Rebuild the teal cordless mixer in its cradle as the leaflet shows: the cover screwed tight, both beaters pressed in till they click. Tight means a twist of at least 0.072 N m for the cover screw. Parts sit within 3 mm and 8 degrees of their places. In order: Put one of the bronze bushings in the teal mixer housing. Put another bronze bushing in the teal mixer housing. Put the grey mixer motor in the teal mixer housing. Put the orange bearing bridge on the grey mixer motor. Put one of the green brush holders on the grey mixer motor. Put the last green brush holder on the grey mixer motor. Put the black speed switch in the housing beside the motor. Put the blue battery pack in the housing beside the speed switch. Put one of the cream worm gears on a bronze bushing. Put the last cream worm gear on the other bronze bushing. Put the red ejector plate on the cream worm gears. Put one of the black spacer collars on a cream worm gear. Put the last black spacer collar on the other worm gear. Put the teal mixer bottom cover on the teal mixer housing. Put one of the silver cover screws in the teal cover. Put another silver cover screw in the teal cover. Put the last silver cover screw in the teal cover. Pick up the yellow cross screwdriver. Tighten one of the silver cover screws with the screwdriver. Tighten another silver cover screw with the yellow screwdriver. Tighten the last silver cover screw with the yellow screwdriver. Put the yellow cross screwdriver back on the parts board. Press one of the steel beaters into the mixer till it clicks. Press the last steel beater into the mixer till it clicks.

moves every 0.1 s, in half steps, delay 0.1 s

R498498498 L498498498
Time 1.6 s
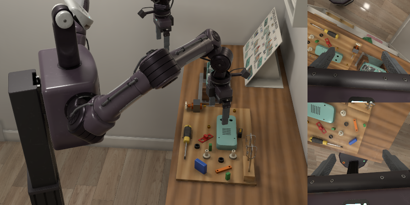C535 R551736563500600500525500403110e498655508 L504719666500600500475500597110e428648669

R498494498 L498494498
R497486496e503488506 L498484498e508486499
R497472496e505474503 L497470496e508472499
R498460498e503464506 L497460496e508460497
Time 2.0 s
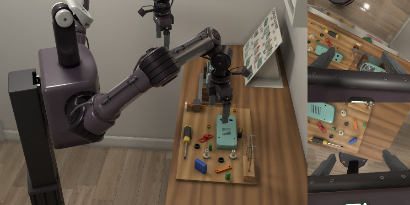C535 R551732563500600500525500403110e498652508 L504715666500600500475500597110e428645669

R498450498e501460508 L497450496e507456493
R497446496e499458508 L498446498e509456492
R497454496e501460508 L498454498e507458495
R498460498e503462508 L497460496e508460497
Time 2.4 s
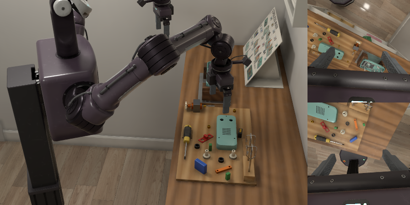C535 R551721563500600500525500403110e498642508 L504705666500600500475500597110e428635668

R498462498e503464506 L497460496e508460499
R498462498e503464506 L498460498e508462499
R497460496e503464506 L498460498e508462499
R497462496e503464506 L497462496e508462499
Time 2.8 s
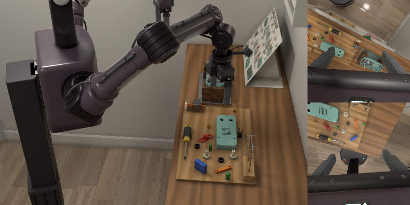C535 R551713563500600500525500403110e498634508 L504696666500600500475500597110e428626668

R498462498e503464506 L497460496e508462499
R496460499e503464506 L497460496e508462499
R496460499e503464506 L498460498e508460499
R497466496e505464505 L498466498e508462501
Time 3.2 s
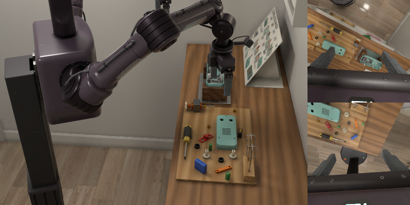C535 R551704563500600500525500403110e498625508 L504687666500600500475500597110e428617669

R497478496e507472505 L498476498e509470505
hold
L497498496
hold
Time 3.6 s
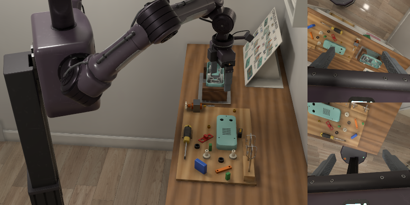C535 R551702563500600500525500403110e499621508 L504685666500600500475500597110e428614670

hold
hold
hold
R499500492500498500500
R499506480500494500500 L498498498
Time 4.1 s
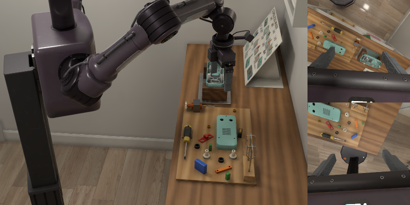C535 R551702563500600500525500403110e498621507 L504685666500600500475500597110e428614669

R500516464500490500500
R499524447498484500500e509516468
R497532434496480499500e509522456
R493542422496474501500e505526446
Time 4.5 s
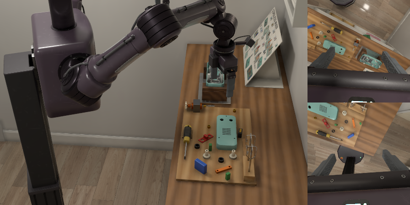C535 R551706555500600499535499406110e499624499 L504685666500600500475500597110e428614669

R485548413496470503500e501530437
R478554410496464503500e498534429
R468560410498460502500e493540426
R458566410498458502500e489546423
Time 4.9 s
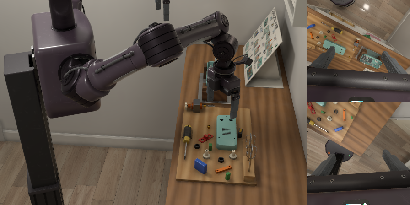C535 R548717536499600496557497418110e498631482 L504685666500600500475500597110e428614669

R451568415498456502500e483552424
R442566425499452504500e478554429
R436564434499452504500e472556432
R432560447500452502500e466556435
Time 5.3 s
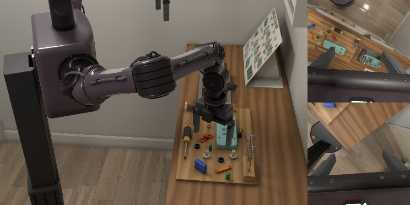C535 R537733518498600495582499443110e492643464 L504685666500600500475500597110e428614669

R430556459502454502500e464556443
R432548469504456501500e461554450
R437542478504460501500e462546458
R445534485504464499500e466540469
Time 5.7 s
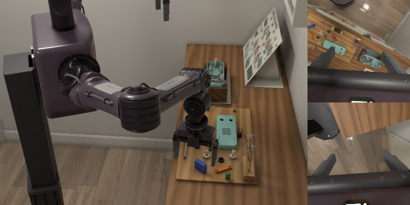C535 R522745509499600497597501475110e482656452 L504685666500600500475500597110e428614669

R452526492504470499500e469536475
R459518497502476500500e476530480
R469512499502482498500
R480508499502488500500
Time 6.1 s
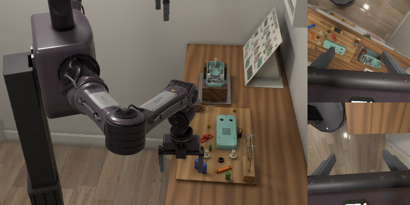C535 R513751507500600500600500497110e476664447 L504684666500600500475500597110e428614669

hold
R496500501
hold
hold
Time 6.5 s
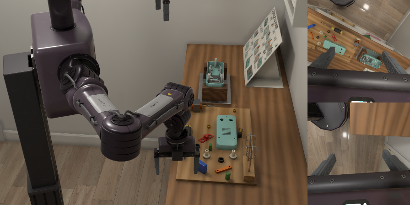C535 R511752507500600500600500500110e475664446 L504685666500600500475500597110e428614669

hold
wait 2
R494496501
hold
hold
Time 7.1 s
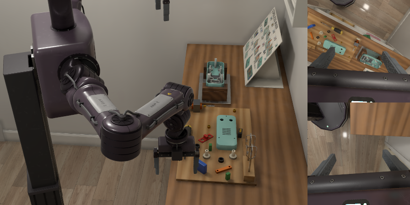C535 R511751508500600500600500500110e475664446 L504685666500600500475500597110e428614669

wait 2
L495498507
L491498516502496498500
L486496525502494498500
L481496532502492498500e487496498
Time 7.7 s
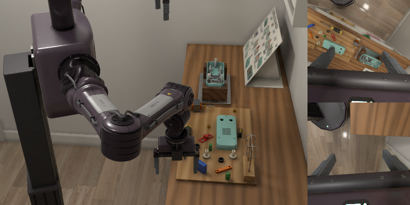C535 R511751507499600500600501500110e475664446 L503684668501600501473500596110e426614670

L477496541502490498500e482496499
L472496549502490498500e478498504
L467496556504488497500e474500504
L460498562504486497500e468502505
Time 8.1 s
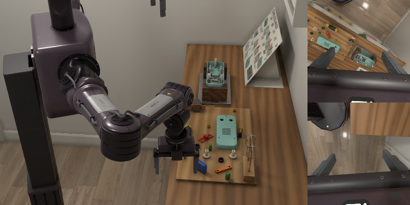C535 R511751508500600500600500500110e475664446 L498684678502600502466499594110e420614671

L452500565502484498500e465506508
L447502568502482498500e461508509
L441508569499482496500e459510509
L435514568499482496500e455512510
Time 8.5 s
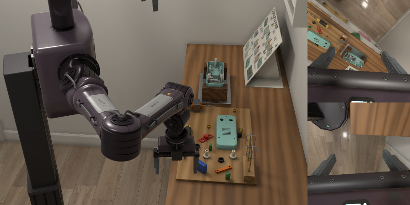C535 R511751508499600500600501500110e475664446 L488684692504600503454499589110e410616673

L428520567498482498500e455516510
L423528562496482499500e453520512
L422536556494482499500e451524512
L419544548492482499500e454530514
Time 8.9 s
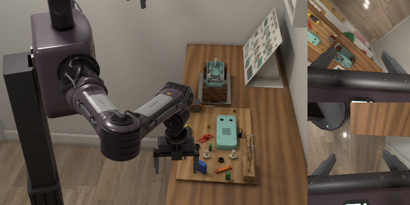C535 R511751508500600500600500500110e475664446 L472690707506600501442503582110e398621676

L420554540490482500500e454536514
L422562530490486500500e456540516
L427570523490488500500e458544515
L436576515488490500500e463550519
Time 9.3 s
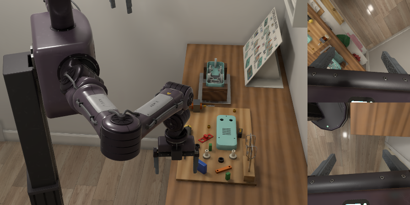C535 R511751508500600500600500500110e475664446 L455703715507599493433510574110e386630679

L444582508487492498500e465556520
L458588503489496498500e469560520
L471592497491500497500e475566521
L485590493493502497500e483568521
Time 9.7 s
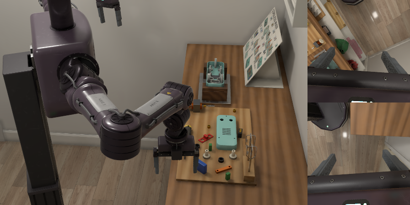C535 R511751508500600500600500500110e475664447 L445722717510598484430518569110e379643683

L496588489495506497500e494566521
L505586483497510496500e499564520
L515582479498512498500e508562521
L522576476500512498500e516556520
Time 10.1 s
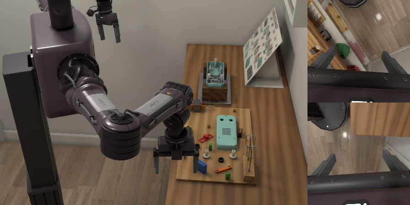C535 R511751508500600500600500500110e475664447 L445742715511597480434523572110e379657688

L526570475502514500500e520552519
L530562474504516499500e525546518
L530556476504518499500e529540517
L531548480506520501500e532532519
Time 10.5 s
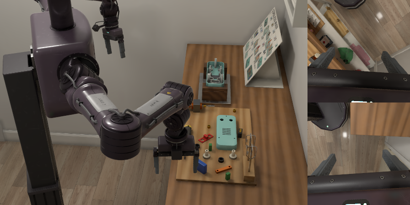C535 R511751508500600500600500500110e475664447 L451758710509597479443522579110e384668691

L531540482508520501500e537526514
L530534485508518501500e537520512
L527526489511516502500e535514512
L525520494511516502500e534510510
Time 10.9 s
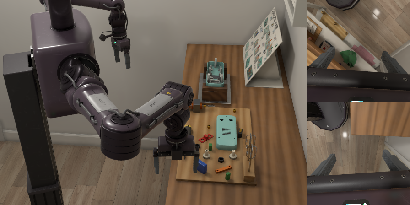C535 R511751508500600500600500500110e475664446 L458767707505599484456516588110e391672694

L524518498510516500500e532508509
L520514501510514500500e530506507
L519508503511512502500
L515506504511512502500
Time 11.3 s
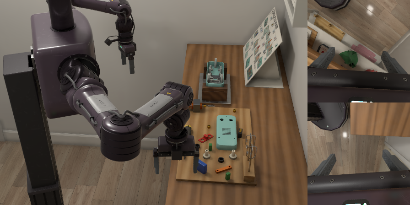C535 R511751508500600500600500500110e475665446 L464771707502600492466509594110e397673696

L511504504508510501500
L509502505508508501500
L507500503506506501500
L504498501504504501500
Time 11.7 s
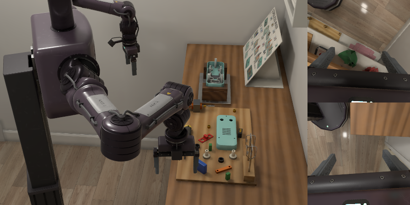C535 R511751508500600500600500500110e475665446 L467772708500600498473502596110e400673697

L502498502504502499500
L500498500502502500500
hold
hold
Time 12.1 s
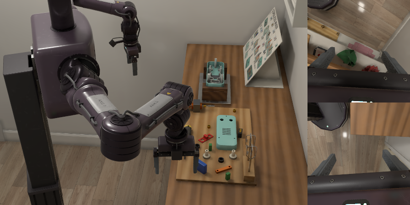C535 R511751508500600500600500500110e475665446 L467772709500600500474500597110e401674697

hold
hold
L497498496
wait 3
L498498498 B500501498
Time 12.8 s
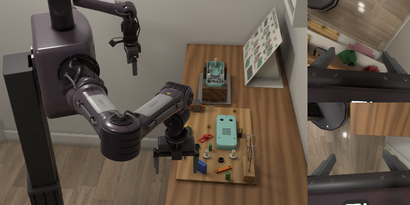C535 R511751508500600500600500500110e475665446 L467772708500600500474500597110e400674697

B501505490
B503510479
B505515469
B506519460
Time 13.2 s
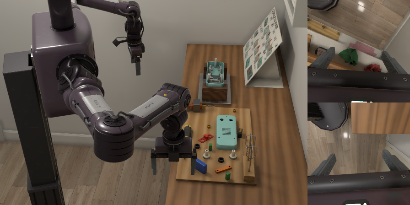C535 R507751506500600500600500494110e468665447 L476771708500600500480500598110e408674701

B508523450
B509527442
B510530435
B511532431
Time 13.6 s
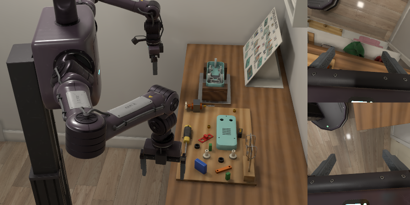C535 R497751503500600500597501477110e448665451 L501772708500600500497500600110e433674712

B513535426
B513536424
B513536423
B513536423
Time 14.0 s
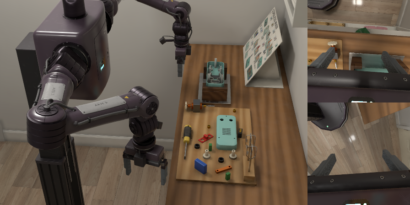C535 R483751501500600500589500455110e424665462 L534772700500600500521500598110e470674719

B513535425
B512533429
B511530433
B509527440
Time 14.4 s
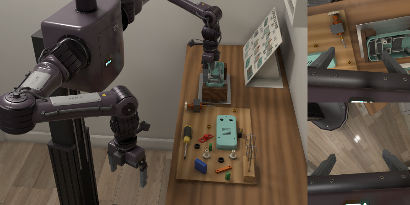C535 R470751503500600500577500436110e403665478 L564772685500600500542500591110e504674718

L496496499 B508525447
B507521456
B505516466
B503511476
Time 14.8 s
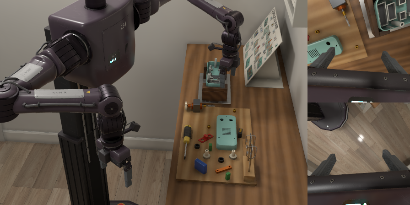C535 R461751505500600500568500426110e392665490 L580772673500600500554500584110e526673714

B502507486
hold
hold
hold
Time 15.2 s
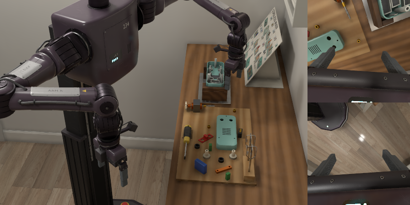C535 R460751506500600500566500425110e390665492 L582772670500600500556500583110e530673713

hold
hold
L502518500500496500460
L506538497500492500460
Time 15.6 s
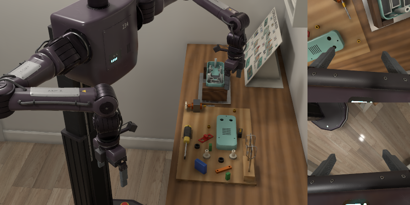C535 R460751506500600500566500425110e390665492 L583773670500600500555500583110e530674712

L511560492500488500460
L514574489500486498500
L513572492500486498460
L509560494500488498460
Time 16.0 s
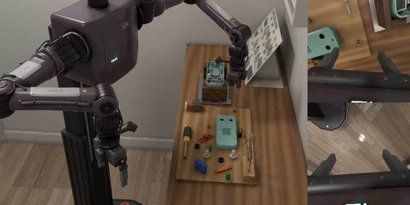C535 R460751505500600500566501425110e390665492 L586788668500600500547500589078e537677706

L504544497500492498460
L500528498500496500460
L500516500500498500469
L500508500
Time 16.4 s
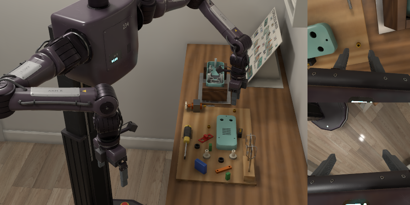C535 R460751506500600500566500425110e390665492 L587796668500600500543500590030e540680702

hold
hold
hold
L496514501
L494532499
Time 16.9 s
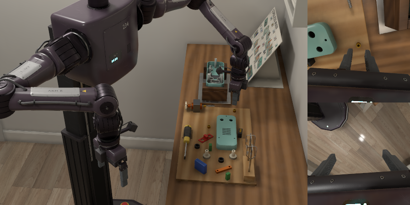C535 R460751506500600500566500425110e390665492 L587797668500600500543500590028e541680702

L496540499
L498540500
L498532500
L498522500
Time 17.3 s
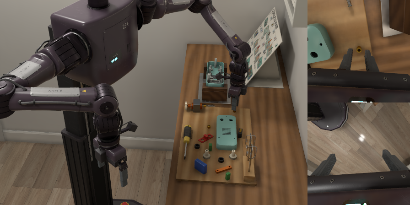C535 R460751505500600500566500425110e390665492 L587806668500600500543500590028e543684698

L496512503
L496508501
Le507498491
hold
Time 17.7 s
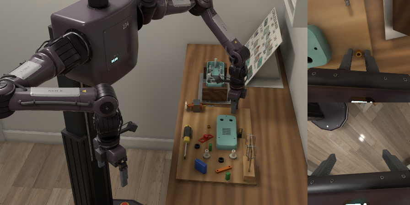C535 R460751506500600500566500425110e390665492 L586809668500600500543500590028e544685697

hold
L498498500500500498472
hold
L498498500500500500500
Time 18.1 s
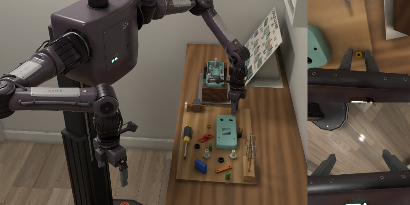C535 R460751505500600500566501425110e390665492 L587809668501600500543500590028e544684697

hold
hold
hold
hold
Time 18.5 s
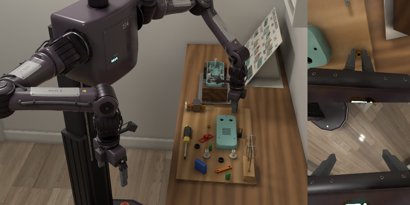C535 R460751506500600500566500425110e390665492 L587809668500600500543500590013e544684697

hold
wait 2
L499478504
L500456512
L505444540500496500500
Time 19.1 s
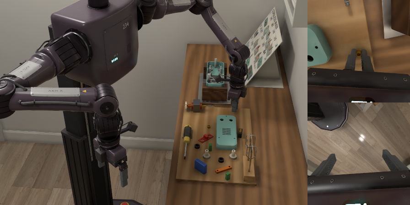C535 R460751505500600500566501425110e390665492 L587804669500600500543500590013e542682699

L511442573500490500500
L515448599500488500500
L514456613500486500500
L505460621500484500500
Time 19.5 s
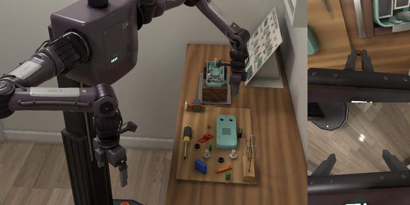C535 R460751506500600500566500425110e390665492 L590793689500600500535500594013e534677709

L494460621500484500500
L484458618500484500500
L473458616500486500500
L461458612500486500500
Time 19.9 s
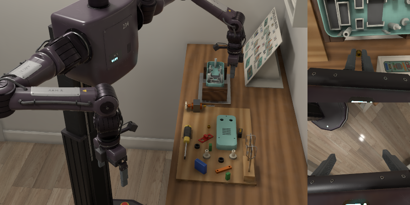C535 R460751506500600500566500425110e390665492 L587784716500600500523500597013e524673717

L455462603500486500500e454488528
L458478586500488500500e463496521
L465496567500490500500
L477512543
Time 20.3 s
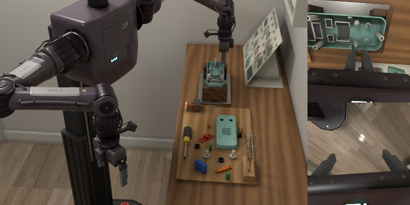C535 R460751506500600500566500425110e390665492 L578780735500600499514501599013e516671721

L489520520502498500500
L495520505
L496512501
hold
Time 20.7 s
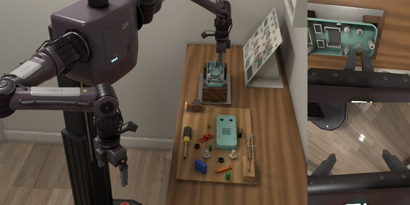C535 R460751506500600500566501425110e390665492 L577784738500600500513500599013e517671721

hold
hold
hold
hold
hold
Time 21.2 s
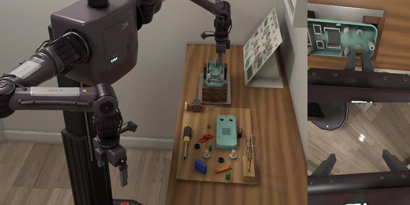C535 R460751506500600500566500425110e390665492 L577784738500600500513500599013e517671721

L498498498
L498498498
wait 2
L498500498
L498504498
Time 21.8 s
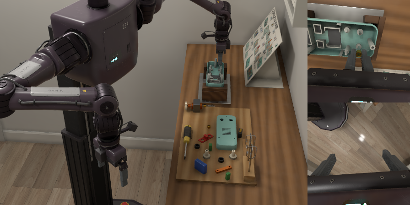C535 R460751506500600500566500425110e390665492 L577784738500600500513500599013e518671721

L496508499
L496510501
L496508501
L498508498
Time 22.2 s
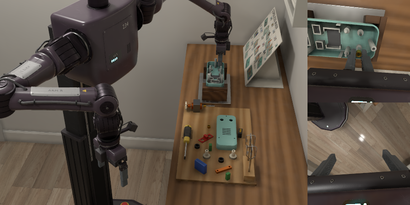C535 R460751506500600500566500425110e390665492 L577786738500600500513500599013e519672720

L498508498
L498508500
L498508500
L498508500
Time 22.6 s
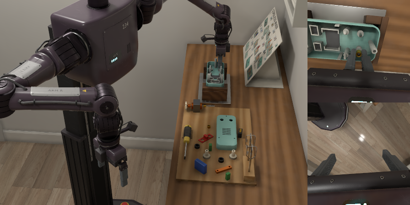C535 R460751506500600500566500425110e390665492 L577789738500600500513500599013e520672719

L496508501
L496508499
L498508498
L498508498
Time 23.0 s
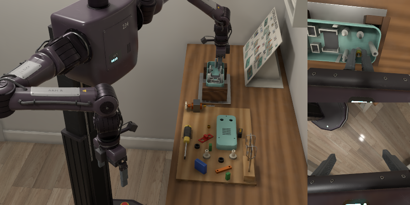C535 R460751506500600500566500425110e390665492 L577791738500600500513500599013e522673718

L498506500
L496500501
L498498500
hold
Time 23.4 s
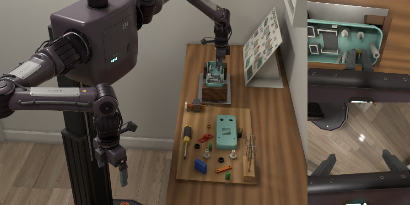C535 R460751505500600500566500425110e390665492 L577792737500600500513500599013e522673718

hold
hold
L496498499
hold
L496498501500500500510
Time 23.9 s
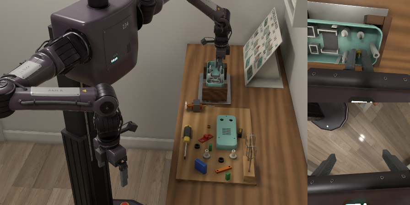C535 R460751506500600500566500425110e390665492 L577792737500600500513500599013e522673718

L498498500500500500505
hold
hold
hold
hold
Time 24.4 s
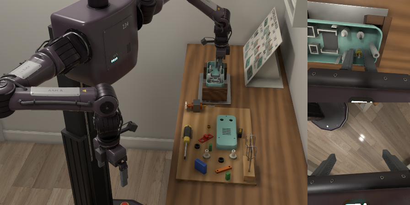C535 R460751506500600500566500425110e390665492 L577792738500600500513500599018e522673718

hold
hold
L496486499
L496464499
L494444491
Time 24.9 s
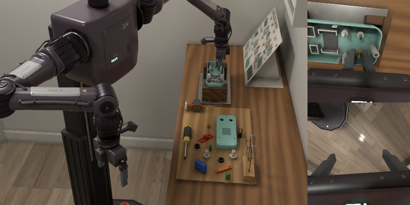C535 R460751506500600500566500425110e390665492 L577790738500600500513500599018e520672719

L491426473
L485430446500502500510
L477458415500504500500
L471490389500504500500
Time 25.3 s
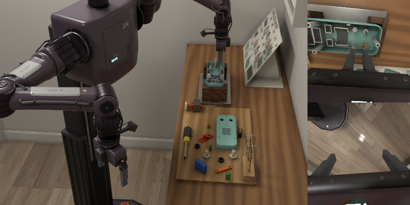C535 R460751506500600500566500425110e390665492 L575776729501600500514500599018e510668724

L469514378498504500500
L468526374498506502500e510512498
L468528374500506502500
L468526374500506500500
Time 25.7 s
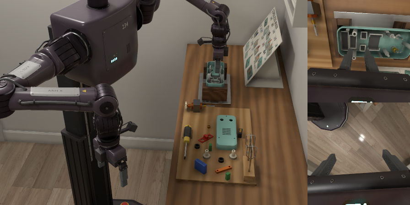C535 R460751505500600500566501425110e390665492 L569780702500600500518500598028e512670723

L464526374
L464526374498504500500
L468526374498506500500
L468528376500506500500
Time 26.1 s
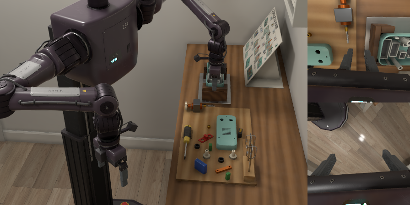C535 R460751506500600500566500425110e390665492 L562786674500600500522500598028e524673717

L469528378500506500500
L470524385
L473518403498504498500e558522439
L480516428e545516445
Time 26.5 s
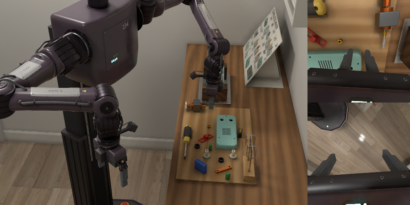C535 R460751505500600500566501425110e390665492 L556792648500600500525500597028e539679704

L488514453500502500500
L492514477
L497512492
L498510500
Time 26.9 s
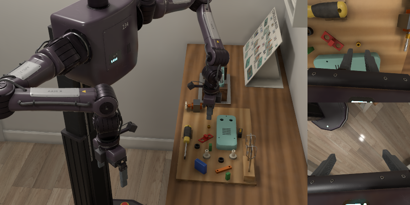C535 R460751505500600501566501425110e390665492 L554795638500600500527500596028e544682697

hold
hold
hold
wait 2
L498500502
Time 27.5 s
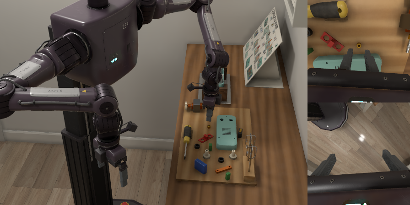C535 R460751505500600501566500425110e390665492 L554796639500600500527500596028e544682697

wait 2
L498498502
hold
L498500500
L498514500
L498528502
L498538502
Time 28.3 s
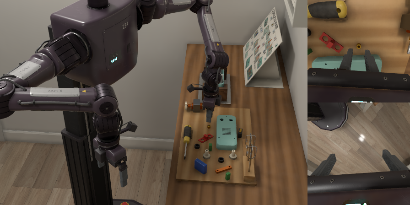C535 R460751505500600501566500425110e390665492 L554800639500600500527500596028e544683696

L498542500
L498534500
L498524502
L498516502
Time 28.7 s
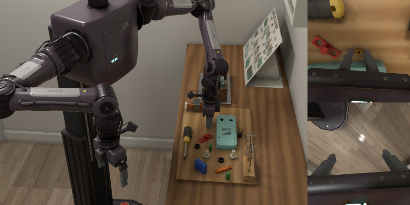C535 R460751505500600501566501425110e390665492 L554807638500600500527500596028e546687693

L498510502
hold
hold
L498498500500500500473
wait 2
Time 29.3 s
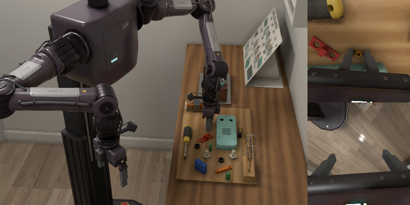C535 R460751505500600501566500425110e390665492 L554809639500600500527500596028e546687692

hold
hold
hold
hold
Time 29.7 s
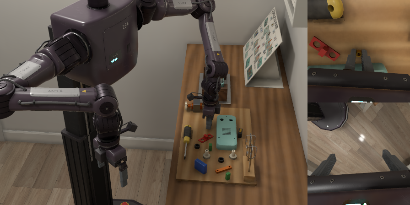C535 R460751505500600501566500425110e390665492 L554809639500600500527500596013e546687692

hold
L498480502
L499456508
L503438532
L506430558500498500500
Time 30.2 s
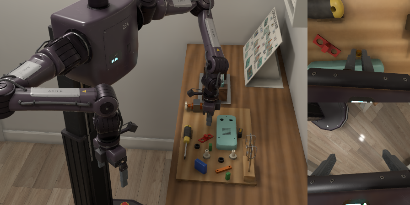C535 R460751505500600501566501425110e390665492 L554801641500600500527500596013e543683698

L509438588500496500500
L513452609500496500500
L514462617500496500500
L515466619500494500500
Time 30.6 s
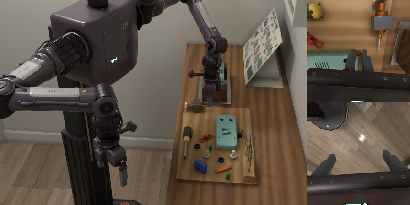C535 R460751506500600500566500425110e390665492 L557789663500600500524500597013e527674715

L517466619500494500500e421476550
L517466619500496500500e422484542
L514466617500496500500
L512466618500494500500
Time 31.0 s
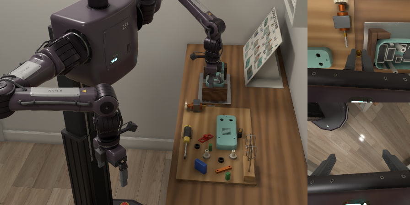C535 R460751506500600500566500425110e390665492 L561782690500600499520501598013e510669724

L513466620
L515464619502496500500
L516466617502494500500e475492506
L516470615e488496502
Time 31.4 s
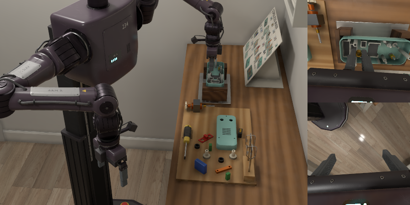C535 R460751506500600500566500425110e390665492 L564774716500600499516501599013e501666726

L512484607500496500500e502498500
L510504594500496500500e516504497
L508530568502496500500
L505548542
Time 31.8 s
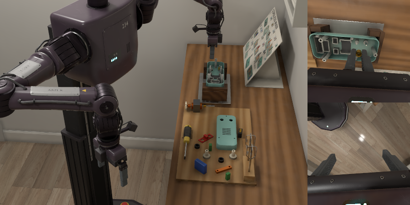C535 R460751506500600500566500425110e390664492 L566775737500600499513501599013e504667726

L501544518
L499530504
L496518501
L496510501
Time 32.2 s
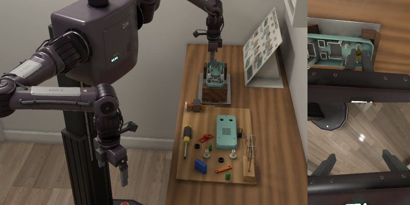C535 R460751506500600500566501425110e390664492 L567783739500600500513500599013e509669724

hold
L498500498
hold
hold
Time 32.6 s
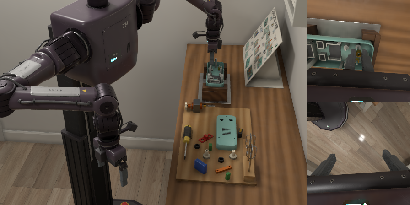C535 R460751506500600500566500425110e390664492 L567784739500600500513500599013e509669724

hold
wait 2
L496496499
hold
hold
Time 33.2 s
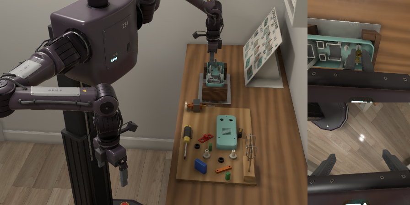C535 R460751506500600500566500425110e390664492 L567784739500600500513500599013e509669724

hold
L498500498
L498506498
L500508500
L498508500
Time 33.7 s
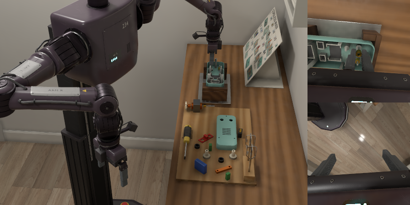C535 R460751506500600500566500425110e390664492 L567785739500600500513500599013e510669724

L498508498
L498508498
L496508499
L496510501
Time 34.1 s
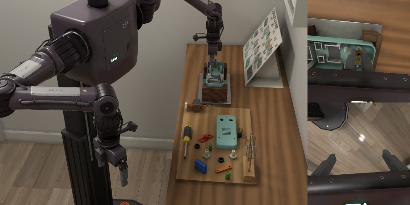C535 R460751506500600500566500425110e390664492 L567788739500600500513500599013e511670724

L498510500
L498508500
L498508500
L498508498
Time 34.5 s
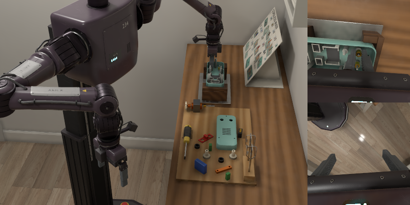C535 R460751506500600500566500425110e390664492 L567790739500600500513500599013e513670723

L498508498
L496508499
hold
L498500500
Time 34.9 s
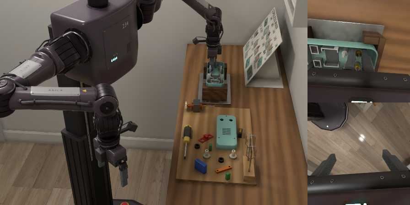C535 R460751506500600500566500425110e390664492 L567792739500600500513500599013e514671722

L498498500
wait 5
L496498499500500500510
L496498499500500500505
hold
L498498500
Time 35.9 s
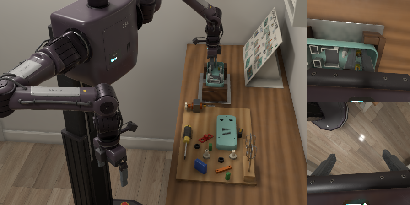C535 R460751506500600500566500425110e390664492 L567792739500600500513500599023e514671722

hold
hold
hold
hold
L498488498
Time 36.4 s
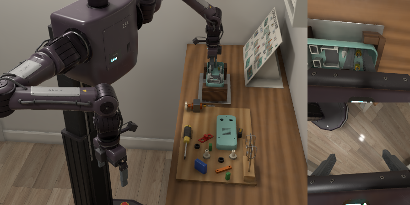C535 R460751506500600500566500425110e390664492 L567792739500600500513500599018e514671722

L498468498
L495448495500508498500
L489434486500522498500
L485432472500536500500
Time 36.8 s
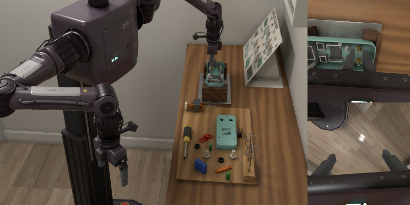C535 R460751506500600500566500425110e390664492 L566782737501600500521500598018e507667725

L483446458500554500500
L481468450500566500540
L479486447500570502540e484486503
L477496447500572502540
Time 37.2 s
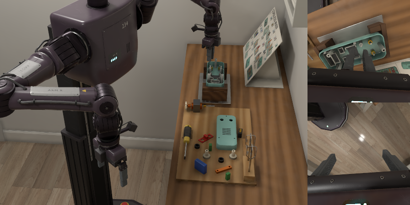C535 R460751506500600500566500425110e391664492 L562774727500600500563500578018e501662726

L478502445498572500540
L477506447498572500533
L477506447500572500500
L477506447500574500500
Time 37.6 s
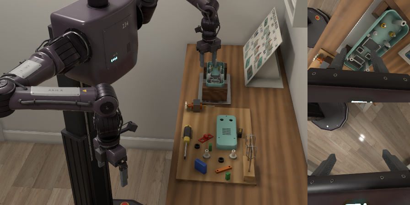C535 R460751506500600500566500425110e390664492 L558775715500600500595500532061e501659726

L476508445500574500500e502496500
L478508445500572498500
L479506447498572500500
L477506447500572500500
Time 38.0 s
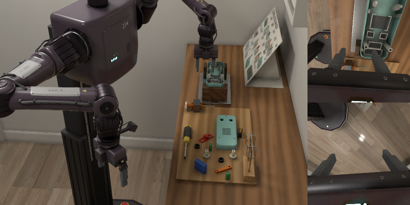C535 R460751506500600500566500425110e390664492 L554777703499600500597501476061e503658725

L477508447500572500500
L477508447500574500500
L479506447500572500500e514508498
L477508447500572500500
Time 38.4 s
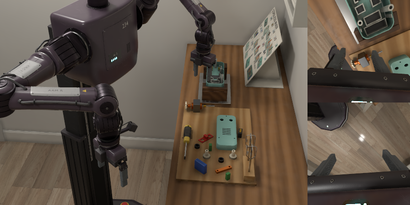C535 R460751505500600500566501425110e390664492 L549779691500600500570501428061e506658724

L477512447498572500500
L477516449500572500500
L479522449500570500500
L482532452498562500500
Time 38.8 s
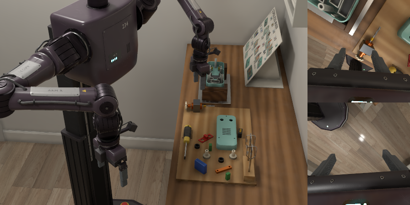C535 R460751506500600500566500425110e390664492 L545783680499600501521501402061e513661722

L486540464500550500500
L488542476500534500500
L492536489500518498500
L495526497500506498500
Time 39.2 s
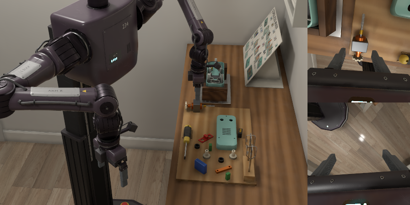C535 R460751505500600501566501425110e390664492 L543792674500600501493501400061e520666719

L496516501500502500500
L498508500
hold
hold
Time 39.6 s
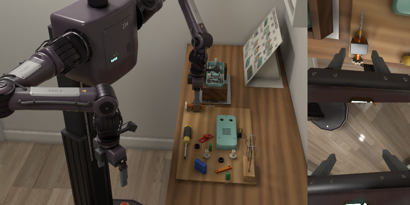C535 R460751505500600500566500425110e390664492 L543794674499600501492501400061e522668718

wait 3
L498500502
hold
L498500502
hold
hold
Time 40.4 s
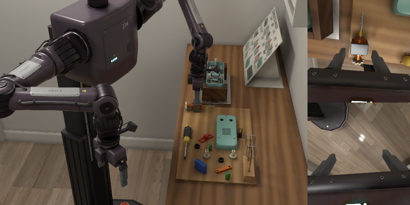C535 R460751505500600500566500425110e390664492 L543794674500600501492501400061e522668718

L498518500
L496536499
L496540499
L498534500
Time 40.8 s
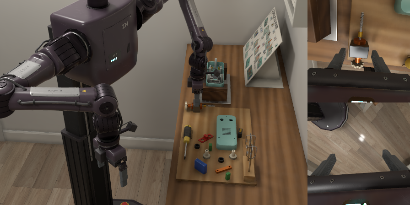C535 R460751505500600500566500425110e390664492 L542801674499600501493501400061e525672716

L498522502
L498512500
hold
L498500500
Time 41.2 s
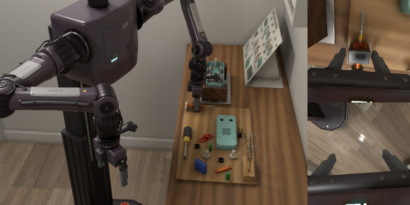C535 R460751506500600500566500425110e390665492 L543804674500600501492501400061e526674715

L498498500498500500474
hold
hold
hold
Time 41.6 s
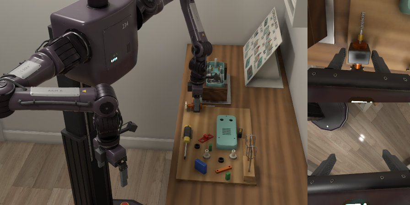C535 R460751505500600500566500425110e390664492 L543804674499600500492500400061e526674715

hold
hold
hold
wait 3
L498478502
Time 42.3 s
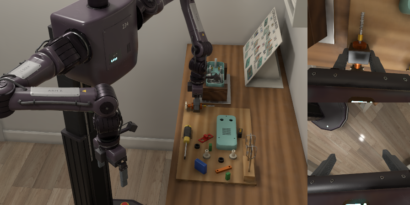C535 R460751505500600500566500425110e390665492 L543804674499600500492500400046e526674715

L501452506500496500500
L511424518500482500500
L518406535500468500500e440450531
L530410558500448500500
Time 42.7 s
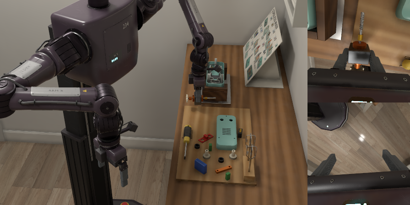C535 R460751506500600500566501425110e390664492 L545789678499600500506500400046e517664720

L539424574500432500500
L545438582502426500500
L549446583502426500500
L549448583500424500500
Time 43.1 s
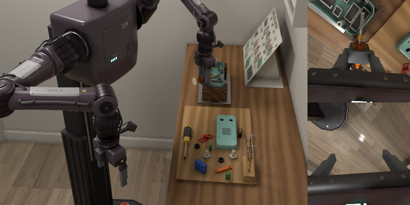C535 R460751506500600500566500425110e390664492 L555775695499600500557500418046e506657724

L547448583500424498500
L545454582502426498500e489506504
L542466576502430500500e502512502
L536492565502442500500e514518500
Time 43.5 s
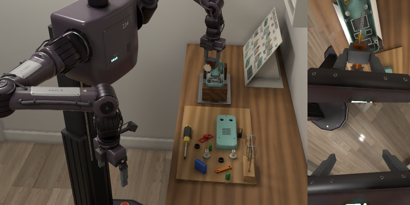C535 R460751506500600500566500425110e390664492 L565766713500600500592500462046e503657725

L527522552502454500500
L518550531500470500500
L507562515500484500500
L501552506
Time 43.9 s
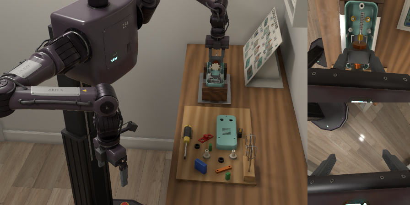C535 R460751506500600500566500425110e390664492 L570776722499600500599501487046e510662723

L496534501
L494518499
L496508499
L496502499
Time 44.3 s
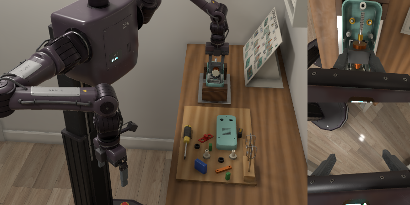C535 R460751506500600500566500425110e390664492 L570782722499600500599501487046e513664722

hold
hold
L498496498
hold
hold
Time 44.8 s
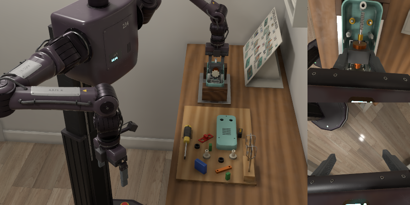C535 R460751506500600500566500425110e390664492 L570782722499600500599501487046e513664722

hold
L495494497
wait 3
L498498498
L496504499
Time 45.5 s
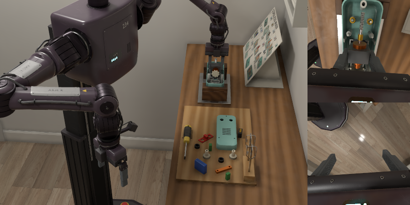C535 R460751506500600500566500425110e390664492 L570782721499600500599501487046e513664722

L496506499
L496506501
L498506500
L498506500
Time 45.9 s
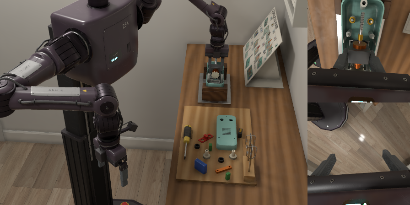C535 R460751506500600500566500425110e390664492 L570784721499600500599501486046e514665722

L498506498
L496506499
L496506499
L498506498
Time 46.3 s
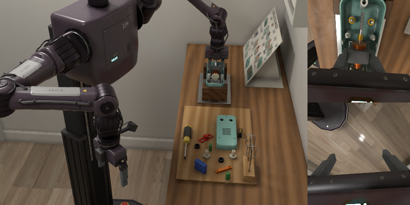C535 R460751506500600500566500425110e390664492 L570787721499600500599501487046e515665721

L498504498
L496504501
L496502501
hold
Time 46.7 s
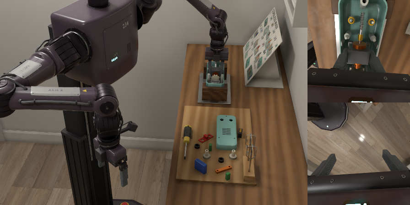C535 R460751506500600500566500425110e390664492 L570789721500600500599500487046e516666721

L498496498
hold
L498496500
hold
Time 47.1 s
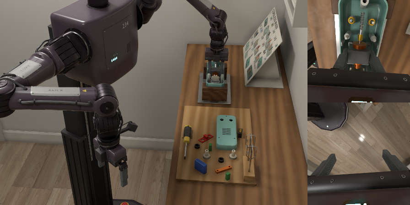C535 R460751506500600500566500425110e390664492 L570789721499600500599501487046e516666721

hold
hold
L496498499500500498510
L496498499500500498504
hold
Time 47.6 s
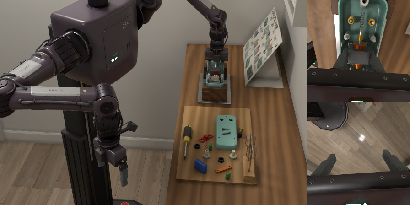C535 R460751506500600500566500425110e390664492 L570789721500600500599500487046e516666721

hold
hold
hold
L498488500
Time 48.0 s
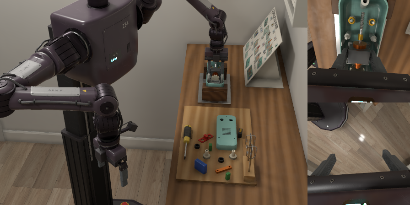C535 R460751506500600500566500425110e390664492 L570789721500600500599500487050e516666721

L498468500
L497446492
L495428481500498500500
L495430458500494500500
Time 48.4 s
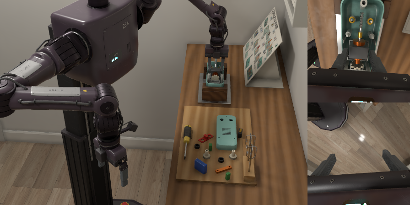C535 R460751506500600500566500425110e390664492 L570780720500600500599500487050e510662723

L493448426500492500500
L490476396500490502532
L490502382500488502500
L491516376500488500500
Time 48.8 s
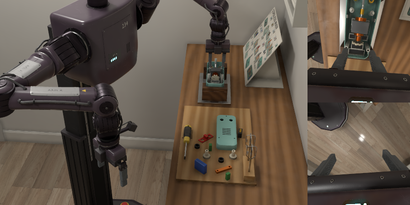C535 R460751506500600500566500425110e390664492 L568771702500600500600500494050e511662723

L490520374500488500500
L488520374500488500500
L488520374500488500500
L488520374500488500500
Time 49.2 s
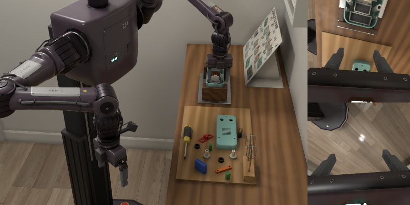C535 R460751506500600500566501425110e390664492 L567776674500600501600500503082e523670717

L488520374500488500500
L488520374500488500500
L488520374498488500500e570544425
L488520374498488500500
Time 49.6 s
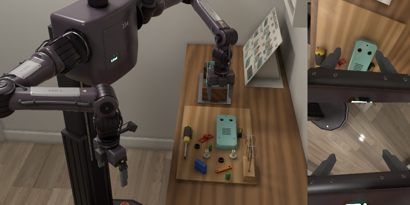C535 R460751505500600500566500425110e390664492 L565781646500600500599500512082e539680703

L491518376500488498500
L488520374500488500500
L488520374500488500500
L488520374500488500500
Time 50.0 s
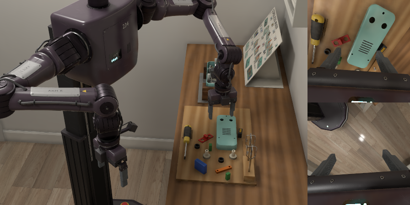C535 R460751505500600500566500425110e390664492 L563786618500600500598500522082e551690681

L489520376500488500500e524534380
L489518378500488498500e515524378
L489518380498488498500
L491516392498490498500
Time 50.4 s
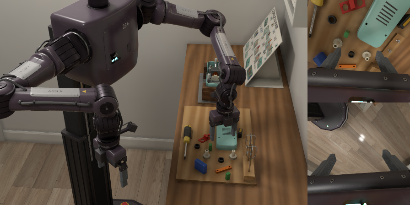C535 R460751505500600500566500425110e390665492 L561790590500600501595500531082e554697655

L493514410500492500500
L495512434500492500500
L495512460
L497512482498498498500
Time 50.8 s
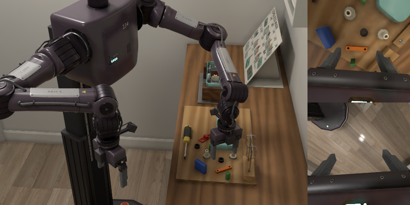C535 R460751505500600501566501425110e390665492 L560794571499600501593500537082e551700639

L499512496
L500508502
hold
hold
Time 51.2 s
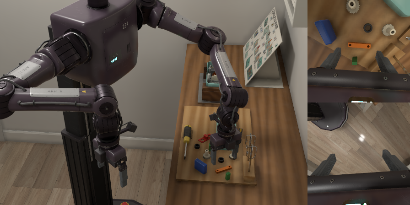C535 R460751505500600501566500425110e390665492 L560796569500600500593500537082e551701638

hold
hold
L501498506
L501500508
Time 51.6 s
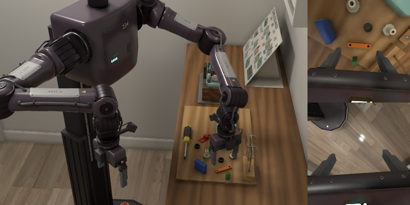C535 R460751505500600501566501425110e390665492 L560796569500600500593500537082e551701638

hold
hold
hold
L498514502
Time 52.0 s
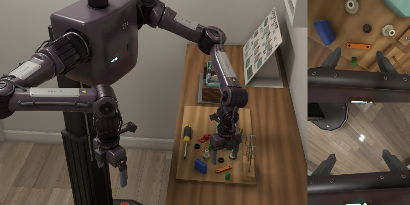C535 R460751505500600501566501425110e390665492 L560797570500600500593500537082e551701638

L498530502
L499540504
L501542504
L500534502
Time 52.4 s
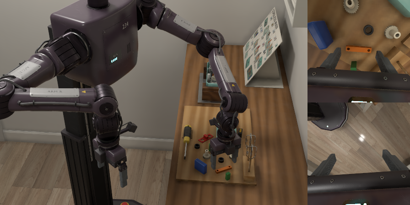C535 R460751505500600501566501425110e390665492 L560805570500600500593500537082e549704636

L498524502
L499514504
L499508504
L498504502
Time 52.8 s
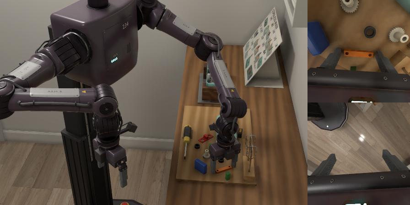C535 R460751505500600501566501425110e390665492 L560809570500600500593500537082e548706635

hold
hold
L501498504500500500474
hold
L498498502
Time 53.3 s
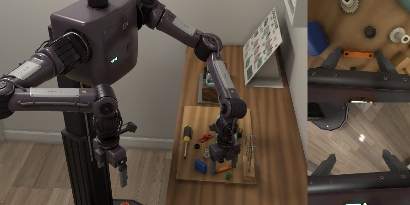C535 R460751505500600501566501425110e390665492 L561809570500600500593500537078e547706635

L498498502
hold
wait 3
L499476506
L500452512
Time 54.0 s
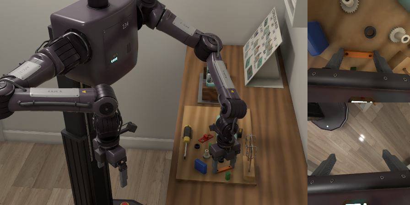C535 R460751505500600501566501425110e390665492 L560809570500600500593500537068e548705636

L503438538500504500500e526468542
L504436570500506500500
L506450603500508502500
L509468622500512502500
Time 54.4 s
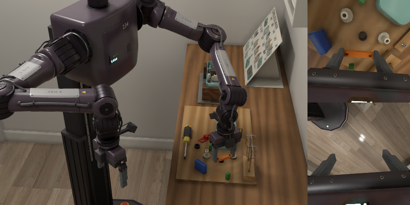C535 R460751505500600501566501425110e390665492 L561796580501600500594499534068e553699652

L509480632500512502500
L508482630500512500500
L508480629500512500500
L506480629500512502500e474454606
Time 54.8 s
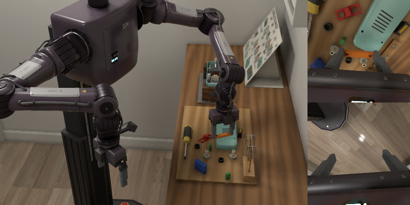C535 R460751506500600501566500425110e390665492 L563791609501600500597500525068e551692680

L506482631500512502500
L508482630500510500500
L508480630500510500500
L508480630500512500500
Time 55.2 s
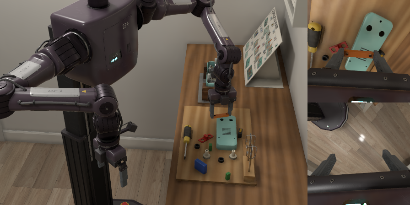C535 R460751505500600501566501425110e390665492 L565787638500600500599500517068e540682702

L508480627500512500500
L508480627500512500500
L508480629502512500500
L508480629502512500500
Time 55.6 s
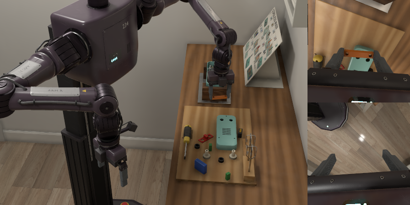C535 R460751506500600500566500425110e390664492 L567782666500600500600500507068e526672716

L508480629500512500500
L508480629500510500500
L508480629500510500500e457474520
L506480629500512500500e464480514
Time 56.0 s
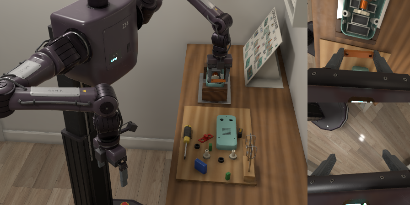C535 R460751506500600500566500425110e390664492 L569778695500600500600500499068e514664722

L508480627500512498500e469484511
L507484621502512498500e485490505
L506494603502510500500e498496500
L504506581502508500500
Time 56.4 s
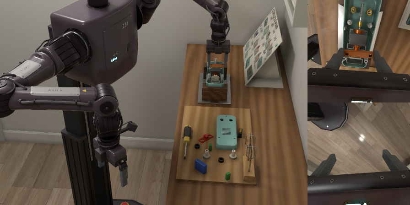C535 R460751506500600500566500425110e390664492 L571775722500600500599500490068e510661723

L502518548
L498526523
L499520504500500500500
L498512500
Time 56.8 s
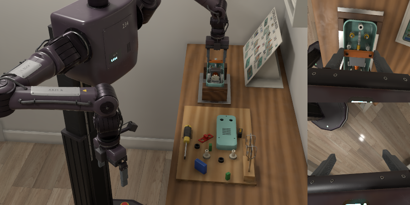C535 R460751506500600500566500425110e390664492 L571780732500600500599500487068e513663722

hold
hold
hold
hold
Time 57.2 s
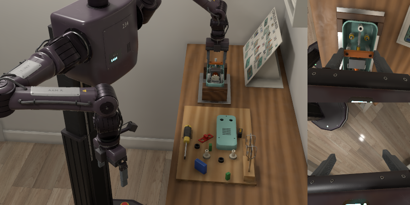C535 R460751506500600500566500425110e390664492 L571781732500600500599500487068e514663722

L496498499
L495498497
L495498497
hold
hold
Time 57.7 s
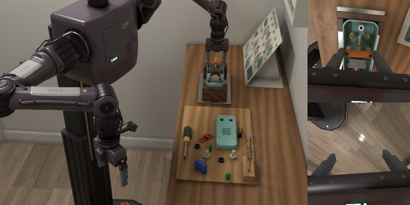C535 R460751506500600500566500425110e390664492 L571781731500600500599500487068e513663722

hold
L498502498
L498508498
L498510500
L496508501
L496508501
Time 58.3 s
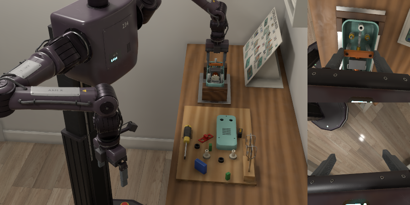C535 R460751506500600500566500425110e390664492 L571783731500600500599500487068e514664722

L498510498
L498510498
L496508501
L496508501
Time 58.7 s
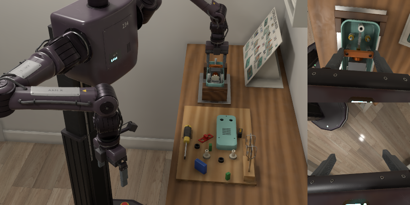C535 R460751506500600500566500425110e390664492 L571785731500600500599500487068e516665721

L498506498
L498502498
hold
L498500500500502500500
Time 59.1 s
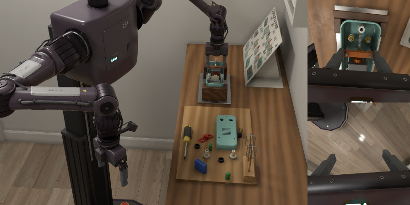C535 R460751506500600500566500425110e390664492 L571787731500600500599500487068e516665721

hold
hold
L498500498500500500510
L498500498500500500505
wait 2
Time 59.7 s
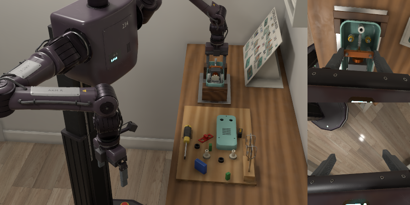C535 R460751506500600500566500425110e390664492 L571787731500600500599500486070e516665721

hold
hold
L496494499
L495474497
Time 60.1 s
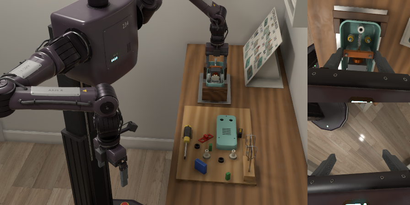C535 R460751506500600500566500425110e390664492 L571787731500600500599500486073e516665721

L496454490500502500500
L492448467500510500500
L487454437500520500500
L482478406500530500500
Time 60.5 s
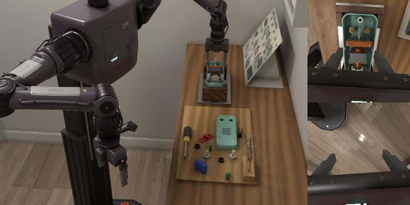C535 R460751506500600500566500425110e390664492 L570777724500600500598500478073e511661723

L478500382500538500460e502504500
L478512374500542500460e515512495
L478514374500542500460e527518491
L476516374498540500500e532526488
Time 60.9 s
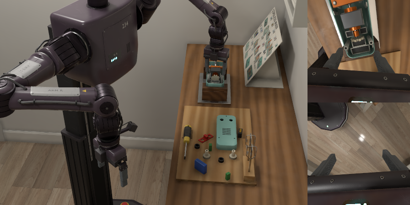C535 R460751505500600500566500425110e390664492 L566778697500600501586500450069e513663722

L476516372498540500461
L476514374500540500500
L476514374500540500500
L478516374500542500500
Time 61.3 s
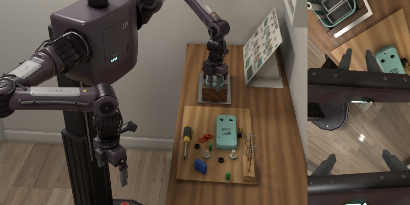C535 R460751506500600500566500425110e390664492 L561782668500600500567500426030e524670717

L478516372500542500500
L478514374500540500500
L476514374500540500500
L476514374500540500500e566550411
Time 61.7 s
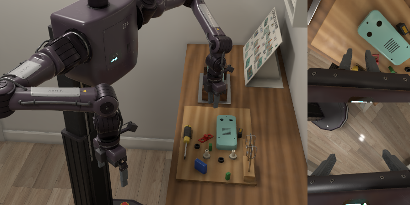C535 R460751505500600500566500425110e390665492 L557786640500600500540500408030e539683703

L476516374500540500500
L481514376498540500500
L480514382498538500500
L481516400500532498500
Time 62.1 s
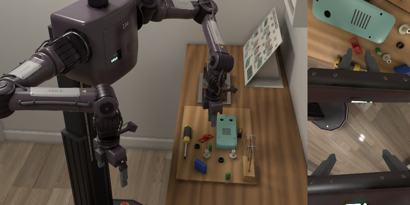C535 R460751505500600501566501425110e390664492 L553789612500600500510500401030e550693681

L485518423500526498500
L490522455500516500500
L495526481500508500500
L497522496
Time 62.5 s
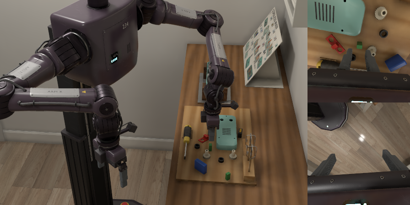C535 R460751505500600501566501425110e390665492 L551794600500600501497501400030e552698669

L498512502498500500500
L500504502
hold
hold
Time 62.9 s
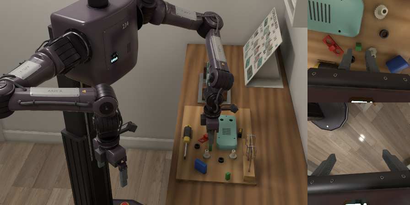C535 R460751505500600501566500425110e390664492 L551796600500600500497500400030e552699668

hold
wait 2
L501500506
hold
hold
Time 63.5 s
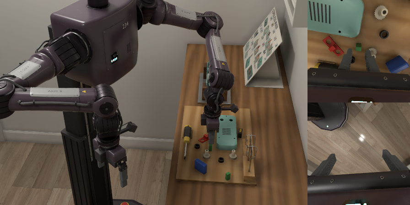C535 R460751505500600501566501425110e390664492 L551796601500600500497500400030e552698669

hold
L496512501500498500500
L496524501
L498524502500498500500
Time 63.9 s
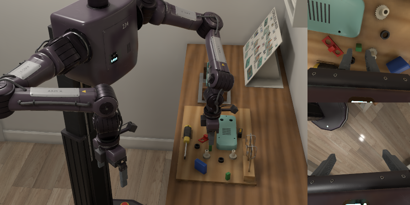C535 R460751505500600501566500425110e390664492 L551799600500600500497500400030e552700668

L499518504
L499514504
L498508502
hold
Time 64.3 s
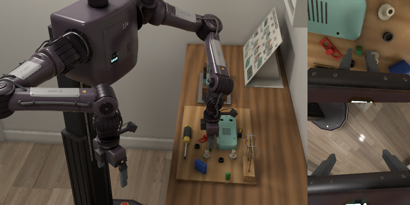C535 R460751505500600501566500425110e390664492 L551802601500600500498500400030e551701668

L498500500
L498500500500500500477
hold
hold
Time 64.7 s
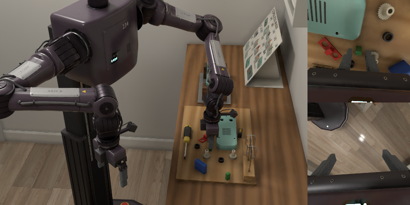C535 R460751505500600501566501425110e390664492 L551803600500600500498500400030e551701667

hold
hold
hold
hold
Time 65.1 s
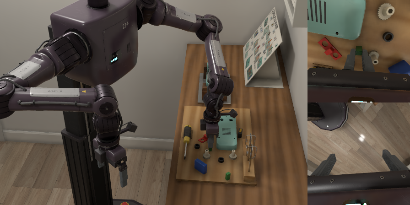C535 R460751505500600501566501425110e390664492 L551803600500600500498500400015e551701667

hold
L502486510500498500500
L504474522500494500500
L508470547500484500500
L513468575500472500500
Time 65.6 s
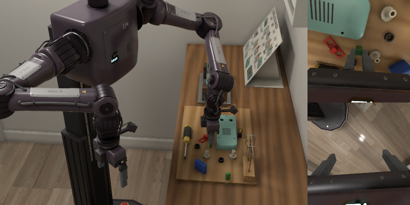C535 R460751505500600501566501425110e390665492 L552798605500600501504501400015e551699673

L519464600500462500500e483458590
L524460616500458500500e473448600
L525456620500456500500e462444598
L525456620500456500500
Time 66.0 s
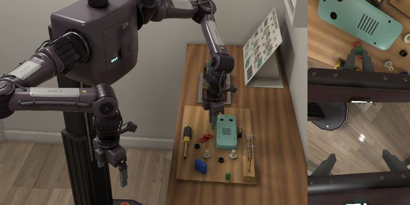C535 R460751506500600501566500425110e390664492 L557790630500600500535500406015e544688695

L524456618500456500500
L522456618500456500500
L522456618500456500500
L522458618500456500500
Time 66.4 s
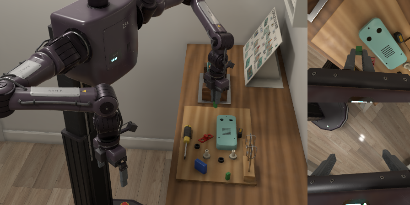C535 R460751505500600501566501425110e390664492 L562780656500600500564500424015e530674712

L522458618500456500500
L524456618500456500500
L524456618500456500500e444470528
L522456618500456500500e451478521
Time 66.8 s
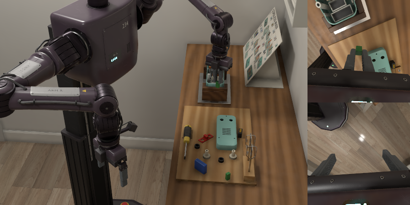C535 R460751506500600500566501425110e390664492 L568770682500600500586500450015e516664721

L522460616500456500500e460482515
L522470614502458500500e473484509
L518502594502466500500e490496504
L513534573500474500500
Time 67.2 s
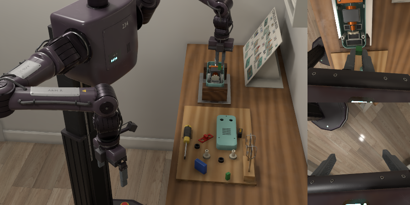C535 R460751506500600500566500425110e390664492 L572766706500600500598500479015e509661723

L507556543500484500500
L503566520502492500500
L499554506
L496536501
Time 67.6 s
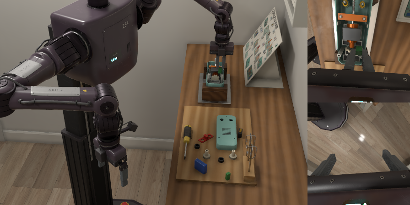C535 R460751506500600500566501425110e390664492 L574779712499600500599501487015e515664722

L496520499
L496512499
hold
hold
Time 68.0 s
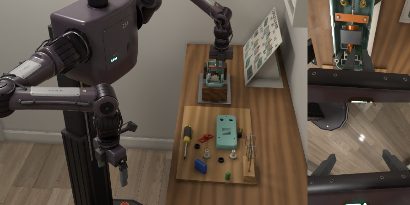C535 R460751506500600500566500425110e390664492 L574782712500600500599500487015e516665721

hold
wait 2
L495498497
hold
hold
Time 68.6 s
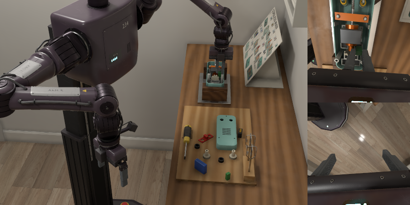C535 R460751506500600500566500425110e390664492 L573782712500600500599500486015e516665721

hold
L498500500
L498504500
L498508498
L496508499
L496508499
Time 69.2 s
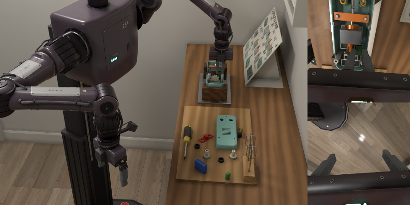C535 R460751506500600500566500425110e390664492 L574784712500600500599500486015e517666721

L498508500
L498508500
L498506500
L498504500
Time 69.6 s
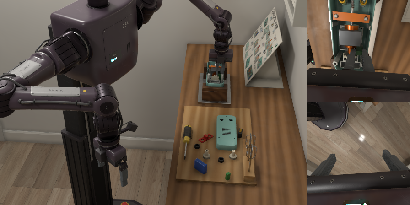C535 R460751506500600500566500425110e390664492 L574786712500600500599500486015e518666720

hold
hold
L498500498500500500510
L498500498500500500505
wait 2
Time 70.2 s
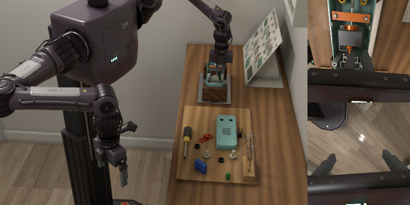C535 R460751506500600500566500425110e390664492 L574786712500600500599500486015e518667720

hold
hold
L496486501
L496466499
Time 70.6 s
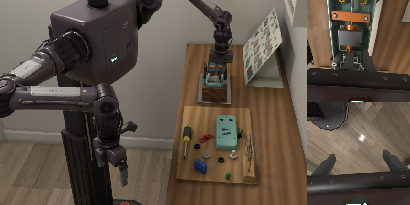C535 R460751506500600500566501425110e390664492 L574786712500600500599500486020e518666720

L495448485500506498500
L495438460500518500500
L492448432502532500500
L491474402502546500500
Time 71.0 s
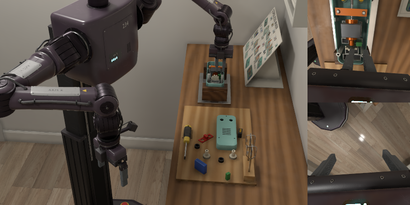C535 R460751506500600500566500425110e390664492 L573775706501600501597500477020e514663722

L490498382502554500510
L489512376504558499500
L489518376504558497500
L489518378502558498500
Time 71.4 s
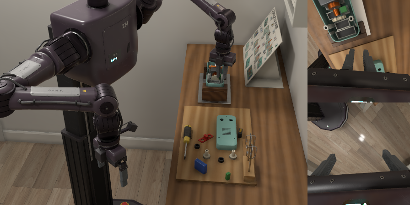C535 R460751505500600500566501425110e390664492 L572775680502600503580500439021e523668718

L487518376502558498500
L487516376502556498500
L487516376502556498500e565544440
L491516376499558496500e561544431
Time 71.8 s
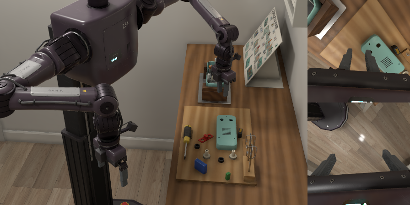C535 R460751506500600500566500425110e390664492 L569779653504600503546500411030e536678707

L493516375499558496500e558544423
L487520378502556498500
L489516376499556496500
L489516376499558496500
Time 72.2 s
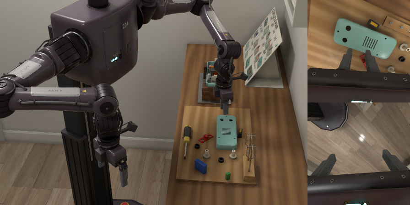C535 R460751505500600500566500425110e390664492 L568784625507600501503500400030e548688689

L489516376499558496500
L487516376497558496500
L487516378497556496500
L489516378497556496500e513514390
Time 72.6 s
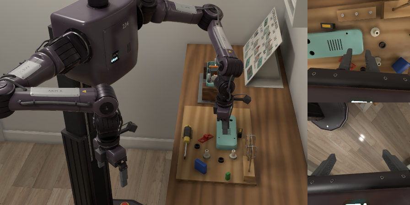C535 R460751505500600501566500425110e390664492 L566788597509600496459500409030e554695666

L489516378497556496500e505510389
L489516380497556496500e495508391
L488514395496550499500e489506402
L491510412496540499500
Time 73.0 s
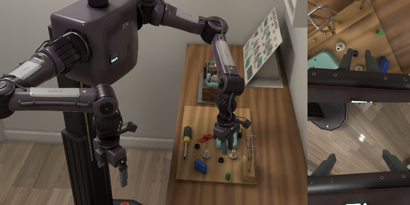C535 R460751505500600501566500425110e390664492 L564792570508599491425500434030e554696643

L494510440498530498500
L496510464498520498500
L497512482498510498500
L497512496
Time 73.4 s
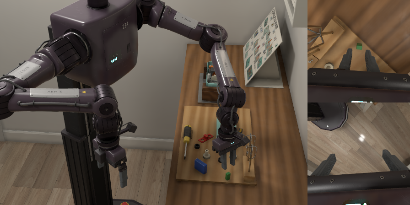C535 R460751505500600501566501425110e390664492 L563795557507599488413500451030e551697633

L500508502
hold
hold
hold
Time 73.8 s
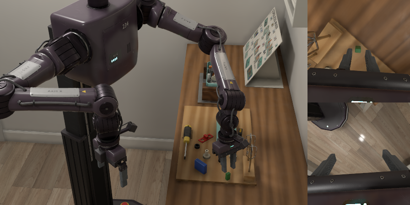C535 R460751505500600501566501425110e390664492 L563796556507599488413500451030e551698633

L499498504
L499500504
L499510504
L499522506
L499524506
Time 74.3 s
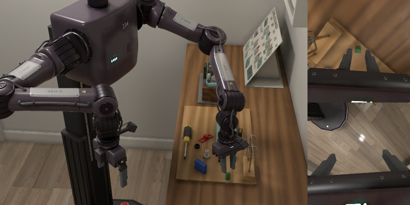C535 R460751505500600501566501425110e390664492 L563799557507599488413500451030e550699633

L499518504500498500500
L498512502
L501508504
L501504504
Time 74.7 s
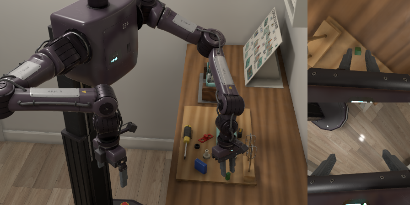C535 R460751505500600501566501425110e390664492 L563802557507599488413500450030e549700632

hold
hold
L498498502500500500477
hold
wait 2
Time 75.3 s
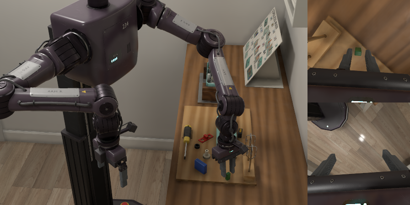C535 R460751505500600501566501425110e390664492 L563802557507599488413500450026e549701632

hold
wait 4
L499498504
L499500506
L501500508
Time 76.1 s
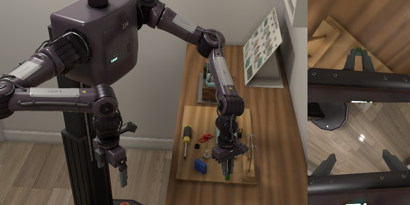C535 R460751505500600501566501425110e390664492 L563802557507599488413500450015e549701632

hold
hold
hold
L500488510500498500500
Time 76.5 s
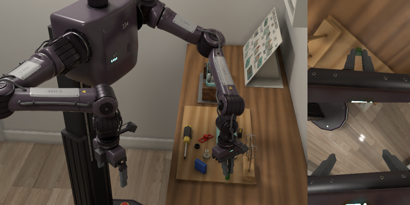C535 R460751505500600501566500425110e390664492 L563802557507599488413500450015e549701632

L500476522500492500500
L502472546500480500500
L501476575500466500500
L502474603498454500500
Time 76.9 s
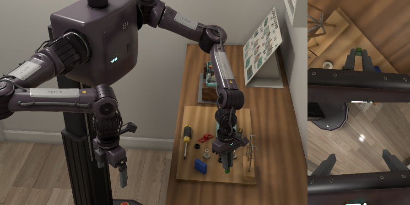C535 R460751505500600501566501425110e390664492 L563797567509599489422500438015e553699643

L502470619500448502500
L503466625500446502500
L501468626500444500500
L501468624500444500500
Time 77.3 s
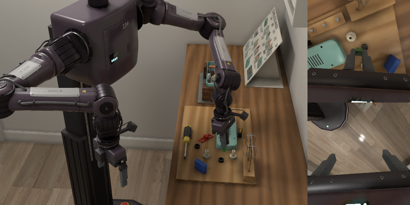C535 R460751505500600501566500425110e390665492 L564790594513599493454499411015e553696669

L501468626502444502500
L501468626502442502500
L501468624500444500500
L499468626500444500500
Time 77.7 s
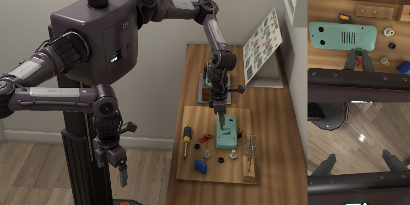C535 R460751505500600501566501425110e390664492 L564783621514599499496500400015e546688691

L499468626500444500500
L499468626500444500500
L501468624500444502500
L501466624500444502500
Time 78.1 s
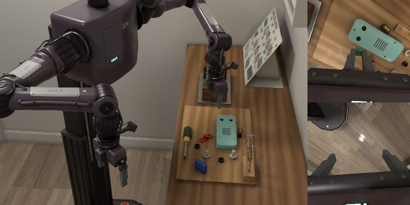C535 R460751506500600501566500425110e390664492 L564776649513599505539499408015e533677710

L499468624502444500500
L499468624502444500500e429454549
L499466624500444500500
L499466622500444500500
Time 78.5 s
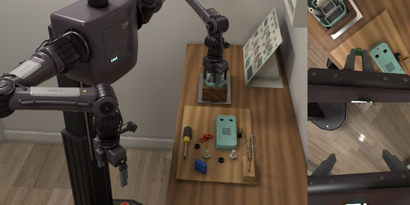C535 R460751506500600501566501425110e390664492 L564769677510599510574499433015e517665721

L497468622500444500500
L499474622500444500500
L498484616502448500500e459486511
L498514596502456500500e483500505
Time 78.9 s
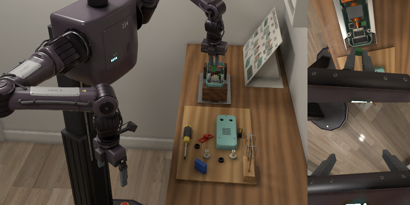C535 R460751506500600500566500425110e390664492 L564764703505599513595500469015e504659725

L498542573500466500500
L499560543500480500500
L499566520502492500500
L497554507
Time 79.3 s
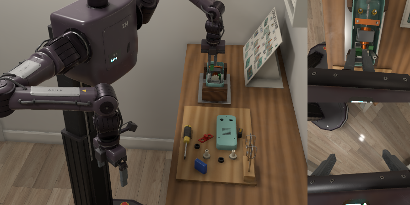C535 R460751506500600500566500425110e390664492 L564776714501599514599500487015e508661724

L496534501
L496518499
L496510499
hold
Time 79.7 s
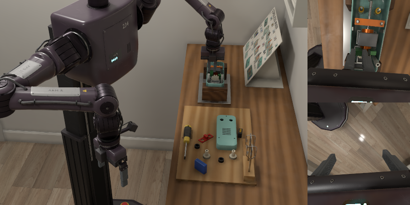C535 R460751506500600500566500425110e390664492 L564782714502599514599500486015e511662723

hold
hold
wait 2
L497498496
hold
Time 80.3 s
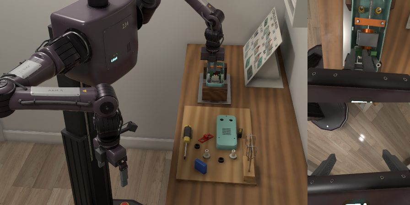C535 R460751506500600500566500425110e390664492 L564782714502599514599500486015e511663723

hold
L498498498
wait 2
L498504500
L496508501
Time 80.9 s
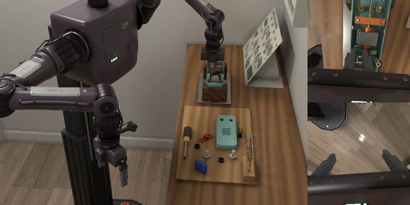C535 R460751506500600500566500425110e390664492 L564782714502599514599500486015e511663723

L496508501
L498508500
L498508500
L496508501
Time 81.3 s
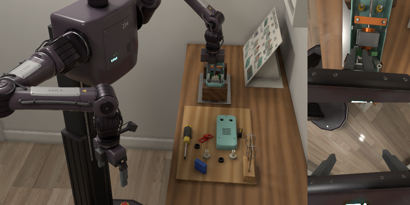C535 R460751506500600500566500425110e390664492 L564784714502599514599500486015e512663723

L498498500
L498496500
hold
hold
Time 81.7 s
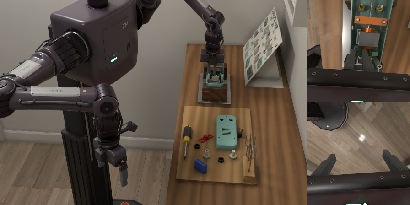C535 R460751506500600500566500425110e390664492 L564784714502599514599500486015e512663723

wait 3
L498496500
hold
L496496501
hold
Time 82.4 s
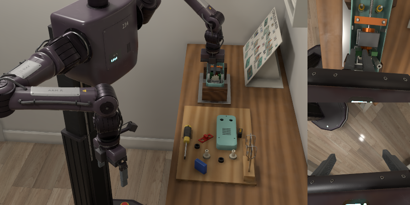C535 R460751506500600500566500425110e390664492 L564784714502599514599500486015e512663723

L498502500
L498508500
L498508500
L498510500
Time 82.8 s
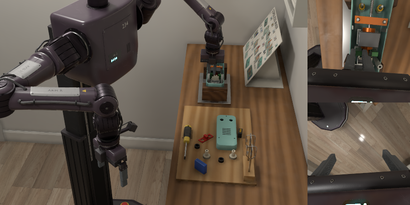C535 R460751505500600500566500425110e390664492 L564785714502599514599500486015e513664722

hold
L498498500
hold
hold
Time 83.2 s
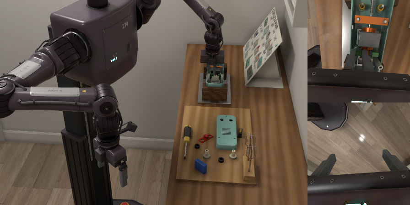C535 R460751506500600500566500425110e390664492 L564785714502599514599500486015e513664722

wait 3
L498500500500500500510
L496500501500498500505
hold
hold
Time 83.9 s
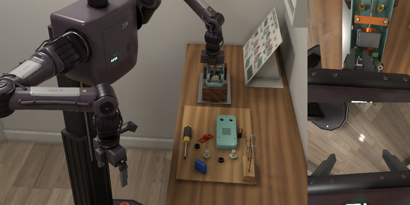C535 R460751506500600500566500425110e390664492 L564785714502599514599500487017e513664722

L502496500
L500478498
L501458492498496500500
L504454465498484500500
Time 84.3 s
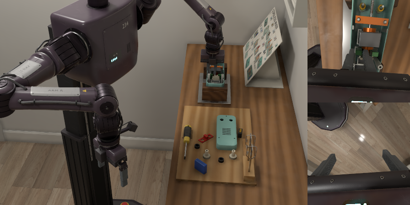C535 R460751506500600500566501425110e390664492 L564782714502599514599500488020e511662723

L511462435498472498500
L522486405496458499500
L529512383494448501530
L533526373494444501500
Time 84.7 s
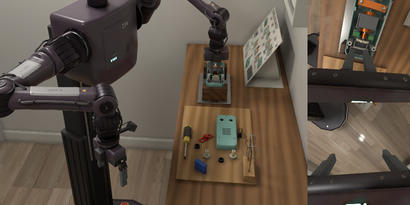C535 R459751506500600500566500425110e390664492 L568777697499599511599499513020e519667720

L531528373496444499500
L529528373495442497500
L527526376495442497500
L529526373495442495500
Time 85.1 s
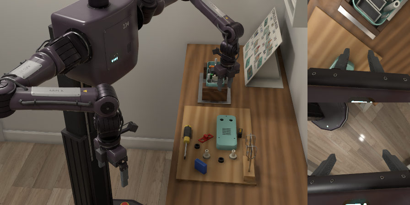C535 R460751506500600500566501425110e390664492 L576784669496600506584500554050e535678708

L531526373495444495500e562540422
L531526375495444497500
L532524379497444494500
L525524396497452494500
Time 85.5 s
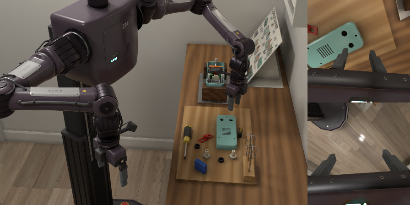C535 R460751505500600500566500425110e390665492 L583790641497600502554500584050e547687690

L522518415497460496500
L514514443497472496500
L506514464499484496500
L502514486500492498500
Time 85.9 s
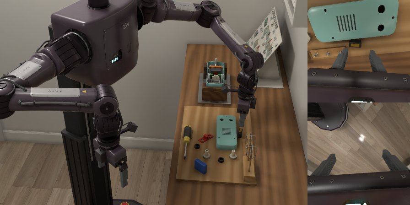C535 R460751505500600501566501425110e390665492 L588794624500600500529500596050e551692679

L499512496
L500506502
hold
hold
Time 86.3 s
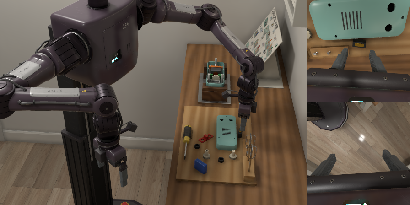C535 R460751505500600500566500425110e390665492 L588797623500600500527500596050e551693677

hold
hold
L498498502
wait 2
L496516503
L496532503
L498536502
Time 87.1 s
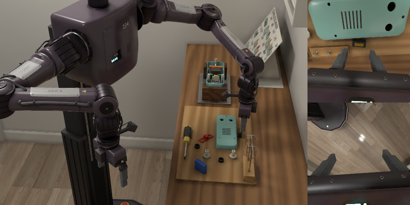C535 R460751505500600501566500425110e390665492 L588799623500600500527500596050e551695677

L498528502
L498518502
L498510500
L498504500
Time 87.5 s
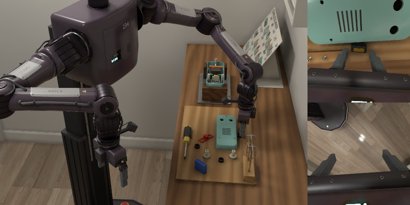C535 R460751505500600501566501425110e390665492 L588805623500600500527500596050e551697675

hold
hold
L498498502500500500474
hold
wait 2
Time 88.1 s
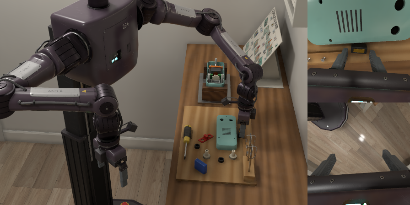C535 R460751505500600501566500425110e390665492 L588805623500600500527500596049e551697675

hold
hold
hold
hold
L498478502
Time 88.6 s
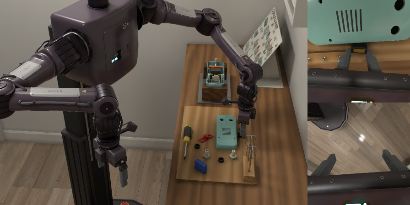C535 R460751505500600501566500425110e390665492 L588805623500600500527500596035e551697675

L496456503
L497430507500502500500e505466519
L495410515500508500500e503456530
L487408541500520500500
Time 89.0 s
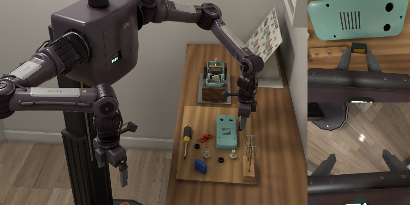C535 R460751505500600501566501425110e390665492 L588791624501600500530500595035e551690681

L481420568500534502500
L476446594500546502500
L470468611500556500500
L468482619500560500500
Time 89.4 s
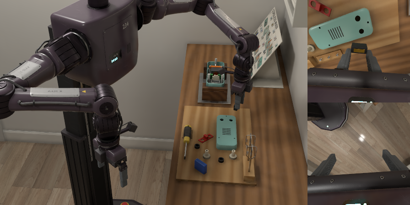C535 R460751505500600501566501425110e390665492 L583778643501600500560500580035e543681699

L468486619500560502500
L468488617500560502500
L468488617500560500500
L468488617500562500500
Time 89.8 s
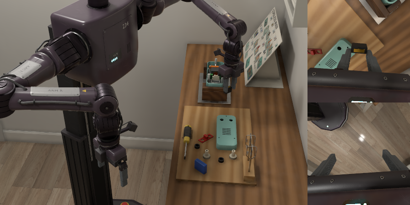C535 R460751506500600500566500425110e390665492 L576775670500600500589500545035e528672714

L468488617500562500500
L469492613500558500500
L472502606500554500500e446472526
L478520583500542500500e470488513
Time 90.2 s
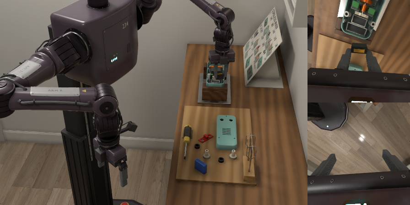C535 R460751506500600500566500425110e390665492 L569775695500600500600500502035e514664722

L485534555500530500500
L491536528502518500500
L496530511
L496518503
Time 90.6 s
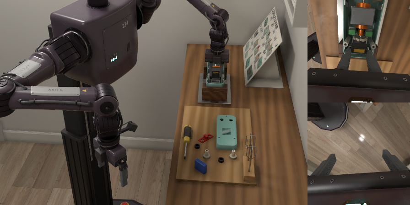C535 R460751506500600500566501425110e390664492 L567782703499600500599501487035e514665722

L496508501500500498500
L496504501
hold
hold
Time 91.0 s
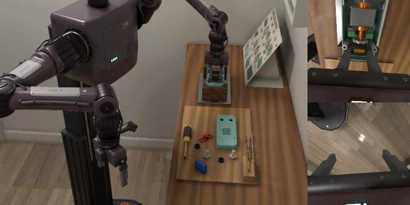C535 R460751506500600500566500425110e390664492 L567784703500600500599500487035e514665722

hold
hold
hold
hold
L496498499
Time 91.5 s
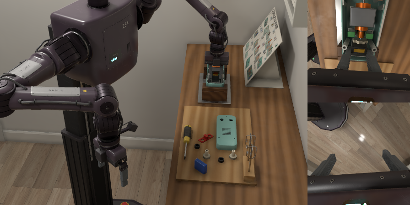C535 R460751506500600500566501425110e390664492 L567784703500600500599500487035e514665722

hold
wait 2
L498500500
L500504500
L500508500
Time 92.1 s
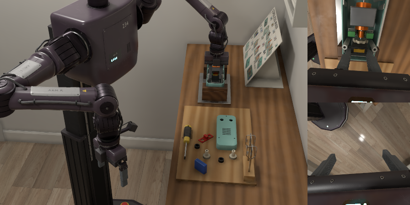C535 R460751506500600500566500425110e390664492 L567784703500600500599500487035e515665722

L498508498
L496508499
L496508501
L498508500
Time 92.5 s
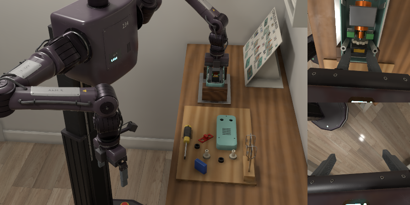C535 R460751506500600500566500425110e390664492 L567786703500600500599500487035e516666721

L498506500
L498504500
hold
L498498500
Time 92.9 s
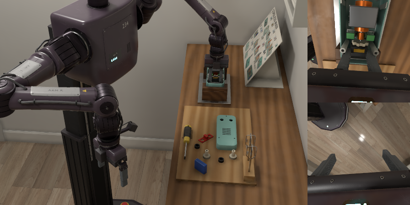C535 R460751506500600500566500425110e390664492 L567788703500600500599500487035e517666721

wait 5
L498498498500500500510
L498498498500500500505
hold
hold
hold
hold
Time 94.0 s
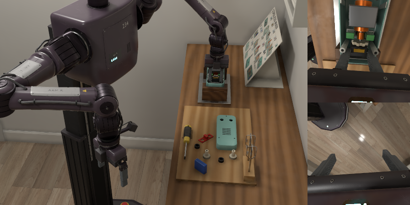C535 R460751506500600500566500425110e390664492 L568788703500600500599500487040e517666721

L496496501
L495482497
L496466489500502500500
L490470463500506500500
L480486432500510500500
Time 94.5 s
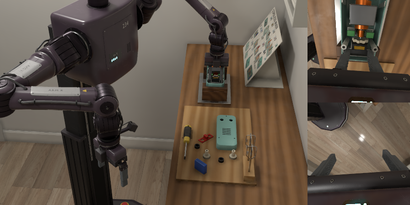C535 R460751506500600500566500425110e390664492 L567783701500600500599500486040e515665722

L475498403500514500500
L472506383500518500528
L470508375500520500500
L468508374500520500500
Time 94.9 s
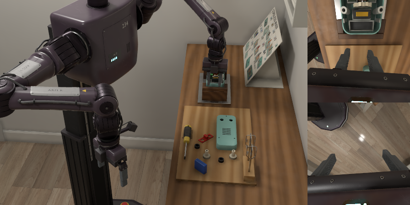C535 R460751506500600500566500425110e390664492 L562783678500600500597500474040e522669718

L468508376500520500500
L468510376500520500500
L468508374500520500500
L468508376500520500500e568548425
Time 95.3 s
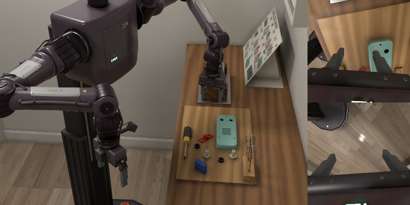C535 R460751506500600500566500425110e390664492 L556786650500600500591500460068e535679707

L468508376500520500500e568544411
L470508375500520500500
L468508376500520500500
L468508376498518500500
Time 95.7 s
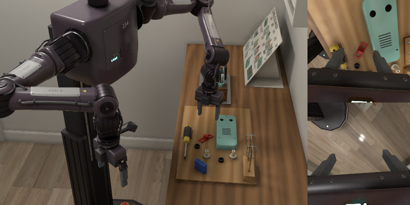C535 R460751505500600500566501425110e390664492 L549788622500600500584500446068e549689686

L468508376498518500500
L469508378500520500500e523532372
L471508379500520500500e512522372
L470508383500518500500e504508373
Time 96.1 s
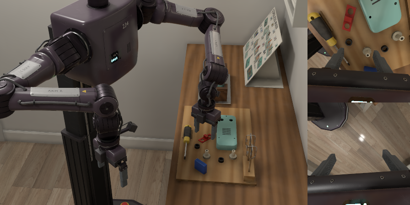C535 R460751505500600500566500425110e390664492 L543790594500600500575500434068e554696659

L472506399500516500500e499496387
L480504418498514498500e491498410
L486506444498510498500
L491510469498506500500
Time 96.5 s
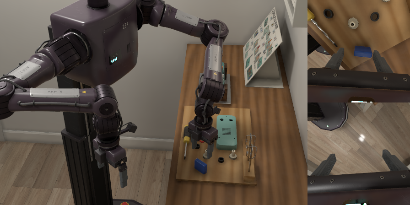C535 R460751505500600501566501425110e390664492 L538792572500600500567500426068e553696639

L496510489
L500510498
hold
L498502502
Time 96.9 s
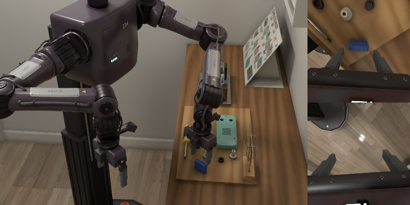C535 R460751505500600501566500425110e390664492 L538794569500600500566500425068e552698637

hold
hold
hold
hold
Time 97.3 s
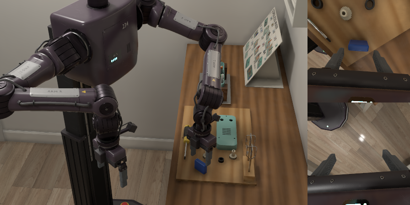C535 R460751505500600501566501425110e390664492 L537794569500600500566500425068e552698637

L501498506
L501498508
hold
hold
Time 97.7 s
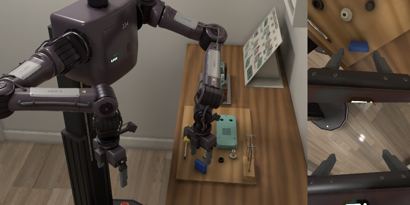C535 R460751505500600501566501425110e390664492 L538794570500600500566500425068e552698638

L499514504
L501526504500498500500
L501526504
L500520502
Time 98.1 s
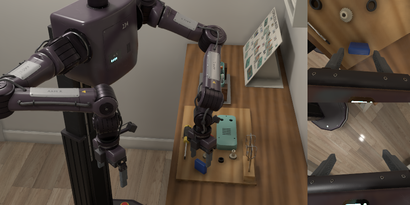C535 R460751505500600501566501425110e390664492 L538798570500600500566500425068e551700637

L499514504
L498508502
hold
L500500502
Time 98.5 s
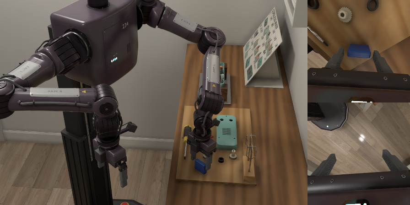C535 R460751505500600501566501425110e390664492 L538801570500600500566500425068e550701637

L500500502500500498474
hold
L499498504500500500500
hold
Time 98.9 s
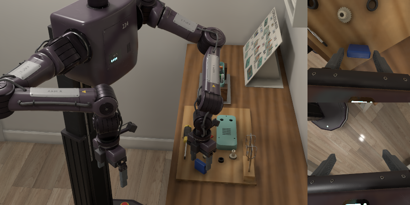C535 R460751505500600501566501425110e390664492 L538801570500600500566500425054e550701636

hold
hold
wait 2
L499476504
L502454512500498500500
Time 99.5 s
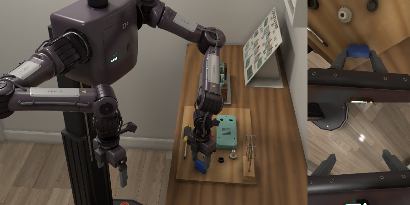C535 R460751505500600501566501425110e390664492 L538799570500600500566500425053e551700637

L509440539500494500500
L514438569500490500500e527454562
L523452598500486500500e527446587
L527470619500482502500e513464609
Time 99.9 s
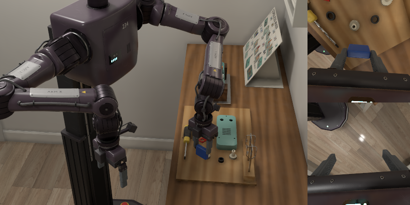C535 R460751505500600501566501425110e390664492 L541787584501600500572499430053e556691651

L526480627500480502500e499474622
L528484629500480500500e485474622
L528484627500480500500e473470624
L528484625500480500500e461468616
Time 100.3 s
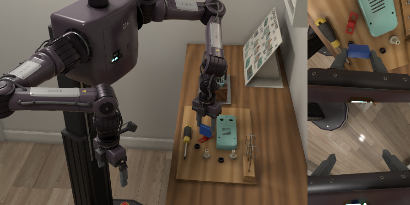C535 R460751505500600501566500425110e390664492 L547783612500600500582500442053e553685680

L528484625502480500500
L528484625500480500500
L528484627500480500500
L528482627500480500500
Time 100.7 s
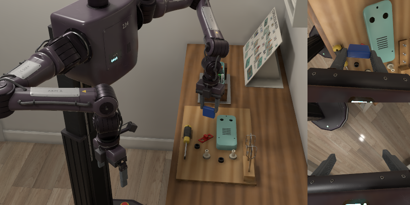C535 R460751505500600501566501425110e390664492 L554780640500600500590500456053e538677705

L526482625500480500500
L528484625502480500500
L528484625502480500500
L528482625500480500500
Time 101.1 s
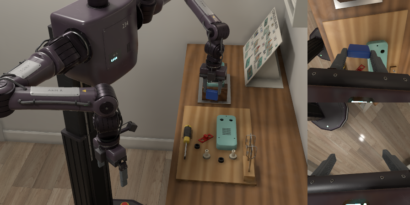C535 R460751506500600500566500425110e390664492 L560776668500600500595500470053e521670719

L527482623500480500500
L526486617502482500500e457488520
L521498600502484500500
L515512577500488500500
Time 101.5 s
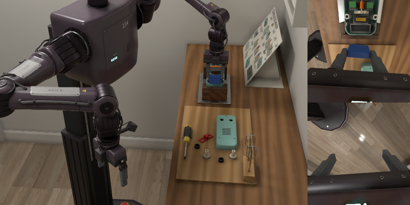C535 R460751506500600500566500425110e390664492 L566774693500600500599500484053e510666724

L508522547500492500500
L504524522
L499518506
L496510501
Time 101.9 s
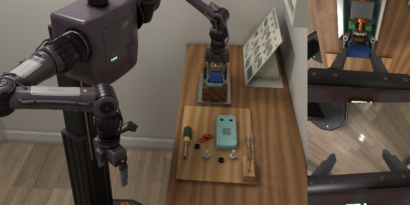C535 R460751506500600500566501425110e390664492 L567779700500600500599500487053e511666723

L498504498
hold
hold
hold
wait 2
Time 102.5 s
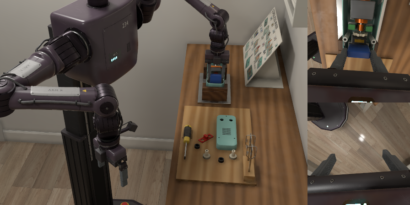C535 R460751506500600500566500425110e390664492 L567780700500600500599500487053e512667723

L495496497
hold
L496498499
hold
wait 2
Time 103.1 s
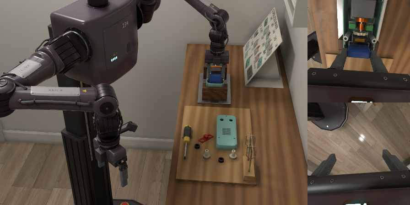C535 R460751506500600500566500425110e390664492 L567780699500600500599500487053e512667723

L498500498
L498504498
L498508500
L498508500
L498508500
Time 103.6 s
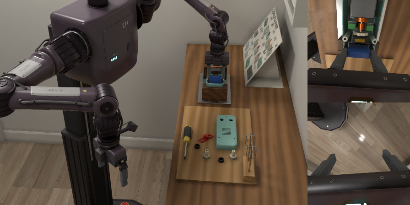C535 R460751506500600500566500425110e390664492 L567782699500600500599500487053e513667723

L496508501
L496506499
L498506498
L498508498
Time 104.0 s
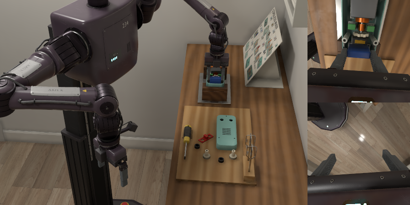C535 R460751506500600500566500425110e390664492 L567784699500600500599500487053e514667722

L498506500
L498504500
hold
hold
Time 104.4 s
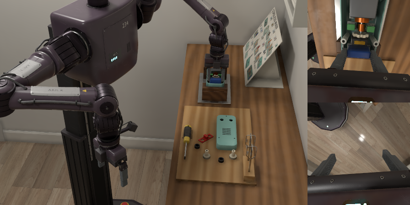C535 R460751506500600500566500425110e390664492 L567785699500600500599500487053e515668722

hold
L496500501500500500510
L496500501500500500505
hold
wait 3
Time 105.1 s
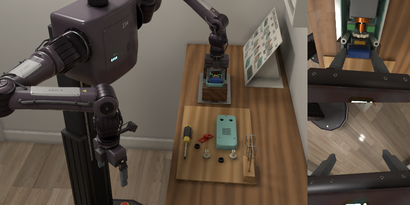C535 R460751506500600500566500425110e390664492 L567785699500600500599500487058e515668722

L498492498
L497474496
L498460488500498500500
L500462464500494500500
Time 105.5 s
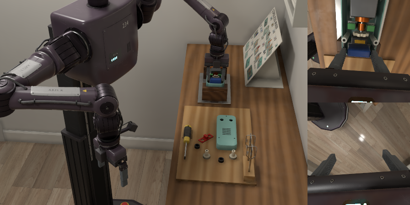C535 R460751506500600500566500425110e390664492 L567782698500600500599500487058e513667723

L501474437500490500500
L502496406500486500500
L505512388500484500470
L504518380500484500500
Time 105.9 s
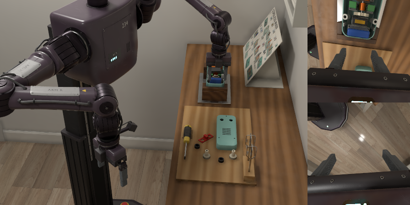C535 R460751506500600500566500425110e391664492 L568778682500600500600500496058e520670719

L504520380500482500500
L502518380500482500500
L502518380500484500500
L502518380500484500500
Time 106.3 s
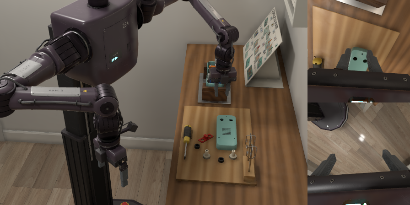C535 R460751505500600500566501425110e390664492 L569783655500600500600500509028e536677707

L504518380500482498500e568532411
L504518380500482500500e561524408
L506516379498482500500
L502518380500482500500
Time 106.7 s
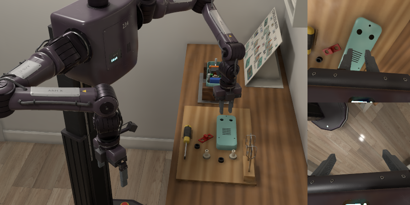C535 R460751505500600500566500425110e390664492 L571787628500600500597500522028e550683687

L502518382500482498500
L502518384500484498500
L502516394500486500500
L501512413498488500500
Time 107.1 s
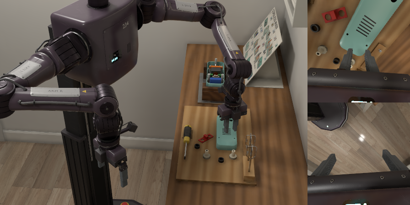C535 R460751505500600500566500425110e390664492 L572792602500600501594500535028e555691663

L501512435498490498500
L501512459500492498500e499508449
L501512480e498506466
L501510494e497504484
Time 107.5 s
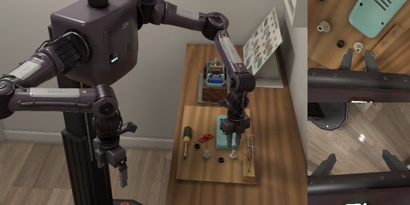C535 R460751505500600501566501425110e390665492 L573795588500600501591500542028e555693652

L500508500
L500504502
hold
hold
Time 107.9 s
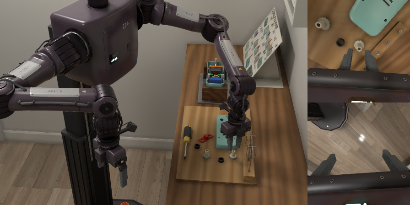C535 R460751505500600501566500425110e390664492 L573797588500600500591500542028e555694651

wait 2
L499498504
L499498506
L501500506
hold
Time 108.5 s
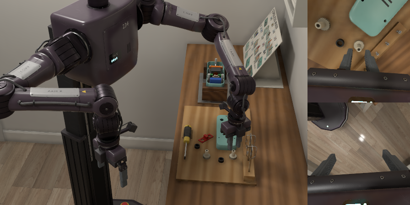C535 R460751505500600501566501425110e390664492 L573797588500600500591500542028e555694652

hold
L498514502
L498530500
L498532502
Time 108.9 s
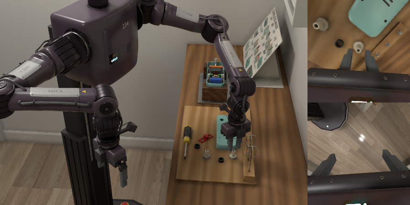C535 R460751505500600501566500425110e390664492 L573800588500600500591500542028e555695651

L498524502
L498516502
L498510502
hold
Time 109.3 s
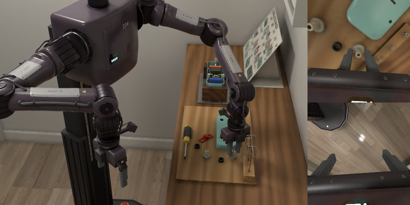C535 R460751505500600501566501425110e390664492 L573804588500600500591500542028e554698649

hold
L498498502498500500472
hold
hold
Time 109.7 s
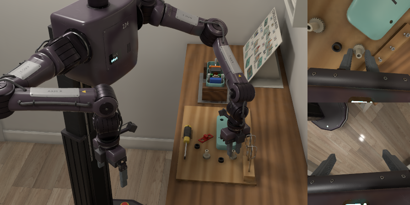C535 R460751505500600501566501425110e390664492 L573805588500600500591500542028e554698650

hold
hold
hold
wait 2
L499478504
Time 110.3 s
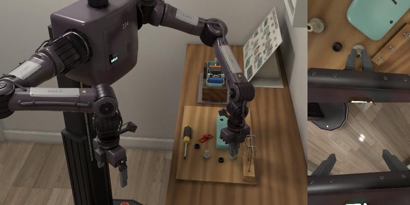C535 R460751505500600501566501425110e390664492 L573805588500600500591500542013e554698650

L499456508500498500500
L500434526500494500500
L501422551500490500500
L502434585500484500500e504460583
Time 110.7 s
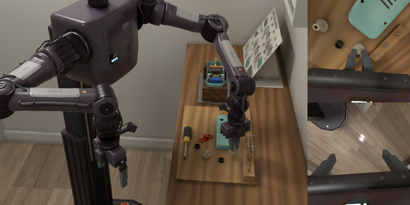C535 R460751505500600501566501425110e390664492 L573794592500600500590500544013e556692660

L503456609500480502500
L503472623500478502500
L504480627500476500500
L504484627500476500500
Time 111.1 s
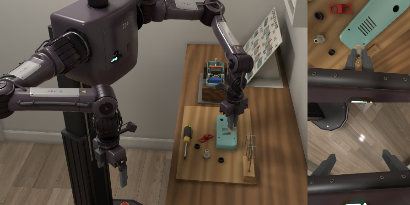C535 R460751505500600501566500425110e390664492 L574784616500600500582500558013e551685683

L503482625500476502500
L503482623500476502500
L503482623500476500500
L503482623500476500500
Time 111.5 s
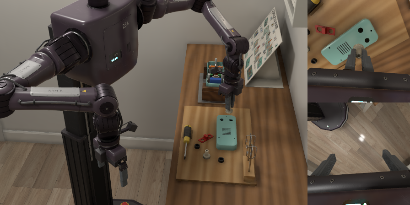C535 R460751505500600501566501425110e390664492 L575781643500600500569500572013e539678703

L501482626500476500500
L503482623500476500500
L503482623502476500500
L503484623502476500500
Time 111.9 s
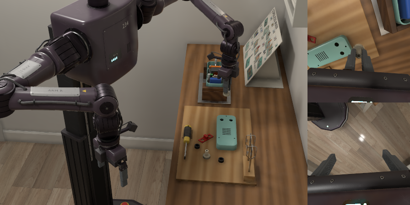C535 R460751506500600500566500425110e390664492 L575777671500600500555500584013e525671716

L503482623500476500500e449480533
L501482626500476500500e452486527
L503482623500476500500e463488519
L501482624502476500500e470488513
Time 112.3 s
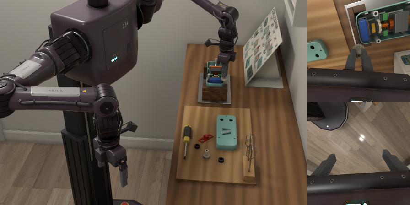C535 R460751506500600500566501425110e390664492 L576773699500600500538500592013e515667722

L503482621502476500500e477490510
L502488619500476500500e490494504
L501496613500478500500e502500500
L501514589502484500500
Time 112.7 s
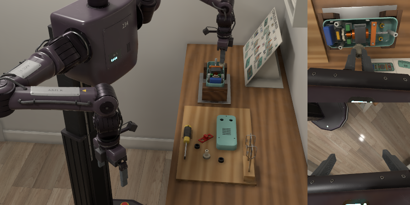C535 R460751506500600500566500425110e390664492 L577771726500600500521501598013e512666723

L503530562502488500500
L498534535502492500500
L498528513
L496518501
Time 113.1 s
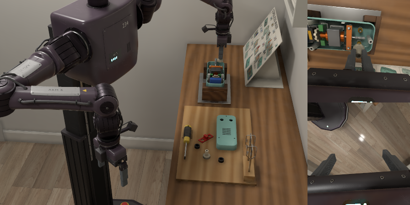C535 R460751506500600500566500425110e390664492 L577777738499600500513500599013e516668721

L496510499
L496504501
hold
hold
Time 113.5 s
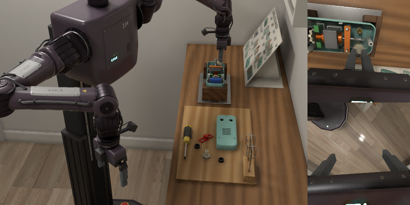C535 R460751506500600500566500425110e390664492 L577780738500600500513500599013e517668721

L498498498
hold
hold
L495498497
L495498495
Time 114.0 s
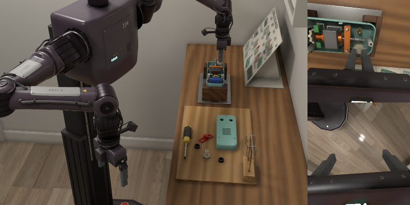C535 R460751506500600500566500425110e390664492 L577780738500600500513500599013e517668721

hold
hold
hold
L498500500
L498504500
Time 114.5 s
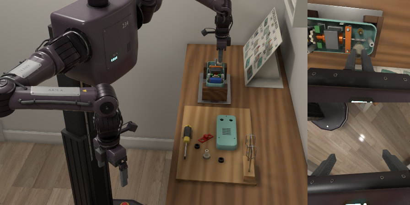C535 R460751506500600500566500425110e390664492 L577780737500600500513500599013e517668721

L496508501
L498508500
L498508498
L496508499
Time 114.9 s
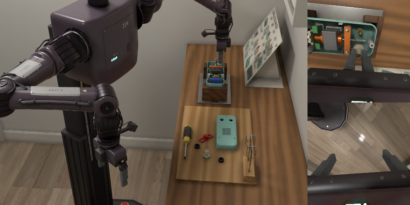C535 R460751506500600500566500425110e390664492 L577782738500600500513500599013e518669720

L496508501
L498506498
L498506498
L498506500
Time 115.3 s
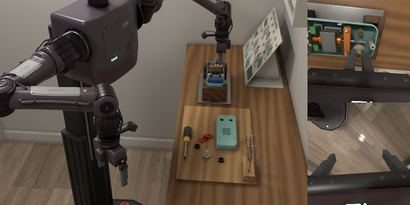C535 R460751506500600500566500425110e390664492 L577784738500600500513500599013e519669720

hold
hold
hold
hold
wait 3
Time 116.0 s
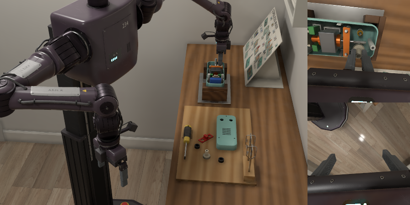C535 R460751506500600500566500425110e390664492 L577785738500600500513500599013e519670720

L496498499500500500510
L496498499500500500505
hold
hold
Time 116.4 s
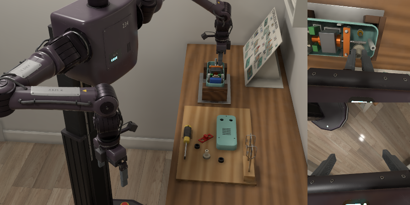C535 R460751506500600500566500425110e390664492 L577785738500600500513500599013e519670720

hold
hold
hold
L498484498
L498464498
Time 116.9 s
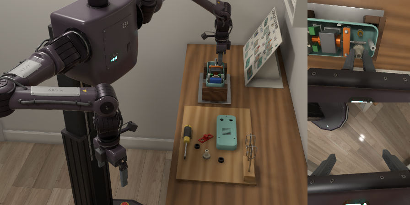C535 R460751506500600500566500425110e390664492 L577783737500600500513500599018e519669720

L494444489
L491430471498502500500
L484440444500506500500
L477466413500510500510
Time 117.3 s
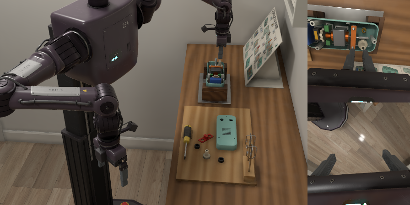C535 R460751506500600500566500425110e390664492 L576771731500600500515500599018e511665723

L475494391500510500500
L474512383500510500500
L473520379498512500500
L471522377498512500500e517516495
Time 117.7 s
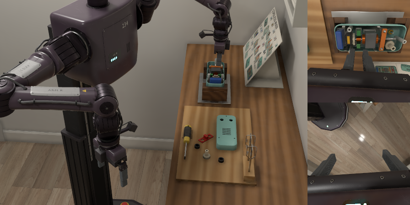C535 R460751505500600500566501425110e391664492 L571772705500600500523500597027e510664724

L469522380500512500500
L469520380500512500500
L469522380498512500500
L471522379498512500500
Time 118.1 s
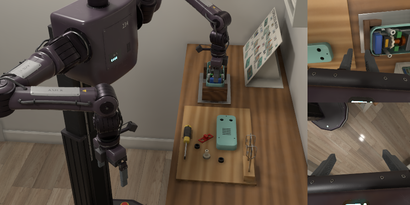C535 R460751506500600500566500425110e390664492 L565777679500600500532500595028e518668720

L471522379500510500500
L473522379500510500500
L473520379500512500500
L471520379500512500500
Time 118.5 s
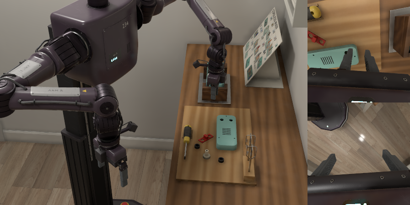C535 R460751505500600500566500425110e390664492 L559782651500600500540500592028e533676710

L469522381498512500500e570536421
L471522381498512500500e567534407
L473520381500512500500
L471522381500512500500
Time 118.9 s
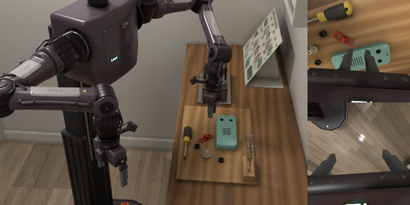C535 R460751505500600500566500425110e390664492 L553788624500600500548500588028e548684690

L471520381500510498500
L472520385500510498500
L474518399498510500500e518526395
L480514418498508500500
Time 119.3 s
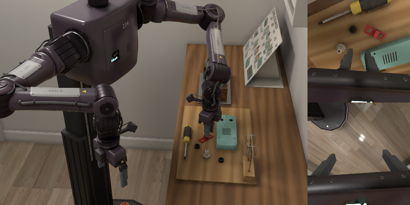C535 R460751505500600501566501425110e390664492 L548792599500600500555500583028e554692666

L486512444500506500500
L490514465500504500500
L495512483
L499510496
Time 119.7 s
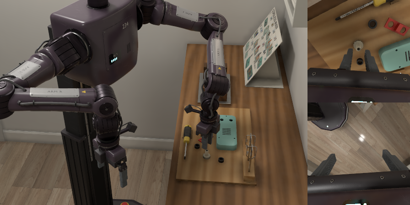C535 R460751505500600501566501425110e390664492 L546795589500600501557500582028e555695656

L500506502
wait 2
L498500502
hold
L501500506
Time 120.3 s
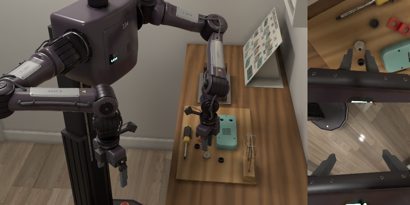C535 R460751505500600501566501425110e390664492 L546797589500600500558500582028e554696656

L501500506
hold
L499500504
hold
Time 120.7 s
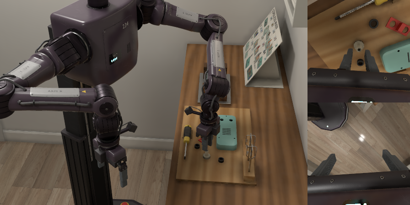C535 R460751505500600501566501425110e390664492 L546797590500600500557500582028e554696656

hold
L498516502
L498530502
L498530502
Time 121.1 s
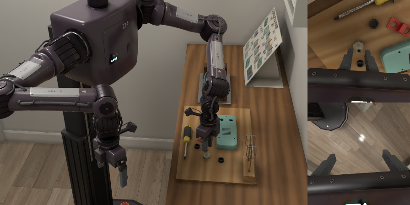C535 R460751505500600501566500425110e390664492 L546800590500600500558500582028e554698656

L500524502
L498518502
L499510504
L498504502
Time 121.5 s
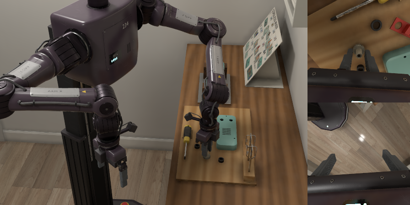C535 R460751505500600501566501425110e390664492 L546805590500600500558500582028e553700655

hold
hold
L500498502498502500472
hold
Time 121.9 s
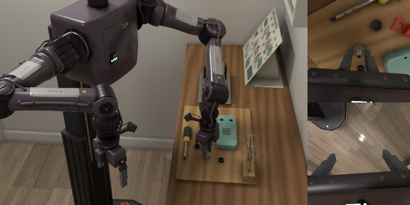C535 R460751505500600501566501425110e390664492 L546805590500600500558500581028e553700655

L501498504500500500500
hold
hold
hold
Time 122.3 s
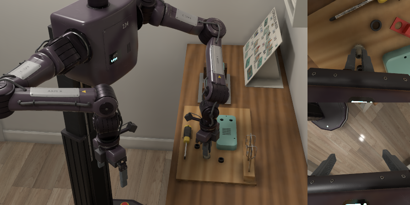C535 R460751505500600501566501425110e390664492 L546805590500600500558500581013e553700655

hold
L498500502
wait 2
L499480506
L501462518500498500500
L507460550500496500500e508470547
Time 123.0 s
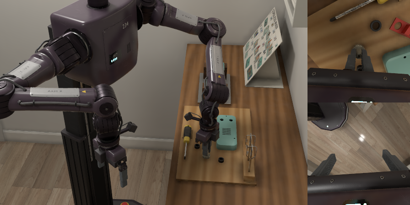C535 R460751505500600501566501425110e390664492 L546802590500600500558500582013e554698657

L510468581500492500500
L514470607500490500500
L517470621500490500500
L518470625500488500500
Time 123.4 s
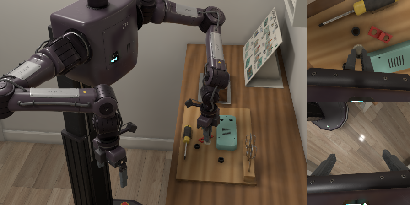C535 R460751505500600501566501425110e390664492 L548794609500600500553500585013e552690679

L518470625500488500500
L517472621500488500500
L517472621500488500500
L517470623500490502500
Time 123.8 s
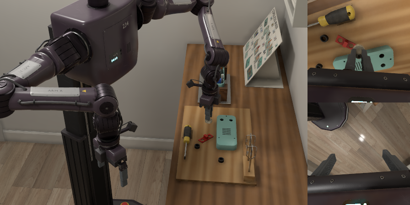C535 R460751506500600501566500425110e390664492 L552788637500600500545500590013e539680703

L517470621500490500500
L515470623500488500500
L515470623500488500500
L517470621502488500500e427468545
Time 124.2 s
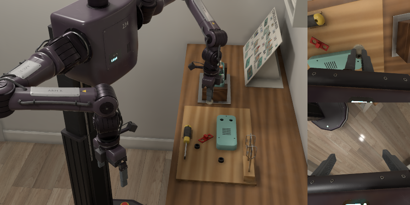C535 R460751506500600501566500425110e390664492 L556782664500600499537501593013e521670718

L517470621502488500500
L517470621500488500500
L517470623500488500500
L517470623500488500500
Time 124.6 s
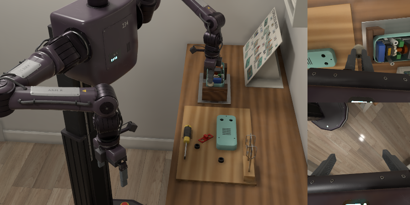C535 R460751506500600500566500425110e390664492 L560775691500600499528501596013e507664725

L517470621502488500500
L515470621502490500500e473494507
L515472619500490500500
L515486613500488500500
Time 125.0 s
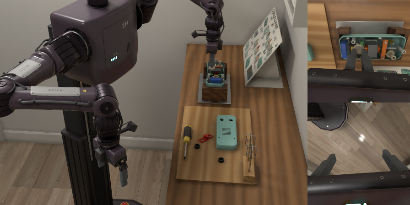C535 R460751506500600500566500425110e390664492 L564769718500600500520500598013e500661726

L513506601502490500500
L509530574502494498500
L504548546502496500500
L501546520
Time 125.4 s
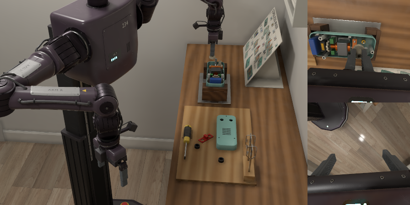C535 R460751506500600500566500425110e391664492 L567772738500600499514501599013e506663725

L499534506
L496520501
L496510499
hold
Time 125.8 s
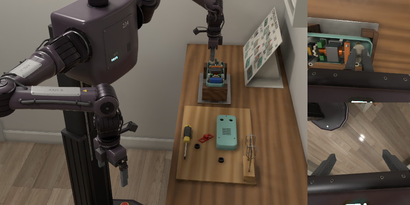C535 R460751506500600500566501425110e390664492 L567780739500600500513500599013e509665724

hold
hold
hold
hold
L495498497
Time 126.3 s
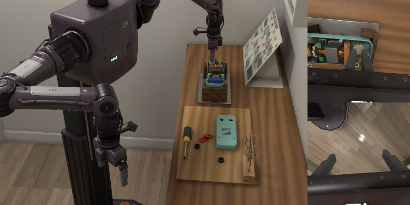C535 R460751506500600500566500425110e390664492 L567780739500600500513500599013e509665724

L495496497
hold
hold
hold
L498500498
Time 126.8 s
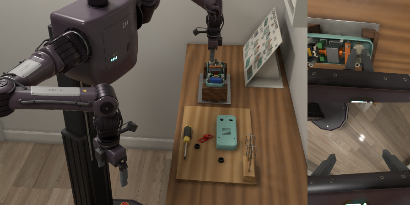C535 R460751506500600500566500425110e390664492 L567780739500600500513500599013e509665724

L498504498
L498506500
L498506500500498498500
L498508498
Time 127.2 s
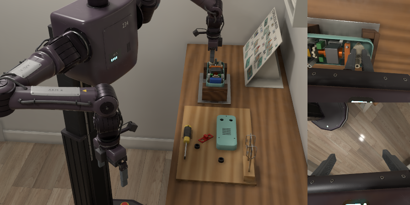C535 R460751506500600500566500425110e390664492 L567781739500600500513500599013e509665724

L496508499
L496508501
L498508500
L498508498
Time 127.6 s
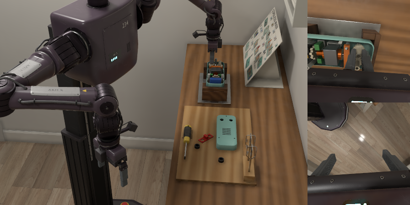C535 R460751506500600500566500425110e390664492 L567783739500600500512500599013e511666724

L496506499
L496506501
L498502500
L498498500
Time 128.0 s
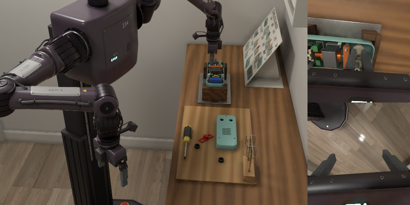C535 R460751506500600500566500425110e390664492 L567785739500600500512500599013e511666723

hold
hold
L498498498
hold
hold
L498498498500500500510
L498498498500500500506
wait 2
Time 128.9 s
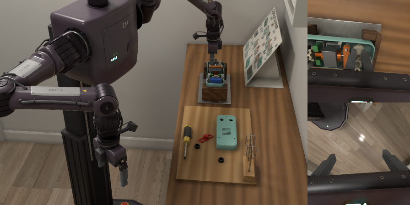C535 R460751506500600500566500425110e390664492 L567785739500600500512500599013e511666723

hold
hold
L496496501
L496480501
L498460498500502500500
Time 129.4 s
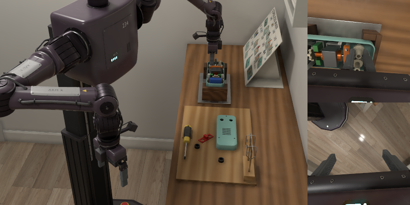C535 R460751506500600500566500425110e390664492 L567784739500600500512500599019e510665724

L494436491500506500500
L492420477500512500516
L487432449500528500500
L484460420500546500500
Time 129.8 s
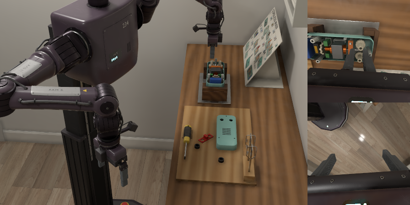C535 R460751506500600500566500425110e390664492 L566770735501600500520500598019e502660725

L482494396500558500500
L480522384500566502500e510504498
L479534378500568502500
L479536376498570500500
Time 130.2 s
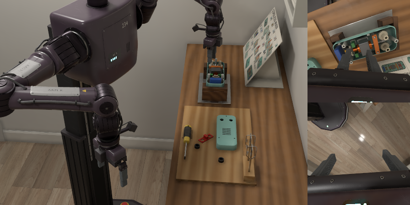C535 R460751505500600500566501425110e391664492 L563770712500600501562500579035e504659725

L477534378498570500500
L475534378500568500500
L477534378500568498500
L477534378498568500500
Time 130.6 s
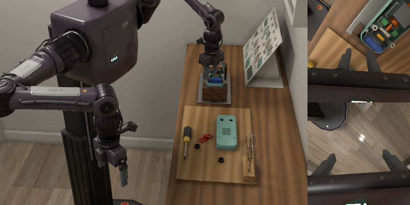C535 R460751506500600500566500425110e390664492 L558779684500600500593500536035e515664721

L477534378498568500500
L479534378500570500500
L479534378500570500500
L477534378500568500500
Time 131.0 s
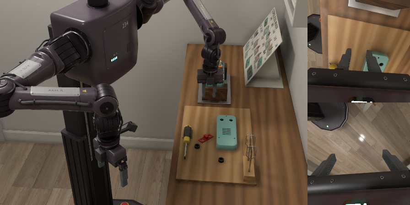C535 R460751506500600500566500425110e390664492 L554786657500600500599500483035e532676711

L477534380500568500500e573558416
L478532384500566498500
L483526399500556498500
L482524420500546500500
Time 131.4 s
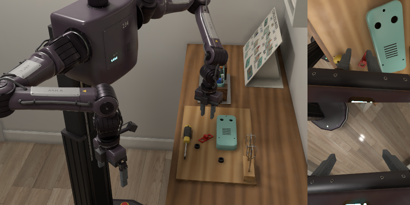C535 R460751505500600500566500425110e390664492 L550794631500600500578500437035e545688693

L488520443498532500500
L494518466498520500500
L496514487500510500500
L498512498
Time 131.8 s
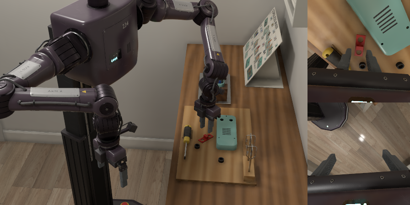C535 R460751505500600501566500425110e390664492 L548799619499600500562500421035e549693684

hold
hold
hold
hold
hold
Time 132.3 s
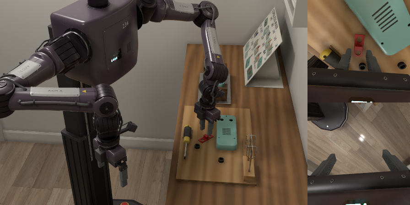C535 R460751505500600501566501425110e390664492 L548800619499600500562501421035e549693684

L498500502
L499500504
hold
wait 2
L500514500
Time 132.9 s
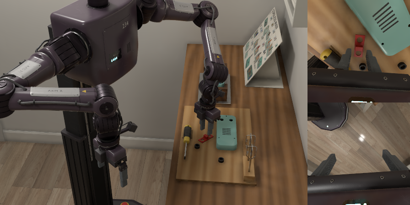C535 R460751505500600501566500425110e390664492 L548800620499600500562501421035e548693684

L500530500
L498532500
L498524500
L498516502
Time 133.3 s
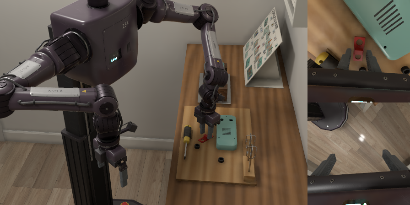C535 R460751505500600501566501425110e390664492 L548807619499600500562501421035e548696682

L498510502
hold
hold
L500498502500500498475
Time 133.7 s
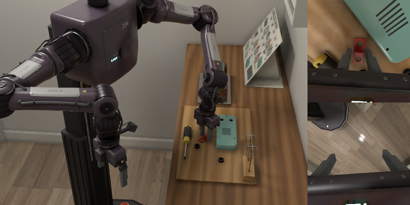C535 R460751505500600501566500425110e390664492 L548808620499600500562501421035e548697682

hold
hold
hold
hold
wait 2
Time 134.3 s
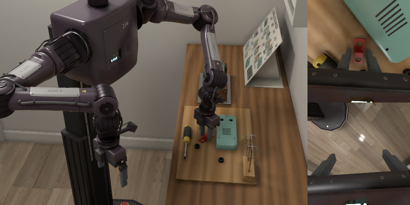C535 R460751505500600501566500425110e390664492 L548808620500600500562500421026e548697682

hold
L498500500
hold
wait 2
L499480504
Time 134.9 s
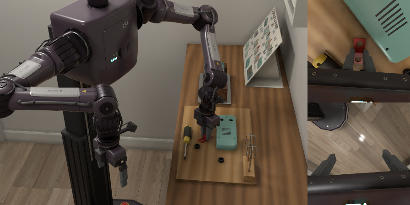C535 R460751505500600501566500425110e390664492 L548808619500600500562500421019e548697682

L500456510500502500500
L505438532500506500500
L510430559500510500500
L517442588500516500500
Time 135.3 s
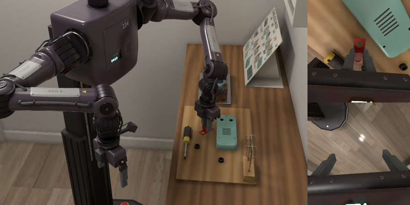C535 R460751505500600501566501425110e390664492 L550796626501600500558500419019e546689691

L521458608500520502500
L522466618498522502500
L525470620500524500500
L524472618500524500500
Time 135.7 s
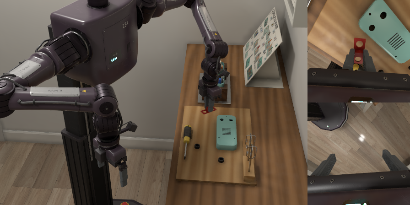C535 R460751506500600500566500425110e390664492 L555787651500600500544500410019e533677710

L522470618500522500500
L522470618500522500500
L523470620500522500500e437464537
L522470618500522500500e444472528
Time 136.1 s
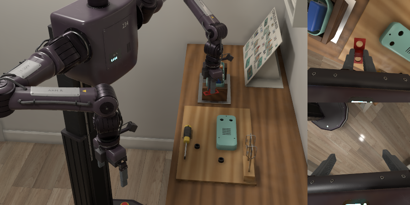C535 R460751505500600501566501425110e390664492 L560781678500600500528500404019e518667720

L522470618500524500500e451474521
L523470620502524500500e460476515
L524468618502522500500e471480509
L524468618500522500500e479484506
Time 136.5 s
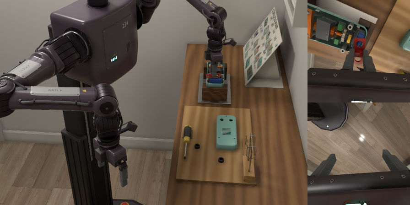C535 R460751506500600500566500425110e390664492 L565774704500600500510500401019e509661724

L522470618500522500500
L520474616502522500500
L521484608502522500500
L517506586500518500500
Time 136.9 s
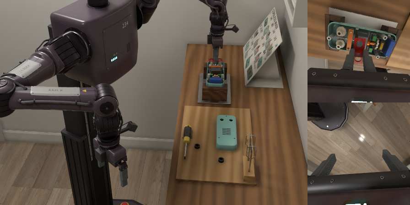C535 R460751506500600500566500425110e390664492 L570769730499600500493500400019e508659724

L513524561500512498500
L504530534502506498500
L500526514502504500500
L496520503
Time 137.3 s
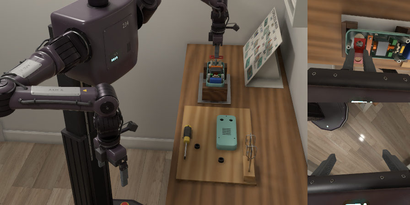C535 R460751506500600500566500425110e390664492 L573775739499600500487500401019e513662722

L496512499
L496504499
hold
hold
hold
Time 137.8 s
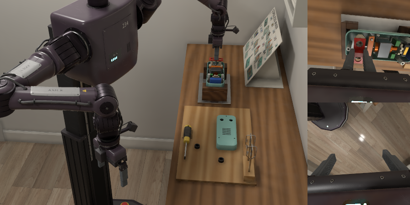C535 R460751506500600500566500425110e390664492 L572777739499600500487500401019e514663722

hold
L497496496
hold
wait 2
L496502501
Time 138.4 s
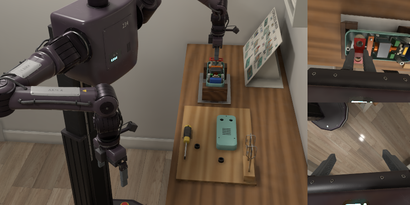C535 R460751506500600500566500425110e390664492 L572777738499600500487500401019e514662722

L496506499
L496508499
L496508499
L496508499
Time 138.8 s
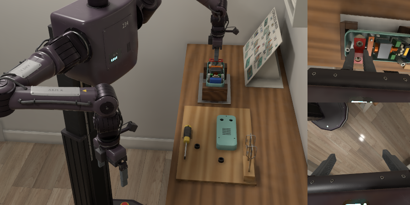C535 R460751506500600500566500425110e390664492 L572779738499600500487500401019e515663721

L498510498
L498510500
L498510500
L496508499
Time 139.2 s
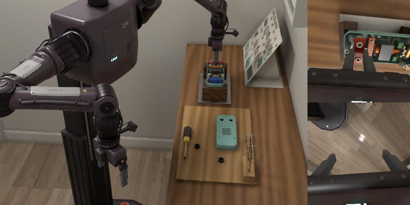C535 R460751506500600500566500425110e390664492 L572782738499600500487500401019e516664721

L496508499
L496508501
L498508500
L498508498
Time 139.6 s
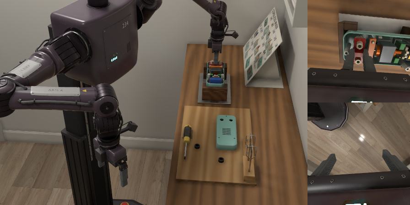C535 R460751506500600500566500425110e390664492 L572784738499600500487500401019e517665721

L498508498
L498506500
hold
L496498501
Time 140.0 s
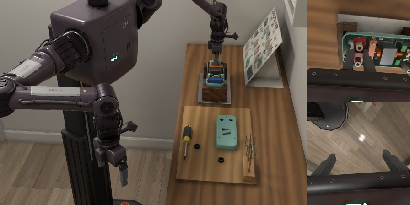C535 R460751506500600500566500425110e390664492 L572785738500600500487500401019e518666720

hold
hold
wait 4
L498498498500500500510
L498498498500500500505
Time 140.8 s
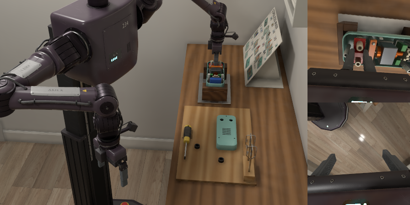C535 R460751506500600500566500425110e390664492 L572785738499600500487500401019e518666720

hold
hold
L496494501
L496474499
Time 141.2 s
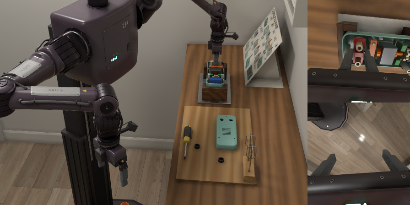C535 R460751506500600500566500425110e390664492 L572785738499600500487500401024e518665720

L495454493
L492440475
L486438452
L476462421
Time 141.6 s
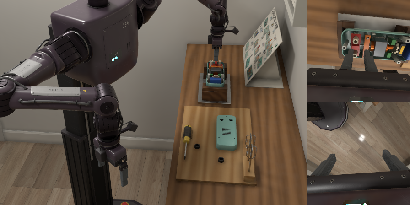C535 R460751506500600500566500425110e390664492 L571773733500600501487500401024e511659723

L470490398498498500513
L468510386e490502504
L467522382e502512502
L465526382e516518497
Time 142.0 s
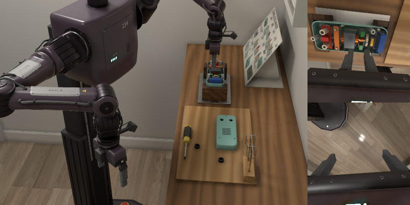C535 R460751505500600500566501425110e391664492 L564775708500600500488500401024e508659724

L465526382500498500500e525520494
L465526382
L465524380
L465524382
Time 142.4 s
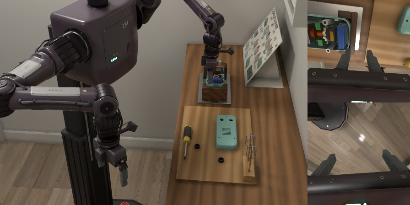C535 R460751506500600500566500425110e390664492 L557781682500600500489500401037e515664721

L465526382
L465526382
L467524382500498500500
L467524382
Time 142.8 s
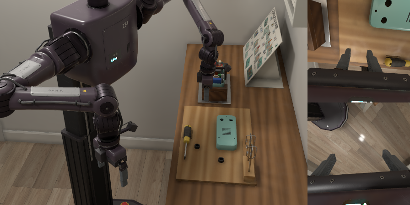C535 R460751506500600500566500425110e390664492 L551786655500600500489500401037e530675713

L466524384e569558429
L466524384
L468524384
L466526386
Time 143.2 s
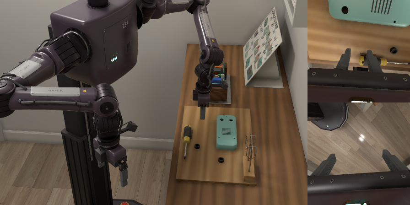C535 R460751505500600500566500425110e390664492 L544792629499600500490500401037e544688695

L469522394500498498500
L473518411
L478514431e518528428
L486514456
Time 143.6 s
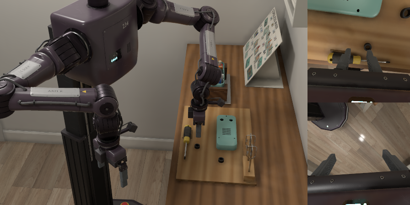C535 R460751505500600501566501425110e390664492 L538797609500600500490500400037e550698676

L494514477
L497514492
L498510500
hold
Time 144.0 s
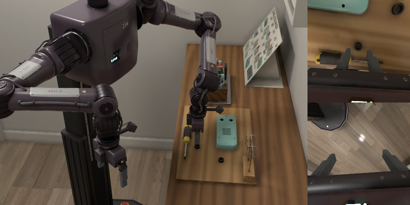C535 R460751505500600501566500425110e390664492 L537800605500600501490501400037e550700672

hold
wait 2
L500500502
L501500504
L501500504
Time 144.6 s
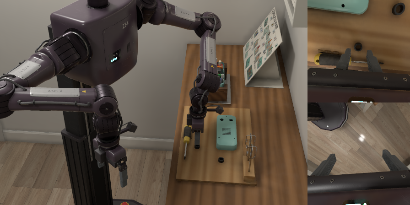C535 R460751505500600501566501425110e390664492 L537800605500600500490500400037e550700672

hold
hold
L498502502
L498516502
L498530502
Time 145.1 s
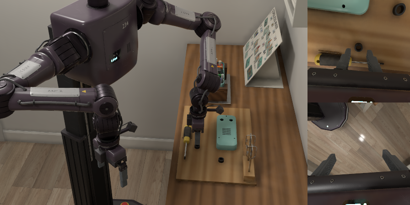C535 R460751505500600501566501425110e390664492 L538801605500600500490500400037e550701672

L498532502
L499526504
L500518502498500500500
L498512502
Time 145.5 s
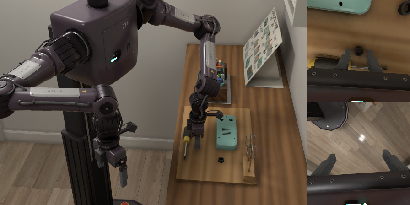C535 R460751505500600501566501425110e390664492 L538807606500600500490500400037e549703671

hold
hold
L500498502500500500474
hold
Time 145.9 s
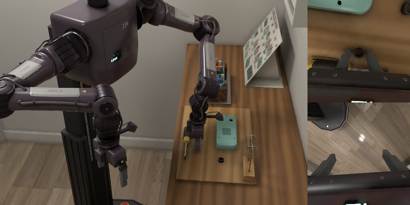C535 R460751505500600501566500425110e390664492 L537809606500600500490500400037e549704671

hold
hold
hold
hold
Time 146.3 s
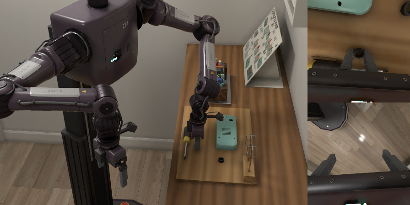C535 R460751505500600501566501425110e390664492 L538808606500600500490500400022e549704671

hold
hold
L499480504
L502458512
L511448539
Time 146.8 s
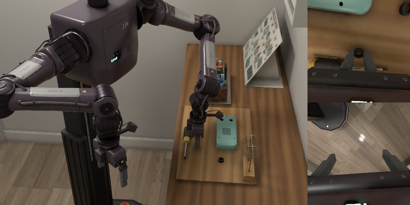C535 R460751505500600501566501425110e390664492 L538804606500600500490500400022e549702673

L520448570
L529458596
L534466614
L535470620500502502500
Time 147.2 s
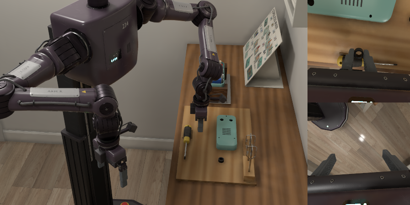C535 R460751505500600501566501425110e390664492 L544794626500600500490500400022e545691692

L535472618
L534472616
L534470616
L534470616
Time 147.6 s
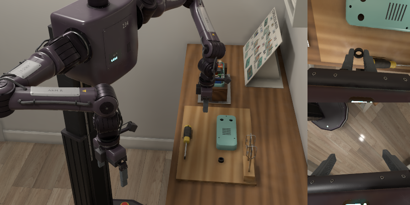C535 R460751505500600501566500425110e390664492 L552788652499600500490500401022e532677711

L534470616500502498500
L534470616
L535470618e445464532
L534470616e450472525
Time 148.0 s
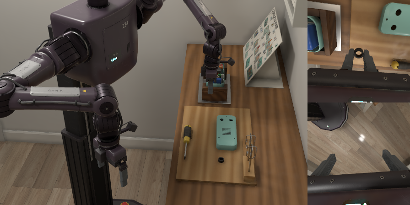C535 R460751506500600501566500425110e390664492 L559782678500600500488500401022e518666720

L534468616e458474517
L532470616e469480511
L532470616502502500500e477486508
L532470616
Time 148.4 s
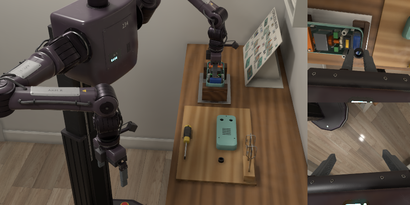C535 R460751506500600500566500425110e390664492 L567775704500600500488500401022e510661723

L534470616
L534474614
L531482606
L525504585
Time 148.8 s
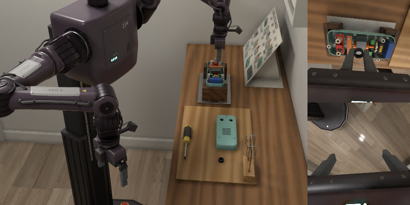C535 R460751506500600500566500425110e390664492 L575770729500600500488500401022e512660722

L516524560
L508532533
L500528514
L498520502
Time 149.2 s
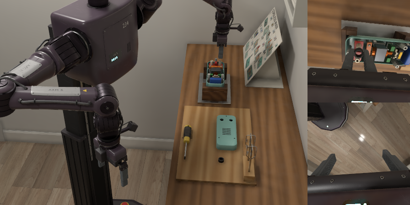C535 R460751506500600500566501425110e390664492 L578776738500600500488500401022e517664720

L496510499
L498504498500502500500
hold
hold
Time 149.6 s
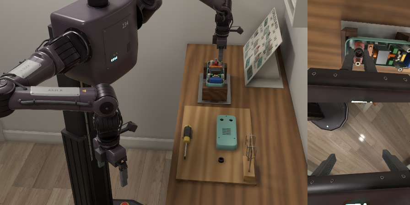C535 R460751506500600500566500425110e390664492 L578778738500600500487500401022e518665720

hold
hold
hold
L494496499
L493496497
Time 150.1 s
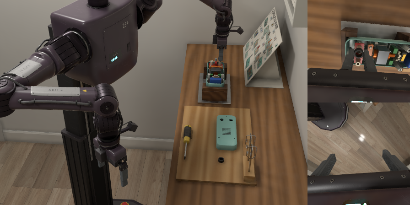C535 R460751506500600500566500425110e390664492 L577778738500600500487500401022e518665720

hold
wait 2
L498500498
L498506498
L496508501
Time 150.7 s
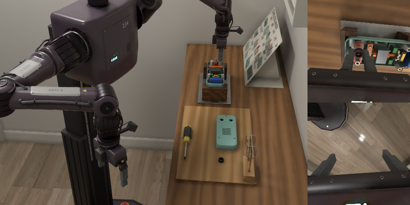C535 R460751506500600500566500425110e390664492 L577778738500600500487500401022e518665720

L496508501
L498510500
L498510500
L496508499
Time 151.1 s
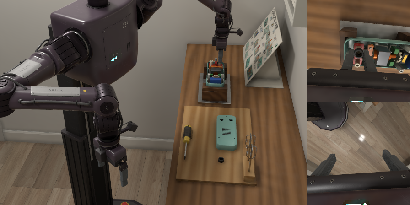C535 R460751506500600500566500425110e390664492 L577781738500600500487500401022e519666719

L496508499
L498510498
L498510500
L498508500
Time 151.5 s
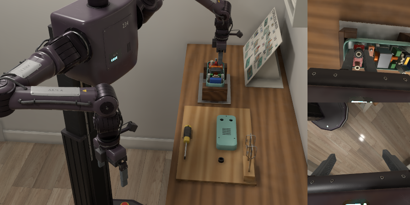C535 R460751506500600500566500425110e390664492 L577783738499600500487500401022e520667719

L498508498
L498506498
hold
hold
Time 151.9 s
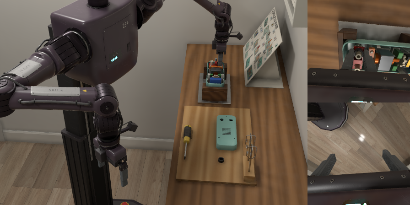C535 R460751506500600500566500425110e390664492 L577785738500600500487500401022e521668719

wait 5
L496498501500500500510
L496498501500500500505
hold
hold
L497496496
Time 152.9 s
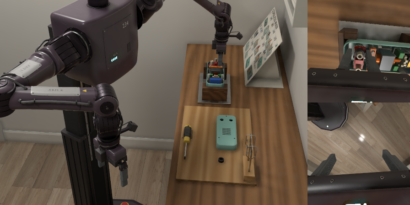C535 R460751506500600500566500425110e390664492 L577785738499600500487500401032e521667719

L497480496
L497458496
L494444479500498498500
L490438455500496500500
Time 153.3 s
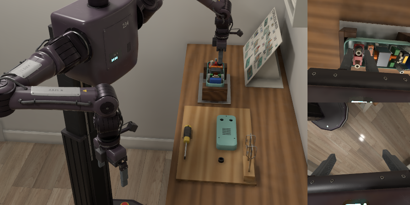C535 R460751506500600500566500425110e390664492 L577778736500600500487500401027e517664720

L487456423500494500500
L486486393500492500510
L485508377500492500500
L485518377498492500500
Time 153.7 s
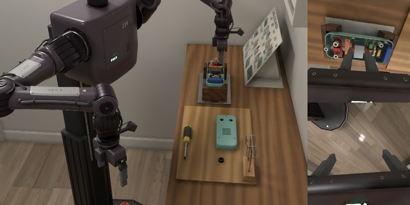C535 R460751506500600500566500425110e390664492 L575773714500600500493501400027e514661722

L483522377498490500500
L482522375500490500500
L482522375500492500500
L481522377500492500500
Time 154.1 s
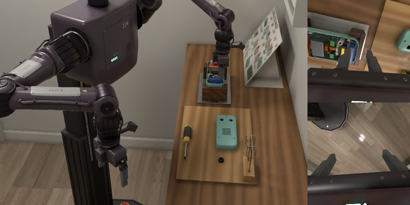C535 R460751506500600500566500425110e390664492 L572778687500600500500500400037e520666719

L482522375500492500500
L482522375500492500500
L482522375498490500500
L483522377498490500500
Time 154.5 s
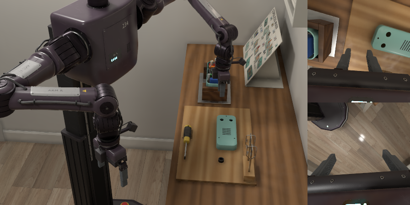C535 R460751505500600500566500425110e390664492 L568783659500600500507500400037e532676711

L481520377500492500500e561552431
L483520377500492500500e561546420
L485520377500492500500
L483522377500492500500
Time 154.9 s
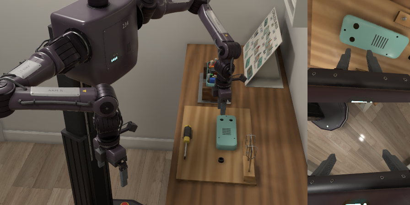C535 R460751505500600500566500425110e390664492 L565789631499600500513500401037e545687695

L483522377500490498500
L483522379500490498500
L481522379500492500500
L484520383500492500500
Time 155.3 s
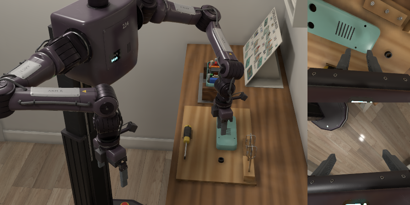C535 R460751505500600500566500425110e390664492 L562794604500600500520500402037e552697672

L485516399500492500500
L488512419
L492512444498496498500
L497514468
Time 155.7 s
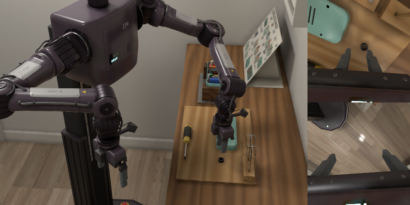C535 R460751505500600501566501425110e390664492 L560797585500600500525500403037e552702654

L498514488
L498510498
L498506502
hold
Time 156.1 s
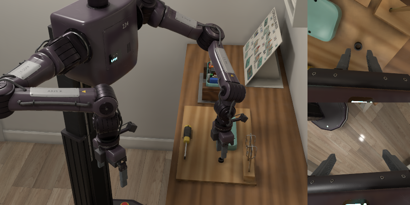C535 R460751505500600501566500425110e390664492 L560800583500600500525500403037e551704651

hold
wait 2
L501500504
L501500506
L501500506
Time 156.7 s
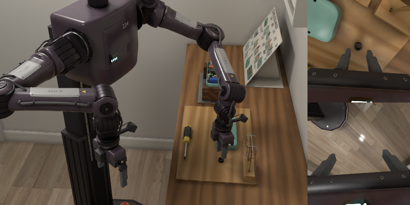C535 R460751505500600501566501425110e390664492 L560800583500600500525500403037e551704652

hold
hold
L499516504
L499532504
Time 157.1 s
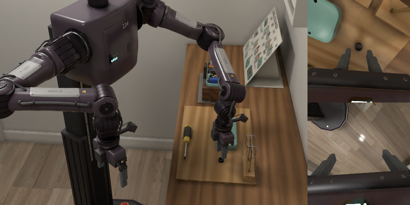C535 R460751505500600501566501425110e390664492 L560802583500600500525500403037e551704652

L498532502
L500524502500500500500
L500518502
L498512502
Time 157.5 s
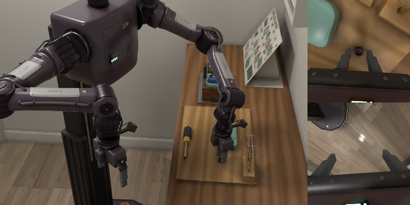C535 R460751505500600501566501425110e390664492 L560808583500600500525500403037e550707650

hold
hold
L500498502500500500475
hold
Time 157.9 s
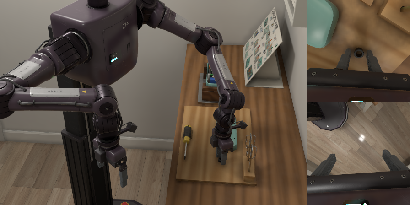C535 R460751505500600501566500425110e390664492 L560809583500600500525500403037e549707650

hold
hold
hold
hold
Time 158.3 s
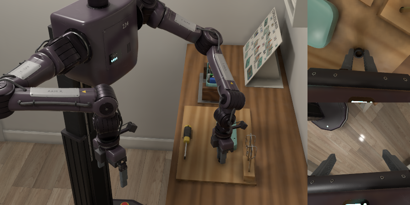C535 R460751505500600501566501425110e390664492 L560809583500600500525500403022e549707649

hold
hold
L499478504
L500454512
L500438536500502500500
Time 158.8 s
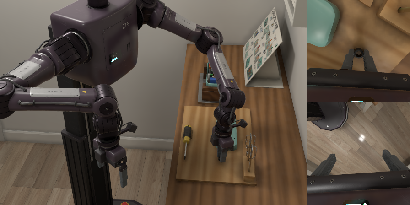C535 R460751505500600501566501425110e390664492 L560804584500600500525500403022e550705652

L501436567500504500500e516462566
L505448597500506500500
L504466619500508502500
L506478627500510502500
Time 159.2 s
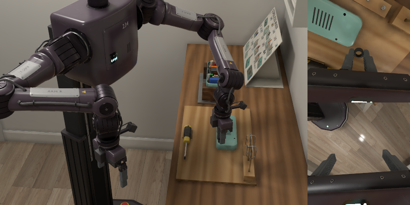C535 R460751505500600501566501425110e390664492 L561793603500600500521500402022e552697672

L506480627500510502500
L506480627500508500500
L505478625500508500500
L503478625500510500500
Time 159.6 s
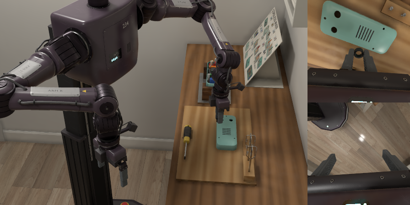C535 R460751505500600501566501425110e390664492 L562788631500600500514500401022e544687696

L505478625500510500500
L506478627500508500500
L506480627500508500500
L505480625500508500500
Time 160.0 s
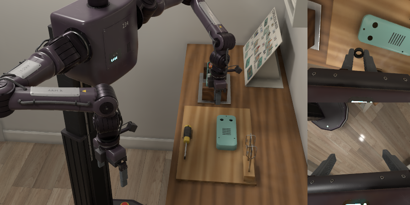C535 R460751506500600501566500425110e390664492 L563783659500600500507500400022e530674713

L505478625500508500500
L505476625500508500500e439456537
L503478625500510500500
L505478625500510500500
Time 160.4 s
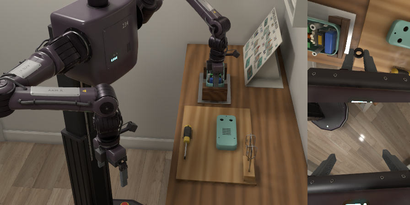C535 R460751506500600500566500425110e390664492 L565779687500600500500500400022e516664721

L503478625500508500500
L505478623500508500500
L505478625502508500500
L505478623502508500500
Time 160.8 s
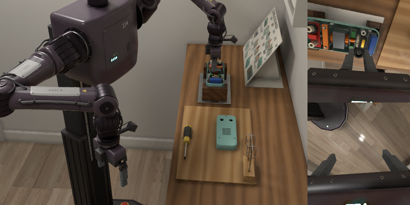C535 R460751506500600500566500425110e390664492 L566774715500600500493500400022e509657723

L504482617500508500500e492494501
L503494597500508498500e504504499
L500508573502506498500e512510498
L500520545502504500500
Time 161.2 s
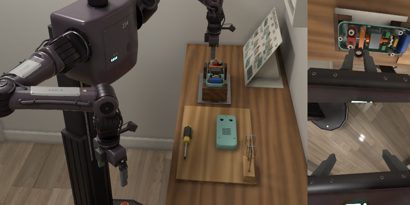C535 R460751506500600500566500425110e390664492 L567773737500600500488500401022e509657723

L499524518
L497518507
L496510501
L496504499
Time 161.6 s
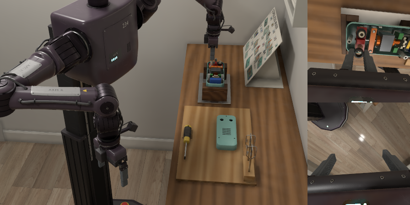C535 R460751506500600500566501425110e390664492 L567778739500600500487500401022e512659722

hold
hold
hold
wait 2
L498498498
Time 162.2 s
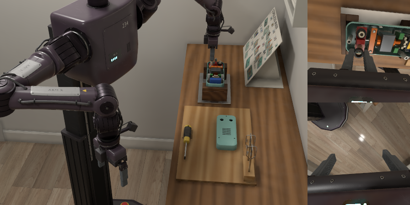C535 R460751506500600500566500425110e390664492 L567778739500600500487500401022e512659722

L497496496
hold
L496498499
hold
hold
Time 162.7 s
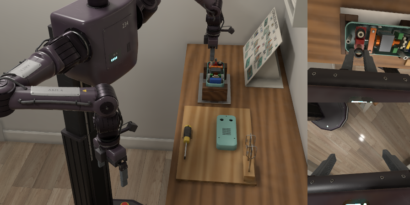C535 R460751506500600500566500425110e390664492 L567778739500600500487500401022e512659722

L498500498
L498504498
L498506498
L496508499
L496510499
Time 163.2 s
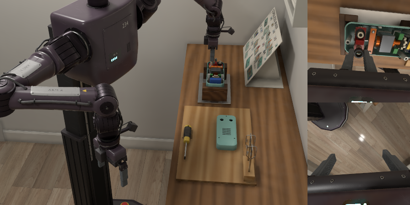C535 R460751506500600500566500425110e390664492 L567779739500600500487500401022e512659722

L496508499
L498508498
L498508500
L498508500
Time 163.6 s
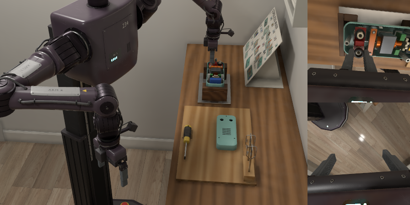C535 R460751506500600500566500425110e390664492 L567782738500600500487500401022e513661722

L496508501
L496508499
L498508498
L498506498
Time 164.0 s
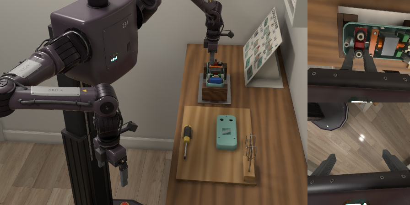C535 R460751506500600500566500425110e390664492 L567784739500600500487500401022e515662721

L498506500
L496504501
hold
hold
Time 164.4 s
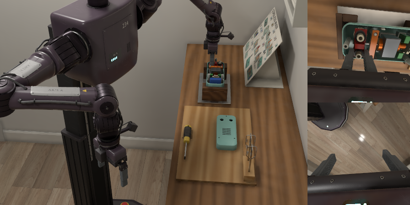C535 R460751506500600500566500425110e390664492 L567785739500600500487500401022e515662721

hold
L498500500
L498500500500500500510
L498500500500500500505
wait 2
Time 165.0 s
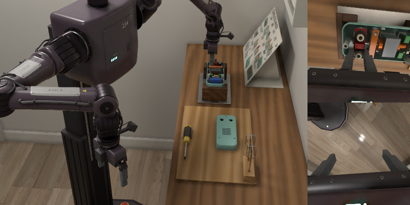C535 R460751506500600500566500425110e390664492 L567785739500600500487500401029e515662721

L497488494
L497466492
L498450478500492500500
L499448449500480500500
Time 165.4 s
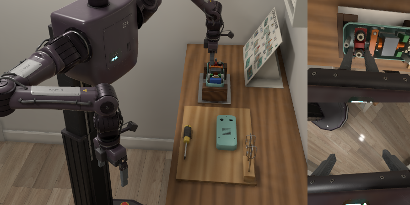C535 R460751506500600500566501425110e390664492 L567781738500600500488500401027e512659722

L501464421500468500500
L500488394500456500500e491510506
L503506376500450500540e508522501
L504514371500448500540e522528496
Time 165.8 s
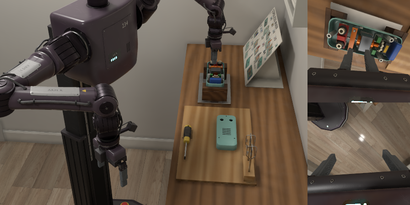C535 R460751506500600500566500425110e391664492 L568775718500600500516500401027e510659723

L502514372500448500540
L502512372498448500540
L500514372498448500540
L500514372500448500540
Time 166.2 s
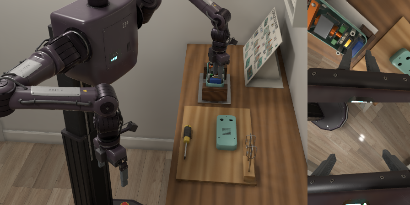C535 R460751506500600500566501425110e390664492 L569779690500600500553500415045e519666720

L501512374500450500540
L502512372500450500534
L502514372500448500500
L502514372500448500500
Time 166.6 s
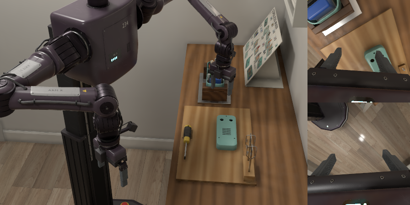C535 R460751506500600500566500425110e390664492 L570782661500600500581500441094e533676710

L501518376500448500500
L502524382500450500500
L499534401500458500500e548542423
L498546429500472498500e533534435
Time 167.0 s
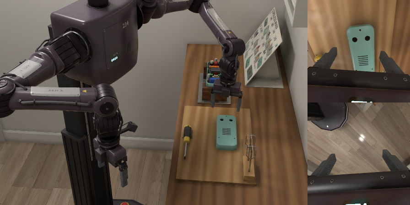C535 R460751505500600500566500425110e390664492 L571787634500600500597500476101e545686693

L499548460500484498500
L499540482498492500500
L499528496
L498516502
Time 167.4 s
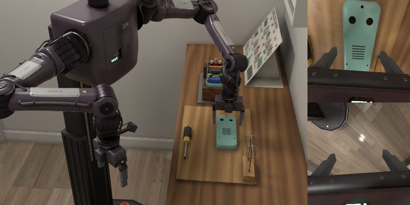C535 R460751505500600501566500425110e390664492 L571797626500600500599500487101e548691687

L498508502500500498500
hold
L498500500500500500500
L498498500
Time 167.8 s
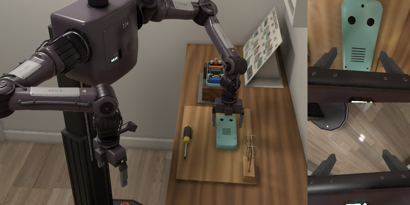C535 R460751505500600500566500425110e390664492 L571799626500600500599500487101e548692686

hold
hold
hold
L499500504
hold
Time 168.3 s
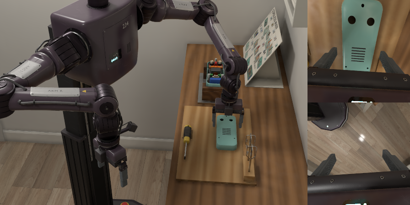C535 R460751505500600501566500425110e390664492 L571799626500600500599500487101e548692686

hold
hold
L498516500
L498534500
L498536500
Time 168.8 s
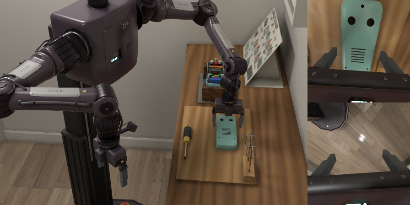C535 R460751505500600501566500425110e390664492 L571801626500600500599500487101e548693685

L498530500
L498520500
L498510502
L498504502
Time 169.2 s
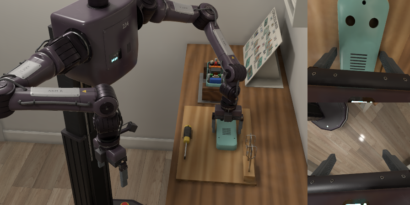C535 R460751505500600501566501425110e390664492 L571807626500600500599500487101e548696683

hold
hold
L498500500500500500474
hold
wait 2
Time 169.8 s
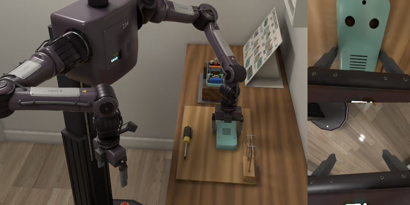C535 R460751505500600501566500425110e390664492 L571808626500600500599500487101e548696683

hold
hold
hold
hold
L498478502
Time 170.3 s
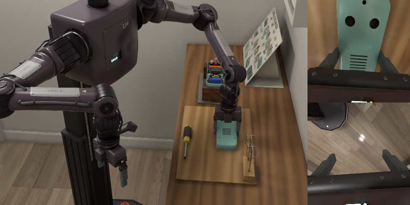C535 R460751505500600501566500425110e390664492 L571808626500600500599500487086e548696683

L498454502
L498426500
L498408502
L499400520
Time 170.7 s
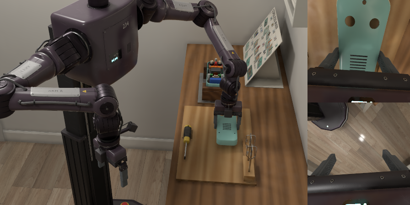C535 R460751505500600501566501425110e390664492 L571796626500600500599500487086e547690688

L499404541
L498426569
L496454596
L497476614
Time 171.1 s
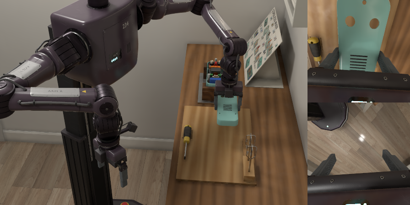C535 R460751505500600501566501425110e390664492 L571778638500600500599500487086e540680702

L497492622
L497498624
L497498624
L499496622
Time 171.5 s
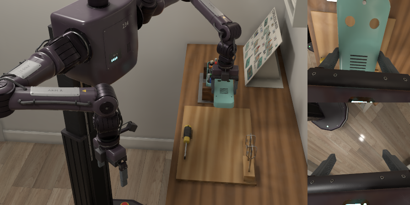C535 R460751506500600500566500425110e390664492 L571776665500600500599500487086e526671716

L497496622e443470536
L497496622e450476527
L499496622
L496496620
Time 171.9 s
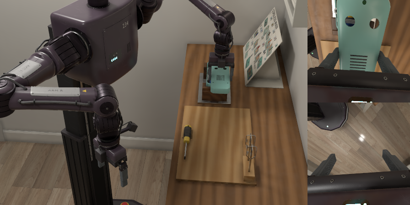C535 R460751506500600500566500425110e390664492 L570776692500600500599500487086e515664722

L497496612
L496496594
L497498574
L497498551
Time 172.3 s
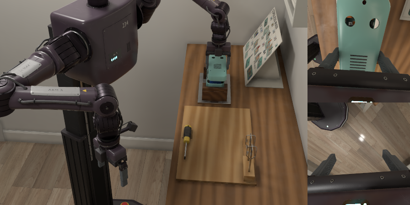C535 R460751506500600500566500425110e390664492 L570775715500600500599500487086e510661723

L498500533
L497504517
L497506505
L498502500
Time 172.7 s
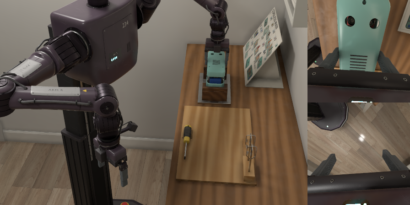C535 R460751506500600500566500425110e390664492 L570777721500600500599500487086e511661723

hold
hold
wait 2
L495498497
hold
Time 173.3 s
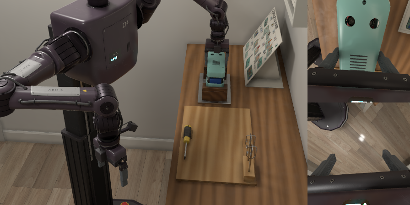C535 R460751506500600500566500425110e390664492 L570777721500600500599500487086e511661723

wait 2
L498500498
L498504498
L496508501
L496508501
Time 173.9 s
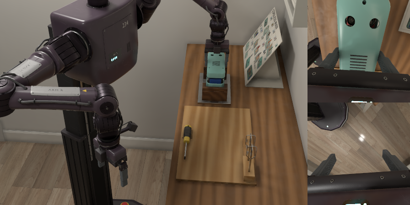C535 R460751506500600500566500425110e390664492 L570778721500600500599500487086e511661723

L498508498
L498508498
L498508498
L496508501
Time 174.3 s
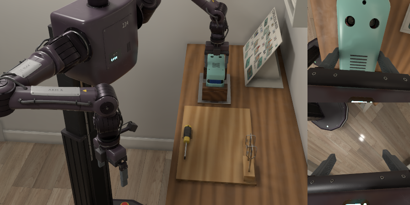C535 R460751506500600500566500425110e390664492 L570780721500600500599500487086e513662722

L496510501
L498510500
L498508498
L496508499
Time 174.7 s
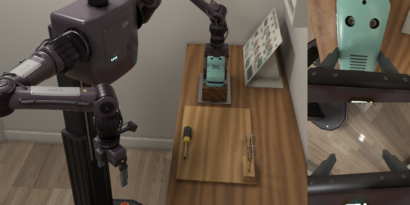C535 R460751506500600500566500425110e390664492 L570783721500600500599500487086e514663722

L496508499
L498508500
L498506500
hold
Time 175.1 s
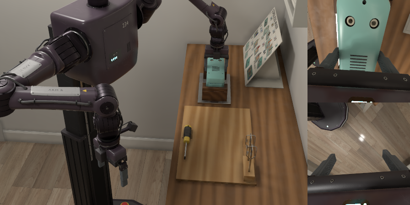C535 R460751506500600500566500425110e390664492 L570785721500600500599500487086e515664721

L498498500
L498498500
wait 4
L496498499500500500510
L496498499500500500504
hold
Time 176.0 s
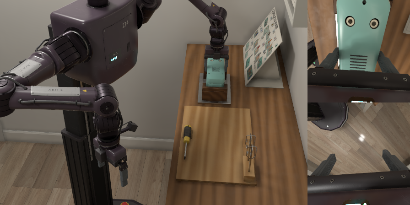C535 R460751506500600500566500425110e390664492 L570785721500600500599500487086e515664721

hold
L498494500
L498476498
L497456496
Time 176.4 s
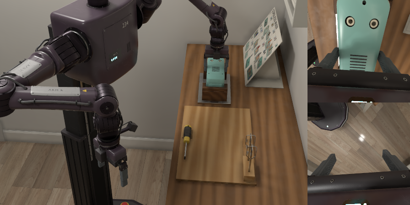C535 R460751506500600500566500425110e390664492 L570783721500600500599500487090e514663722

L499436484
L502428465500500500460
L508450432500500500460
L516484402500500500460
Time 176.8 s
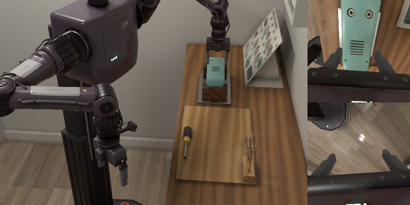C535 R460751506500600500566500425110e390664492 L571771713500600500599500487062e510660723

L520512383500500500462
L521528377
L521534375
L519534375
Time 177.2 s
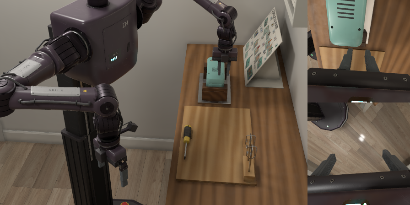C535 R460751505500600500566501425110e391664492 L576776686500600500599500487024e522667718

L519534373
L519534373
L519534375
L519534375e567550419
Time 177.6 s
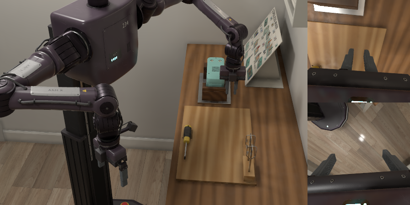C535 R460751506500600500566500425110e390664492 L581784658500600500599500487024e537679706

L521534373
L521532375
L517534377
L518532381
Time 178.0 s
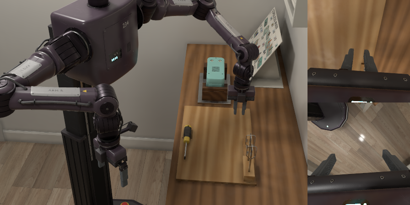C535 R460751505500600500566500425110e390664492 L587792630500600500599500487024e549690685

L517526398
L512522417
L509518444
L504516467
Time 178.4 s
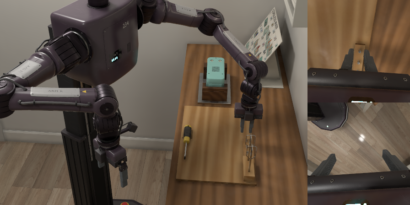C535 R460751505500600501566501425110e390664492 L590797611500600500599500487024e553696667

L502514487
L498512500
hold
hold
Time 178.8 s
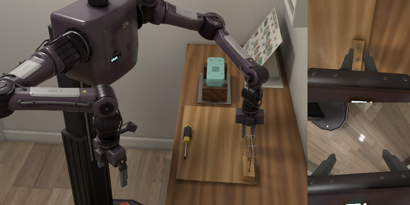C535 R460751505500600500566500425110e390664492 L590800609500600500599500487024e553697664

hold
hold
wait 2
L501500504
hold
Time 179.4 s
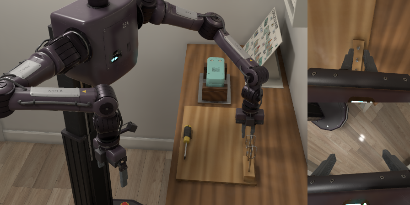C535 R460751505500600501566500425110e390664492 L591800609500600500599500487024e553697664

hold
hold
L495512505
L493526507
L495526505
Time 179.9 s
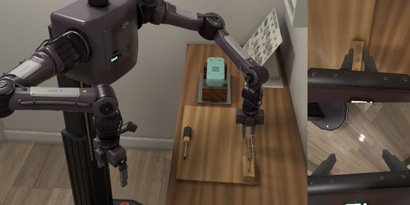C535 R460751505500600501566500425110e390664492 L590802610500600500599500487024e552699664

L498516502
hold
L498500502
L498498500500500500477
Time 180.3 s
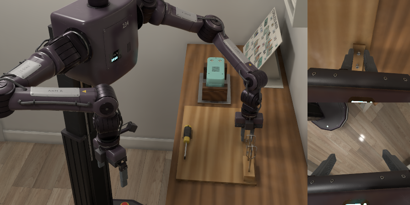C535 R460751505500600501566501425110e390664492 L590806610500600500599500487024e552700663

hold
hold
hold
hold
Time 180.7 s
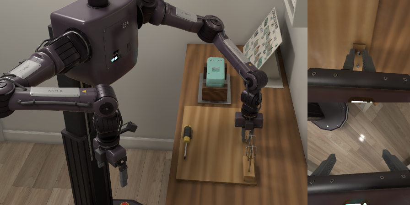C535 R460751505500600501566500425110e390664492 L590806610500600500599500487009e552700663

hold
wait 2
L498486502
L497474505
L496466521
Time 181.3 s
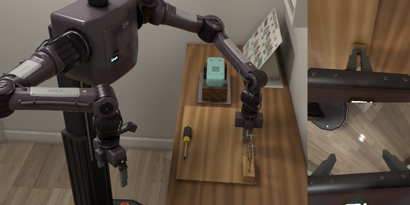C535 R460751505500600501566501425110e390664492 L590804610500600500599500487008e552699664

L493466544
L489464577e494470570
L483462602e485462590
L482460617e474456598
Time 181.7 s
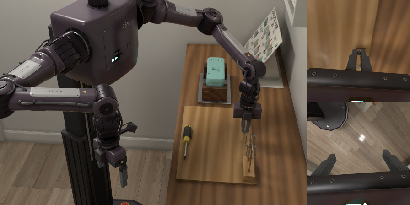C535 R460751505500600501566501425110e390664492 L588796622501600500599499487008e550692681

L481460623
L481460623
L480460621
L482458619
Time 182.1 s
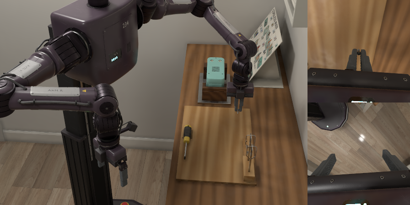C535 R460751506500600500566500425110e390664492 L584787649500600500599500487008e540682702

L482458619
L480458621
L481458623
L480460619
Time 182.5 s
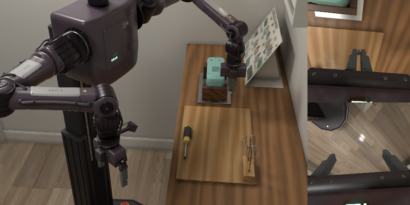C535 R460751506500600501566501425110e390664492 L580778676500600500599500487008e526671715

L481462613
L484466596
L487474577
L491492552
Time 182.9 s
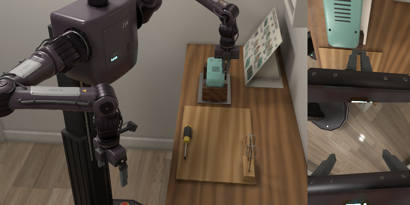C535 R460751506500600500566500425110e390664492 L577770699500600500599500487008e515663721

L493506532
L496512515
L497510505
hold
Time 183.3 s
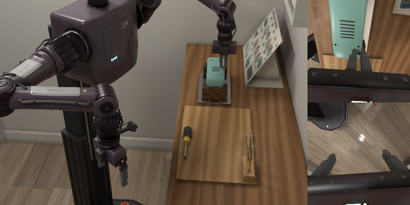C535 R460751506500600500566501425110e390664492 L576772705500600500599500487008e515662721

hold
L496498501
hold
hold
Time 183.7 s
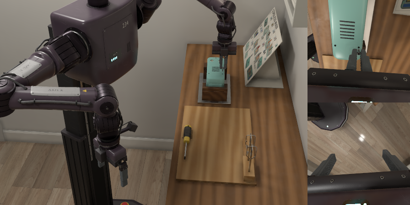C535 R460751506500600500566500425110e390664492 L576772705500600500599500487008e515662721

hold
L498498498
hold
hold
L498498498
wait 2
L498502500
L498506498
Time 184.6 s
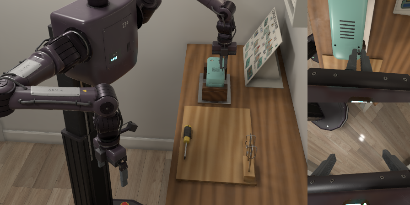C535 R460751506500600500566500425110e390664492 L576772705500600500599500487008e515663721

L496508499500500498500
L496510501501500496500
L496510501
L496508499
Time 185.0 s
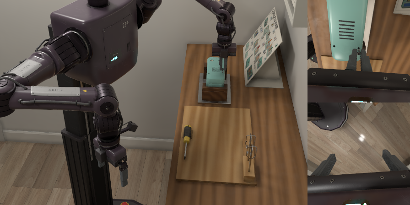C535 R460751506500600500566500425110e390664492 L576775705502600501599498487008e515663721

L498508498
L500510500
L498510500
L496510501
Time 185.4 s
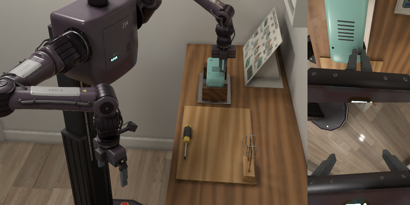C535 R460751506500600500566500425110e390664492 L576777705502600500599498487008e517663721

L496510501
L498508500
L498506498
hold
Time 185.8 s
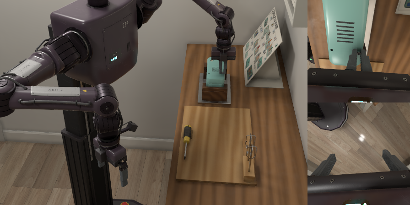C535 R460751506500600500566500425110e390664492 L576780705502600500599498487008e517664720

L498498498
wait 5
L498498498500500500510
L498498498500502500507
hold
hold
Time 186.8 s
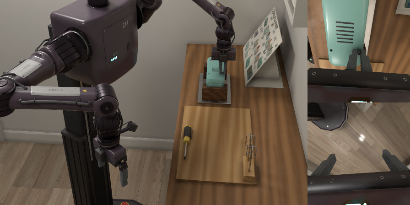C535 R460751506500600500566500425110e390664492 L576780705502600501599498486008e518664720

hold
hold
L496496501
L495484497
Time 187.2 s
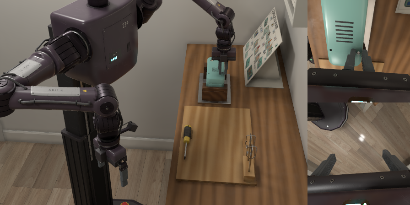C535 R460751506500600500566501425110e390664492 L576780705502600501599498486015e518664720

L498470488
L501478461
L505498432
L510514403
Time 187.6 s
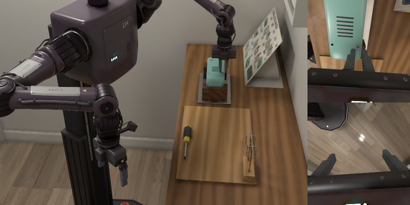C535 R460751506500600500566500425110e390664492 L576776699502600500599498486015e519665720

L514524384500500500508
L513526376
L513526374
L511526374
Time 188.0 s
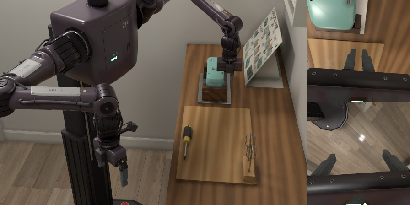C535 R460751505500600500566501425110e390664492 L580781673502600501599499486022e531675712

L511526374
L511526376498500502500
L511526374e558546413
L513526374
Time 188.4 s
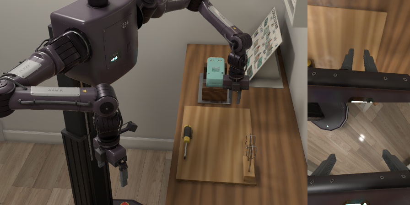C535 R460751506500600500566500425110e390664492 L583788645500600500599500487023e544686695

L513526376
L509526379
L510524381
L509520397
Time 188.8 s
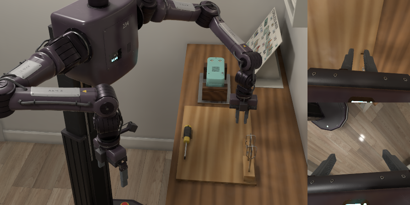C535 R460751505500600500566500425110e390664492 L587794617500600500599500487023e552695673

L506518420
L505516446
L502514467
L502512486
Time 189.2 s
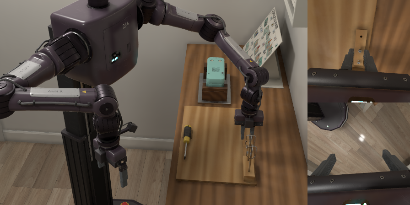C535 R460751505500600501566501425110e390664492 L588798601500600500599500487023e553699658

L500510498
hold
hold
hold
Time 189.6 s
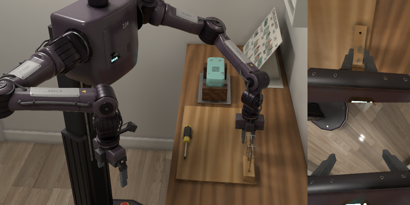C535 R460751505500600501566500425110e390664492 L589800600500600500599500486023e553699657

L498500500
hold
L498512502
L499526504500498500500
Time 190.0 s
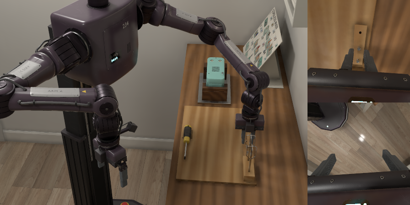C535 R460751505500600501566500425110e390664492 L589801600500600500599499486023e553700657

L499526504
L498518502
L498508500
hold
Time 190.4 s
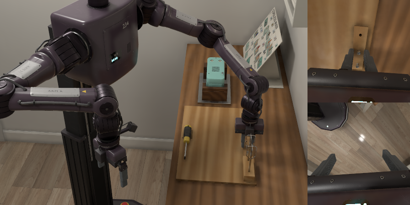C535 R460751505500600501566501425110e390664492 L589806600500600500599500487023e552702655

hold
L498498502500500500477
hold
hold
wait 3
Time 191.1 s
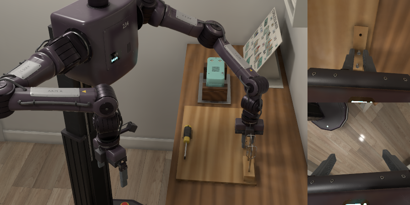C535 R460751505500600501566501425110e390664492 L589806600500600500599500487009e552702655

hold
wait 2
L499498504
hold
L499498504
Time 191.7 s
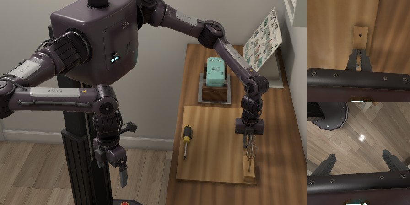C535 R460751505500600501566501425110e390664492 L589806600500600500599500487008e552702655

hold
hold
L498486502
L497474507
L494468521
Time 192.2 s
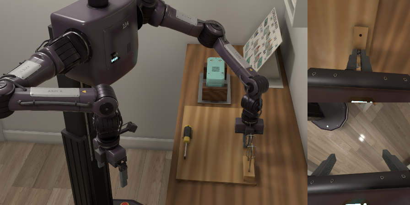C535 R460751505500600501566501425110e390664492 L589804600500600500599500487008e552701657

L487468545
L478466575
L473466602e491468599
L469466615e482460605
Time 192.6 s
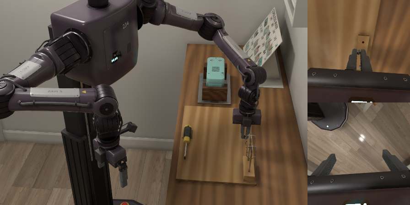C535 R460751505500600501566501425110e390664492 L585797612501600500599499487008e551695675

L468466619
L466464622
L466464620
L468464617
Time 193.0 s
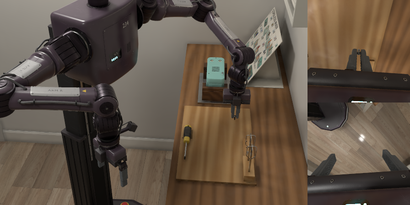C535 R460751506500600500566500425110e390664492 L578789639501600500599499487008e542685698

L468464619
L468464619
L466464620
L466464618
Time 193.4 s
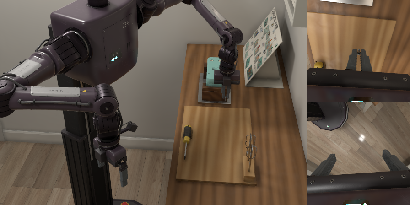C535 R460751506500600501566501425110e390664492 L571781665500600500599500487008e527671715

L468464617
L468464617e425448535
L468466611
L474470596
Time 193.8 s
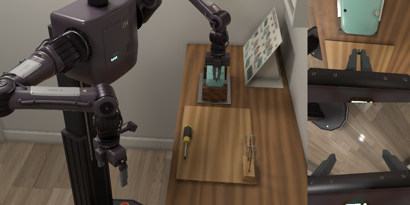C535 R460751506500600500566500425110e390664492 L564773691500600500599500487008e510659723

L477480577
L485494551
L491508530
L495512515
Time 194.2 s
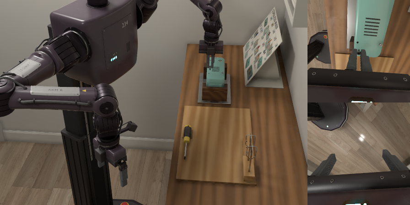C535 R460751506500600500566500425110e391663492 L560770706500600500599500487008e505654724

L497510505
hold
L496500501
hold
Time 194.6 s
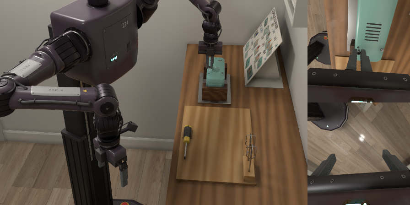C535 R460751506500600500566501425110e391663492 L560772707500600500599500487008e505654724

hold
hold
hold
L498500498
L497498496
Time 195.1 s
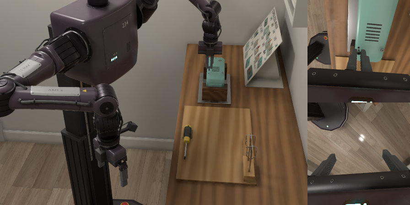C535 R460751506500600500566500425110e391663492 L560773707500600500599500487008e505655724

hold
hold
hold
L498502500
L498506500
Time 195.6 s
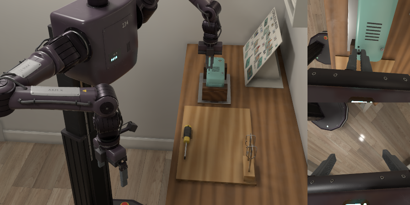C535 R460751506500600500566500425110e391663492 L560773707500600500599500487008e505655724

L496510501502500502500
L496510501
L498510500
L498510500
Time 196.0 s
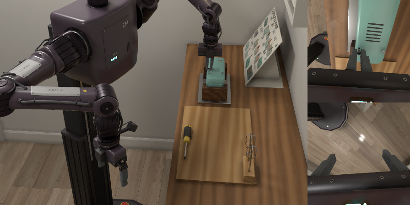C535 R460751506500600500566500425110e391663492 L560775707499600501599501487008e507656723

L498510500
L498510500
L498510500
L498510500
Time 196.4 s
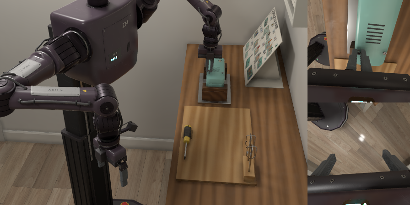C535 R460751506500600500566500425110e391663492 L560778707499600501599501487008e509657723

L498508500
L498508500
L498506500
hold
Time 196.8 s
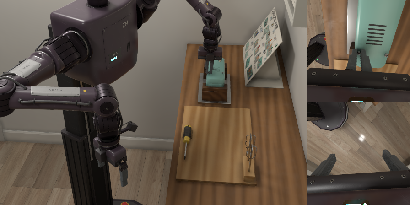C535 R460751506500600500566500425110e391663492 L560780707499600501599501487008e510657723

L498498500
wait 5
L498498500500500500510
L498498500500500500507
hold
hold
hold
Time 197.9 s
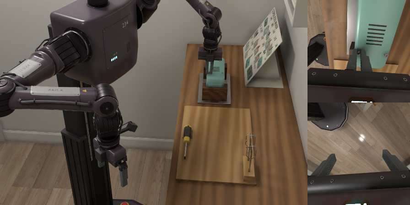C535 R460751506500600500566500425110e391663492 L560780707499600501599501487018e510657723

hold
L496496499
L497480494
L501470484
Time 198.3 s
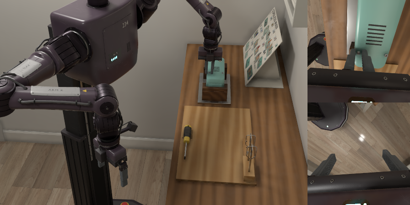C535 R460751506500600500566500425110e391663492 L560779707499600501599501487015e509657723

L509482456
L514500427498500500500
L521514401496500501500
L526522382496500501508
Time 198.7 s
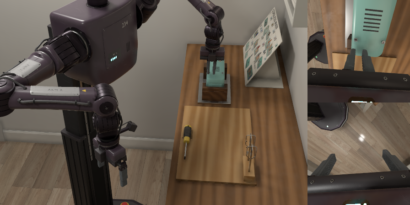C535 R460751506500600500566500425110e391663492 L563777695499600500599501487015e514661721

L525524376496500501500
L526522378494500501500
L526522378494500499500
L525522376496500499500
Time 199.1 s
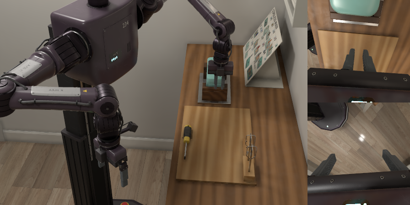C535 R460751505500600500566501425110e390664492 L569782668498600496599501487023e529673713

L525522376496500499500
L527522376496500499500
L525522376496500501500e559552417
L526522378494500501500e554542412
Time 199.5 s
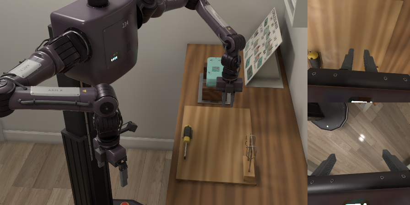C535 R460751506500600500566500425110e390664492 L576788640498600493599501487023e542685698

L527522376
L526522378496500499500
L524522380494500499500
L523520388
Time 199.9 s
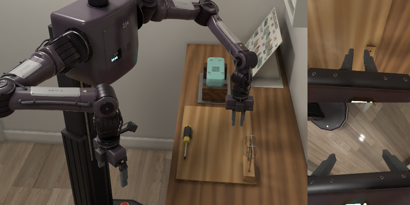C535 R460751505500600500566500425110e390664492 L582793612498599489599501487023e551694676

L520516403496502499500
L515514424
L510514452498500498500
L505512473
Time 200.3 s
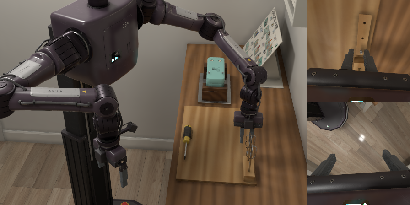C535 R460751505500600501566501425110e390664492 L587797592498599487599501486023e553699659

L502512489
L500510500
hold
hold
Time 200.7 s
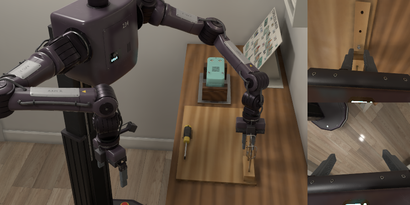C535 R460751505500600501566500425110e390664492 L587800590498599487599500487023e553700657

hold
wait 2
L499498504
hold
hold
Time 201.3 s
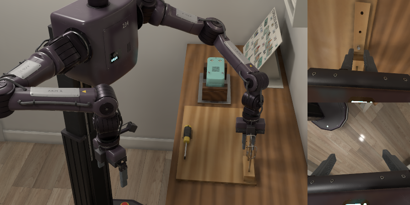C535 R460751505500600501566501425110e390664492 L588800590498599486599500487023e553700657

L496502503
L496514503
L498526502
L498524502
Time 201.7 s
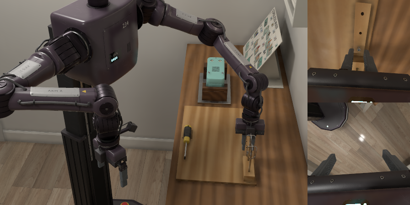C535 R460751505500600501566500425110e390664492 L587803590498599487599500487023e552701656

L498516502
hold
hold
L498498502498500500477
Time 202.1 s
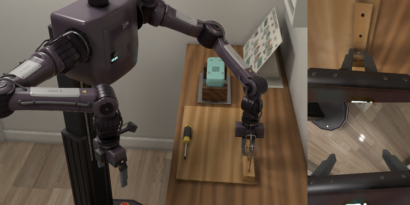C535 R460751505500600501566501425110e390664492 L587805590498599487599500487023e552702655

hold
hold
hold
hold
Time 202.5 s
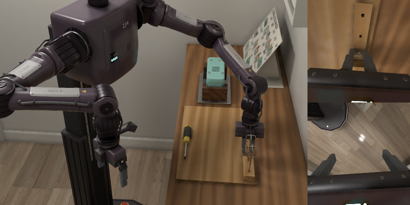C535 R460751505500600501566500425110e390664492 L587805590498599486599500487009e552702655

hold
hold
hold
L498486502
L497470505
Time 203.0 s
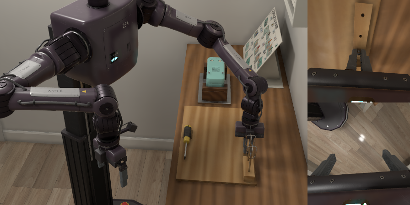C535 R460751505500600501566501425110e390664492 L587804590498599486599500487008e552702656

L497458519
L495452541
L493456578
L490466609e492466595
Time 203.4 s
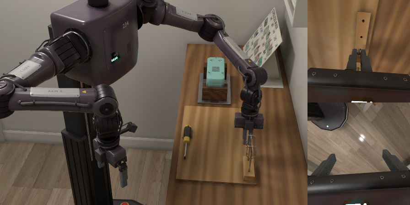C535 R460751505500600501566501425110e390664492 L586795599499599486599500487008e552697668

L487470626
L488470630
L488470630
L488470628
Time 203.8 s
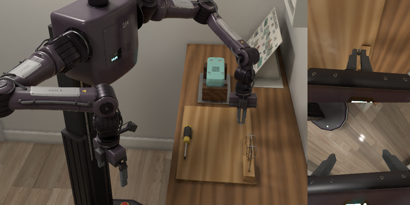C535 R460751506500600500566500425110e390664492 L584788628498599486599500487008e546688692

L487470626
L488470628
L488468628
L486470628
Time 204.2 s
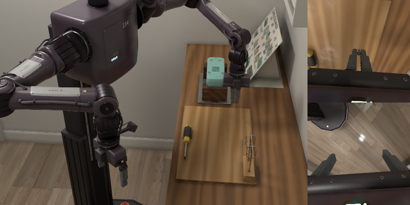C535 R460751506500600501566501425110e390664492 L581782656498599486599500487008e534677709

L488470628
L486470628
L487470626
L488470628e455470524
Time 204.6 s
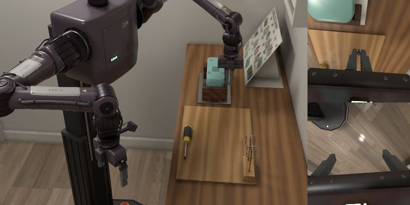C535 R460751506500600500566500425110e390663492 L579775685498599486599500486008e522666718

L488468628e455472522
L485468626502498500500e466476514
L486468628
L488470628
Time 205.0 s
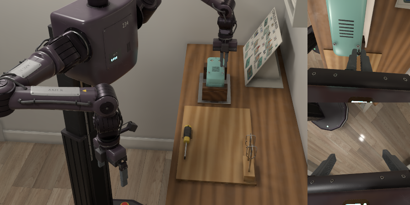C535 R460751506500600500566500425110e390664492 L576768713498599486599500487008e513660722

L487472626
L486478620
L489498601
L491518577
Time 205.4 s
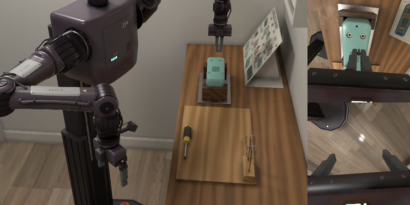C535 R460751506500600500566500425110e391664492 L574765739498599486599500487008e514659721

L493528544
L495530519
L497522505
L498512498
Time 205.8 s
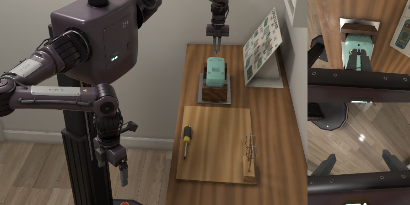C535 R460751506500600500566501425110e390664492 L573771745498599486599500487008e517662720

L496504499
hold
hold
hold
hold
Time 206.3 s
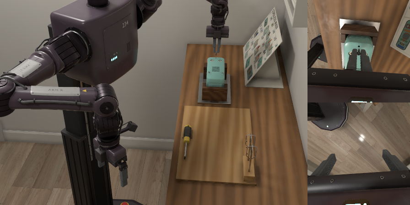C535 R460751506500600500566500425110e390664492 L573772745498599486599500487008e518663720

L498498498
L497498496
hold
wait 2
L496500499
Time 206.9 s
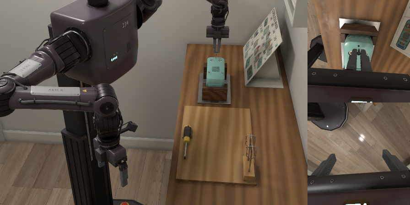C535 R460751506500600500566500425110e390664492 L573772745498599486599500487008e518663720

L496504499500500502500
L496508501
L498510500503502504500
L498510500
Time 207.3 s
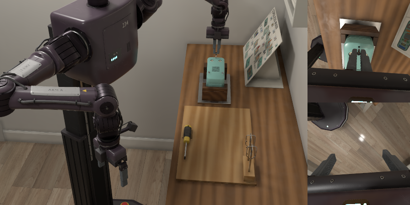C535 R460751506500600500566500425110e390664492 L573774745496599487599502487008e519664719

L498510498
L496510499
L496508501
L498508500
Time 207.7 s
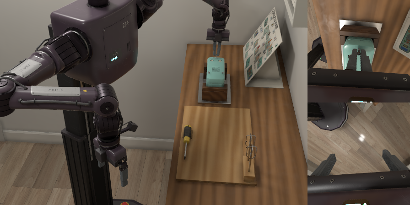C535 R460751506500600500566500425110e390664492 L573777745496599488599503486008e520665719

L498510498
L498510498
L496508501
L496506499
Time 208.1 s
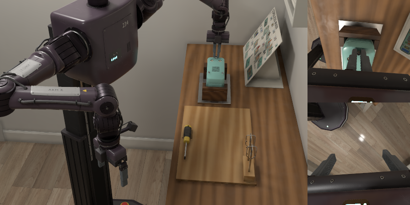C535 R460751506500600500566500425110e390664492 L573779745496599488599503487008e521667718

hold
L498500498
hold
hold
R511506516500500500460 L498500498500500500510
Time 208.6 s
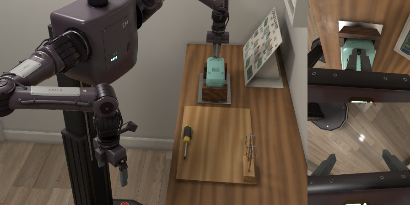C535 R460751506500600500566500425110e390664492 L573779745496599488599503487008e522667718

R528512536500498500460e552480481 L497496496500500500507
R548520557500498500460e587480475 L497480492
R564526576500498500500 L495464481
R572530589500496498460 L491464449
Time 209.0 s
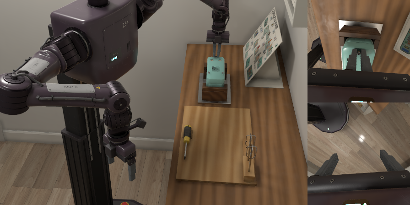C535 R470756518499600500567501426085e410658487 L573776743496599488599503487015e519664719

R577532594502496498467 L486476417502500500500
R579534596 L483486391e466482514
R580534598500498498500 L483488377502500500535
R579532596500496498500e647518552 L482490371504500497500
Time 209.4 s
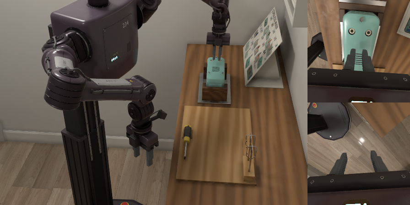C535 R488763539499600500568500427052e445659491 L570772721496599490599503487015e511659722

R577530592 L480490372
R564524578500498498500 L481488369502500500500
R549520561500498498500 L479490370502500500500
R533514539 L479490370502500500500
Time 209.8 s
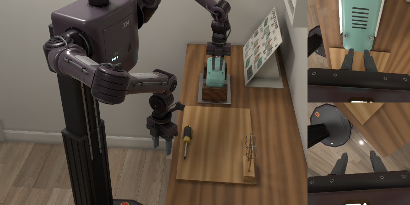C535 R503769557500600499570500429052e468664503 L567771693497600493599502487038e512659722

R521508527502498498500 L481488367502500500500
R511504516 L481488367504500499500
R506502509 L481490369
L482492371502500498500
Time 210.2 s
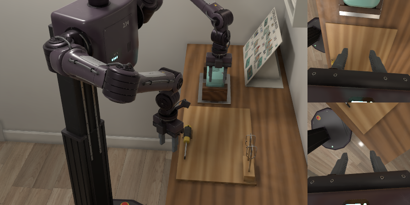C535 R507771562500600500571500429052e472666507 L564768663498600495599502487050e522667718

R498500500 L482490371504500497500
L481488369
L481490369502500500500e582552413
L480492374504500499500e580542399
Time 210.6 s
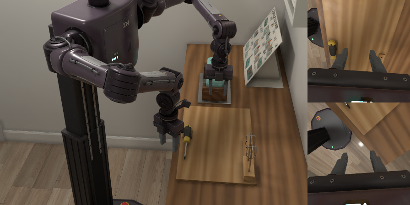C535 R507771562500600500571500429052e472666507 L560767635499600497599501487050e539679704

L483488377e573522392
L482490396502500500500e558504401
L486492419502500500500e542492416
L488496445502500500500e529486434
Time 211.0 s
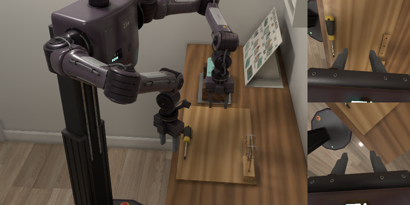C535 R507771561500600500571500429052e472666507 L558765611499600500599501487050e552681683

L492496463e519482456
L494496479e511488470
L496496487e507492481
L497498492e504494489
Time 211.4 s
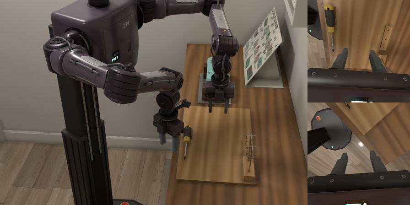C535 R507771562500600500571500429052e472666507 L557764605499600500599501487050e555677676

hold
hold
hold
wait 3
R497500496
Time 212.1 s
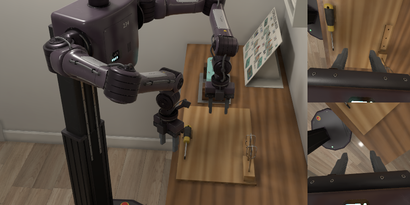C535 R507771562500600500571500429052e472666507 L557764605499600500599501487050e555677676

hold
hold
hold
B500500503
B500500512
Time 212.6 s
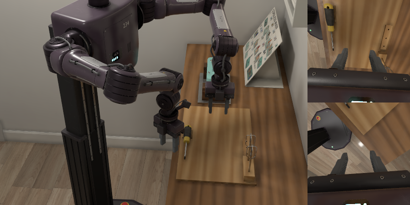C535 R507771561500600500571500429052e472666507 L557764605499600500599501487050e555677676

B500500524
B500500536
B500500547
B500500557
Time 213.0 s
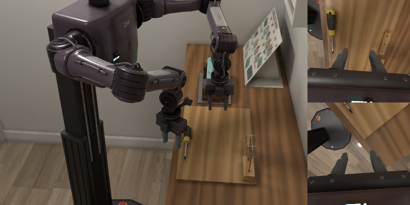C535 R511771567500600500576500436052e484666511 L558764615500600500600500496050e548677688

B500500565
B500500570
B500500573
B500500575
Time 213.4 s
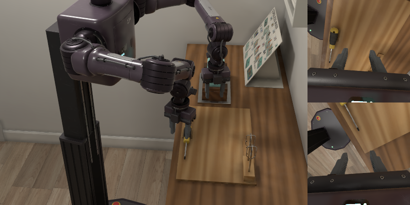C535 R520771584500600500588500452052e505666523 L556764640500600500599501516050e530677710

B500500574
B500500570
B500500565
B500500558
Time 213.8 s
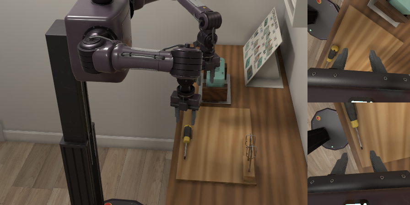C535 R525771603500600500596500473052e524666540 L547764666500600499593501538050e508677728

B500500549
R497498496500500500500 B500500539
B500500527
B500500514
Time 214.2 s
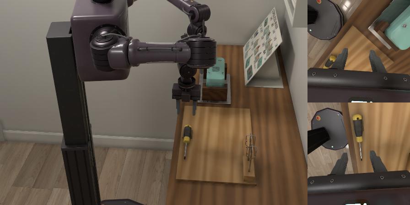C535 R526771616500600500599500487052e533666552 L539764681500600499586501550050e494677736

hold
hold
hold
hold
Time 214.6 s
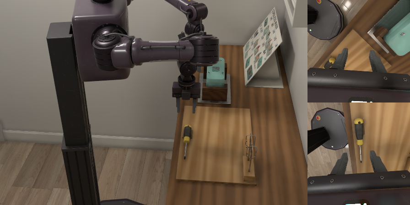C535 R526771617500600500599500488052e533666552 L539764682500600499586501552050e493677736

hold
R498518498500500500494
R500540498
R501568496500502500500
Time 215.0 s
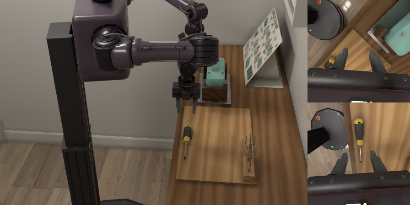C535 R526774617500600500599500488052e533669553 L539764682500600499586500552050e493677736

R501588496
R501598496500502500500e498560525
R501596496e496556525
R500580498502502498500e495546517
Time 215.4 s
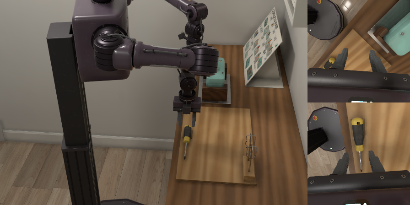C535 R527794616499600500599501487046e533682558 L539764682500600499586500552050e493677736

R498560498
R498540498
R497528496
R500516498500500500500
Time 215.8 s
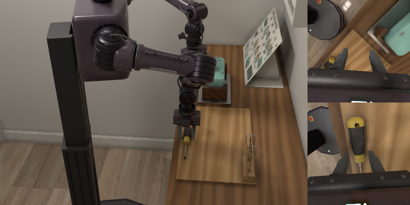C535 R527806616500600500599500486046e532688560 L539764682500600499586500552050e493677736

R498510498
hold
hold
R498498498500500500460
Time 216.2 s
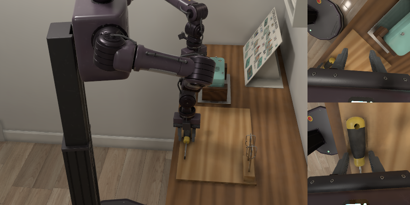C535 R527808616500600500599500486046e532689561 L539764682500600499586501552050e493677736

R500498498500500500460
R500498498500500500460
R498500498500500500461
R498500498
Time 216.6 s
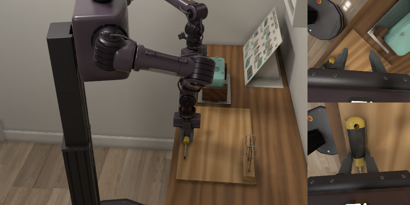C535 R527808616500600500599500486028e532689561 L539764682500600499586501552050e493677736

hold
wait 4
R498484498 L499494492502512498500e509492494
R498466498502500500500 L501488484503526493500e515478491
R502446500506500499500 L501480473504540489500e520460488
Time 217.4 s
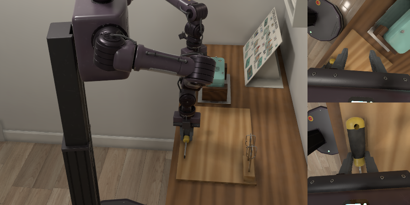C535 R527805616500600500599500486028e532687559 L539764681502600500590498543050e494675736

R505430505514498498500 L502472465504554487500
R515412518532496497500 L503468459504564485500e514460487
R522400533550494495500e483450391 L503470457503570483500e509466492
R527402540564492493500e466464376 L504468455499570482500e496480503
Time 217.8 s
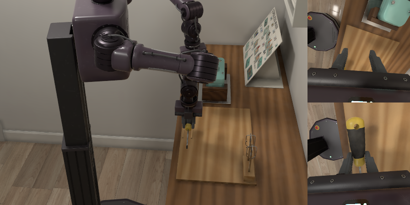C535 R531787621502597523599501489028e531677542 L540757673513599500599487497050e497666734

R530410544570492492500 L504468455495570483500
R530416542568492494500 L502468455495570483500
R527422538562492495500 L502466453493570483500
R522436531550494497500 L502468455489570486500
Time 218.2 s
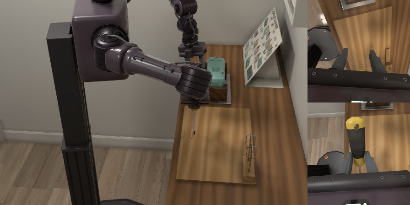C535 R537768630503574567600500495028e521677520 L541750662523596486581473448050e493665736

R516452522538496497500 L500468455488570488500
R513466514528496497500 L498468454486572488500
R508478509518498499500e495506495 L496468454484570491500
R503486506512500500500e500504502 L494470456485566493500
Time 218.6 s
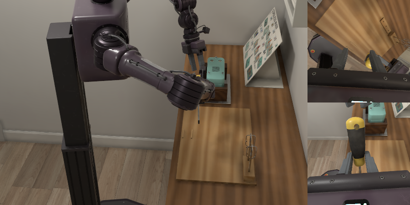C535 R540760634502558582600500498028e517680515 L542744652517592465541461418050e490665738

R498490502508500501500 L495472460485560495500
L495478468487548496500
L494482477491534497500
R498498500 L495488483494524499500
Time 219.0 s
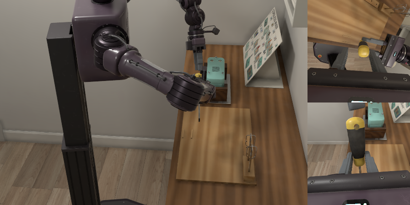C535 R540759634502555584600500498028e517680515 L541739645504588452507452413050e492664737

L496490489496516501500
L497494494498510500500
L497496496498506500500
hold
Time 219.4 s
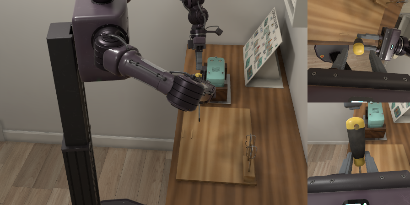C535 R541759634501555584600500498028e517680515 L541737644499587450499450413050e494664736

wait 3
L496500501
R496498501
hold
hold
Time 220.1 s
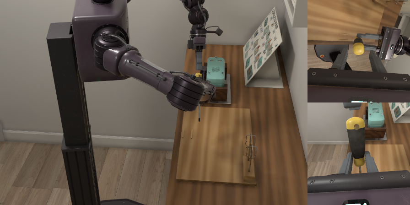C535 R540759634501555584600500498028e517680515 L541738644499587450499450413050e494664736

hold
L496518489500502500494
L496538476
L497552468
L497554468
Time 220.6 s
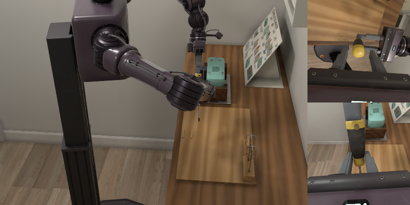C535 R540759634502555584600500498028e517680515 L541743641498586450498450414050e498667733

L497546472
L497532480
L496518489e514500489
L495510495e509498492
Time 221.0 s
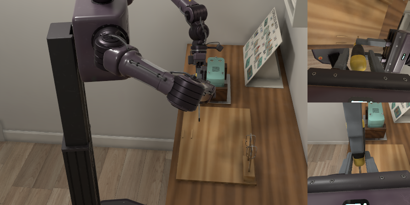C535 R540759634501555584600500498028e517680515 L540753635498587450498450413044e502670730

L498504498
hold
hold
L498498500502500500460
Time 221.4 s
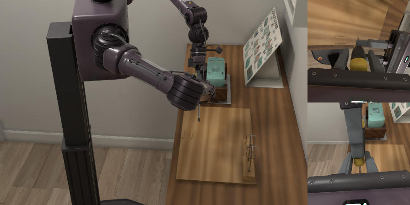C535 R540759634501555584600500498028e517680515 L540754635499587450498450413044e502670729

L498498500502500500460
L498498498500500500460
hold
L496498501500500500460
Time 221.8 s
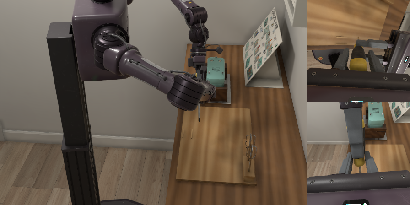C535 R540759634501555584600500498028e517680515 L540754634499587450498450413033e502670729

R498498500
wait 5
R498500500500500500515
hold
hold
L498498498
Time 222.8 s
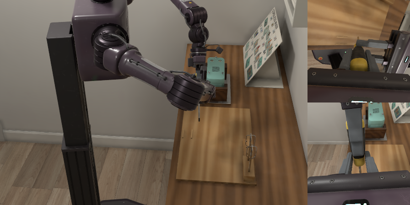C535 R540759634501555584600500498028e517680515 L540754635499587451499451413029e502670729

hold
hold
R496492490
R496484478
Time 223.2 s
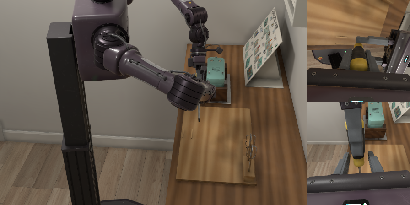C535 R540759634501555584600500498043e516679515 L540754634498587450498450413029e502670729

R496476466
R495472458
R495474462
R497482472
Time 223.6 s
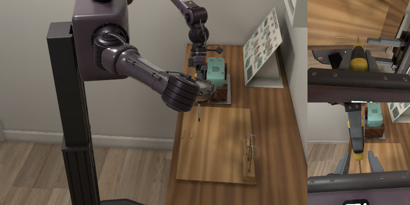C535 R540753626502555584600500498043e510676508 L540754634498587450498450413029e502670729

R499488482
R498492490
R497494496
hold
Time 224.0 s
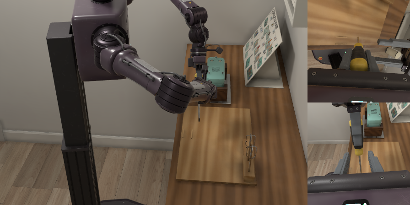C535 R540751623501555584600500498043e508675506 L541754634498587451498450413029e502670729

hold
hold
L502496510502484500500
L508494525504466499500
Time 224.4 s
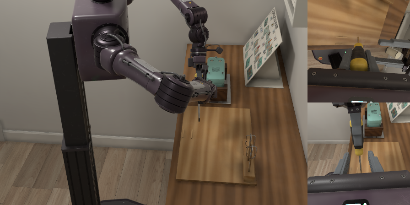C535 R540751623501555584600500498043e508674506 L541754635501587451503451413029e502670730

L513492542508442501500
L520488559511420504500
L524484571511404506500
L523484577514398508500e494486503
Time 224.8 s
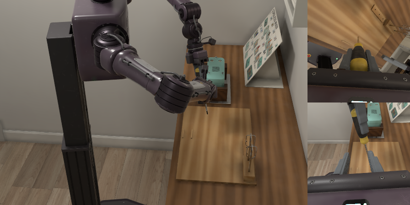C535 R540751623501555584600500498043e508674506 L546751648523591465552458426029e495670735

L522484577512396510500e509482492
L521484575508394513500e523482482
L519484576505394515500e525484479
L515484577503394516500e528464473
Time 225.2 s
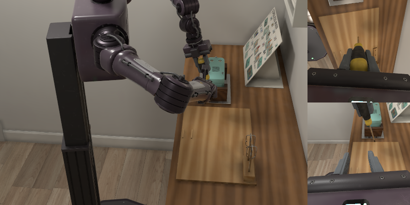C535 R540751623501555584600500498043e508675505 L550748665531595494594469485029e497666733

L511484575501394516500e525436469
L513480575498396514500e519422466
L511482573494396513500e508436474
L510482571492394512500e502460486
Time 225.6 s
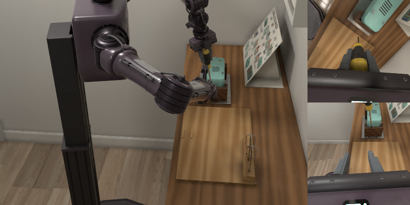C535 R540751623501555584600500498043e508675505 L554745681516598512578480559029e500652728

L512482569490394510500e499480494
R498500500 L512482567487394508500e494488501
L514482567487396504500e487492508
L513482563486400500500e484502515
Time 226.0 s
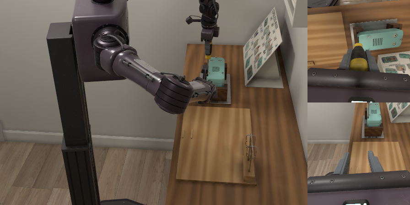C535 R540751623501555584600500498043e508675505 L557741696501600509511491599029e497649729

L511486553487414498500e485512517
L509490543491432497500e488514514
L505498530493452497500e493512509
L503504516496470499500
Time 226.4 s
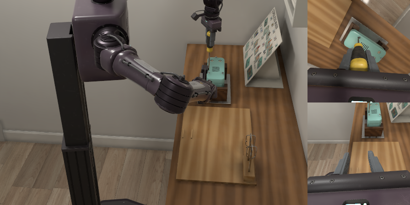C535 R540751623501555584600500498043e508675505 L559740706500600500458499591029e493651733

L501510506500484500500
L500508500
L498504498
hold
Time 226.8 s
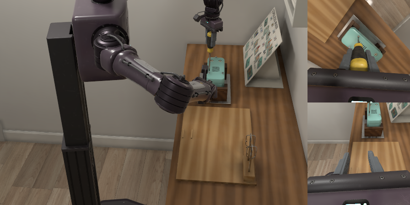C535 R540751623501555584600500498043e508675505 L560742707499600500452499588029e493652733

hold
hold
L496502501
L496508503498500498500
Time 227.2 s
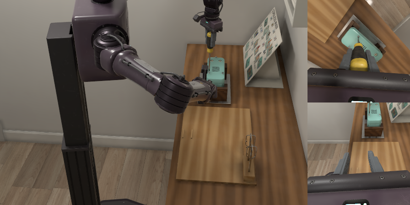C535 R540751623501555584600500498043e508675505 L560742708500600500452499588029e493652734

L496512501
L496512499500508500500
L498510498500546500500
L498510498500582500500
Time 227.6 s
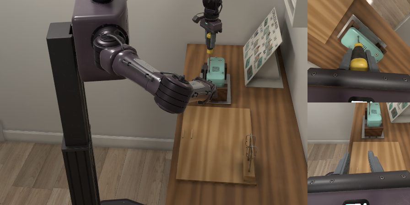C535 R540751623501555584600500498043e508675505 L560743708500600500465500594029e493653734

L498510500500574500500e508492490
L498510500498550502500
L498510500498538502500
L498510500500538500500
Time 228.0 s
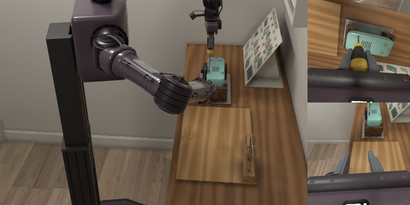C535 R540751623501555584600500498043e508675505 L560743708500600500508500600029e494651733

L496510501500536500500
L496510501498540500500
L498510500498566500500e507492493
L498510498500594500500e505496495
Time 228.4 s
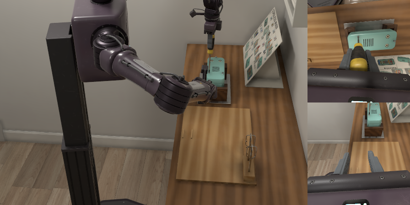C535 R540751623501555584600500498043e508675505 L560743708500600500544500590029e494650732

L498508498500606500500e507502495
L498508498500608500500
L498508498500608500500e506504497
L498508498500610500500
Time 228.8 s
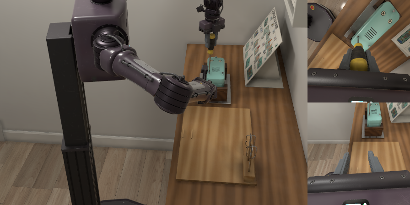C535 R540751623501555584600500498043e508675505 L560744707500600501595500530029e495649731

L498508498498610500500e504506499
L496508499498608500500e504506499
L496508499500608500500
L495508497500608500500e504504499
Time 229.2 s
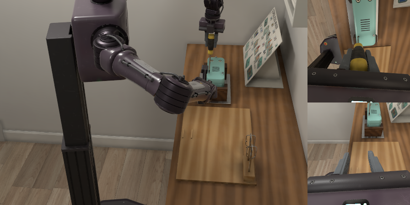C535 R540751623501555584600500498043e508675505 L560744707500600501587501450029e495648731

L496508499500608500500
L494508499498608500500e502504500
L494508499498608500500e500508502
L494508499498608500500e500506502
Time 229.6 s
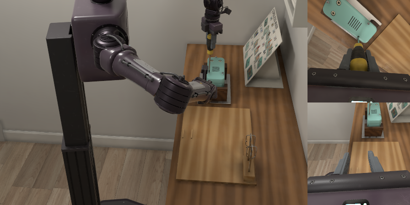C535 R540751623501555584600500498043e508675505 L560744707500600501523501403029e495649731

L494508501498608500500e500506502
L494508501498610500500
L494508501498610500500e502504500
L496508501500608500500e504506499
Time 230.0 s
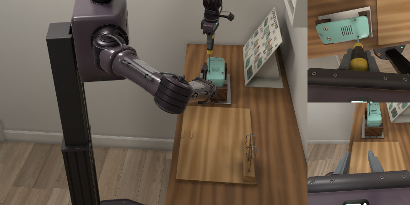C535 R540751623501555584600500498043e508675505 L560744707500600501444501417029e494649732

L496508501498608500500e504504499
L496508501498608500500e502508502
L496508501498608500500
L496506501498602500500
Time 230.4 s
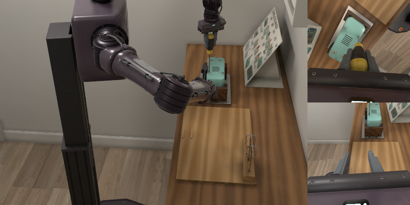C535 R540751623501555584600500498043e508675505 L559744707500600500401500484029e494649732

L496500501498564500500
L496492499500514500500
L495492497500456500500
L495494497500412500500
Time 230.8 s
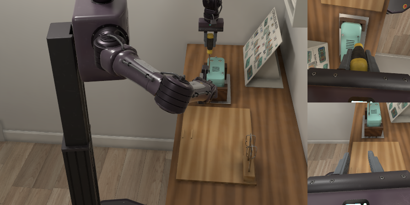C535 R540751623501555584600500498043e508675505 L559743707500600500400500497029e493648732

L496496499500392500500
L500498498500388498500e506510499
L499500496500390500500
L499498496500390500500e508506497
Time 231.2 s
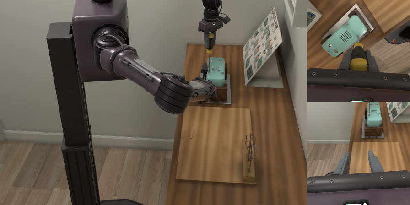C535 R540751623501555584600500498043e508675505 L559743707500600500436500423029e493651733

L500498498500388500500
L500498498500388500500
L498498500502388500500
L500498500502388500500e508510497
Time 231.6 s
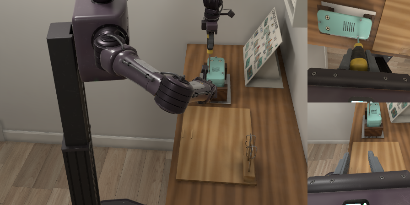C535 R540751623501555584600500498043e508675505 L560743707500600500516500401029e494654734

L500498500500388500500e509498492
L500498500500390500500e509496492
L498498500500390500500
L498498500500388500500e506504497
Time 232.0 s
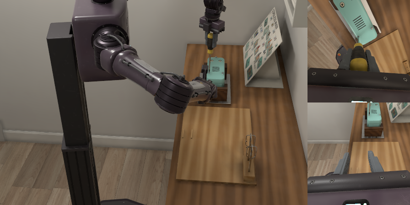C535 R540751623501555584600500498043e508675505 L560743707500600500585500447029e494655734

L496498501500388500500e507494493
L498498500500388500500
L496500501500388500500e507500495
L496498503500388500500
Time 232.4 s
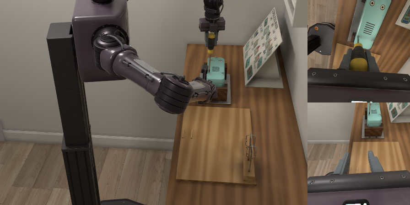C535 R540751623501555584600500498043e508675505 L560743708500600500595500530029e494654734

L496496501500390500500e506504497
L494500501500388500500e505494495
L496498499500388500500
L494498499500398500500e506506497
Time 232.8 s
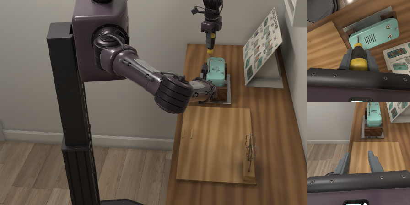C535 R540751623501555584600500498043e508675505 L560743708500600500540500592029e493655734

L494502499500436500500
L498502498500478500500
L498504498
L498504498
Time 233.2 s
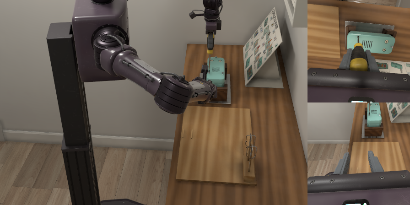C535 R540751623501555584600500498043e508675505 L560744708500600500513500599029e493655734

L496506499
L496508499
hold
hold
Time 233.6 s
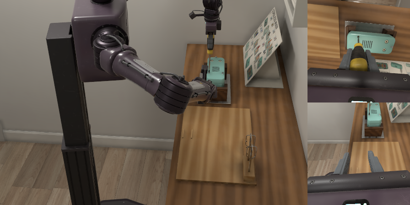C535 R540751623501555584600500498043e508675505 L560744708500600500513500599029e493655734

L498506500498548502500
L500504500500596502500
L498504498500612500500e508486490
L498504498500612500500
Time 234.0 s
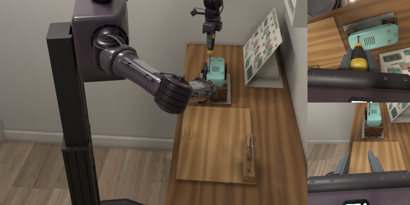C535 R540751623501555584600500498043e508675505 L560744708500600500564500577029e494654733

L498504498500614500500
L498504498500614500500e505484491
L495504497500614500500
L497504496500614500500
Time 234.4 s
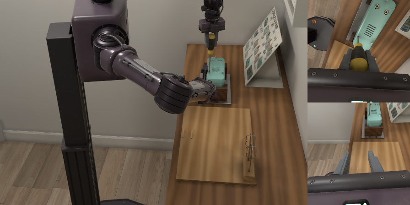C535 R540751623501555584600500498043e508675505 L560744707500600500600500502029e494650732

L496504499500614500500
L496504499498614500500
L496504499498614500500e504502497
L495504497500614500500
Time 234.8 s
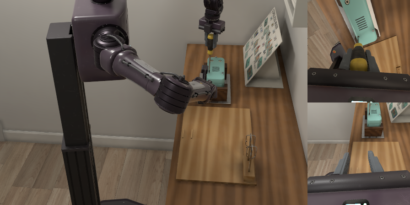C535 R540751623501555584600500498043e508675505 L560744707500600500567501426029e495648731

L493504497500614500500e502502500
L494504499498614500500e501510504
L494504499498612500500
L494504499498614500500e500506502
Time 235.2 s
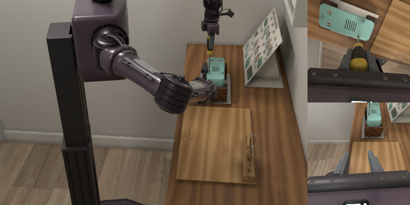C535 R540751623501555584600500498043e508675505 L560744707500600501489501401029e494649732

L494504499498614500500
L496504501498612500500e504506499
L496504501498614500500
L496504501498614500500
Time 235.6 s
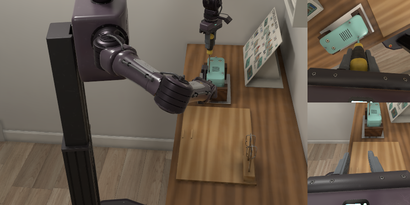C535 R540751623501555584600500498043e508675505 L559744707500600500417500444029e494649732

L496504501500614500500e504506499
L496502501500606500500
L496496501498566500500
L496488501498516500500
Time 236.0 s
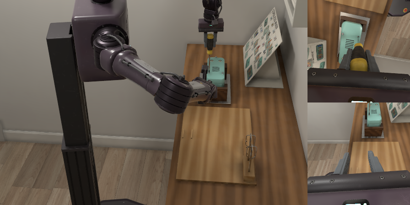C535 R540751623501555584600500498043e508675505 L559744707500600500401500511029e493648732

L495488497500458500500
L497494496500410500500
L497498496500392500500
L500498498500390500500e508508497
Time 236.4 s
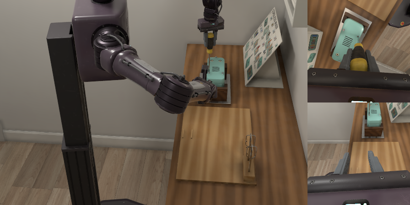C535 R540751623501555584600500498043e508675505 L559742707500600500410500457029e493651733

L500498498500388500500
L500498498500388500500
L498498498502388500500e508512499
L498498498502390500500
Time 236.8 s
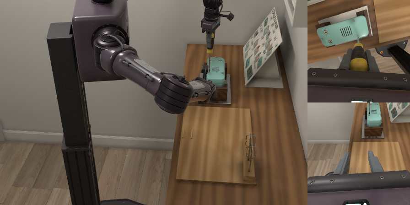C535 R540751623501555584600500498043e508675505 L560742707500600500473500404029e493653734

L500498498500390500500
L500498500500388500500e507502495
L500498500500388500500e507492493
L500498498500388500500
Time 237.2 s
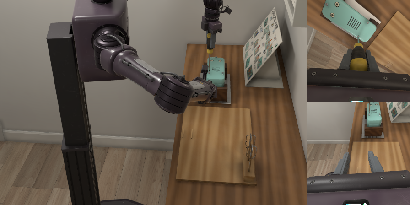C535 R540751623501555584600500498043e508675505 L560742707500600500555500417029e494654734

L498498500500388500500e507500495
L496500501500388500500e505496495
L498498500502390500500
L496498503502388500500e505498495
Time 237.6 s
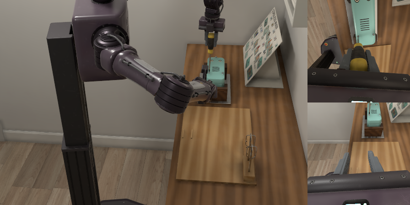C535 R540751623501555584600500498043e508675505 L560743707500600500599500487029e494655734

L496498501500388500500
L498496500500388500500e506506497
L496498501500388500500e505496495
L496498499500390500500
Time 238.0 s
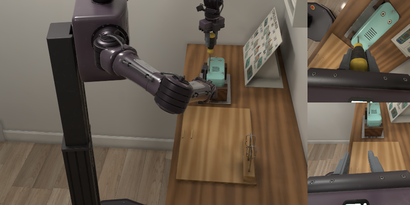C535 R540751623501555584600500498043e508675505 L560743708500600500575500567029e494654734

L494498499500388500500e502504500
L494500501500396500500e503492495
L496504499500436500500
L498510498500478500500
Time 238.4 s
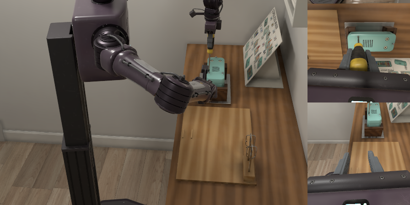C535 R540751623501555584600500498043e508675505 L560743708500600500514500599029e493654734

L498508500
L496504501
hold
hold
L498504498500548500500
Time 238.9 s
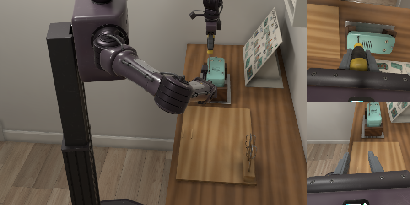C535 R540751623501555584600500498043e508675505 L560744708500600500512500599029e493654734

L498504498500596500500e510486488
L498504498500612500500
L498504498500614500500
L500504498500614500500e508484488
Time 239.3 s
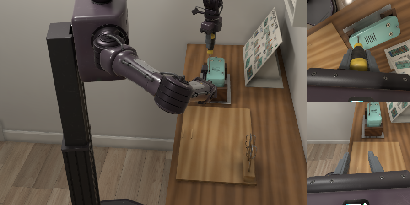C535 R540751623501555584600500498043e508675505 L560744708500600500579500562029e494651733

L498504498500614500500
L497504496500614500500e509498492
L497504496500614500500
L497504496500614500500e506504497
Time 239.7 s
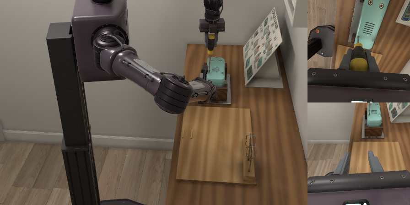C535 R540751623501555584600500498043e508675505 L560744707500600500598500481029e495649731

L495504497498614500500
L496504499498614500500
L496504499498614500500e502504500
L495504497500614500500
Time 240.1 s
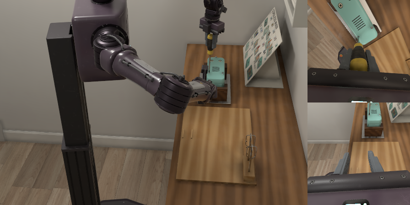C535 R540751623501555584600500498043e508675505 L560744707500600500550501414029e495649731

L494504499498614498500e502508502
L494504499498614500500
L494504499498614500500e504506499
L496504499498614500500
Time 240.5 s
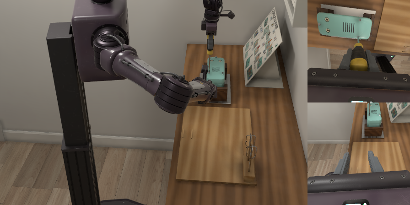C535 R540751623501555584600500498043e508675505 L560744707500600501467501405029e494649732

L496504499498614500500e504506499
L496504499498614500500
L494504501498614500500
L496504501498614500500e502508502
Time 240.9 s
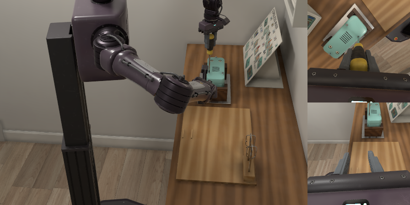C535 R540751623501555584600500498043e508675505 L559744707500600500407500463029e494648732

L496502501498606500500
L496496501498566500500
L496490499500516500500
L495488497500458500500
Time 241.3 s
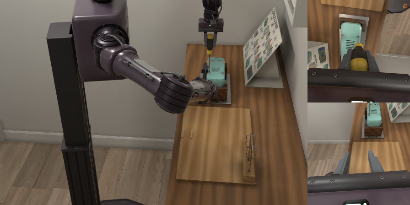C535 R540751623501555584600500498043e508675505 L559743707500600500400500510029e493648732

L497492496500412500500
L497498496500392500500
L499498496500388500500e508508497
L500498498500388500500
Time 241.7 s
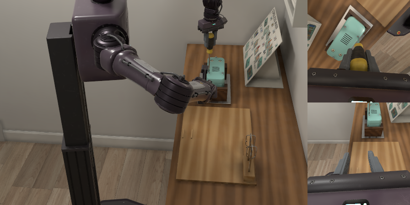C535 R540751623501555584600500498043e508675505 L559743707500600500421500439029e493651733

L500498498500390500500
L498498498500390500500
L498498498502388500500e506510499
L498498500502388500500
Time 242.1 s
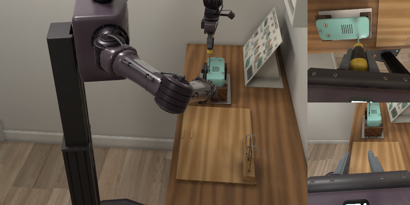C535 R540751623501555584600500498043e508675505 L560743707500600500495500400029e493654734

L500498500500390500500e509498492
L500500500500388500500
L500496500502388500500e506504497
L498498500500388500500e507492493
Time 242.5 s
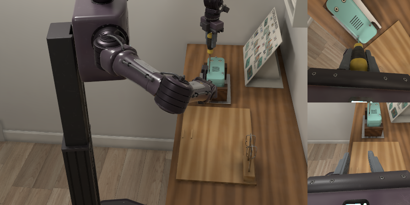C535 R540751623501555584600500498043e508675505 L560743707500600500572501430029e494655734

L498498500500388500500
L498498500500388500500e506504497
L496498501500390500500e507500495
L496498501500390500500
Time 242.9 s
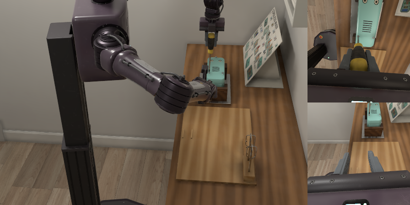C535 R540751623501555584600500498043e508675505 L560743707500600500600500508029e494654734

L496498501502388500500e506506497
L496500501500388500500e505494495
L496498499500388500500
L496498499500388500500e506504497
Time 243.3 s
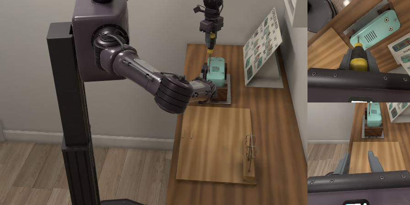C535 R540751623501555584600500498043e508675505 L560743708500600500559500581029e493655734

L494500501500396500500e503494495
L496504499500436500500
L496510499500478500500
L498508498
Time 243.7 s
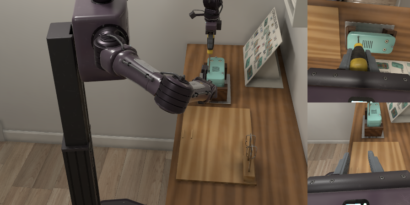C535 R540751623501555584600500498043e508675505 L560744708500600500513500599029e493654734

hold
hold
hold
L498504500498548500500
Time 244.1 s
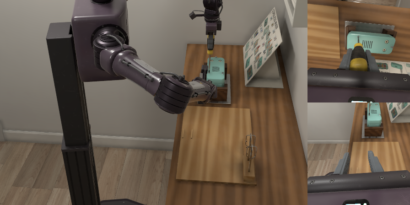C535 R540751623501555584600500498043e508675505 L560744708500600500513500599029e494654734

L498504500500596500500e508488490
L498504498500612500500
L498504498500614500500
L498504498500614500500e510484486
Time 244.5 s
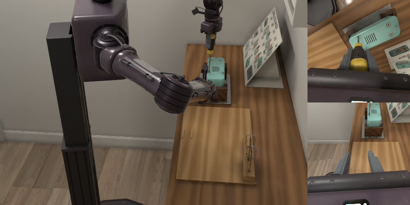C535 R540751623501555584600500498043e508675505 L560744708500600500579500562029e494652733

L498504498500614500500
L497504496500614500500
L497504496500614500500e507500495
L497504496500614500500
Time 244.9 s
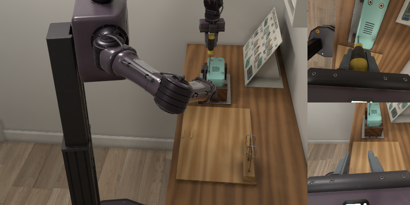C535 R540751623501555584600500498043e508675505 L560744707500600501598501481029e495649731

L496504499498614500500e504506499
L496504499498614500500
L496504499498614500500e504506499
L496504499498614498500
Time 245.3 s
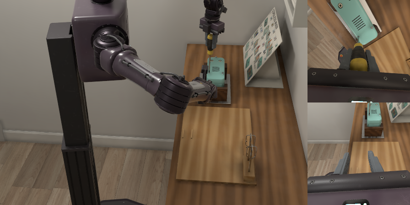C535 R540751623501555584600500498043e508675505 L560744707499600501550501413029e495649731

L496504499498614498500e502504500
L496504499500614500500
L496504499500614500500e504504499
L494504499498614500500
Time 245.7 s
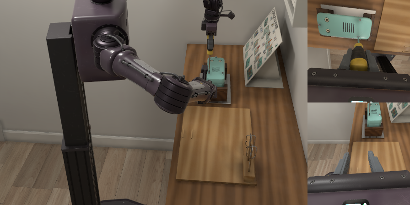C535 R540751623501555584600500498043e508675505 L560744707500600501467501406029e494649731

L494504501498612500500e502504500
L494504501498614500500e502512502
L496504501498614500500
L496504501498614500500
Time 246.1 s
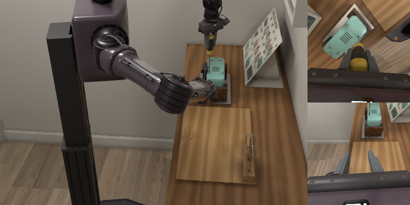C535 R540751623501555584600500498043e508675505 L559744707500600500407500463029e494649732

L496504501498606500500e506502497
L496496499500566500500
L496490499500516500500
L498488498498458500500
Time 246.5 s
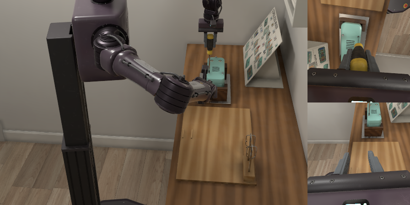C535 R540751623501555584600500498043e508675505 L559743707500600500400500510029e493648732

L497492496498412500500
L495498497500392500500
L498498498502390500500e510510496
L500498498500390500500
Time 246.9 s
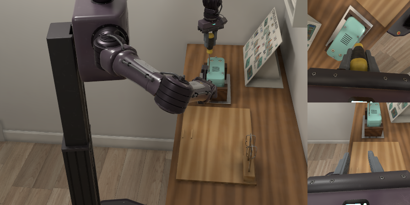C535 R540751623501555584600500498043e508675505 L559743707500600500421500439029e493651733

L500498498500388500500
L500498498500388500500e508514499
L500498498500388500500
L498498498502388500500e508508497
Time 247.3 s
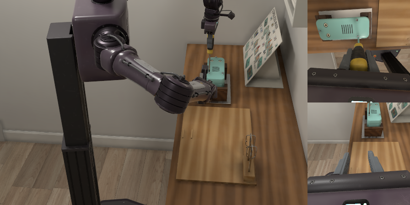C535 R540751623501555584600500498043e508675505 L560743707500600500495500400029e494655734

L498500500502390500500e509496492
L500498500500390500500
L500496500500388500500e507502495
L498498500500388500500e507494493
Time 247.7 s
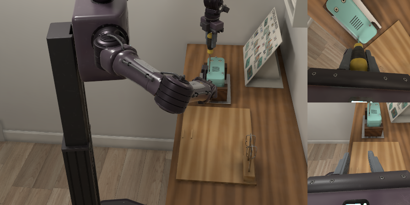C535 R540751623501555584600500498043e508675505 L560743707500600500572500430029e494655734

L498498498500388500500
L496500501500388500500e507500495
L496500503500388500500e505496495
L498496500502388500500
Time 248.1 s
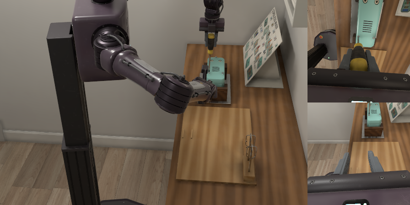C535 R540751623501555584600500498043e508675505 L560743707500600500600500508029e494654734

L496498501500388500500e506506497
L496498501500390500500e505498495
L496496501500388500500
L494498499500388500500e506502497
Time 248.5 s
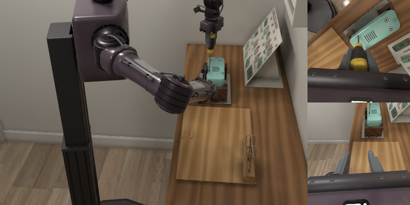C535 R540751623501555584600500498043e508675505 L560743708500600500559500581029e493655734

L494500499500396500500e503492495
L498504498500436500500
L498512498
hold
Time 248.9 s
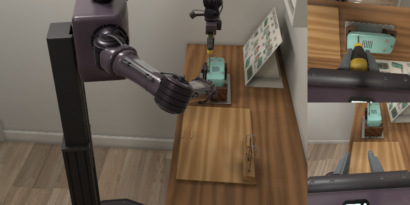C535 R540751623501555584600500498043e508675505 L560744708500600500513500599029e494655734

L496504499500500500500
hold
hold
L498504500498548500500
L498504500500596500500e508488490
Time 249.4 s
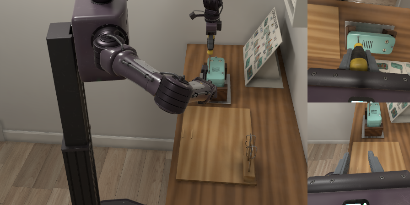C535 R540751623501555584600500498043e508675505 L560744708500600500518500598029e494655734

L498504498500612500500
L498504498500612500500
L498504498500614500500e508484488
L498504498500614500500
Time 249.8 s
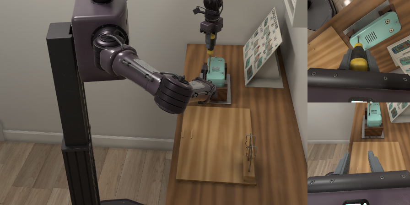C535 R540751623501555584600500498043e508675505 L560744708500600500584500554029e494651732

L497504496500614500500
L497504496500614500500
L496504499498614500500e504500497
L496504499498614498500e502510502
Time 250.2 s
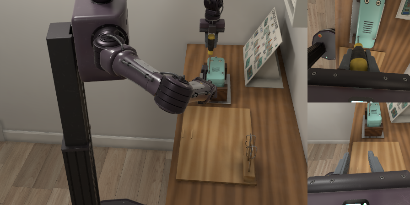C535 R540751623501555584600500498043e508675505 L560744707499600501596501471029e495649731

L496504499498614498500
L495504497500614500500e506504497
L495504497500614500500
L496504499498614500500e502502500
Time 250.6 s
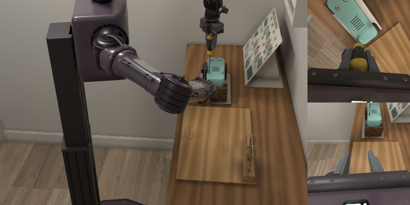C535 R540751623501555584600500498043e508675505 L560744707500600501541501409029e495649731

L496504499498614500500e502508502
L494504499498614500500
L494504499498614500500e500506502
L494504499498614500500
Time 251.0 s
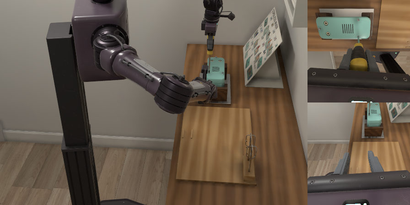C535 R540751623501555584600500498043e508675505 L560744707500600501458501409029e494649732

L496504501498614500500e502506500
L496504501498614500500
L496504501498614500500
L496502501498606500500
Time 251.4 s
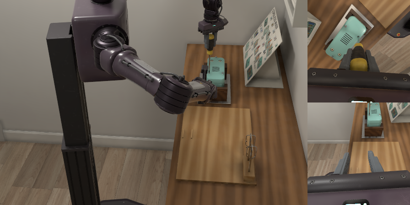C535 R540751623501555584600500498043e508675505 L559744707500600500404500472029e494648732

L496496499500566500500
L496488499500516500500
L498488498498458500500
L497494496500412500500
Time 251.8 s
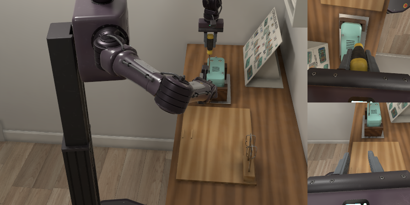C535 R540751623501555584600500498043e508675505 L560743707500600500400500505029e493648732

L495498497500392500500
L498498498500390500500
L500498498500388500500e508510499
L500498498500388500500e509502494
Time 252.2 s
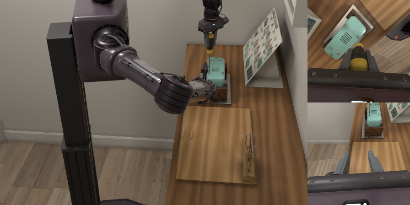C535 R540751623501555584600500498043e508675505 L559743707500600500428500431029e493651733

L500498498502390500500
L498498498502390500500
L498498498500388500500
L498498500500388500500e506512499
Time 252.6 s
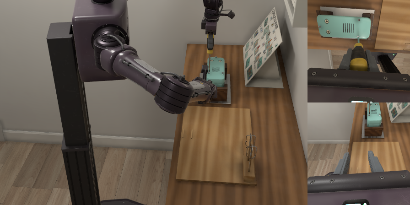C535 R540751623501555584600500498043e508675505 L560743707500600500505500400029e494654734

L498498502500388500500
L500498500500388500500e509496492
L500500498500388500500
L500498498502390500500e507500495
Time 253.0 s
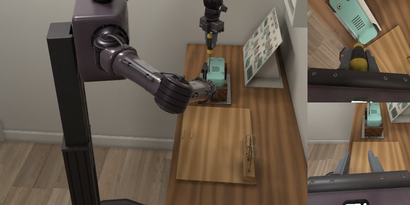C535 R540751623501555584600500498043e508675505 L560743707500600500579500439029e494655734

L496500501500390500500e505496495
L498496500500388500500
L494498503500388500500e506506497
L494498503500388500500e505496495
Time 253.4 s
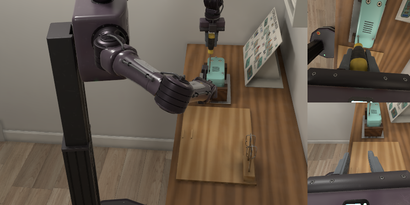C535 R540751623501555584600500498043e508675505 L560743707500600500598500519029e494655734

L496496501500388500500
L496498499500388500500e506504497
L496500499500388500500e505496495
L496498499500398500500
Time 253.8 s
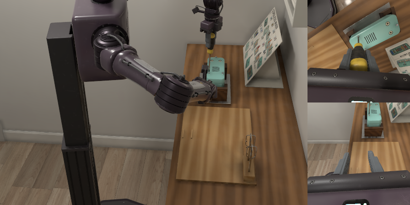C535 R540751623501555584600500498043e508675505 L560743708500600500550500587029e493654734

L496506499500436500500
L496512499500478500500
hold
L496504499
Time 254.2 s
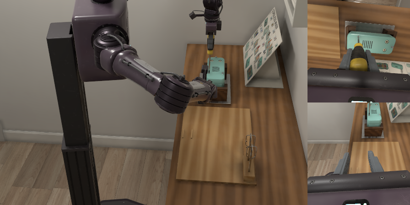C535 R540751623501555584600500498043e508675505 L560744708500600500513500599029e493656735

hold
hold
L498504500500548500500e508490490
L498504500500596500500
L498504498500612500500
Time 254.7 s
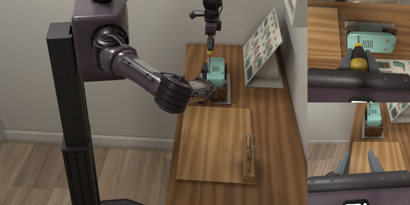C535 R540751623501555584600500498043e508675505 L560744708500600500537500593029e493654734

L500504498500612500500e510486488
L500504498500614500500
L498504498500614500500
L498504498500614500500e508484488
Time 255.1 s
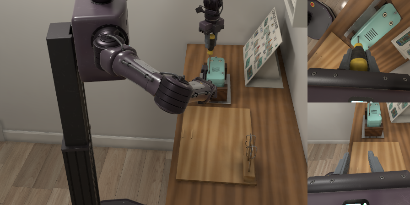C535 R540751623501555584600500498043e508675505 L560744707500600500594500534029e494651732

L498504498500614500500
L497504496500614500500e507500495
L495504497500614498500
L496504499498614498500e500506502
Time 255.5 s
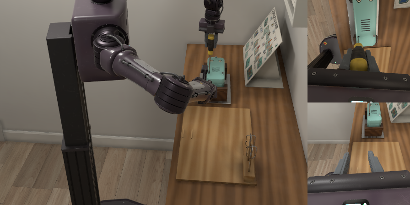C535 R540751623501555584600500498043e508675505 L560744707499600501587501451029e495649731

L496504499498614500500
L496504499498614500500e504508499
L496504499498614500500
L496504499498614500500
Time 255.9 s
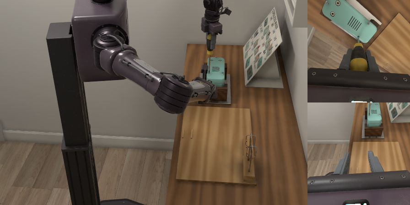C535 R540751623501555584600500498043e508675505 L560744707500600500520501402029e494649732

L495504497500614500500e504504499
L494504499500614498500
L494504501498614500500e500506502
L496504501498614500500
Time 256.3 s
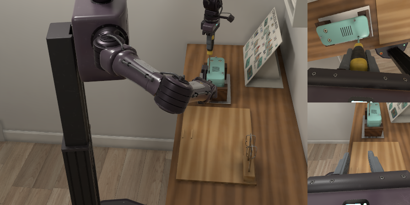C535 R540751623501555584600500498043e508675505 L560744707500600501439501421029e494649732

L496504501498614500500e504506499
L496504501498614500500
L496504501498606500500
L496496499498566500500
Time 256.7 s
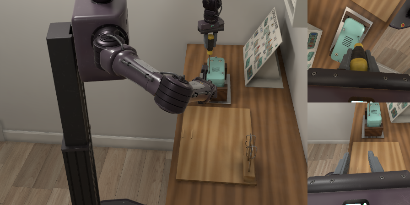C535 R540751623501555584600500498043e508675505 L559744707500600500400500493029e494648732

L496490499500516500500
L497488496500458500500
L497492496498410500500
L498496498500392500500
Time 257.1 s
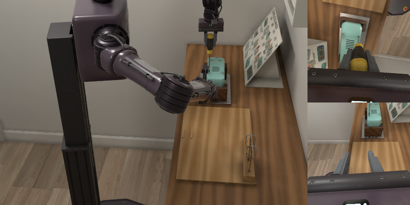C535 R540751623501555584600500498043e508675505 L560743707500600500401500488029e493649733

L498498498500390500500
L498500498500388500500e508506497
L500500498500388500500
L502496498500390500500
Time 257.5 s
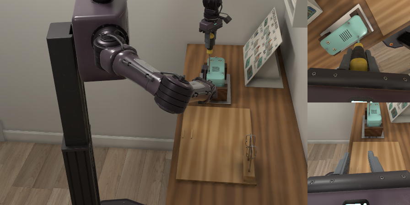C535 R540751623501555584600500498043e508675505 L560743707500600500444500417029e493652733

L498498498500388500500
L498498498500388500500e508510497
L498498500502388500500
L500498500502390500500e509498492
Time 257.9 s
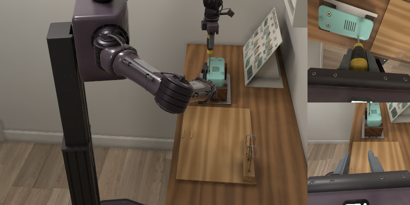C535 R540751623501555584600500498043e508675505 L560743707500600500526500403029e494655734

L500498500500388500500
L500496500500388500500e507500495
L496500501500388500500e505494495
L498498500500390500500
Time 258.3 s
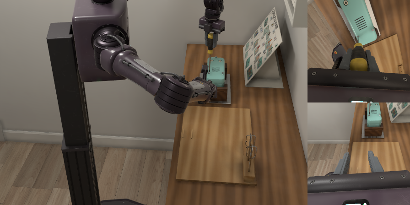C535 R540751623501555584600500498043e508675505 L560743707500600500590500456029e494654734

L496498501500388500500e506506497
L496498501500388500500e505498495
L496498501500388500500
L496498501500388500500e506504497
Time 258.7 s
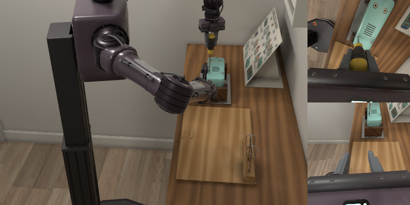C535 R540751623501555584600500498043e508675505 L560743708500600500592500540029e494655734

L494498501500390500500e505496495
L496498499500388500500e505496495
L496500499500396500500
L496506499500436500500
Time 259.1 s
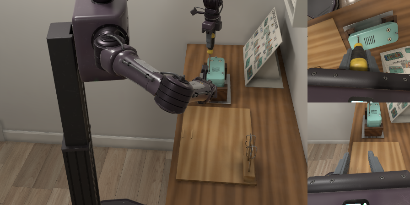C535 R540751623501555584600500498043e508675505 L560743708500600500531500595029e493655734

L496510499500478500500
L496508499
hold
hold
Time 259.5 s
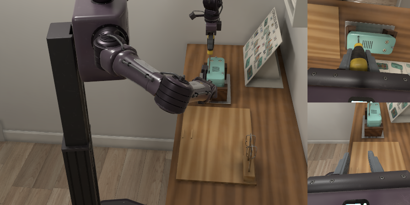C535 R540751623501555584600500498043e508675505 L560744708500600500512500599029e493656735

L498504500500536500500
L498504500500572502500
L498504500500584500500e508488490
L498504498500586500500
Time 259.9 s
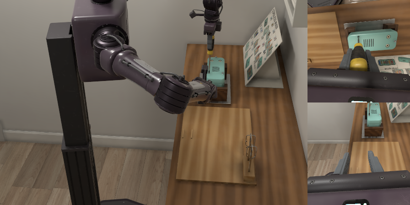C535 R540751623501555584600500498043e508675505 L560744708500600500545500589029e494655734

L498504498500586500500
L498504498500586500500
L498504498500586500500e510486488
L498504498500586500500
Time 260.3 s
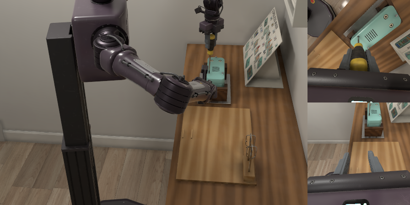C535 R540751623501555584600500498043e508675505 L560744708500600500589500545029e494652733

L498504498500586500500
L498504498500584500500
L498504498500584500500
L496504499500586498500
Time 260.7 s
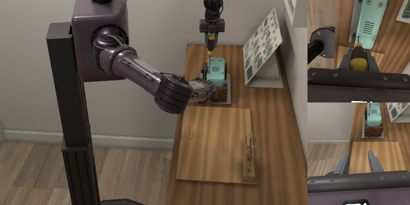C535 R540751623501555584600500498043e508675505 L560744707499600500598501483029e495650731

L496504499498586498500
L498504498498586500500
L497504496500586500500e506508499
L495504497500586500500
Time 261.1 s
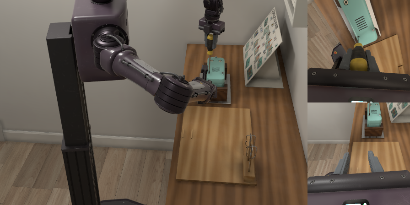C535 R540751623501555584600500498043e508675505 L560744707500600500568501427029e495649731

L496504499498586500500
L496504499498586500500e502506500
L496504499498586498500
L496504499498584498500
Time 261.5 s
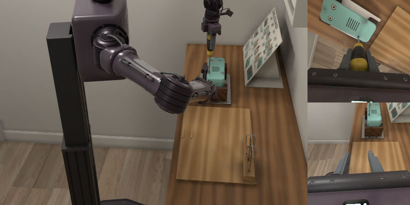C535 R540751623501555584600500498043e508675505 L560744707500600501511501401029e494649732

L496504499498586500500e506502497
L496504499498586500500e504510501
L496504499498586500500
L496504499498582500500
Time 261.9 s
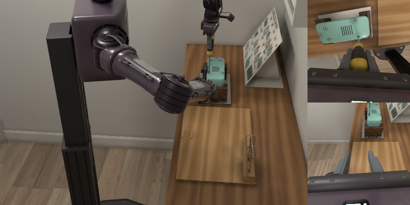C535 R540751623501555584600500498043e508675505 L560744707500600500450500414029e494649732

L496504499498564500500
L496504499500544500500e502512502
L498498498500484500500e506502497
hold
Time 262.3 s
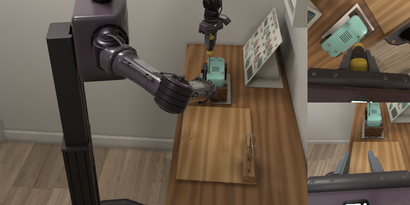C535 R540751623501555584600500498043e508675505 L560744707500600501422501437029e494649732

hold
hold
hold
L496502501500516500500
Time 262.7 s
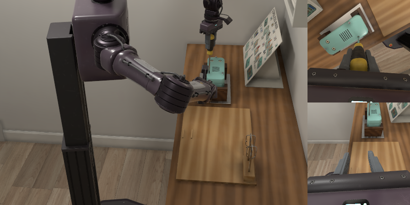C535 R540751623501555584600500498043e508675505 L560744707500600500430500429029e494649732

L496504501500532498500e504508499
L496504501500536500500e504514501
L498504500498534500500
L498504500498522500500
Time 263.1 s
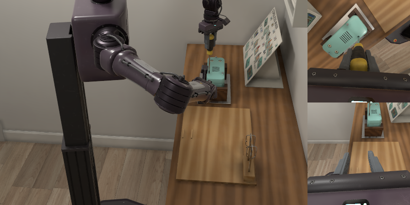C535 R540751623501555584600500498043e508675505 L560744707500600500417500445029e494650732

hold
hold
L496502499500486500500
L496498499500472500500
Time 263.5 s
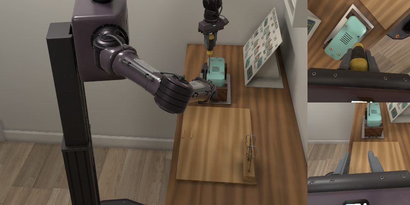C535 R540751623501555584600500498043e508675505 L560744707500600500414500448029e494650732

L496488499500478500500
L496476499500490500500
L498472498500486500500
L500476498500472500500
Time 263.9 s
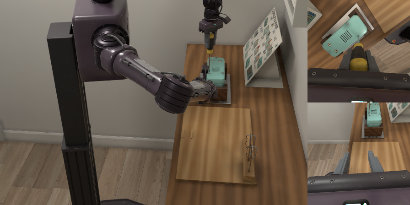C535 R540751623501555584600500498043e508675505 L560742707500600500423500436029e493649733

L504484497500450500500
L508494499500430500500
L510498498500414500500
L510498498502404500500e515508491
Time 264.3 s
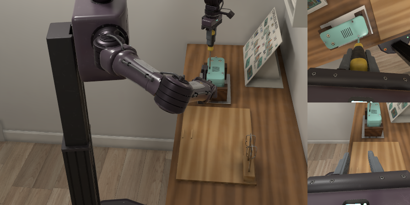C535 R540751623501555584600500498043e508675505 L561739707500600500457500410029e494651733

L508498497502400500500e516506489
L510498496500400498500e514502489
L510498496500400498500e516500487
L510496498500398500500e516502487
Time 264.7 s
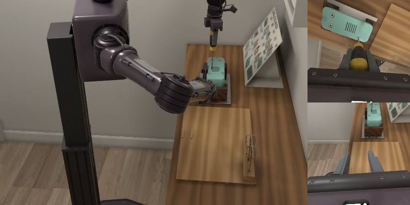C535 R540751623501555584600500498043e508675505 L564739707500600500532500405029e496652731

L508498499500400500500e519496482
L510498496500400500500e516496485
L510496496500400500500e518506487
L508498497500400500500e518502485
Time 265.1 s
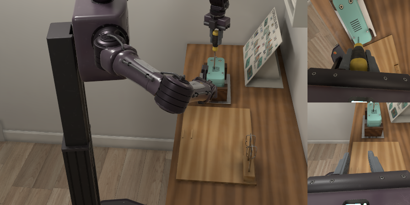C535 R540751623501555584600500498043e508675505 L567739706500600500589500454029e498652729

L510498498502398500500e516500485
L510496498500398500500e518502485
L508498497500400500500e516500485
L508498497500400500500e518504485
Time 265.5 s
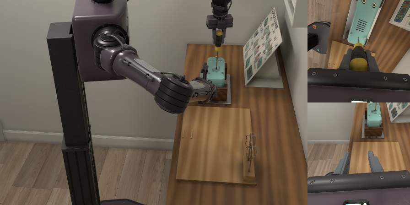C535 R540751623501555584600500498043e508675505 L569739706500600500596500530029e501651727

L510496498500400500500e516502485
L510498498500400500500e514500485
L510498496500400500500e517502483
L508498497500400500500e514500485
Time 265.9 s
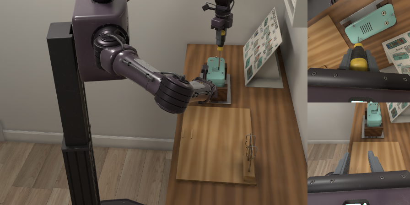C535 R540751623501555584600500498043e508675505 L572739706499600500548501588029e503652725

L508496497500402500500e512504488
L508496499500406500500e514504485
L506498499500420500500e514502485
L506498499500438498500
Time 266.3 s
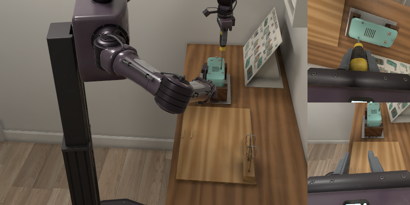C535 R540751623501555584600500498043e508675505 L574739705499600499478500597029e504652723

L502502498500456500500
L500508498500470500500
L498510498500484500500
L498508500
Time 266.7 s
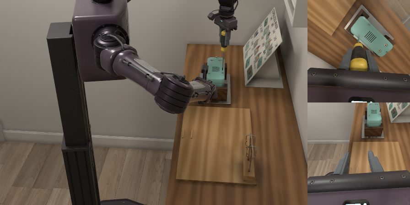C535 R540751623501555584600500498043e508675505 L576740705500600499449500586029e505654723

hold
hold
hold
hold
L496504499502498500500
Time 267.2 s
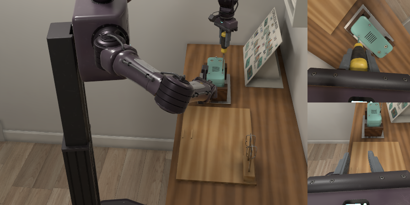C535 R540751623501555584600500498043e508675505 L576741705500600499449500586029e505654723

L496510499
L498512498
L498510498500506498500
L496508499500546500500e506490489
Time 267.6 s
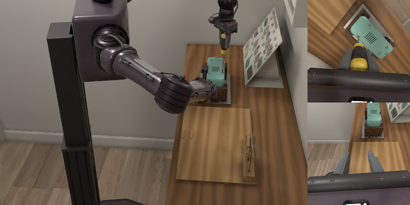C535 R540751623501555584600500498043e508675505 L576743705500600501448500586029e506655723

L498506498500586500500
L498506498500604500500
L500506498498608500500
L500506498498608500500
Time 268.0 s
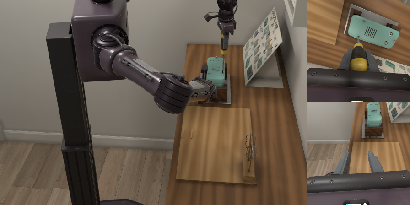C535 R540751623501555584600500498043e508675505 L576743705501600501509499600029e506651722

L498506498498608500500
L498504498498610500500e505500493
L497504496498610500500
L497504496498608500500e506508497
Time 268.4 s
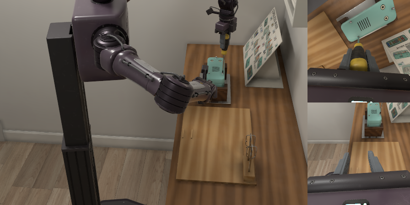C535 R540751623501555584600500498043e508675505 L576743705500600500579500561029e506649720

L495504497498608498500
L495504497498608498500e504508499
L495504497498608500500
L495504497498608500500e507506495
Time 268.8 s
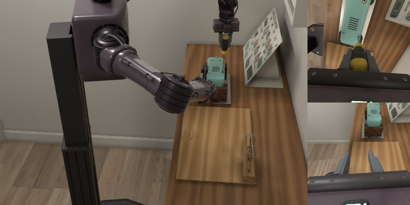C535 R540751623501555584600500498043e508675505 L576744705500600501599500484029e506649720

L495504497498608500500e506508497
L495504497498608500500
L495504497498608500500e506510497
L495504497498610500500
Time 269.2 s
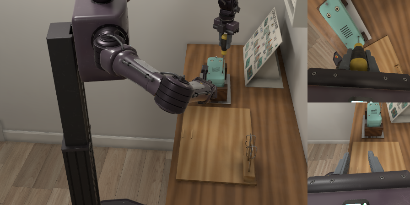C535 R540751623501555584600500498043e508675505 L576744705500600501555501417029e507650720

L494504499496610501500e506506497
L494504499498608500500
L494504499498608502500e506508497
L496504499498608502500
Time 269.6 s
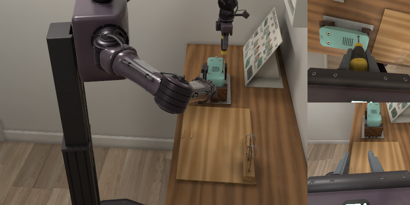C535 R540751623501555584600500498043e508675505 L576744705500600501476501403029e506649720

L494504499498608502500e505506495
L494504499498608500500e506512499
L494504501498608500500
L496504501498608502500e505506495
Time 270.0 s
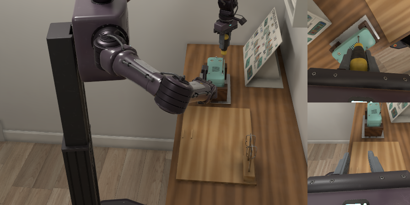C535 R540751623501555584600500498043e508675505 L576744705500600501413501451029e506649720

L496504501498602502500
L496496501498564500500
L496490499498514500500
L496488499498456500500
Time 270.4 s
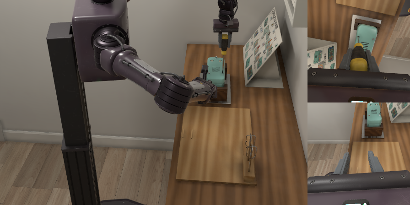C535 R540751623501555584600500498043e508675505 L576743705500600501400500507029e506648720

L496492499500410500500
L496498499500392500500e510518498
L498498498500390500500
L498498498500390500500
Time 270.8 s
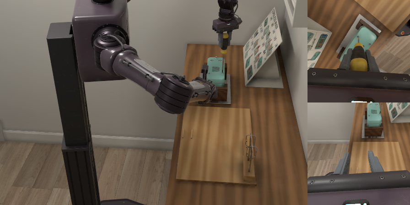C535 R540751623501555584600500498043e508675505 L576742705500600500417500444029e506652722

L498500498500388500500
L498498498500388500500e507510495
L496498499500394500500e508500490
L498496498502420500500
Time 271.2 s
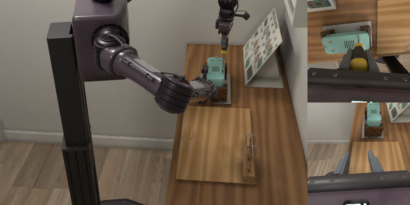C535 R540751623501555584600500498043e508675505 L576742705499600499488499401029e506654723

L498498498502448500500
L498498498500462500500
L498498500500464500500e507496491
L496500501500464500500
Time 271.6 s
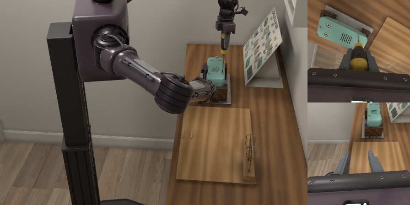C535 R540751623501555584600500498043e508675505 L576742705500600500529500404029e506654723

L496498499500458500500
L496498499500430500500e507502493
L498498500500404500500e507496491
L498498500500392500500e507502493
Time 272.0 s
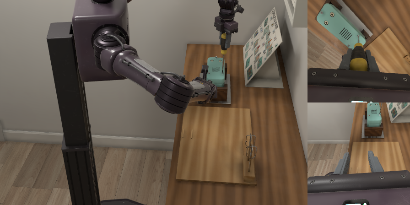C535 R540751623501555584600500498043e508675505 L576742705500600500568500427029e506654723

L498498500500388500500e505504495
L496498501500388500500e505504495
L496498501500390500500e505498493
L498498500500390500500
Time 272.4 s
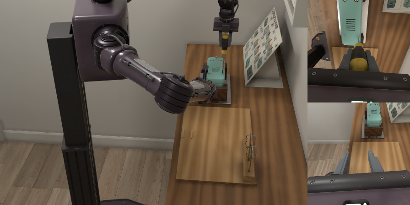C535 R540751623501555584600500498043e508675505 L576743705500600499600500503029e506654723

L498498500500388500500e507502493
L494498501500388500500e507498493
L496496499500388500500e507500493
L496498499500388500500e507502493
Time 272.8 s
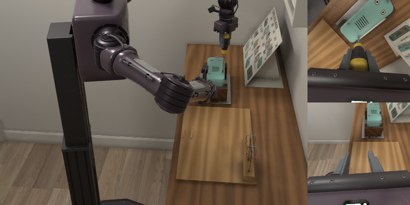C535 R540751623501555584600500498043e508675505 L576742705501600500564500577029e505654723

L496500499500396500500e507502493
L496506501500436500500
L496512501
L496508499
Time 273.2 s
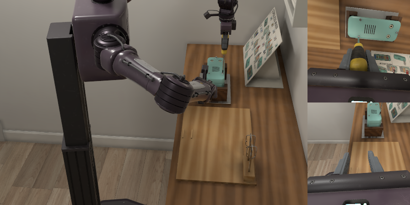C535 R540751623501555584600500498043e508675505 L576744705500600500508500600029e506655723

L496504499500500500500
hold
L498504498
L498504498498508500500
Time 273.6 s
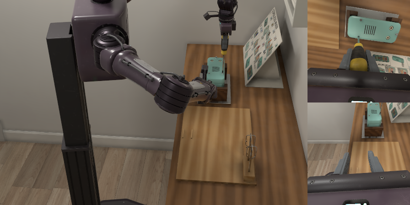C535 R540751623501555584600500498043e508675505 L576744705501600501508499600029e506655723

L498504498498548500500
L498504498500592500500e506484487
L498504498500610500500
L498504498498614500500
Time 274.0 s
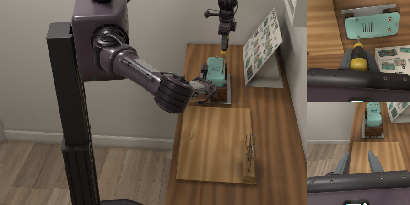C535 R540751623501555584600500498043e508675505 L576744705500600500551500586029e506652722

L497504496498614500500
L497504496500614500500
L495504497498614500500e505504495
L495504497498614500500
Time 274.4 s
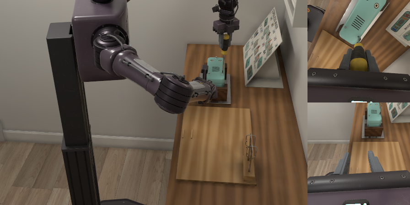C535 R540751623501555584600500498043e508675505 L576744705500600500598500518029e506650720

L495504497498614500500e504510499
L495504497498614500500
L494504499498614500500e504504497
L494504499498614500500e504510499
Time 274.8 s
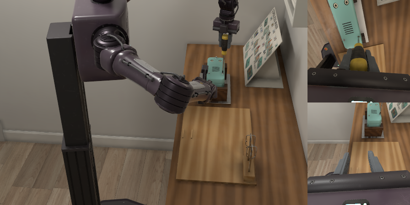C535 R540751623501555584600500498043e508675505 L576744705500600500578501438029e506650720

L494504499498614500500
L494504499498614500500e505504495
L496504499498616500500
L496504499498614502500e507508495
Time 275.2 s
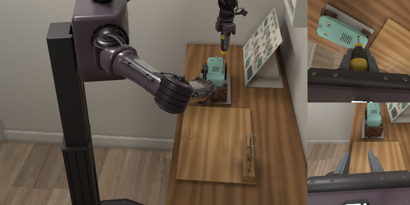C535 R540751623501555584600500498043e508675505 L576744705500600501504501400029e506649720

L496504499498614500500
L494504501498614500500e505502495
L494504499498614500500e506510497
L496504501500614500500e506510497
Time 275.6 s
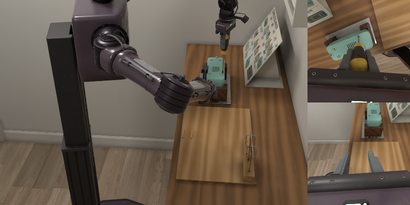C535 R540751623501555584600500498043e508675505 L576744705500600501427500432029e506650720

L496504501500614500500e507506495
L496502501498606500500
L496496501498566500500
L496490499500518500500
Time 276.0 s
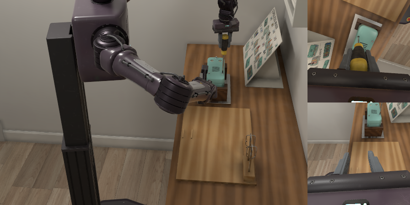C535 R540751623501555584600500498043e508675505 L576744705500600500400500503029e506649720

L496488499500458500500
L496492499500410500500
L496498499500392500500
L498498498500390500500e510516496
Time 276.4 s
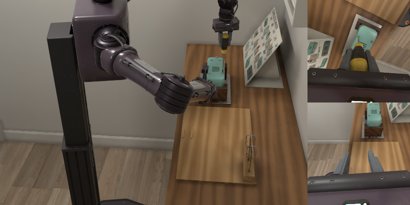C535 R540751623501555584600500498043e508675505 L576742705500600500407500462029e506651722

L498498498500390500500
L498498498500388500500
L496500501500388500500e508514497
L498498498500390500500e507504493
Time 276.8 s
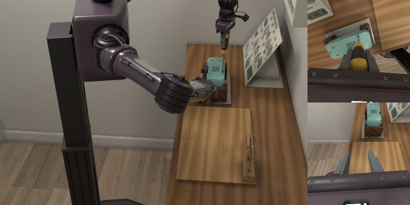C535 R540751623501555584600500498043e508675505 L576743705499600500468500405029e506654723

L498498498500390500500
L498498498500388500500e507502493
L496498499502388500500
L498496498502388500500e507502493
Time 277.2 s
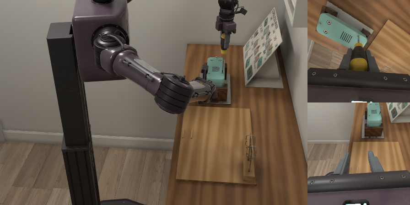C535 R540751623501555584600500498043e508675505 L576743705500600499550500413029e506655723

L496500501500388500500e507502493
L498498498500390500500e507496491
L498498498500390500500
L498496500500388500500e507502493
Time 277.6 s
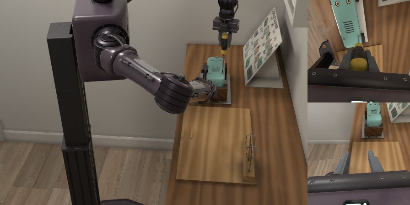C535 R540751623501555584600500498043e508675505 L576743705500600500598500481029e506655723

L496498501500388500500
L498498498500388500500e505500493
L496500501500388500500e505498493
L496498501500388500500e505498493
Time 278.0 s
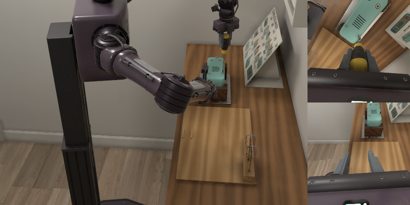C535 R540751623501555584600500498043e508675505 L576743705500600500579500562029e506655723

L496498501500388500500
L496498499500396500500e507500493
L496506499500436500500
L498510498500478500500
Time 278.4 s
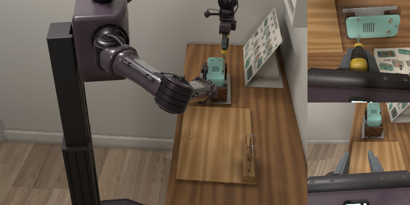C535 R540751623501555584600500498043e508675505 L576743705500600500512500599029e506655723

hold
L496504499
hold
hold
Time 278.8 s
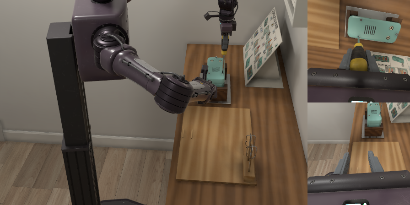C535 R540751623501555584600500498043e508675505 L576744705500600501507499600029e506655723

L498504498498550500500
L498504498498596500500e506486487
L498504498500612500500
L497504496500614500500
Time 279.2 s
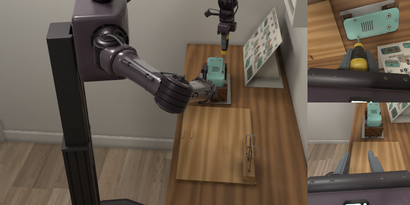C535 R540751623501555584600500498043e508675505 L576744705500600500560500580029e506652722

L495504497500614500500
L496504499498614500500
L496504499498614500500e506506497
L496504499498614500500
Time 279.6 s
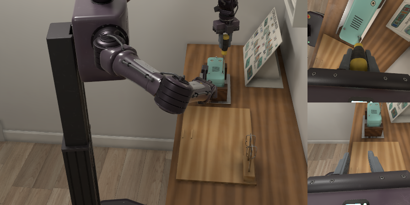C535 R540751623501555584600500498043e508675505 L576744705500600500600500508029e506650720

L496504499498614500500e504506497
L494504499498614500500e504510499
L494504499498614500500
L494504499498614500500e505504495
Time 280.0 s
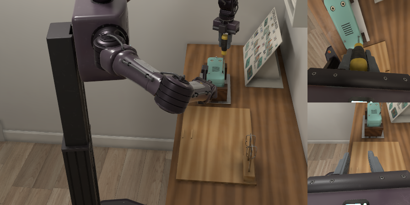C535 R540751623501555584600500498043e508675505 L576744705500600500571500430029e506650720

L494504499498614500500
L494504499498614500500e506508497
L494504499500614500500
L496504501498614500500e507506495
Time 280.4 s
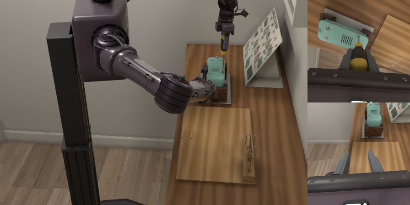C535 R540751623501555584600500498043e508675505 L576744705500600501494501400029e506649720

L496504501498616502500e507510495
L496504501498614502500
L496504501500614500500e507506495
L496504501500614500500
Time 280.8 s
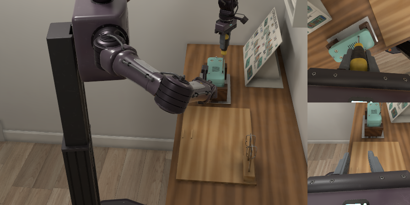C535 R540751623501555584600500498043e508675505 L576744705500600501420500440029e506650720

L496504501498614500500e505504495
L496502501500606500500
L496496501500566500500
L496490501500516500500
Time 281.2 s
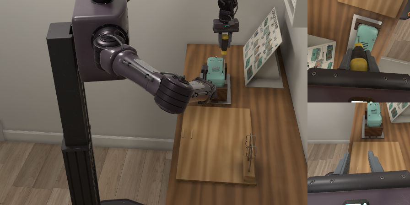C535 R540751623501555584600500498043e508675505 L576744705500600501400500506029e506648720

L496488499500458500500
L496492499500412500500
L496498499500392500500
L496498499500388500500e508518499
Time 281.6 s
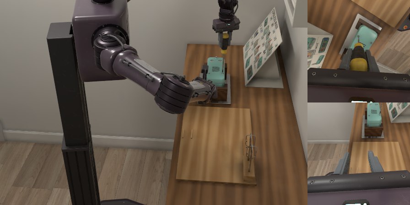C535 R540751623501555584600500498043e508675505 L576743705500600500412500453029e506651721

L496498499500388500500
L498498498500388500500
L498500498500388500500
L496498499500388500500e505504495
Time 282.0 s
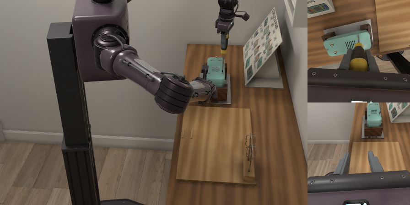C535 R540751623501555584600500498043e508675505 L576743705499600500478499402029e506655723

L496498499500390500500
L498496498502390500500e507496491
L498500498502388500500
L499496496500388500500e508500490
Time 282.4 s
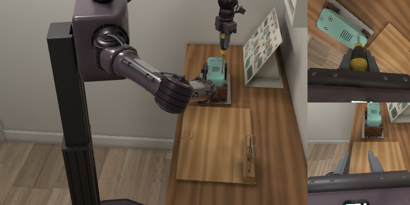C535 R540751623501555584600500498043e508675505 L576743705500600500559500419029e506655723

L496500501500388500500
L498496500500390500500e503500495
L496500501500388500500
L498498498500388500500e507502493
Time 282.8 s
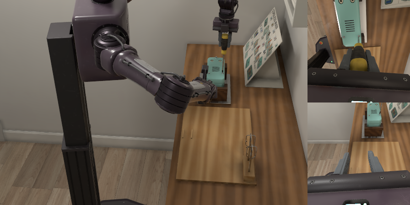C535 R540751623501555584600500498043e508675505 L576743705500600499600500492029e506655723

L496498499500388500500
L498496498500388500500e505498493
L498500500500388500500
L498498500500390500500e508498490
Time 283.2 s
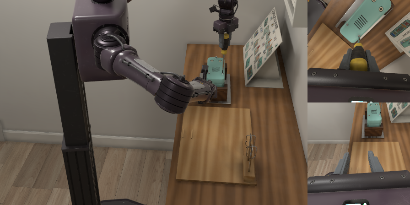C535 R540751623501555584600500498043e508675505 L576743705501600500571500570029e506655723

L496498501500388500500
L496498501500396500500e507496491
L496506501500436500500
L498510498500478500500
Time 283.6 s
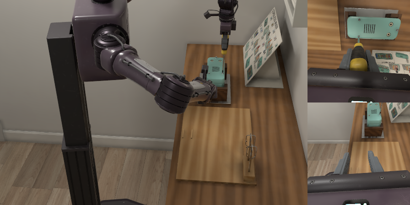C535 R540751623501555584600500498043e508675505 L576743705501600500510500600029e506655723

hold
hold
hold
L498504498498548500500
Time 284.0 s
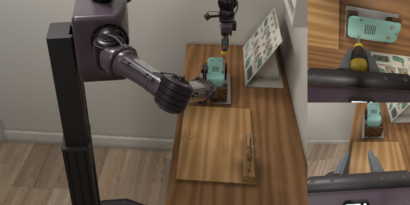C535 R540751623501555584600500498043e508675505 L576744705500600501508499600029e506655723

L498504498498596500500e506484487
L496504499500612500500
L495504497500614498500
L495504497500614500500
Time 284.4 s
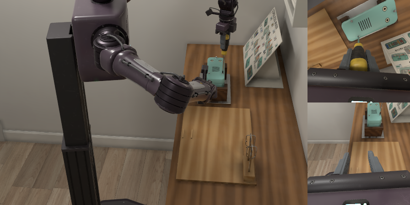C535 R540751623501555584600500498043e508675505 L576744705501600500575499566029e506651721

L498504498498614500500
L496504499498614500500e507506495
L495504497498614500500e504514501
L494504499498614500500
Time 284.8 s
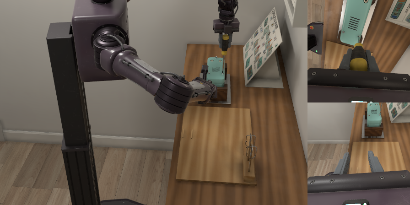C535 R540751623501555584600500498043e508675505 L576744705500600500599500486029e506650720

L494504499498614500500e504506497
L494504499498614500500
L494504499498614500500e506508497
L494504499498614500500
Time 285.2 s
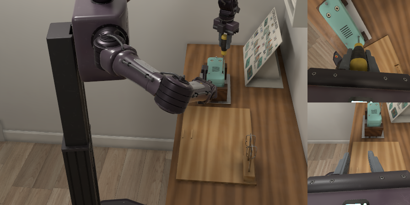C535 R540751623501555584600500498043e508675505 L576744705500600500554500416029e506650721

L494504499498614500500e507506495
L494504499498614500500e506510497
L496504501498614500500
L496504501498614500500e507506495
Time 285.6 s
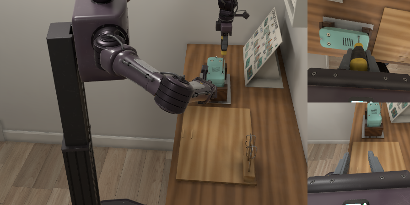C535 R540751623501555584600500498043e508675505 L576744705500600500472500404029e506649720

L496504501500614500500
L496504501500614500500e507506495
L496504501500614500500e506510497
L496504501500614500500
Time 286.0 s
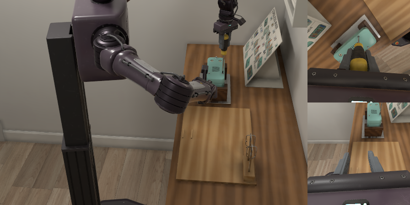C535 R540751623501555584600500498043e508675505 L576744705500600501409500458029e506650720

L496502501498606500500
L498496500500566500500
L498490500500516500500
L496488499500458500500
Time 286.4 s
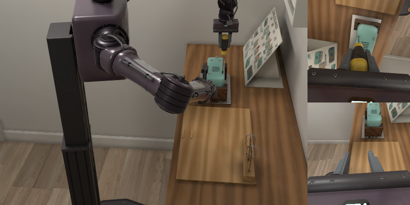C535 R540751623501555584600500498043e508675505 L576743705500600500400500505029e506647720

L496492499500410500500
L494496499500392500500
L494498501500390500500
L496500499500390500500
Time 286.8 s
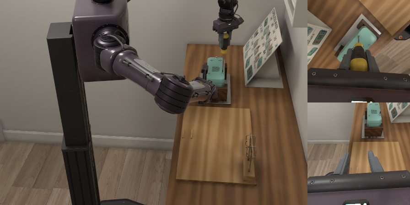C535 R540751623501555584600500498043e508675505 L576743705500600500424500435029e506652722

L497500496500388500500e510518496
L498498498500388500500
L498498498500388500500e505506495
L496498499500388500500
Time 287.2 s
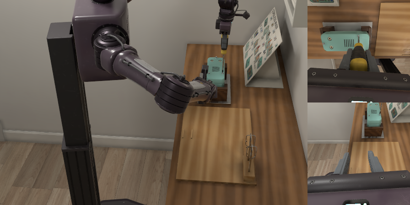C535 R540751623501555584600500498043e508675505 L576743705499600500499500400029e506654723

L497496496500390500500e507500493
L496500499500390500500
L498498498502388500500e508500490
L498498498500388500500
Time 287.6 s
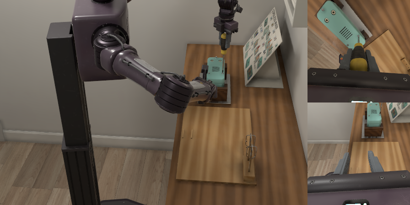C535 R540751623501555584600500498043e508675505 L576743705500600500575500434029e506655723

L500496498500390500500e507498491
L498498500500388500500
L498498498500388500500e505498493
L496500501500388500500
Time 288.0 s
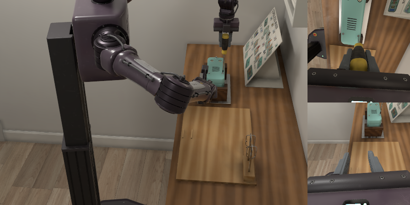C535 R540751623501555584600500498043e508675505 L576743705500600499599500513029e506655723

L498498500500390500500e507502493
L496498501500388500500e510502490
L498496498500388500500e508500490
L498498500500388500500e507504493
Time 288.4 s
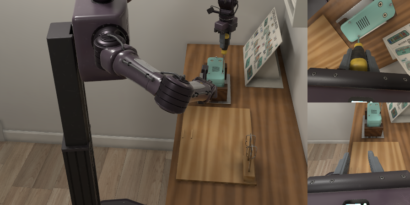C535 R540751623501555584600500498043e508675505 L576743705500600500555500584029e506655723

L498500500500396500500e507504493
L496506499500436500500
L496510499500478500500e507498491
L496508501
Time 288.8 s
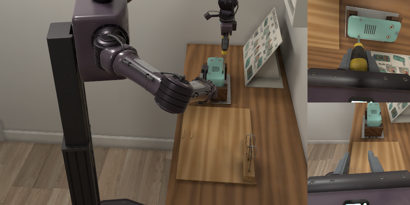C535 R540751623501555584600500498043e508675505 L576744705500600500508500600029e506655723

hold
hold
hold
L498504498498548500500
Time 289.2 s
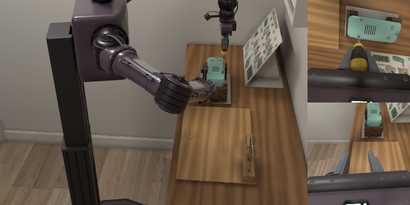C535 R540751623501555584600500498043e508675505 L576744705500600501508499600029e506654722

L498504498498596500500
L495504497500612498500e506482487
L495504497500614498500
L495504497500614500500e507496491
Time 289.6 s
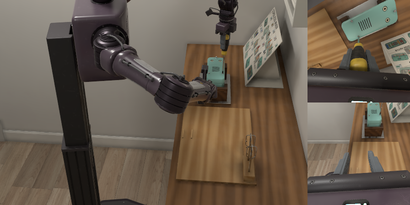C535 R540751623501555584600500498043e508675505 L576744705501600500575499566029e506650721

L497504496500614500500
L496504499498614500500e505502495
L496504499498614500500e504508499
L494504499498614500500
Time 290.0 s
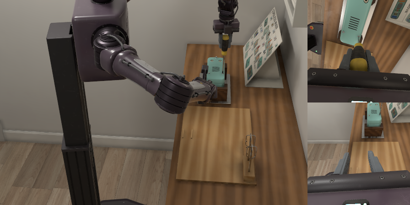C535 R540751623501555584600500498043e508675505 L576744705500600500599500486029e506650720

L494504499498614500500e504506497
L494504499498614500500
L496504501498614500500e506508497
L496504499498614500500e506512499
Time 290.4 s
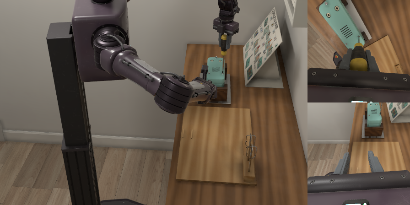C535 R540751623501555584600500498043e508675505 L576744705500600500555500416029e506650720

L494504501498614500500
L494504501498614500500e504506497
L496504501498616500500
L496504501498614500500e507508495
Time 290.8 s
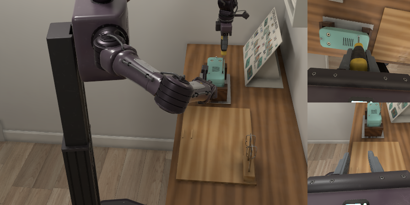C535 R540751623501555584600500498043e508675505 L576744705500600500472500404029e506649720

L496504501500614500500e508510497
L496504501500614500500
L496504501500614500500e507506495
L498504500500614500500
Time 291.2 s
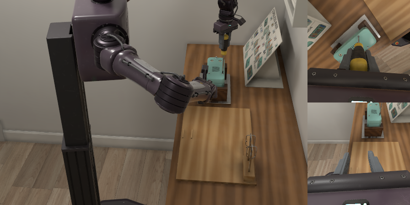C535 R540751623501555584600500498043e508675505 L576744705500600501409500458029e506650721

L498502502498606502500
L498496500498566500500
L496488499500516500500
L496488499500458500500
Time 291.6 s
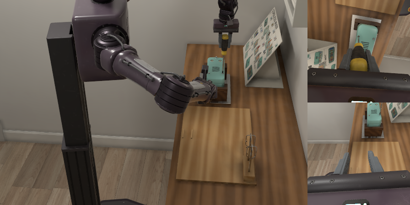C535 R540751623501555584600500498043e508675505 L576744705500600500400500505029e506648720

L496492499500412500500
L494498499500392500500
L496498499500388500500
L496500499500388500500e506516499
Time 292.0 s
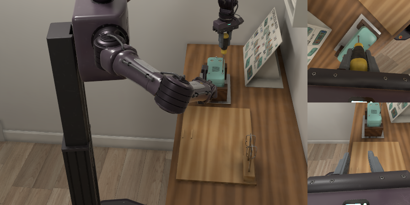C535 R540751623501555584600500498043e508675505 L576743705499600500424500435029e506652722

L496500499500388500500
L496498499500388500500
L496496499500390500500e506510497
L498498498502390500500e507504493
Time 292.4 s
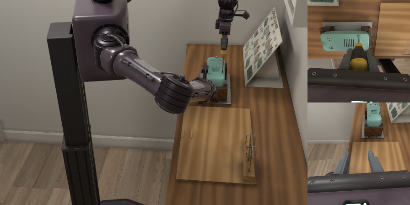C535 R540751623501555584600500498043e508675505 L575743705499600499499499400029e506655723

L499498496502388500500e508502490
L497500496500388500500e508500490
L498498498500388500500e507502493
L498498498500388500500e507504493
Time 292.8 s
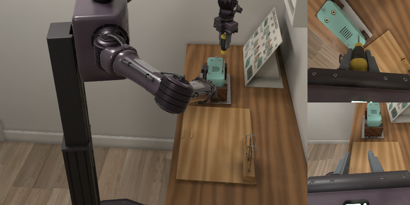C535 R540751623501555584600500498043e508675505 L576743705500600500575500434029e506655723

L498498498500388500500e507502493
L498496498500388500500e507502493
L498498500500390500500e507502493
L498498500500388500500e507502493
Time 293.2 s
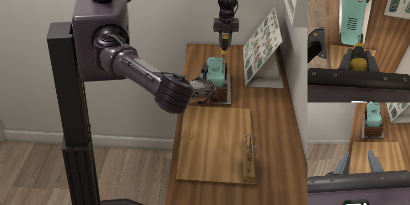C535 R540751623501555584600500498043e508675505 L576743705500600500599500513029e506655723

L498498500500388500500
L498498500500388500500e507504493
L496500501500388500500e507498491
L498496498500390500500e507498491
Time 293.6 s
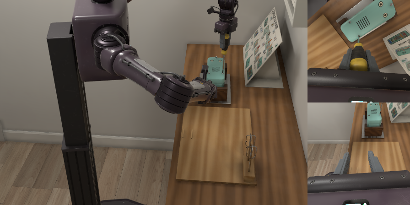C535 R540751623501555584600500498043e508675505 L576743705500600500555500584029e506655723

L496498499500398500500
L498504500500436500500
L496512501500478500500
L498508498500496500500
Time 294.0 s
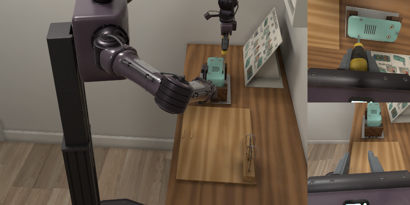C535 R540751623501555584600500498043e508675505 L576744705500600500508500600029e506657723

L496504499
hold
hold
L498504498498548500500
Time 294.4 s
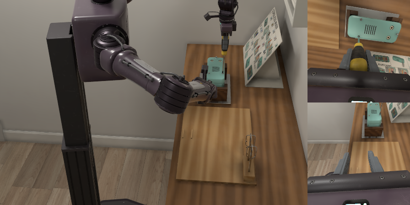C535 R540751623501555584600500498043e508675505 L576744705500600501508499600029e506657723

L498504498498596500500e508484486
L497504496500612500500
L495504497500614500500
L495504497500614500500
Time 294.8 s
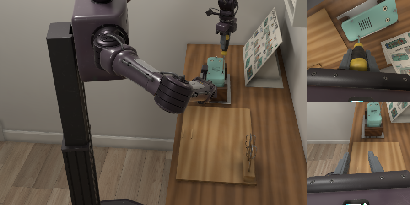C535 R540751623501555584600500498043e508675505 L576744705500600500575500566029e506653722

L495504497498614500500
L494504499498614500500
L494504499498614500500e503498495
L494504499498614500500
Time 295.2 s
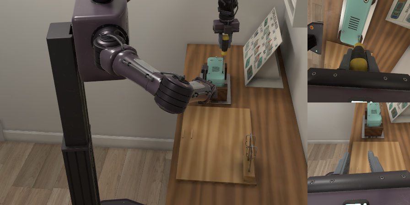C535 R540751623501555584600500498043e508675505 L576744705500600500599500486029e506650721

L494504499498614500500e504506497
L494504499498614500500
L494504501498614500500e506508497
L494504501498614500500
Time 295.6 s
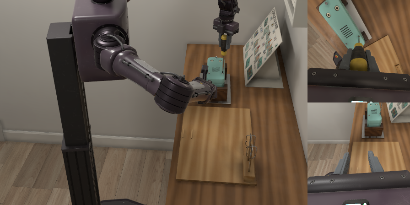C535 R540751623501555584600500498043e508675505 L576744705500600500554500416029e506650721

L494504501498614500500e507506495
L494504501500614500500e508512497
L496504501498614500500
L496504503498614500500e507506495
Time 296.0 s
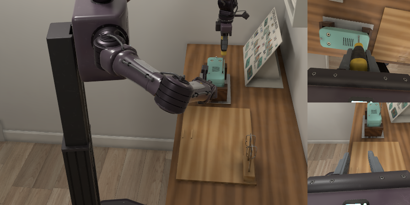C535 R540751623501555584600500498043e508675505 L576744705500600500472500404029e506650721

L496504501500614500500e508512497
L496504501500614500500
L496504501500614500500e507506495
L498504500500614500500
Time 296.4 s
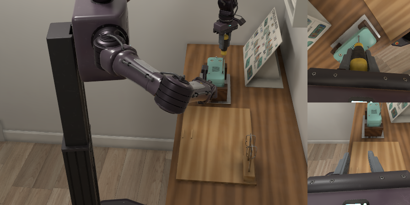C535 R540751623501555584600500498043e508675505 L576744705500600501409500458029e506650721

L498502502498606500500
L498496500498568500500
L496490501500516500500
L496488499500458500500
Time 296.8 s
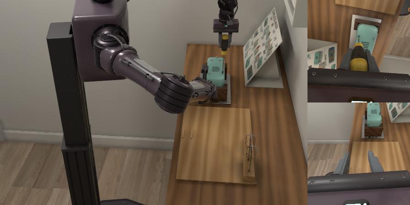C535 R540751623501555584600500498043e508675505 L576744706500600500400500505029e506648720

L494492499500412500500
L494498499500392500500
L496498499500388500500e508518499
L496498499500388500500
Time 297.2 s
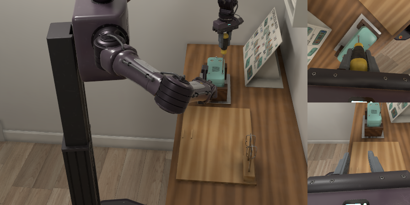C535 R540751623501555584600500498043e508675505 L576743705499600500424500435029e506652722

L496498499500388500500
L496500499500390500500
L497498496500390500500e505506495
L497498496500388500500
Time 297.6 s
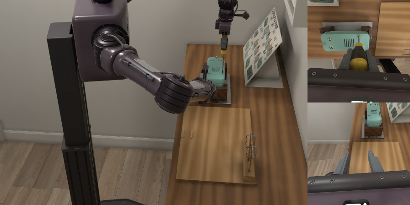C535 R540751623501555584600500498043e508675505 L576743705500600499499499400029e506655723

L497496496500388500500e508500490
L496498499500388500500e508498490
L497498496502388500500e508498490
L498498498500388500500e510502490
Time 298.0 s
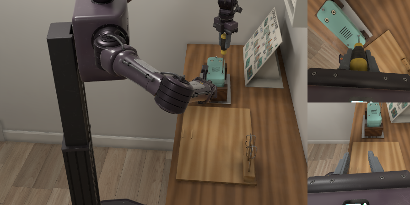C535 R540751623501555584600500498043e508675505 L576743705500600500575500434029e506655723

L500498498500390500500e508502490
L500498500500388500500e507504493
L498498498500388500500e507502493
L498498498500388500500e507504493
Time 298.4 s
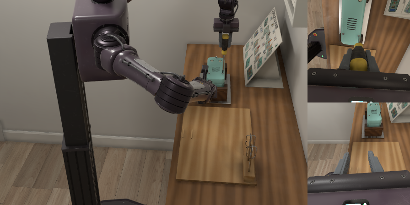C535 R540751623501555584600500498043e508675505 L576743705500600500599500513029e506655723

L498498500500388500500e507504493
L498498500500388500500e507502493
L498498500500388500500e508500490
L498498500500390500500e507504493
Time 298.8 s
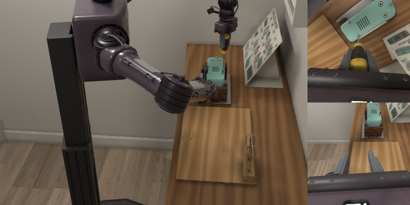C535 R540751623501555584600500498043e508675505 L576743705500600500555500584029e506655723

L498500500500396500500e507504493
L496506501500436500500
L496510499500478500500e508502490
L496508499e507496491
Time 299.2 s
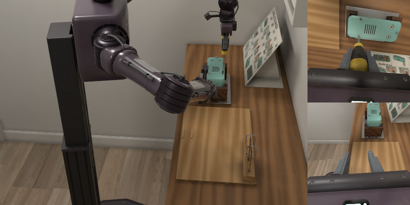C535 R540751623501555584600500498043e508675505 L576744705500600500508500600029e506655723

hold
hold
hold
L498504500498536500500
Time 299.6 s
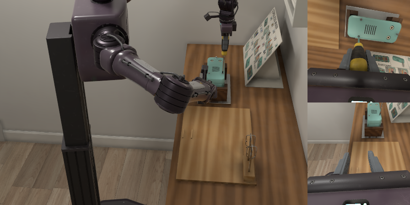C535 R540751623501555584600500498043e508675505 L576744705500600501507499600029e506654722

L496504499498572500500
L495504497500584500500
L495504497500586498500e504486489
L496504499498586500500
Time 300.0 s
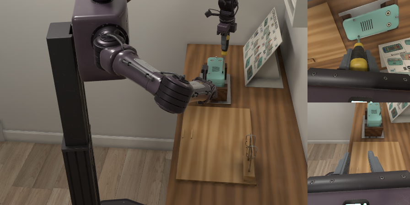C535 R540751623501555584600500498043e508675505 L576744705500600500561500579029e506651721

L495504497500586500500e505498493
L495504497500586500500
L496504499498586500500e504506497
L494504499498586500500
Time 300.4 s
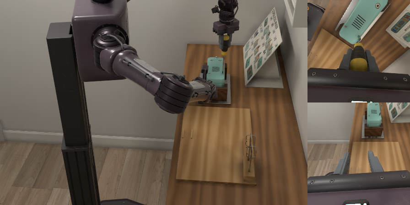C535 R540751623501555584600500498043e508675505 L576744705500600500596500527029e506650720

L494504499498586500500
L494504499498586500500e504508499
L494504499498586500500
L494504499498586500500e506508497
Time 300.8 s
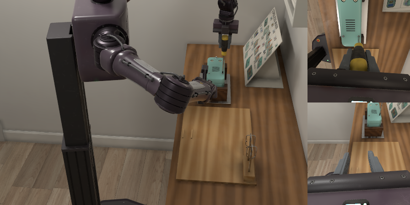C535 R540751623501555584600500498043e508675505 L576744705500600500593500464029e506650721

L494504499498586500500
L494504499498586500500e506508497
L494504499498586500500
L496504501498584500500e507506495
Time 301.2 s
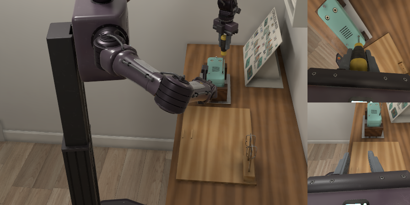C535 R540751623501555584600500498043e508675505 L576744705500600500553500415029e506650721

L496504501498586502500e507510495
L496504501498586500500
L494504501500586500500e507506495
L494504501500586500500
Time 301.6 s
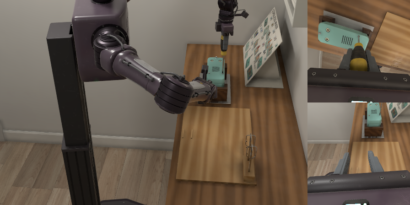C535 R540751623501555584600500498043e508675505 L576744705500600500491500400029e506650721

L496504501498586500500e506508497
L496504501498586500500
L496504501500586502500e507506493
L496504501500586500500
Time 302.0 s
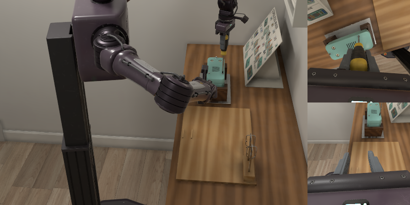C535 R540751623501555584600500498043e508675505 L576744705500600500434500425029e506650721

L496504501500580500500e507506495
L496504501500552500500
hold
L498498500500500500500
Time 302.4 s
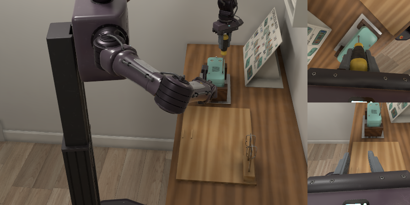C535 R540751623501555584600500498043e508675505 L576744705500600501411500454029e506650721

hold
hold
hold
hold
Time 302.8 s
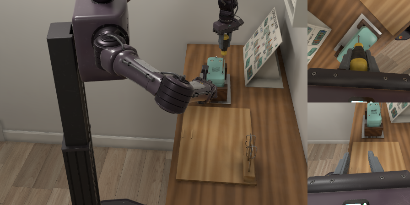C535 R540751623501555584600500498043e508675505 L576744705500600501412500453029e506650721

L496498501500504498500
L496502501500516498500
L496504501500530498500
L498504500500538500500e508512497
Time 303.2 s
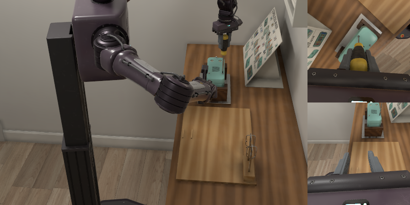C535 R540751623501555584600500498043e508675505 L575744706501600500407501462029e506650721

L498504500500536500500
L498504500500524500500
hold
hold
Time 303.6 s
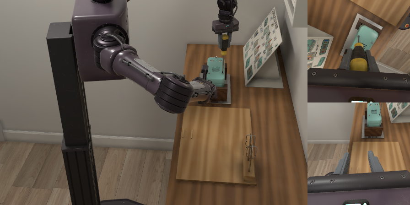C535 R540751623501555584600500498043e508675505 L576744706500600500403500477029e506650721

L498502500500486500500
L498498500500472500500
L496488501500478498500
L496478501500490498500
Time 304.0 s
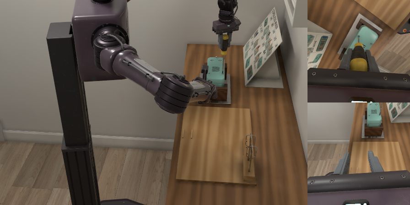C535 R540751623501555584600500498043e508675505 L576744706500600500407500464029e505651722

L496472503500486500500
L495474505500472500500
L496484511500450500500
L495494519500428500500
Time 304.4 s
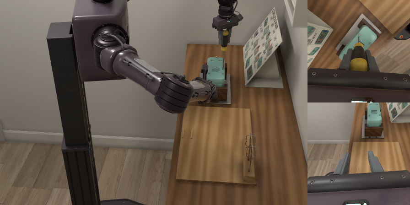C535 R540751623501555584600500498043e508675505 L576739707501600500417501444029e504650723

L496500523500414500500
L496500525500406500500
L496498525500400500500e504506497
L494496523500400500500e505500495
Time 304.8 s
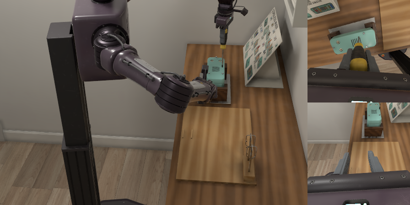C535 R540751623501555584600500498043e508675505 L575740713500600500474500403029e503653725

L496494523502400500500e504504497
L494498523502400500500e505500495
L494500525500400500500e504506497
L496498525500400500500e504506497
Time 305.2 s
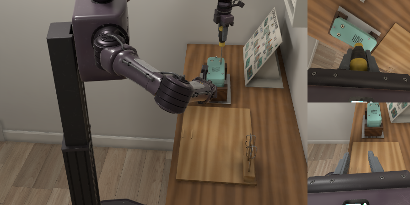C535 R540751623501555584600500498043e508675505 L575739719500600501548501412029e502653726

L494498525500400500500e506506497
L496496523500400500500e506508497
L494498523500400500500e505502495
L494498523502400500500e505502495
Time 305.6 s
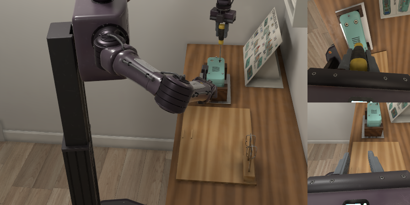C535 R540751623501555584600500498043e508675505 L574739724499600500596501471029e502654727

L496496523502400500500e504508497
L496496523500400500500e507506495
L496496525500400500500e507508495
L496498523500400500500e509504492
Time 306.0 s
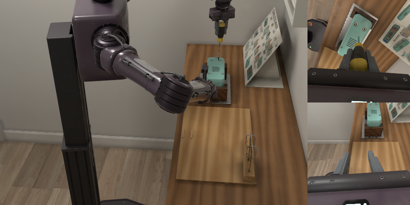C535 R540751623501555584600500498043e508675505 L574739730499600500589501546029e501655728

L494500523500400500500e507506495
L494496523500402500500e506510497
L494496523500400500500e505504495
L494498523500400500500e509502492
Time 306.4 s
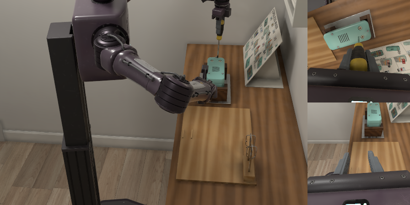C535 R540751623501555584600500498043e508675505 L574739736499600499532501595029e501656728

L496496523500400500500e509504492
L496498523500400500500e509506492
L496498521500404500500e507512495
R498498498 L496496521502408500500e509506492
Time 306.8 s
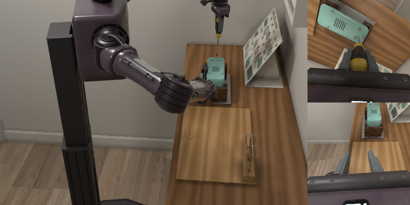C535 R540751623501555584600500498043e508675505 L574739741500600499458501591029e501657728

L495496517502422500500e512502490
L496498513500438500500e510506490
L495502509500456500500
L495506505500472500500
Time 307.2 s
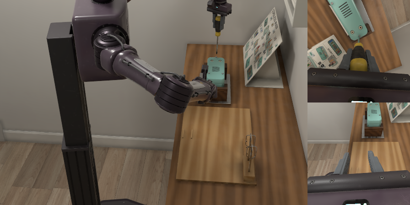C535 R540751623501555584600500498043e508675505 L573739745500600500420500560029e502657728

L494510501500486500500
L496508499500494500500
hold
hold
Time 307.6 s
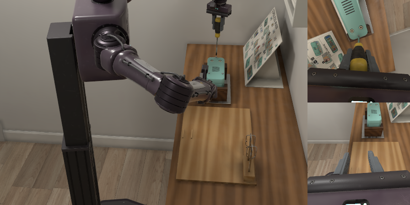C535 R540751623501555584600500498043e508675505 L573741745500600499416500554029e502659728

L495498497
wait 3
L495498497
L493496495
hold
hold
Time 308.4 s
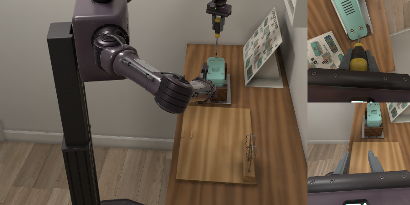C535 R540751623501555584600500498043e508675505 L573741745500600499416500554029e501659729

hold
L498504498
L500510498
L497512496502500500500
L497512496502508498500
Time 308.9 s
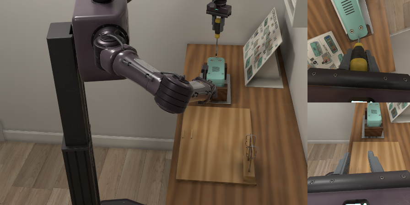C535 R540751623501555584600500498043e508675505 L573743745500600500416500554029e502660728

L497506496500546498500
L497506496498586500500
L499506496500604500500
L499506494500608500500e510486488
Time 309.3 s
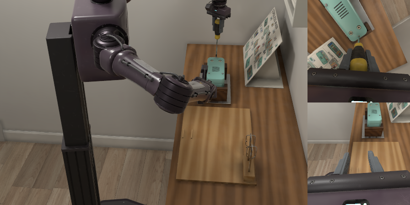C535 R540751623501555584600500498043e508675505 L573743745500600500447500585029e502658728

L497506494498608500500
L497506494498608500500
L495506495498608500500
L495506495498608500500e505506495
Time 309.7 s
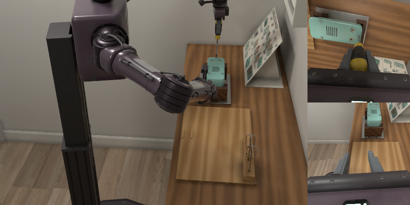C535 R540751623501555584600500498043e508675506 L574743745500600500526500597029e502654727

L495506495498608500500
L493504497498608500500e506508497
L493504497498608500500
L493504497498608500500e504506497
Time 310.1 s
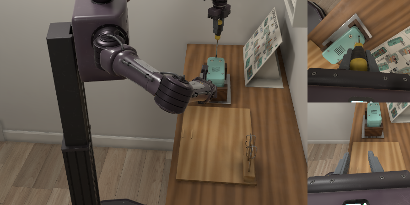C535 R540751623501555584600500498043e508675505 L573744744500600500588500547029e502654727

L493504497498608500500
L493504497498608500500e507506495
L493504497500608500500e508510497
L493504497500608500500
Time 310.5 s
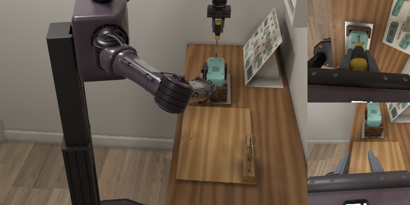C535 R540751623501555584600500498043e508675505 L573744744500600500594500467029e502655727

L494504499498608500500e507506495
L494504499498610500500e509508494
L494504501498608500500e509508494
L494504501500608500500e508510497
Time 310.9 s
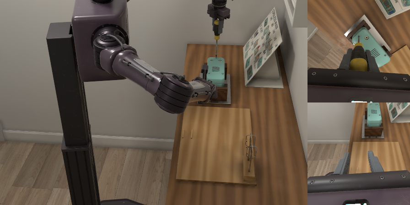C535 R540751623501555584600500498043e508675505 L573744745500600500540501408029e502654727

L496504501500608500500
L496504501500608500500e507506495
L496504501500608500500
L498504500500608500500e507506495
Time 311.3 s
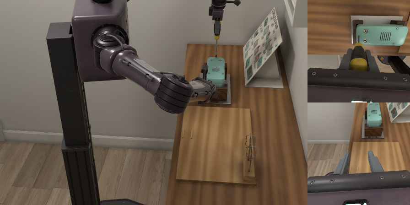C535 R540751623501555584600500498043e508675505 L573744745500600501460501408029e501654728

L498504500500608500500
L498502500500600500500
L498496498500564500500
L498488498500514500500
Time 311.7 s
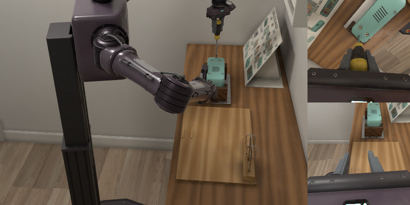C535 R540751623501555584600500498043e508675505 L573744745500600501408500460029e501653727

L496488499500456500500
L493492497500410500500
L493498495500392500500
L495498497500390500500
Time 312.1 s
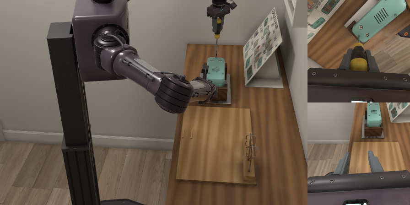C535 R540751623501555584600500498043e508675505 L573742745500600501433500426029e501655728

L495498497500390500500
L495498497500388500500
L497498494500388500500
L497498494502390500500e511510492
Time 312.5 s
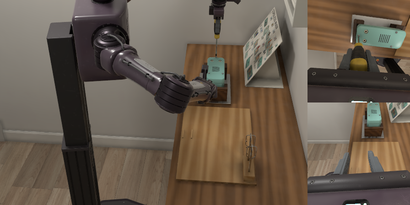C535 R540751623501555584600500498043e508675505 L572742745499600500512500401029e501659729

L495498495502390500500e509502492
L497496494500394500500
L497496496500420500500e508500490
L497498496500448500500
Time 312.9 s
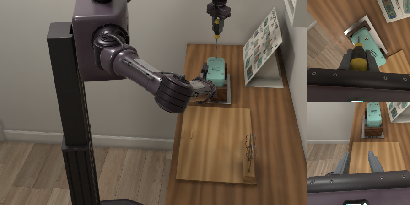C535 R540751623501555584600500498043e508675505 L573742744499600500580500439029e501659729

L497496496500460500500
L495498497500462500500
L495498497500464500500e507500493
L496498499500458500500
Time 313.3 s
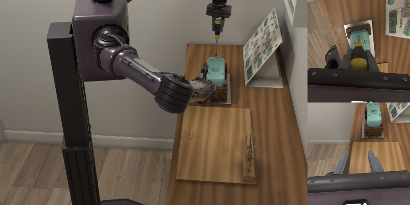C535 R540751623501555584600500498043e508675505 L573742744499600499595500467029e501659729

L497496496500432500500
L497498496500404500500e510502490
L500498498502392500500
L500496498502390500500e510502490
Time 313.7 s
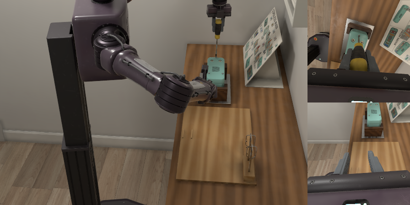C535 R540751623501555584600500498043e508675505 L573742745500600499597500525029e502660728

L496498499500388500500e510498490
L498498498500388500500
L498498498500388500500e510506490
L496498499500388500500e507502493
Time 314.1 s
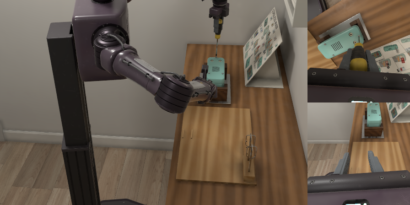C535 R540751623501555584600500498043e508675505 L574743745500600500544500590029e502660728

L496496499500388500500e507500493
L496498499500396500500
L496504499500436500500
L494512499
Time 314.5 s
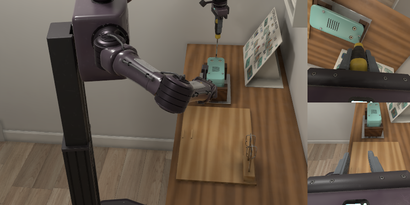C535 R540751623501555584600500498043e508675505 L574743745500600500468500595029e502661728

L495508497
hold
hold
L497504496498500500500
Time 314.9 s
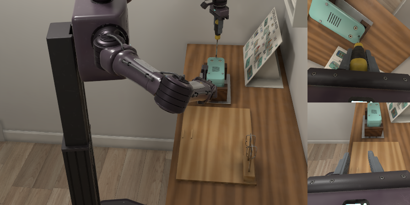C535 R540751623501555584600500498043e508675505 L573744745500600500464500593029e502661728

hold
hold
L495504497498548498500e507492493
L495504497498596498500
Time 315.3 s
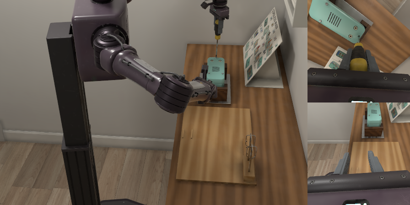C535 R540751623501555584600500498043e508675505 L574744745500600500469500595029e502660728

L497504494500612500500
L497504494500614500500
L495504495500614500500
L495504495498614500500
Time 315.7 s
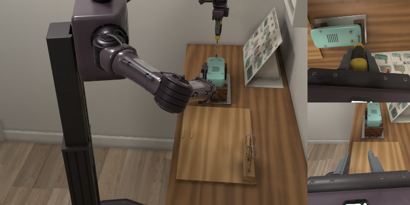C535 R540751623501555584600500498043e508675506 L573744745500600500549500587029e502657728

L493504497498614500500
L493504495498614500500
L493504497498614500500e509504492
L493504497500614500500
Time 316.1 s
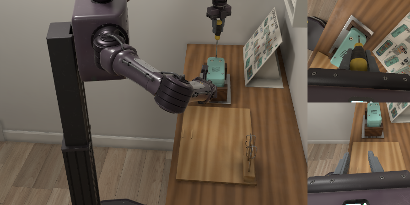C535 R540751623501555584600500498043e508675505 L573744744500600500598500520029e502655727

L493504497500614500500e506508497
L493504497498614500500
L494504499498614500500e506508497
L494504499500614500500
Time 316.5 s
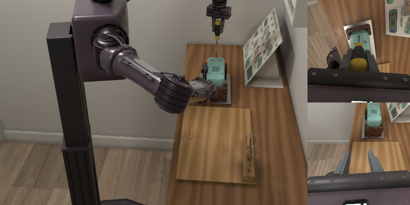C535 R540751623501555584600500498043e508675505 L573744744500600500579500439029e502655727

L494504501498614500500e509510494
L494504501500614500500
L494504501500614500500e506508497
L496504501500614500500e511512494
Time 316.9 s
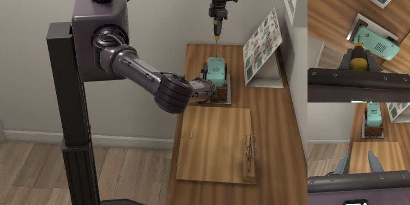C535 R540751623501555584600500498043e508675505 L572744745500600501506501400029e501655728

L496504501500614500500
L496504501500614500500e507504495
L498504500500614500500e509510494
L498502500500606500500
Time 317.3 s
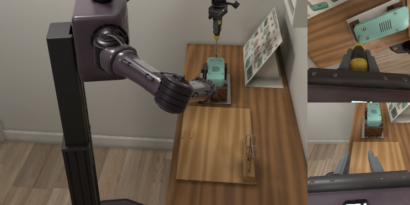C535 R540751623501555584600500498043e508675505 L573744745500600501428501430029e501655728

L498496500500568500500
L498488498500518500500
L496488499500458500500
L495492497500410500500
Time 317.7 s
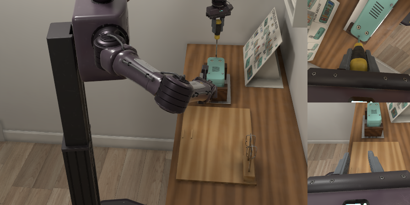C535 R540751623501555584600500498043e508675505 L573743745500600500409500457029e501654728

L493496497500392500500
L493498495500390500500
L493498495500388500500
L495498495500388500500
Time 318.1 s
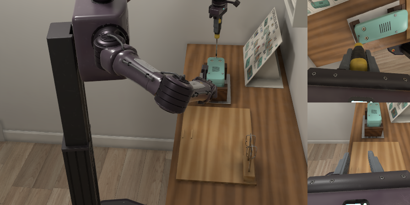C535 R540751623501555584600500498043e508675505 L572742745500600500469500405029e501658729

L495498495500388500500
L497498496500390500500e512506490
L497498496500388500500
L499496494502388500500e508498490
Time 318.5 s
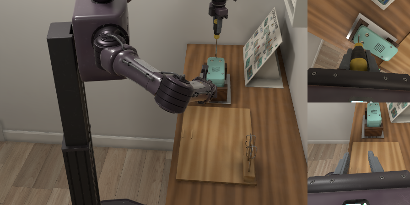C535 R540751623501555584600500498043e508675505 L573743745500600500551500414029e501660729

L495498495500388500500
L497496494500390500500e514500487
L498500498500388502500e514498485
L500496498500388500500
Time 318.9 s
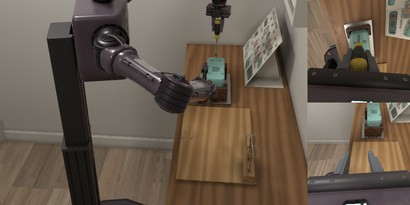C535 R540751623501555584600500498043e508675505 L573743744499600500598501483029e502659728

L497498496500388500500e509506492
L498498498500390500500
L498496498500388500500e514502487
L496498499500388500500e510498490
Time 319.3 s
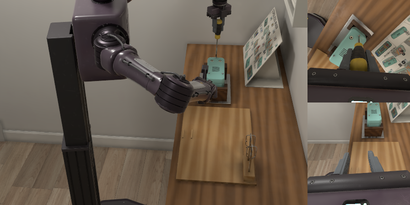C535 R540751623501555584600500498043e508675505 L573742745500600499577501563029e502660728

L498498498502390500500e510500490
L498498498500388500500
L498496498500388500500e510504490
L494500501500396500500
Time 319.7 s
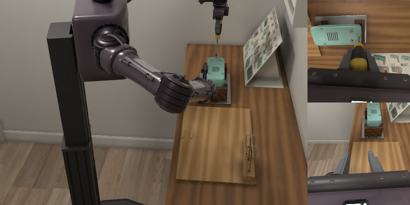C535 R540751623501555584600500498043e508675505 L574743745500600500503500600029e502660728

L496504499500436500500e507502493
L496510499500478500500
L497506496
hold
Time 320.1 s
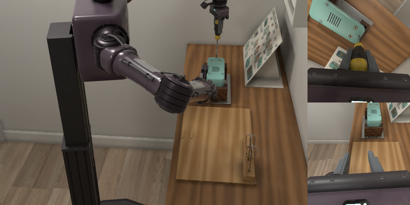C535 R540751623501555584600500498043e508675505 L574744745500600500464500593029e502660728

hold
hold
L497504496498548500500
L497504496498596500500e505488491
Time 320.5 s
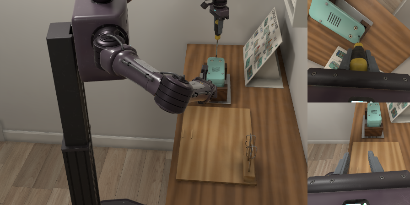C535 R540751623501555584600500498043e508675505 L574744745500600500468500595029e503660728

L495504495500612498500
L495504495500614500500
L495504495498614500500
L495504495498614500500
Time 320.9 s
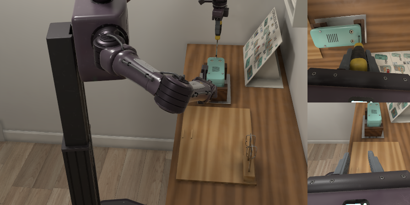C535 R540751623501555584600500498043e508675505 L573744745500600500549500587029e502656727

L495504495500614500500e505502495
L493504495500614500500
L493504497498614500500e507506495
L494504499498614500500
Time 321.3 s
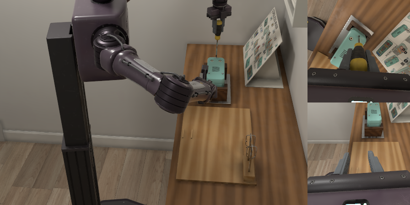C535 R540751623501555584600500498043e508675505 L573744744500600500598500520029e502655727

L494504499498614500500e506510497
L493504497500616500500
L494504499500614500500e506508497
L494504499500614500500
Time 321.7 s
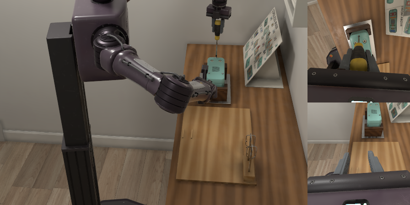C535 R540751623501555584600500498043e508675505 L573744744500600501579500438029e502655727

L494504501498614500500e507506495
L494504501498614500500
L496504501500612500500e506510497
L496504501500614500500
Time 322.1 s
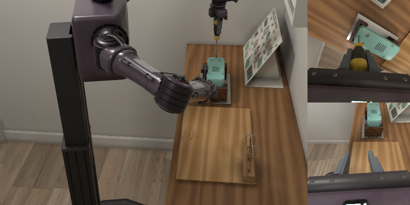C535 R540751623501555584600500498043e508675505 L572744745500600500506500400029e501655728

L496504501500614500500e509508494
L496504501500616500500e509508494
L498504500500614500500
L498502500500606500500
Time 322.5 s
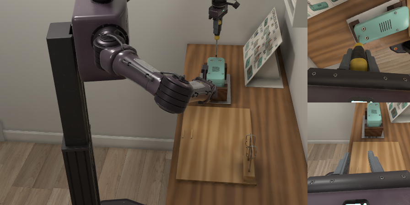C535 R540751623501555584600500498043e508675505 L573744745500600500428500431029e502654727

L498496498500566500500e509504492
L496488499500516500500
L496488499500458500500
L493492497500412500500
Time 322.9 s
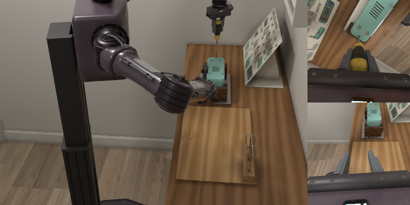C535 R540751623501555584600500498043e508675505 L573743745500600500410500457029e501654728

L493496495500392500500
L493498497500388500500
L495500497500390500500
L497498494502390500500
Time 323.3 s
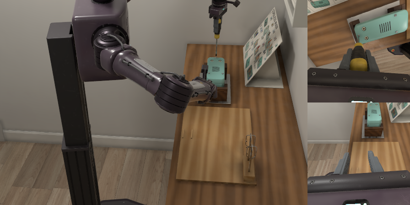C535 R540751623501555584600500498043e508675505 L572743745499600500470500405029e501658729

L497496494502388500500e507510495
L495498495500388500500e507500493
L495498495500390500500
L497496494500390500500e510502490
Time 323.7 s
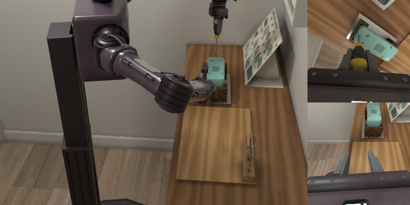C535 R540751623501555584600500498043e508675505 L572743745499600500552500414029e501659729

L497498496500388500500e508498490
L499496496502388500500
L499498496500388500500e510502490
L497500496500388500500
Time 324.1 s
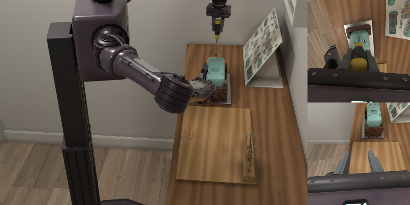C535 R540751623501555584600500498043e508675505 L573743744500600500599500483029e501659729

L498496498500390500500e510502490
L498498498500388500500
L500496498500388500500e510506490
L496498499500388500500e510500490
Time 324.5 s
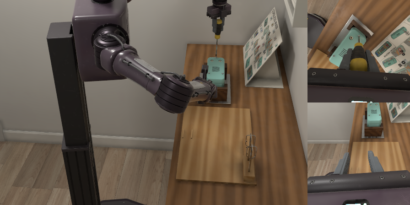C535 R540751623501555584600500498043e508675505 L573743744500600499577500563029e502660728

L498498498500388500500
L498498498500388500500e510502490
L494498501500388500500
L496498499500396500500e507500493
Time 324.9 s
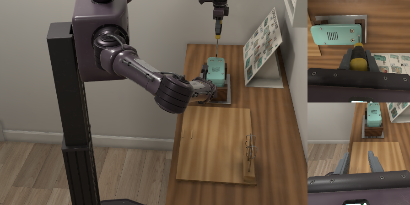C535 R540751623501555584600500498043e508675505 L574743745500600500503500600029e502660729

L494506499500436500500
L497508496500480500500
L497506496
L497504496500500500500
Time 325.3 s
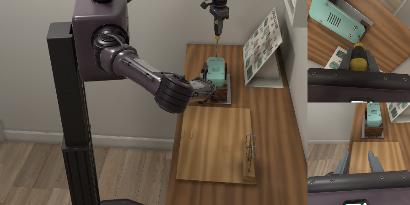C535 R540751623501555584600500498043e508675505 L574744745500600500464500593029e502660728

hold
hold
L495504497498548500500
L495504497498596498500
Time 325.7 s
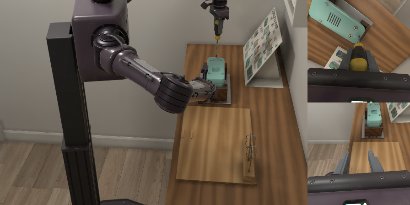C535 R540751623501555584600500498043e508675505 L574744745500600500469500595029e503660728

L495504495500612500500e505484491
L497504494500614500500
L495504495500614500500
L495504495498614500500
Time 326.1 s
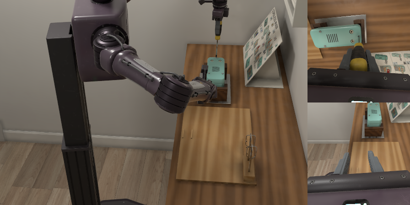C535 R540751623501555584600500498043e508675505 L573744745500600500549500587029e502656727

L495504497498614500500e509502492
L495504495498614500500
L493504497498614500500e507506495
L493504497500614500500e502510500
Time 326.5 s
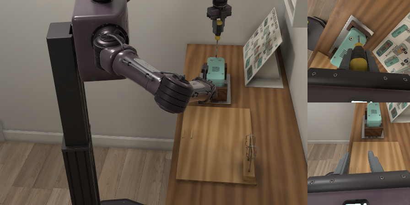C535 R540751623501555584600500498043e508675505 L573744744499600500598501520029e503655726

L491504497498614500500
L492504499498614500500e504504497
L494504499498614500500e506510497
L494504499498614500500
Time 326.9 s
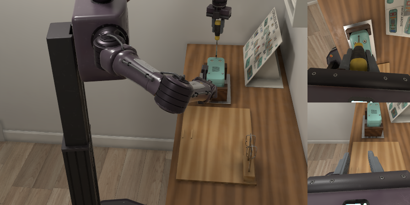C535 R540751623501555584600500498043e508675505 L573744744500600500579501439029e502655727

L494504499500614500500e507504495
L494504499500614500500e506508497
L494504501500614500500e506514499
L496504501498614500500
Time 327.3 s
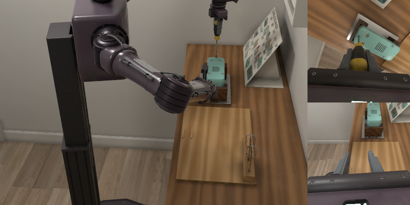C535 R540751623501555584600500498043e508675505 L573744745500600501506501400029e501655728

L496504501498614500500e509504492
L496504501500614500500e509508494
L498504500500614500500
L498502500500606500500
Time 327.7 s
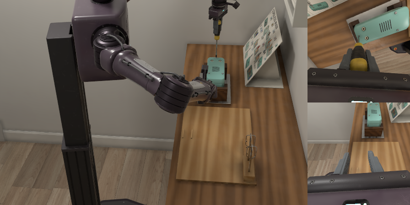C535 R540751623501555584600500498043e508675505 L573744745500600501428500430029e502655727

L498496498500568500500
L496488499500518500500
L496488499500458500500
L493492497500410500500
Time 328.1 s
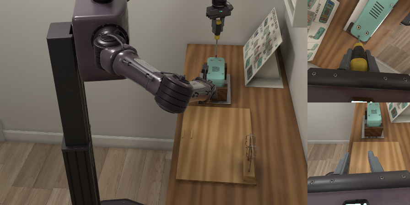C535 R540751623501555584600500498043e508675505 L573743745500600500410500457029e501653727

L493496495500392500500
L495498495500388500500
L495500495500388500500
L495498497500390500500
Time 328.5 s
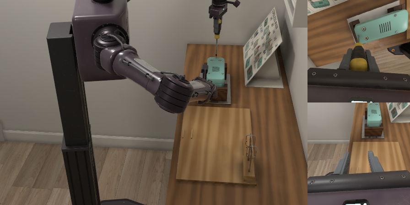C535 R540751623501555584600500498043e508675505 L573743745500600500469500405029e501658729

L497498496502390500500
L497498494502388500500e511510492
L495498495500388500500e510500490
L497496494500390500500
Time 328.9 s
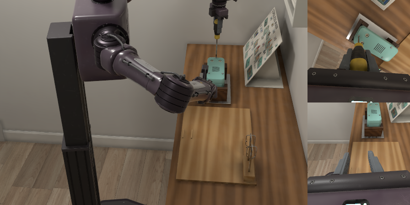C535 R540751623501555584600500498043e508675505 L573743745499600500552500414029e501659729

L499496494500388500500e510504490
L497498496500388500500e510500490
L498498498502390500500
L498498498500388500500e510502490
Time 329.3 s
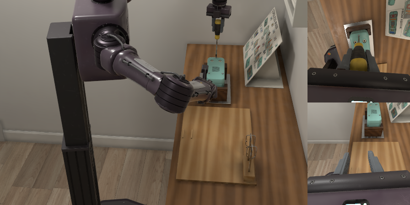C535 R540751623501555584600500498043e508675505 L573743744500600500598500483029e502660729

L498498498500388500500
L500496498500388500500e512502488
L498498498500388500500
L498496498500388500500e507502493
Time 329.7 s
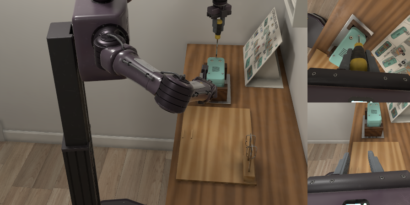C535 R540751623501555584600500498043e508675505 L573743745500600499578501563029e502660728

L496498499500388500500e510498490
L496498499500388500500
L496498499500388500500e509506492
L494500501500396500500
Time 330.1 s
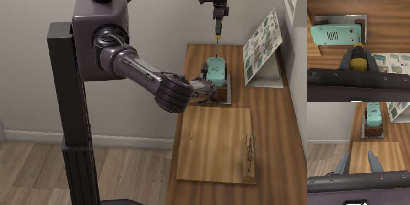C535 R540751623501555584600500498043e508675505 L574743745500600500503500600029e502660728

L496504499500436500500e507502493
L493510497
L497506496500498500500
hold
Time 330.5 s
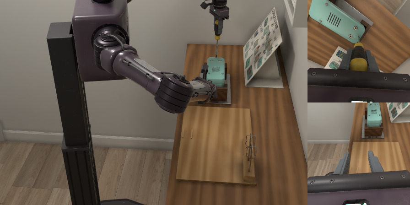C535 R540751623501555584600500498043e508675505 L573744745500600500464500593029e502660728

hold
hold
L497504496500548500500
L497504496500596500500
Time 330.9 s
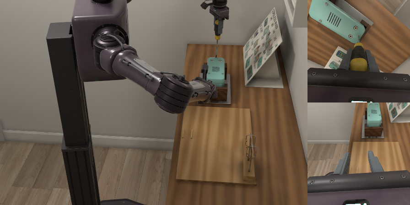C535 R540751623501555584600500498043e508675505 L574744745500600500469500595029e503660728

L495504495500612500500
L495504495498614500500
L495504497498614500500e506484489
L495504495498614500500
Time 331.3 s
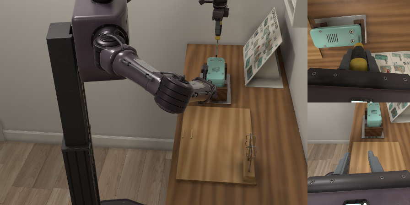C535 R540751623501555584600500498043e508675505 L574744745500600500549500587029e503656727

L495504495500614500500e507498493
L493504495500614500500
L493504497498614500500e504506497
L493504497498614500500
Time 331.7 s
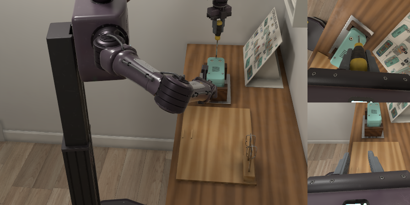C535 R540751623501555584600500498043e508675505 L573744744500600500598500520029e502655727

L494504499498614500500e506508497
L494504499498616500500
L494504499498614500500e504508497
L494504499500614500500
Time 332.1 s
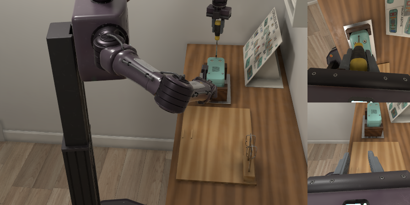C535 R540751623501555584600500498043e508675505 L573744745500600500579500439029e502655727

L494504499500614500500e504510499
L494504499500614500500
L494504501498614500500e506508497
L496504501498614500500
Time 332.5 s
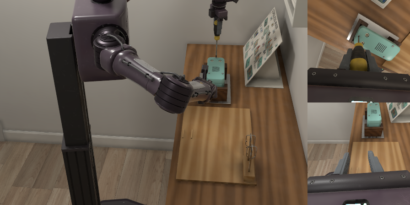C535 R540751623501555584600500498043e508675505 L572744745500600501505501400029e501655728

L496504501498614500500e509510494
L498504500500614500500
L498504500500614500500e507508495
L498502500500606500500
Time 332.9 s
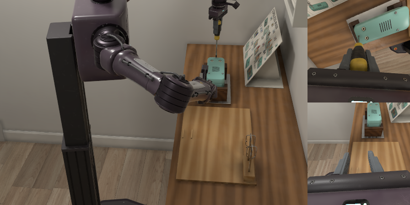C535 R540751623501555584600500498043e508675505 L573744745500600501428501430029e502655728

L496496501500566500500
L496488499500518500500
L495488497500458500500
L495492495500410500500
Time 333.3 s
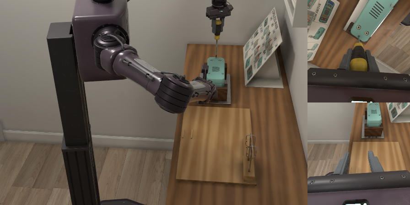C535 R540751623501555584600500498043e508675505 L573743745500600500409500458029e501654728

L493496497500392500500
L493498497500390500500
L495500495500388500500
L497498494500388500500e509514494
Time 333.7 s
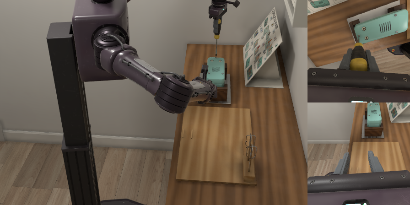C535 R540751623501555584600500498043e508675505 L572743745500600500469500405029e501658729

L497498494500390500500
L497496494502390500500e509506492
L495498497502388500500
L497496496500388500500e514502487
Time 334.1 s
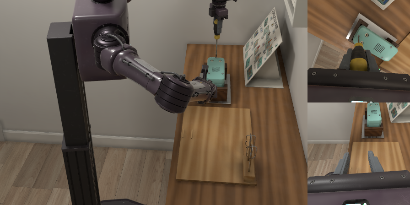C535 R540751623501555584600500498043e508675505 L573743745500600500551501414029e501660729

L497498496500388500500
L499496496500390500500e512500488
L497500496500388500500
L499496496500388500500e510502490
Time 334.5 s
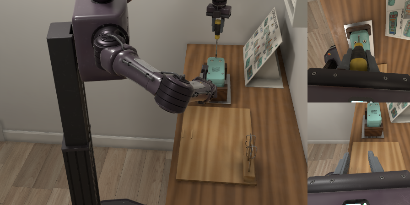C535 R540751623501555584600500498043e508675505 L573743745499600500599501483029e502660729

L498498498500390500500e512496488
L498496498500390500500
L498498498500388500500e512508490
L498498498500386500500
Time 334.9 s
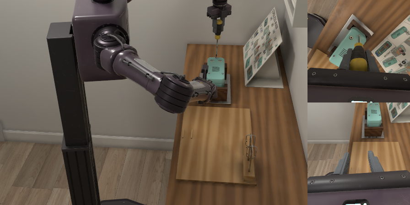C535 R540751623501555584600500498043e508675505 L573743745500600499578501563029e502660728

L498498498500388500500e510500490
L494498501500388500500
L496496499500390500500e507500493
L494500499500396500500
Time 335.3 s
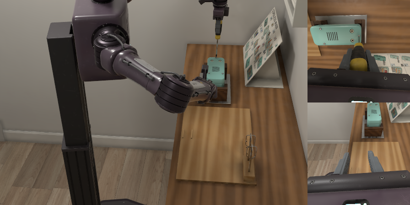C535 R540751623501555584600500498043e508675505 L574743745501600499503501600029e502660728

L496504499500436500500
L496510499500478500500
L495508497
hold
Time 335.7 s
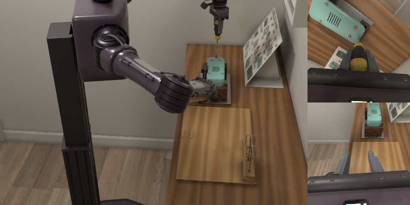C535 R540751623501555584600500498043e508675505 L573744745500600500464500593029e502661729

hold
hold
L497504496500548500500
L497504496500596500500
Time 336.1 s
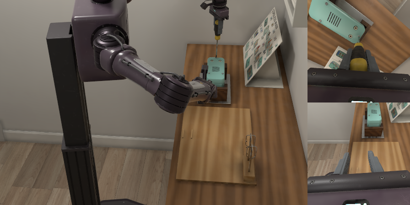C535 R540751623501555584600500498043e508675505 L573744745500600500468500595029e502661729

L497504494500612500500e512484486
L497504494500614500500
L497504494500614500500
L495504497498614500500
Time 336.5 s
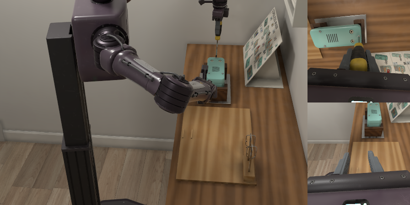C535 R540751623501555584600500498043e508675505 L574744745500600500549500587029e502657727

L495504497498614500500
L493504495500614500500e505498495
L493504495500614500500
L493504497498614500500e507506495
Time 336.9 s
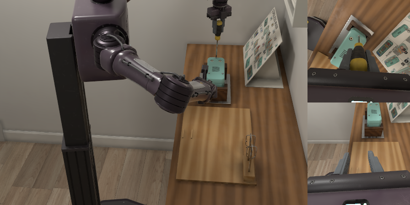C535 R540751623501555584600500498043e508675505 L573744744500600500598500520029e502655727

L494504499498614500500
L494504499498614500500e504506497
L494504499500614500500e504510499
L494504499500614500500
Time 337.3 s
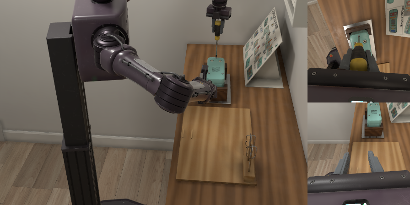C535 R540751623501555584600500498043e508675505 L573744744499600500579501439029e502655727

L494504501498614500500e504506497
L494504501498614500500
L496504501498614500500e506512497
L496504501500614500500
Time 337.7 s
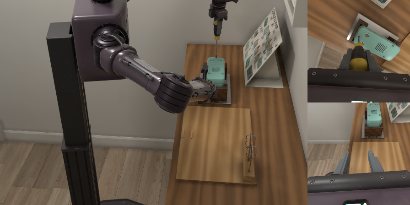C535 R540751623501555584600500498043e508675505 L572744745500600500506500400029e502655727

L496504501500614500500e507506495
L496504501500614500500e507506495
L498504500500614500500
L498502500498606500500
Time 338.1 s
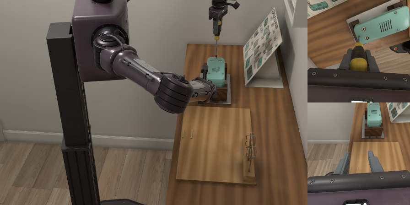C535 R540751623501555584600500498043e508675505 L573744745500600501428501430029e502654727

L498496498500566500500
L496488499500516500500
L496486499500458500500
L493492497500412500500
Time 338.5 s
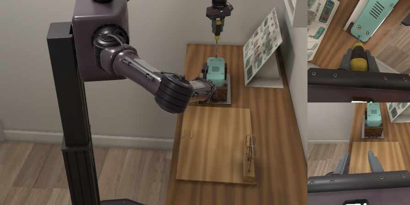C535 R540751623501555584600500498043e508675505 L573743746500600500410500457029e501653727

L493498495500392500500
L495498495500390500500
L495498495500390500500
L495498495500388500500
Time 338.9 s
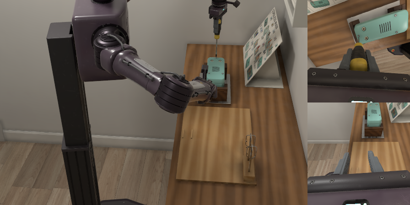C535 R540751623501555584600500498043e508675505 L572743745499600500469500405029e501657728

L497498494500388500500
L497498494502390500500
L497498496502388500500e510502490
L497498496500388500500
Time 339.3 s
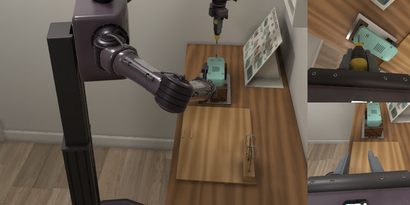C535 R540751623501555584600500498043e508675505 L573743745499600500551501414029e501660729

L499496494500388500500e512500488
L497498494500388500500
L499496496500390500500e510504490
L496498499500388500500e510500490
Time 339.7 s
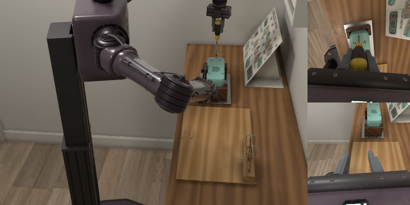C535 R540751623501555584600500498043e508675505 L573743744500600500599500483029e502660728

L498498498500388500500
L500498498500390500500e512500488
L498498498500388500500
L498496498500388500500e510502490
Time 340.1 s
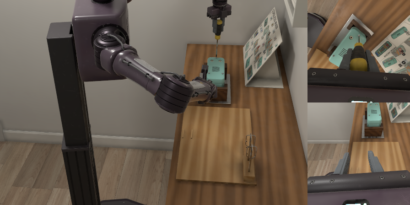C535 R540751623501555584600500498043e508675505 L574743744500600499578501563029e502660728

L496498501500388500500
L498496498500388500500e510502490
L494498499500388500500
L496498499500398500500e509506492
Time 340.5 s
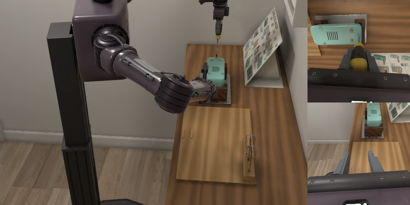C535 R540751623501555584600500498043e508675505 L574743745500600500503500600029e502660728

L494506499500436500500
L496510499500478500500
L496508499
hold
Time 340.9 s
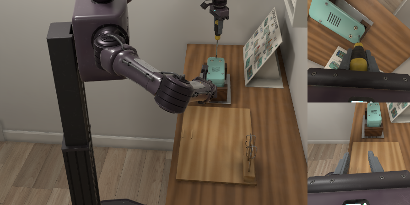C535 R540751623501555584600500498043e508675505 L574744745500600500464501593029e502661728

hold
hold
L497504496500536500500
L497504496500572500500
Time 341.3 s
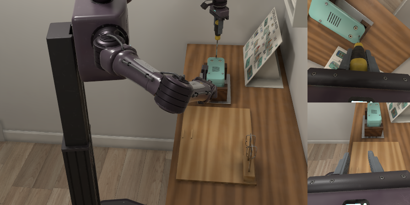C535 R540751623501555584600500498043e508675505 L574744745500600500467500595029e502661728

L497504496500584500500e507490491
L497504494500586500500
L497504494500586500500
L495504497498582500500
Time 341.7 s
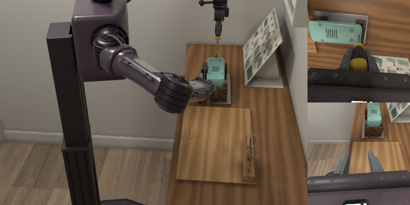C535 R540751623501555584600500498043e508675505 L574744745500600500529500596029e503658727

L495504497498562500500
L495504497500540500500
L495504497500532500500e505494493
L495504497498530498500
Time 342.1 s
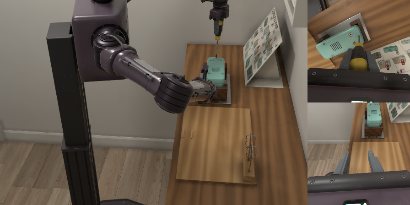C535 R540751623501555584600500498043e508675505 L574744744500600500565500576029e503656727

L495504497498530500500
L495504497498534500500
L495504497498552500500
L495504497498574500500e505506495
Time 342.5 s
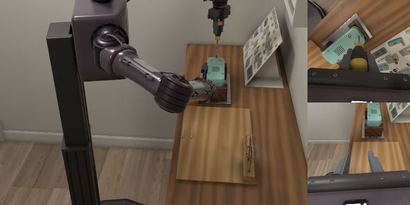C535 R540751623501555584600500498043e508675506 L573744744500600500582500558029e503655726

L495504497500584500500e502512500
L493504497498586500500
L493504497498586500500e504506497
L493504497498586500500
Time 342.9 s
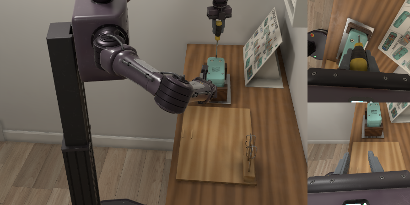C535 R540751623501555584600500498043e508675505 L573744744499600500600501499029e502655727

L494504499498586500500e504506497
L494504499498586500500
L494504499498584500500e504506497
L494504499500584500500e504512499
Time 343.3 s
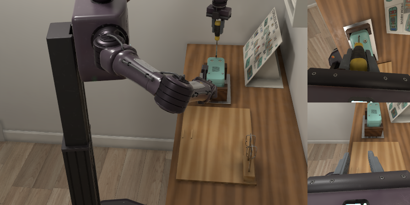C535 R540751623501555584600500498043e508675505 L573744744499600500580501440029e502655727

L494504499500586500500
L494504499498586500500e504506497
L494504501498586500500
L496504501498586500500e507506495
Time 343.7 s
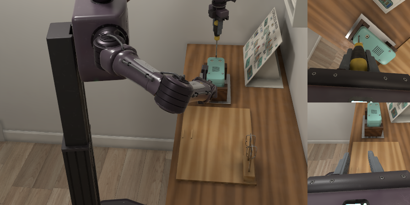C535 R540751623501555584600500498043e508675505 L572744745500600501528501404029e501655728

L496504499500586500500
L496504499500586500500e509508494
L496504501498586500500
L496504501498580500500e509510494
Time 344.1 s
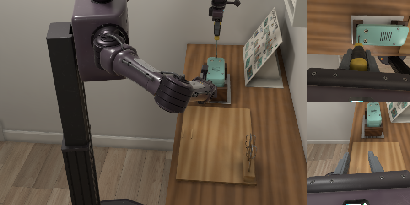C535 R540751623501555584600500498043e508675505 L572744745500600501465501406029e501655728

L496504499500550500500
L496504499500518500500
hold
hold
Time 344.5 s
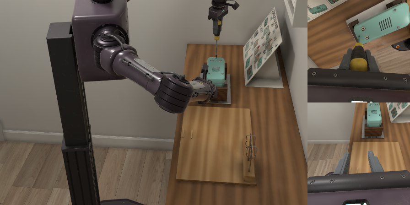C535 R540751623501555584600500498043e508675505 L573744745500600501439501420029e501655728

L498498498500500500500
hold
hold
hold
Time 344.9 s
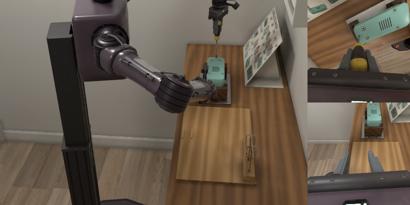C535 R540751623501555584600500498043e508675505 L573744745500600501440500420029e502655728

hold
L496502499500516498500
L496504499500532498500
L496504501500538498500e504510499
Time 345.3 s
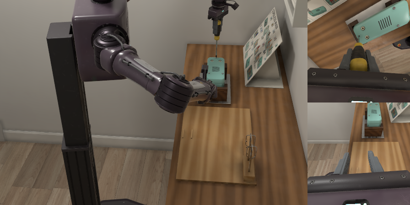C535 R540751623501555584600500498043e508675505 L572744745501600501431501428029e501655728

L498504500498536500500
L498504500498524500500
hold
hold
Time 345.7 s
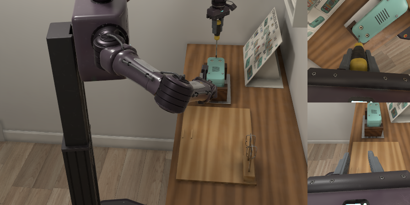C535 R540751623501555584600500498043e508675506 L573744746500600500420500440029e501656728

hold
L498504498500518500500
L498504498500530500500
L498504498500522500500
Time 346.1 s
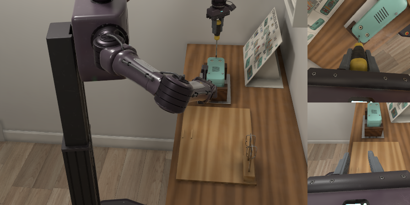C535 R540751623501555584600500498043e508675505 L573744746500600500414500448029e502655728

L497504496500510498500
hold
L498504498
L498504498500500500500
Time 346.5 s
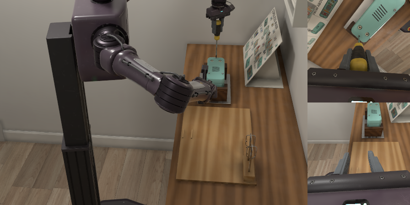C535 R540751623501555584600500498043e508675506 L573744746501600500413501451029e501655728

L498502498500486500500
L498498498500472498500
L496488499500478498500
L495472497
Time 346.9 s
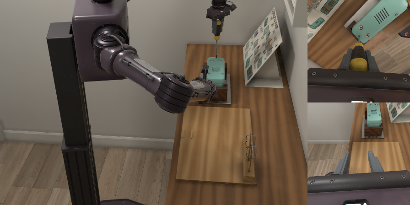C535 R540751623501555584600500498043e508675505 L573744745500600500420501440029e501655728

L494452487500496500500
L487446472498492502500
L477462439496486503500
L468486410495480505500
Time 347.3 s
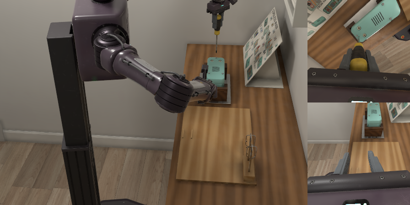C535 R540751623501555584600500498043e508675505 L571735739500600499424499435029e497651730

L462500389495476507500
L458506377493472507500
L457508371493470507500e501492496
L457510369491470508500e507490491
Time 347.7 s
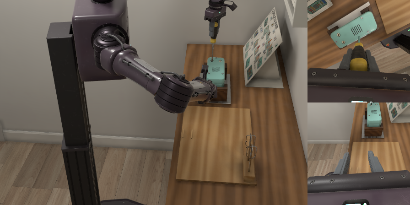C535 R540751623501555584600500498043e508675505 L563736713496600494440493421029e494650732

L457510369489470508500
L457514371487470506500
L459520371485470507500
L459524371481470509500
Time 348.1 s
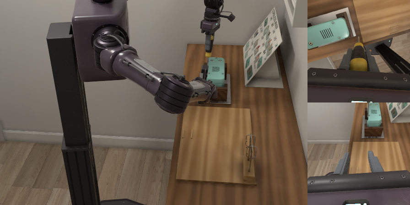C535 R540751623501555584600500498043e508675505 L554739684493599485460483410029e496653732

L459530371477470510500e521528490
L461534371475472508500e519544495
L462534375475472506500e517552495
L465534380475472506500
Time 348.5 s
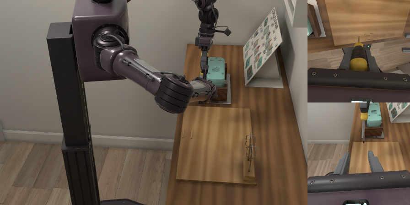C535 R540751623501555584600500498043e508675505 L546747656492594467482466408029e500662731

L470528398476476504500
L476522419480482501500
L484516442486488500500
L489512461492492499500
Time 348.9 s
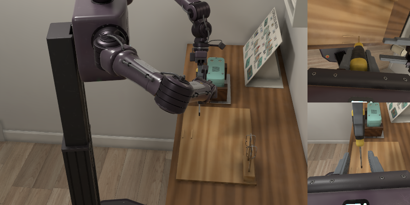C535 R540751623501555584600500498043e508675505 L541752638496588453496453412029e502670729

L492506477494494501500
L494504487496496501500
hold
hold
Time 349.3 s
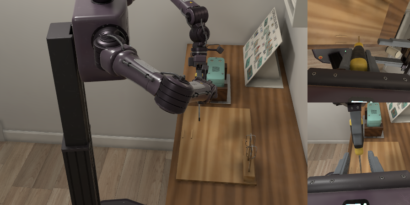C535 R540751623501555584600500498043e508675505 L540753634497587450499450413029e502671729

hold
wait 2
L501500504
hold
hold
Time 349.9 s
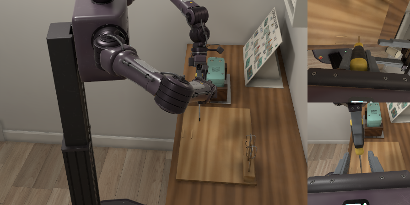C535 R540751623501555584600500498043e508675505 L541753635497587451498450413029e502671729

hold
R498508514
R499518529
R499524539
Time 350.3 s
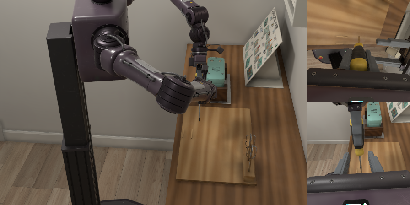C535 R540753626501555584600500498043e510676508 L541753635497587451498451413029e502671729

R501526540
R500522533500500498500
R498514523
R496506513
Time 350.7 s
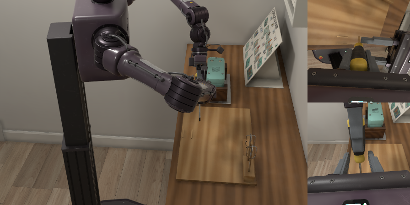C535 R541758633501555584600500498043e516680514 L541753635497587451498450413029e502671729

R497504507
hold
hold
R498498500500500500460
R498498500500500500460
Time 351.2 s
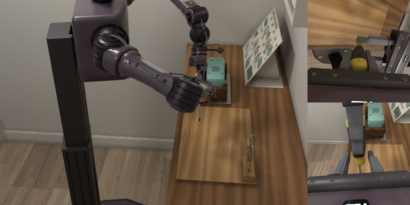C535 R541759634502555584600500498043e516681515 L541753635497587451498450413029e502671729

R496498501502500500460
hold
R498500498500500500500
R498500498500500500466
hold
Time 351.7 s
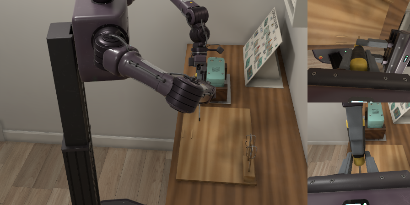C535 R541759634502554584600500498027e516681515 L541753635497587450498450413029e502671729

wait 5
L498498500500500500515
hold
hold
hold
hold
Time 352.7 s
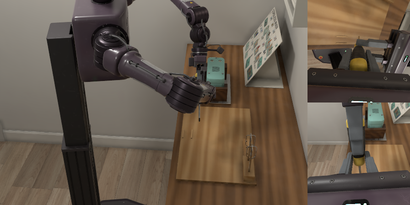C535 R541759634502554584600500498027e516681514 L541753635497587451498451413044e502671729

R498496500
L497488505
L496472515
R495506497492500499500 L499454527
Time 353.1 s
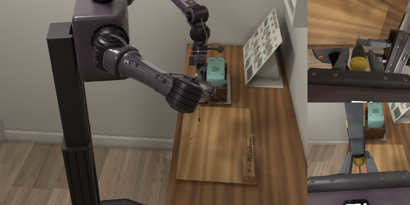C535 R541759634502554584600500498027e516681514 L541751636497587451499451413044e501670730

R488522490480502499500e515484516 L500438536
R480544481464506502500e526480530 L497442543504508499500
R473568470446508503500e539476550 L496466549512522498500
R467582459432508504500 L495494554520538497500
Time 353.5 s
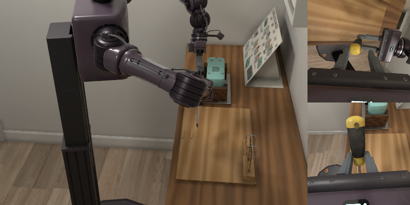C535 R537769630503575566600500495027e521677520 L541740646494589454491454412044e497664734

R465588451424508507500 L494516560525552494500e527466471
R467590451426508507500 L493530564529560489500e527468471
R468592455432508506500 L493534566528564485500e524470472
R472588464446508505500 L493532564528562483500e517478479
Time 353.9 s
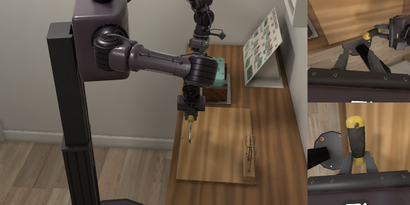C535 R530789619502598518599500489027e532678546 L540746660487597478450474417044e501657729

R478580477464506504500 L494528560525560479500e508486488
R485566486480502503500 L494524550519552480500e500492498
R492546491492500501500 L498518537513540483500
R497530494 L498514525510528488500
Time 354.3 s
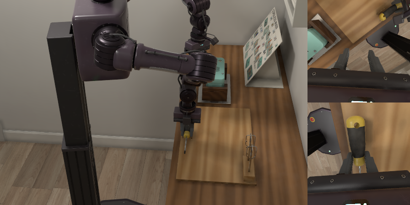C535 R527804616500600500599500486027e532686559 L539751672495600496419494441044e500655729

R498518498 L499508516507518493500
R498508498 L500504510503512495500
L499502506501508496500
L498502502502504498500
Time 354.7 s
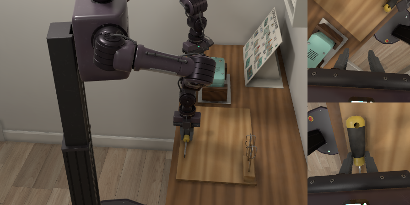C535 R527807616500600500599500486027e532688560 L540753675500600499413499450044e499655730

hold
L497498496
hold
hold
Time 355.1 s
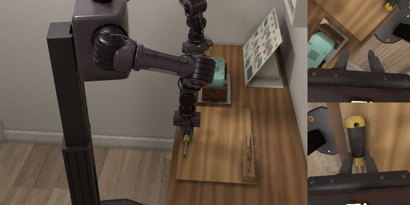C535 R527807616500600500599500486027e532688560 L540753675500600500413500451044e499655730

hold
hold
L497498496
L497496494
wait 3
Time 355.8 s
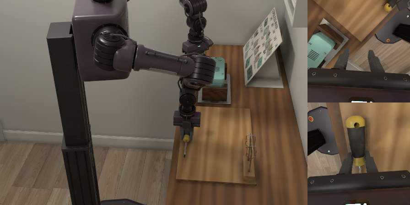C535 R527807616500600500599500486027e532688560 L540753674500600500413500450044e500655729

R498502498
R498506498
R498508498
R500508498
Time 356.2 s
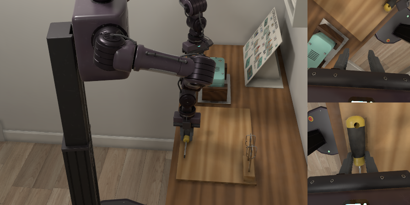C535 R527808616500600500599500486027e532689560 L540753674500600500413500451044e500655729

hold
R498500498
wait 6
R498498498500500500515
hold
hold
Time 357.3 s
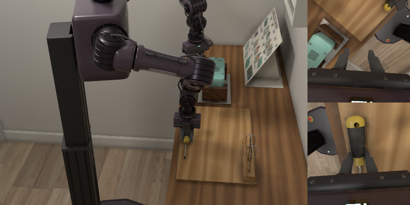C535 R527808616500600500599500486027e531690560 L540753674500600500413500450044e500655729

hold
hold
hold
R498490498
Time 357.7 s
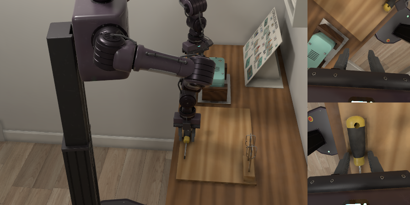C535 R527808616500600500599500486042e531690560 L540753674500600500413500450044e500655729

R498472498
R498458486
R495450462
R494446432
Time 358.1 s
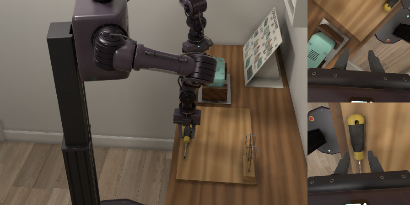C535 R527800613500600500599500486042e532684555 L540753675500600500413500450044e500655729

R493442402
R492442386e471456381
R492442382e455460378
R489442380e433472370
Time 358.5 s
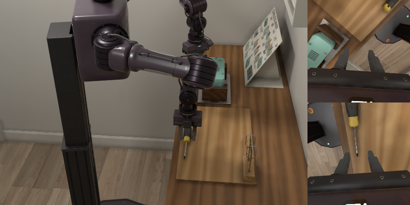C535 R526787590500600500599500486042e526674529 L540753674500600500413500450044e499655729

R492442382e415476375
R492442382e400482381
R492442384498500500500e389488395
R492446394e393484421
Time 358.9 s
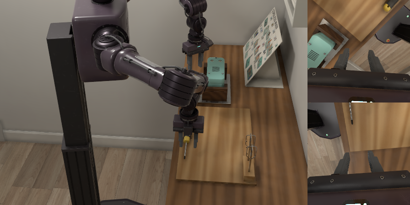C535 R525774564500600501599500486042e504670502 L540753674500600500413500450044e499655729

R493456412e405488443
R495468434
R496478456
R499484472
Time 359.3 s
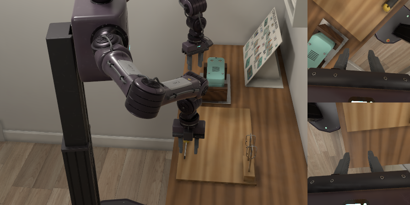C535 R524767548500600500599500486042e486669492 L539753674500600500413500451044e500655729

R497490484
R497494492
hold
hold
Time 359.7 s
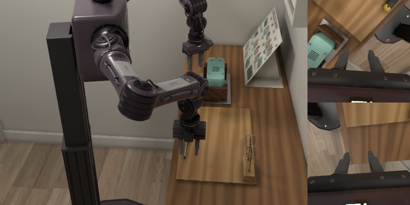C535 R524765546500600500599500486042e483669491 L540753674500600500413500450044e500655729

hold
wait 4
B500500497
B500500487
B500500471
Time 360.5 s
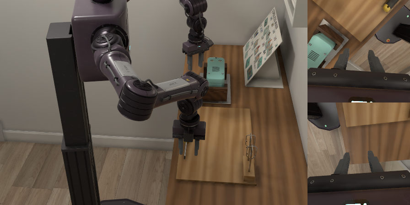C535 R523765545500600500599500484042e481669490 L541753673500600500412500452044e501655728

B500500456
B500500445
B500500437
B500500432
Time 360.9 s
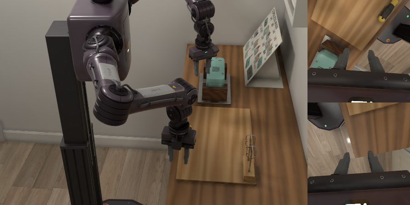C535 R510766532500600500595500469042e460669485 L548753655500600500406500467044e519655717

B500500432
B500500436
B500500444
B500500456
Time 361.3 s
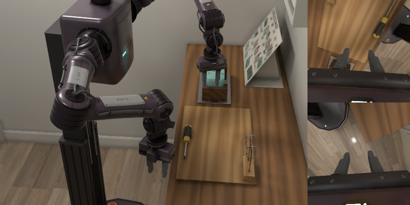C535 R492766519500600500587500451042e434669483 L553753632500600500401500486044e536655699

B500500470
B500500485
hold
hold
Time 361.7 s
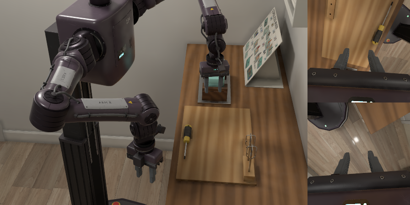C535 R486766516500600500584500446042e426669483 L554753626500600500400500492044e541655693

hold
hold
hold
L499502496502488500480
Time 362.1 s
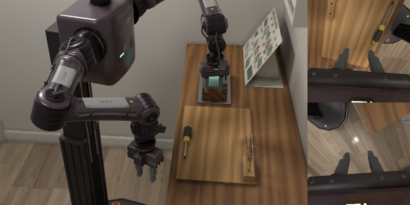C535 R486766516500600500584500446042e426669483 L554753626500600500400500491044e541655693

L501506492504474501500
L502512487509456503500
L501518484511442502500
L503520479511434504500e517508448
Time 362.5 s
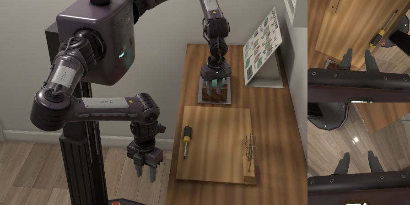C535 R486766516500600500584500446042e426669483 L555755623497600506408500460024e544657686

L502520477511430506500e514498443
L500520476510428508500e513510445
L500520476510428508500
L501520473508426509500
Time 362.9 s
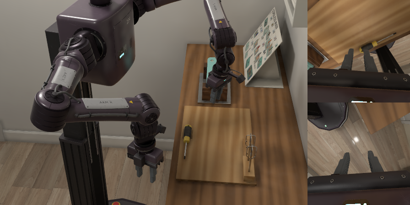C535 R486766516500600500584500446042e426669483 L555760617487599509442500418024e547660675

L501520473506426511500e507524470
L501520473502428512500e505514481
L501520473500428512500
L501520471500428514500
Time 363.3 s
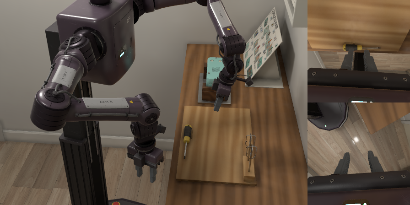C535 R486766516500600500584500446042e427668483 L556765610474597501495500400024e548665672

L503520469498426513500
L503520469496426511500
L503520469494428511500
L507518468492428512500
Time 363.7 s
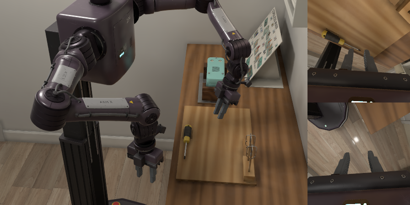C535 R486766516500600500584500446042e427668483 L557770602469593482549500413024e547675676

L509518468492428512500
L509520468490426510500
L509520468489426506500
L511518468487428504500
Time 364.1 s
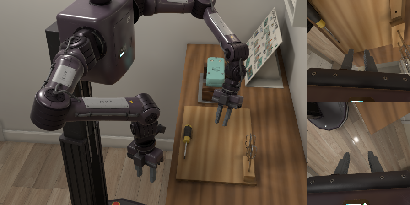C535 R486766516500600500584500446042e427668483 L560774595479589461588500453024e544685685

L513518467487428504500
L513518469486426502500
L515518471486426500500
L516520473486426498500e484538511
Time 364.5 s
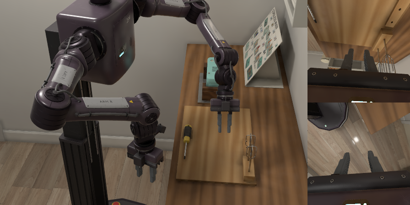C535 R486765516500600500584500446042e427668483 L563779588504584447600500507024e538694692

L516520473487428496500
L516518475487428494500
L516516475486426492500
L515518479490426490500e489550459
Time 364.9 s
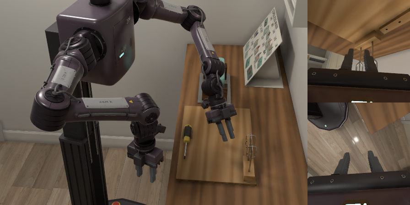C535 R486765516500600500584500446042e426669483 L567783582537578450580501560024e535704690

L513518480492428489500e492550443
L513518482492430487500
L511518484494434487500
L506514489496444489500
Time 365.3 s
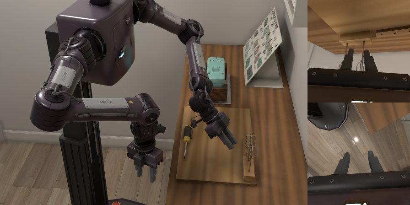C535 R486766516500600500584500446042e426669483 L571787578564572473538501592024e533715677

L505512491499456492500
L509510494499470494500
L514510498499484496500
L520512499500494498500
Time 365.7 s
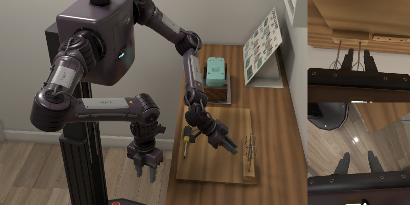C535 R486766516500600500584500446042e427669483 L573790576572569489514500599024e530719667

L522514498500498498500
L516510499
L508504501
L502500502
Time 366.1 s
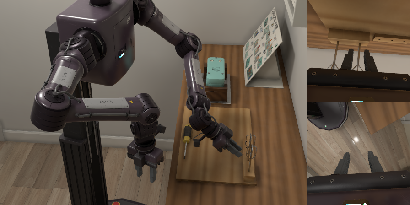C535 R486766516500600500584500446042e427669483 L577793576573568490513500599024e530720664

hold
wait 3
L501500504
hold
L501498504
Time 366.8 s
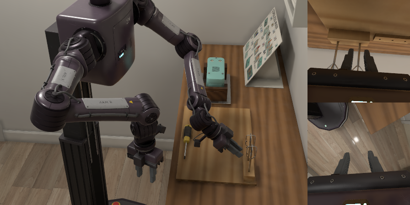C535 R486766516500600500584500446042e427669483 L578793576573568490513500599024e530720664

hold
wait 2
L518504501500500500494
L536510500e503498481
L538510499e503496481
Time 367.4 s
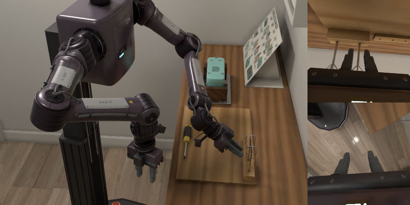C535 R486766516500600500584500446042e427669483 L581794576573568490513500599024e531719663

L532506498e501498484
L522502500
L513498502500500500500
L504498501
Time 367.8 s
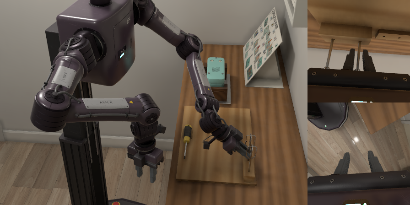C535 R486766516500600500584500446042e426669483 L587795575572568490513500599018e531719661

L500498502
hold
L498498502500500500482
L498498502
hold
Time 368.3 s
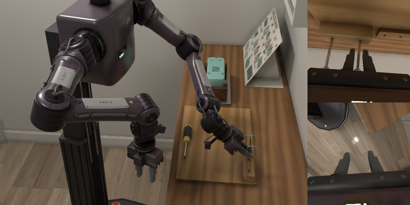C535 R486766516500600500584500446042e426669483 L588795575572568490513500599018e531719661

hold
hold
hold
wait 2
L498484502
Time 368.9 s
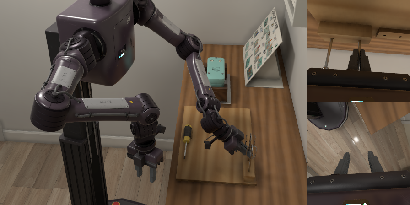C535 R486766516500600500584500446042e426669483 L588795575572568491513500599005e531719661

L498468502
L500460502
L499458504
L498450513
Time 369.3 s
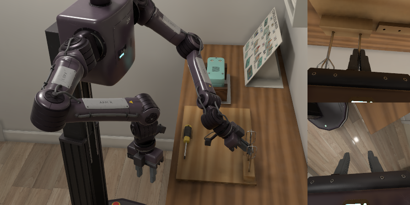C535 R486766516500600500584500446042e426669483 L588789575572568491513500599005e532718664

L499444527
L498450561
L496462594e497482590
L494474617e492474605
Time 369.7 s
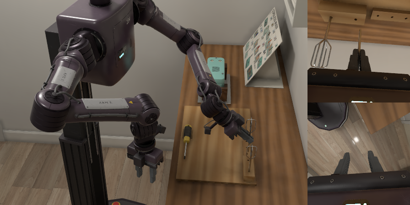C535 R486766516500600500584500446042e426669483 L587778584572568490514500599005e531716679

L494480627e484468608
L494484629e476460608
L494484627e469452603
L494486627e464442598
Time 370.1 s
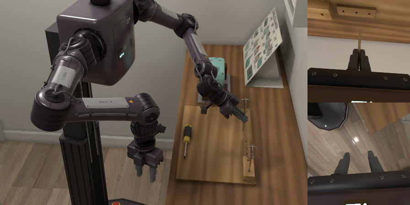C535 R486765516500600500584500446042e426669483 L586773611572568490514500599005e526706703

L494486627e459434592
L494484627e453430583
L493484625e450426574
L493484625
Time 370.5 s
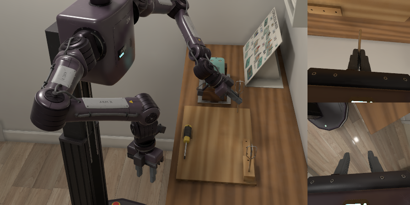C535 R486766516500600500584500446042e426669483 L584770639572568490513500599005e515690723

L493484625
L493484623
L493484625
L493484625
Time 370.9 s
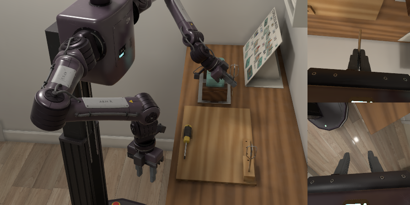C535 R486765516500600500584500446042e427669483 L583767667572568490513500599005e502672733

L493484625
L493484623
L493482625
L493482625
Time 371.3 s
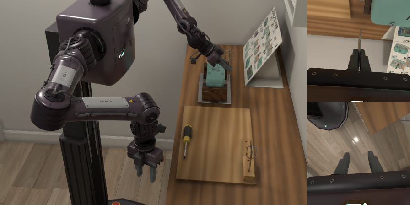C535 R486765516500600500584500446042e427669483 L582763694572568490514500599005e492657735

L493484623e469466499
L493484621e472478501
L491484615e482482499
L493488599
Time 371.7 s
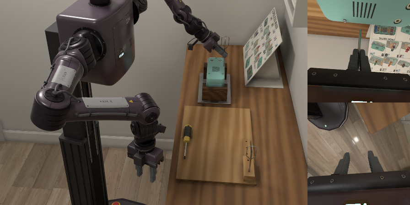C535 R486765516500600500584500446042e427669483 L580760722572568490513500599005e486650735

L493496578
L496504549
L496514525
L497516509
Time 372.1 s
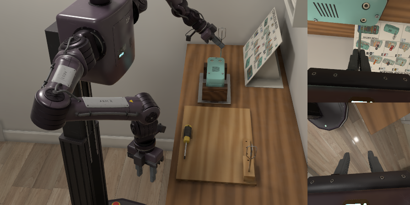C535 R486765517500600500584500446042e427669483 L580760736572568490514500599005e486651735

L498510500
L498504498
hold
hold
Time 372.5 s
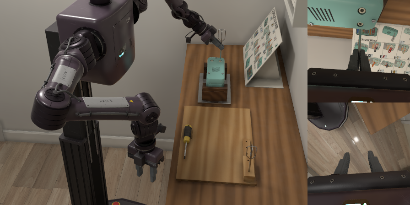C535 R486765517500600500584500446042e427669483 L580763737572568490513500599005e487652735

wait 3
L495496497
hold
hold
L498498498
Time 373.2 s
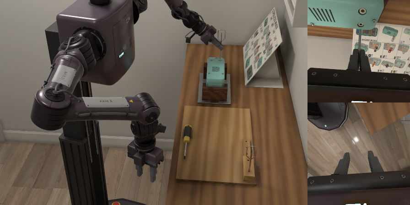C535 R486765516500600500584500446042e427669483 L579763737572568490513500599005e487652735

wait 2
L498502498
L496506499
L496510501
L498510500
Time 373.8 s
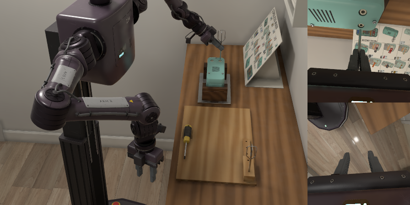C535 R486765516500600500584500446042e427669483 L579764737572568490513500599005e488653735

L498510498
L496508501
L496508501
L496510499
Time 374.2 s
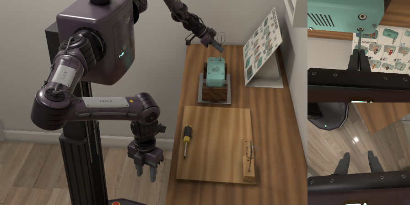C535 R486765517500600500584500446042e427669483 L579766737572568490513500599005e489655735

L498510498
L498508498
hold
hold
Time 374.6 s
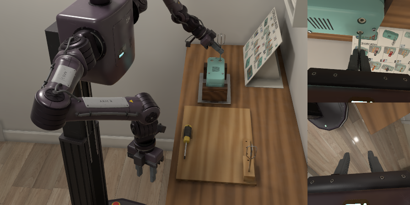C535 R486765516500600500584500446042e427669483 L579768737573568490513500599005e490656735

hold
L498508500
L496514501
L496520499
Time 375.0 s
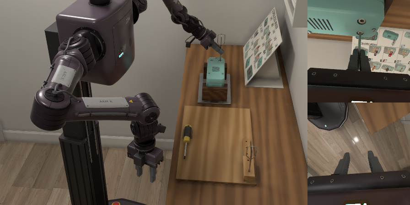C535 R486765516500600500584500446042e427669483 L579769737573568490513500599005e491657735

L498520498
L496520499
L496526499
hold
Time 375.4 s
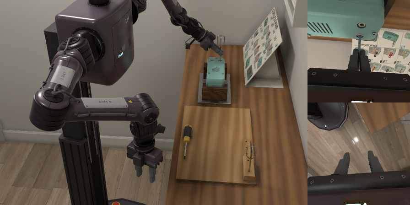C535 R486766516500600500584500446042e427669483 L579771737573567491513499599005e492659735

L498518500499500504500
L498506500
L496500499
hold
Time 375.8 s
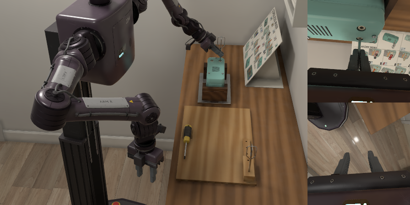C535 R486766516500600500584500446042e427669483 L579772737572568491513500599005e492659735

hold
hold
L496500499500500500514
hold
hold
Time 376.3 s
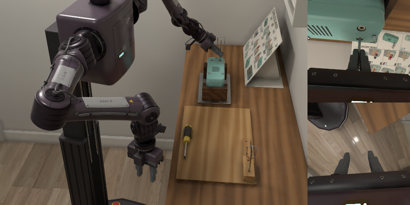C535 R486765516500600500584500446042e427669483 L579772737573568491513500599005e492659735

hold
hold
hold
L496494501
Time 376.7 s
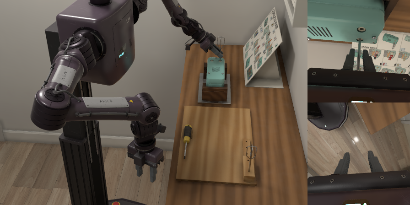C535 R486765517500600500584500446042e427669483 L579773737572568491513500599019e492659735

L478488502
L458484503
L440478504
L433476497
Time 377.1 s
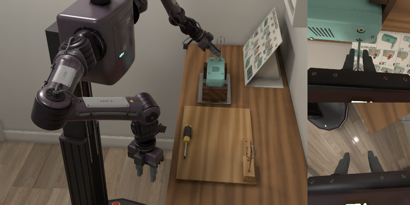C535 R486765517500600500584500446042e427669483 L573770738572569491513500599019e489654735

L449484472
L473496440500500500506
L491508410
L499512389
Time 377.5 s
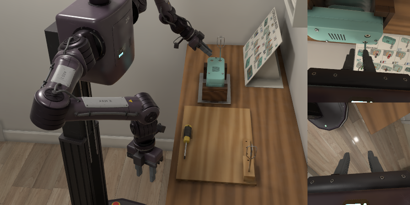C535 R486765517500600500584500446042e427669483 L564768729572569491513500599019e487651735

L503514376
L501514374
L501512374
L499514374
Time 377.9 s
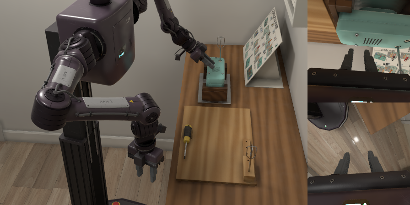C535 R486765516500600500584500446042e427669483 L565772702572569491513500599025e492658735

L501514374
L501514376
L503514374
L503514376
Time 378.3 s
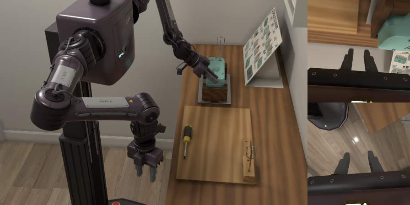C535 R486765516500600500584500446042e427669483 L566775674572569491513500599025e502674733

L501514374
L499514376e558592447
L501514376e558586437
L503514374e554584426
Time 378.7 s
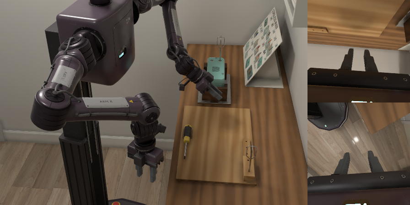C535 R486765516500600500584500446042e427669483 L567778646572569491513500599025e514694722

L499516376
L499514376
L499514376
L501514376
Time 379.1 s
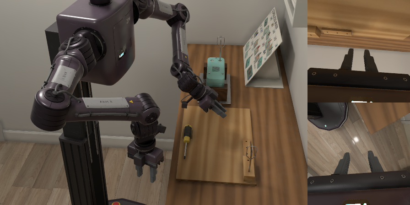C535 R486766516500600500584500446042e427669483 L568782618572569491513500599025e523711702

L501514376
L499512376
L499512378498502500500e505538388
L500514380e499530389
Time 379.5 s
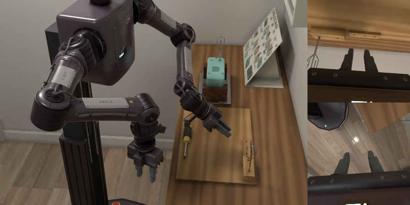C535 R486766516500600500584500446042e427669483 L569786590572569491513500599025e526722678

L501512390e489526392
L499510403e483520401
L500508427e482512422
L501506449
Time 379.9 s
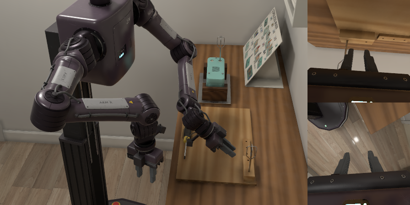C535 R486766516500600500584500446042e427669483 L570788566572569491513500599025e524726656

L505506471
L512508486
L519512495
L522514498
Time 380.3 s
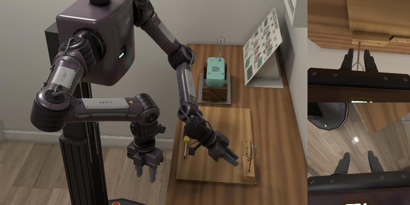C535 R486766516500600500584500446042e427669483 L572790559572569490513500599025e522726650

L516510499
L508504501
L503500504
hold
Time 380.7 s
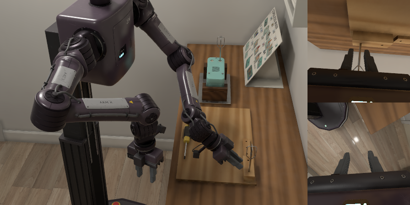C535 R486766516500600500584500446042e427669483 L575793559572569490513500599025e521727649

hold
hold
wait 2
L501498504
hold
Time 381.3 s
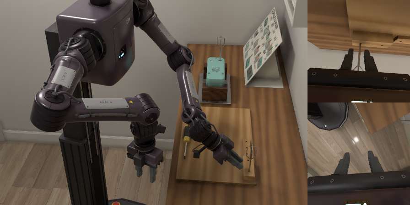C535 R486766516500600500584500446042e427669483 L575793559572569490514500599025e521727650

hold
L499500504
hold
hold
L518502501500500498494
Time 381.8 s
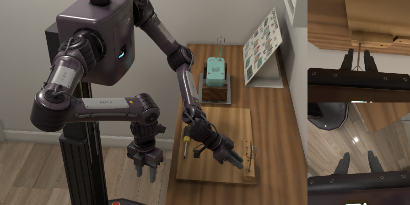C535 R486766516500600500584500446042e427669483 L576793559572569490514500599025e521727650

L536508500
L540508499500500500500
L533506500
L522502500
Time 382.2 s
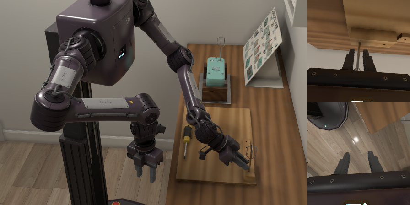C535 R486766516500600500584500446042e427669483 L583795559572568490513500599019e521726646

L511500502
L502498502
hold
hold
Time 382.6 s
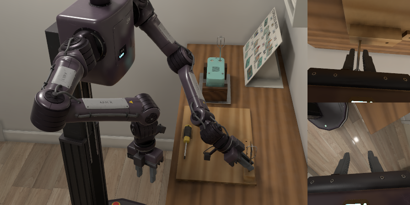C535 R486766516500600500584500446042e427669483 L585795559572568490513500599019e521726645

L500498502500500500482
hold
hold
hold
hold
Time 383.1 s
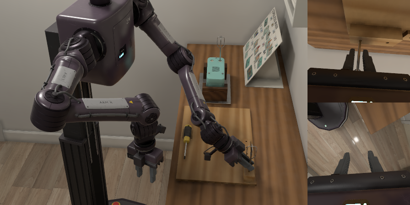C535 R486766516500600500584500446042e427669483 L586795558572568490513500599012e521726645

hold
hold
hold
L498482502
L498466502
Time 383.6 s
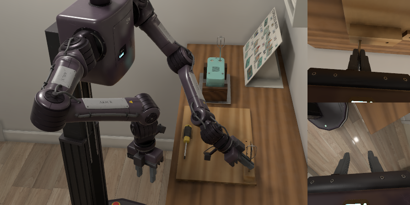C535 R486766516500600500584500446042e427669483 L586795559572568490513500599005e521726646

L498458502
L499456506
L493452519
L484450539
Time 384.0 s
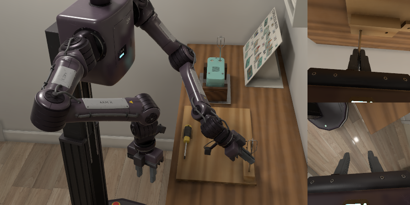C535 R486766516500600500584500446042e427669483 L585786559572568490514500599005e524725651

L474460573
L465472603
L458478621e508484618
L457480627
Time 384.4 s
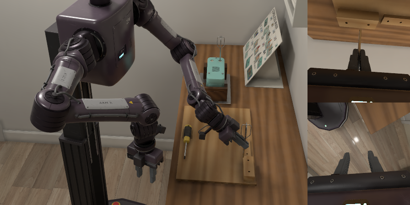C535 R486766516500600500584500446042e427669483 L579778576572568490514500599005e526723674

L459480627
L461480626
L465480626
L468480629
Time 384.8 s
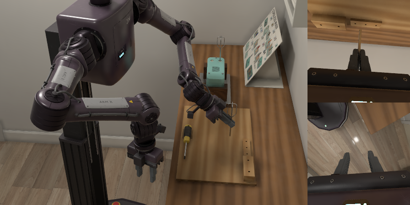C535 R486766516500600500584500446042e426669483 L570773604572568490514500599005e524713700

L472480631
L476480630e460412598
L478480630
L482478631
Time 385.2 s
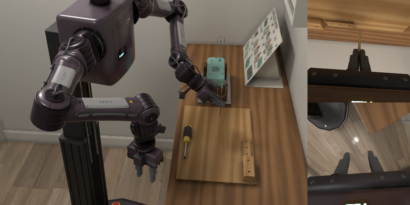C535 R486765516500600500584500446042e427669483 L564768632572568490514500599005e514694722

L484480631
L488478630
L494478629
L496478629
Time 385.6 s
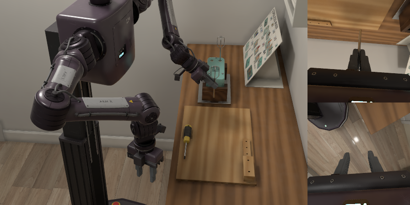C535 R486765516500600500584500446042e427669483 L561764661572568490514500599005e499668734

L500478630e430402508
L504478629
L508478629
L510480630
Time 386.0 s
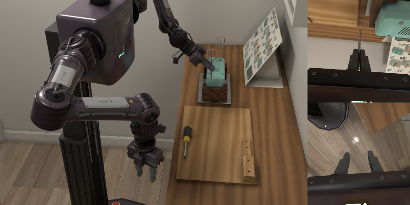C535 R486765516500600500584500446042e427669483 L562759689572568490514500599005e485648734

L516478629
L518478627
L519482624
L520488618
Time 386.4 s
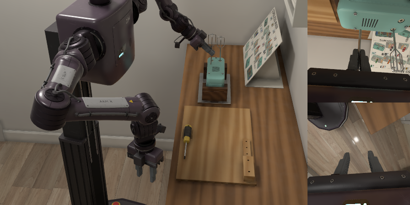C535 R486765516500600500584500446042e427669483 L566755718572568490514500599005e479640732

L517506599
L513526573
L505534540
L501532516
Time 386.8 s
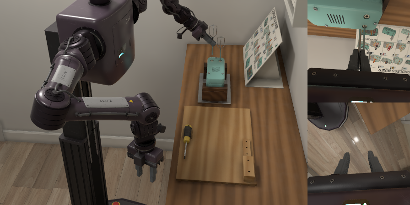C535 R486765517500600500584500446042e427669483 L569758738572568490514500599005e483646734

L498522502
L496512499
hold
L498498498
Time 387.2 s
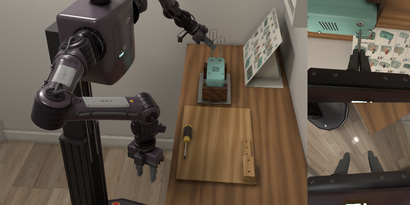C535 R486765516500600500584500446042e427669483 L569763739572568490513500599005e485648735

hold
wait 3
L495498497
L495498495
hold
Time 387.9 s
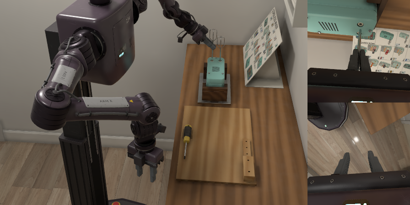C535 R486765517500600500584500446042e427669483 L569763738572568490513500599005e484648735

hold
hold
L498500500
L498504500
L498508500500500502500
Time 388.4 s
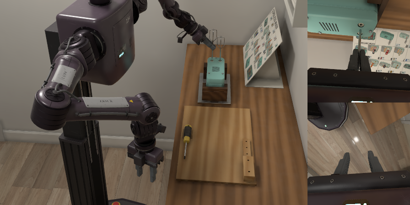C535 R486765516500600500584500446042e427669483 L569763738572568490514500599005e485649735

L496510501
L496510499500500502500
L498510498
L498510500
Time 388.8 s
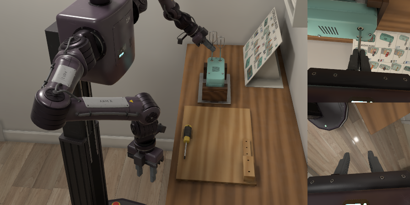C535 R486765517500600500584500446042e427669483 L569766738571570490514500599005e486650735

L496510501
L496508499
L496508499
L498506498
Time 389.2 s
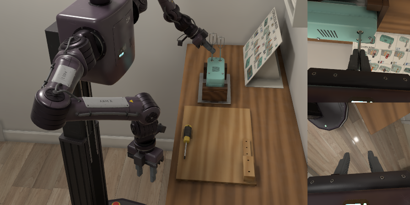C535 R486765517500600500584500446042e427669483 L569768738571569490513500599005e487652735

hold
hold
hold
L496508501
L496514501
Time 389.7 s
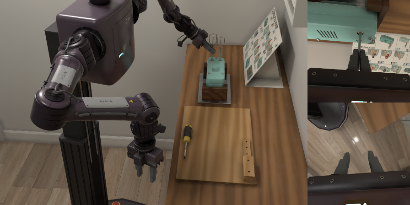C535 R486765516500600500584500446042e427669483 L569768738572569490513500599005e488653735

L496518499
L498518498
L496520499
L494524499
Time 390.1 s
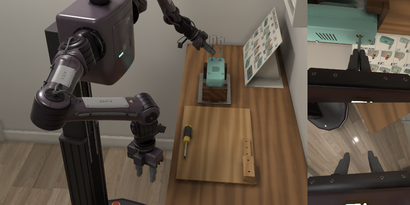C535 R486765516500600500584500446042e427669483 L570771738572569491513500599005e489655735

L496522499499500504500
hold
L496506499
L496500499
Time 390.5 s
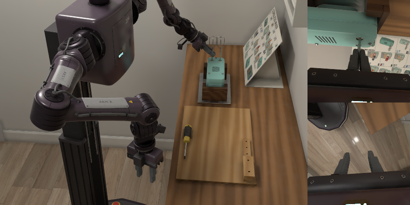C535 R486766516500600500584500446042e427669483 L570772738572569491513500599005e490656735

hold
hold
hold
hold
L496500499500500500514
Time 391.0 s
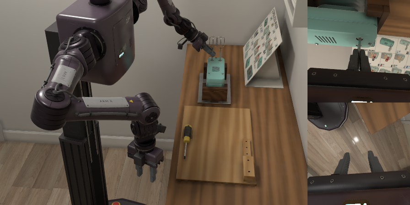C535 R486765516500600500584500446042e427669483 L569772738571569490513500599005e489655735

hold
hold
hold
hold
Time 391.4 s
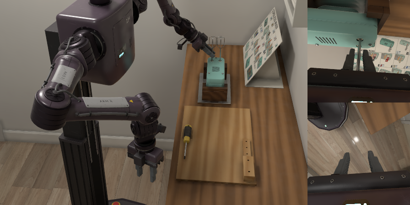C535 R486765517500600500584500446042e427669483 L569773738571569490513500599019e489656735

L498496500
L486492502
L464484504
L440474506
L420462510
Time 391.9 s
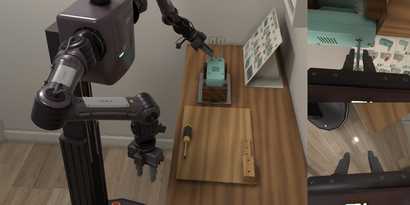C535 R487765517500600500584500446042e427669483 L564771739571570490513500599019e487651735

L413442511500500500540
L413420511500500500540
L422414509500500500540
L436422507498500500540
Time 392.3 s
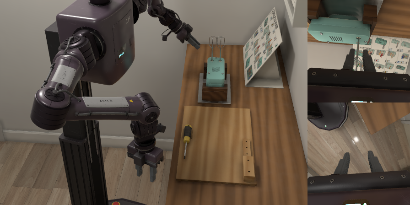C535 R486765517500600500584500446042e427669483 L546756742571570491513500599019e477635730

L452438504498502500540
L468458503500502500531
L480474503
L486484502
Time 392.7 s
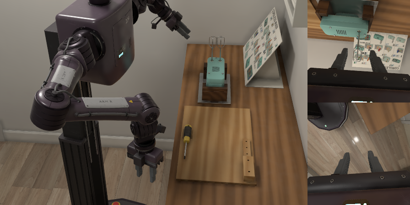C535 R486765516500600500584500446042e427669483 L537744742571570491513500599059e473626724

L490490502
hold
hold
hold
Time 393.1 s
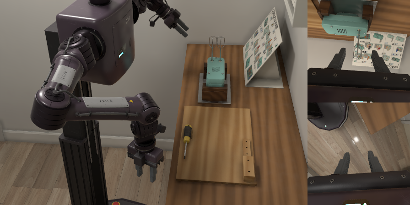C535 R486765516500600500584500446042e427669483 L535743743571570490513500599061e472625723

hold
hold
hold
hold
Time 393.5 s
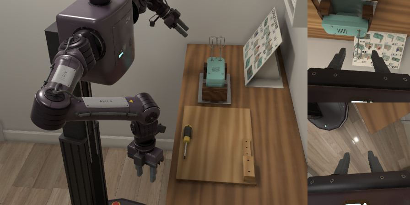C535 R486765516500600500584500446042e427669483 L535743743571570490513500599061e472625723

L498500500
hold
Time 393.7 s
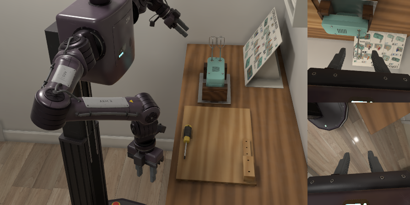C535 R486765516500600500584500446042e427669483 L535743743571570490513500599061e472625723

hold
L496498501
hold
hold
L498498500
done
